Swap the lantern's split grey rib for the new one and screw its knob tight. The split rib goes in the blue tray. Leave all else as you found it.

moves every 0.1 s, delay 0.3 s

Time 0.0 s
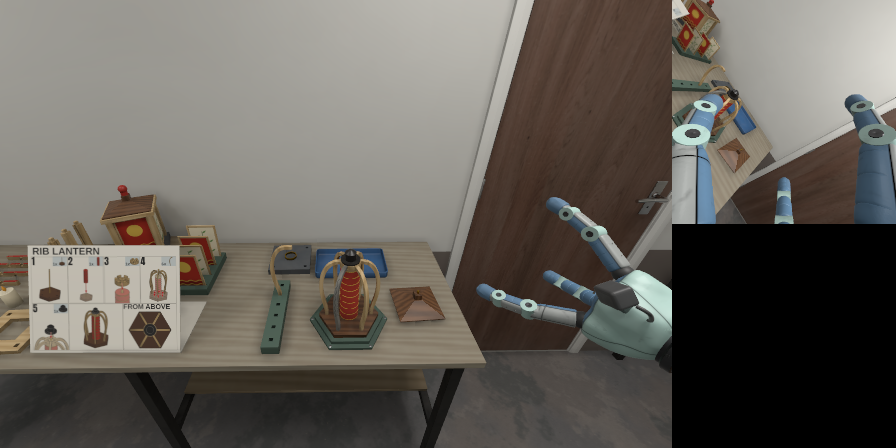C532 R568568327462508592585464538142t500418647i571541647m429541647e535518222 E500531

hold
B503502500
B510506500
B519513501
B528519501
B537525501
B544529501
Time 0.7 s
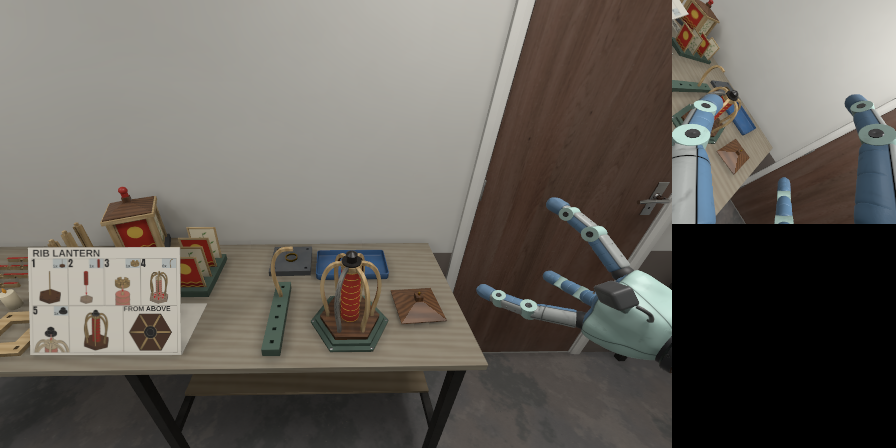C531 R568568327462507592585464538142t500418647i571541647m429541647e535518221 E500531

B548532502
B551534502
B552534502
B550533502
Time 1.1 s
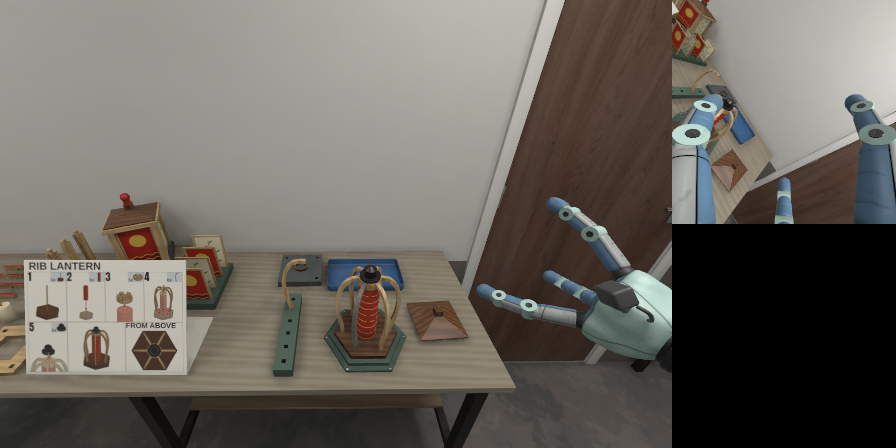C532 R568568327462507592585464538142t500418647i571541647m429541647e534518222 E500531

B547531501
B545529501
B539525501
B530520501
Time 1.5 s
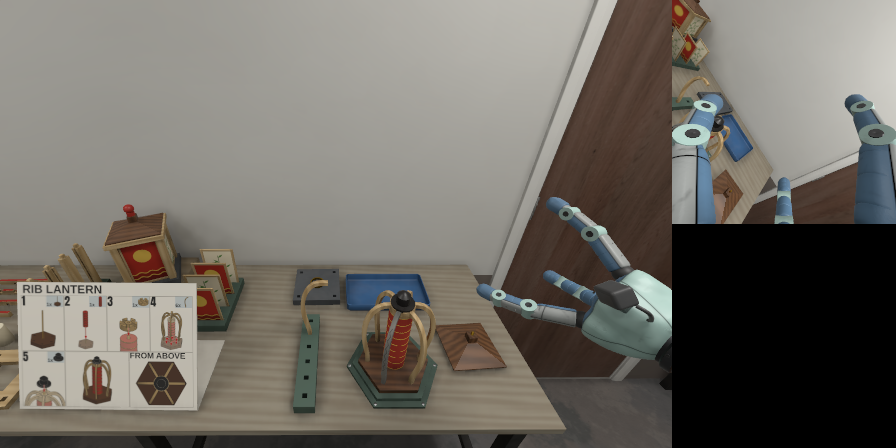C532 R568568327462507592585464538142t500418647i571541647m429541647e536518219 E500531

B522515501
B512508501
hold
hold
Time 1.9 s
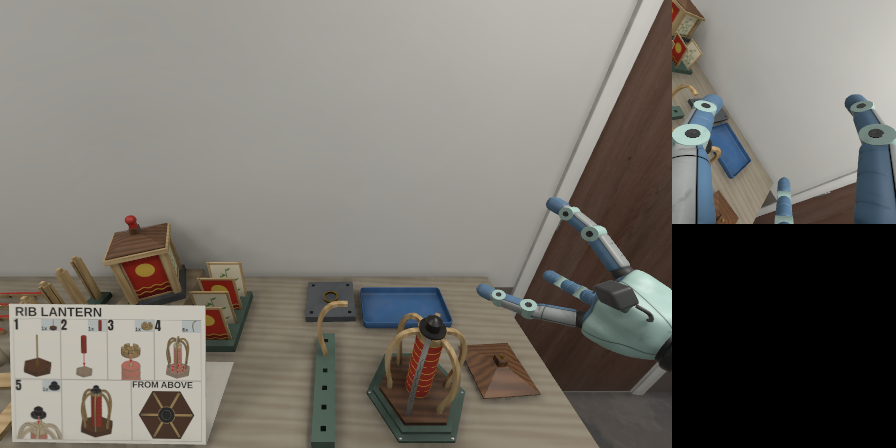C532 R569568327462508592585464538142t500418647i571541647m429541647e536518221 E500531

hold
hold
hold
hold
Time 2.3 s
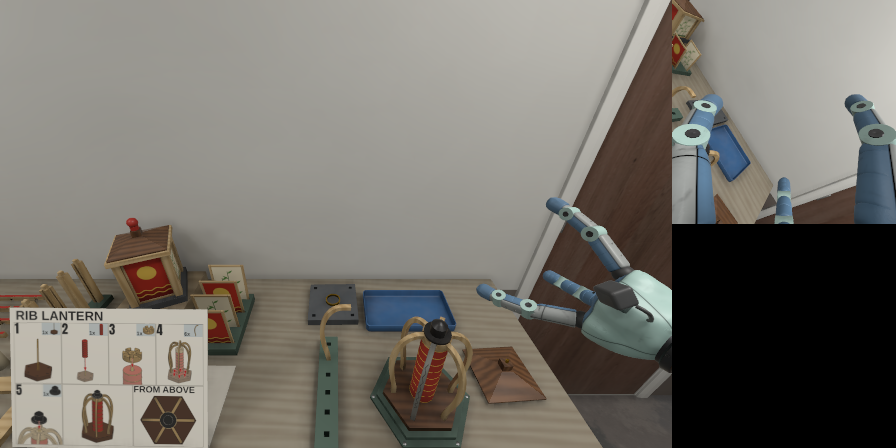C532 R568568327462507592585464538142t500418647i571541647m429541647e534518222 E500531

hold
hold
hold
hold
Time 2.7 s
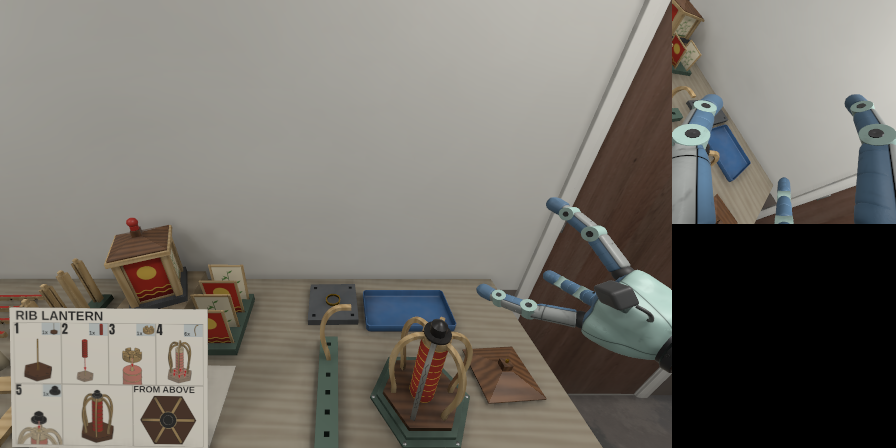C532 R569568327462508592585464538142t500418647i571541647m429541647e535518222 E500531

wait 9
R500500500498499502500t500509500i492495500m508495500
R500501501494499505500t500512500i490494500m510494500
R501502502489498509500t500511500i491495500m509495500
R501503503484497513500t500508499i491495499m509495499
R500504504479497517500t500506500i491495500m509495500
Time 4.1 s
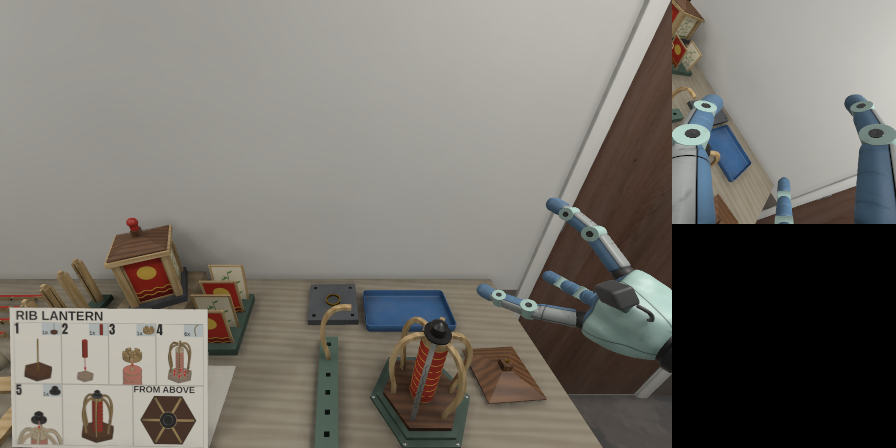C532 R568568327461510592586469540131t500426647i564537647m436537647e535518222 E500531

R500506504474498519500t500505500i491495500m509495500
R500507504472499518500t500506500i490494500m510494500
R499507505471501516500t500507500i490494500m510494500
R498508506470503515500t500508500i490494500m510494500
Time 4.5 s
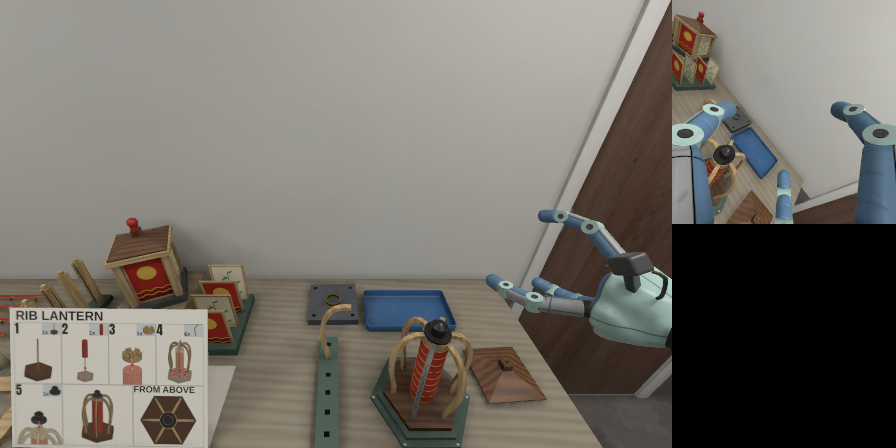C532 R568571329453527584588504548109t500435647i553531647m447531647e537518224 E500531

R497509506470505514500t500508500i490494500m510494500
R496510507469507512500t500508500i490494500m510494500
R495511507469508510500t500508500i489494500m511494500
R494512508469511508500t500508500i491495500m509495500
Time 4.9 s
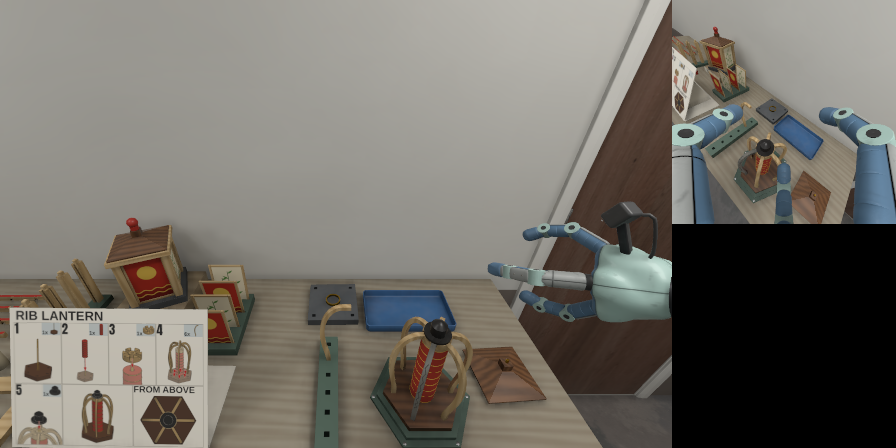C532 R568575330447548571584539536088t500443647i543525647m457525647e543517228 E500531

R494513508469513505500t500511500i495497500m505497500
R493515508470515503500t500512500i497498500m503498500
R491517509471517501500t500508500
R490518509473519498500t500506499i490494497m510494497
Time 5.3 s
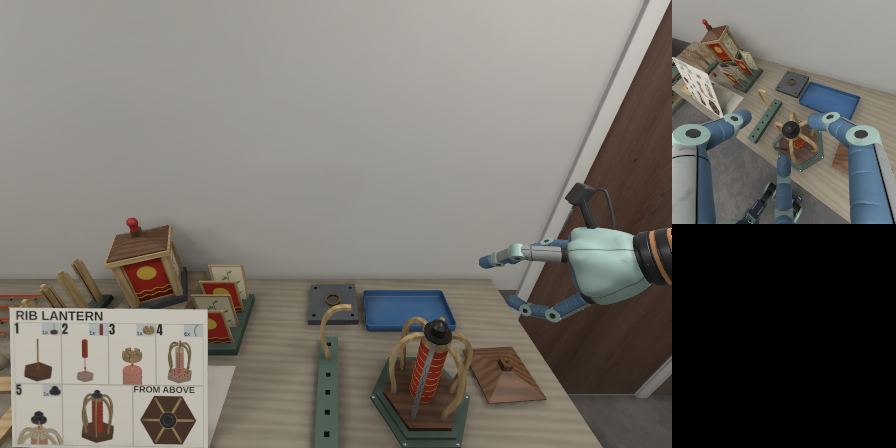C532 R565580333448569550580560501064t500453647i532518647m468518647e549517233 E500531

R489519510473521495500t500504500i499500500m501500500
R487521510475522493500t500507498i493496497m507496497
R486524511478524491500t500501500i504503501m496503501
R484526511481525489500
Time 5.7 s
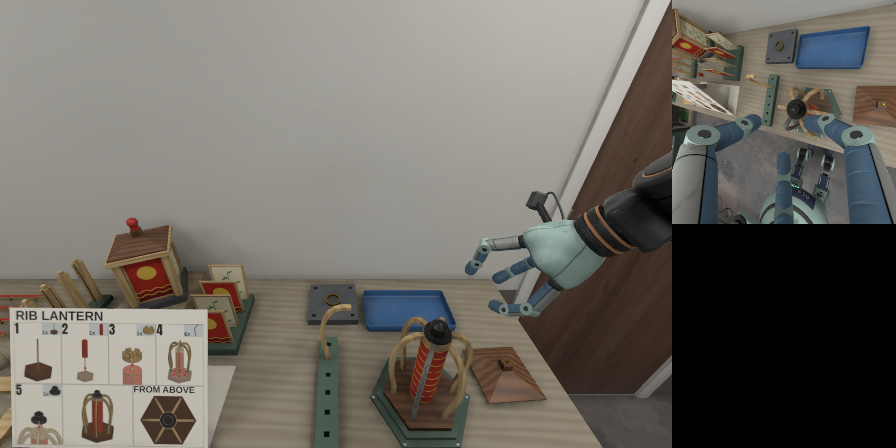C532 R562589336460587528575549455048t500464646i526515646m474515646e553518241 E500531

R483528512484526487500t500498501
R484526511488523486500
R485523510492519487500
R489516506495514491500
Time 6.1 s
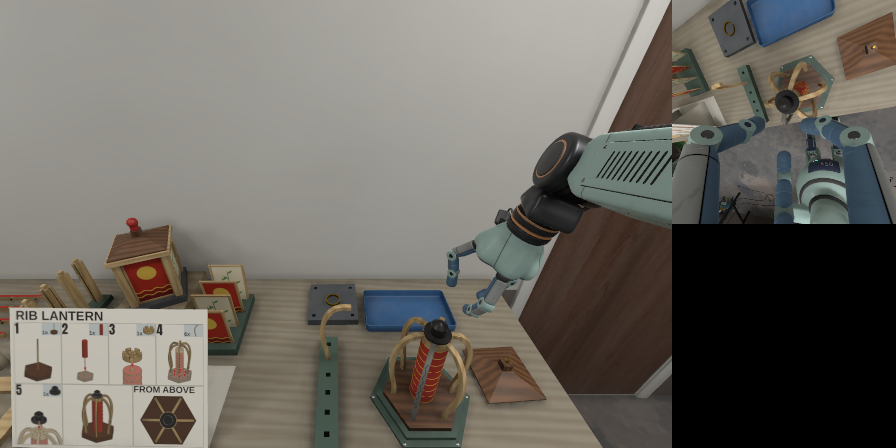C532 R555601341484598507553515417050t500466646i528517646m472517646e554521252 E500531

R494510503498509495500
R498504502
R500501500500501499500
R500500500
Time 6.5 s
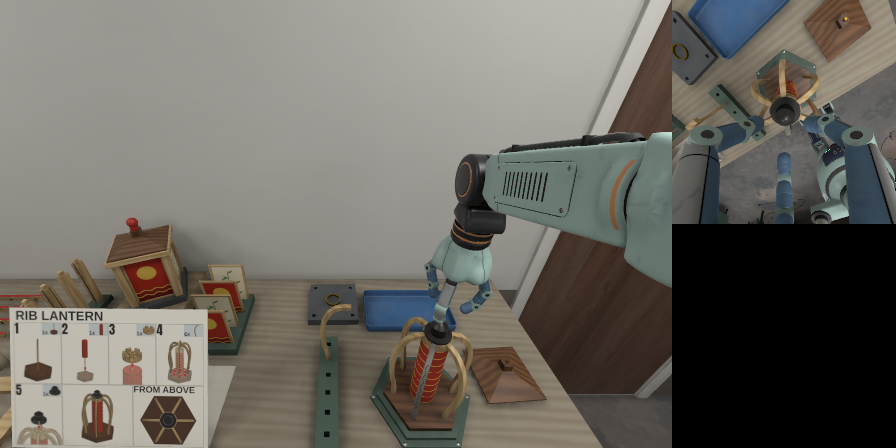C532 R551609344499600500535500406051t500466647i529517647m471517647e552523259 E500531

hold
hold
hold
E491508
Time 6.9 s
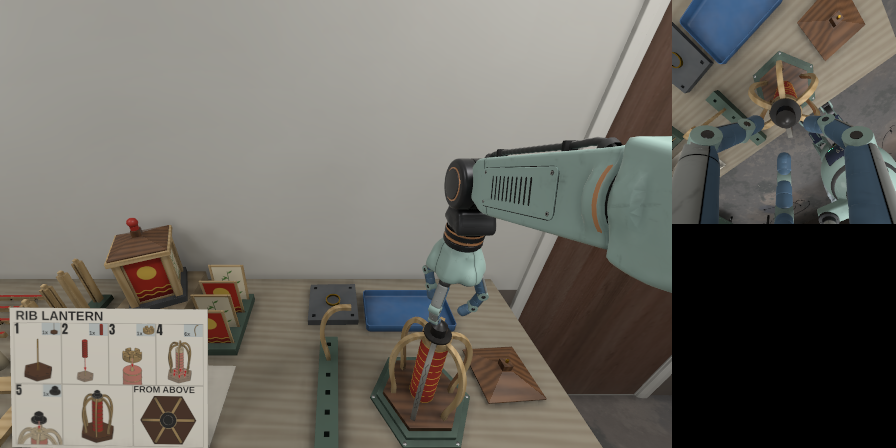C532 R551609344500600500534500406051t500466647i529517647m471517647e552523260 E500531

E468531
E438560
E418579
E418579
E442556
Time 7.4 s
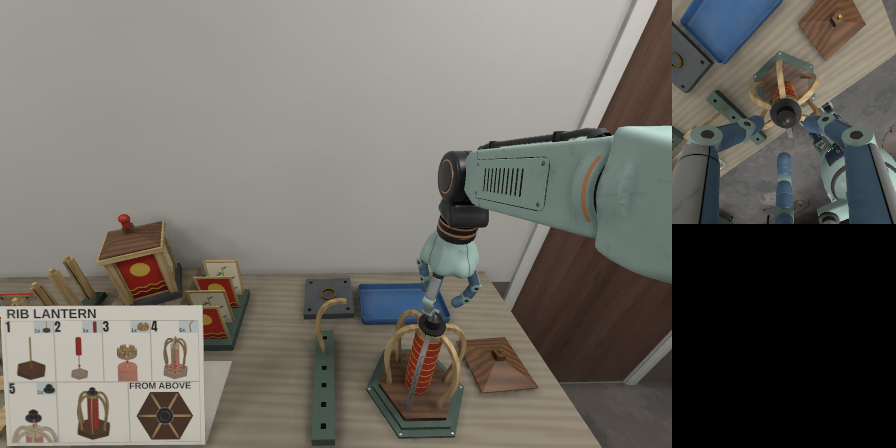C538 R537606350500600500544500410051t500466647i529517647m471517647e548521266 E494537

hold
hold
hold
hold
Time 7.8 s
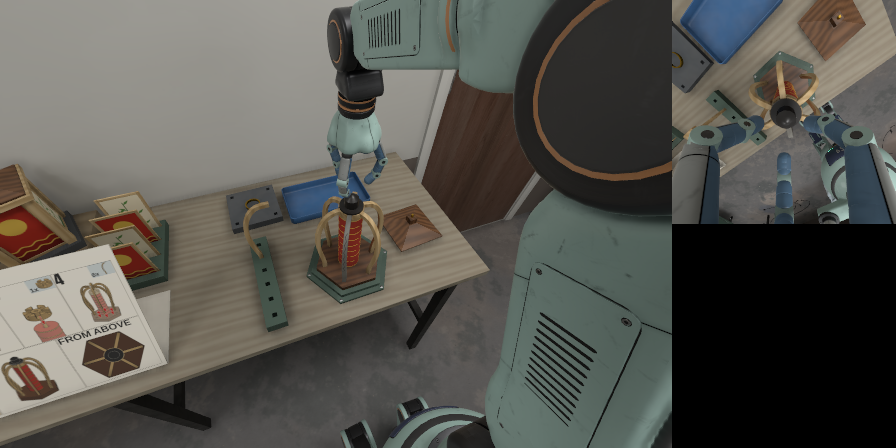C553 R502600358500600500567500426051t500466647i529517647m471517647e535515280 E478553

hold
hold
R501504499t500503500i497498500m503498500
R501508499499500500500t500505500i496497500m504498500
R501513499t500501500i499499500m501499500
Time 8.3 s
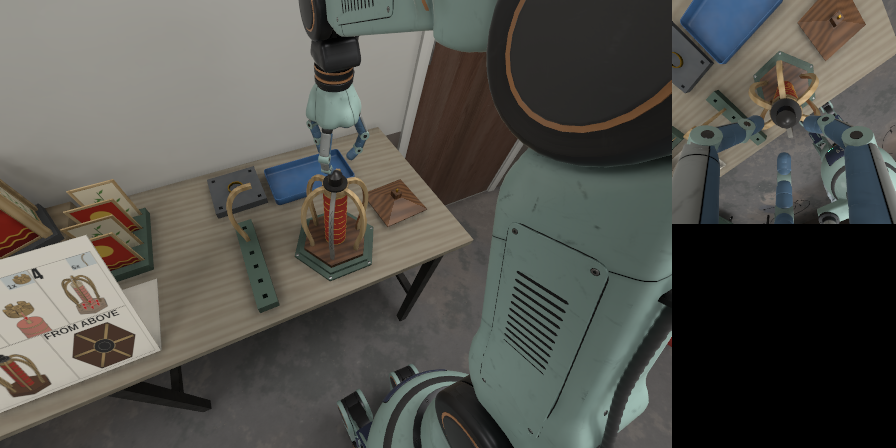C554 R499600358500600500569500428051t500466647i529517647m471517647e534514281 E476554

R502518499499500500500t500507498i491495497m509495497
R502519499t500501500i499500500m501499500
R501518500t500507498i492495497m508495497
R500514500t500499501i503501501m497501501
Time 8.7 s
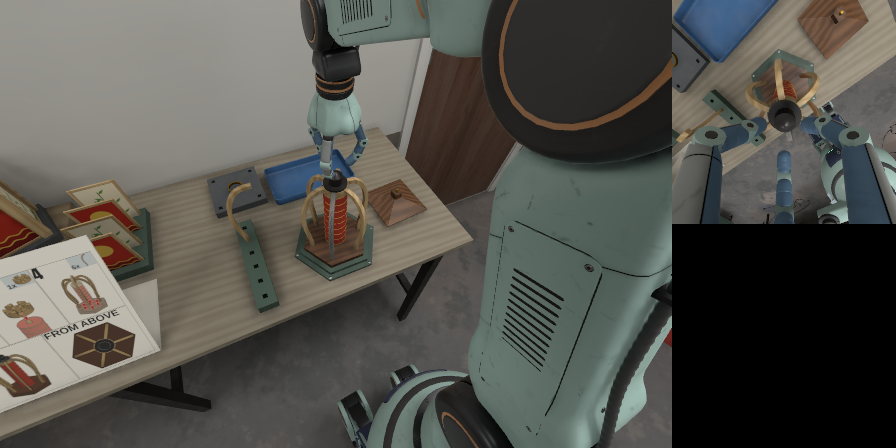C554 R500605357500600499569499428043t500470646i525515646m475515646e533515282 E476554

R500510500t500503501i498499501m502499501
R500506500i499500502
R500503500t500504501
Rt500505500i496498500m504498500
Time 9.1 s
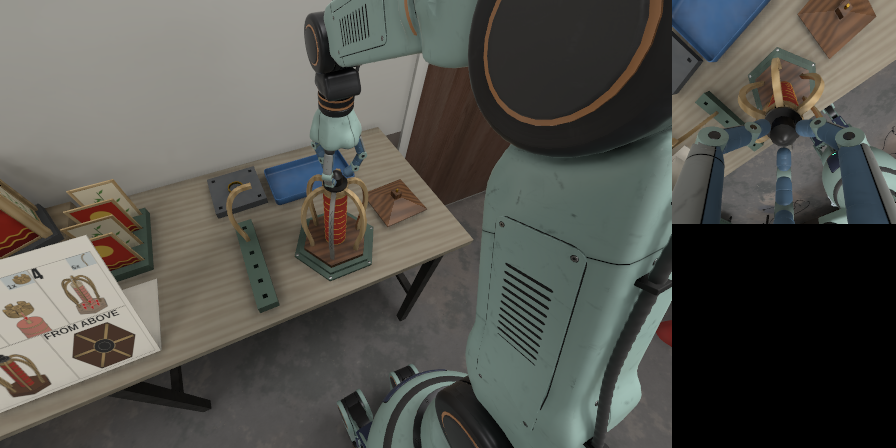C554 R500612357500600499569499428036t500473646i522513646m477513646e532516284 E476554

Rt500505500i496497500m504498500
Rt500500499i496497500m504498500
Rt500505498i495497498m504497498
Rt500515493i484491491m515491492
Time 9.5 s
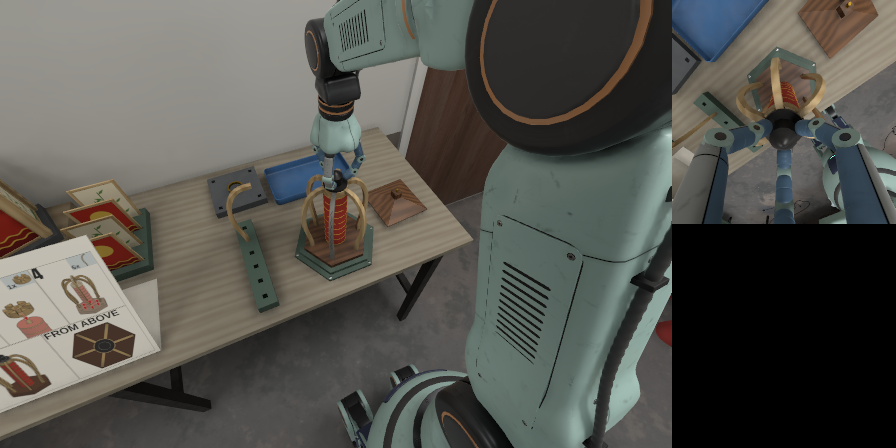C554 R500612357500600499569499428029t500476647i519511647m481511647e532516284 E476554

Rt500524489i475486484m524486485
R500500500500498500500t500525487i472484481m527484482
R500499500500488500500
R500499500500475500500
R500499500500460500500m527485482
R500499500500448500500i474482482
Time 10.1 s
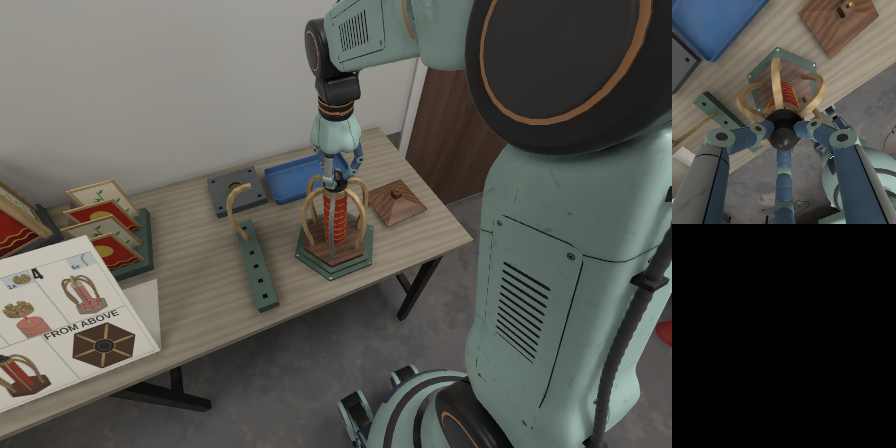C554 R500612357500600499574499433025t500479646i517511646m482510646e532516284 E476554

R500499500500443501500
R500499500500443501500
R500499500501442501500
R500499500501442501500
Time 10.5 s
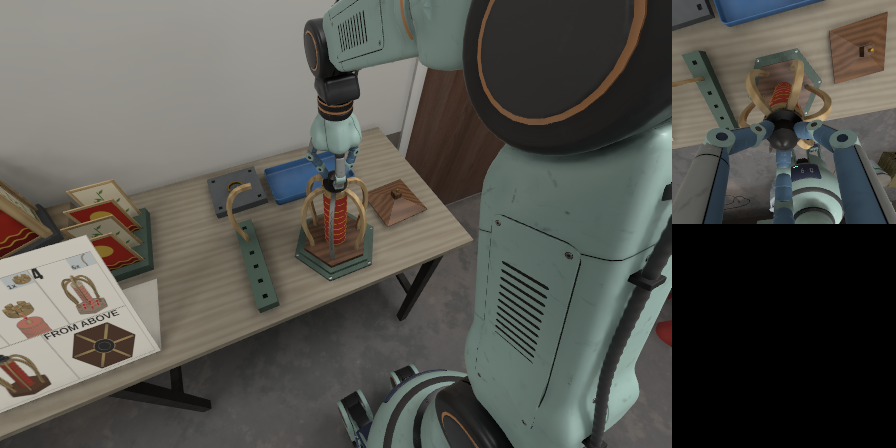C554 R500612357501600499599499489025t500479646i517511646m482510646e532516285 E476554

R500499500500442500500
R500499500500442500500
R500499500500443501500
R500499500500442501500
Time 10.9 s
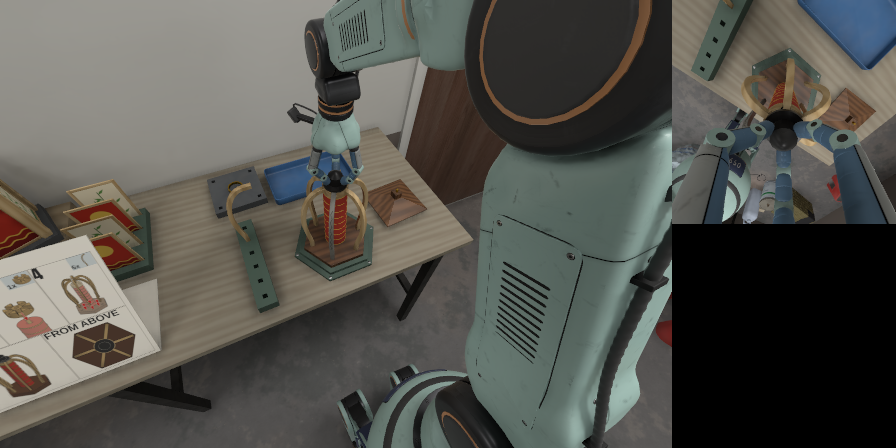C554 R500612357500600499572501569025t500479646i517511646m482510646e532516284 E476554

R499499500500442500500
R499499500500442500500
R500499500500442501500t500523488i474482481m528486482
R500499499500442501500
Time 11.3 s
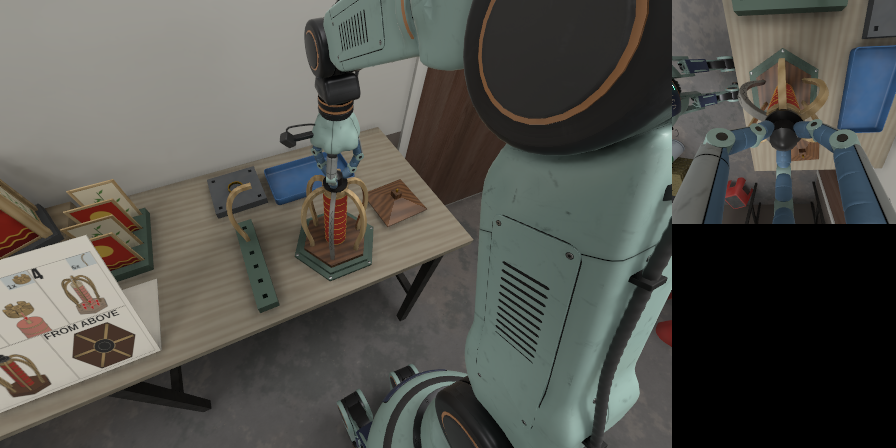C554 R500612357500600499494501600025t500479646i517511646m482510646e532516285 E476554

R500499499500441501500
R500499499500442500500
R500499499500442500500
R500499499500442501500
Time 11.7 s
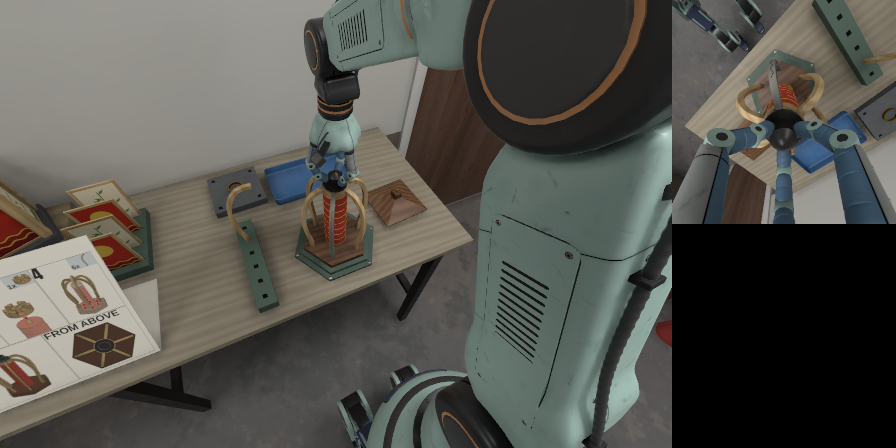C554 R500612357500600499413501549025t500479646i517511646m482510646e532516284 E476554

R500499499500442501500
R500499499501441500500
R500499499501442500500
R501499499500442501500
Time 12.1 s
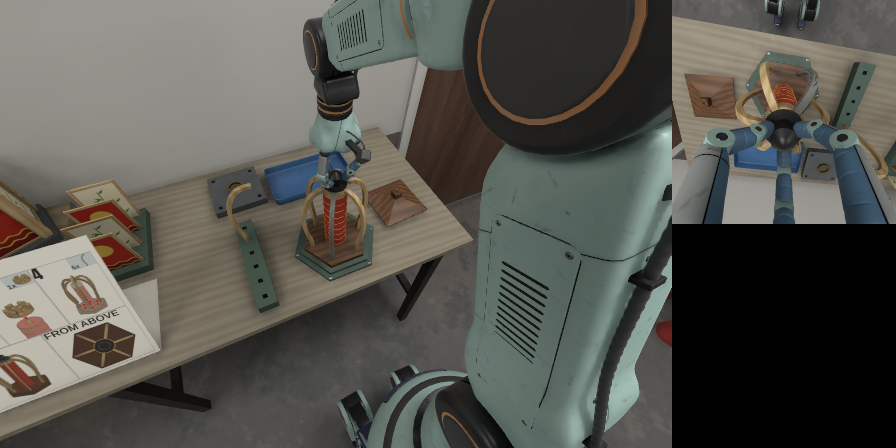C554 R500612357500600499403500475025t500479646i517511646m482510646e532516284 E476554

R501499500500442501500
R500499500500444500500t500518492i480485487m521489488
R500499499500455500500t500506498i493495497m508496497
R501499499500469500500t500499500i501500500m499500500
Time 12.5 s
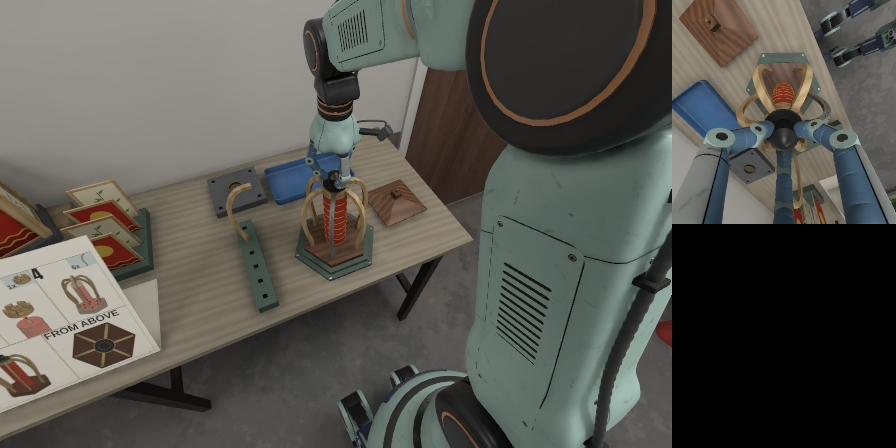C554 R500612357500600499458499409025t500479646i517511646m482510646e532516284 E476554

R501499500500497500500t500497500i502502500m497502500
R500500500500522500500t500496500i504503500m496503500
R500500500500541500500t500495500i506503500m496503500
R500500500500553500500t500497500i505502500
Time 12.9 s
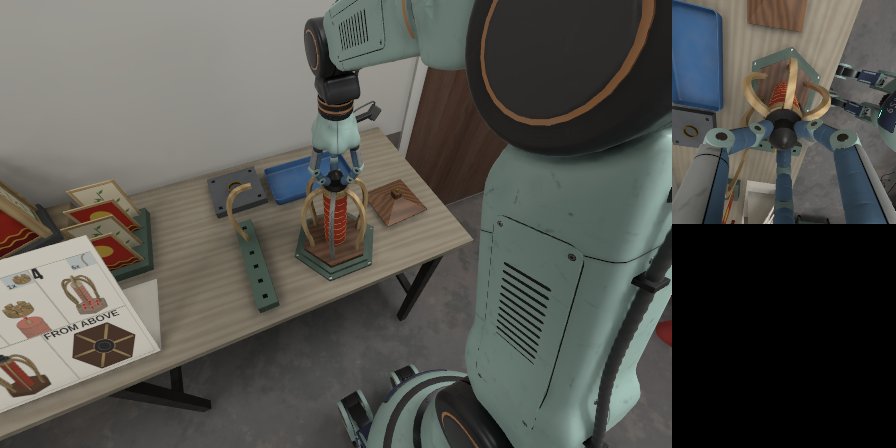C554 R500612357500600499509499400030t500476647i519512647m480511646e532516284 E476554

R500500500499559499500
R500500500499558499500i501500500
R500500500500557500500
R500500500500558500500
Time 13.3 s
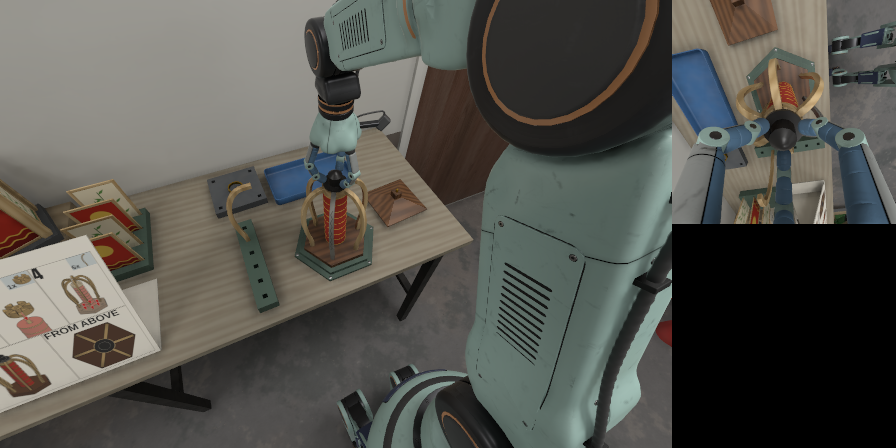C554 R500612357500600499449499414039t500472647i524514647m476514646e532516284 E476554

R500500500499559499500
R500500500499558499500
R500500500500559500500
R500500500500559500500
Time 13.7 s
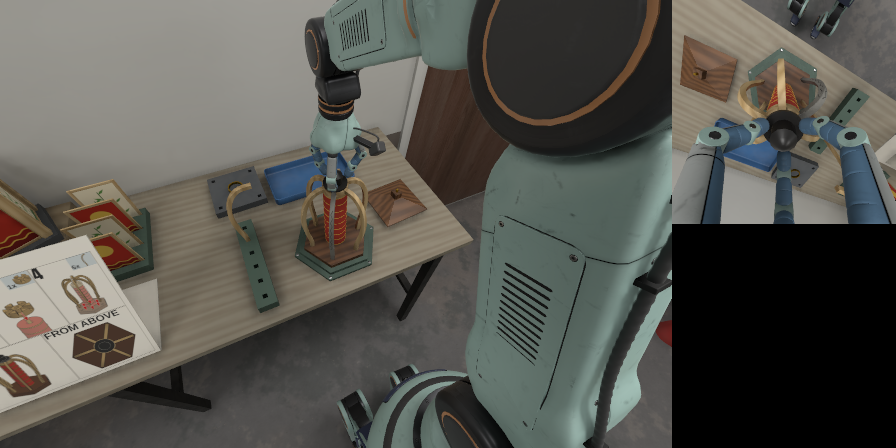C554 R500612357500600499401500484040t500472647i524514647m476514646e532516284 E476554

R500500500500559500500
R500500501500558499500
R500500500499559499500
R500500500499559500500
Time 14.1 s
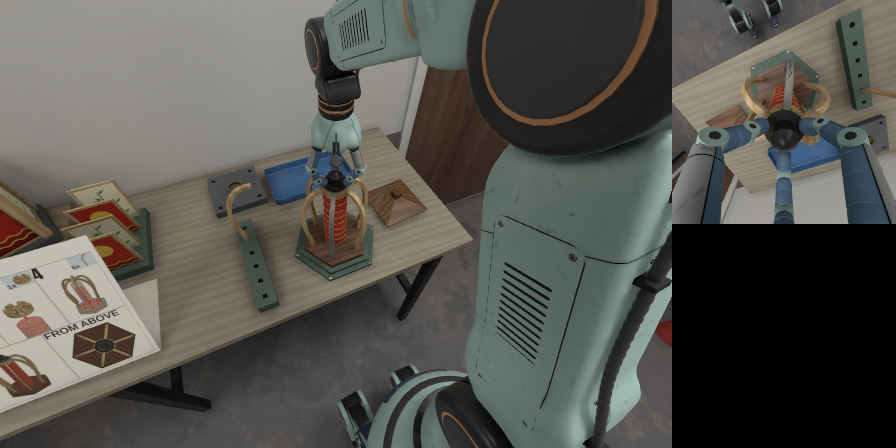C554 R500612357500600499434501575040t500472647i524514647m476514646e532516284 E476554

R500500500500558500500
R500500500500559499500
R500500500500559499500
R500500500500558500500
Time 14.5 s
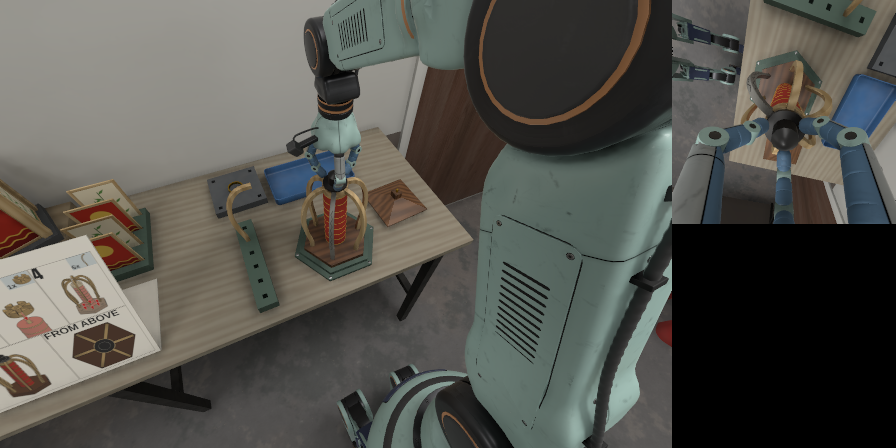C554 R500612357500600498506502600040t500472647i524514647m476514646e532516284 E476554

R500500500500558500500
R500500500500560500500
R500500500500559499500
R500500500500558499500
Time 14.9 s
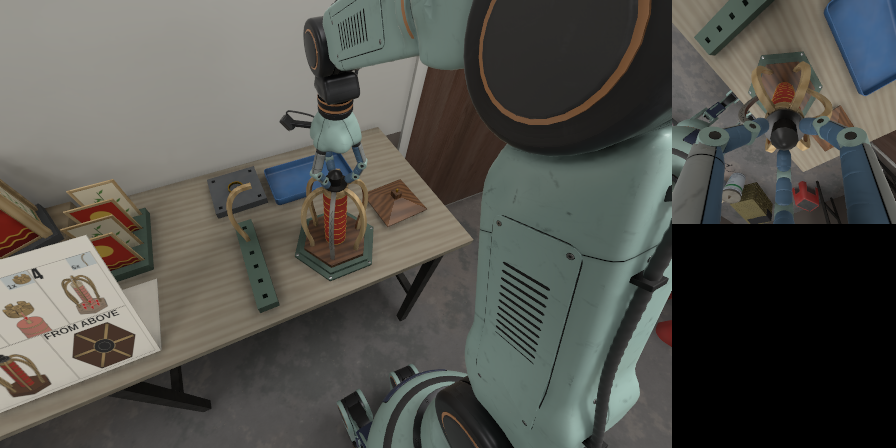C554 R500612357500600499581501559040t500472647i524514647m476514646e532516284 E476554

R500500500500559500500
R500500500500557500500t500506500i496497500m504498500
R500500500500548500500
R499500500500536500500t500506500i496497500m504498500
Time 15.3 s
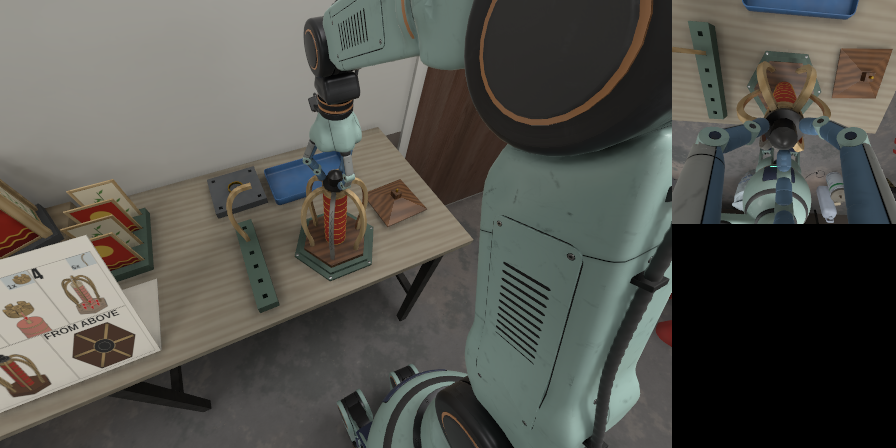C554 R500612357500600499593500463040t500472647i524514647m476514646e532516284 E476554

R500500500499519500500t500501500i496498500m504498500
Ri496498500m504498500
R500500500500501499500i500501500m504498500
R500500500t500507498i494497498m505497498
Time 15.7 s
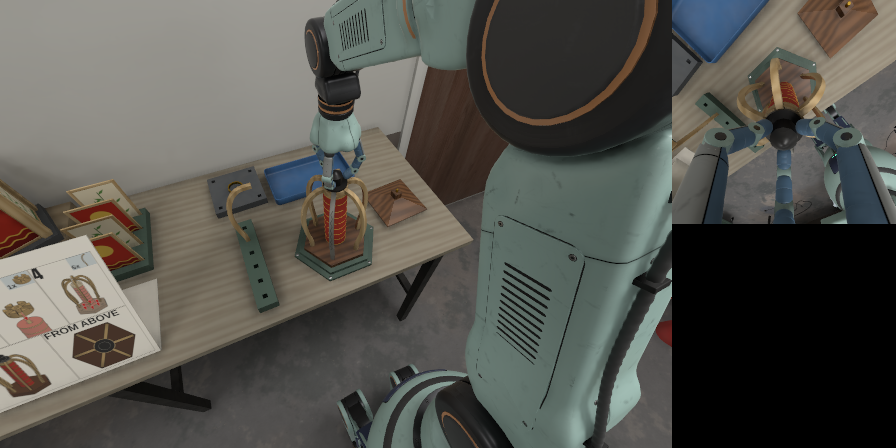C554 R500612357500600499560499420030t500477647i521511647m480512647e532516284 E476554

Rt500516493i483491491m516491491
R500500500500498500500t500519491i478488487m520488487
R500500500500486501500i479488488m520488488
R501499500500471501500m520488488
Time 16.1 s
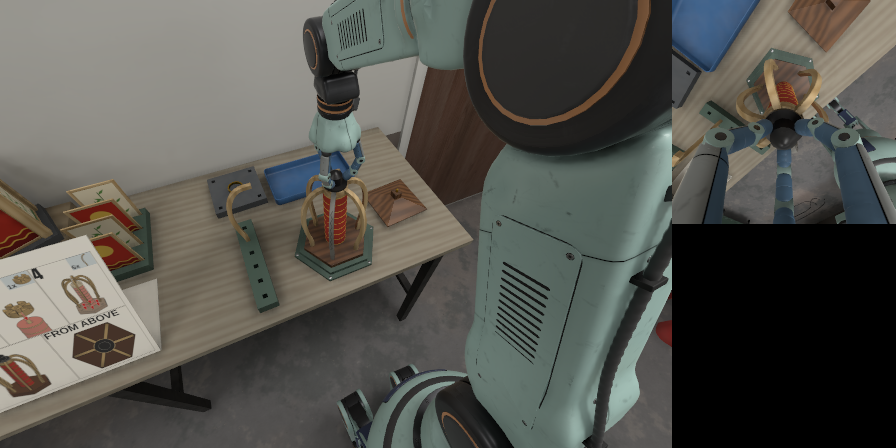C554 R500612357501600499559499420028t500478647i519511647m482511647e532516284 E476554

R501499500500457500500i479487488m521488488
R500499500501447500500t500518491m522488487
R500499500501442501500t500519491i478486486m523487486
R501499500500441501500t500522489i475484483m526486483
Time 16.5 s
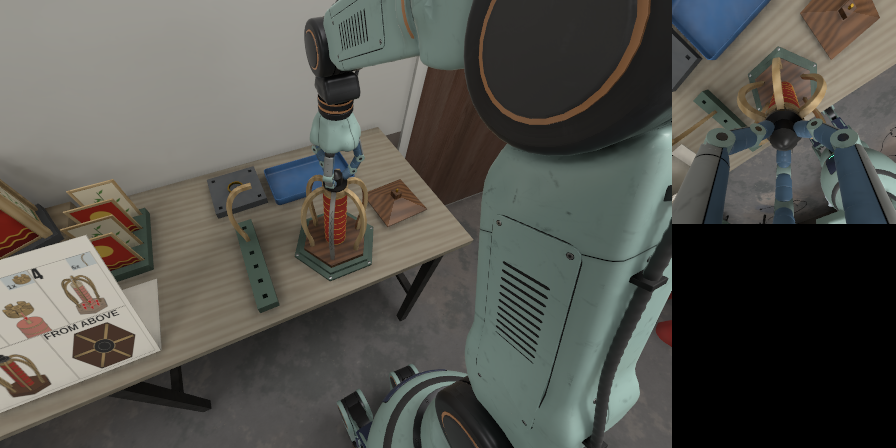C554 R500612357500600498580499441026t500479646i518511646m482510646e532516284 E476554

R501499500500441500500t500523488i473483482m528485482
R500499500500442500500
R500499500500441501500
R500499500500442501500
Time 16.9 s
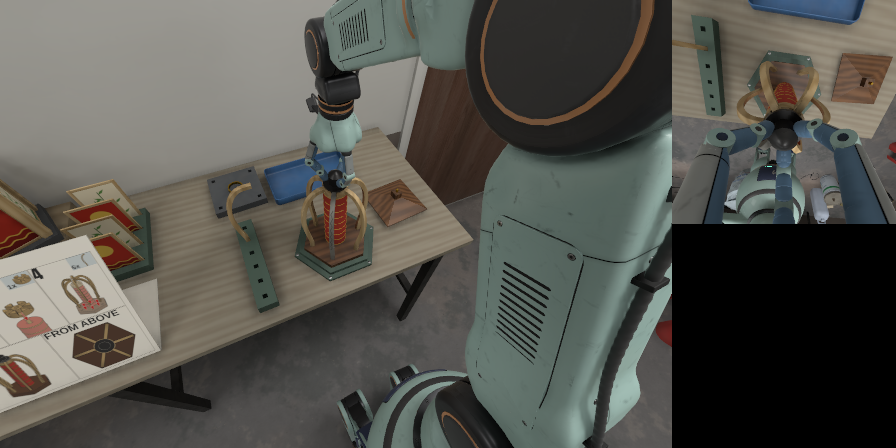C554 R500612357500600499597500523025t500479646i518510646m482510646e532516284 E476554

R500499500501441501500
R500499501500440500500
R500499501500440500500
R500499500500442501500
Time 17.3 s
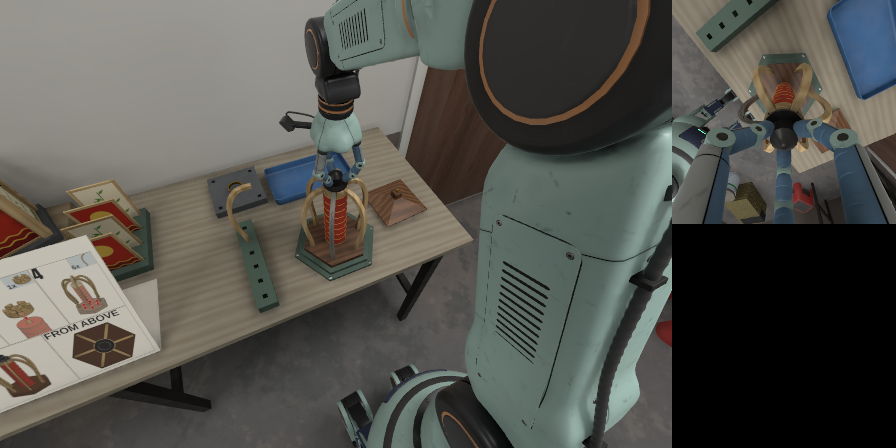C554 R500612357500600499533501594025t500479646i518510646m482510646e532516284 E476554

R500499500500442501500
R500499500500441501500
R499499500500442500500
R499499500501441500500
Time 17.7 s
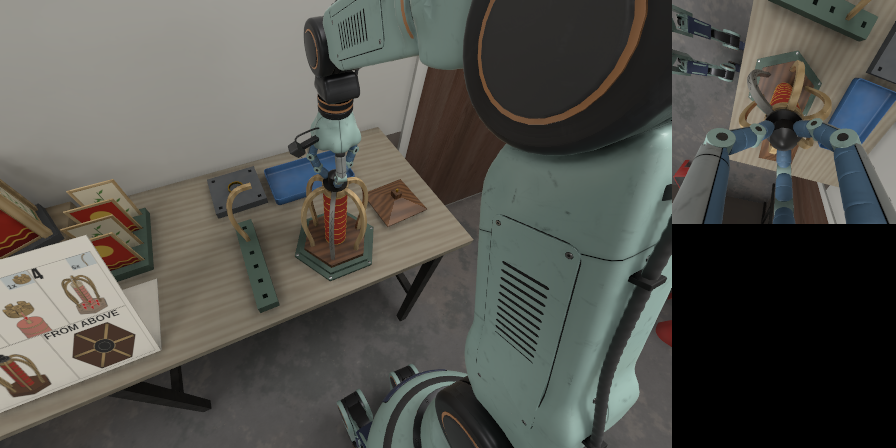C554 R500612357500600499447501585025t500479646i518510646m482510646e532516284 E476554

R500499500500442501500
R500499500500442501500
R500499500500442501500
R500499499500441500500
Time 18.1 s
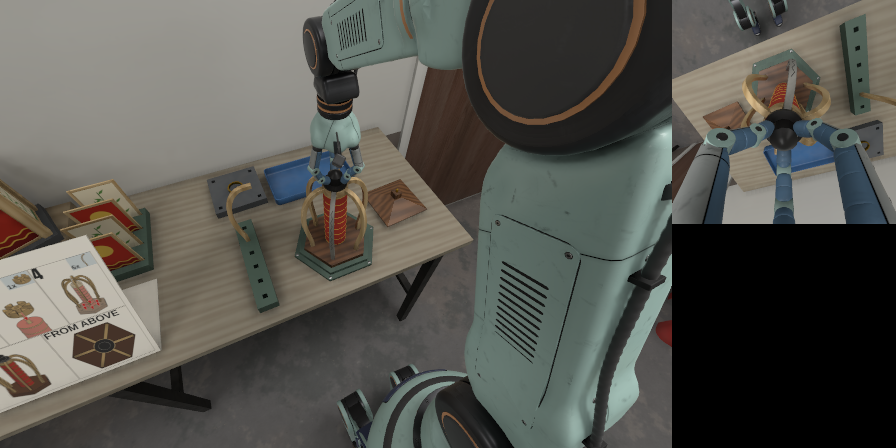C554 R500612357500600499401500512025t500479646i518510646m482510646e532516285 E476554

R500499499501440500500
R500499499500441501500
R500499499500442501500
R500499500500443500500t500518491i479487487m522488487
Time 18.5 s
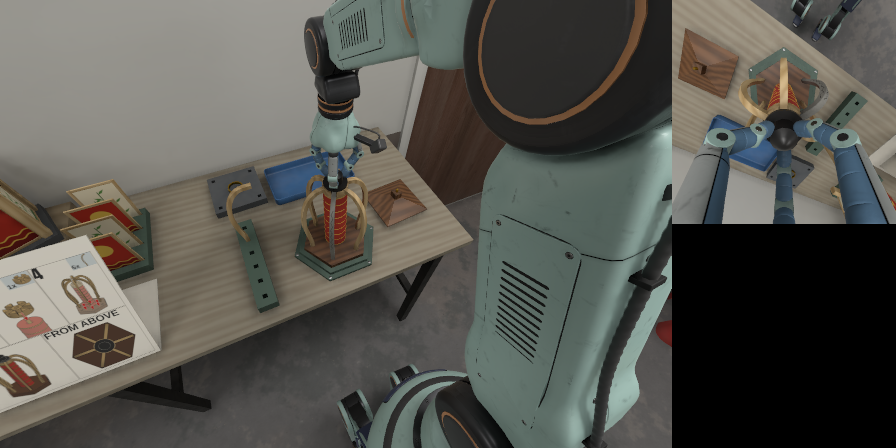C554 R500612357500600499421499439025t500479646i518510646m482510646e532516284 E476554

R500499499500453500500t500506498i492495497m508496497
R500499499500466500500t500499500i501500500m499500500
R500499499500494500500t500497500i502501500m497502500
R500500500500521500500t500496500i504502500m496503500
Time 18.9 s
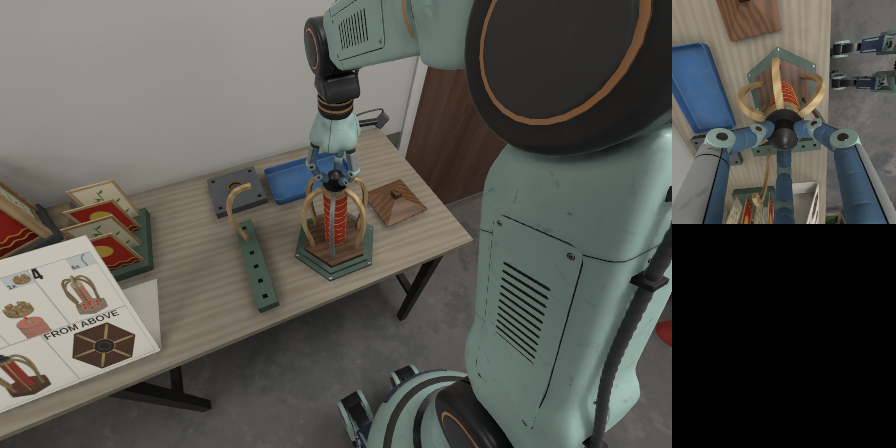C554 R500612357500600499494499400026t500479646i518510646m482510646e532516284 E476554

R500500500500541500500t500495500i504503500m495503500
R500500500500553500500m496502500
R500500500500559500500t500498500
R500500500500559499500
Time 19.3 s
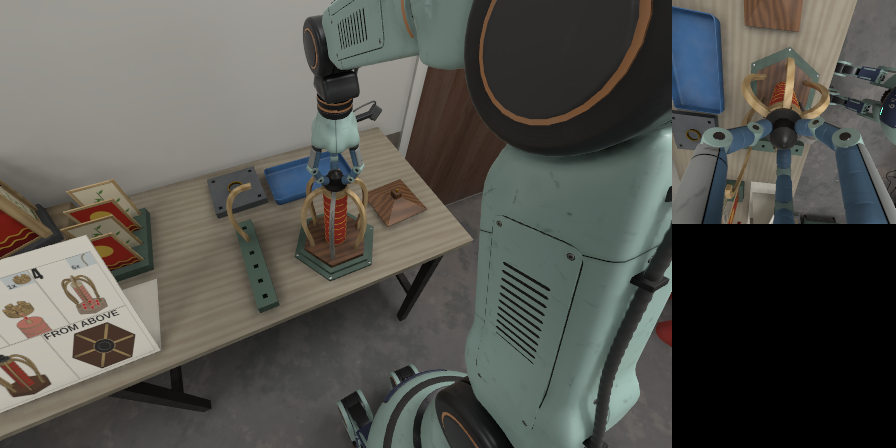C554 R500612357500600499490499400034t500475647i521512646m479512646e532516284 E476554

R500500500499558499500
R500500500499558500500
R500500500500559500500
R500500500500559499500
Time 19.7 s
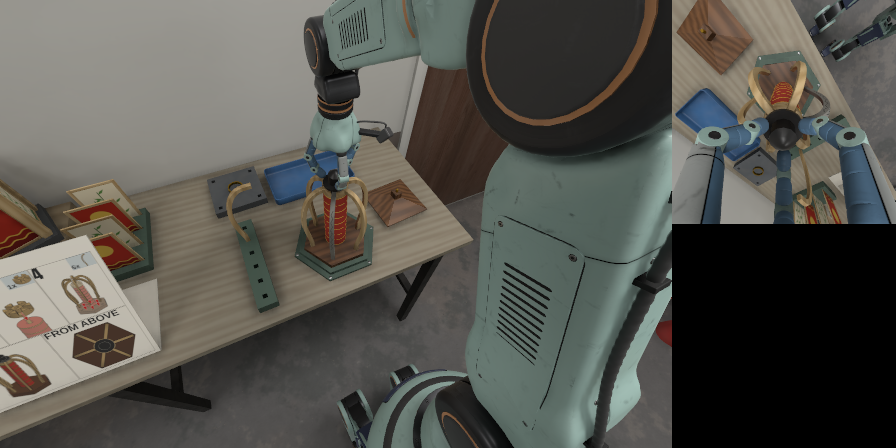C554 R500612357500600499417500444040t500472647i524514647m476514646e532516284 E476554

R500500500500558499500
R500501500500559500500
R500500500500559500500
R500500500499558500500
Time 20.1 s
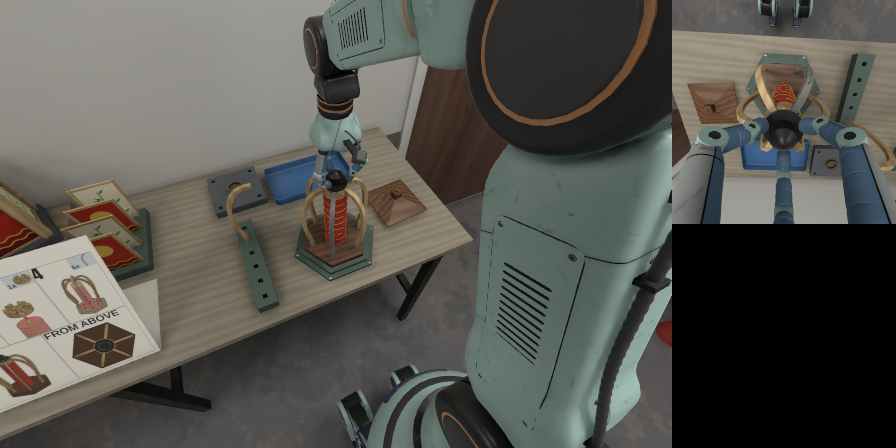C554 R500612357501600499404501528040t500472647i524514647m476514646e532516284 E476554

R500500500499558500500
R500500500500558500500
R500500500500558499500
R500500500500559499500
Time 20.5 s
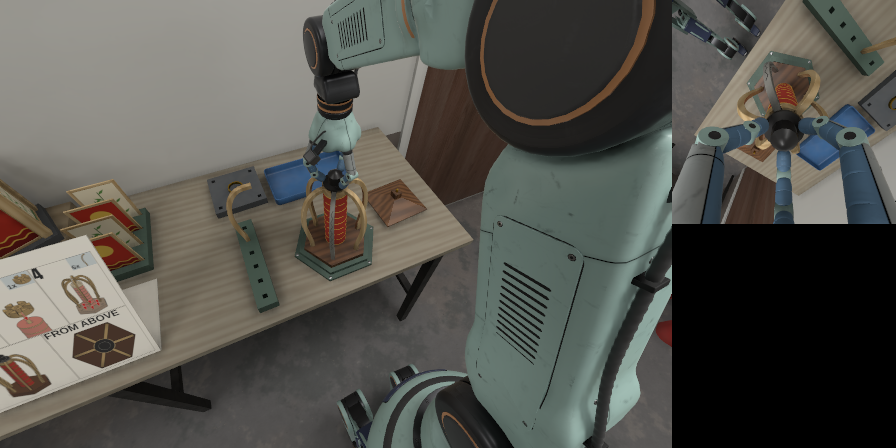C554 R500612357500600498462502593040t500472647i524514647m476514646e532516284 E476554

R500500500500559500500
R500500500500558500500
R500500500500559500500
R500500500500559500500
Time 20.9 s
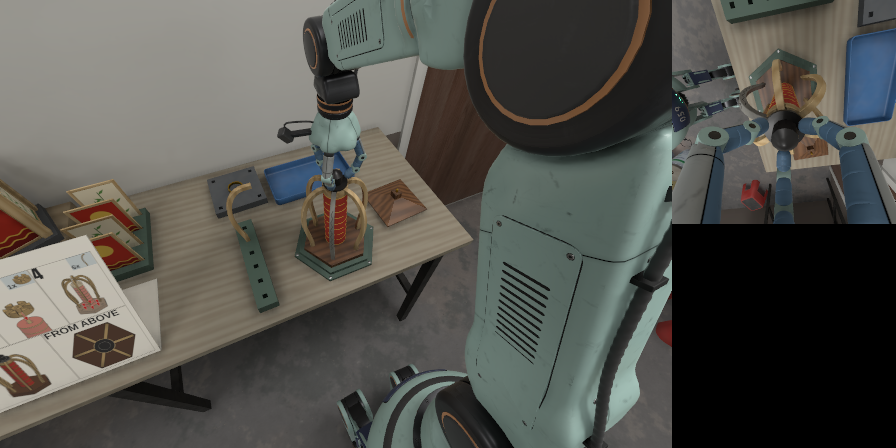C554 R500612357500600499548501588040t500472647i524514647m476514646e532516284 E476554

R500500500499559499500
R500500500499559499500
R500500500500557500500
R500500500500557500500t500506500i495497500m504498500
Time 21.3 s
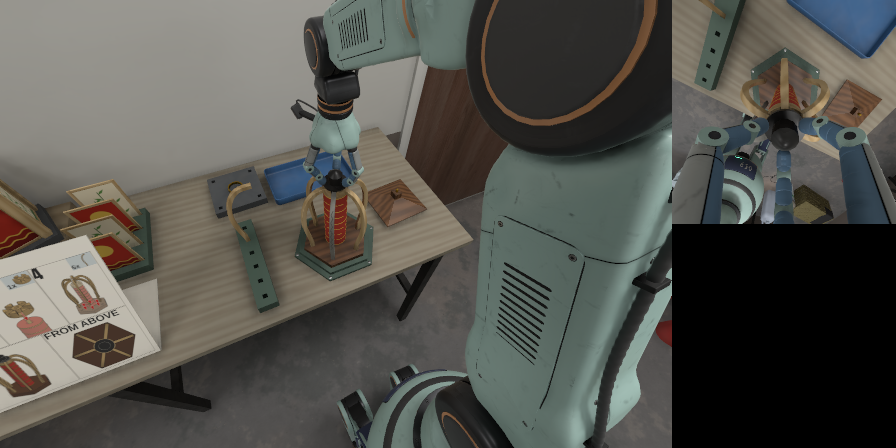C554 R500612357500600499599500517040t500472647i524514647m476514646e532516284 E476554

R500500500500548499500
R500500500500535499500t500506500
R500500500500520500500t500506500i495497500m504498500
R500500500500507500500t500500499i499500499m504498500
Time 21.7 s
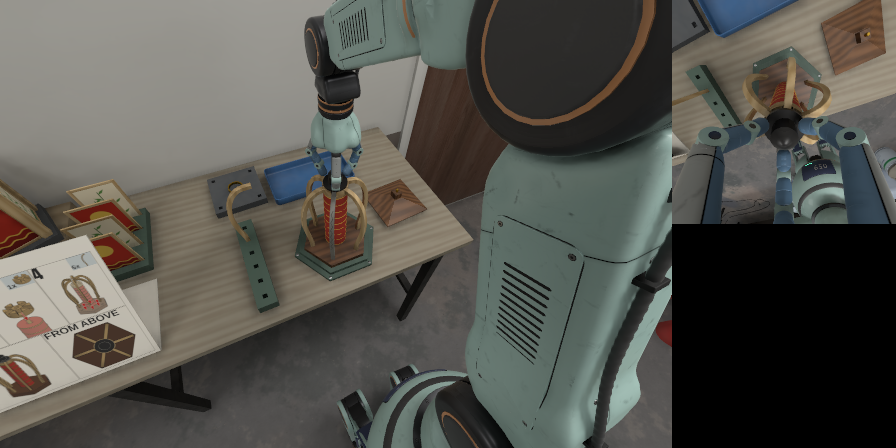C554 R500612357500600499578499437035t500475647i522513647m477513646e532516284 E476554

Rt500500499i499500499m504498500
Rt500507497i493496497m504497498
R500500500500498500500t500515494i483491492m513492493
R500500500500486500500t500520491i476487487m520489488
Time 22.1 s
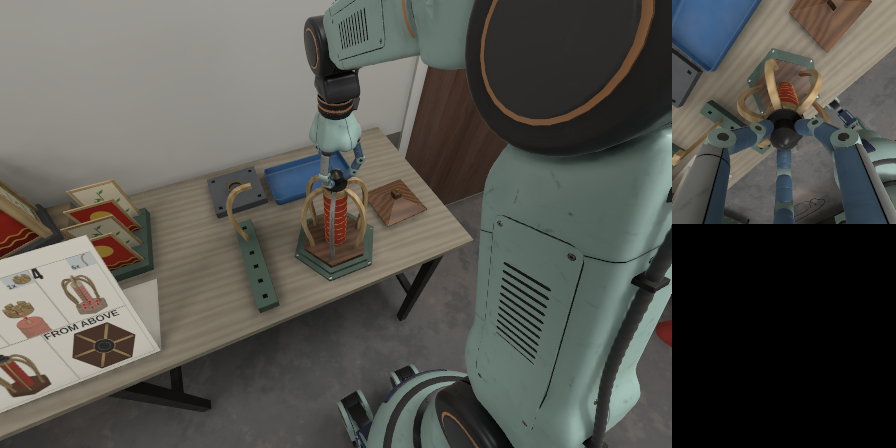C554 R500612357500600499560499420030t500477647i521511647m481511647e532516284 E476554

R500500499500472500500t500519492i478487488
R500499499500458501500i479486488
R500499499500447501500t500519491i478485487m521489488
R501499500500442500500t500521490i475484485m523487486
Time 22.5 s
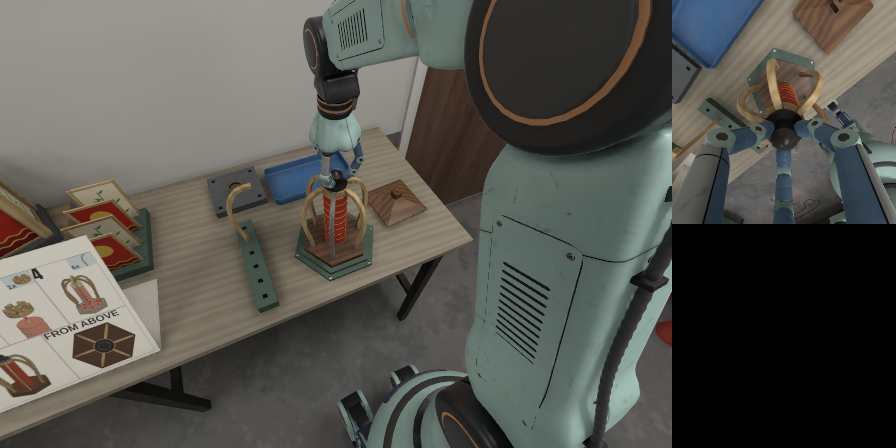C554 R500612357500600499571499430026t500479646i518511646m482510646e532516284 E476554

R501499500500440500500t500523488i473482482m526485483
R500499499500441501500t500524488i472481481m527485482
R500499499500442501500
R501499500501440501500
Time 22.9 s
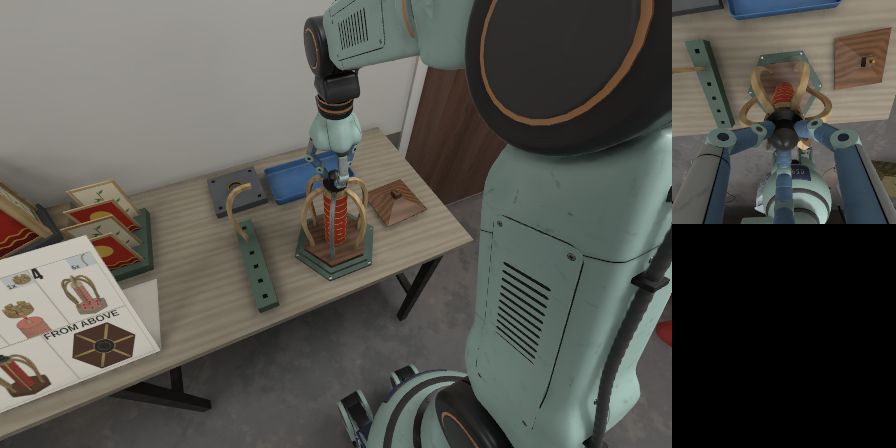C554 R500612357500600499600500502026t500480646i518511646m482510646e532516284 E476554

R500499500501440501500
R500499500500441500500
R500499500500441500500
R500499500500442500500
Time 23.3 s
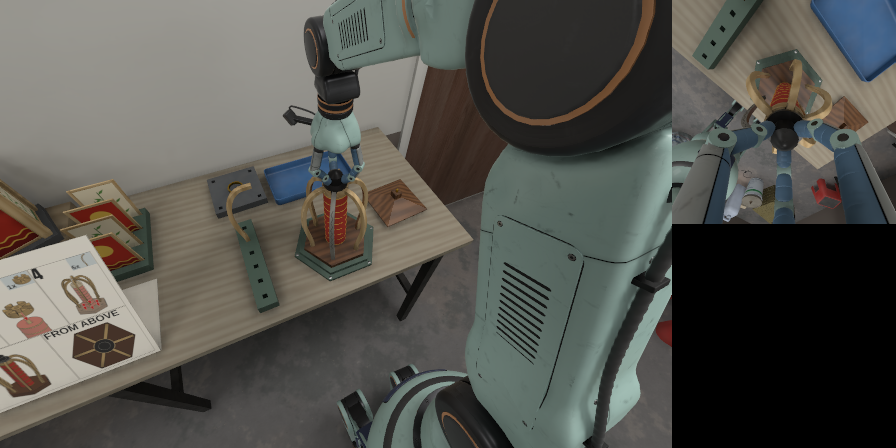C554 R500612357500600499553501585025t500480646i518511646m482510646e532515284 E476554

R500499500500441501500
R500499500500441501500
R500499500500440500500
R500499500501441500500
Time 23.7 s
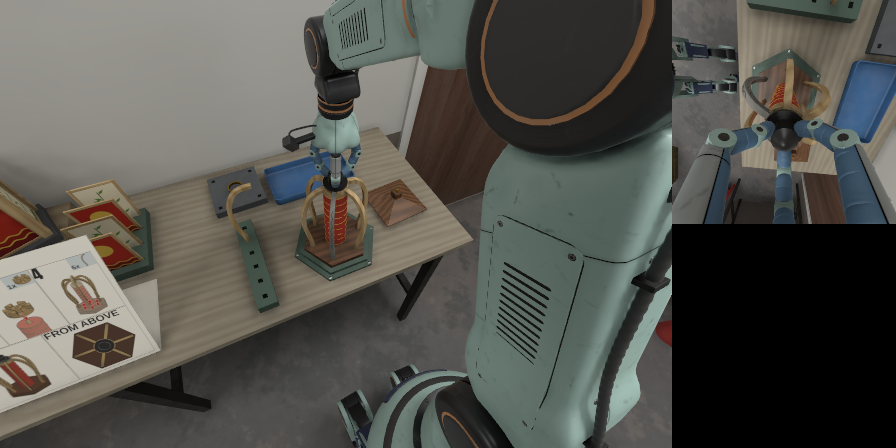C554 R500612357500600499479501598025t500480646i518511646m482510646e532516284 E476554

R500499500500442501500
R500499500500441501500
R499499500500440501500
R499499499501442500500
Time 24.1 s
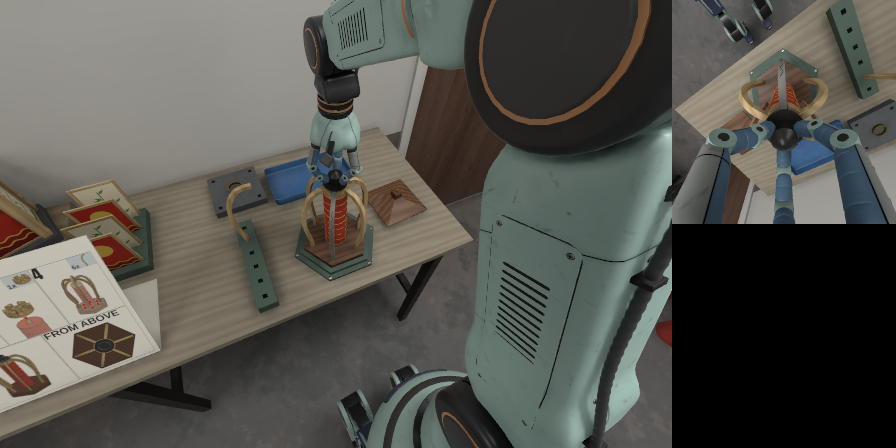C554 R500612357500600499411501545025t500480646i518511646m482510646e532516284 E476554

R500499499501441500500
R500499500500441501500
R500499500500442501500i473480481m528485481
R500499499500441500500
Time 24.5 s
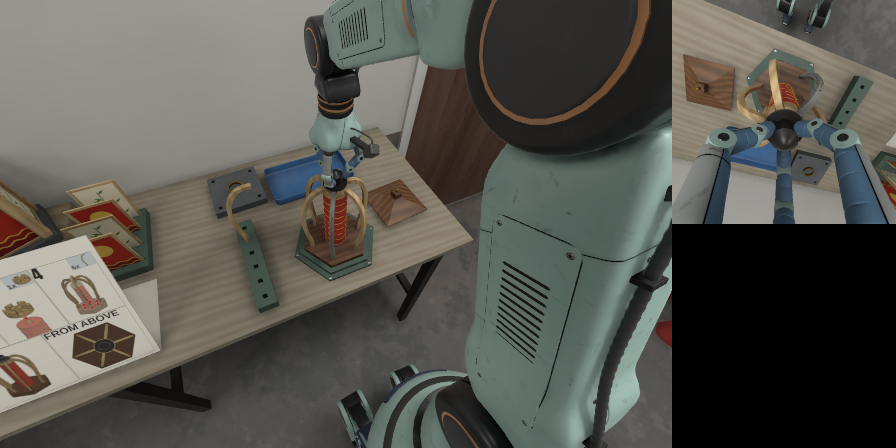C554 R500612357500600499409500458025t500480646i518511646m482510646e532516284 E476554

R499499499500443500500t500518491i479484487m522488487
R499499499500451501500t500506498i492495497m508496497
R500499499500467501500t500499500i500501500m499500500
R500500499500495500500t500497500i502502500m497501500
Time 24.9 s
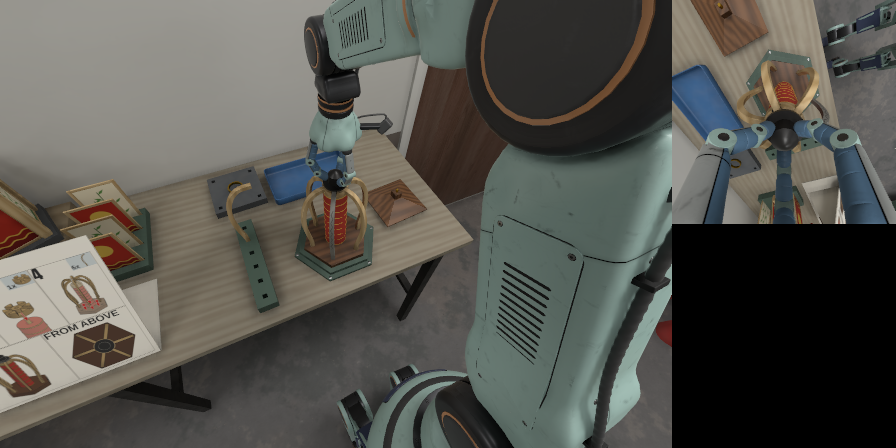C554 R500612357500600499486499401025t500480647i519511646m482510646e532516284 E476554

R500500500500521500500t500496499i504503499m496503499
R500500500500541500500t500494499i505503499m494504500
R501500500500554499500i504502500m496503501
R500500500499558499500t500498500i502501500
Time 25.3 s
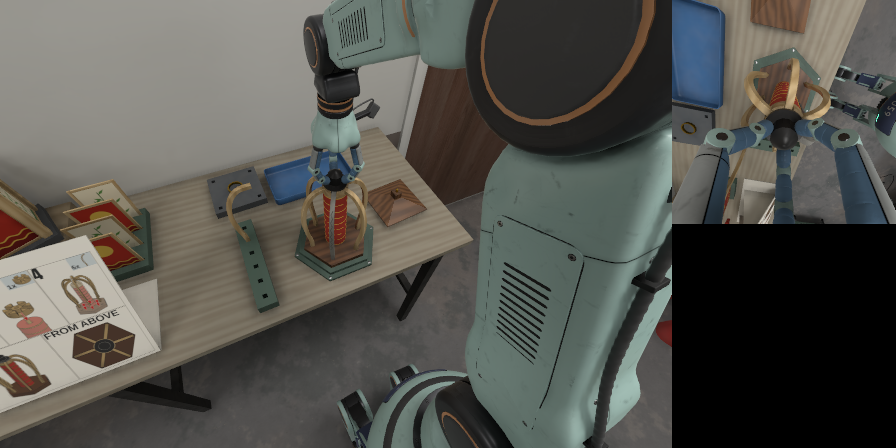C554 R499611357500600499505499400031t500476647i520512647m480511646e532516284 E476554

R499500500499558500500
R500500500500559500500
R501500500500558499500
R500500500500558499500
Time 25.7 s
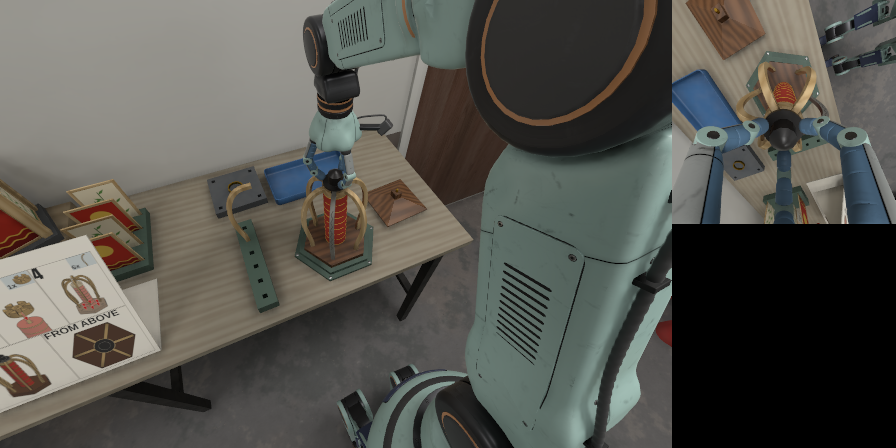C554 R499611357500600499424499435041t500472646i524514646m475514647e532516284 E476554

R500500500500559500500
R500500500500559500500
R500500500499560500500
R500500500499559500500
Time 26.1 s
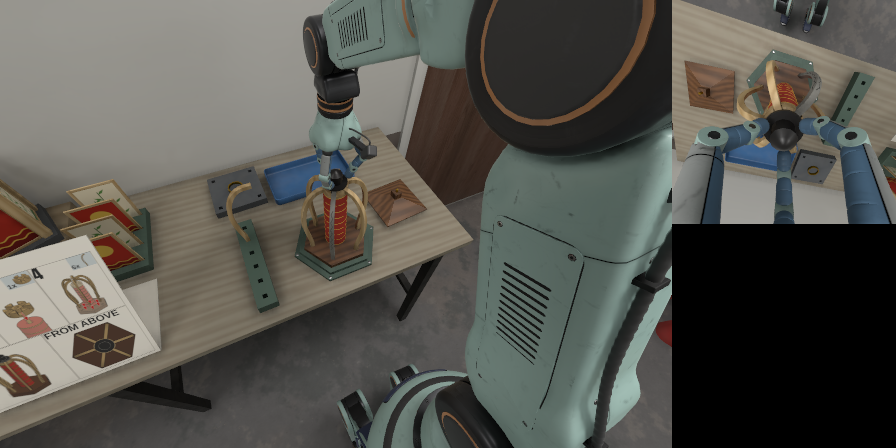C554 R500611357501600499400501506040t500472646i524514646m475514647e532515284 E476554

R500500500500560500500
R500500500500558499500
R500500500499559499500
R500500500500559500500
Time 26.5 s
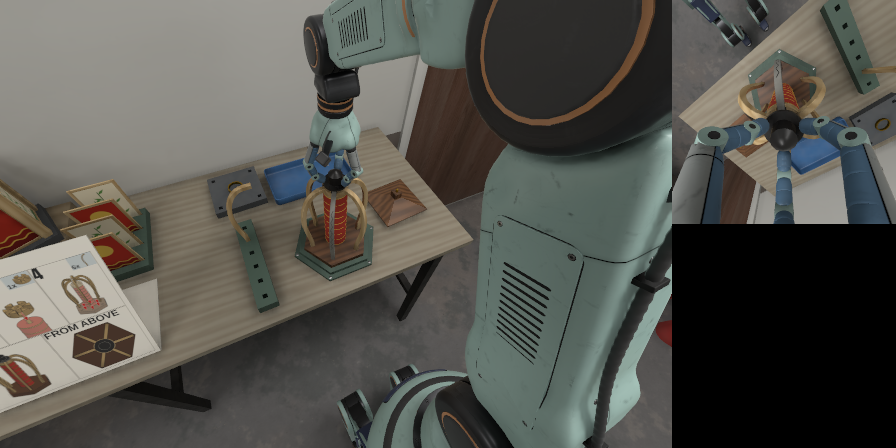C554 R500611357500600499452501588040t500472646i524514646m475514647e532516284 E476554

R500500500500559500500
R500500500500558500500
R500500500500558500500
R500500500500559499500
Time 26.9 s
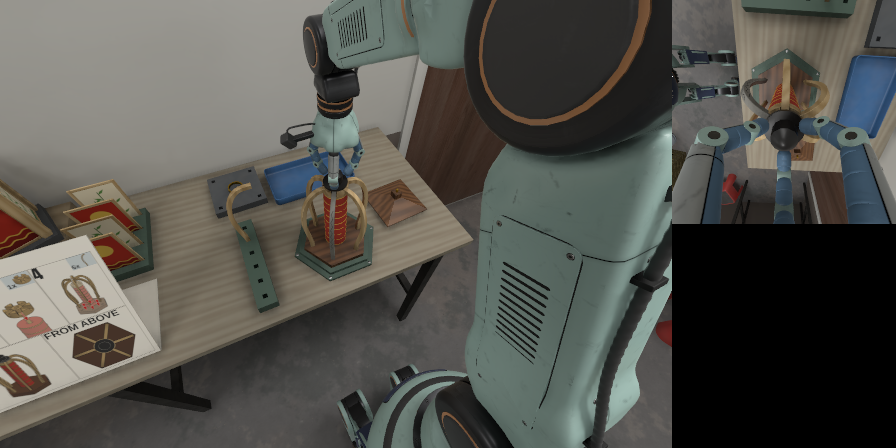C554 R500611357500600499528501596040t500472646i524514646m475514647e532516284 E476554

R500500500499558499500
R500500500500559500500
R500500500500559500500
R500500500500559500500
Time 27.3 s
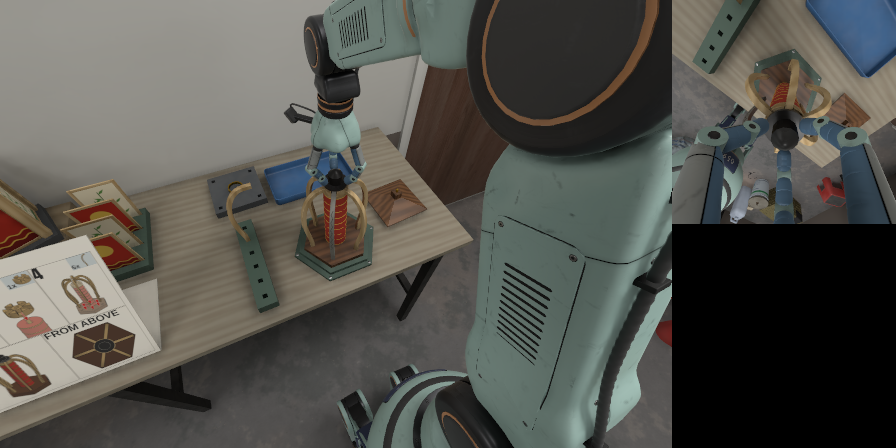C554 R500611357500600499592500540040t500472646i524514646m475514647e532516284 E476554

R500500500500556499500t500504500i497498500m505497499
R500500500500547499500
R500500500500537500500t500504500i497498500m505497500
R500500500500521500500t500504500i496498500m504498500
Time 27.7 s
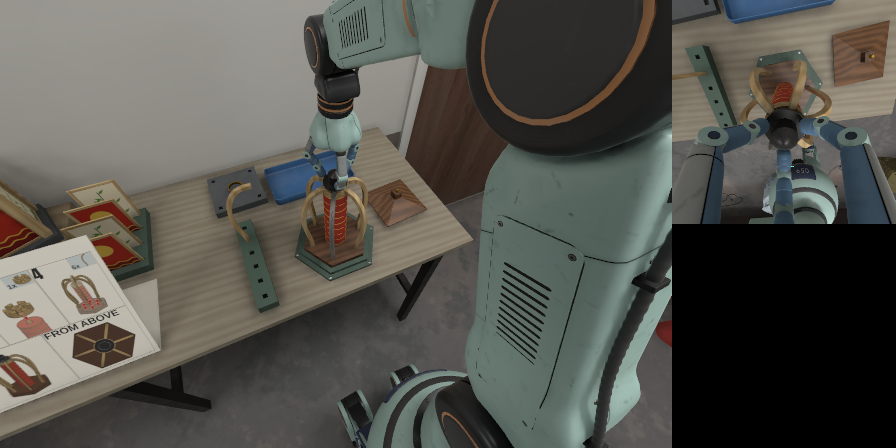C554 R500611357500600499589500454040t500472646i524514646m475514647e532516284 E476554

Rt500504500i496498500m504498500
Rt500499500i496498500m504497500
Rt500504499i496497498m505497498
R500500500500498500500t500513494i485491492m516490491
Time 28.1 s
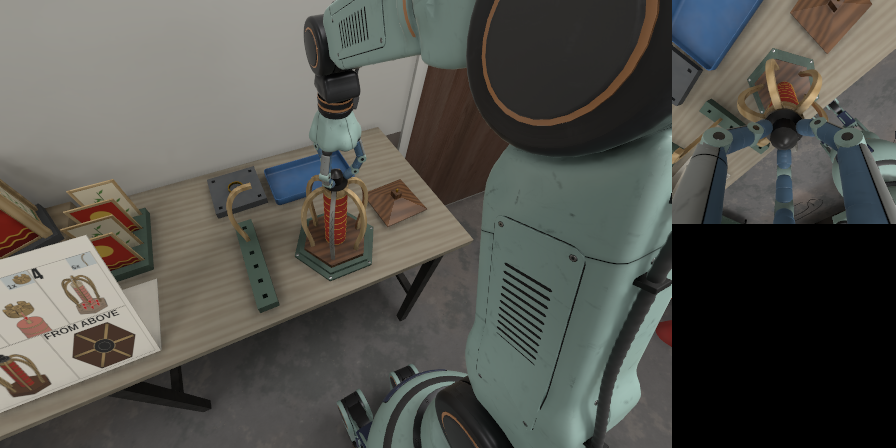C554 R500611357500600499559499420030t500477647i520512646m481511647e532516284 E476554

R500501500500486500500t500522489i475485484m525485483
R500500500500472500500t500523488i473484482m528484481
R500500500500457501500
R500500500500447501500
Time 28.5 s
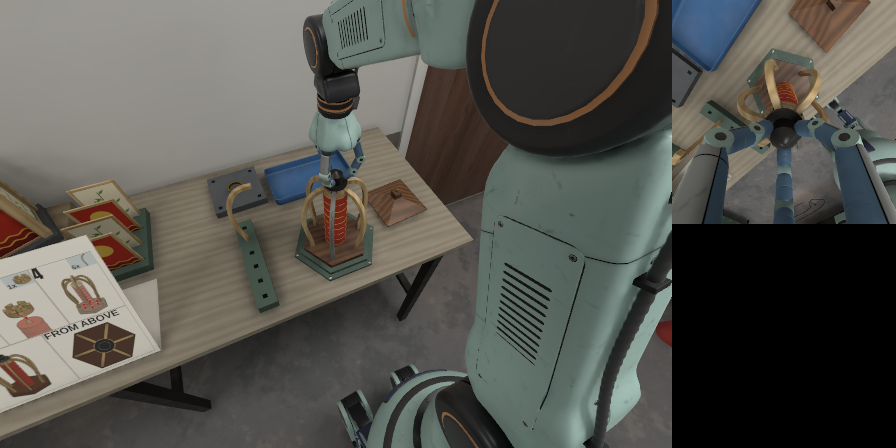C554 R500611357500600499563499422026t500478646i519511646m482510646e532516284 E476554

R500499500500442500500m527484482
R500499500500441500500
R500499500500441501500
R500499500500441501500
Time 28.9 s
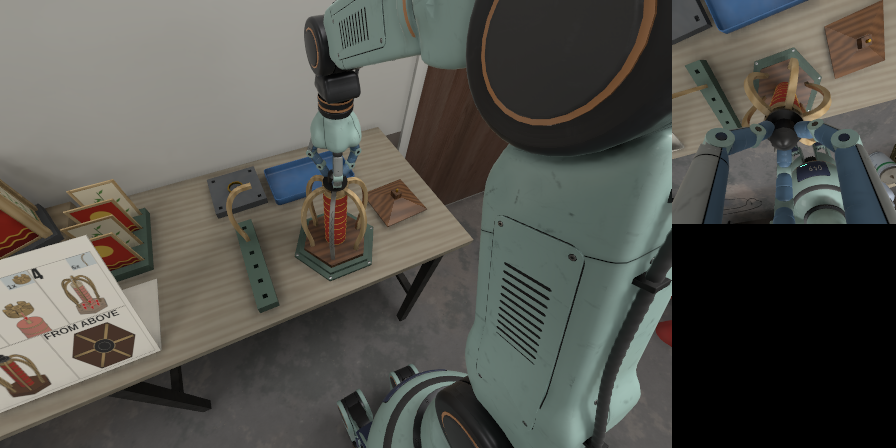C554 R500611357500600499598500479025t500479646i518511646m483510646e532516284 E476554

R500499500501441501500
R500499500501441501500
R500499500500442500500
R500499500500442500500
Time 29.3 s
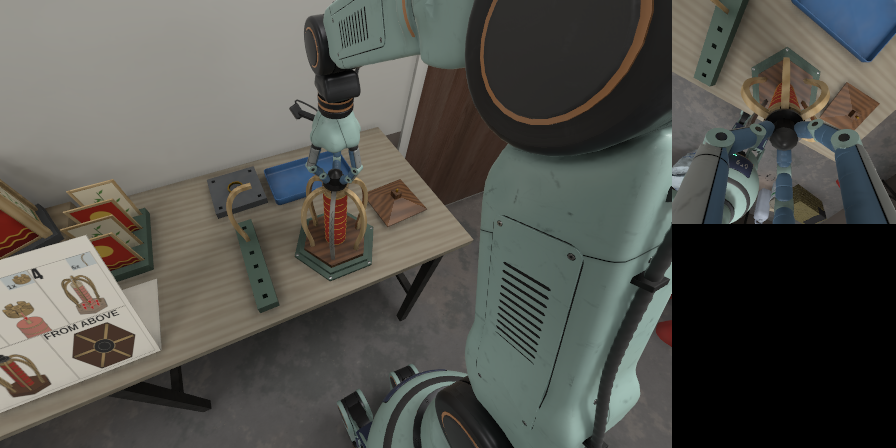C554 R500611357500600499578501563025t500479646i518511645m483510646e532516284 E476554

R500499500500440501500i475483483
R500499499500441501500
R500499499500441500500
R500499500500442500500
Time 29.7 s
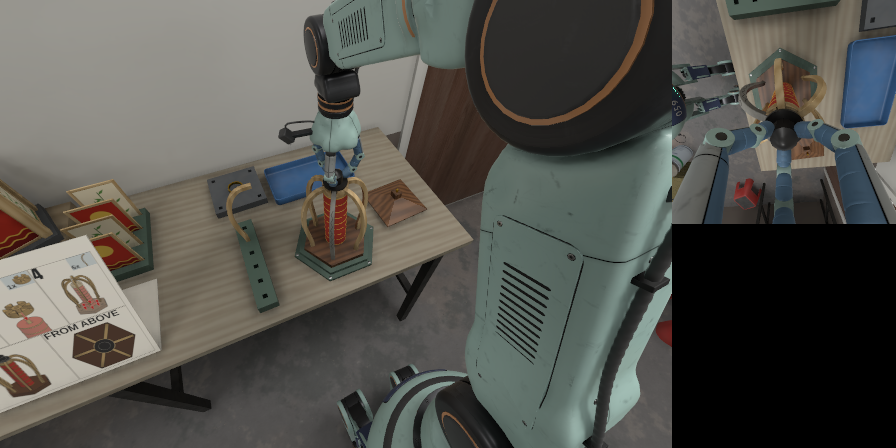C554 R500611357500600499501501600025t500479646i518511646m483510646e532516284 E476554

R500500500500440501500
R500500500500441501500
R500499499500441500500
R500499499500440500500
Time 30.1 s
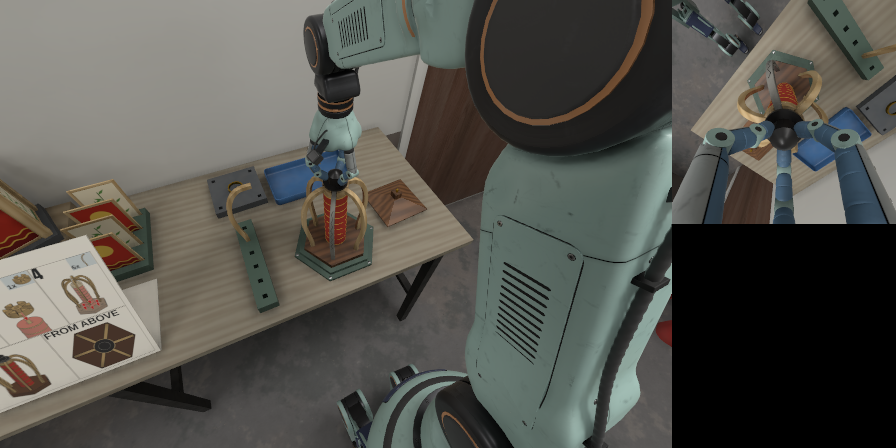C554 R500611357500600499416501554025t500479646i518511646m483510646e532516284 E476554

R500499500500440501500
R500499500500441501500i476482483
R500499499501441501500
R500499499501442500500
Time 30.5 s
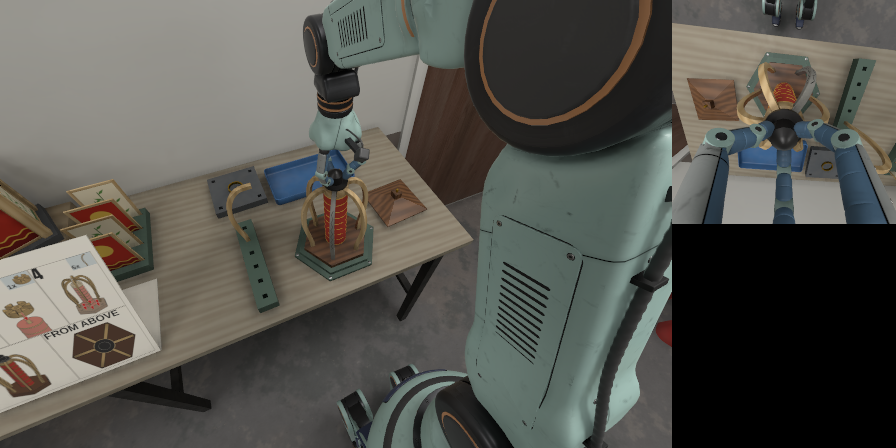C554 R500611357500600499405500468025t500479646i518511646m483510646e532516284 E476554

R500499500500442500500
R500499500500444500500t500517492i481486488m521488487
R501499500500453501500t500506498i493495497m508496497
R500500500500467501500t500499500i501500500m499500500
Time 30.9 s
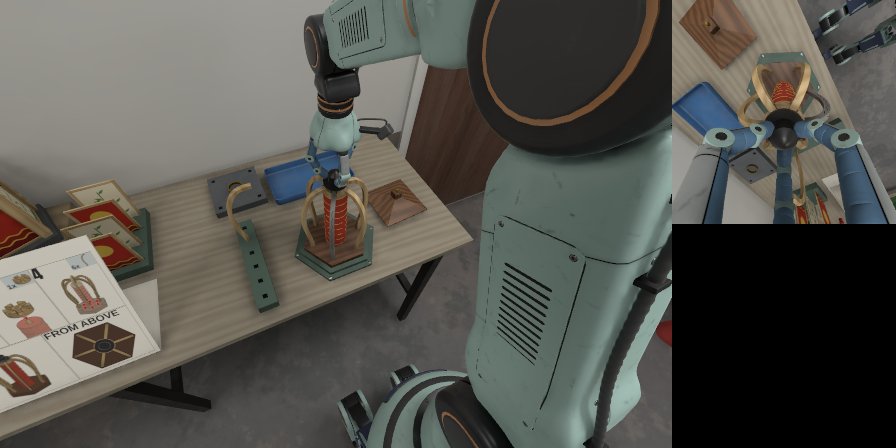C554 R500611357500600499455499410025t500479646i518511646m483510646e532516284 E476554

R500500500500499500500t500497500i503501500m497501500
R500500500500529499500t500496500i504502500m497502500
R500500500500547499500
R500500500500555500500i501501500m497502500
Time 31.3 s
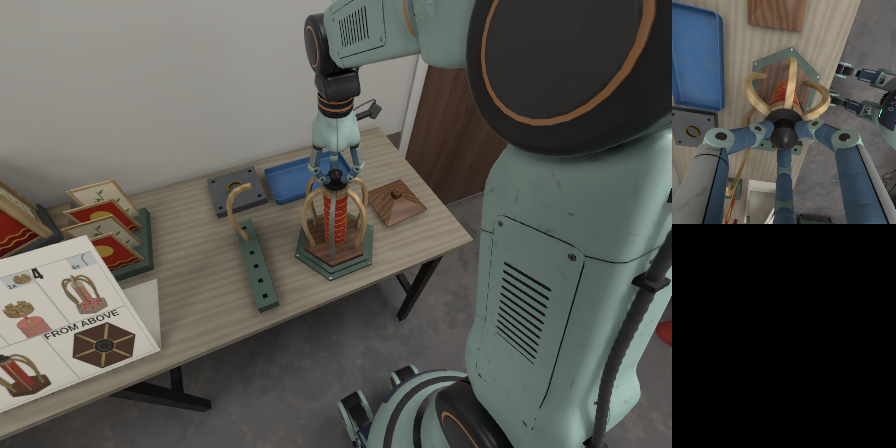C554 R499611357500600499511499401029t500477646i519512646m481511647e532516284 E476554

R500500500499558500500t500499500i501501500
R500500500499559500500t500498500i501500500m497501500
R500500500500558499500
R500500500500559499500i501500500
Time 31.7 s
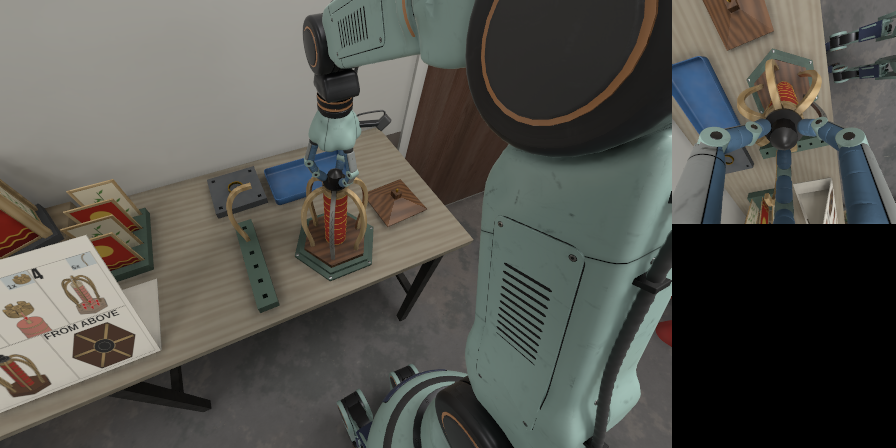C554 R500611357500600499443499418035t500474646i522513646m478513646e532516284 E476554

R500500500500559500500
R500500500499558500500
R500500500499559500500
R500500500500559499500
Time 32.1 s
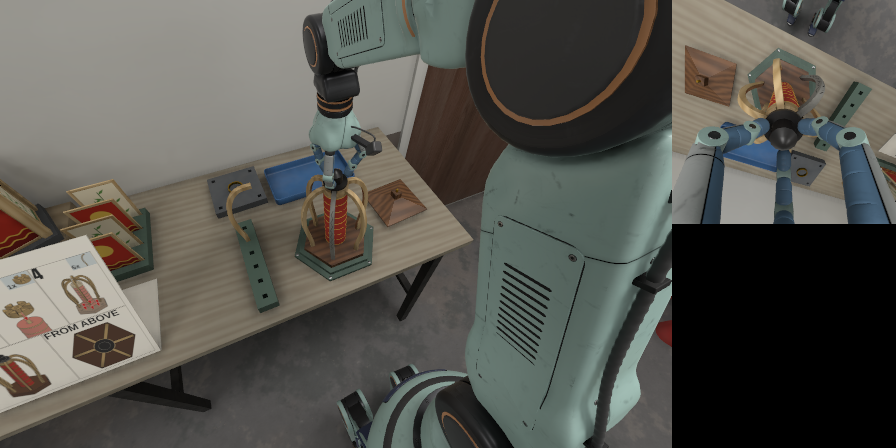C554 R500611357500600499400500493039t500472646i523513646m476514647e532516284 E476554

R500500500500558499500
R500500500500559500500
R500500500500559500500
R500500500500558500500
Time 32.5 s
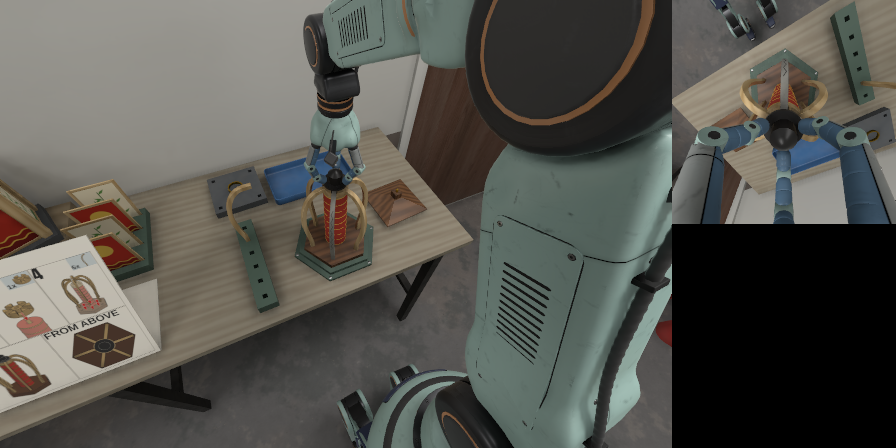C554 R500611357501600499432501573039t500472646i524514646m476514647e532516284 E476554

R500500500499559500500
R500500500499559500500
R500500500500559499500
R500500500500559499500
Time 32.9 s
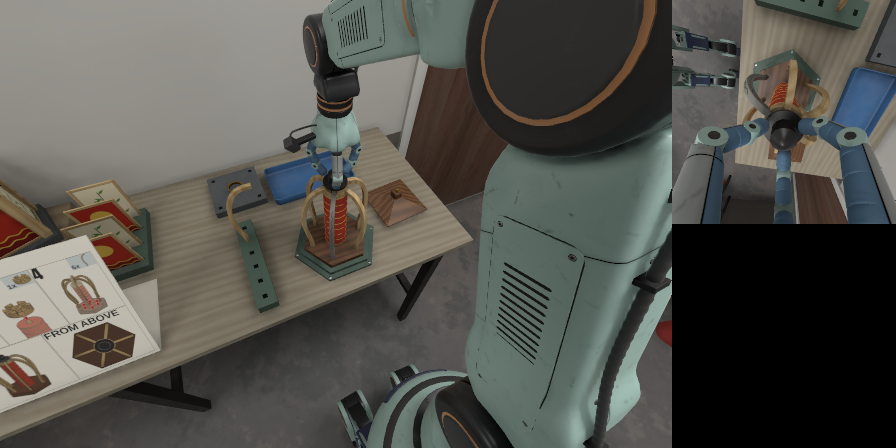C554 R500611357500600499514501599039t500472646i524514646m476514647e532516284 E476554

R500500500500558500500
R500500500500556500500t500504500i497498500m504498500
R500500500500553499500
R500500500500543499500t500504500m504498500
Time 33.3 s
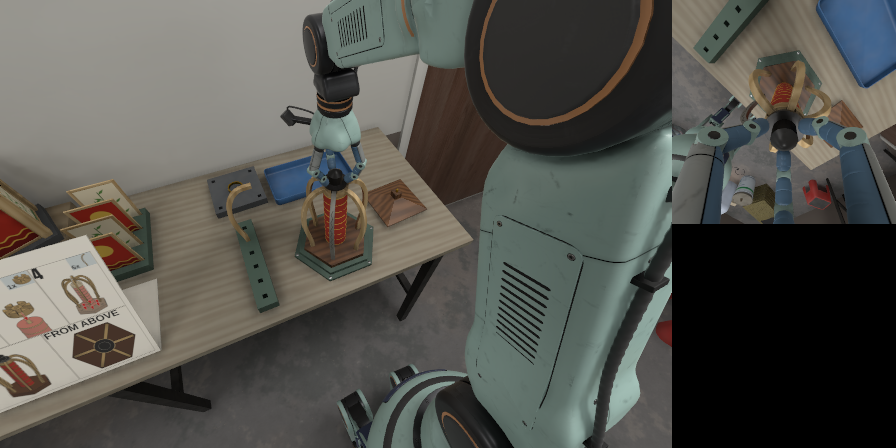C554 R500611357500600499591501542039t500472646i524514646m476514647e532516284 E476554

R500500500500525500500t500504500i497498500m504498500
R500500500500509500500t500504500i497498500m504498500
Rt500504500i496498500m501500500
Rt500504498i495498498m506496497
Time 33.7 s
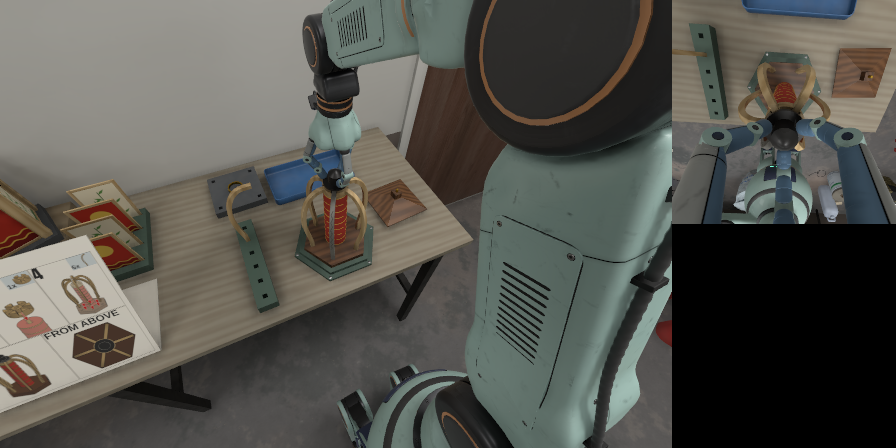C554 R500611357500600499599499483031t500477646i521512646m479512647e532516284 E476554

R500500500500496500500t500512494i484491491m517490490
R500500499500482501500t500516492i479488488m522487487
R500500499500465501500t500515493i481489489m521488488
R500499500500452500500
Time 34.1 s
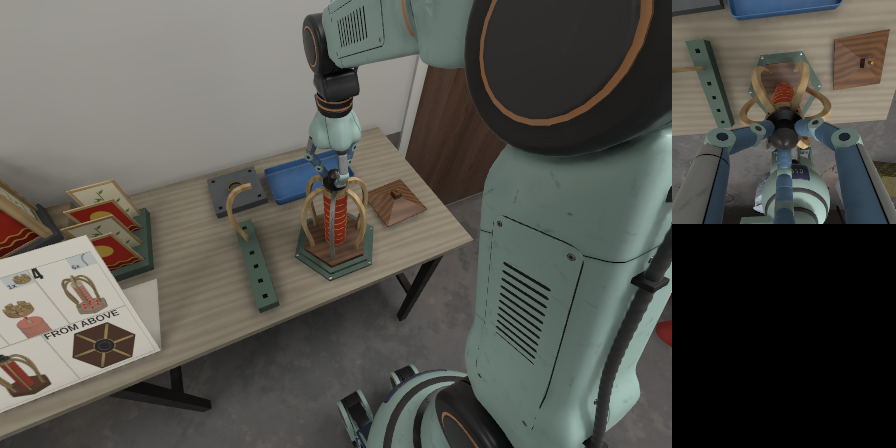C554 R500611357500600499598499480028t500479646i520511646m481511647e532516284 E476554

R500499500500444500500m520489489
R500499500500441501500t500517492i479487488m523487487
R500499500500441501500t500519490i476486485m525486484
R500499500501442500500t500521489i474484483m528484482
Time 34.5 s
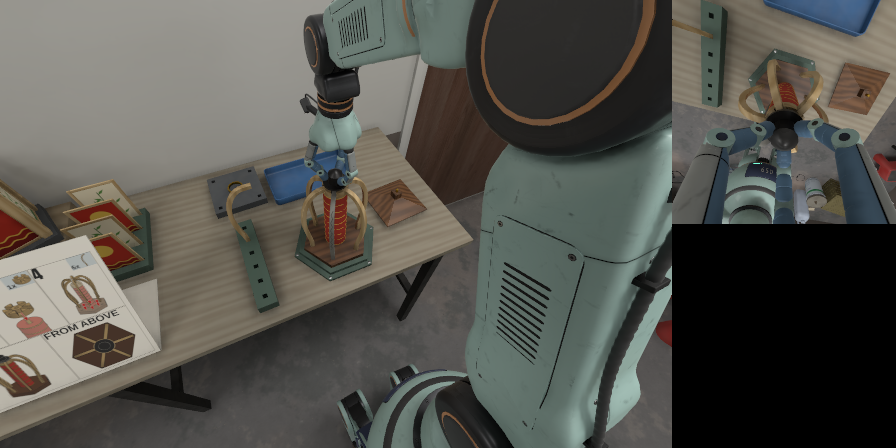C554 R500611357500600498589500546026t500480646i518511646m482511646e532516284 E476554

R500499499501441500500
R500499499500441501500
R500499500500442501500
R500499500500440501500
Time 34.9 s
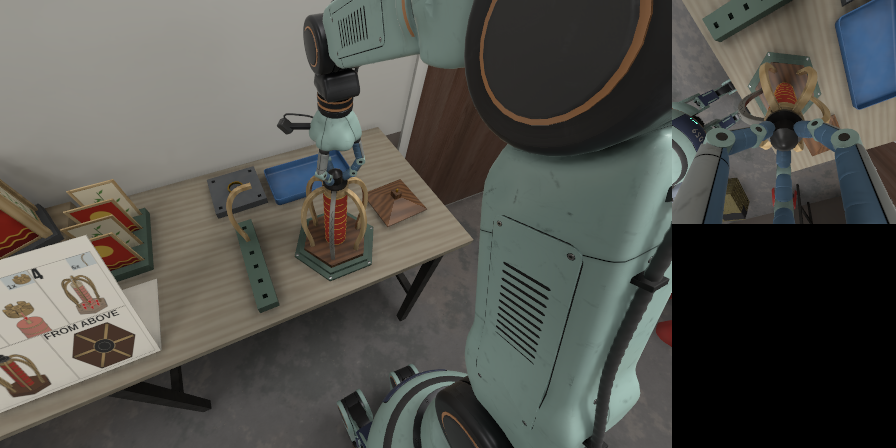C554 R500611357501600499530501595025t500480646i518511645m482510646e532515284 E476554

R500499500500440500500
R500499500500441500500
R500499500500442501500
R500500500500441501500
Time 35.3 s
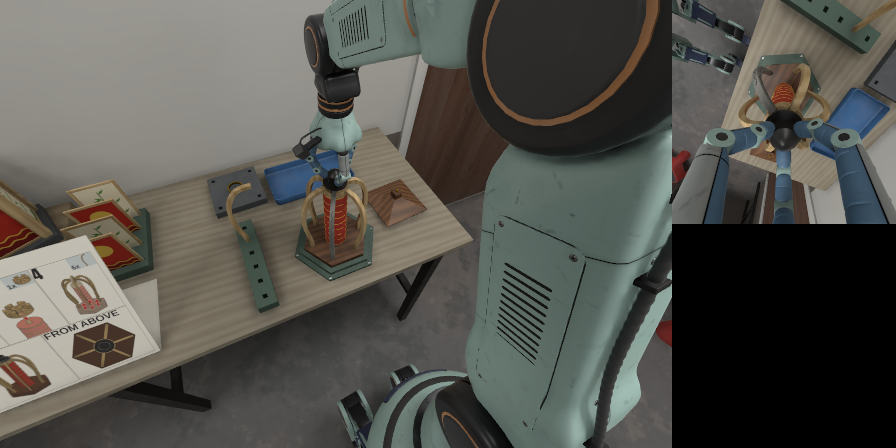C554 R500611357500600499435501576025t500480646i518511645m482510646e532516284 E476554

R500500499501441500500
R500500499501441500500
R500500500500442500500
R500500500500441500500
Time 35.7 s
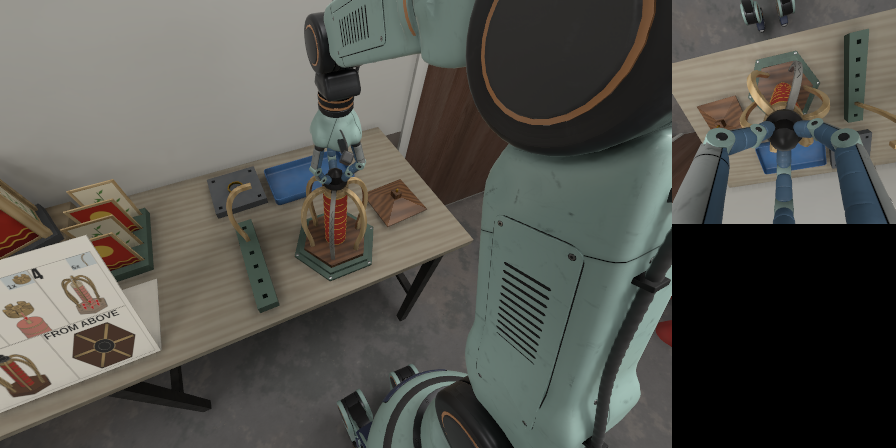C554 R500611357500600499400500509025t500480646i518510645m482510646e532515284 E476554

R500500500500441501500
R500500500500441501500
R500500500500443500500
R500499499500448500500
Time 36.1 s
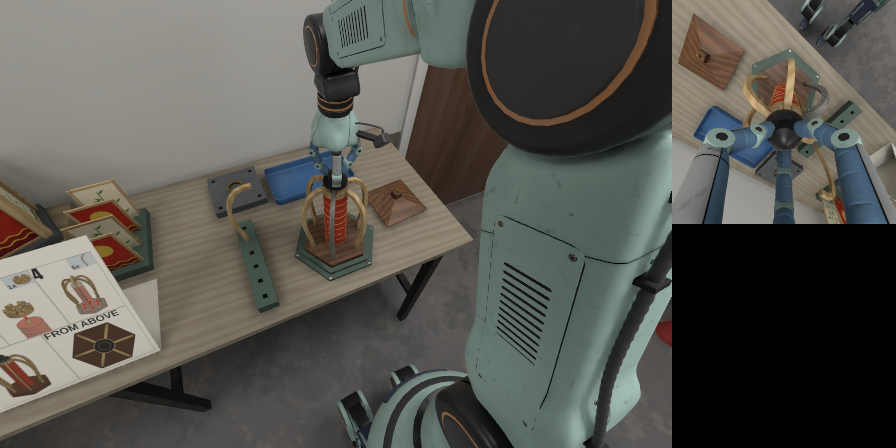C554 R500611357500600499439499421025t500480646i518510645m482510646e532516284 E476554

R500499499500458500500
R500498500500474500500
R500498500
R500497500
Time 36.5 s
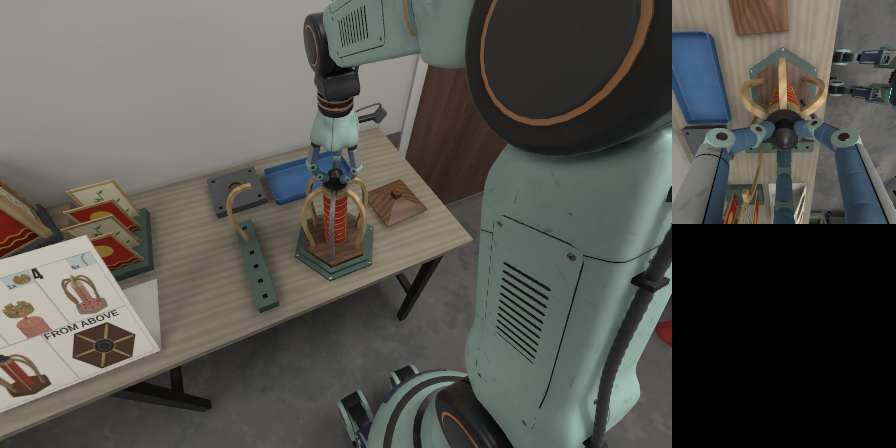C554 R500611357500600498504498400025t500480646i518510645m482510646e532516284 E476554

R500496500
R500497500
R500498500
hold
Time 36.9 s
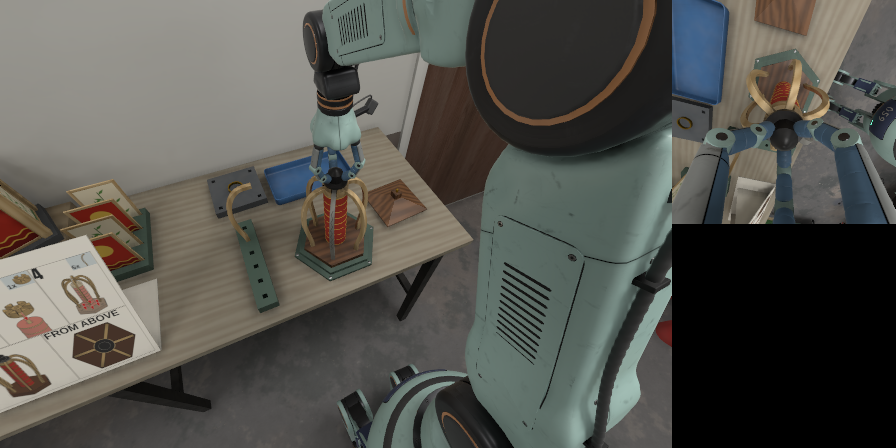C554 R500610357500600498518498402025t500480646i518510645m482510646e532515284 E476554

hold
hold
R500495500
R501490499m526485483
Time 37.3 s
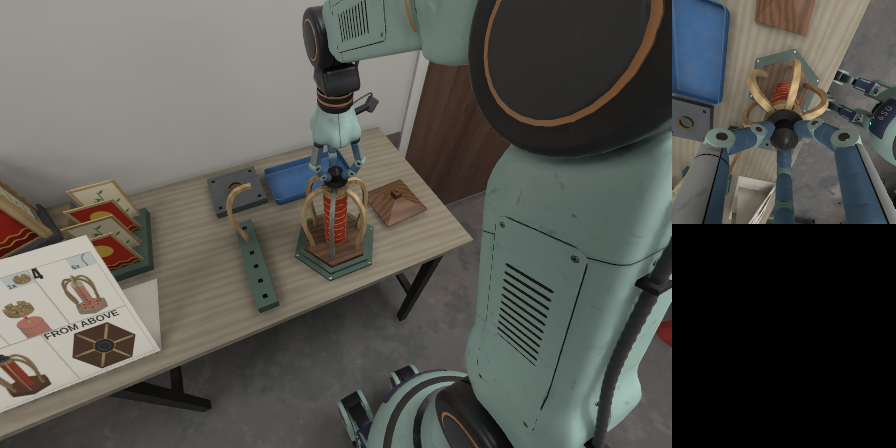C554 R500609357500600498518498402025t500480646i518510645m482510646e532515284 E476554

R506487498501505501500
R512487497502510501500t500519490i477486485m524486485
R519491496503516501500t500515493i482489490m519489490
R524496494504522502500
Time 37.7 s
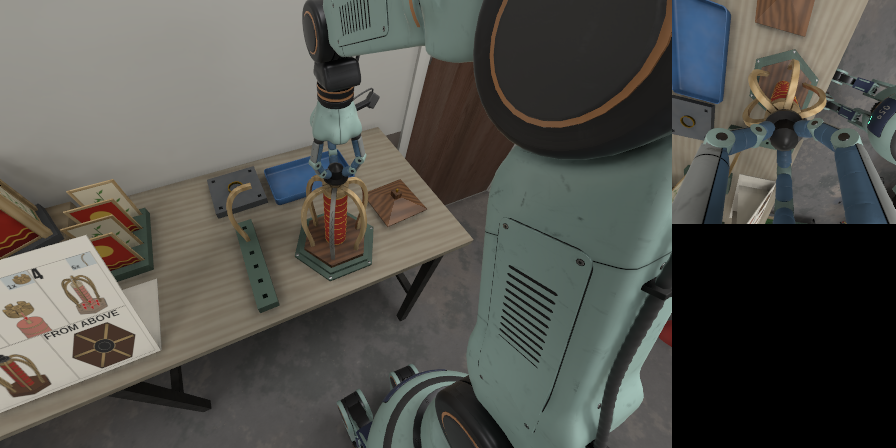C554 R501605357499600500513500401025t500480646i518510645m482510646e534514282 E476554

R527501493504524502500
R528503494503525502500t500517491i479487487m522487487
R527506495503526503500t500519490i476486485m524485485
R526508495503527503500t500521489i474484483m527484483
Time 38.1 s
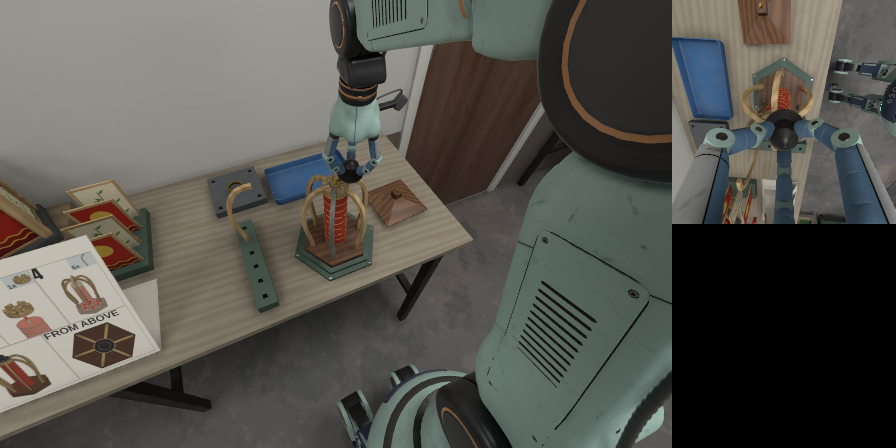C554 R511603355498600505485505401026t500480646i519510646m482511646e538511274 E476554

R525511495502527502500
R523514496501527502500
R522518497501527502500
R522521498500527502500
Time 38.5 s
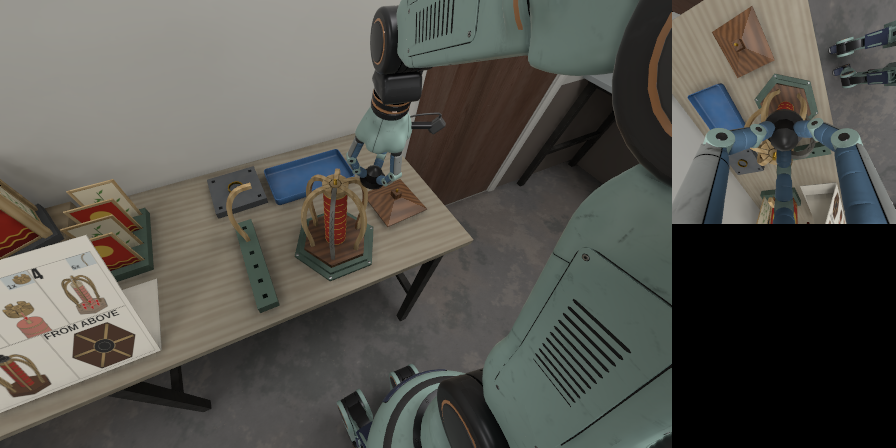C554 R523608353497599511443507418025t500480646i519510645m482510646e541509268 E476554

R521525498499527502500t500519490i476486485m524486485
R519528499499527502500t500515493i482489490m518489490
R517532500498527502500
R516536501497527502500
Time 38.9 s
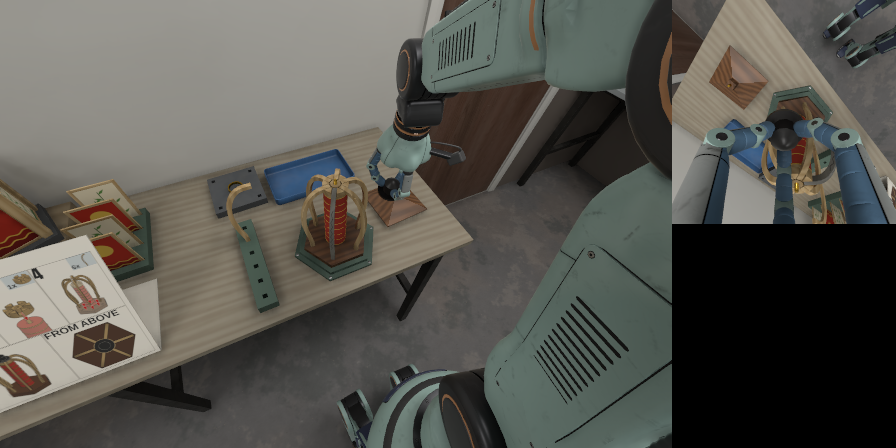C554 R533618352498599512415504448025t500480646i519510646m482511646e541510269 E476554

R515539502497526502500t500516492i480488488m520488488
R513544503496526501500t500518490i478486486m523486486
R511547503496525501500t500521489i475485484m525485484
R509550504496523501500i474484483m526484483
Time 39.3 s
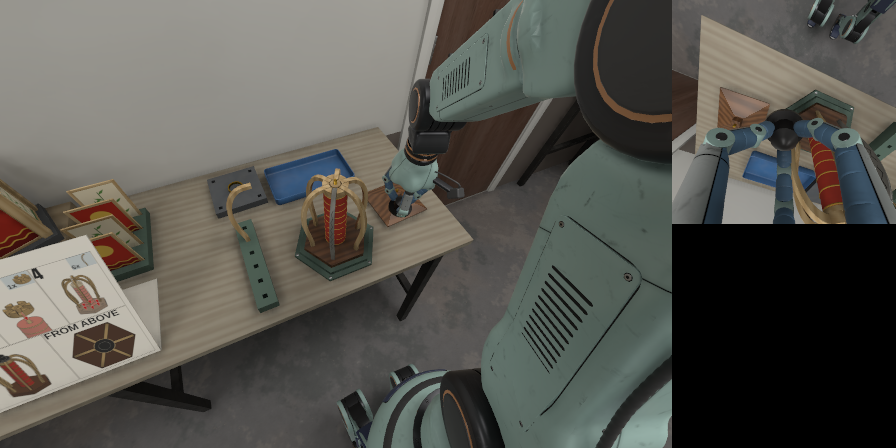C554 R539632352499600509402500482026t500479646i519510646m482510646e541513280 E476554

R507548503497518500500
R505545502498512500500
R502542501499507500500
R501535501500503500500
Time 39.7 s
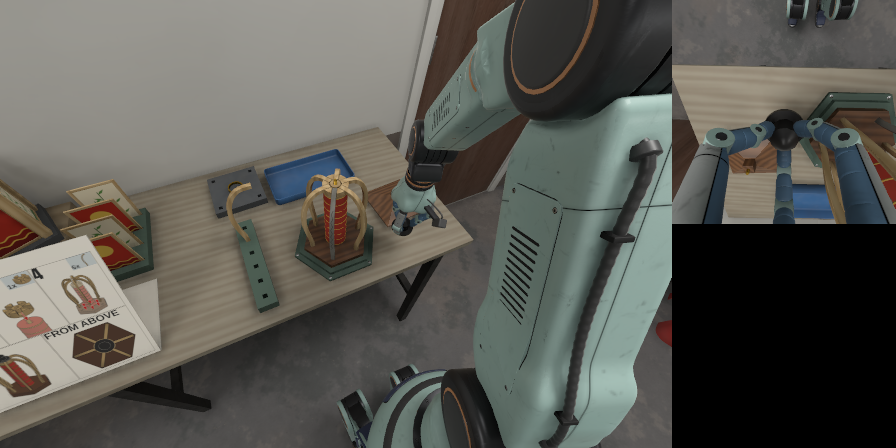C554 R543656353500600502402499518025t500480645i519510645m482510646e541521297 E476554

R500526500500501500500
R500519500
R500512500t500519490i477486485m523486485
R500509500t500512494i485491492m515491492
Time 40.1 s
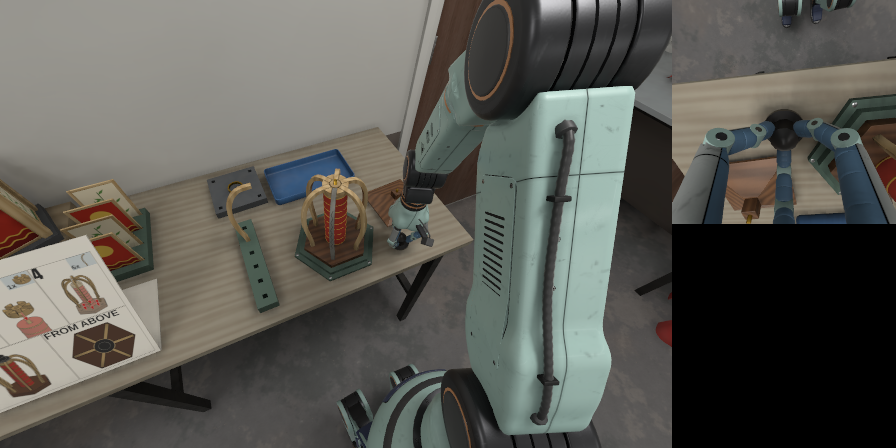C554 R544669353500600501403499522025t500480645i519510645m482510646e541530309 E476554

R500504500t500504499i495497498m505497498
Rt500499500i501500500m499500500
Rt500497500i502501500m498501500
Rt500495500i504502500m496502500
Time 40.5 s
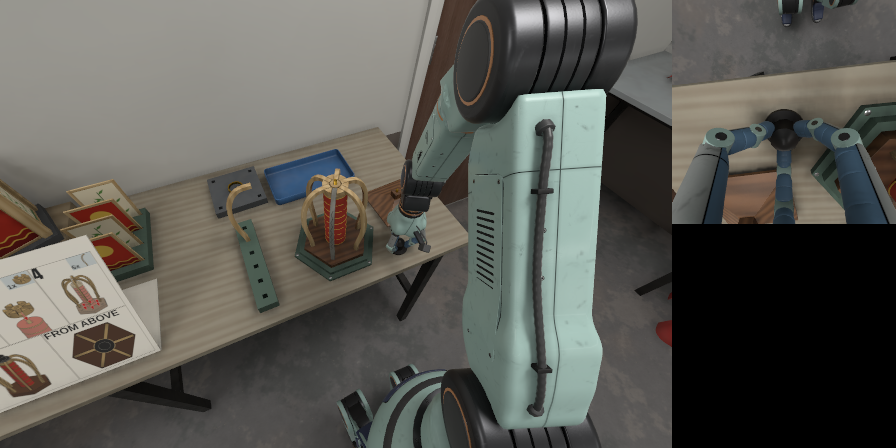C554 R543673353500600501402499522027t500479646i519511646m481511646e541532312 E476554

Rt500494500i505503500m494503500
Rm495503500
Rt500497501i502502501
hold
hold
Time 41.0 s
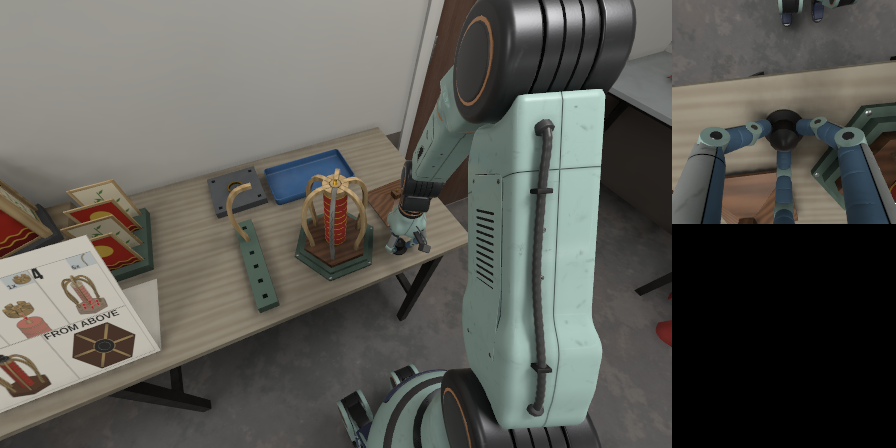C554 R543673353500600501402499522040t500472646i524513646m476514646e541533312 E476554

R500494500
R500487500t500503500i498499500m503498500
R499476499500501499500t500506498i492496497m507496498
R498466497t500503500i498499500m503499500
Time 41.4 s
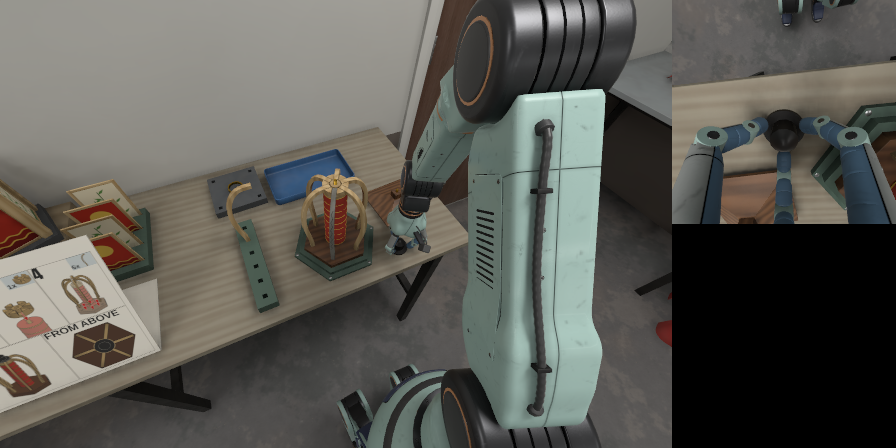C554 R543671353500600502402499522042t500471647i525514647m475515646e541532311 E476554

R494458492502501497500t500507498i491495497m508496497
R490452487503502495500t500499501i501500501m499500501
R486452484505502493500i502501501m498501501
R484452483507502492500
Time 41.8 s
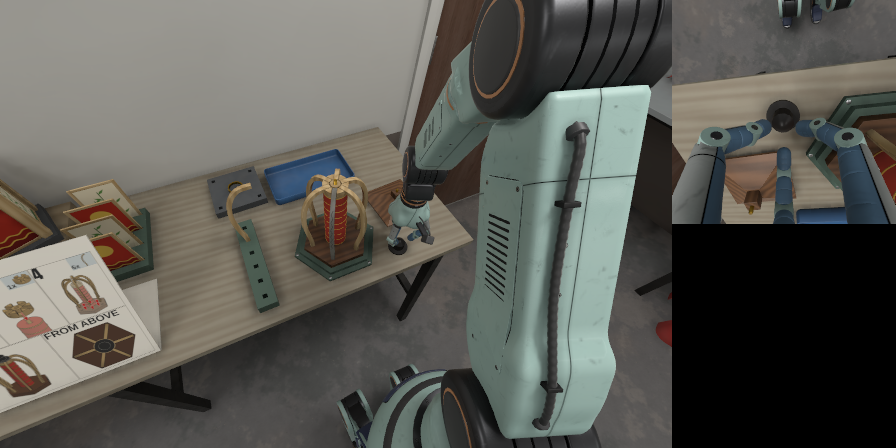C554 R542658352502600503403501524031t500476646i520512646m480512645e540523300 E476554

R481453482508502492500
R478454482510501492500
R475457483513500493500
R471459483515499493500
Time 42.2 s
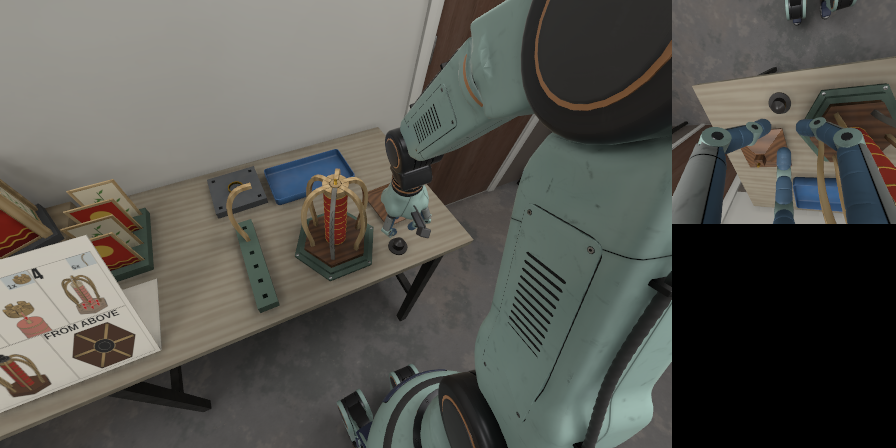C554 R535634344515598515404511527035t500474647i522513646m478513646e539512277 E476554

R466465484516498494500
R459470486519496496500
R455482489519495497500
R451492492518494498500
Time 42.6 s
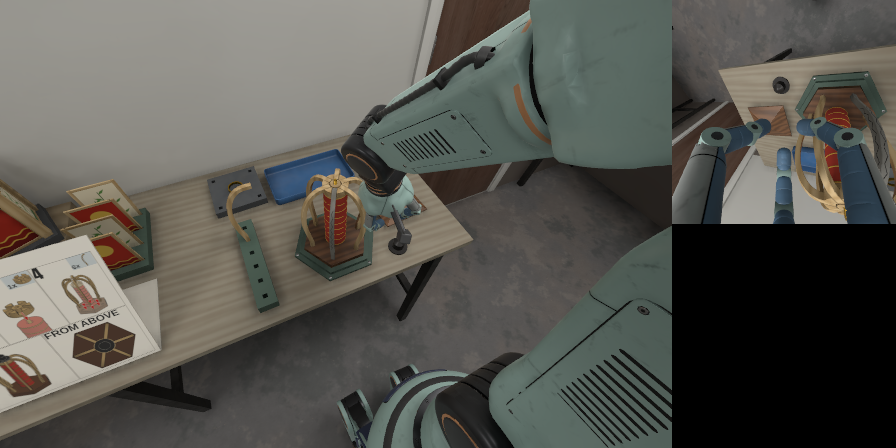C554 R523618338524590536405514528035t500474647i522513646m478513646e545508257 E476554

R453502496516494499500
R460508498513495500500
R472508500508497500500
R484506500504498500500
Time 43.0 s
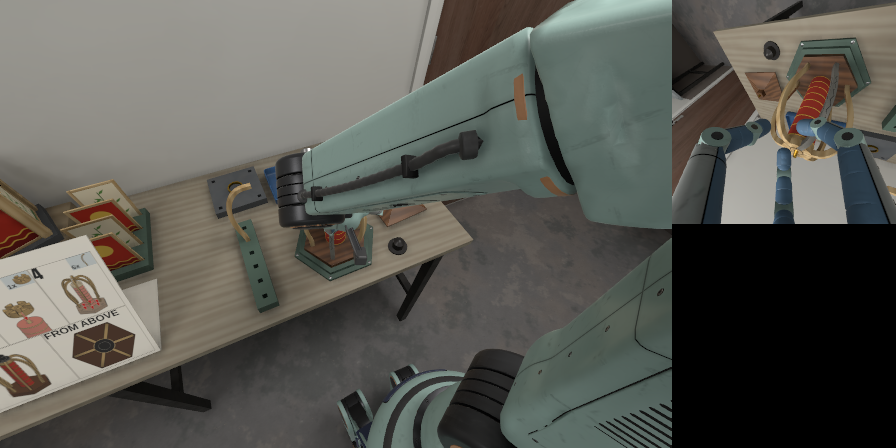C554 R501613335523574563403511522035t500474647i522513646m478513646e543508260 E476554

R493504500
hold
hold
R501500500
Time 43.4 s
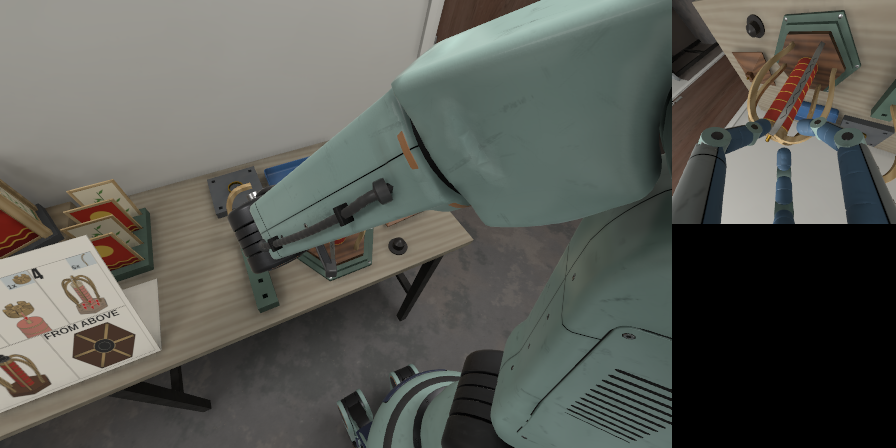C554 R494615335521570568403510520035t500474647i522513646m478513646e536509265 E476554

hold
hold
R501504504501499500500
R503508508502499500500
R504512512
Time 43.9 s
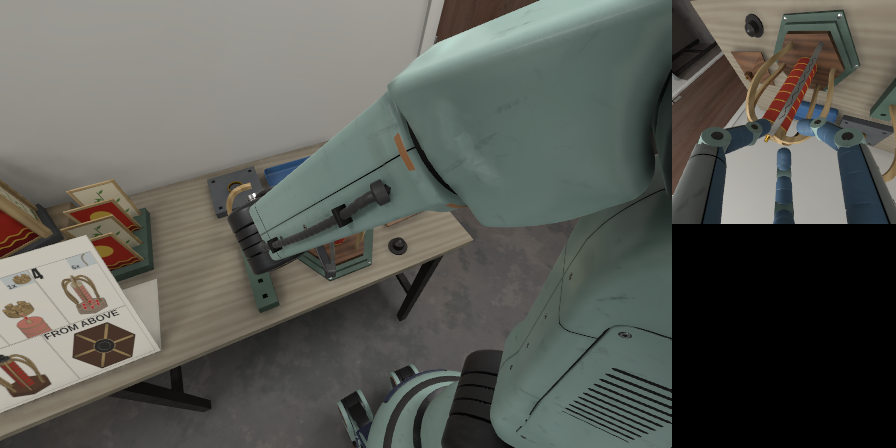C554 R494615335521570568403510520035t500474647i522513646m478513646e536509265 E476554

R504514514501499500500t500505500i496498500m504498500
R504512512
R503509508t500505500i496498500
R502504504t500505500i496497500m504498500
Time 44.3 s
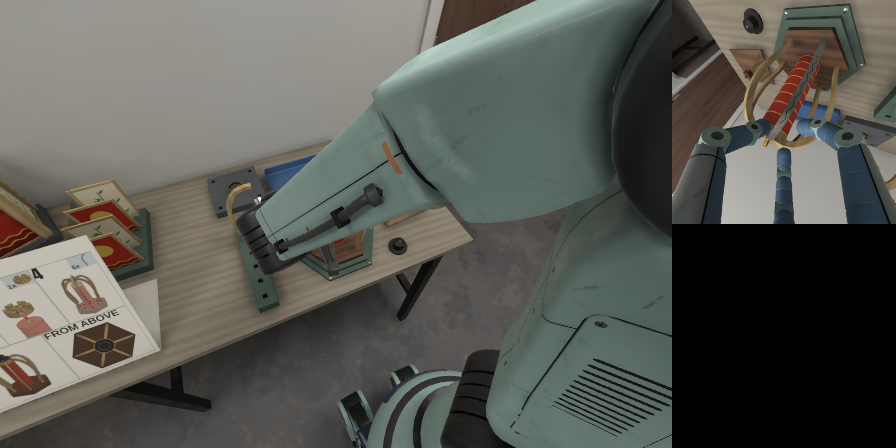C554 R496620340520569569402509519034t500475647i521512646m478513646e532511268 E476554

Rt500505500i496497500m504498500
R500500500t500505500i496497500m504498500
Rt500505500i496498500m504498500
Rt500503500i495498500m504498500
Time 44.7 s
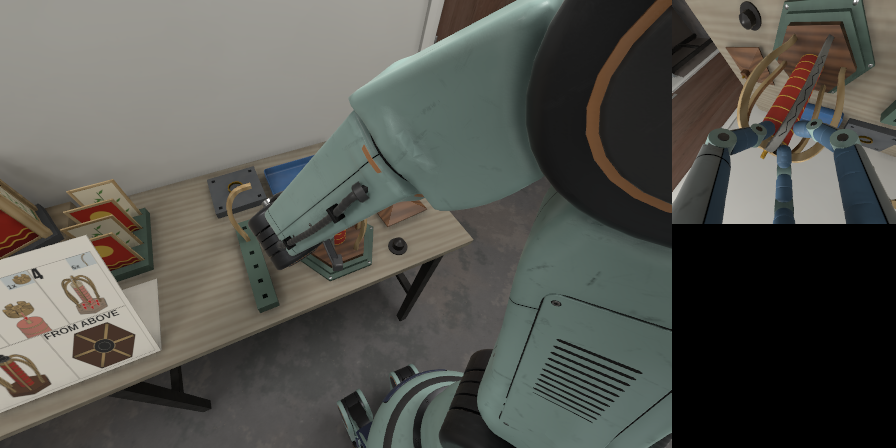C554 R497622342520569570402509519023t500481647i517510647m482510646e531511270 E476554

Rt500500499i495497499m504497500
Rt500499499i495496499m500499500
Ri495496499
hold
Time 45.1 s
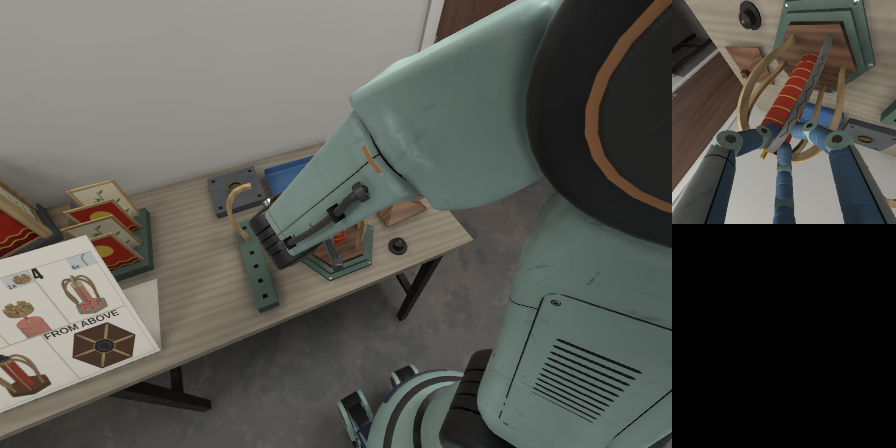C554 R497623342520569570402509519014t500484647i512508647m487508647e531511270 E476554

Ri496496500
Rt500511495i489493493m512493493
Rt500521489i478486482m524486484
Rt500528483i471481472m531482475
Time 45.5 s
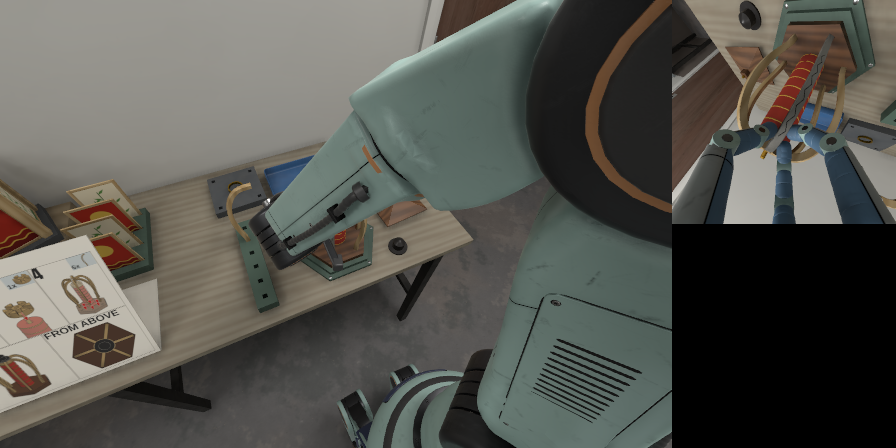C554 R497623342520569570402509519013t500482647i509506647m487508647e531511270 E476554

Ri474482475m525484479
R500499500m525484478
R500495500
R500489500
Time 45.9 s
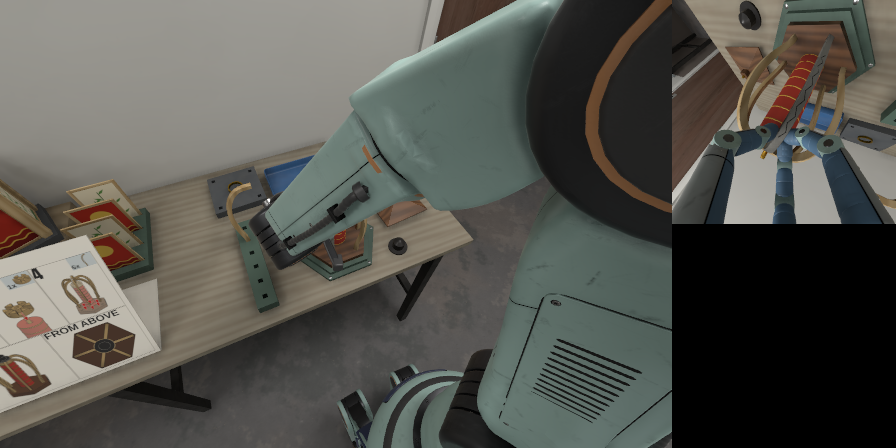C554 R497623342520569570402509519003t500485646i504505644m494505643e531511270 E476554

R500485498
R499484495
R497486488500501500500
R496489484499503501500
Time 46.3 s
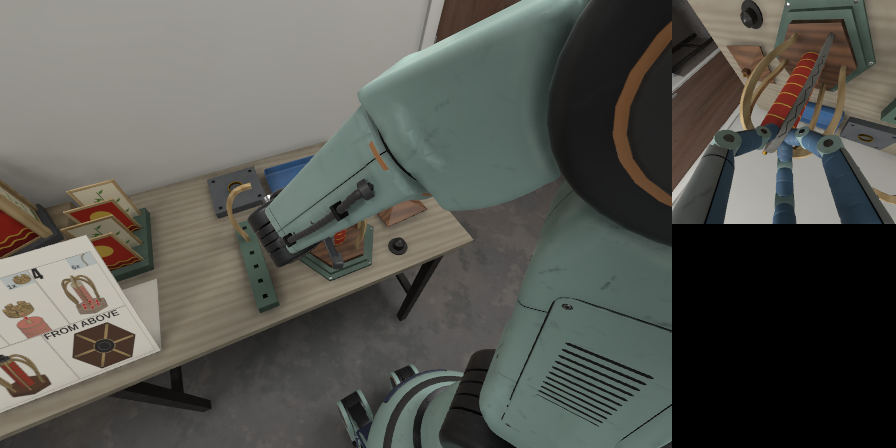C554 R497618342520569570402509519003t500485646i504505644m494505643e534510267 E476554

R494491491496507502500
R491491505492510504500
R488490523488514507500
R488491538486517510500
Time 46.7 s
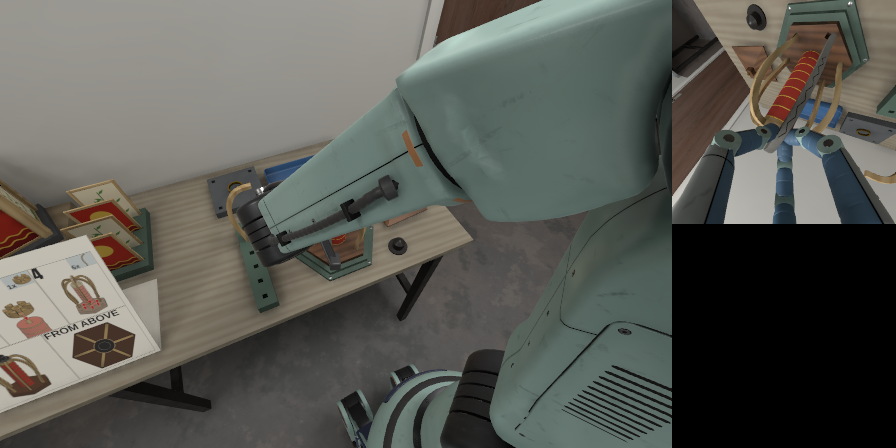C554 R495614337521570568403508522003t500485646i504505644m494505643e537509265 E476554

R488494546484517513500
R490496550484515516500
R492501552485512519500
R494505553486510521500
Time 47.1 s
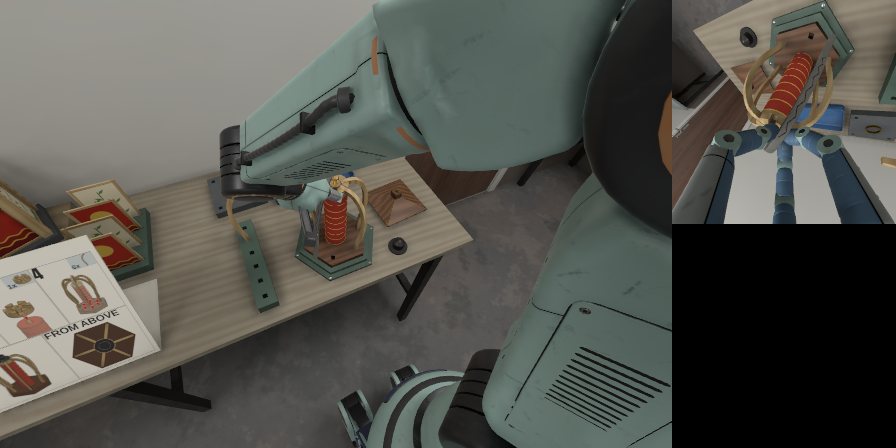C554 R490610351525586544411502545003t500485646i504505644m494505643e531512272 E476554

R496510553488508522500
R498515552490506522500
R501519551493504521500
R503522550495503521500
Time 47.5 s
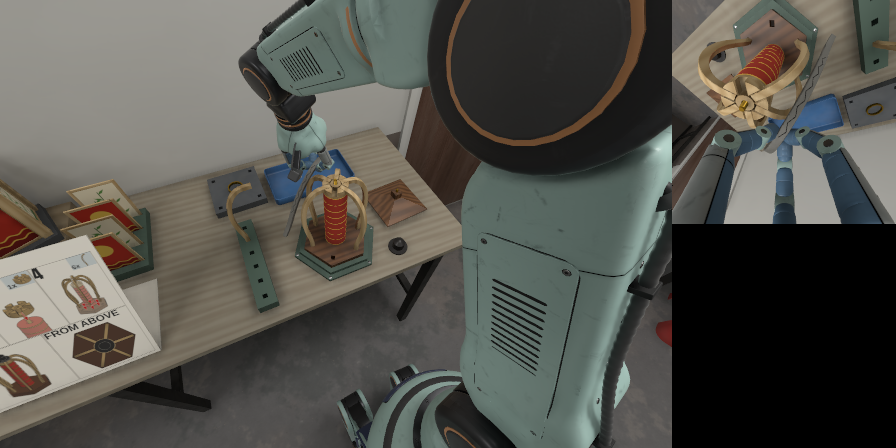C554 R487612370506597523420491559003t500485646i504505644m494505643e526519289 E476554

R504526548497503521500
R505528544499503520500
R507531543500502519500
R508533542502502518500
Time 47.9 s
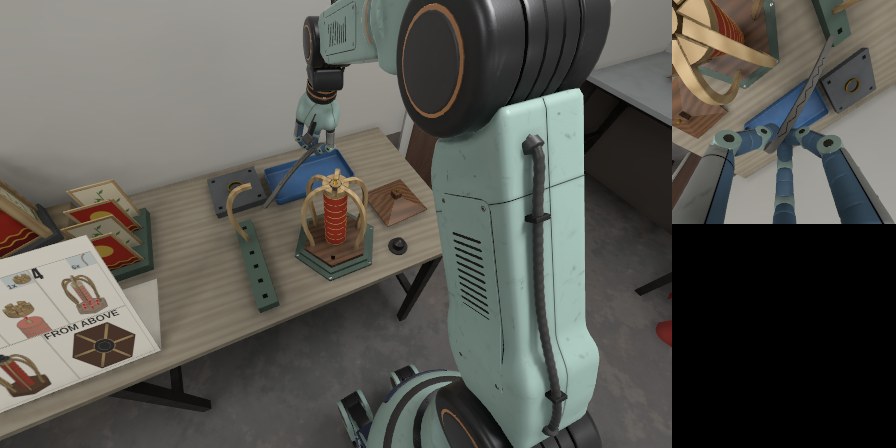C554 R487620392476596513430474566003t500485646i504505644m494505643e528532308 E476554

R508534541503503517500
R508535539504504516500
R509537538505504515500
R509538536506504514500
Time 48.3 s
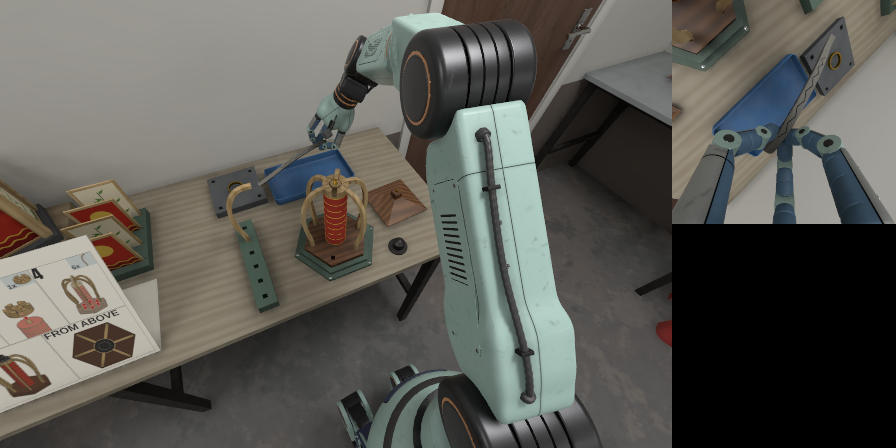C554 R490635414449584516444453568003t500485646i504505644m494505643e533548324 E476554

R508535531506504512500
R507530525506504509500
R504522517505503506500
R502514510503501504500
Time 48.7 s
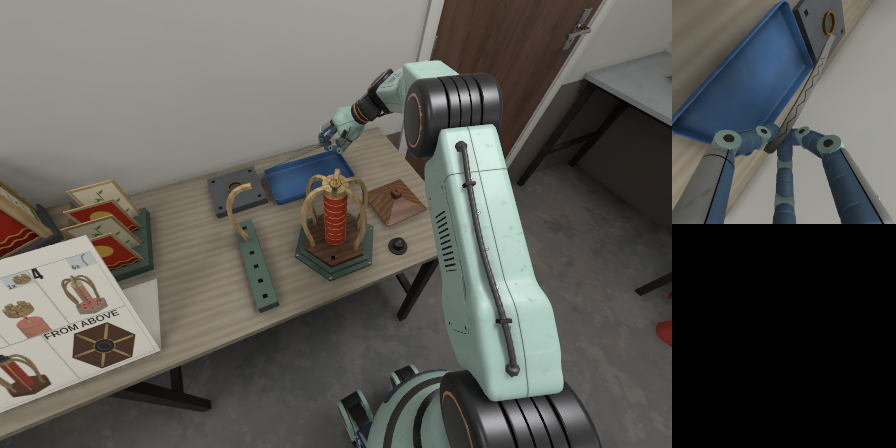C554 R493650430434571525459438567003t500485646i504505644m494505643e539568336 E476554

R500507504
hold
hold
hold
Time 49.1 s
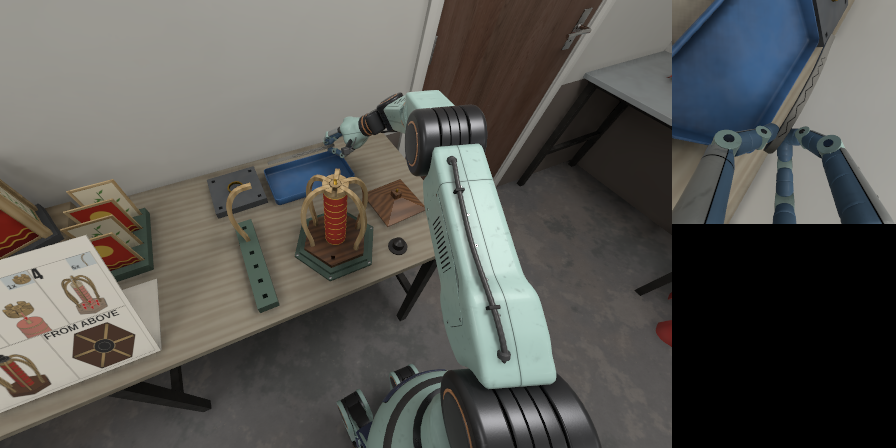C554 R495656436430565530464432564003t500485646i504505644m494505643e541577339 E476554

hold
R500504497501500501500
R501508492502499502500
R501515488502498502500
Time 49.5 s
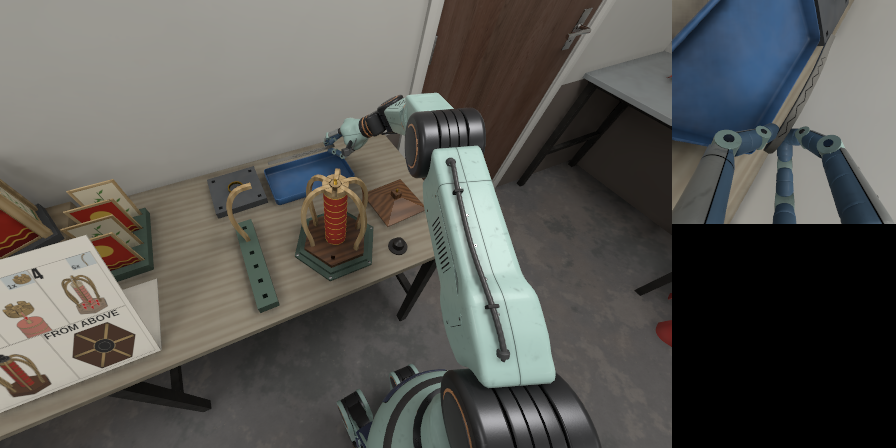C554 R495656436430565530465432564003t500485646i504505644m494505643e541576339 E476554

R501521486502497502500
R501522490502498502500
R501520496501499501500
R500514499
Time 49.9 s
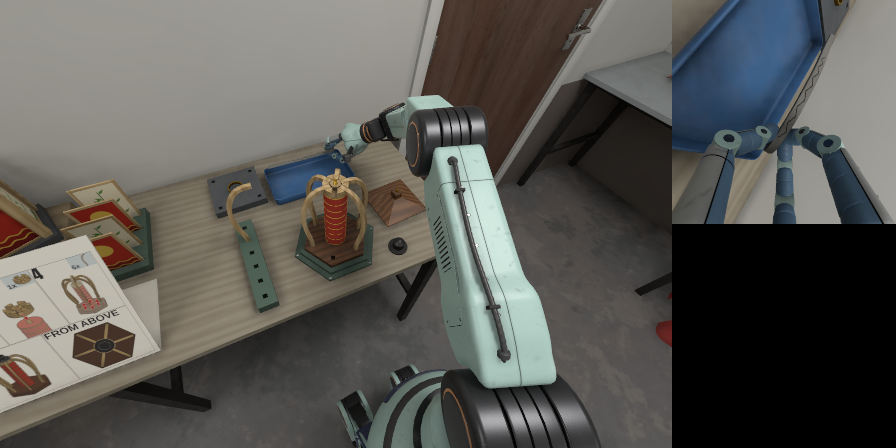C554 R495661432428562530465430562003t500485646i504505644m494505643e542576339 E476554

R500510500t500520489i480486483m520488485
Rt500507497i492495495m507496496
R500501500t500499500i501500500m499500500
Rt500497500i502501500m497501500
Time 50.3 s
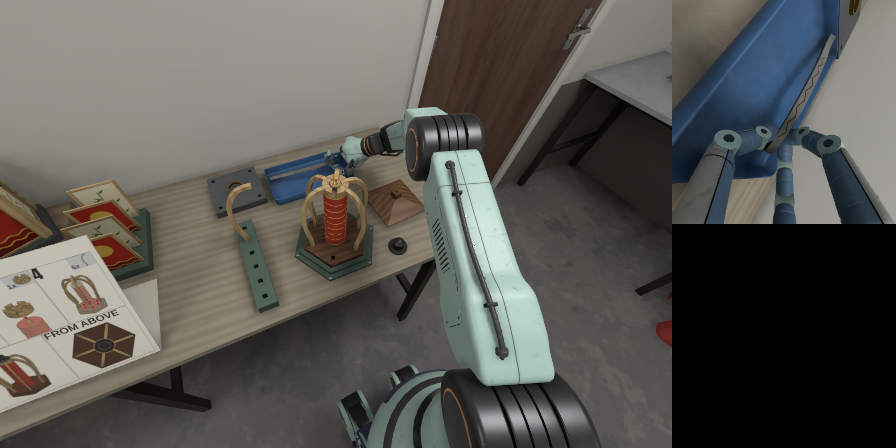C554 R495669430427561530465428560003t500485646i504505644m494505643e542580340 E476554

Rt500496500i504502500m496502500
Rt500490500i513506501m490505502
Rt500490499i514506501m489505502
Rt500495500m491504502
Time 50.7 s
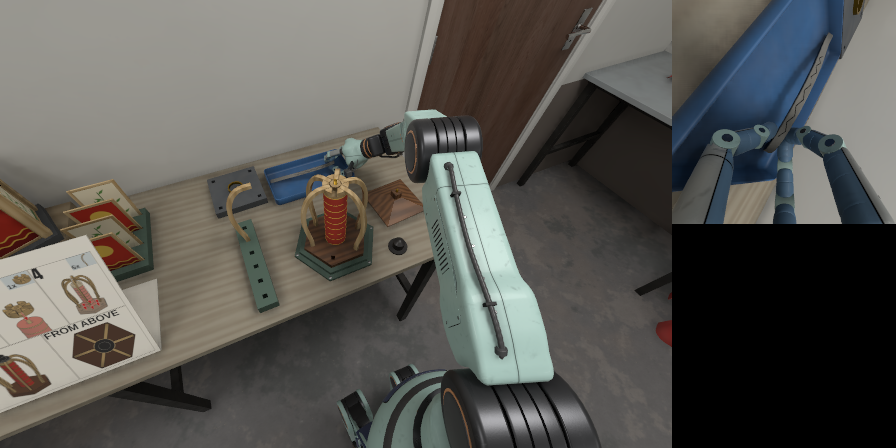C554 R495669430427561530465428560010t500481646i506507645m491506644e542580340 E476554

Rt500501500i506502501m494503501
Ri503501501
Rm498501501
hold
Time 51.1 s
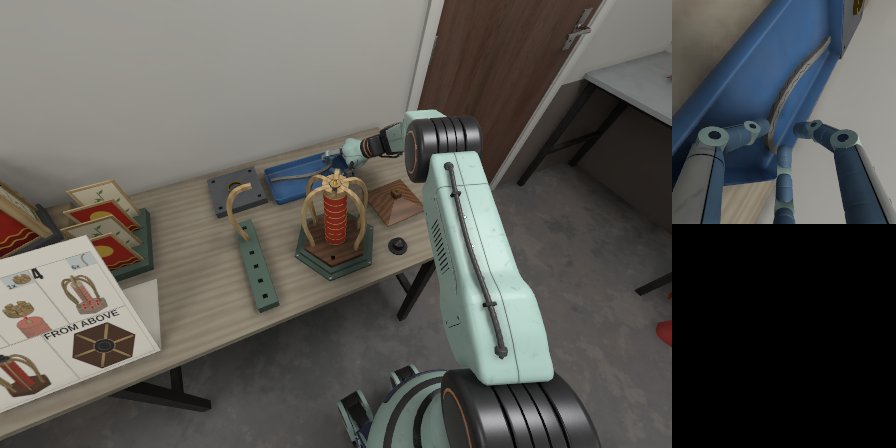C554 R495669430427561530465428560032t500474646i520512646m480512646e542580340 E476554

Ri501500500
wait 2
R503496498t500499500i501500500m499500500
R507491497
R510486496
R511483495499499500500
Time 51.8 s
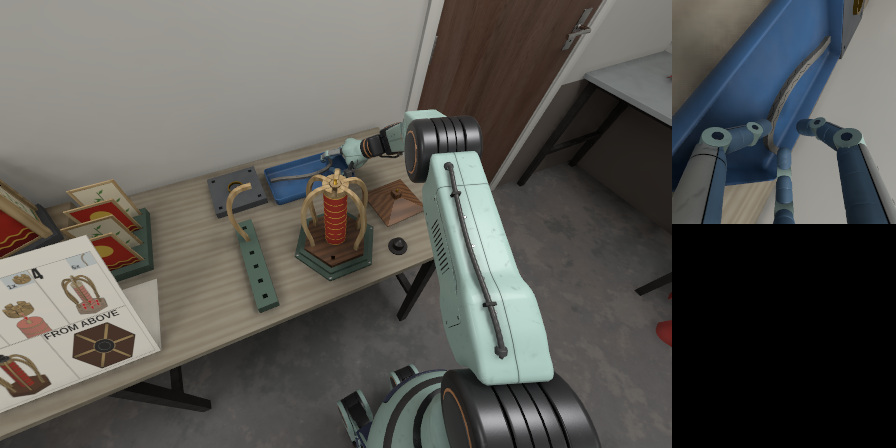C554 R496669430427561530465428560034t500475646i522512647m478513647e542580340 E476554

R507481496497496498500
R502481496495493496500
R497479495492491491500
R493476493489490486500
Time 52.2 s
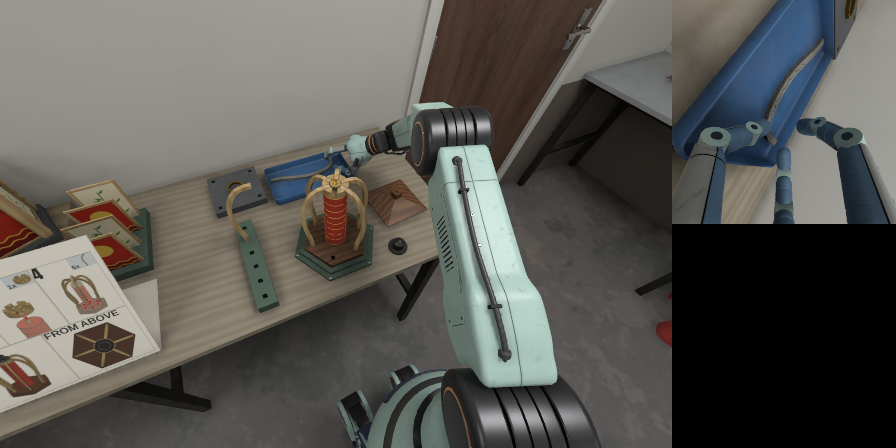C554 R499663428427562529464429561035t500474646i522513647m478513647e544574338 E476554

R489471491488491479500
R488468488488494473500
R487467485490499470500
R487468484493503469500
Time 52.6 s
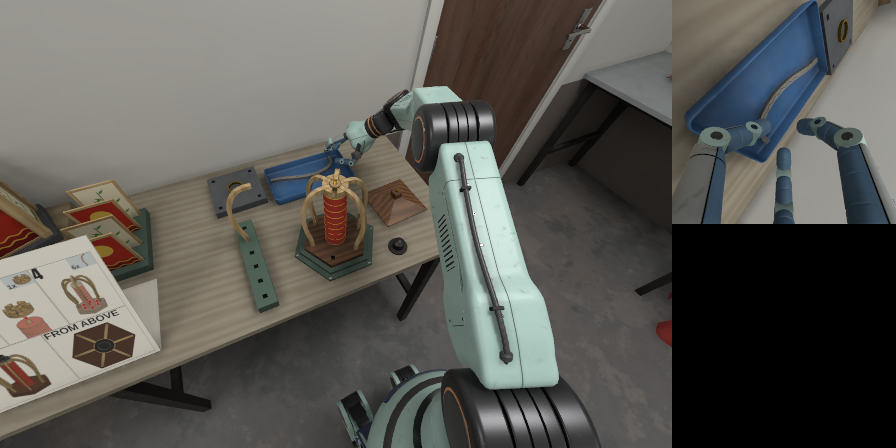C554 R498653425435576510445445563035t500474646i522512647m477513647e540572338 E476554

R487468482495506469500
R487470480498509469500
R486468477501512469500
R486469476504513471500
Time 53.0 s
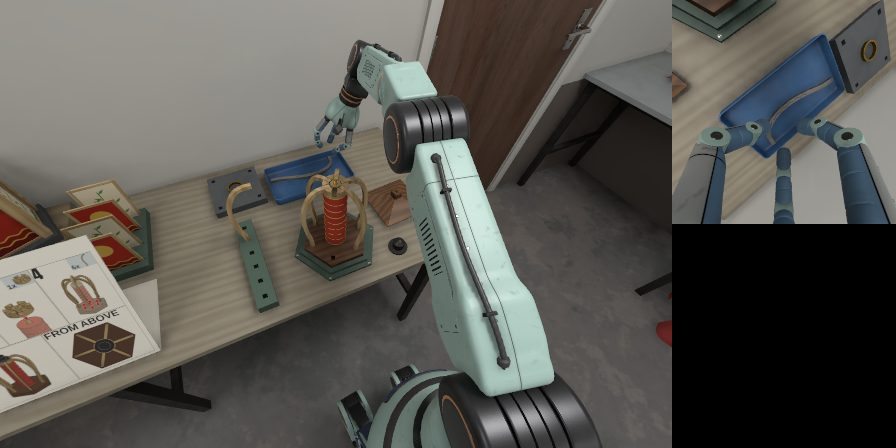C554 R494639418475597498429482568035t500474646i522513647m477513647e526569334 E476554

R486470474507513471500
R486470473509513471500
R487470471511513473500
R487470471512512474500
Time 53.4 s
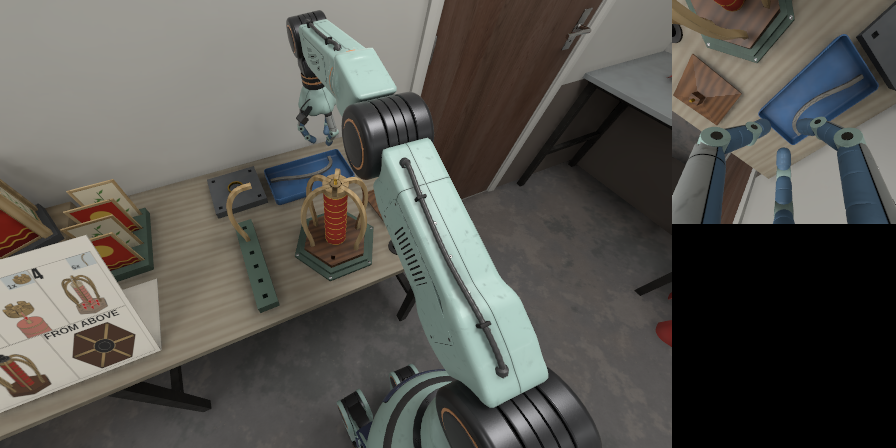C554 R489624408525597503444511582035t500474646i522513647m477513647e511564327 E476554

R488474473512509478500
R490480477511507482500
R494486484508504487500
R497492490505502492500
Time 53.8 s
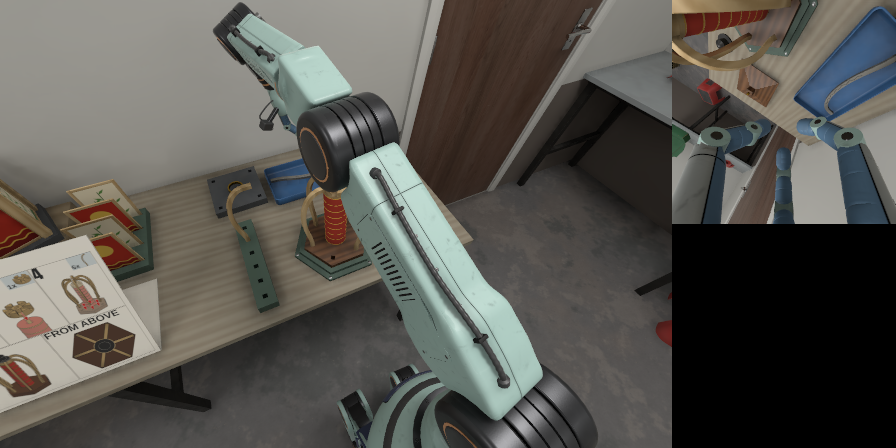C554 R485610396559580513464512592035t500474646i522513647m477513647e499561318 E476554

hold
R499500498500501499500
hold
hold
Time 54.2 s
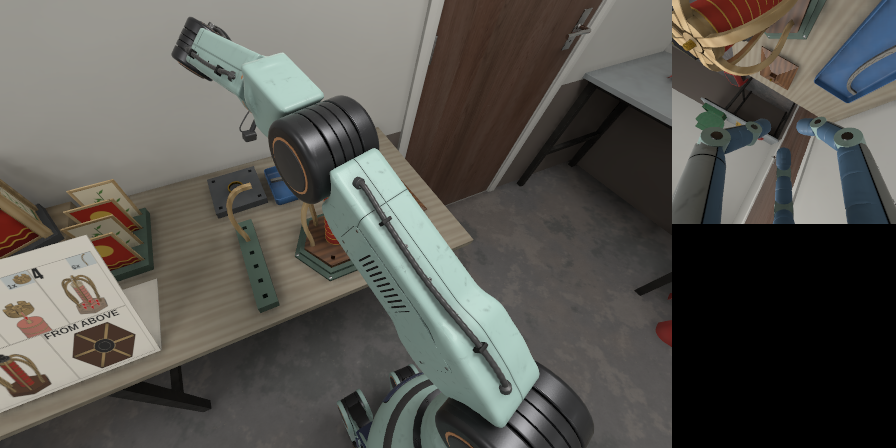C554 R484605392570570517469508595035t500474646i522513647m477513647e496559314 E476554

hold
B499502500
B498507500
B497512501
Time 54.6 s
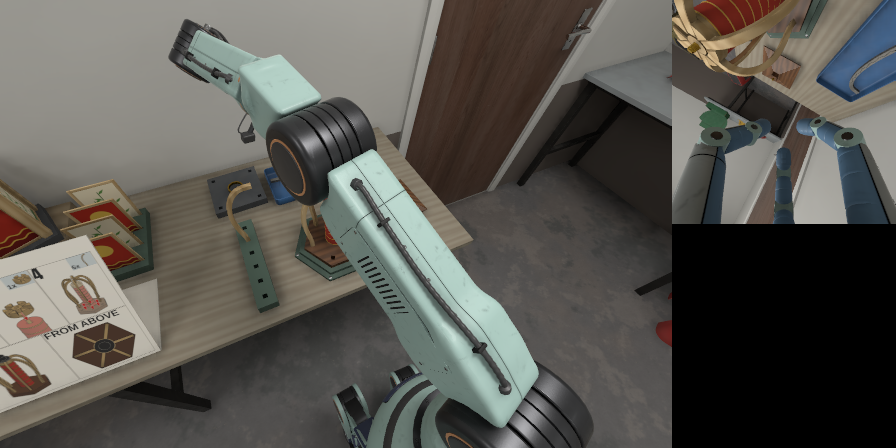C554 R483606391570570516470509595035t500474646i522513647m477513647e495560314 E476554

B496517501
B495521501
B495524501
B494528501
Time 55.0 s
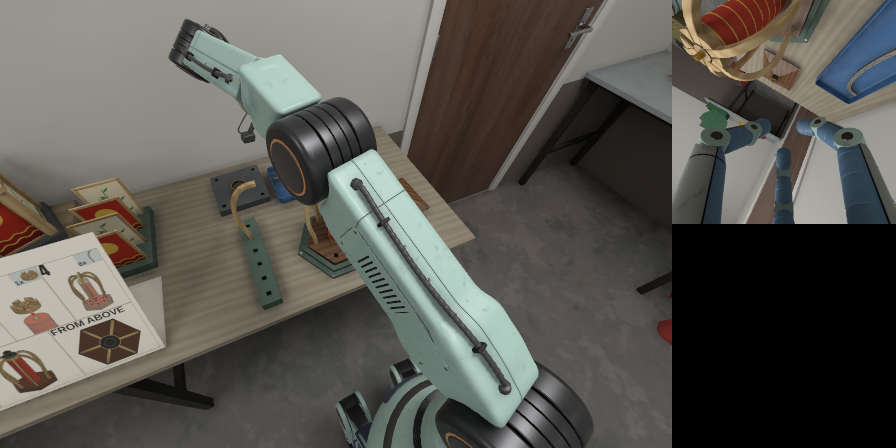C554 R483606391570570516470509595035t500474646i522513647m477513647e496560315 E476554

B493531501
B492533501
B492535501
B491536502
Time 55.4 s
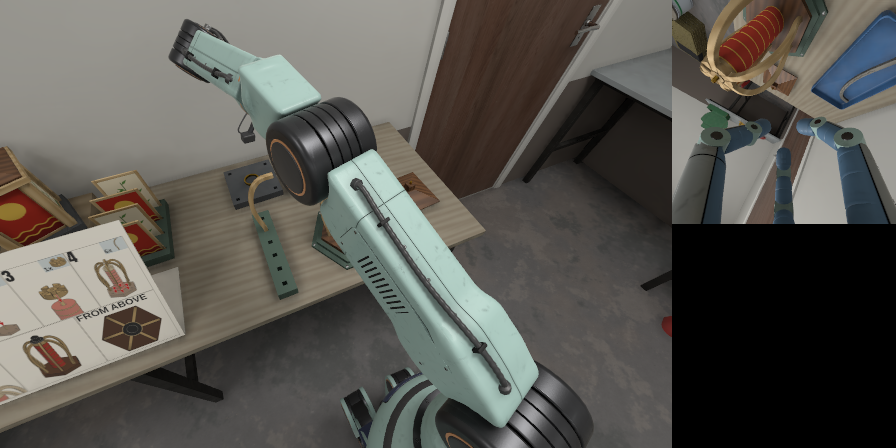C554 R483606391570570516470509595035t500474646i522513647m477513647e495560314 E476554

B491536502
B492536501
B492536501
B492535501
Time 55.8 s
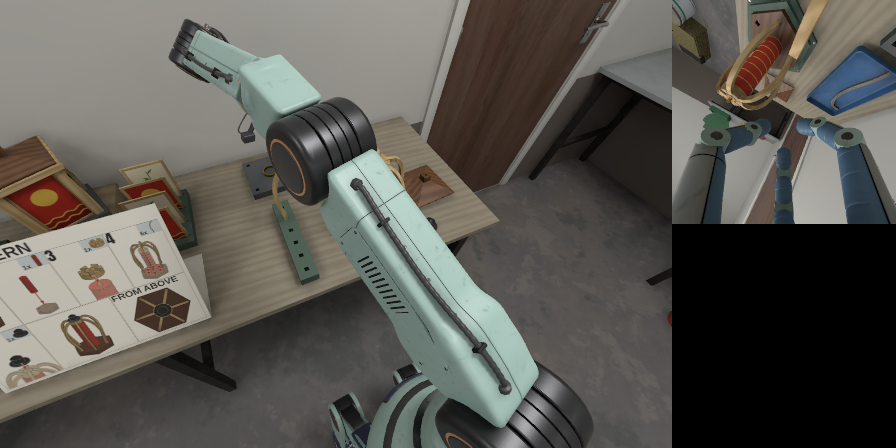C554 R483606391570570516470509595035t500474646i522513647m477513647e495560315 E476554

B492532502
B493528501
B494526501
B495522501
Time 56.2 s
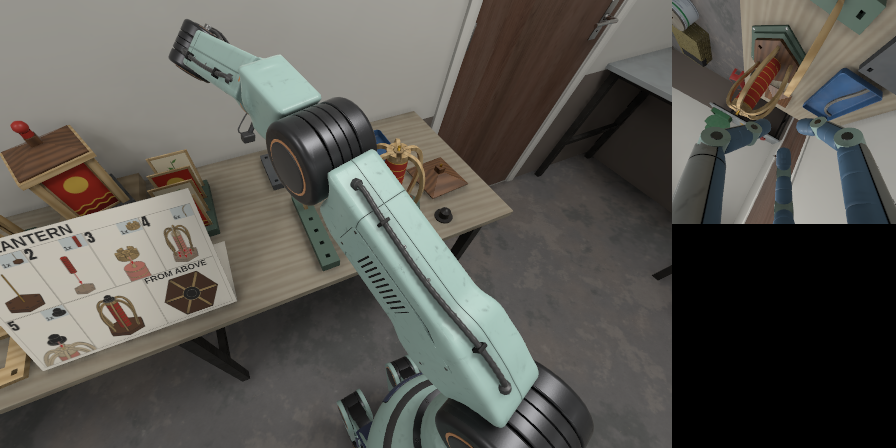C554 R484606392570570516470509595035t500474646i522513647m477513647e496560315 E477554

R500500501 B496518501
B497513501
B498508500
B499504500
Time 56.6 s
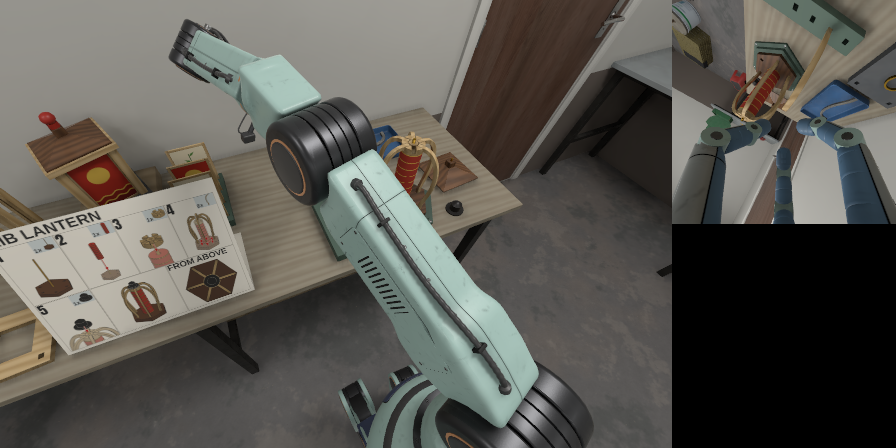C554 R484606392570570516470509595035t500474646i522513647m477513647e496560315 E476554

hold
hold
hold
hold
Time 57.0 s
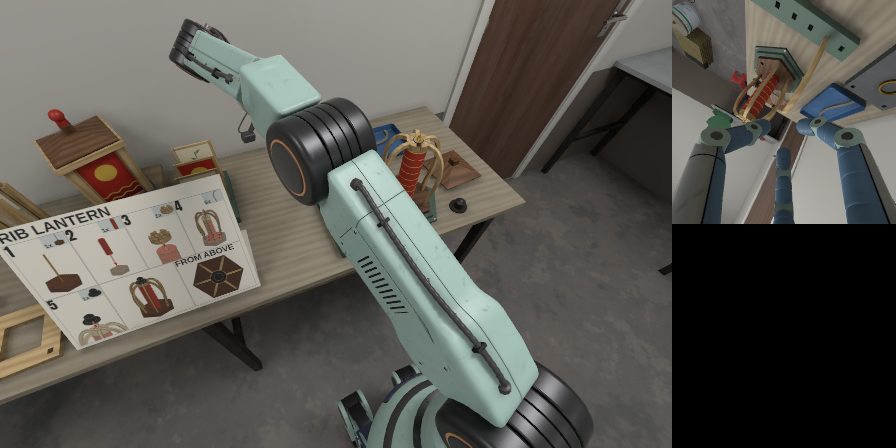C554 R484606392570570516470509595035t500474646i522513647m477513647e495560315 E476554

hold
R500505500
R501512501
R501521501
R501527501500501500500
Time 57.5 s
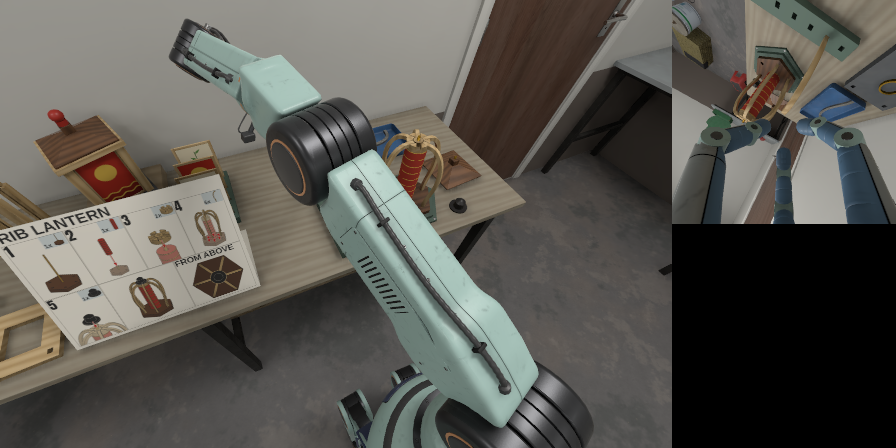C554 R483606392570570516470509595035t500474646i522513647m477513647e495560315 E476554

R501523501
R501515501
R500507501
R500502500
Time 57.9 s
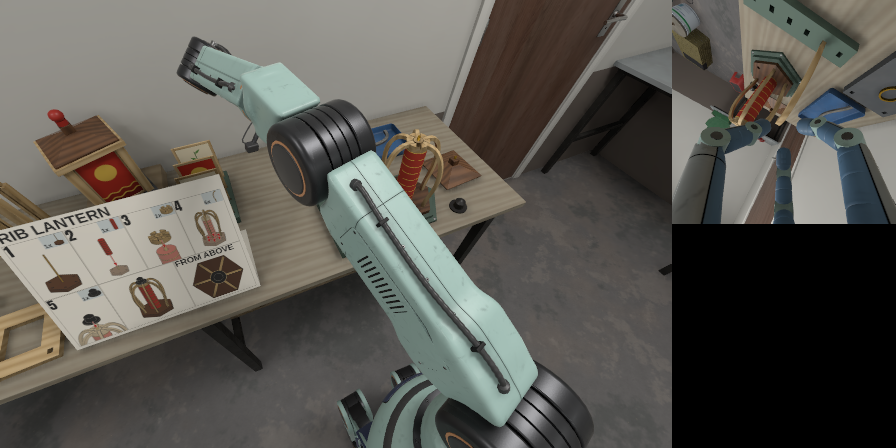C554 R484616392570570515471509595035t500474646i522513647m477513647e495562316 E476554

hold
hold
hold
R502502502500500499500
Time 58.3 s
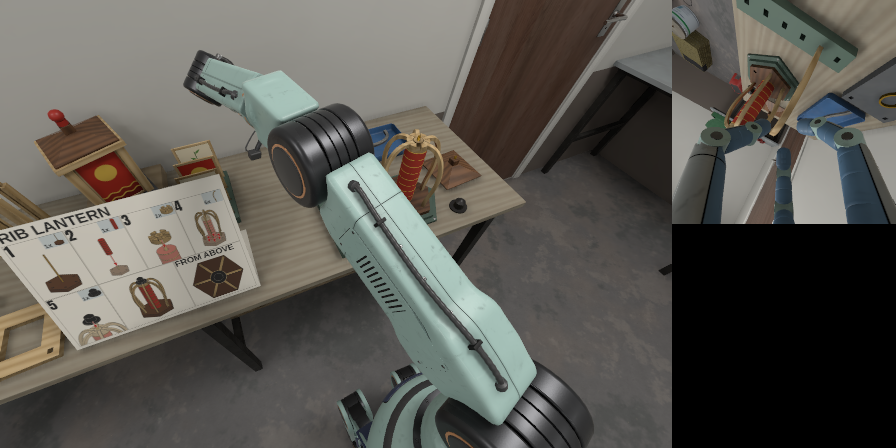C554 R484618392570570515470509595035t500474646i522513647m477513647e495562316 E476554

R505505504
R509508505
R512510506499501499500
R513511505
R512511504t500504500i495498500m505498500
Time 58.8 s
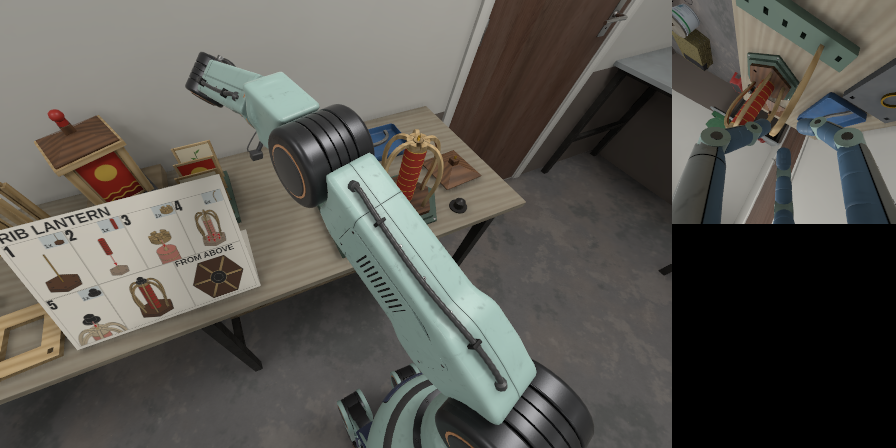C554 R486620393571569515470509595035t500474646i522513647m477513647e496563317 E476554

R509508502
R507506501t500504500i495497500m505497500
R504503500t500504500i495497500m505497500
R501501500t500504500i495497500m505497500
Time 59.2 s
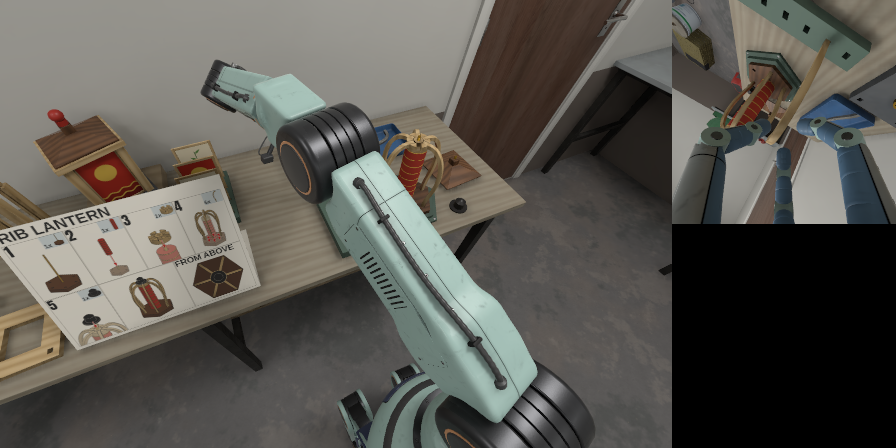C554 R491624395571569514471510595029t500477646i519511647m480511647e498563318 E476554

Rt500504500i495497500m505497500
Rt500504501i495497500m505497500
Rt500504501i495497500m505497500
Rt500500499i495497500m505497500
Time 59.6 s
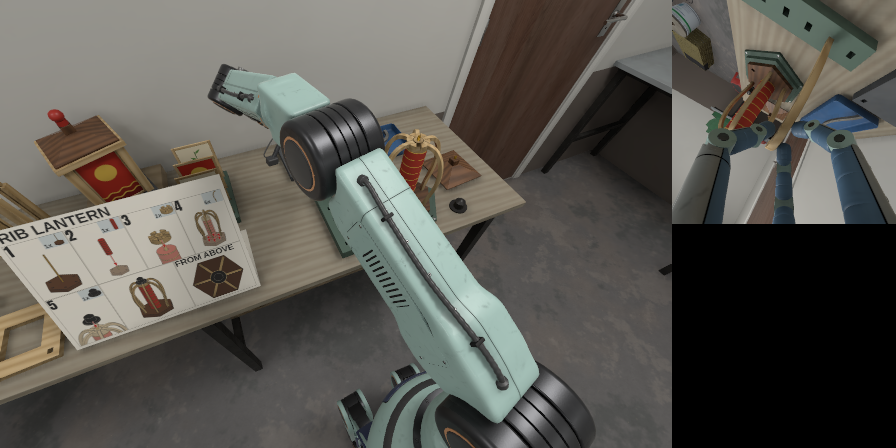C554 R492625395571569514471510595018t500482646i514508647m486508647e498562318 E476554

Rt500499499i494496499m501499499
Ri494496499
Rt500502499i497498498m503498498
Rt500513495i487491491m515491492
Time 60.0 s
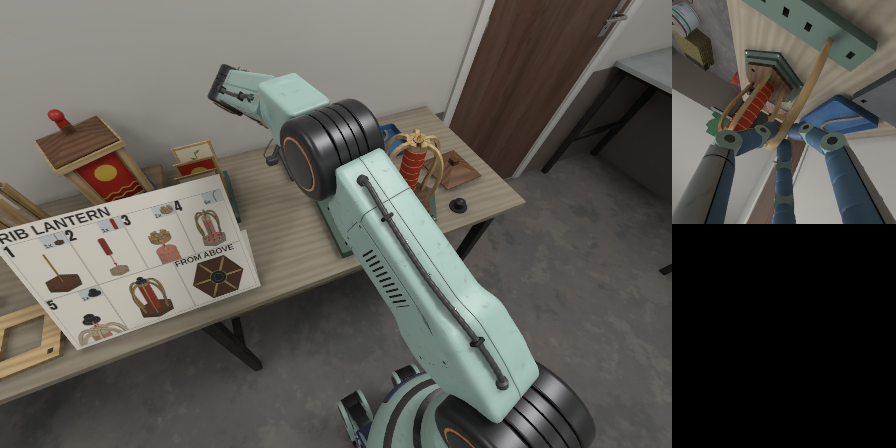C554 R492625395571569514471510595011t500482647i509506648m490506647e498562318 E476554

Rt500523488i476485479m526485481
Rt500528483i470481472m530482474
Rm529483474
Ri471482473
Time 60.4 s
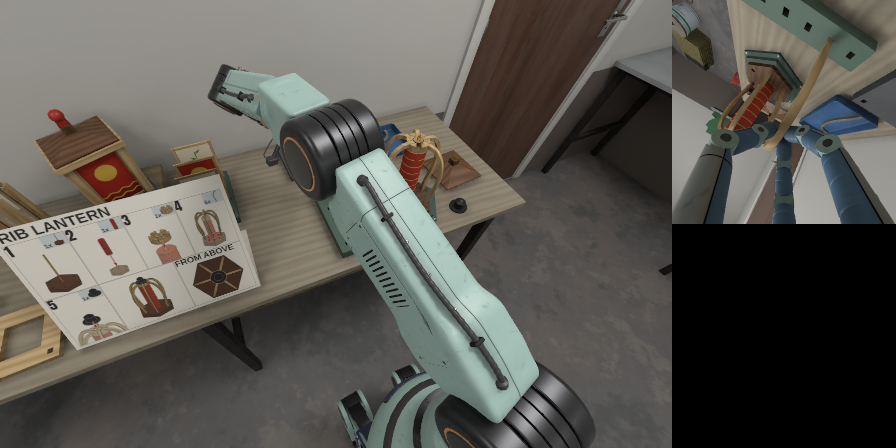C554 R492625395571569514471510595004t500483646i505504646m494504645e498562318 E476554

R500499500
R500495500
R500490500t500526484
R500483500
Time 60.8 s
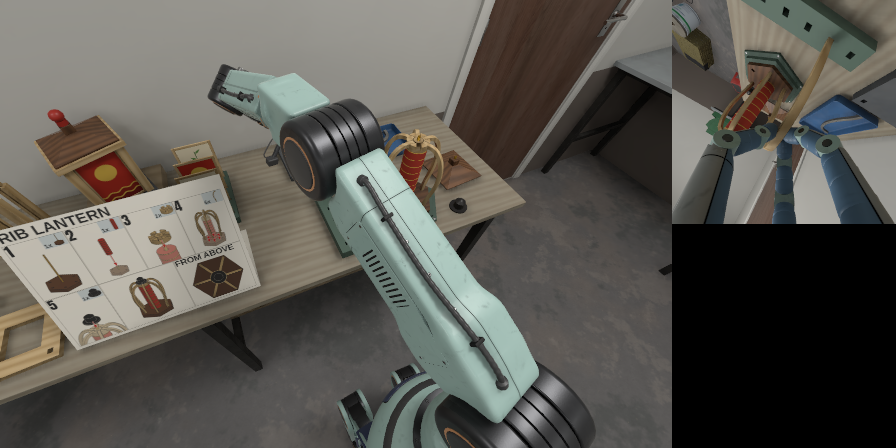C554 R492625395571569514471510595003t500484646i505504645m495504645e498562318 E476554

R500478500
R500481500
R500487500
R500493500
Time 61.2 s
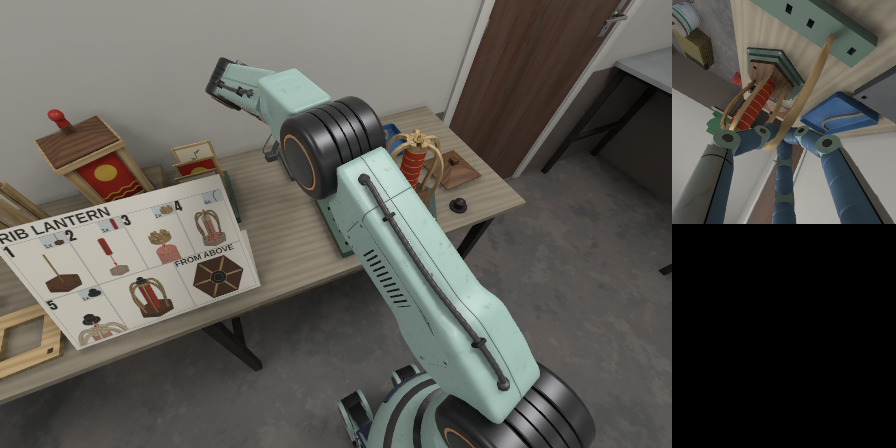C554 R492618395571569514471510595003t500484646i505504645m495504645e499560317 E476554

hold
hold
hold
hold
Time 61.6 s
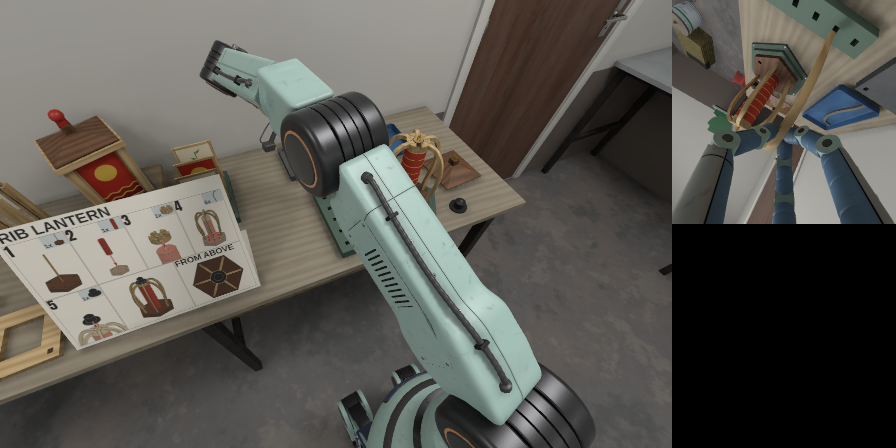C554 R492615395571569514471510595003t500484646i505504645m495504645e499559317 E476554

R504500498500498498500
R509499496500495496500
R518498492499489494500
R526498488499484492500
R533497484499480492500
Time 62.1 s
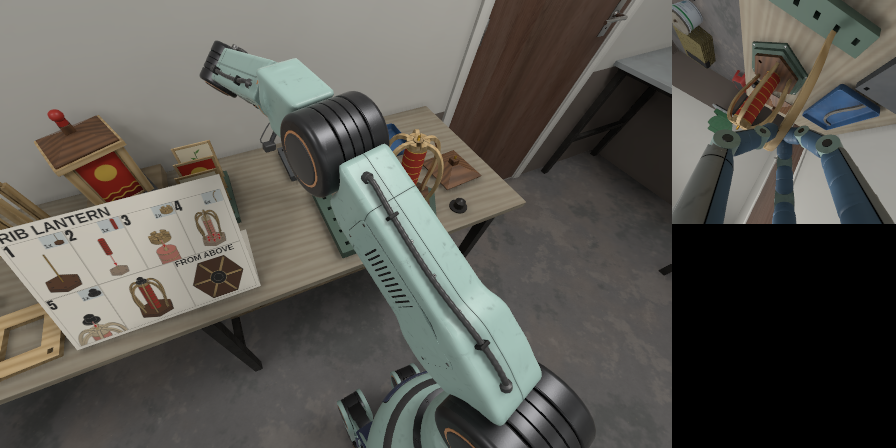C554 R494615395572567516469511595003t500484646i505504645m495504645e500556316 E476554

R537496481498476493500
R539496479498475496500
R541497479498474498500
R542498478498474501500
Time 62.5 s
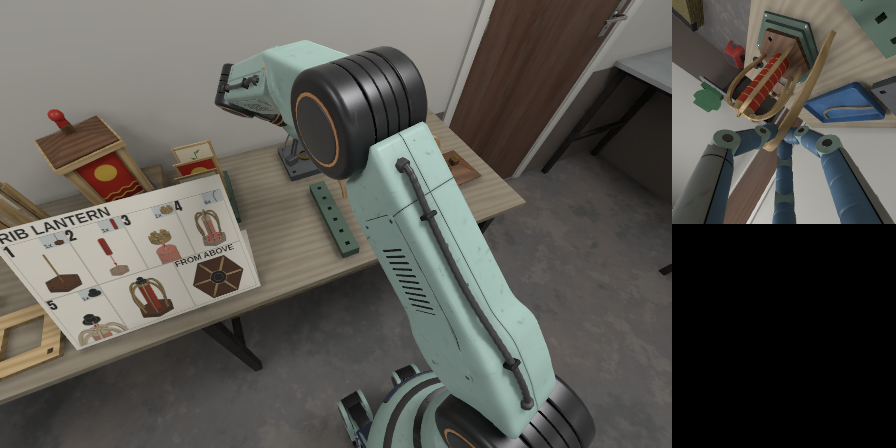C554 R506613390573559535447517583003t500484646i505504645m495504645e510536304 E476554

R543498477497475503500
R545498476497476505500
R545498475497477507500
R539498477497481507500
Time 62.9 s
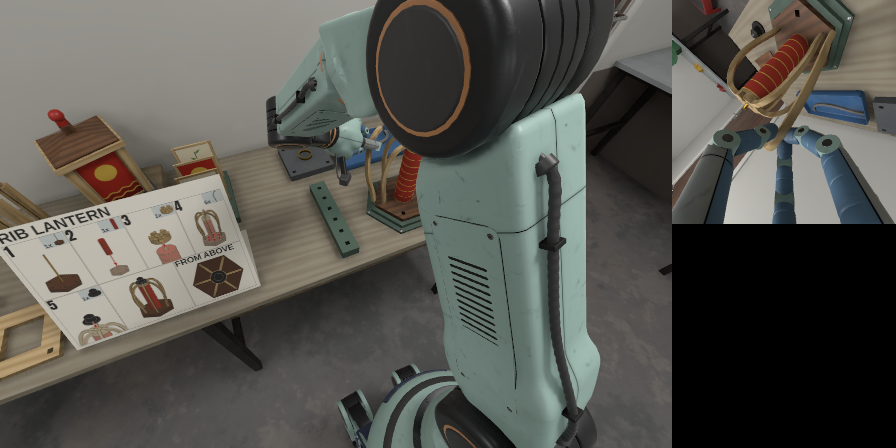C554 R523612382554559559419519555003t500484646i505504645m495504645e528517285 E476554

R531499482497486506500
R522502494497490504500
R515504505498493502500
R508505511499497501500
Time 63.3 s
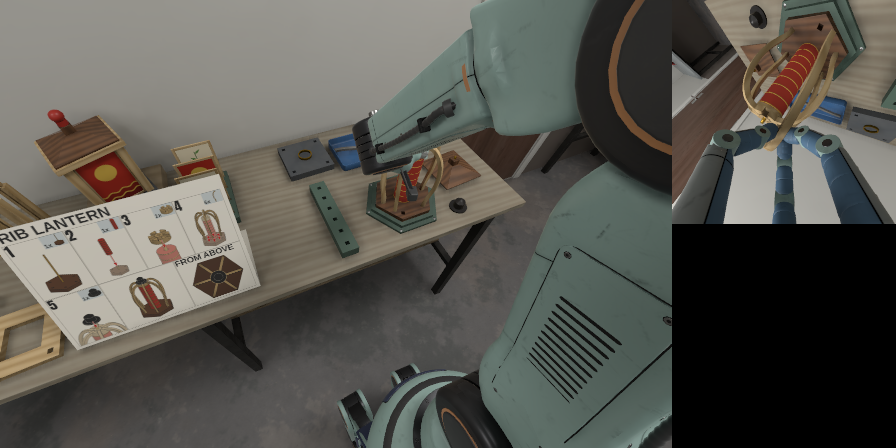C554 R540611372528566570404512527003t500484646i505504645m495504645e541509266 E476554

R502504511
R500502507
R500501502500500500500
hold
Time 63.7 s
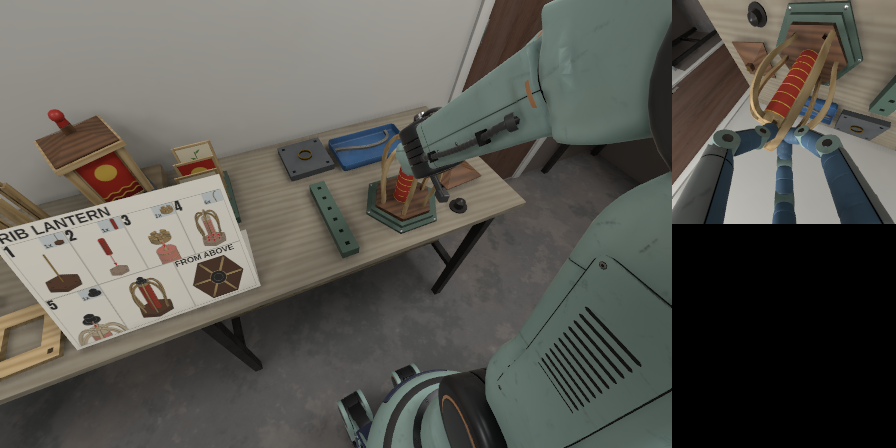C554 R546613374519568570402509518003t500484646i505504645m495504645e541509268 E476554

hold
hold
R500501501
R501503502
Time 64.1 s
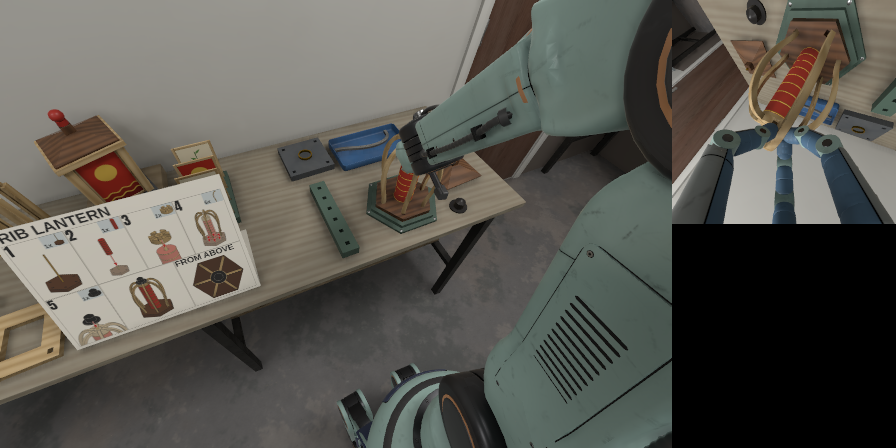C554 R546613375519568570402509518003t500484646i505504645m495504645e541510268 E476554

R502505503
R502507505
R502508505
R503507505501500501500
R503506504
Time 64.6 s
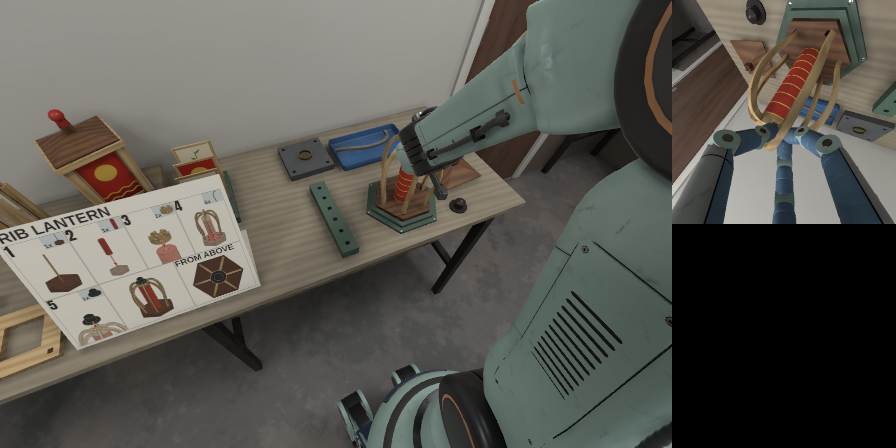C554 R546615376519568570402509518003t500484646i505504645m495504645e541510271 E476554

R502504503
hold
hold
hold
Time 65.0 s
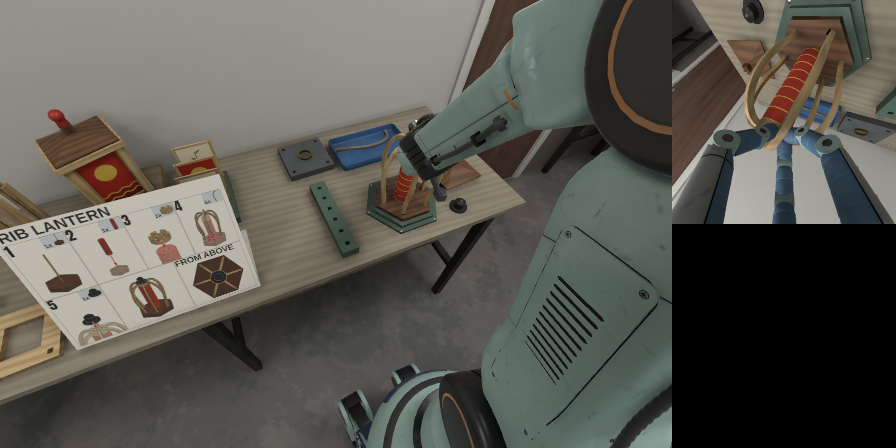C554 R547618378519568571402508518003t500484646i505504645m495504645e541511274 E476554

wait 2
R501501500
R501502501
R501503501
R501503502
R501502502
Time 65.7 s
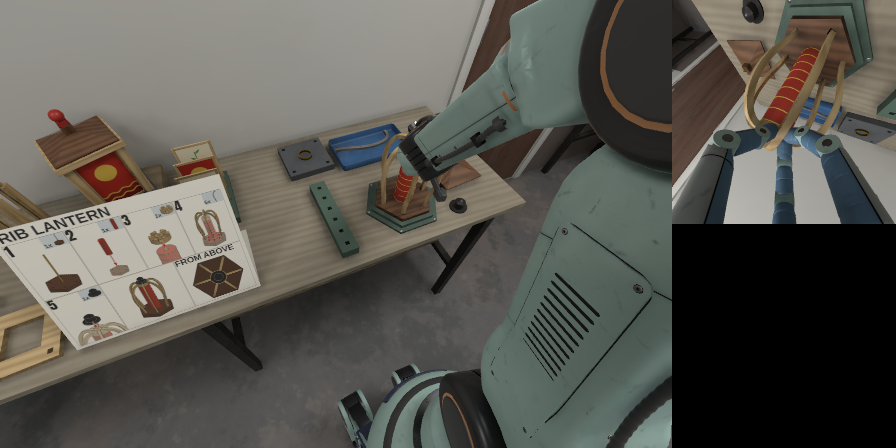C554 R548618378519568571402508518003t500484646i505504645m495504645e541511275 E476554

R500502501
R499502500
R498502499
hold
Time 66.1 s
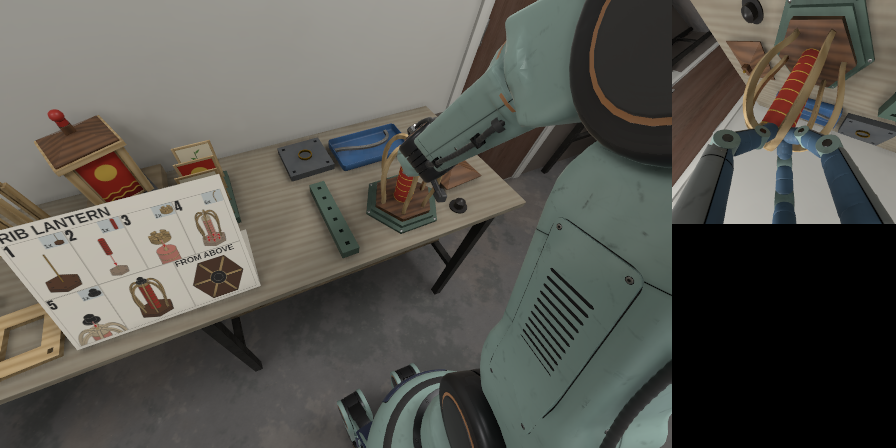C554 R548619379519568571402508518003t500484646i505504645m495504645e541512276 E476554

R500501500
hold
hold
hold
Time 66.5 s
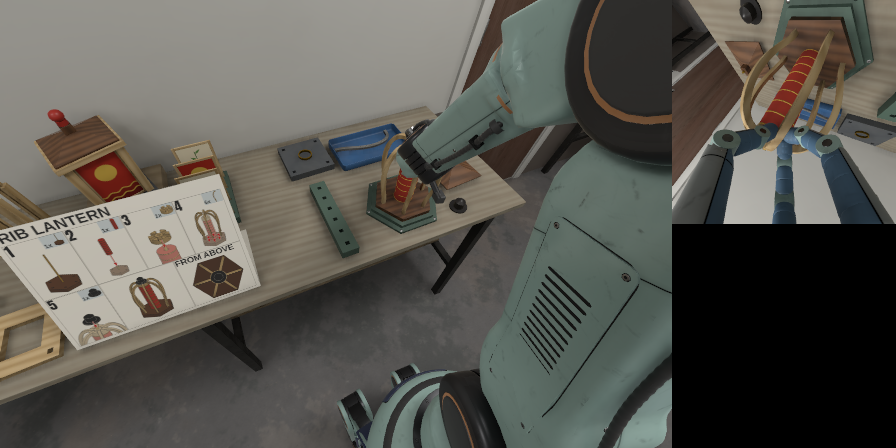C554 R548620379519568571402508518003t500484646i505504645m495504645e541512277 E476554

R500501500
R500502501
R500503501
R500504500
hold
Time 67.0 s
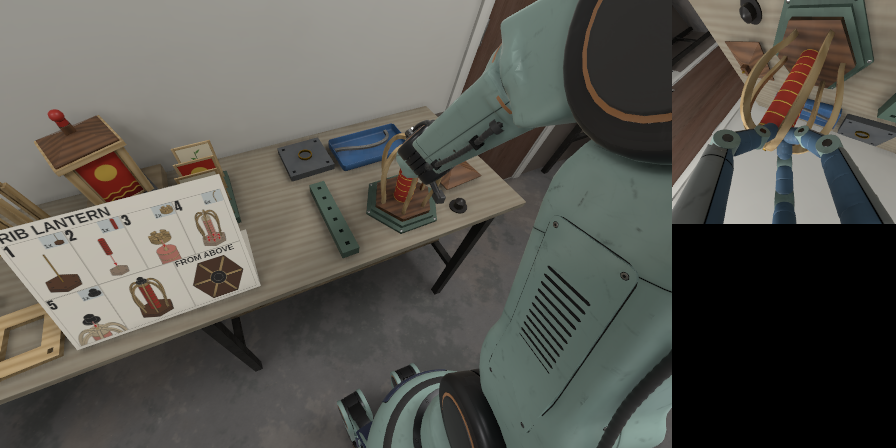C554 R548620379519568571402508518003t500484646i505504645m495504645e540512277 E476554

hold
hold
hold
hold
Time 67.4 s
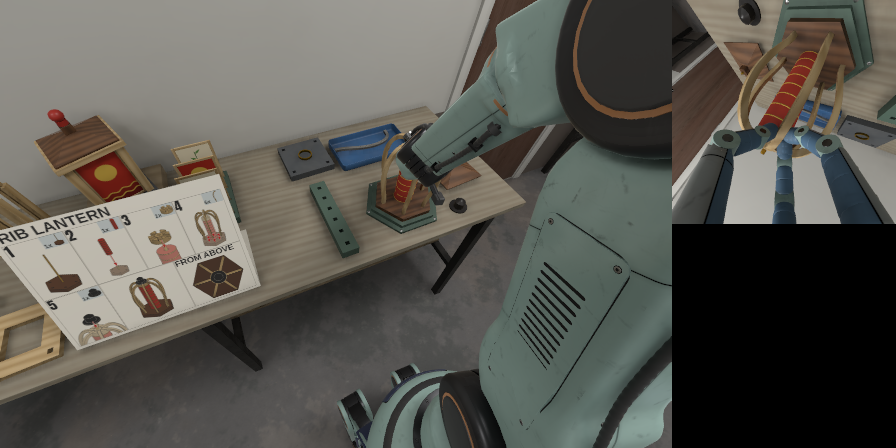C554 R548622379519568571402508518003t500484646i505504645m495504645e540512278 E476554

R500502501499500500500
R501503502
R501503503499500500500
R500503503
R500502501499499500500
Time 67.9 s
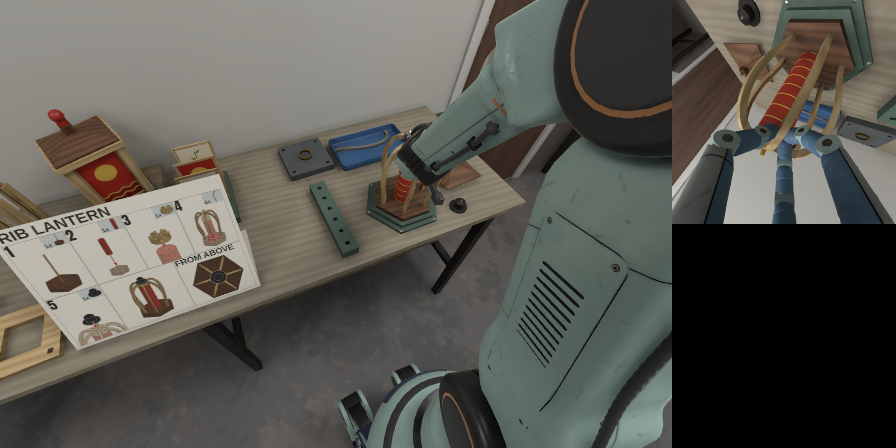C554 R548623379519569570402508518003t500484646i505504645m495504645e540513279 E476554

R500501500t500520489i477486481m522486482
Rt500507497i492495495m508495495
Rt500499500i501500500m499500500
Rt500497500i503501500m498501500
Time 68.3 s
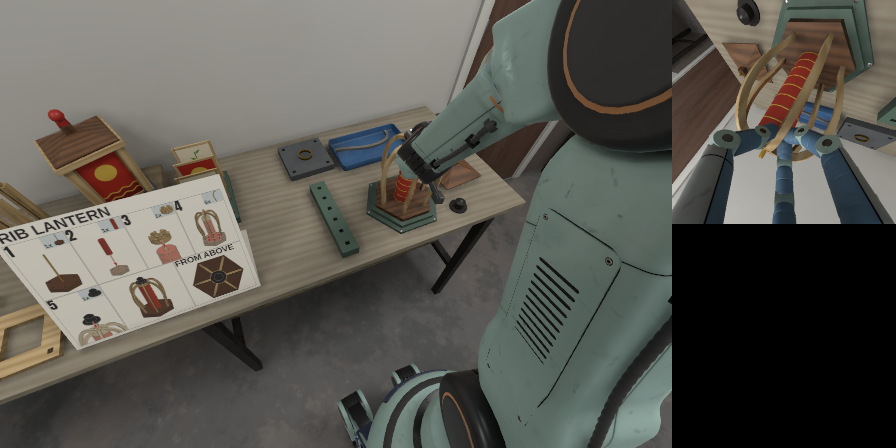C554 R548623380518569570402508517003t500484646i505504645m495504645e540513280 E476554

Rt500496500i504502500m496502500
Rt500490499i513507500m488506500
Rt500490500i513506501m488507501
Rt500496500
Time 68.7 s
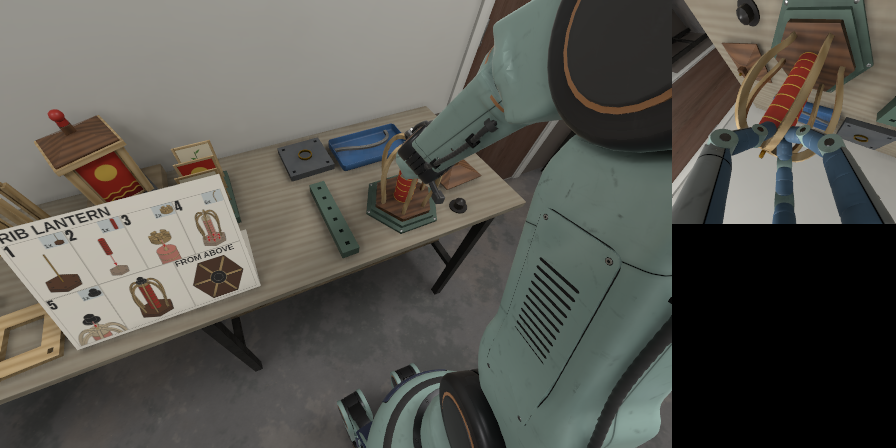C554 R548623380518570570402508517012t500479646i508506646m491506645e540513280 E476554

Rt500503500m495503501
Rt500504500
hold
hold
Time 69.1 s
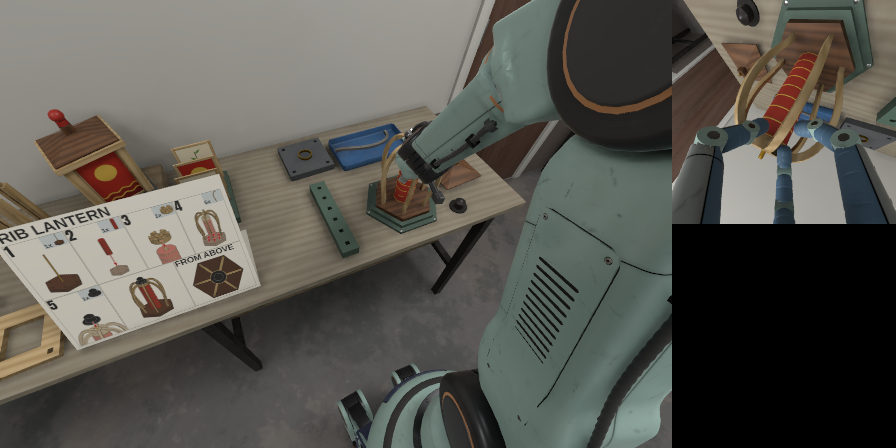C554 R548623380518570570402508517032t500475646i520512647m480512646e540513280 E476554

R499496496t500498501i502501500m498501501
R498492492t500494501i506503500m494503501
R498488488500501500500t500491500i509505500m491505500
R499486486500502499500
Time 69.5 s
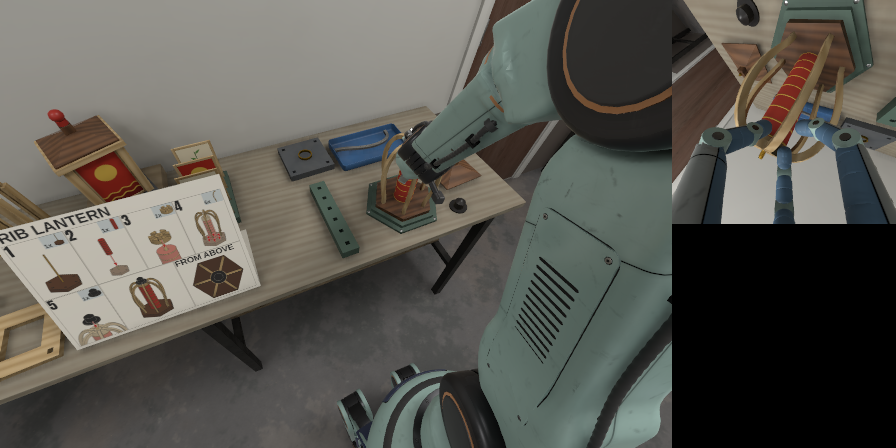C554 R548623379518570569402508517032t500475646i521512647m480512646e540513279 E476554

R506489488499503498500
R516494491498506496500t500498500m498501500
R527499495495510494500
R536502498492513493500
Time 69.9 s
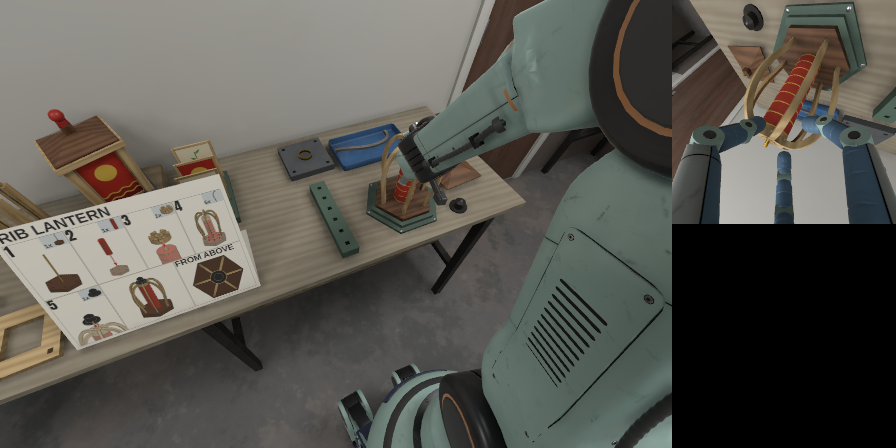C554 R548617374521569569402510520050t500467646i529517647m471517646e541510271 E476554

R543507500488516493500
R545512501485518495500
R545518504481518500500
R542524509480517505500
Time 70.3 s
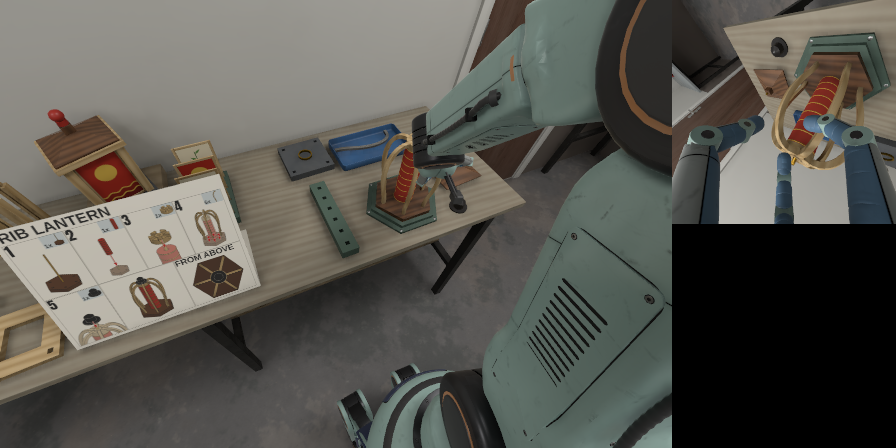C554 R564618372539574555409522535052t500466647i529517647m471517647e541511275 E476554

R537530513481515511500
R533534515483513515500
R527537517487509516500
R522540519491506518500
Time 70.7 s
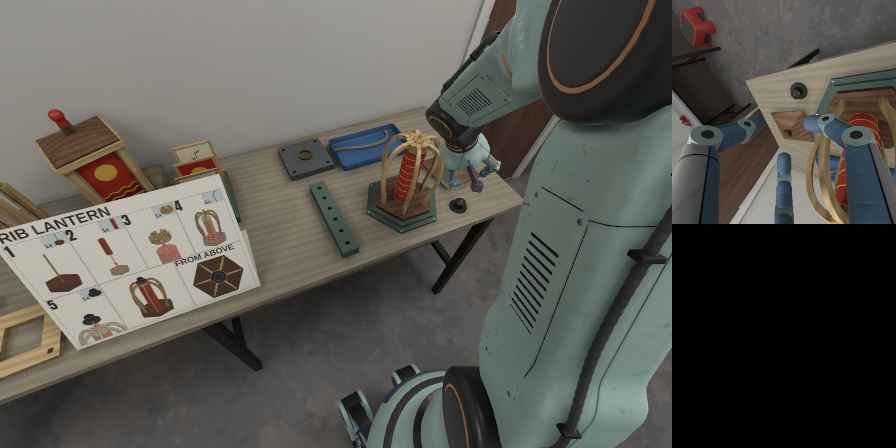C554 R584630375541590517419528551052t500466647i530517647m471517647e546519294 E476554

R518542520494504518500
R514540520496502517500
R510538519498500515500
R506531516500499511500
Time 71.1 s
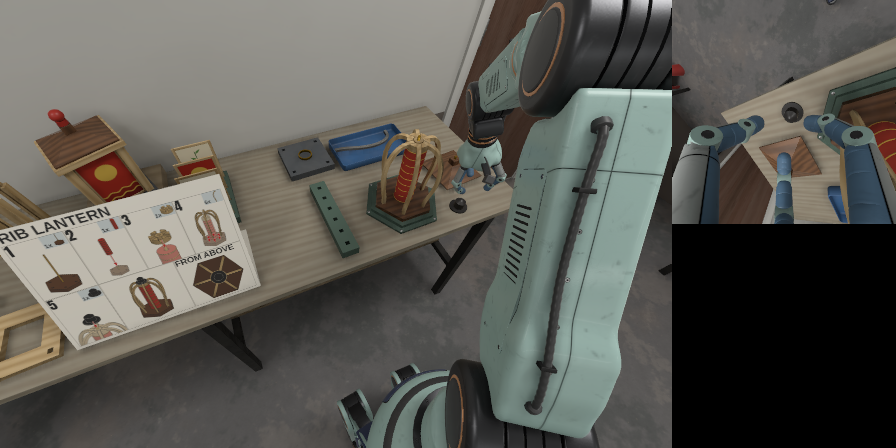C554 R592646382520598502418516555052t500466647i530517647m471517647e558534313 E476554

R503521510501500507500
R501513506501500505500
hold
R500501501
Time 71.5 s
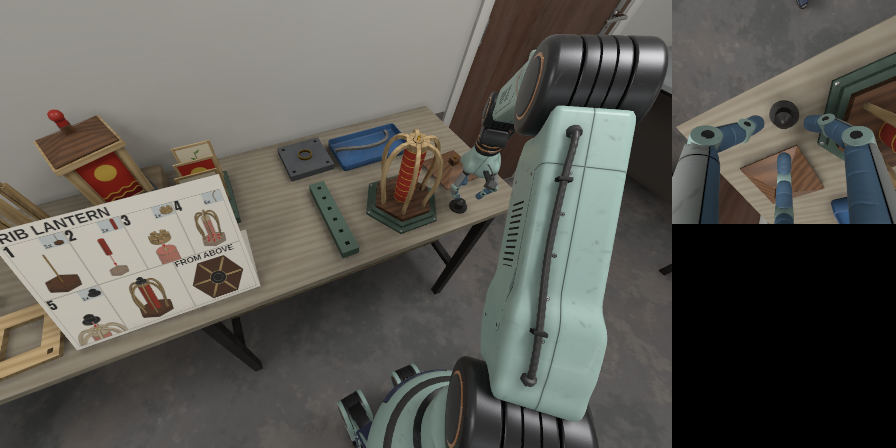C554 R594660389502600499417502555052t500466647i530517647m471517647e566547323 E476554

hold
hold
hold
R501506500t500501500i498499500m502499500
R501512500t500507498i491495497m508495497
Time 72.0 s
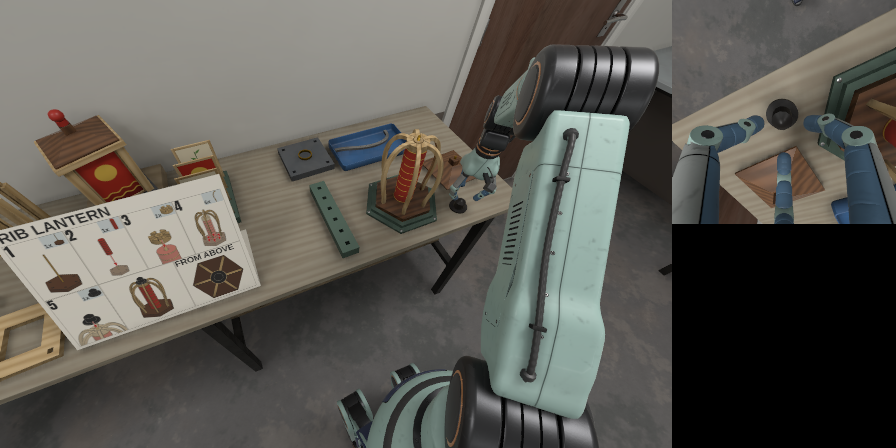C554 R594661389500600500417500555052t500466647i530517647m471517647e567548324 E476554

R501517501t500502499i497498499m502499499
R501520501t500508498i491495497m509495497
R501518500t500501501i501501501m499500501
R501515499t500502500i496498500m503498500
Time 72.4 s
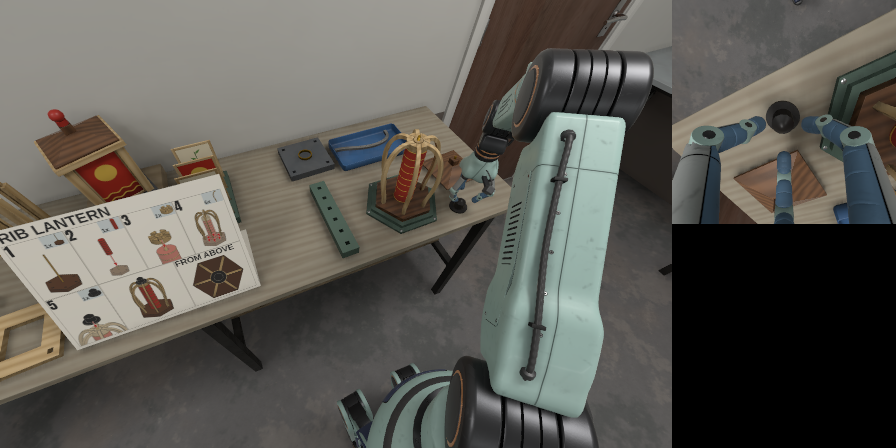C554 R595666390500600500417500555041t500470645i524514645m476514645e568551325 E476554

R500508500t500501502i500500502m500500502
R500503500t500503501i498499501
R500501500t500503501i498499501m502499501
Rt500505500i496498500m503498500
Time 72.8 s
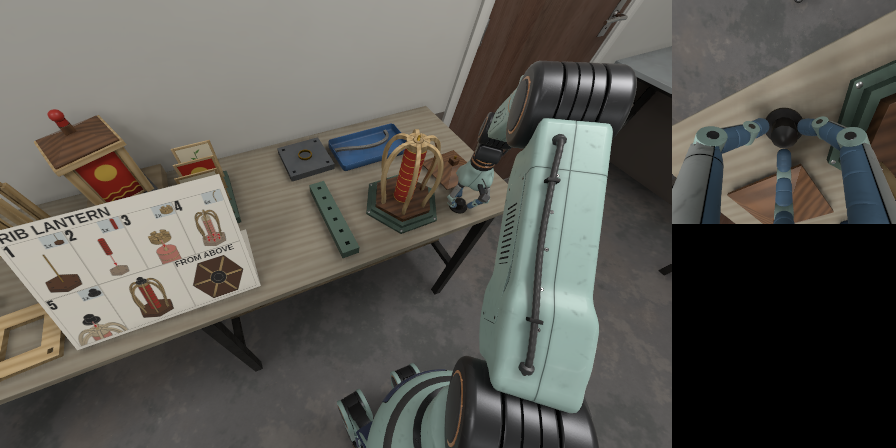C554 R595672389500600500417500555036t500473646i522513646m478513645e569554327 E476554

Rt500505500i496498500m504498500
Rt500505500i496497500m504498500
Rt500502499i498498499m502499499
Rt500508496i490494495m509494495
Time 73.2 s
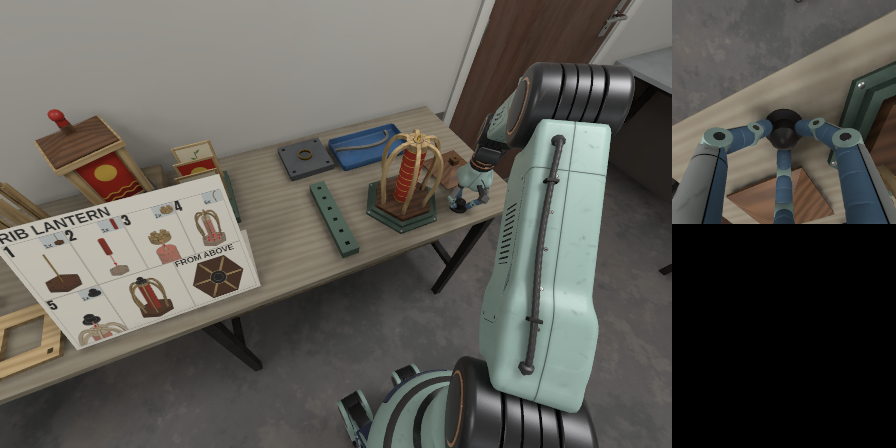C554 R595672390500600500417500555029t500478647i519512647m480512647e569554327 E476554

R500500500t500514493i483490490m516490491
R500495500t500516492i480488488m519489489
R500488500m519489490
R499478500
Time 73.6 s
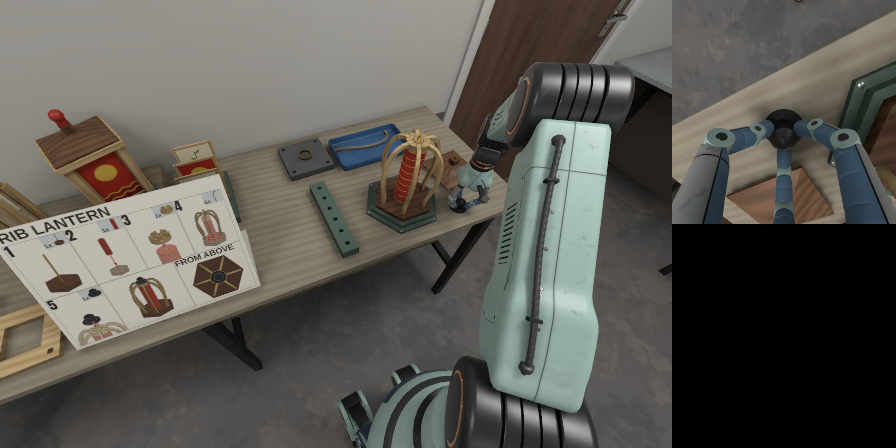C554 R595672389500600500417500555027t500479646i518511646m481511646e569554327 E476554

R499469501500499500500t500515493
R498462502500496500500
R496457503501493499500
R492453505502489499500
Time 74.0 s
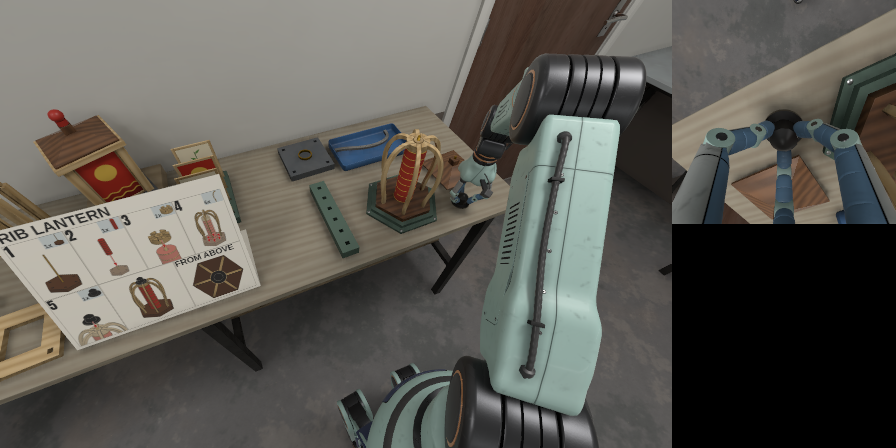C554 R595663390500600500416500555026t500479646i518511646m481511645e568549324 E476554

R489452506502486499500
R487452507502484499500
R486453507503483498500
R484452507503482498500
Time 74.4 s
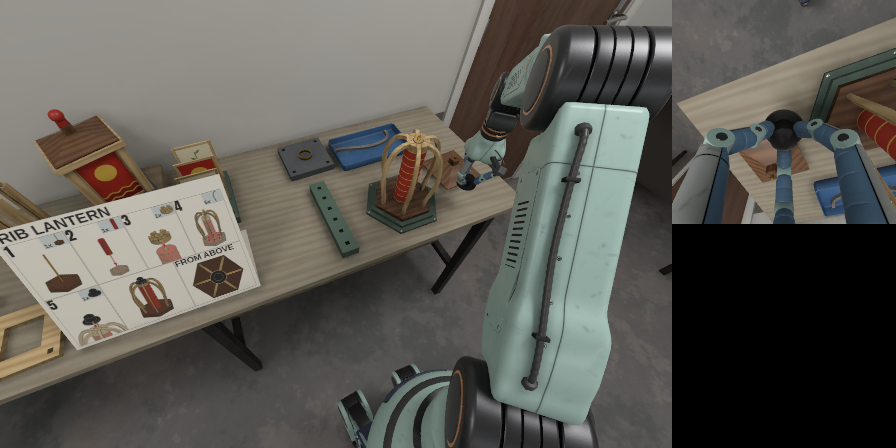C554 R592643392501600503409500541026t500479646i518511646m481511645e564540318 E476554

R482454506502481498500
R479456506502480498500
R475457505502479498500
R470461503501477498500
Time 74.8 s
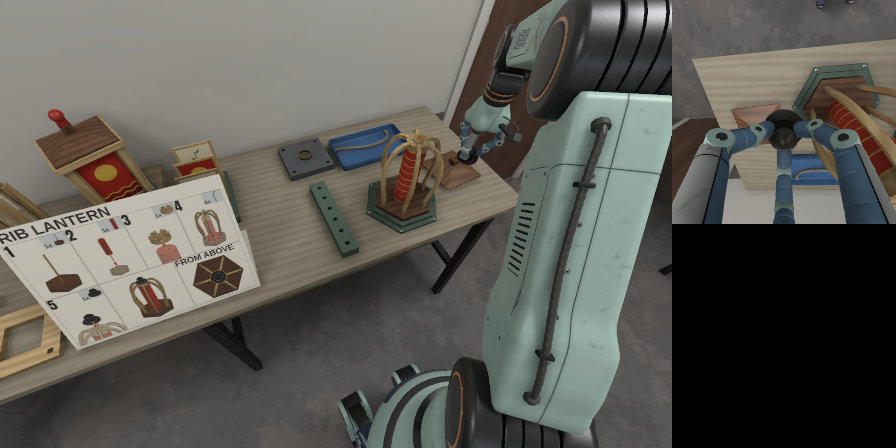C554 R585622395503600508401502514026t500479646i518511646m481511645e559532311 E476554

R464467502499475498500
R458479500497475499500
R454490497495476500500
R459501495494480501500
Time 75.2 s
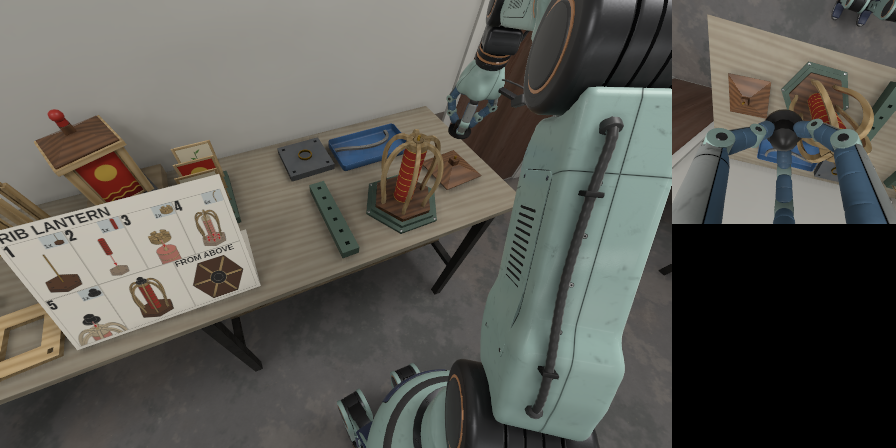C554 R572605397503599510402505480026t500479646i518511646m481511645e553527307 E476554

R466508495494485501500
R478510496496490501500
R487507497497495501500
R494503499
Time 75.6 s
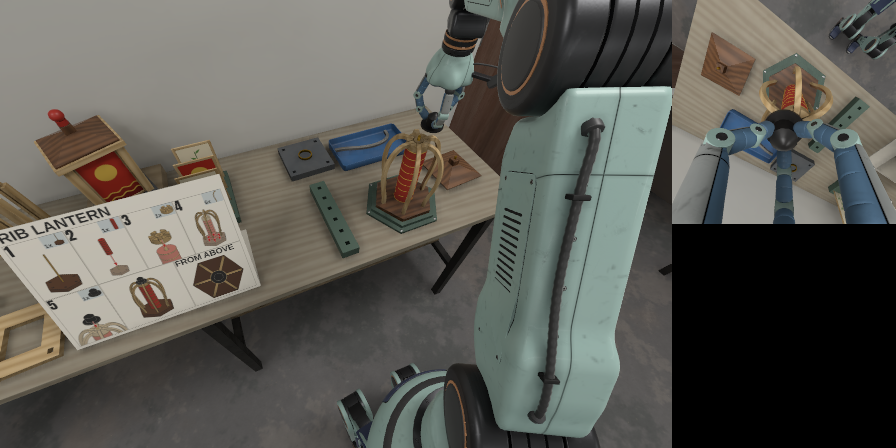C554 R554604395501600502413502451026t500479646i518511646m481511645e547528307 E476554

R499501500500499500500
hold
R500500500
hold
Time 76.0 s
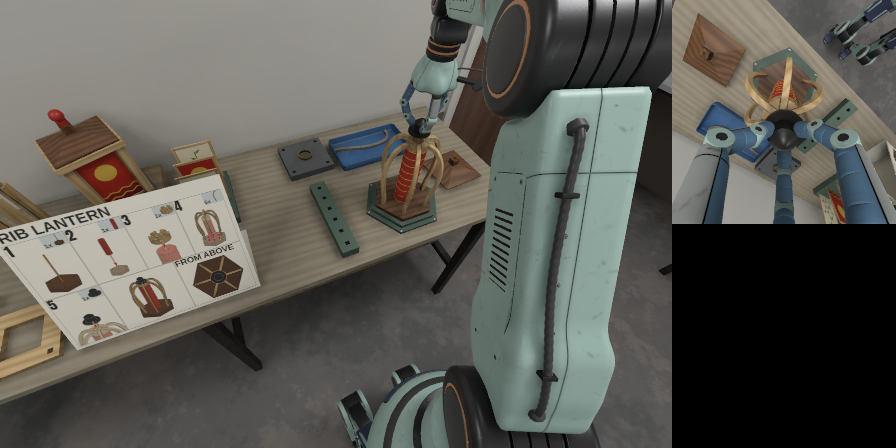C554 R551606394500600500416500446026t500479646i518511646m481511645e546529308 E476554

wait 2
R502502500
R502505501
R502506501
R502507500
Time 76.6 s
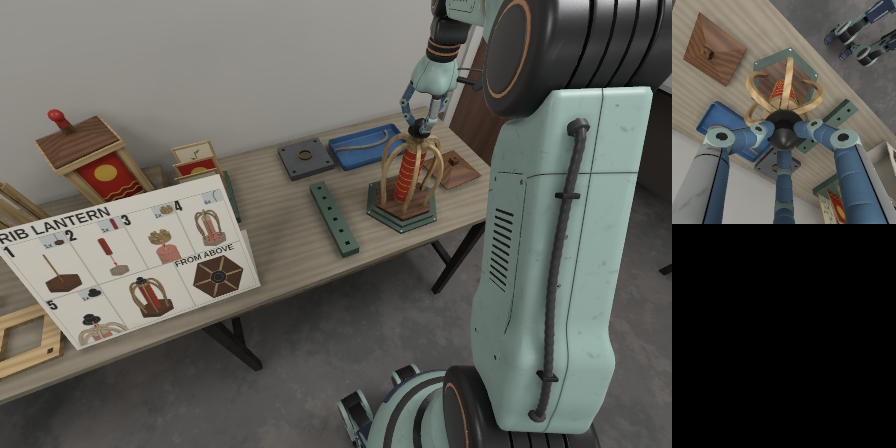C554 R551607394500600500416500446026t500479646i518511646m481511645e546529308 E476554

R502507500
R501507500
R500506500
R499504500
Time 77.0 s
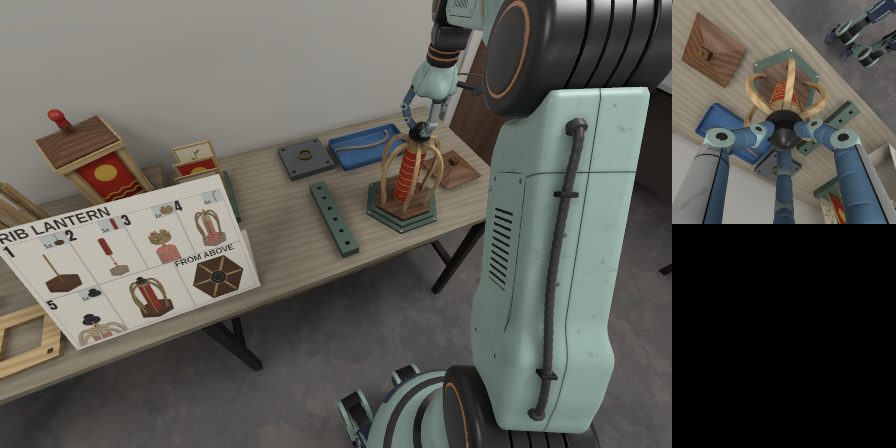C554 R552610394500600500416500446026t500479646i518511646m481511645e546529309 E476554

R500502500
hold
hold
R500501500500519500500
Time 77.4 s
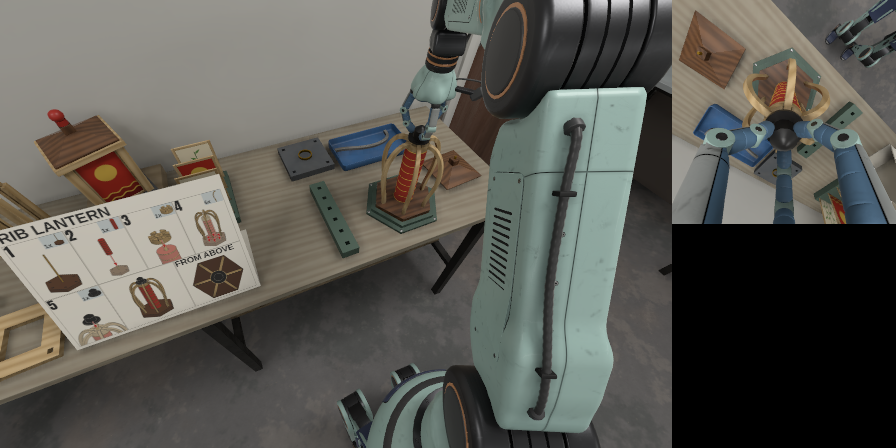C554 R552611394500600500416500446026t500479646i517511646m481511645e546530309 E476554

R500501500500539501500
R500501500499551501500
R500501499499557500500
R500501499499559500500
R500501499500559501500
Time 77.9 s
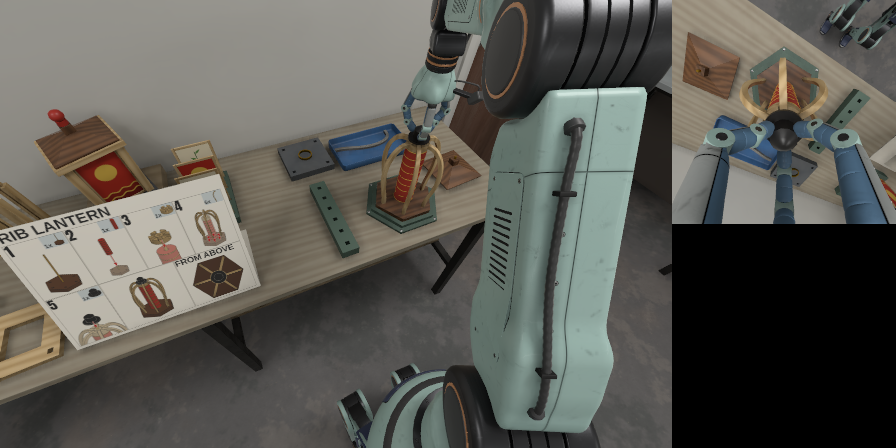C554 R552611394499600500402500481026t500479646i518510646m482511645e546530310 E476554

R500501499500559501500
R500501499499558500500
R500502500499559500500
R499502500500558500500
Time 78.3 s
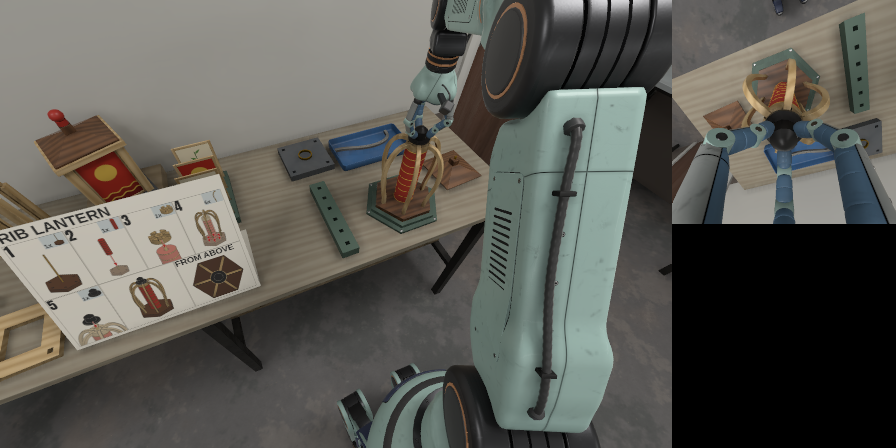C554 R551611394500600500423499564026t500479646i518511646m482511645e546529309 E476554

R499501499500559501500
R500501499500558501500m518487490
R500502500499558501500
R499501500499559501500
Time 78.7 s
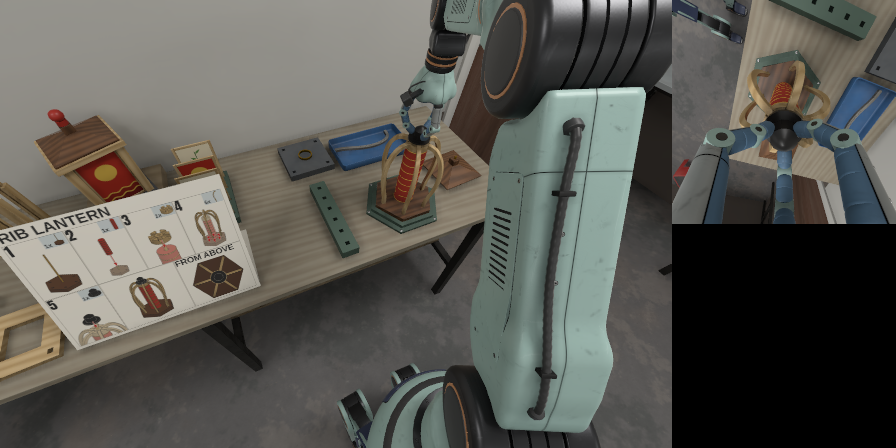C554 R551611394500600500513500599026t500480646i518511646m482512645e546529309 E476554

R499501500500559500500
R499501500500558500500
R499501500500560501500
R500502500500558501500
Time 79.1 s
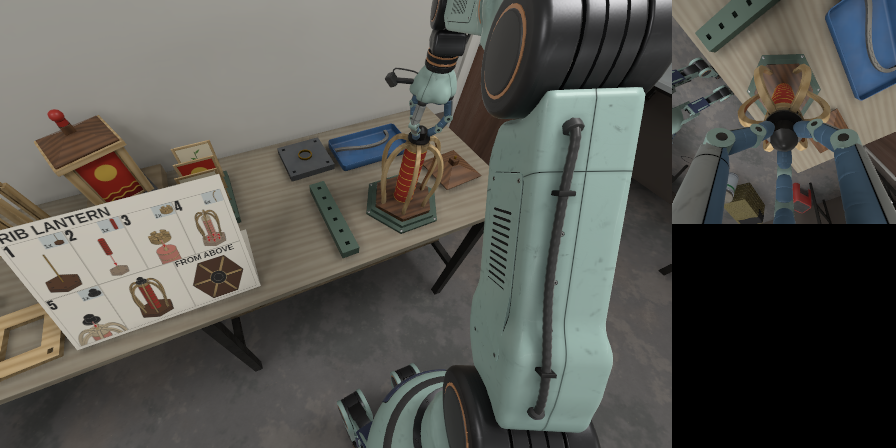C554 R551611394500600500578500562026t500479646i518511646m482511645e546530309 E476554

R500501500499558500500
R499501500499559500500
R499501500500559501500
R500501500500558501500t500511495i485491492m513491493
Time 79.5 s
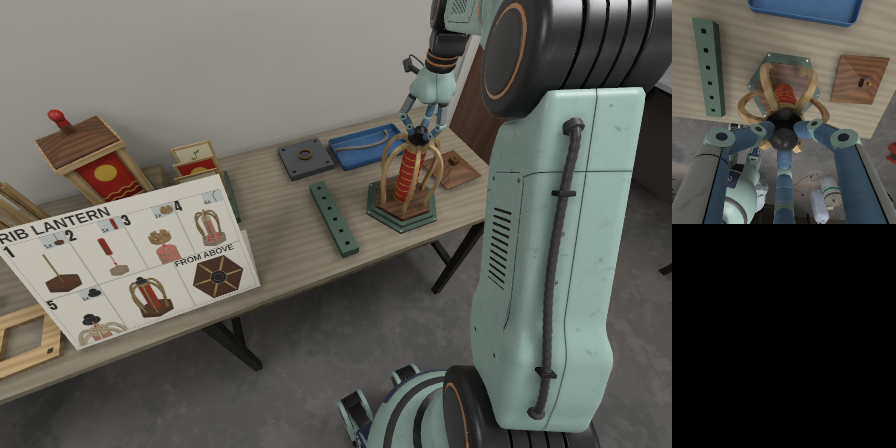C554 R551611395500600500598500478026t500479646i518510646m482511645e546530310 E476554

R500502500500552500500t500504499i495497498m505497498
R499501500500542500500t500499500i501501500m499501500
R499501500500512500500t500497500i503502500m497502500
R500500500500481500500t500496500i503502500m496502500
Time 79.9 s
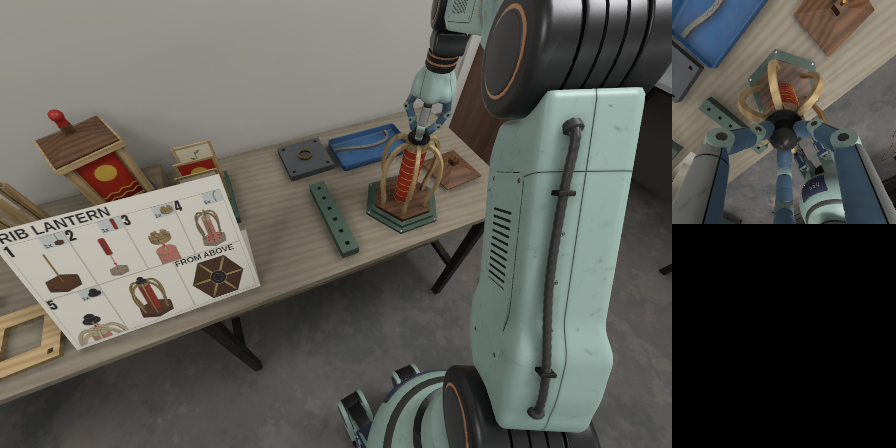C554 R551612395499600500545500411026t500479646i518510646m482511645e546530310 E476554

R500499500500459500500m497501500
R500499500500447500500i501501500m499500500
R500500500500443499500t500499500i502501500m499500500
R500500500501442500500t500498500m498500501
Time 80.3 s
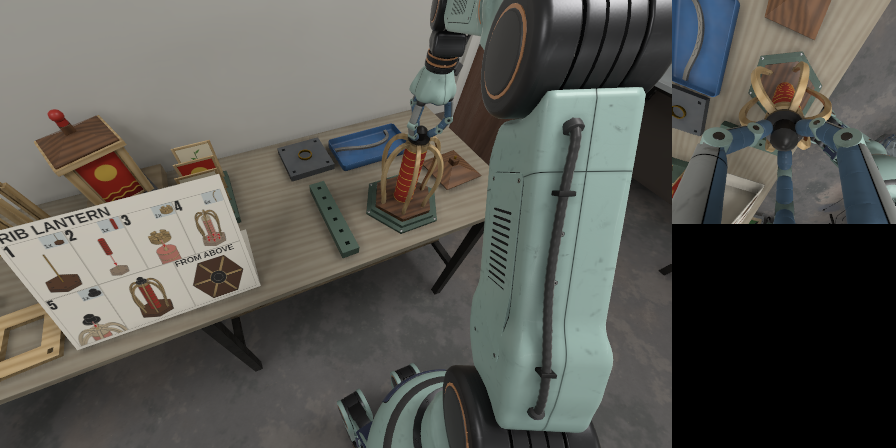C554 R551612394500600500543500410034t500475646i521512646m479513646e546530309 E476554

R500500500501441500500
R501500500500442500500
R500500500500442500500
R500500500500441500500m499501500
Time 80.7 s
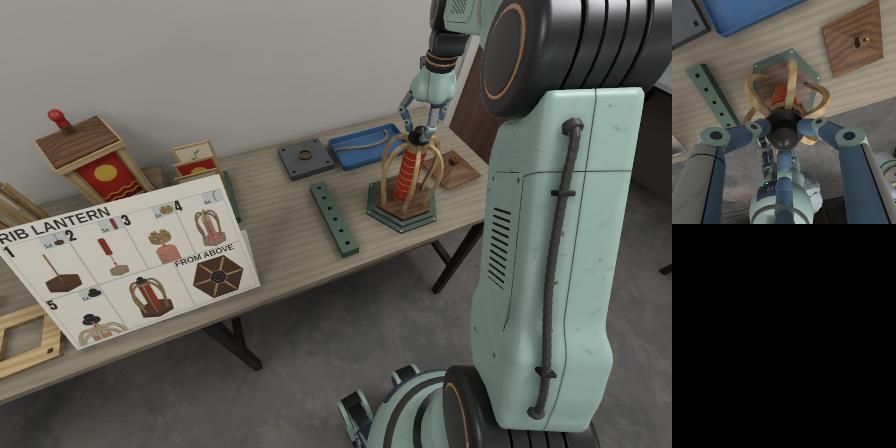C554 R551611394499600500597501475037t500473646i523513646m477513646e546530309 E476554

R500500500501440500500
R500500500501441500500
R500500500500441499500
R500500500500441499500
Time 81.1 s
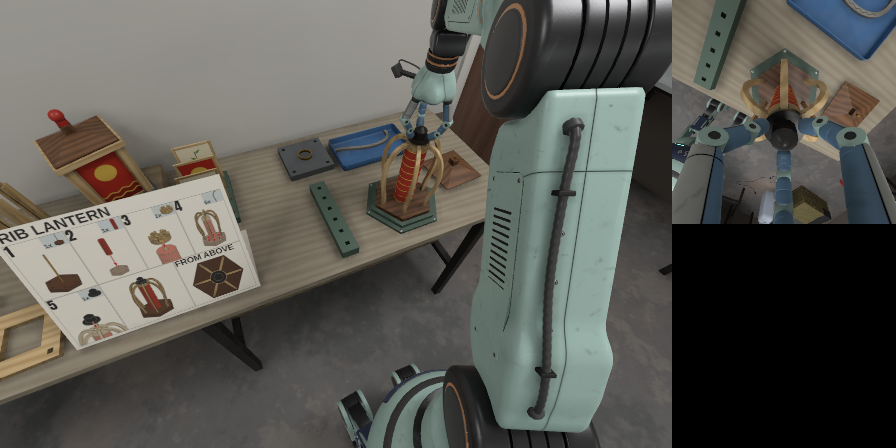C554 R551611394499600500581501558039t500472646i524513646m476514647e546530309 E476554

R500500500500441500500
R500500500500442500500
R500500500501441500500
R500500500501442500500
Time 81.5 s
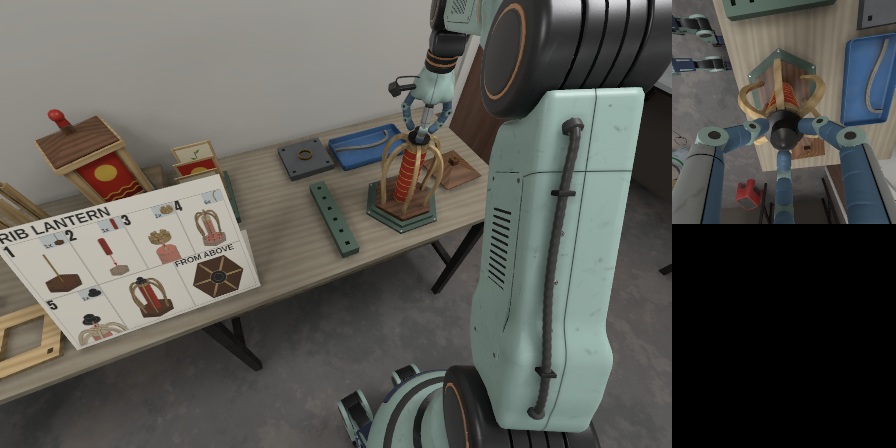C554 R551611394500600500505500600039t500472646i524513646m476514646e546530310 E476554

R500500500500441499500
R500500500500442499500
R500500500500441500500
R500500500500442500500
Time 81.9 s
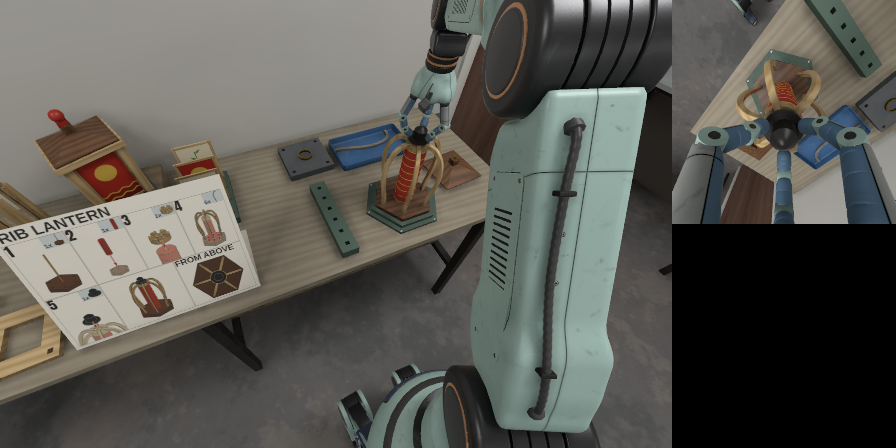C554 R551611394500600500418500558039t500472646i524513646m476514646e546530310 E476554

R500500500501441500500
R500500500501441500500
R500500500500441499500
R500500500500443499500t500504500i497498500m504498500
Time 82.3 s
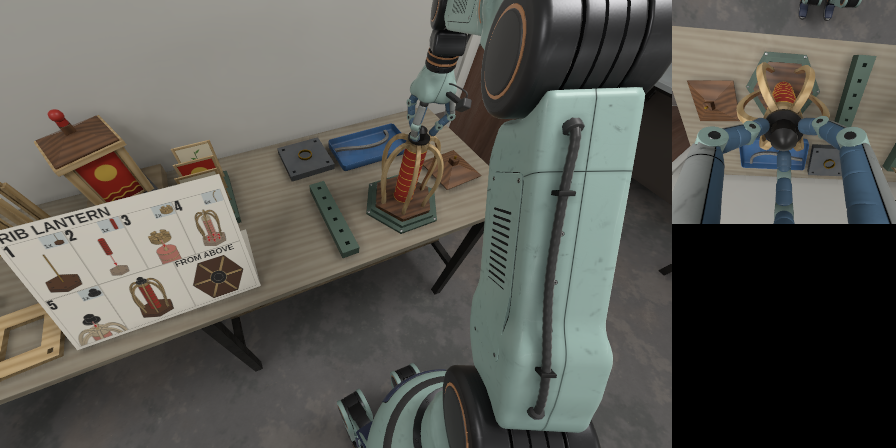C554 R551611394499600500404499474039t500472646i524513646m476514646e546530309 E476554

R500500500501452500500
R500500500501464500500t500504500i497498500m504498500
R500500499500480500500t500504500i497498500m504497500
Rt500504500i497499500m504497500
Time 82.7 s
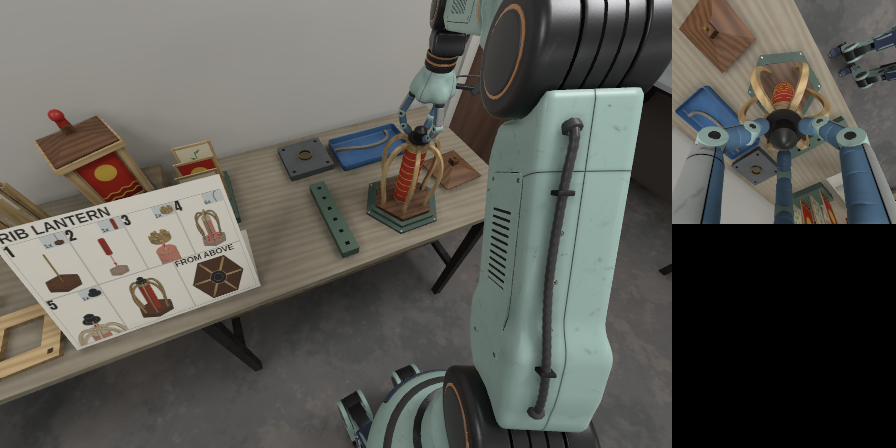C554 R551611394500600500448500415036t500474646i523513646m477513647e546530309 E476554

R500500500t500499500i496498500m504497500
Rt500503499i497499499m503498499
R500500500500502500500t500509496i490494495m511494494
R500500500500514500500t500516493i483490491m518490490
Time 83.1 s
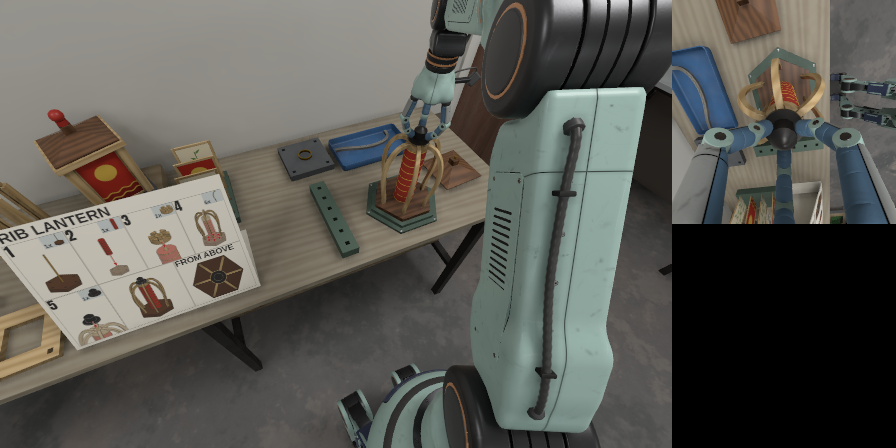C554 R551611394500600500471500404029t500477647i520511646m481511647e546530309 E476554

R500500500500528500500t500517492i481489489m520488488
R500500500500543500500m518488489
R500500500500553500500t500516493
R500500500499558500500
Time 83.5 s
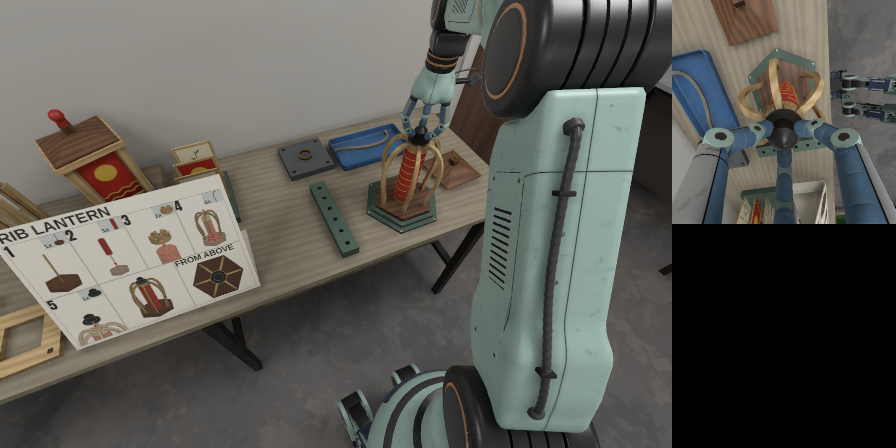C554 R551612394500600500457500410026t500478646i519510646m483511646e546530309 E476554

R500500500499559501500
R500500500500559501500
R500499499500559500500
R500500499499559500500
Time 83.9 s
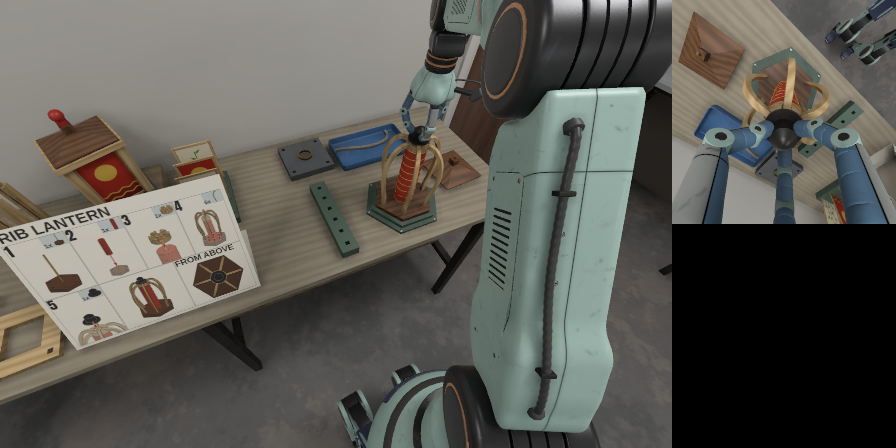C554 R551612394500600500405500467026t500479646i518510646m483511646e546530310 E476554

R500500500499559501500
R501500500500560501500m517487489
R500500499500559500500
R500500499499559500500
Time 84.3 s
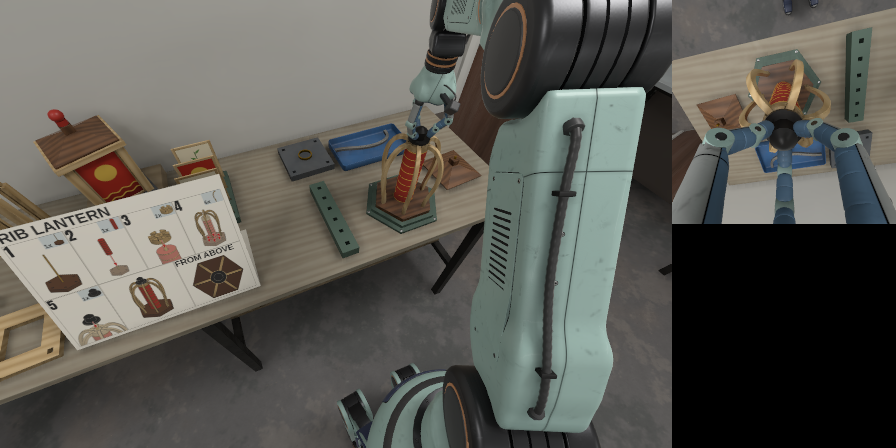C554 R551612394500600500416500553026t500479646i518510646m483511646e546530310 E476554

R500500500500559501500
R500500500500559501500
R500499499500559500500
R500500499500559500500
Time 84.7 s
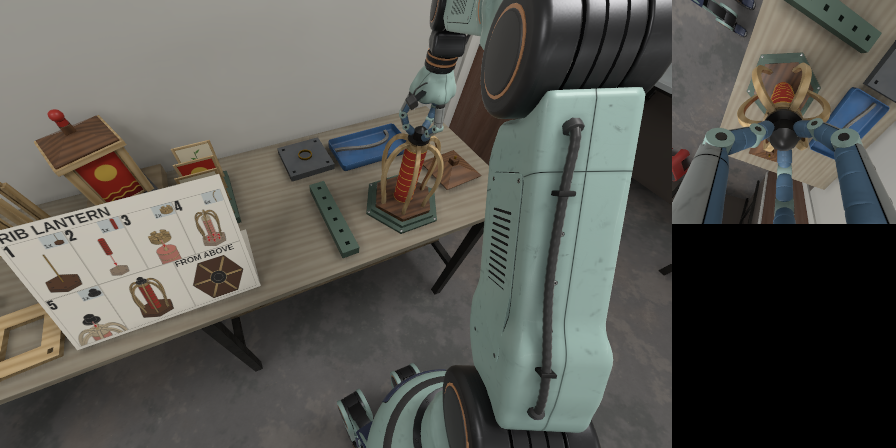C554 R551612394500600500488500599026t500479646i518510646m483511646e546530309 E476554

R500500499500558501500
R500500499500559501500
R500500500499560500500
R499500500499558500500m516486490
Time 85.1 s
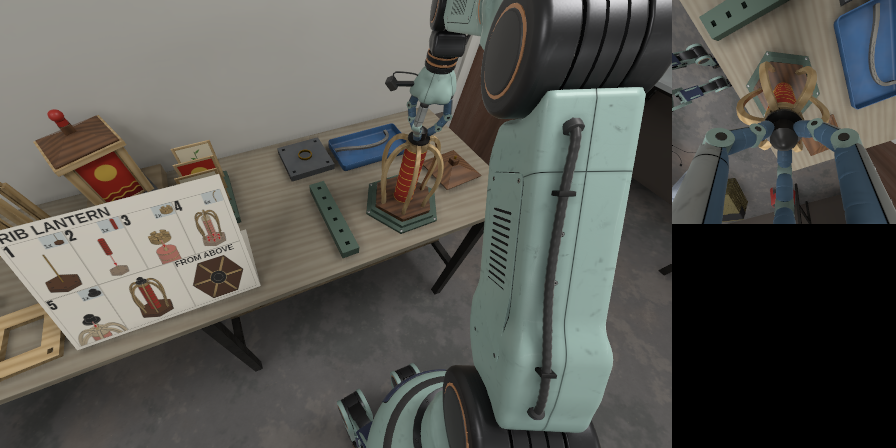C554 R552612394500600500577500564026t500479646i518510646m483511646e546530309 E476554

R499500500500559500500
R499499499500559500500
R499500500500559500500
R500500500500559500500
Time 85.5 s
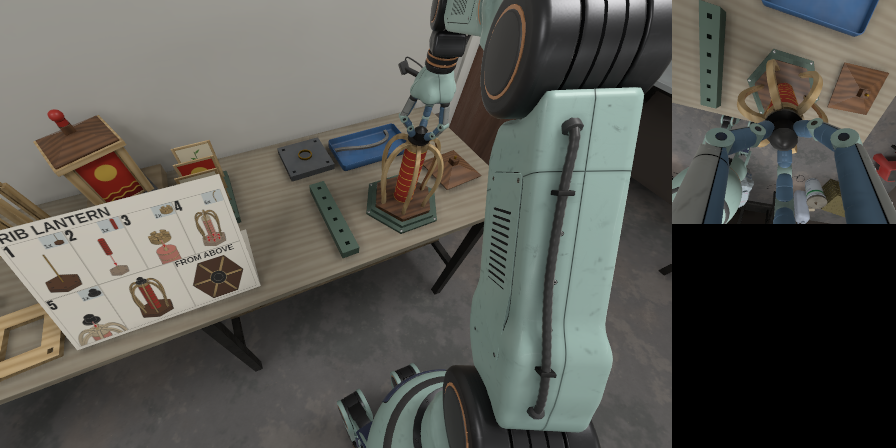C554 R551612394500600499600500491026t500479646i518510646m483511646e546530310 E476554

R500500500500558500500t500512495i486492493m513489493
R500500500500548500500t500504499i495497498m505496498
R500500500500533500500t500499500i501501500m499501500
R500500500500506500500t500497500i503502500m497502500
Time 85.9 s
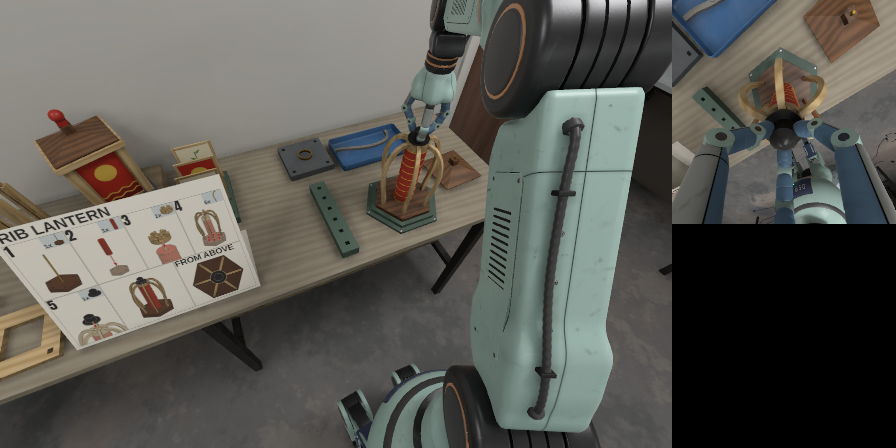C554 R551612394500600500556500417026t500479646i518510646m483511646e546530309 E476554

R500500500500478500500t500496500i503502500m496502500
R500500500500458500500
R500500500500446500500i502501500m497501500
R500500500500443500500t500499500i502501500
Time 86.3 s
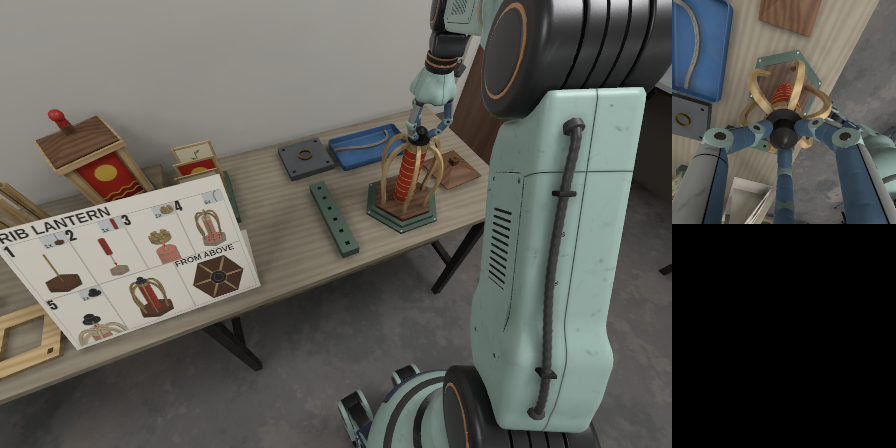C554 R551612394500600500529500404031t500476646i521512646m480512646e546530309 E476554

R500500500501441500500t500499500m498501500
R500500500501442500500t500499500
R500500500500442500500
R500500500500441499500i501501501
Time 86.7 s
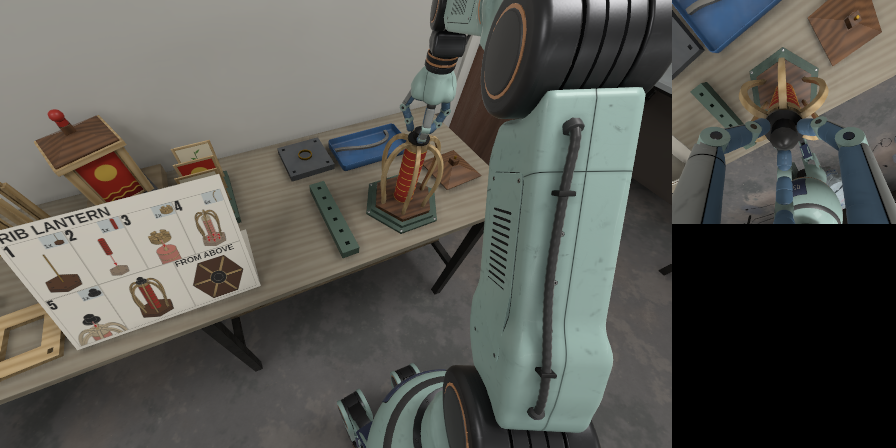C554 R551612394500600500594500465037t500473647i523513646m477514646e546530309 E476554

R500500500501442500500
R500500500500440500500
R500500500500442499500
R500500500500442500500
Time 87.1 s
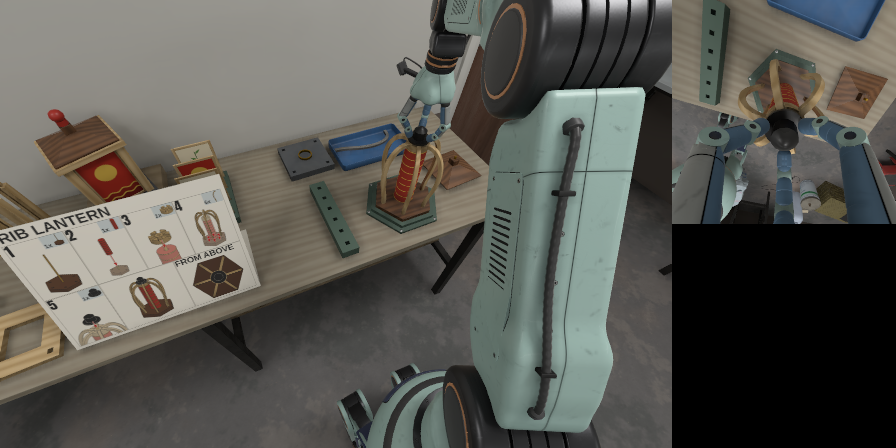C554 R551612394500600500592500540039t500472647i524514646m476514646e546529309 E476554

R500500500500442500500
R500500500501441500500
R500500500501441500500
R500500500500442499500
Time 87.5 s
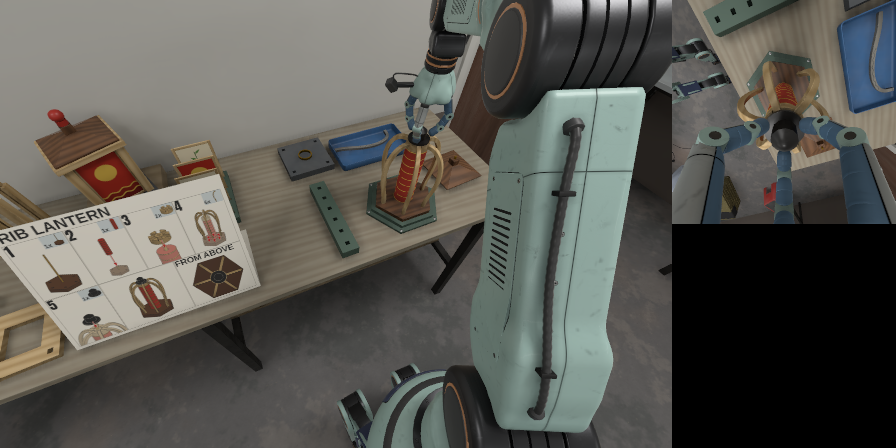C554 R551612394500600500516500599040t500472647i525514647m476514646e546530309 E476554

R500500500500442499500
R500500500500441500500
R500500500500442500500
R500500500501442500500
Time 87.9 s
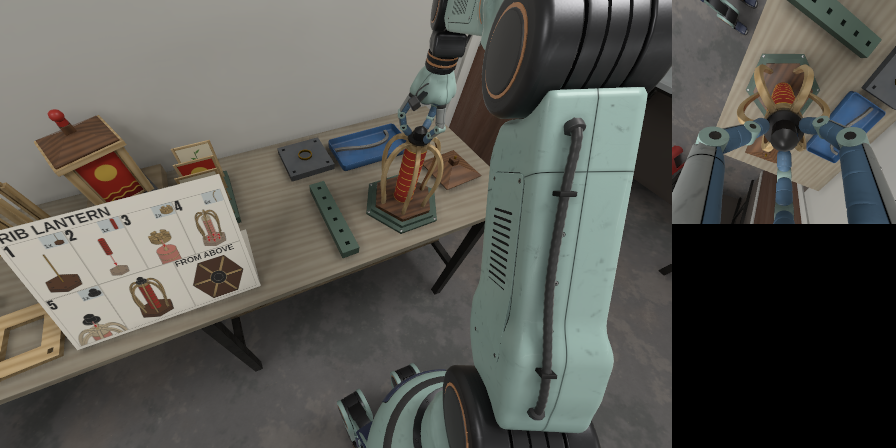C554 R551612394500600500441500581040t500472647i525514647m476514646e546530309 E476554

R500500500501442500500
R500500500500441499500
R500500500500442499500
R500500500501443500500
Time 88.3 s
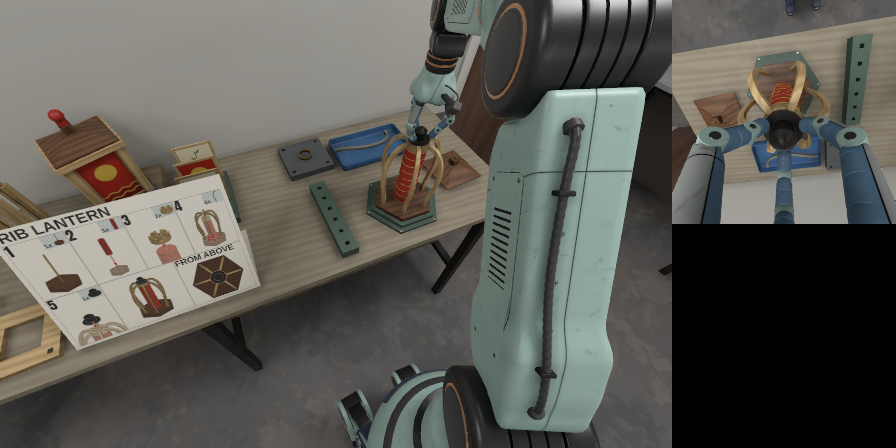C554 R551612394499600500400499505040t500472647i525514647m476514646e546530309 E476554

R500500500501443500500t500505500i495497500m504497500
R500500500500453500500
R500500500500464500500t500505500i495497500
R500500500500480500500t500501500i495497500m504498500
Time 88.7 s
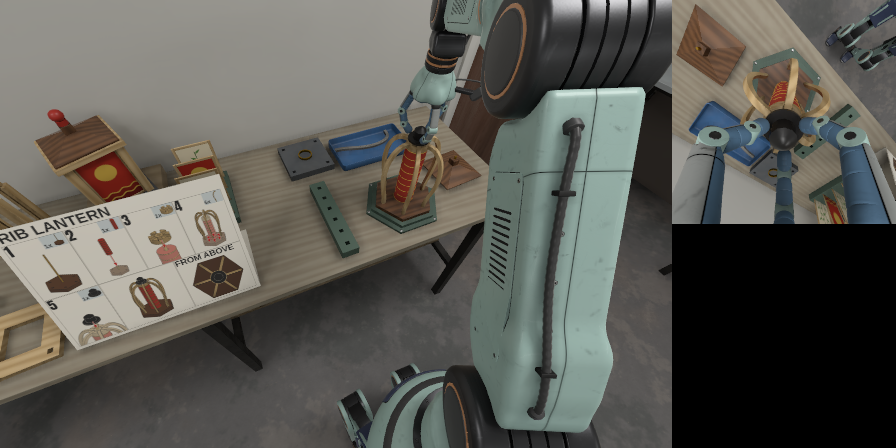C554 R551612394499600500433500426040t500473647i525514647m476514646e546530309 E476554

R500500500500494500500i495497500m504498500
Ri499499499m504498500
Rt500507497i492495496m506496497
R500500500500503500500t500514494i484491491m514492492
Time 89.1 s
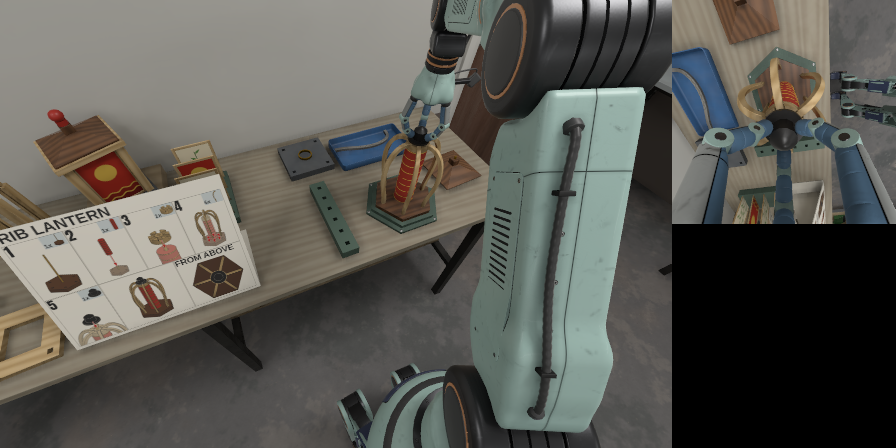C554 R551612394499600499471499404030t500476647i519511647m480511647e546530310 E476554

R500500500500514500500
R500500500500528500500t500512495
R500499500500542500500
R500499500500554500500
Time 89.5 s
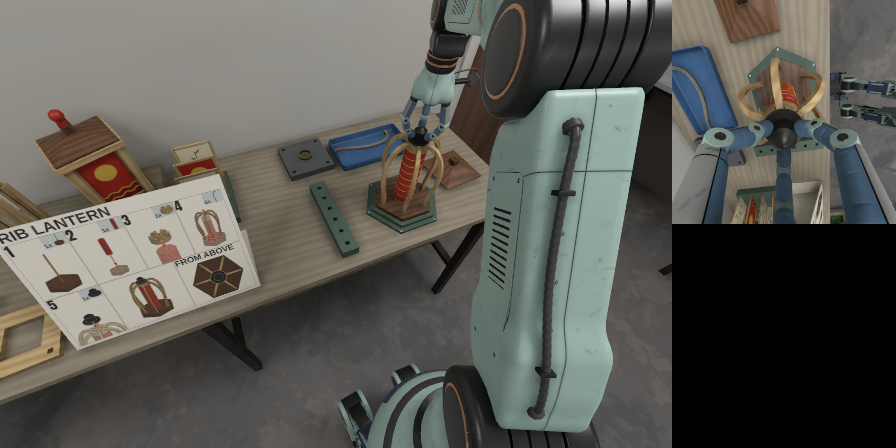C554 R551612394499600499467499406027t500478646i519510647m482511646e546530310 E476554

R500499500500558500500t500512495i484491492m513491493
R500499500499559500500
R500499500499558500500t500514494i482490490m515490491
R500499500500560500500t500516493i480489489m517489490
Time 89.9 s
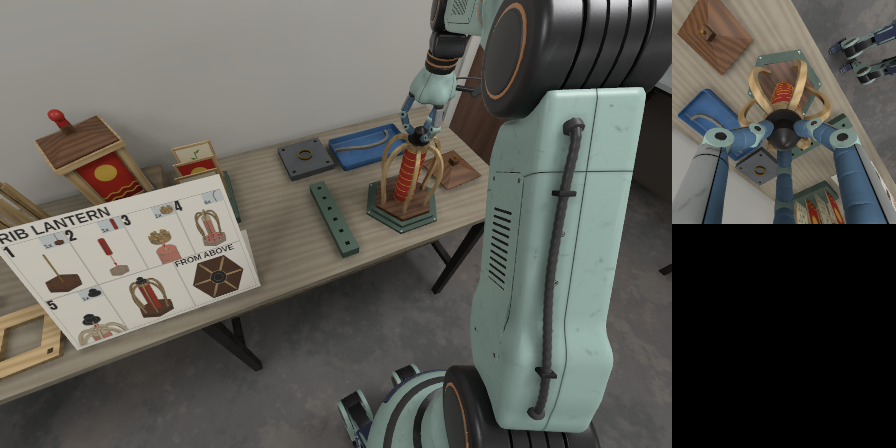C554 R551612394500600500415500448026t500478646i518510647m482511646e546530309 E476554

R500499500500560501500i479488488m518488489
R500499500500560501500
R500499500500560500500
R500499500499558500500
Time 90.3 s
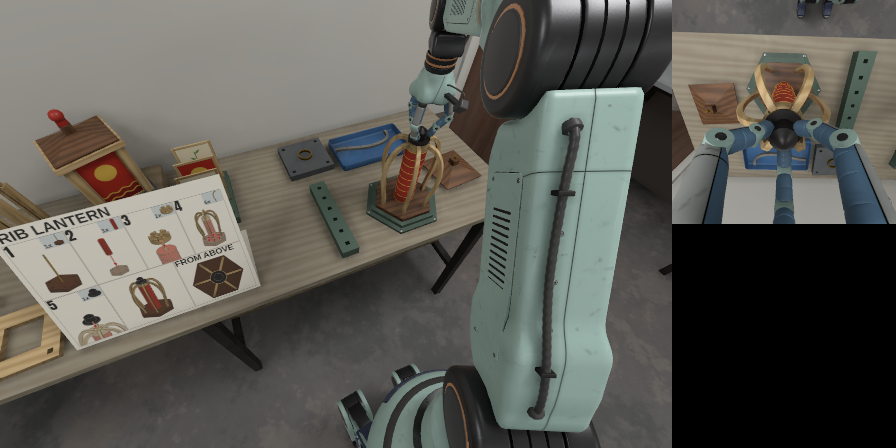C554 R551612394500600500405500533026t500478646i518510647m482510646e546530309 E476554

R500499500500559501500
R500499499500559501500
R500499499500559501500
R500500500500559500500
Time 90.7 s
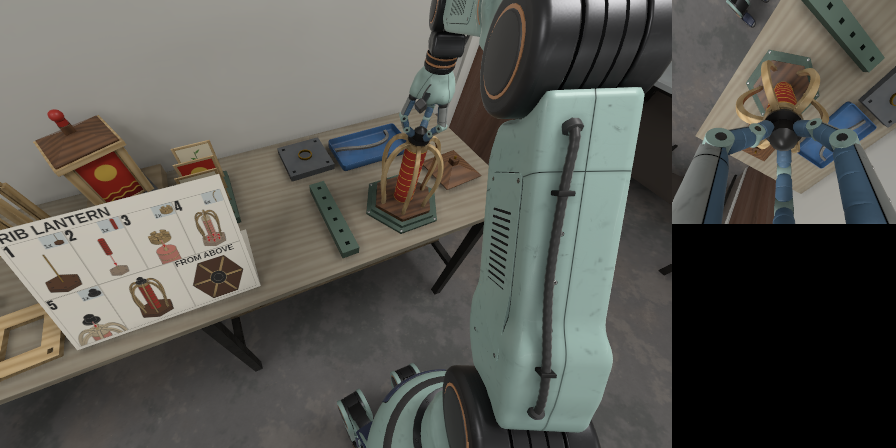C554 R551612394500600500477500597026t500478646i518510646m482510646e546530310 E476554

R500500500499558500500
R500499499499559501500
R500499499500560501500
R500499500500558500500
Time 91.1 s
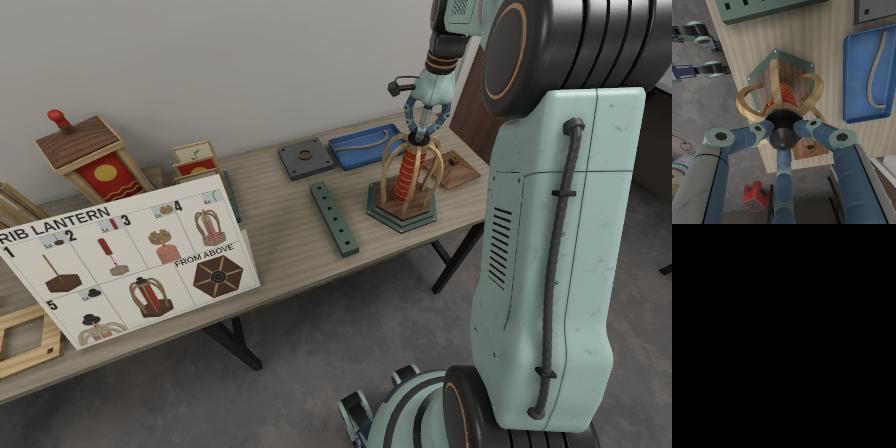C554 R551612394500600500561500580026t500478646i518510646m482510646e546530310 E476554

R499499500500558500500
R499499500500558500500
R500499500500558500500
R500499500500558500500
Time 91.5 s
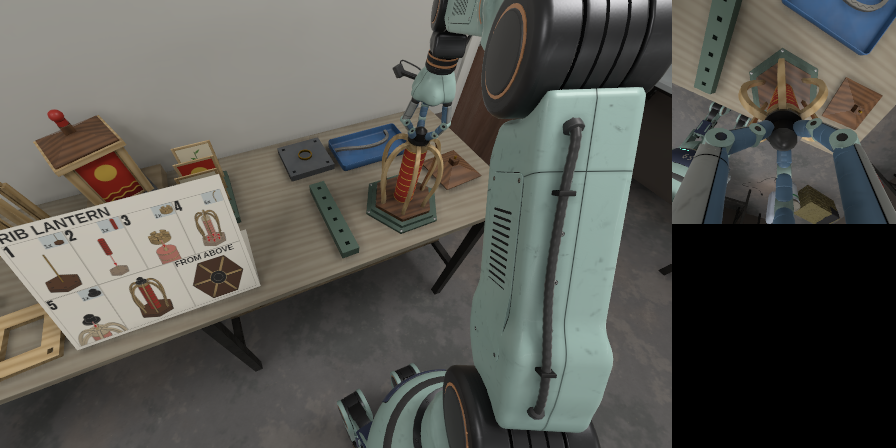C554 R551612394500600500599501513026t500478646i518510646m482510646e546530310 E476554

R500499500500559500500
R500499500500557501500t500512495i484491492m514491493
R500499500500549501500t500504499i494497498m505497498
R500499500499533500500t500499500i501500500m499500500
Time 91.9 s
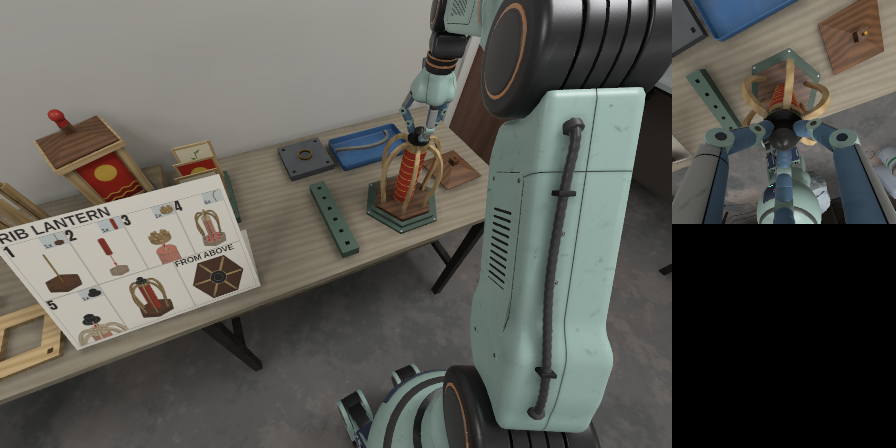C554 R551612394500600500573500432026t500478646i518510646m482510646e546530309 E476554

R500500500499507500500t500497500i503502500m497501500
R500500500500479500500t500495500i504502500m496502500
R500500500501458500500
R500500500501447499500t500498500i503502500
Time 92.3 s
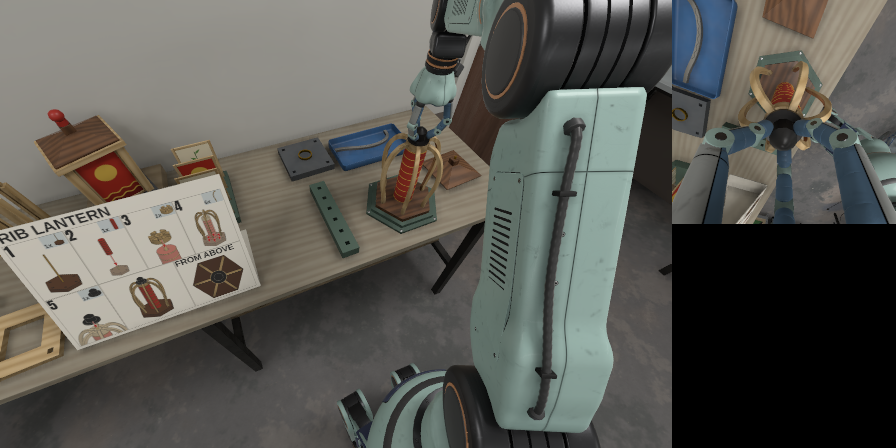C554 R551612394500600500521500402029t500477647i520511647m481512646e546530310 E476554

R500500500500443499500m498501500
R500500500500442500500
R500500500500441500500
R500500500500441500500t500499500
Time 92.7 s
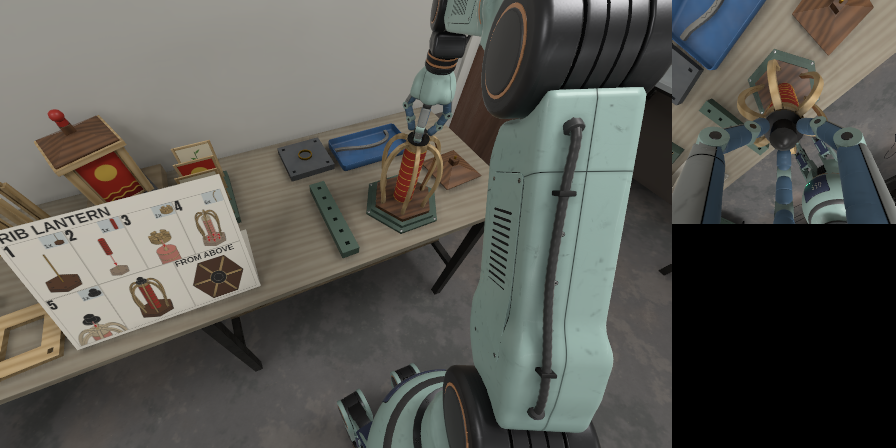C554 R551612394500600500577500436037t500473647i523513647m478513646e546530310 E476554

R500500500500442500500
R500500500501442500500
R500500500501441500500
R500500500500441500500
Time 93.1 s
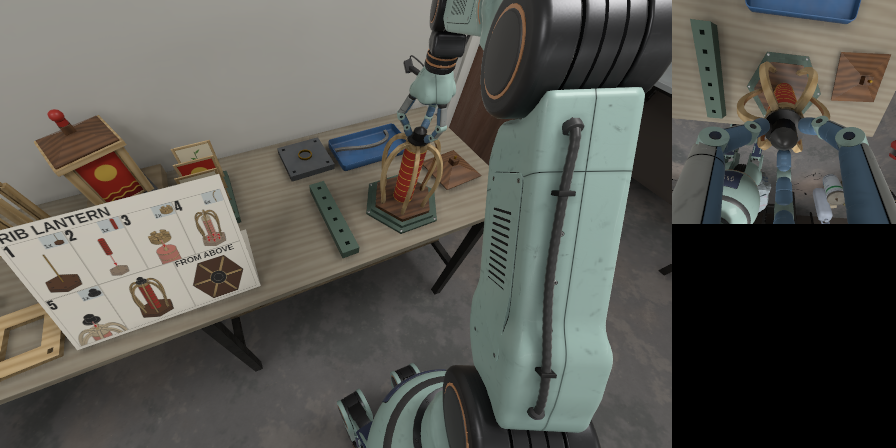C554 R551612394500600499596500529039t500472647i524513647m476514646e546530310 E476554

R500500500500442499500
R500500500500441499500
R500500500500441500500
R500500500500442500500
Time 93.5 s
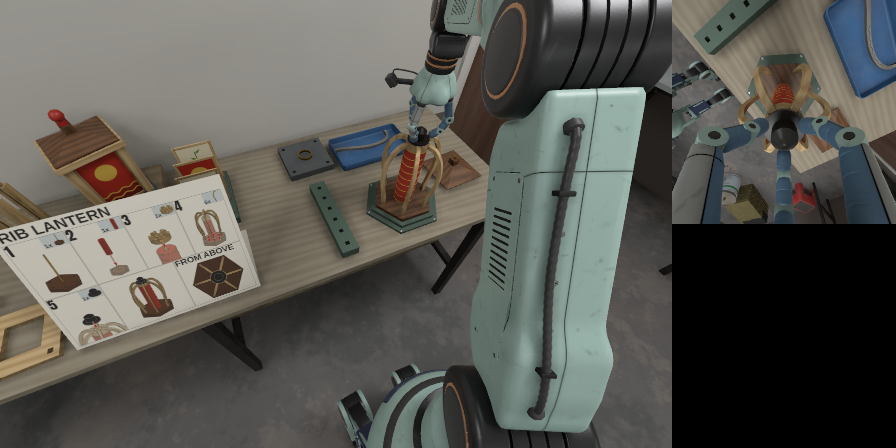C554 R551612394500600500547500588039t500472647i524513647m476514646e546530310 E476554

R500500500501441500500
R500500500501442500500
R500500500500442500500
R500500500500441499500
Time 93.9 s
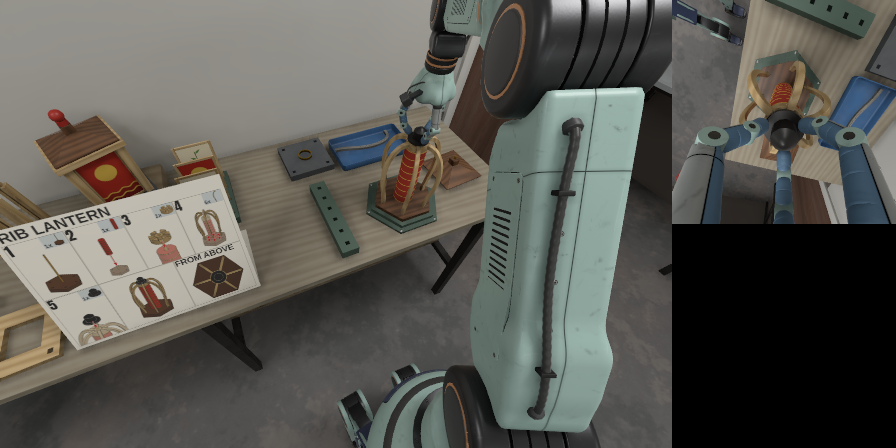C554 R551612394500600500450500587039t500472647i524513647m476514646e546530309 E476554

R500500500500442499500
R500500500500441500500
R500500500501442500500
R500500500501442500500
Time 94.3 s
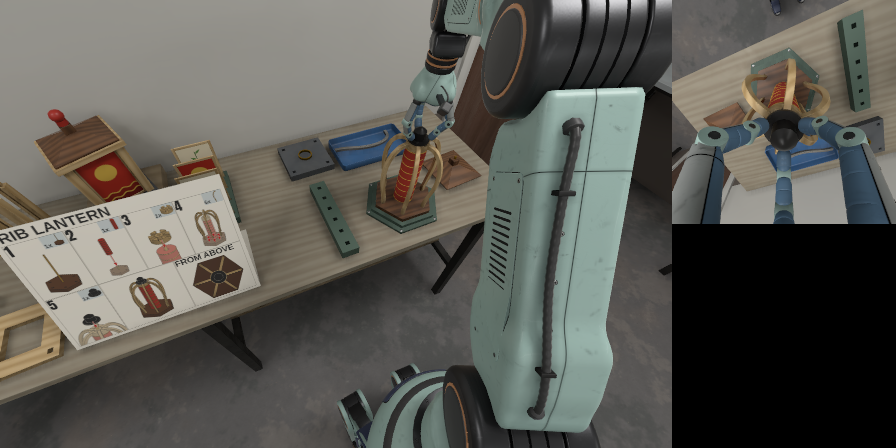C554 R551612394500600500404500527039t500472647i524513647m476514646e546530310 E476554

R500500499500441499500
R500500500500444499500t500505500i495497500m504498500
R500500500501451500500
R500500500501463500500t500505500i495497500m504498500
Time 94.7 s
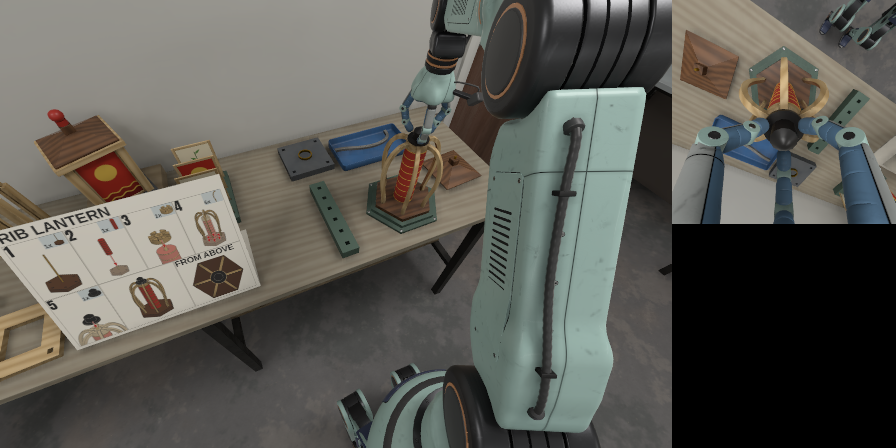C554 R551612394500600500424500435039t500472647i524513647m476514646e546530310 E476554

R500500500500480500500t500505500i495497500m504498500
Rt500501500i495497500m504498500
Rt500503499i495497498m503498499
R500500500500500500500t500509496i488493493m511494494
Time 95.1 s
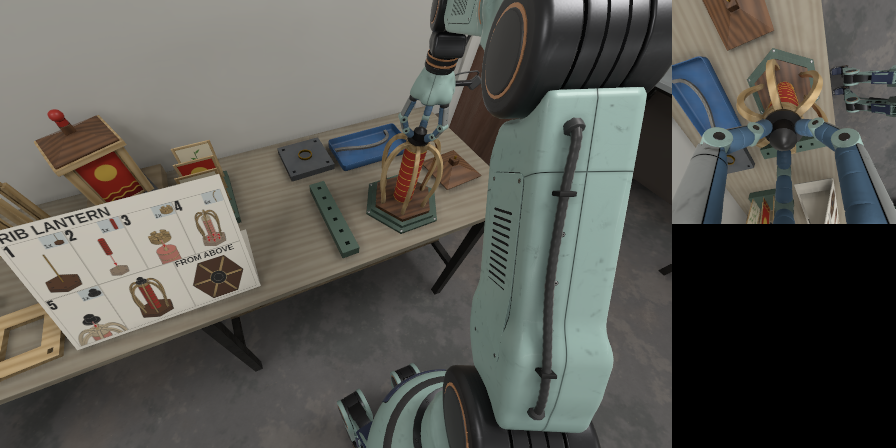C554 R551612394500600500469500405030t500476647i520511647m480512647e546530310 E476554

Rt500516493i481489488m518490490
R500500500500502500500t500517492i479488487m520489488
R500500500500514500500i480488488m519489489
R500500500500528500500
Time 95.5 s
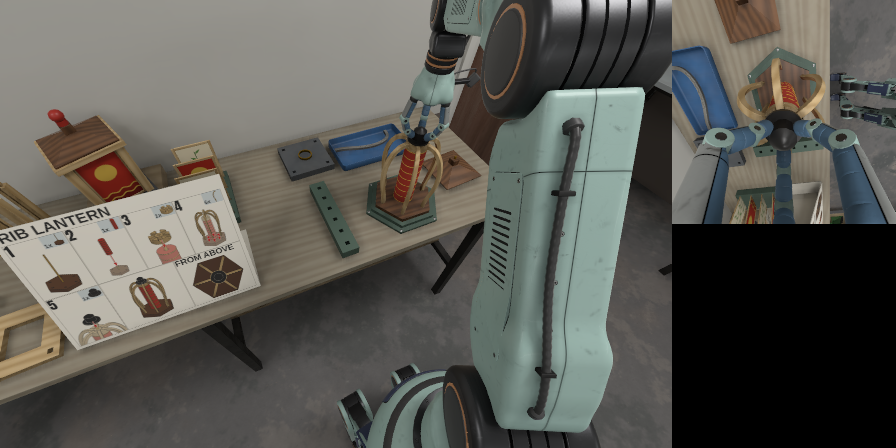C554 R551612394500600500471500404026t500478646i518510647m481511646e546530310 E476554

R500499500500543500500
R499499500500554500500
R499500500500558500500
R500500500500558501500
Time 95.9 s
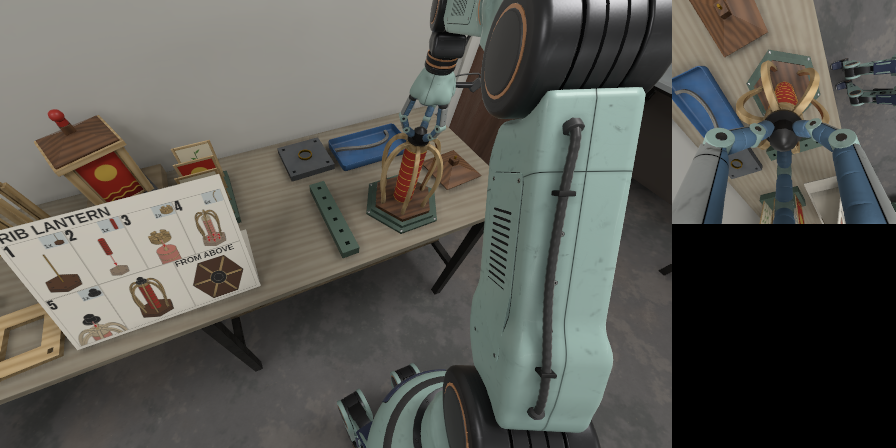C554 R551612394500600500428500431026t500479646i518509646m482511646e546530309 E476554

R500499500499559501500
R500499501499559501500
R500500501500559500500
R500500500500559500500
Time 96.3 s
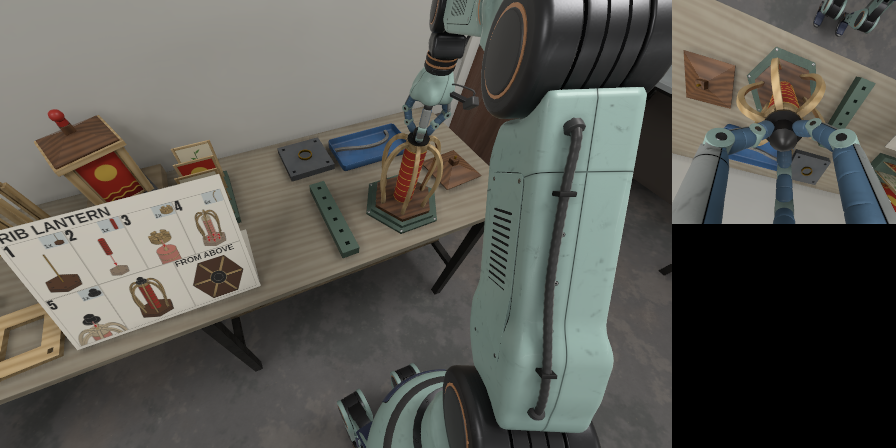C554 R551612394500600500400500500026t500479646i518509646m482511646e546530309 E476554

R500500500500559501500
R500500500499559501500
R500499500499559500500i479490488m518488490
R500499500500559500500
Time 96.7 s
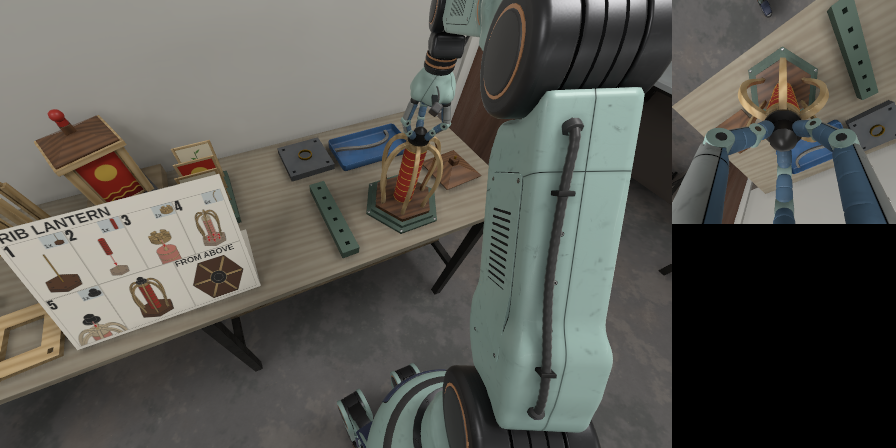C554 R551612394500600500437500578026t500479646i518509646m482511646e546530309 E476554

R500500500500559500500
R501500500500559501500
R501499500500558501500
R501500500500559500500
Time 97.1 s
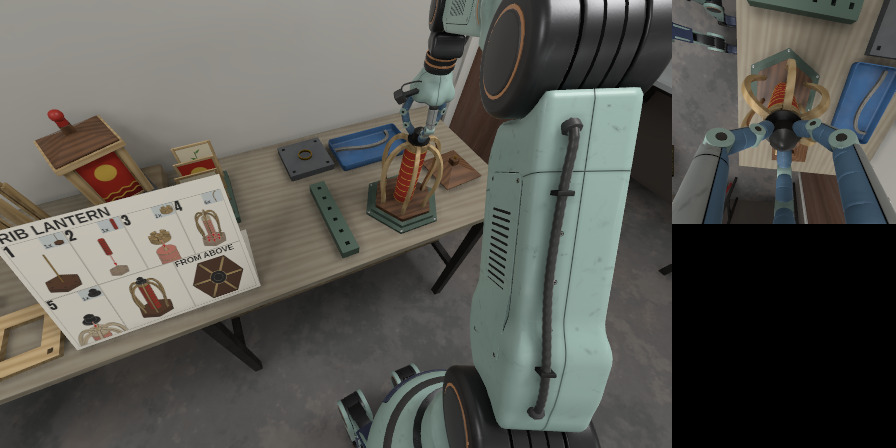C554 R551612395500600500522500598026t500479646i518510646m482511646e546530310 E476554

R500500500500559500500
R500499500500560501500
R500500499500560501500
R500500499500558500500
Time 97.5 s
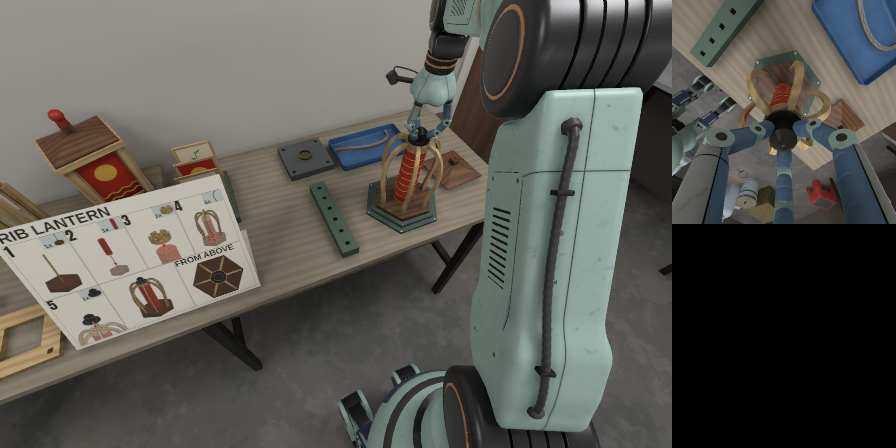C554 R551612395500600500594500534026t500479646i518510646m482511646e546530310 E476554

R500500499499558500500
R500500499499559500500
R500500499500559500500
R500500499500557500500t500512495i484492492m514490493
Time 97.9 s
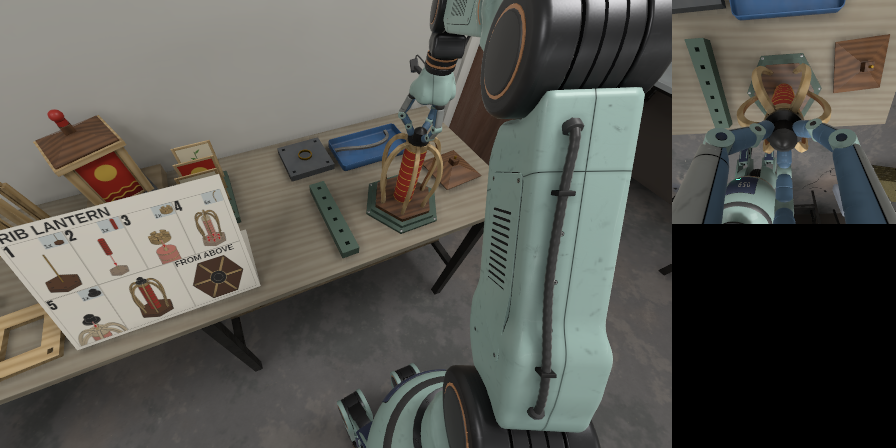C554 R551612394500600500591500459026t500479646i518510646m482511646e546530310 E476554

R500499499500547501500t500504499i494497498m505497498
R500500500500534500500t500499500i501501500m499501500
R499500500500504500500t500497500i502502500m497502500
R499500500500475500500t500495500i504503500m496502500
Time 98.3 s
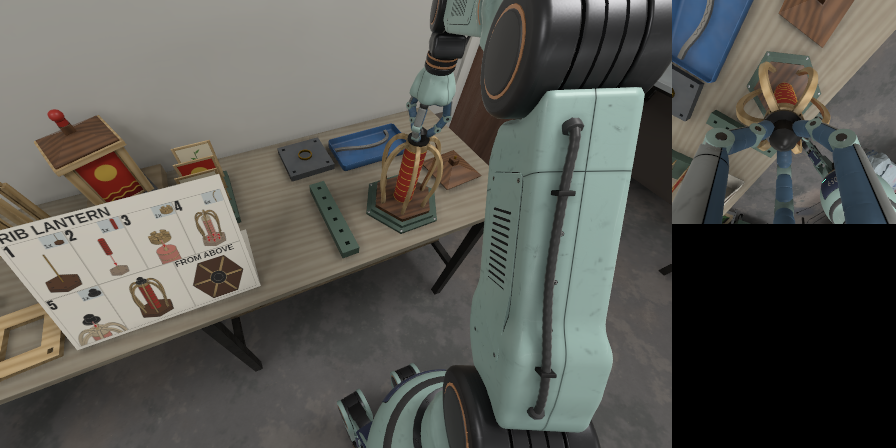C554 R552612394499600500526500404027t500478647i518510647m481511646e546530309 E476554

R500500500500456500500
R500500500500445500500t500499500m498501500
R500500500501441500500t500499500i503502500m499501500
R500500500501442500500m499500500
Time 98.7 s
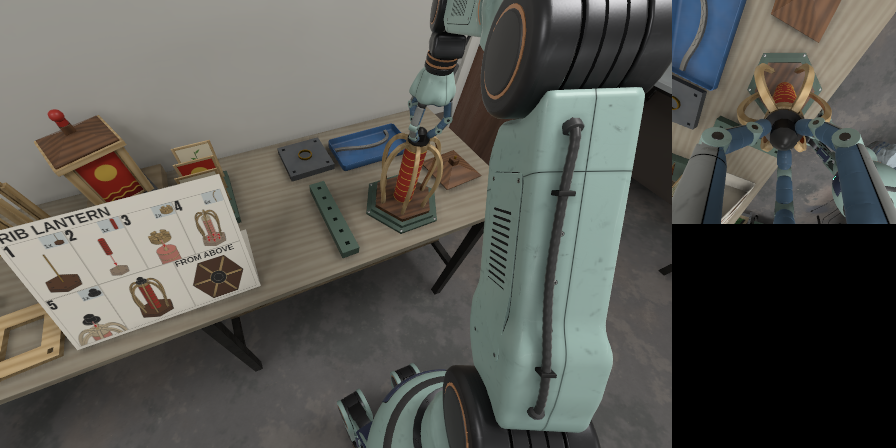C554 R551612394500600500554500416036t500473647i522512647m478513646e546530310 E476554

R500500500501442499500
R500500500500442499500
R500500500500441500500
R500500501500441500500
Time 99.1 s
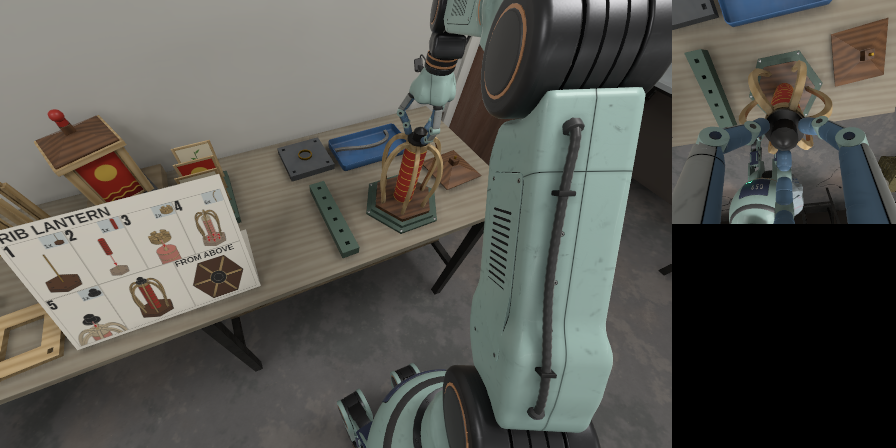C554 R551612394500600500599500489039t500472647i524514647m477514646e546530309 E476554

R500500500500441500500
R500500500500442500500
R500500500501442500500
R500500500501442500500
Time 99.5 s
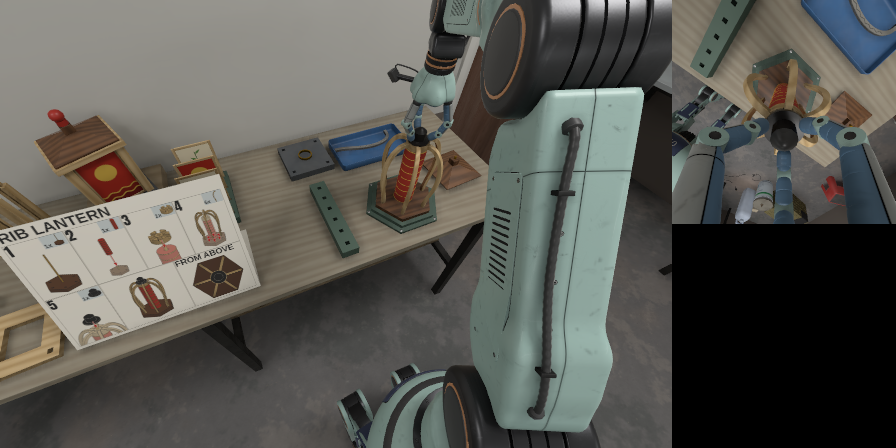C554 R551612394500600500562501578039t500472647i525514647m477513646e546530310 E476554

R500500500500441500500
R500500500500442499500
R500500500501442499500
R500500500500440500500
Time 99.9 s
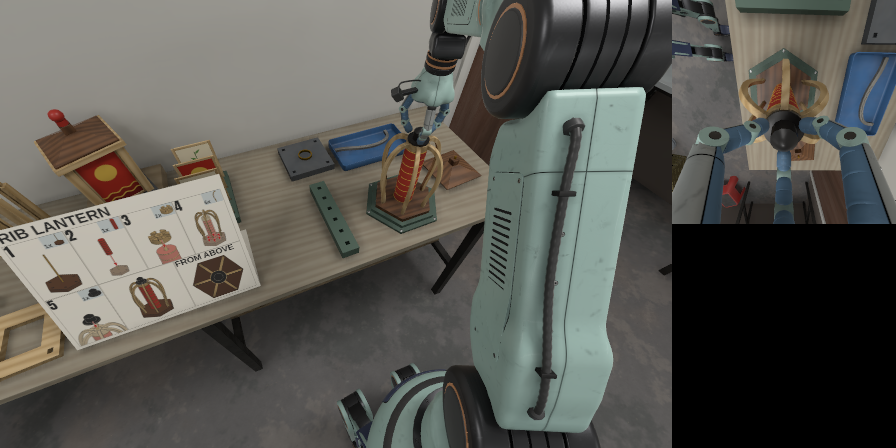C554 R551612394499600500489500599039t500472647i525514647m477513646e546530310 E476554

R500500500500441500500
R500500501500442500500
R500500500501442499500
R500500500501443499500t500505500i495497500m504498501
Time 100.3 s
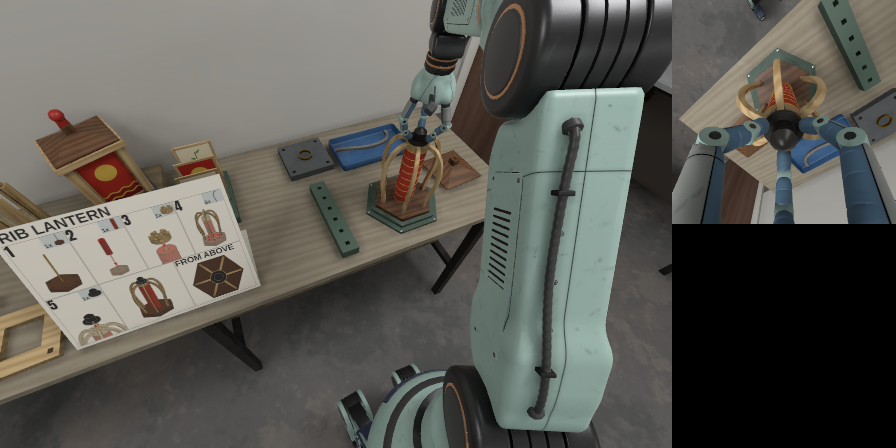C554 R551612394499600500416500554039t500472647i525514647m477513646e546530310 E476554

R500500500500451500500
R500500500500459500500t500505500i495497500m504498500
R500500500500477500500t500505500i495497500m505497500
Rt500506500i495497500m505497500
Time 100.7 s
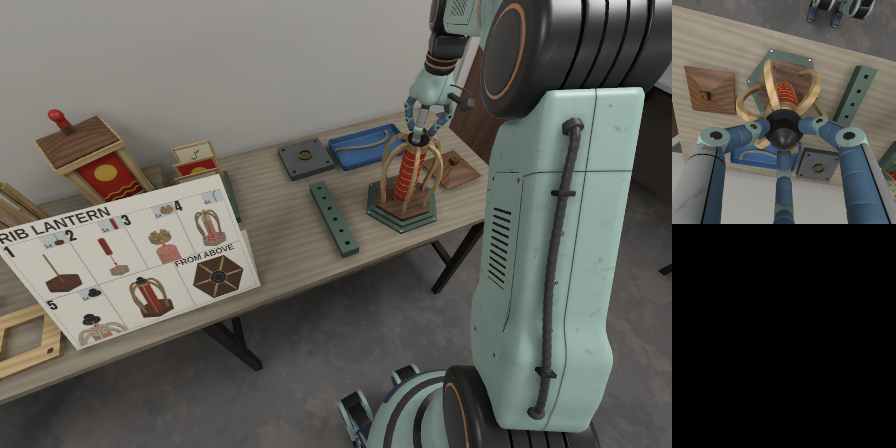C554 R551612394500600500403500475033t500476647i522512647m479512647e546530310 E476554

Rt500503499i496497498m504498498
Rt500509495i488493493m512494493
R500501500500503500500t500515492i481489489m519489489
R500500500500519500500t500517492i479488488m521488488
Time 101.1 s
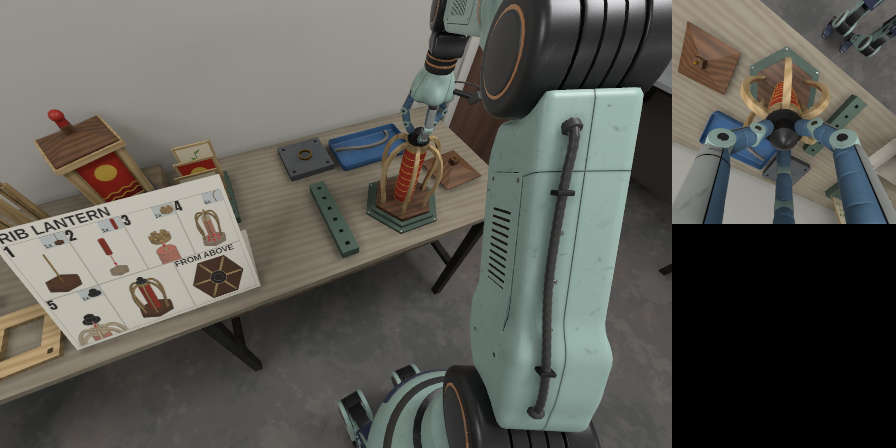C554 R551612394500600500410499455028t500478648i519511648m481511648e546530310 E476554

R500499500500537500500
R500499500500550500500m519488489
R500499500500557500500
R500499500500558500500
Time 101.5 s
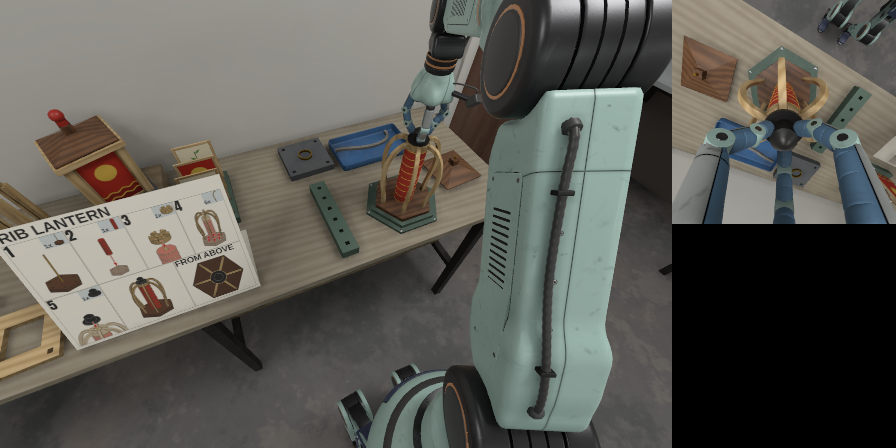C554 R551613394500600500400500493026t500479646i518510647m483511646e546530310 E476554

R500499500500558501500
R500499500500559501500
R500499500499559501500
R499499500499558500500
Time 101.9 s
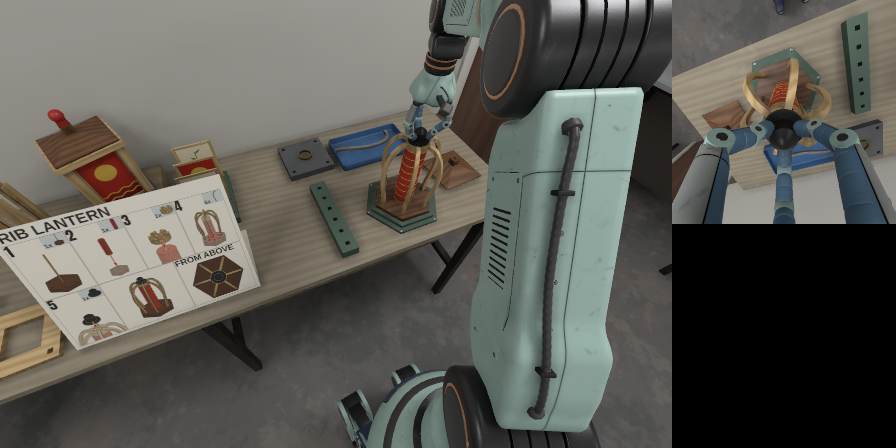C554 R551613394500600500423500564026t500479646i518510647m482511646e546530310 E476554

R499499500500560500500
R500499500500559500500
R500500500500558501500
R500500500500559501500
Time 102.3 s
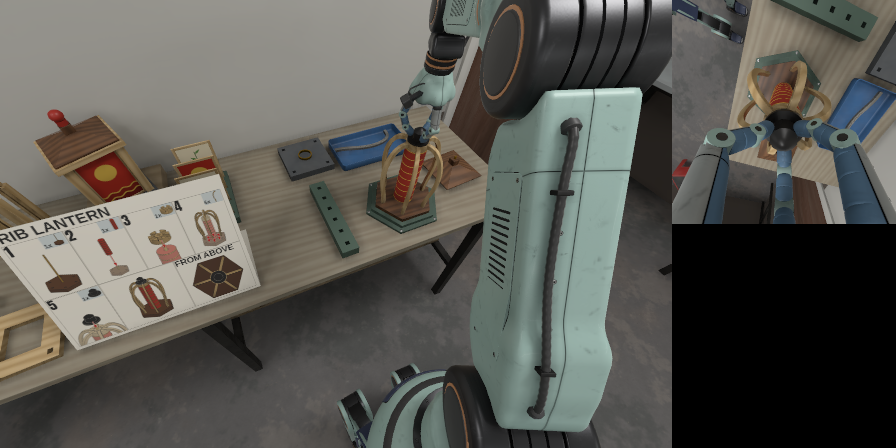C554 R551613394500600500513500599026t500479646i518510647m482511646e546530310 E476554

R500499500500559501500
R499499500499558500500
R499499500499558500500
R500500500500553500500
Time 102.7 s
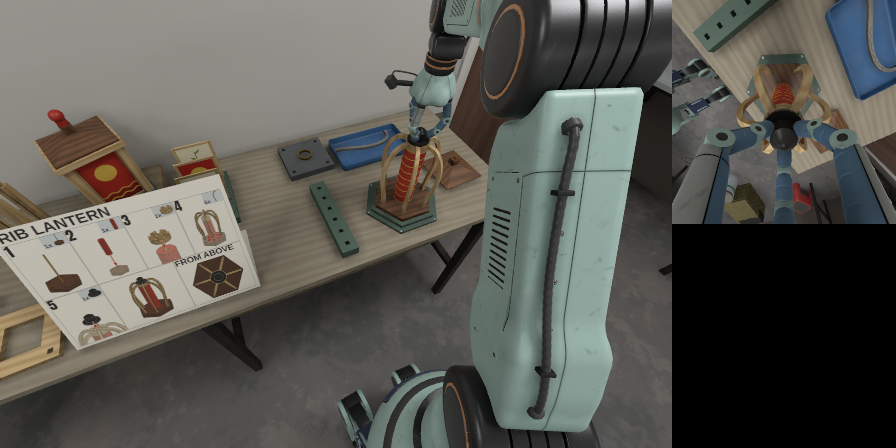C554 R551613394500600500578500562026t500479646i518510647m482511646e546530310 E476554

R500500500500548500500
R500499500500540500500m518486489
R500499500500532500500
R500499500500527500500
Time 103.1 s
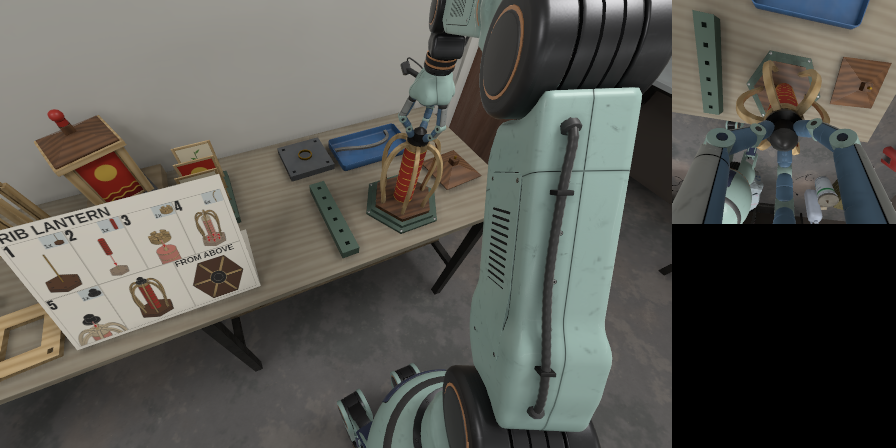C554 R551613394500600499599500486026t500479646i519510647m483511646e546530310 E476554

R500499500500522500500
R500500501500518500500i477491488m515485489
R500500501500515500500
R500500500500509500500i476493488m514483490
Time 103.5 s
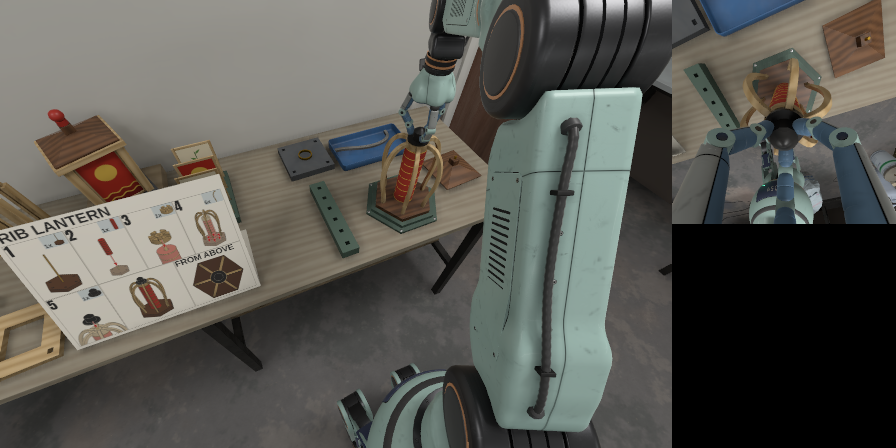C554 R551613394500600499585500448026t500479646i520508647m485512646e546530310 E476554

hold
Ri476495488m514481489
hold
Ri476496488m514480489
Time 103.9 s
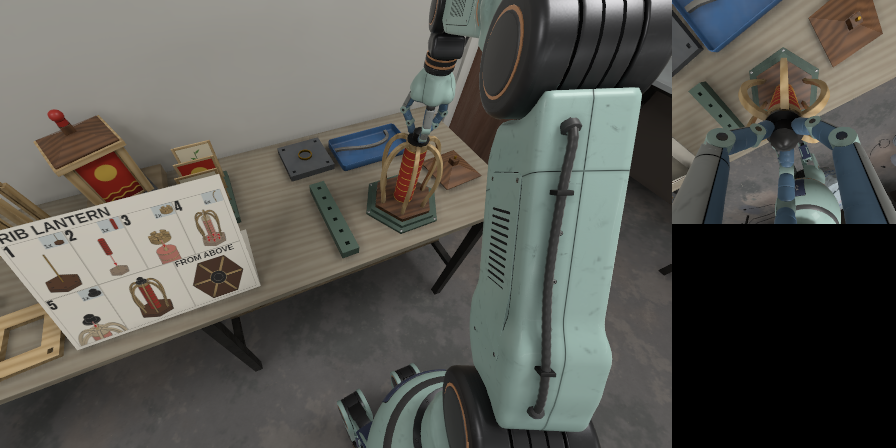C554 R551613394500600499577500437026t500479646i520507646m484513646e546530310 E476554

hold
R499499500500502500500i475497488m513479489
R499499500500510500500
R500499500500519500500i475498489m513478489
R500499500500521500500
R500499500500520500500
R500499500500518500500t501516492i474500488m513477488
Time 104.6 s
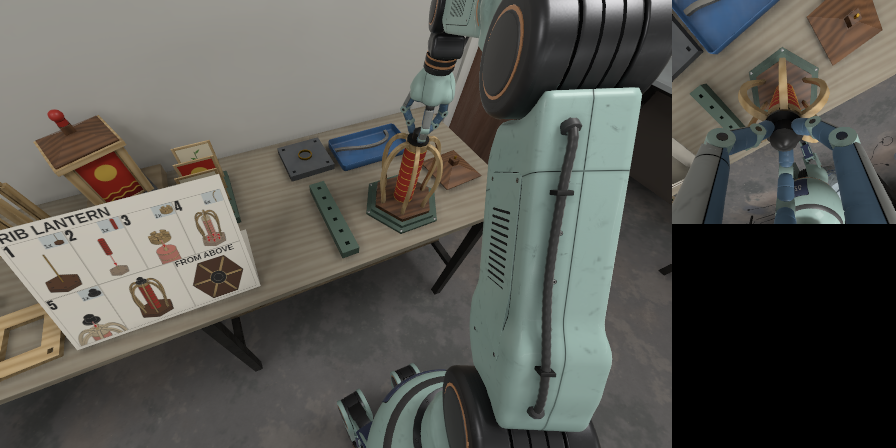C554 R551613394500600499571500430026t500479646i520507646m484513646e546530310 E476554

R500500500500515500500
R499500500500509500500
Rt501517492i477498489m512476488
hold
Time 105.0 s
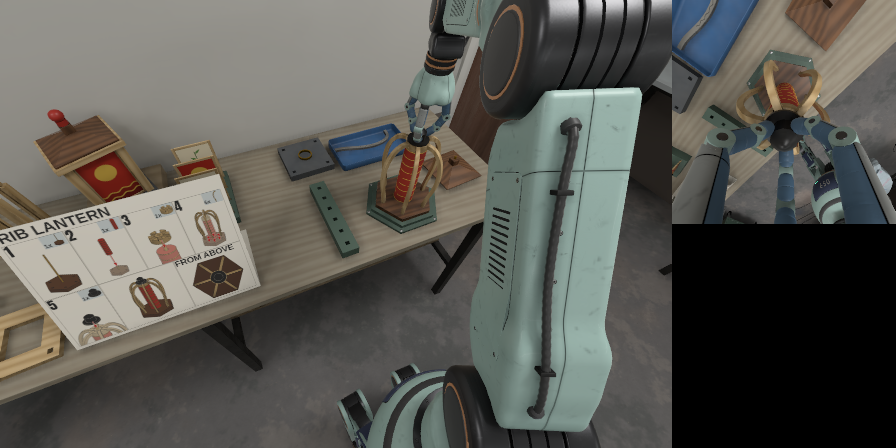C554 R551613394500600499547500412025t500479646i517510646m483513646e546530310 E476554

R499500500
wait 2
R499500500500509500500
R499500500500517500500t501517492i482492491
R499500500500518500500t501517492i487486492
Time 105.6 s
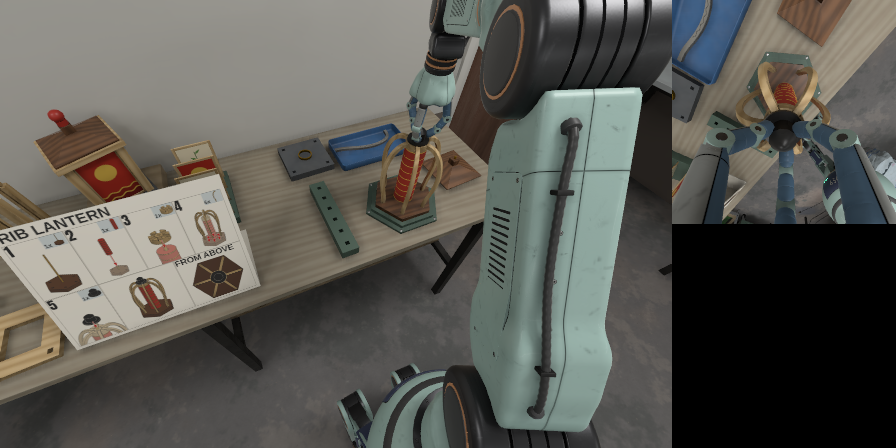C554 R551613394500600499545500411026t500478646i516511646m483513646e546530310 E476554

R500499500500516500500t501517492i486483491m517494492
R500500500500510500500i485482490m515506497
Ri484481490m515510498
R501500499i484479489m515510497
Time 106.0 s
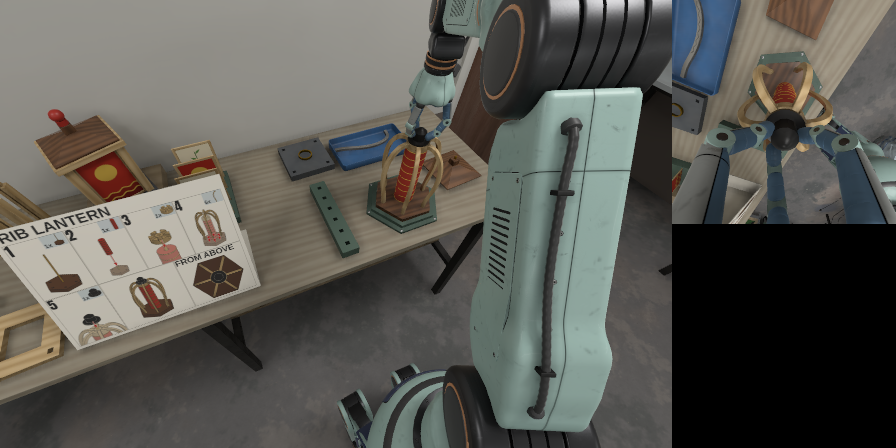C554 R551613394500600500526500403026t500480646i514517646m481493642e546530310 E476554

Ri485478489m517511497
Ri485476488m518512496
Ri485475488m518513496
Rt500511494i485482491m513508497
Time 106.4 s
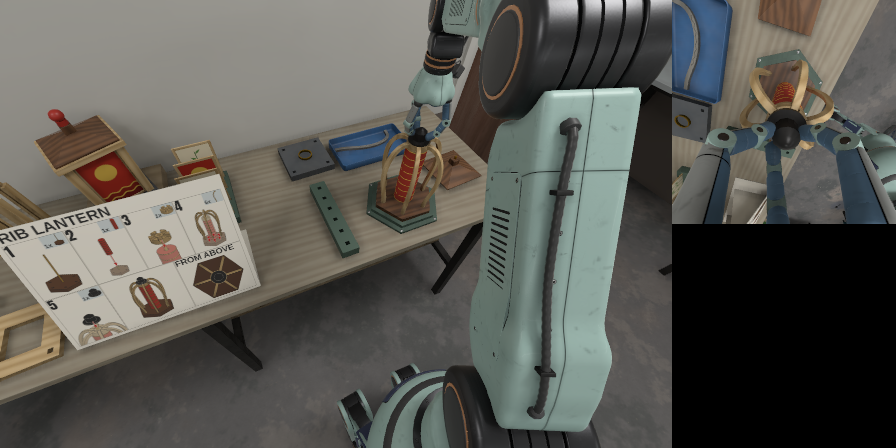C554 R551612394500600499520499402024t500481646i516517646m483496643e546530310 E476554

Rt500504498i495493498m504501499
Rt500499500i499502500m498498500
Rt500497500i501503500m497500500
R501501500t500496500i503504500m496502500
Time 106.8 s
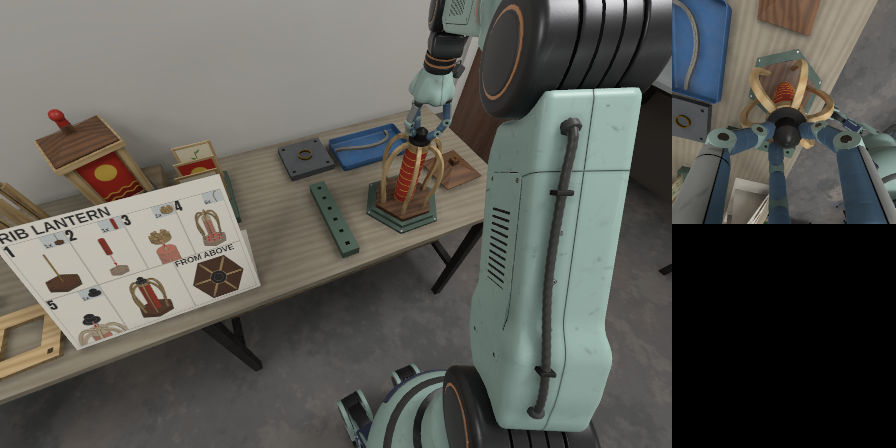C554 R551612394500600499520499402027t500479646i519517647m482497643e546530310 E476554

Rt500491500i509502500m491513502
Rt500491500i507499500m489515502
Rt500494500i505497500m494516502
Rm499509501
Ri501498500m502504501
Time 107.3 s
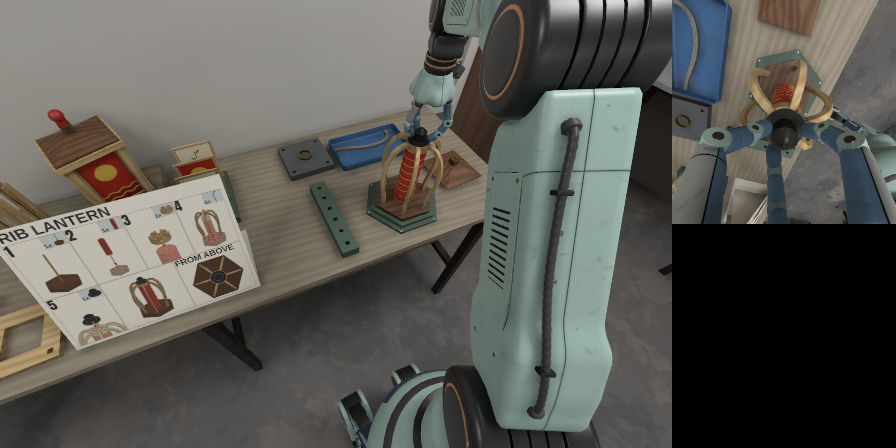C554 R551613394500600499520500402039t500472646i523519647m475504645e546530310 E476554

hold
Ri500499500
R500499500t500494500i506503499m495504500
R500494500i506503500
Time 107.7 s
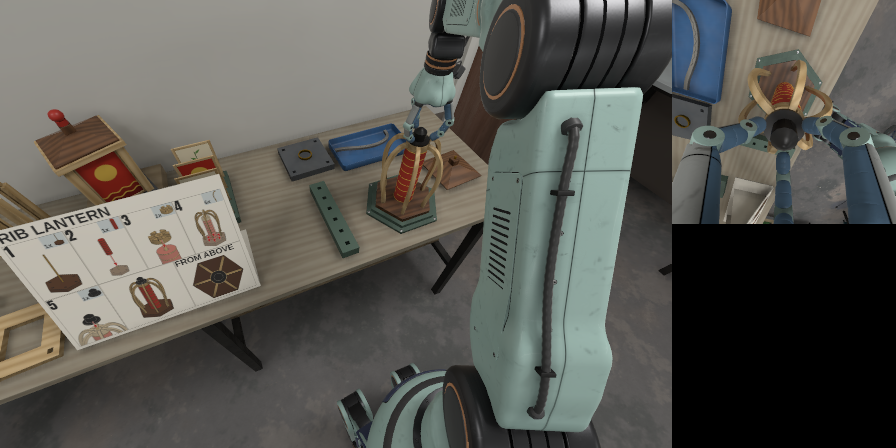C554 R551613394500600500520500402047t500469646i527516647m473515646e546530310 E476554

R500487500
R501477498501500501500t500498500
R504469494503500501500
R510468485508500503500
R515471477512500505500
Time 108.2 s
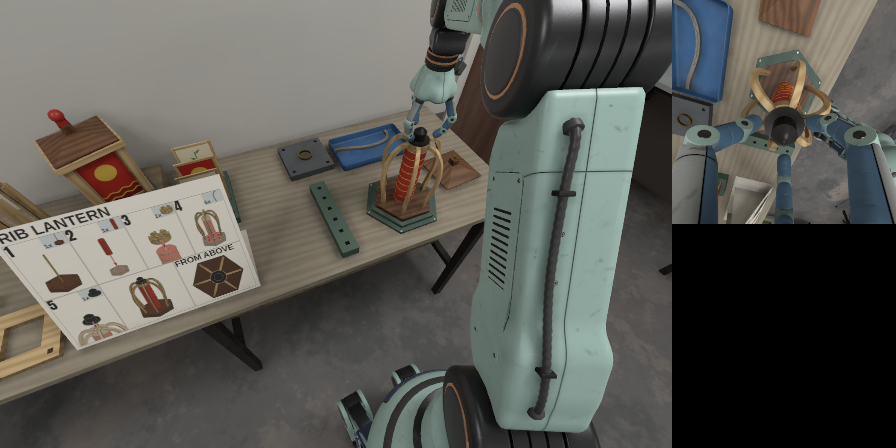C554 R551607394499600500520501402059t500463646i532519647m468519646e546529308 E476554

R519476471515500506500
R520481469516500507500
R519485470516500507500
R519487473515500506500
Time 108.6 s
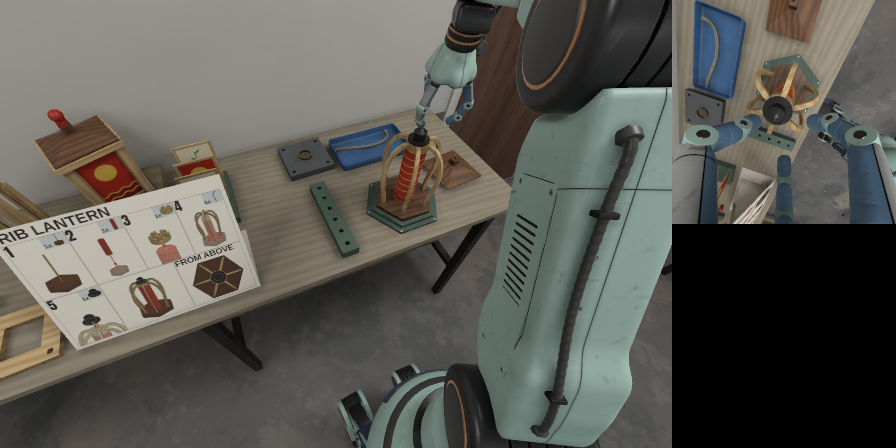C554 R556595387494599514519515403059t500462646i532519647m467519646e548517290 E476554

R514491480510500504500
R508494488506500502500
R504497495503500501500
hold
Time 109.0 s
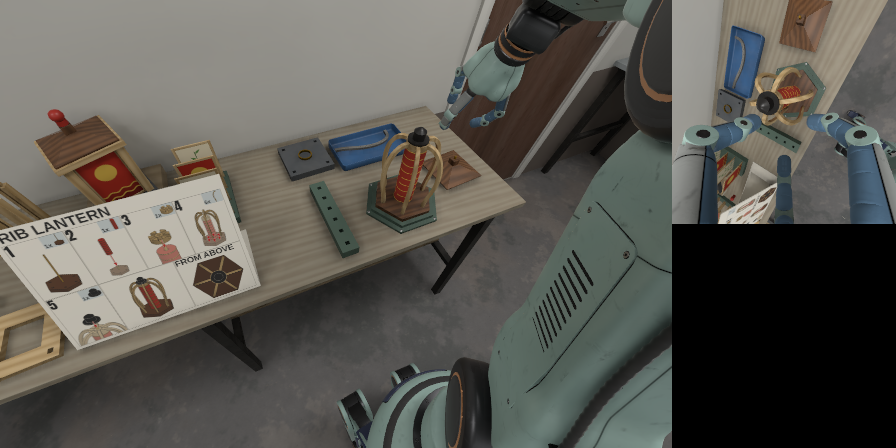C554 R564589376485592536517539409059t500462646i533519647m467519646e546510272 E476554

hold
hold
hold
hold
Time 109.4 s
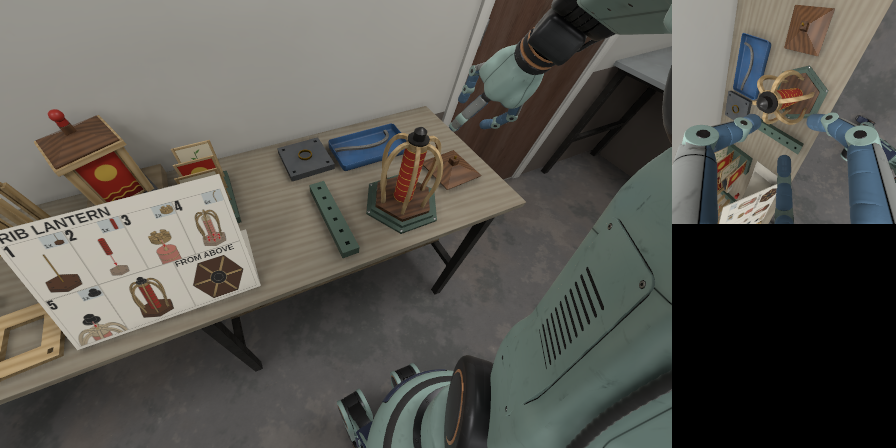C554 R566587373483590540516543411059t500462646i533519647m467519646e545510269 E476554

hold
hold
hold
hold
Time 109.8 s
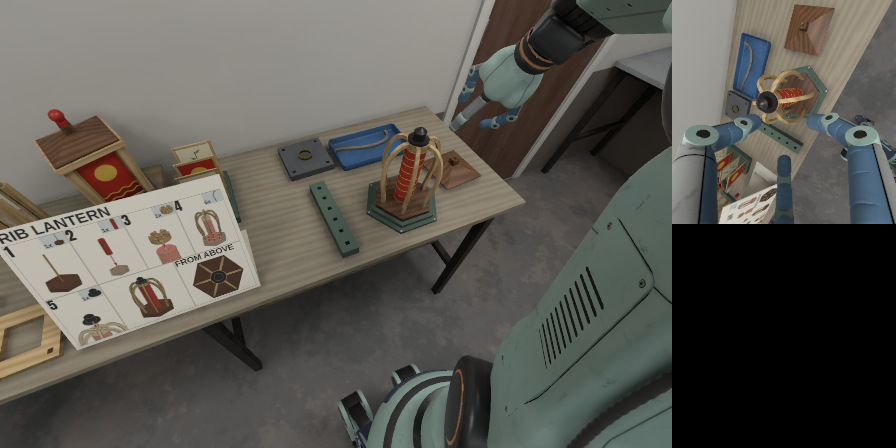C554 R565587373483590540516543411059t500462646i533519647m467519646e545510269 E476554

hold
hold
hold
hold
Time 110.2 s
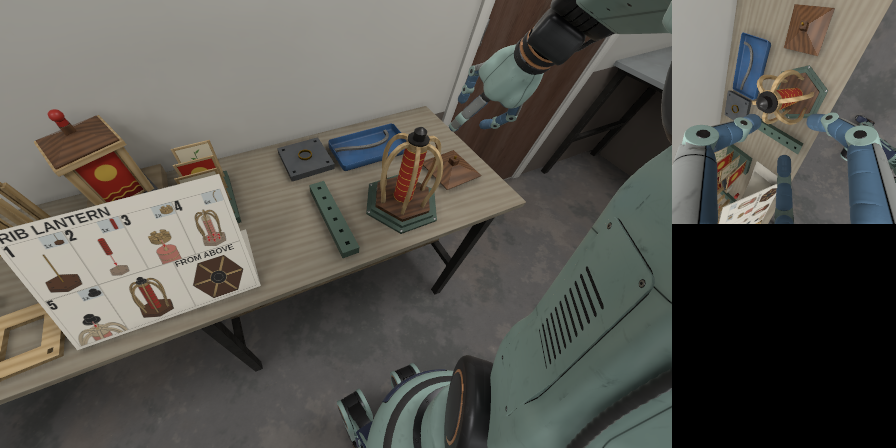C554 R565587373483590540516543411059t500462646i533519647m467519646e545510269 E476554

done
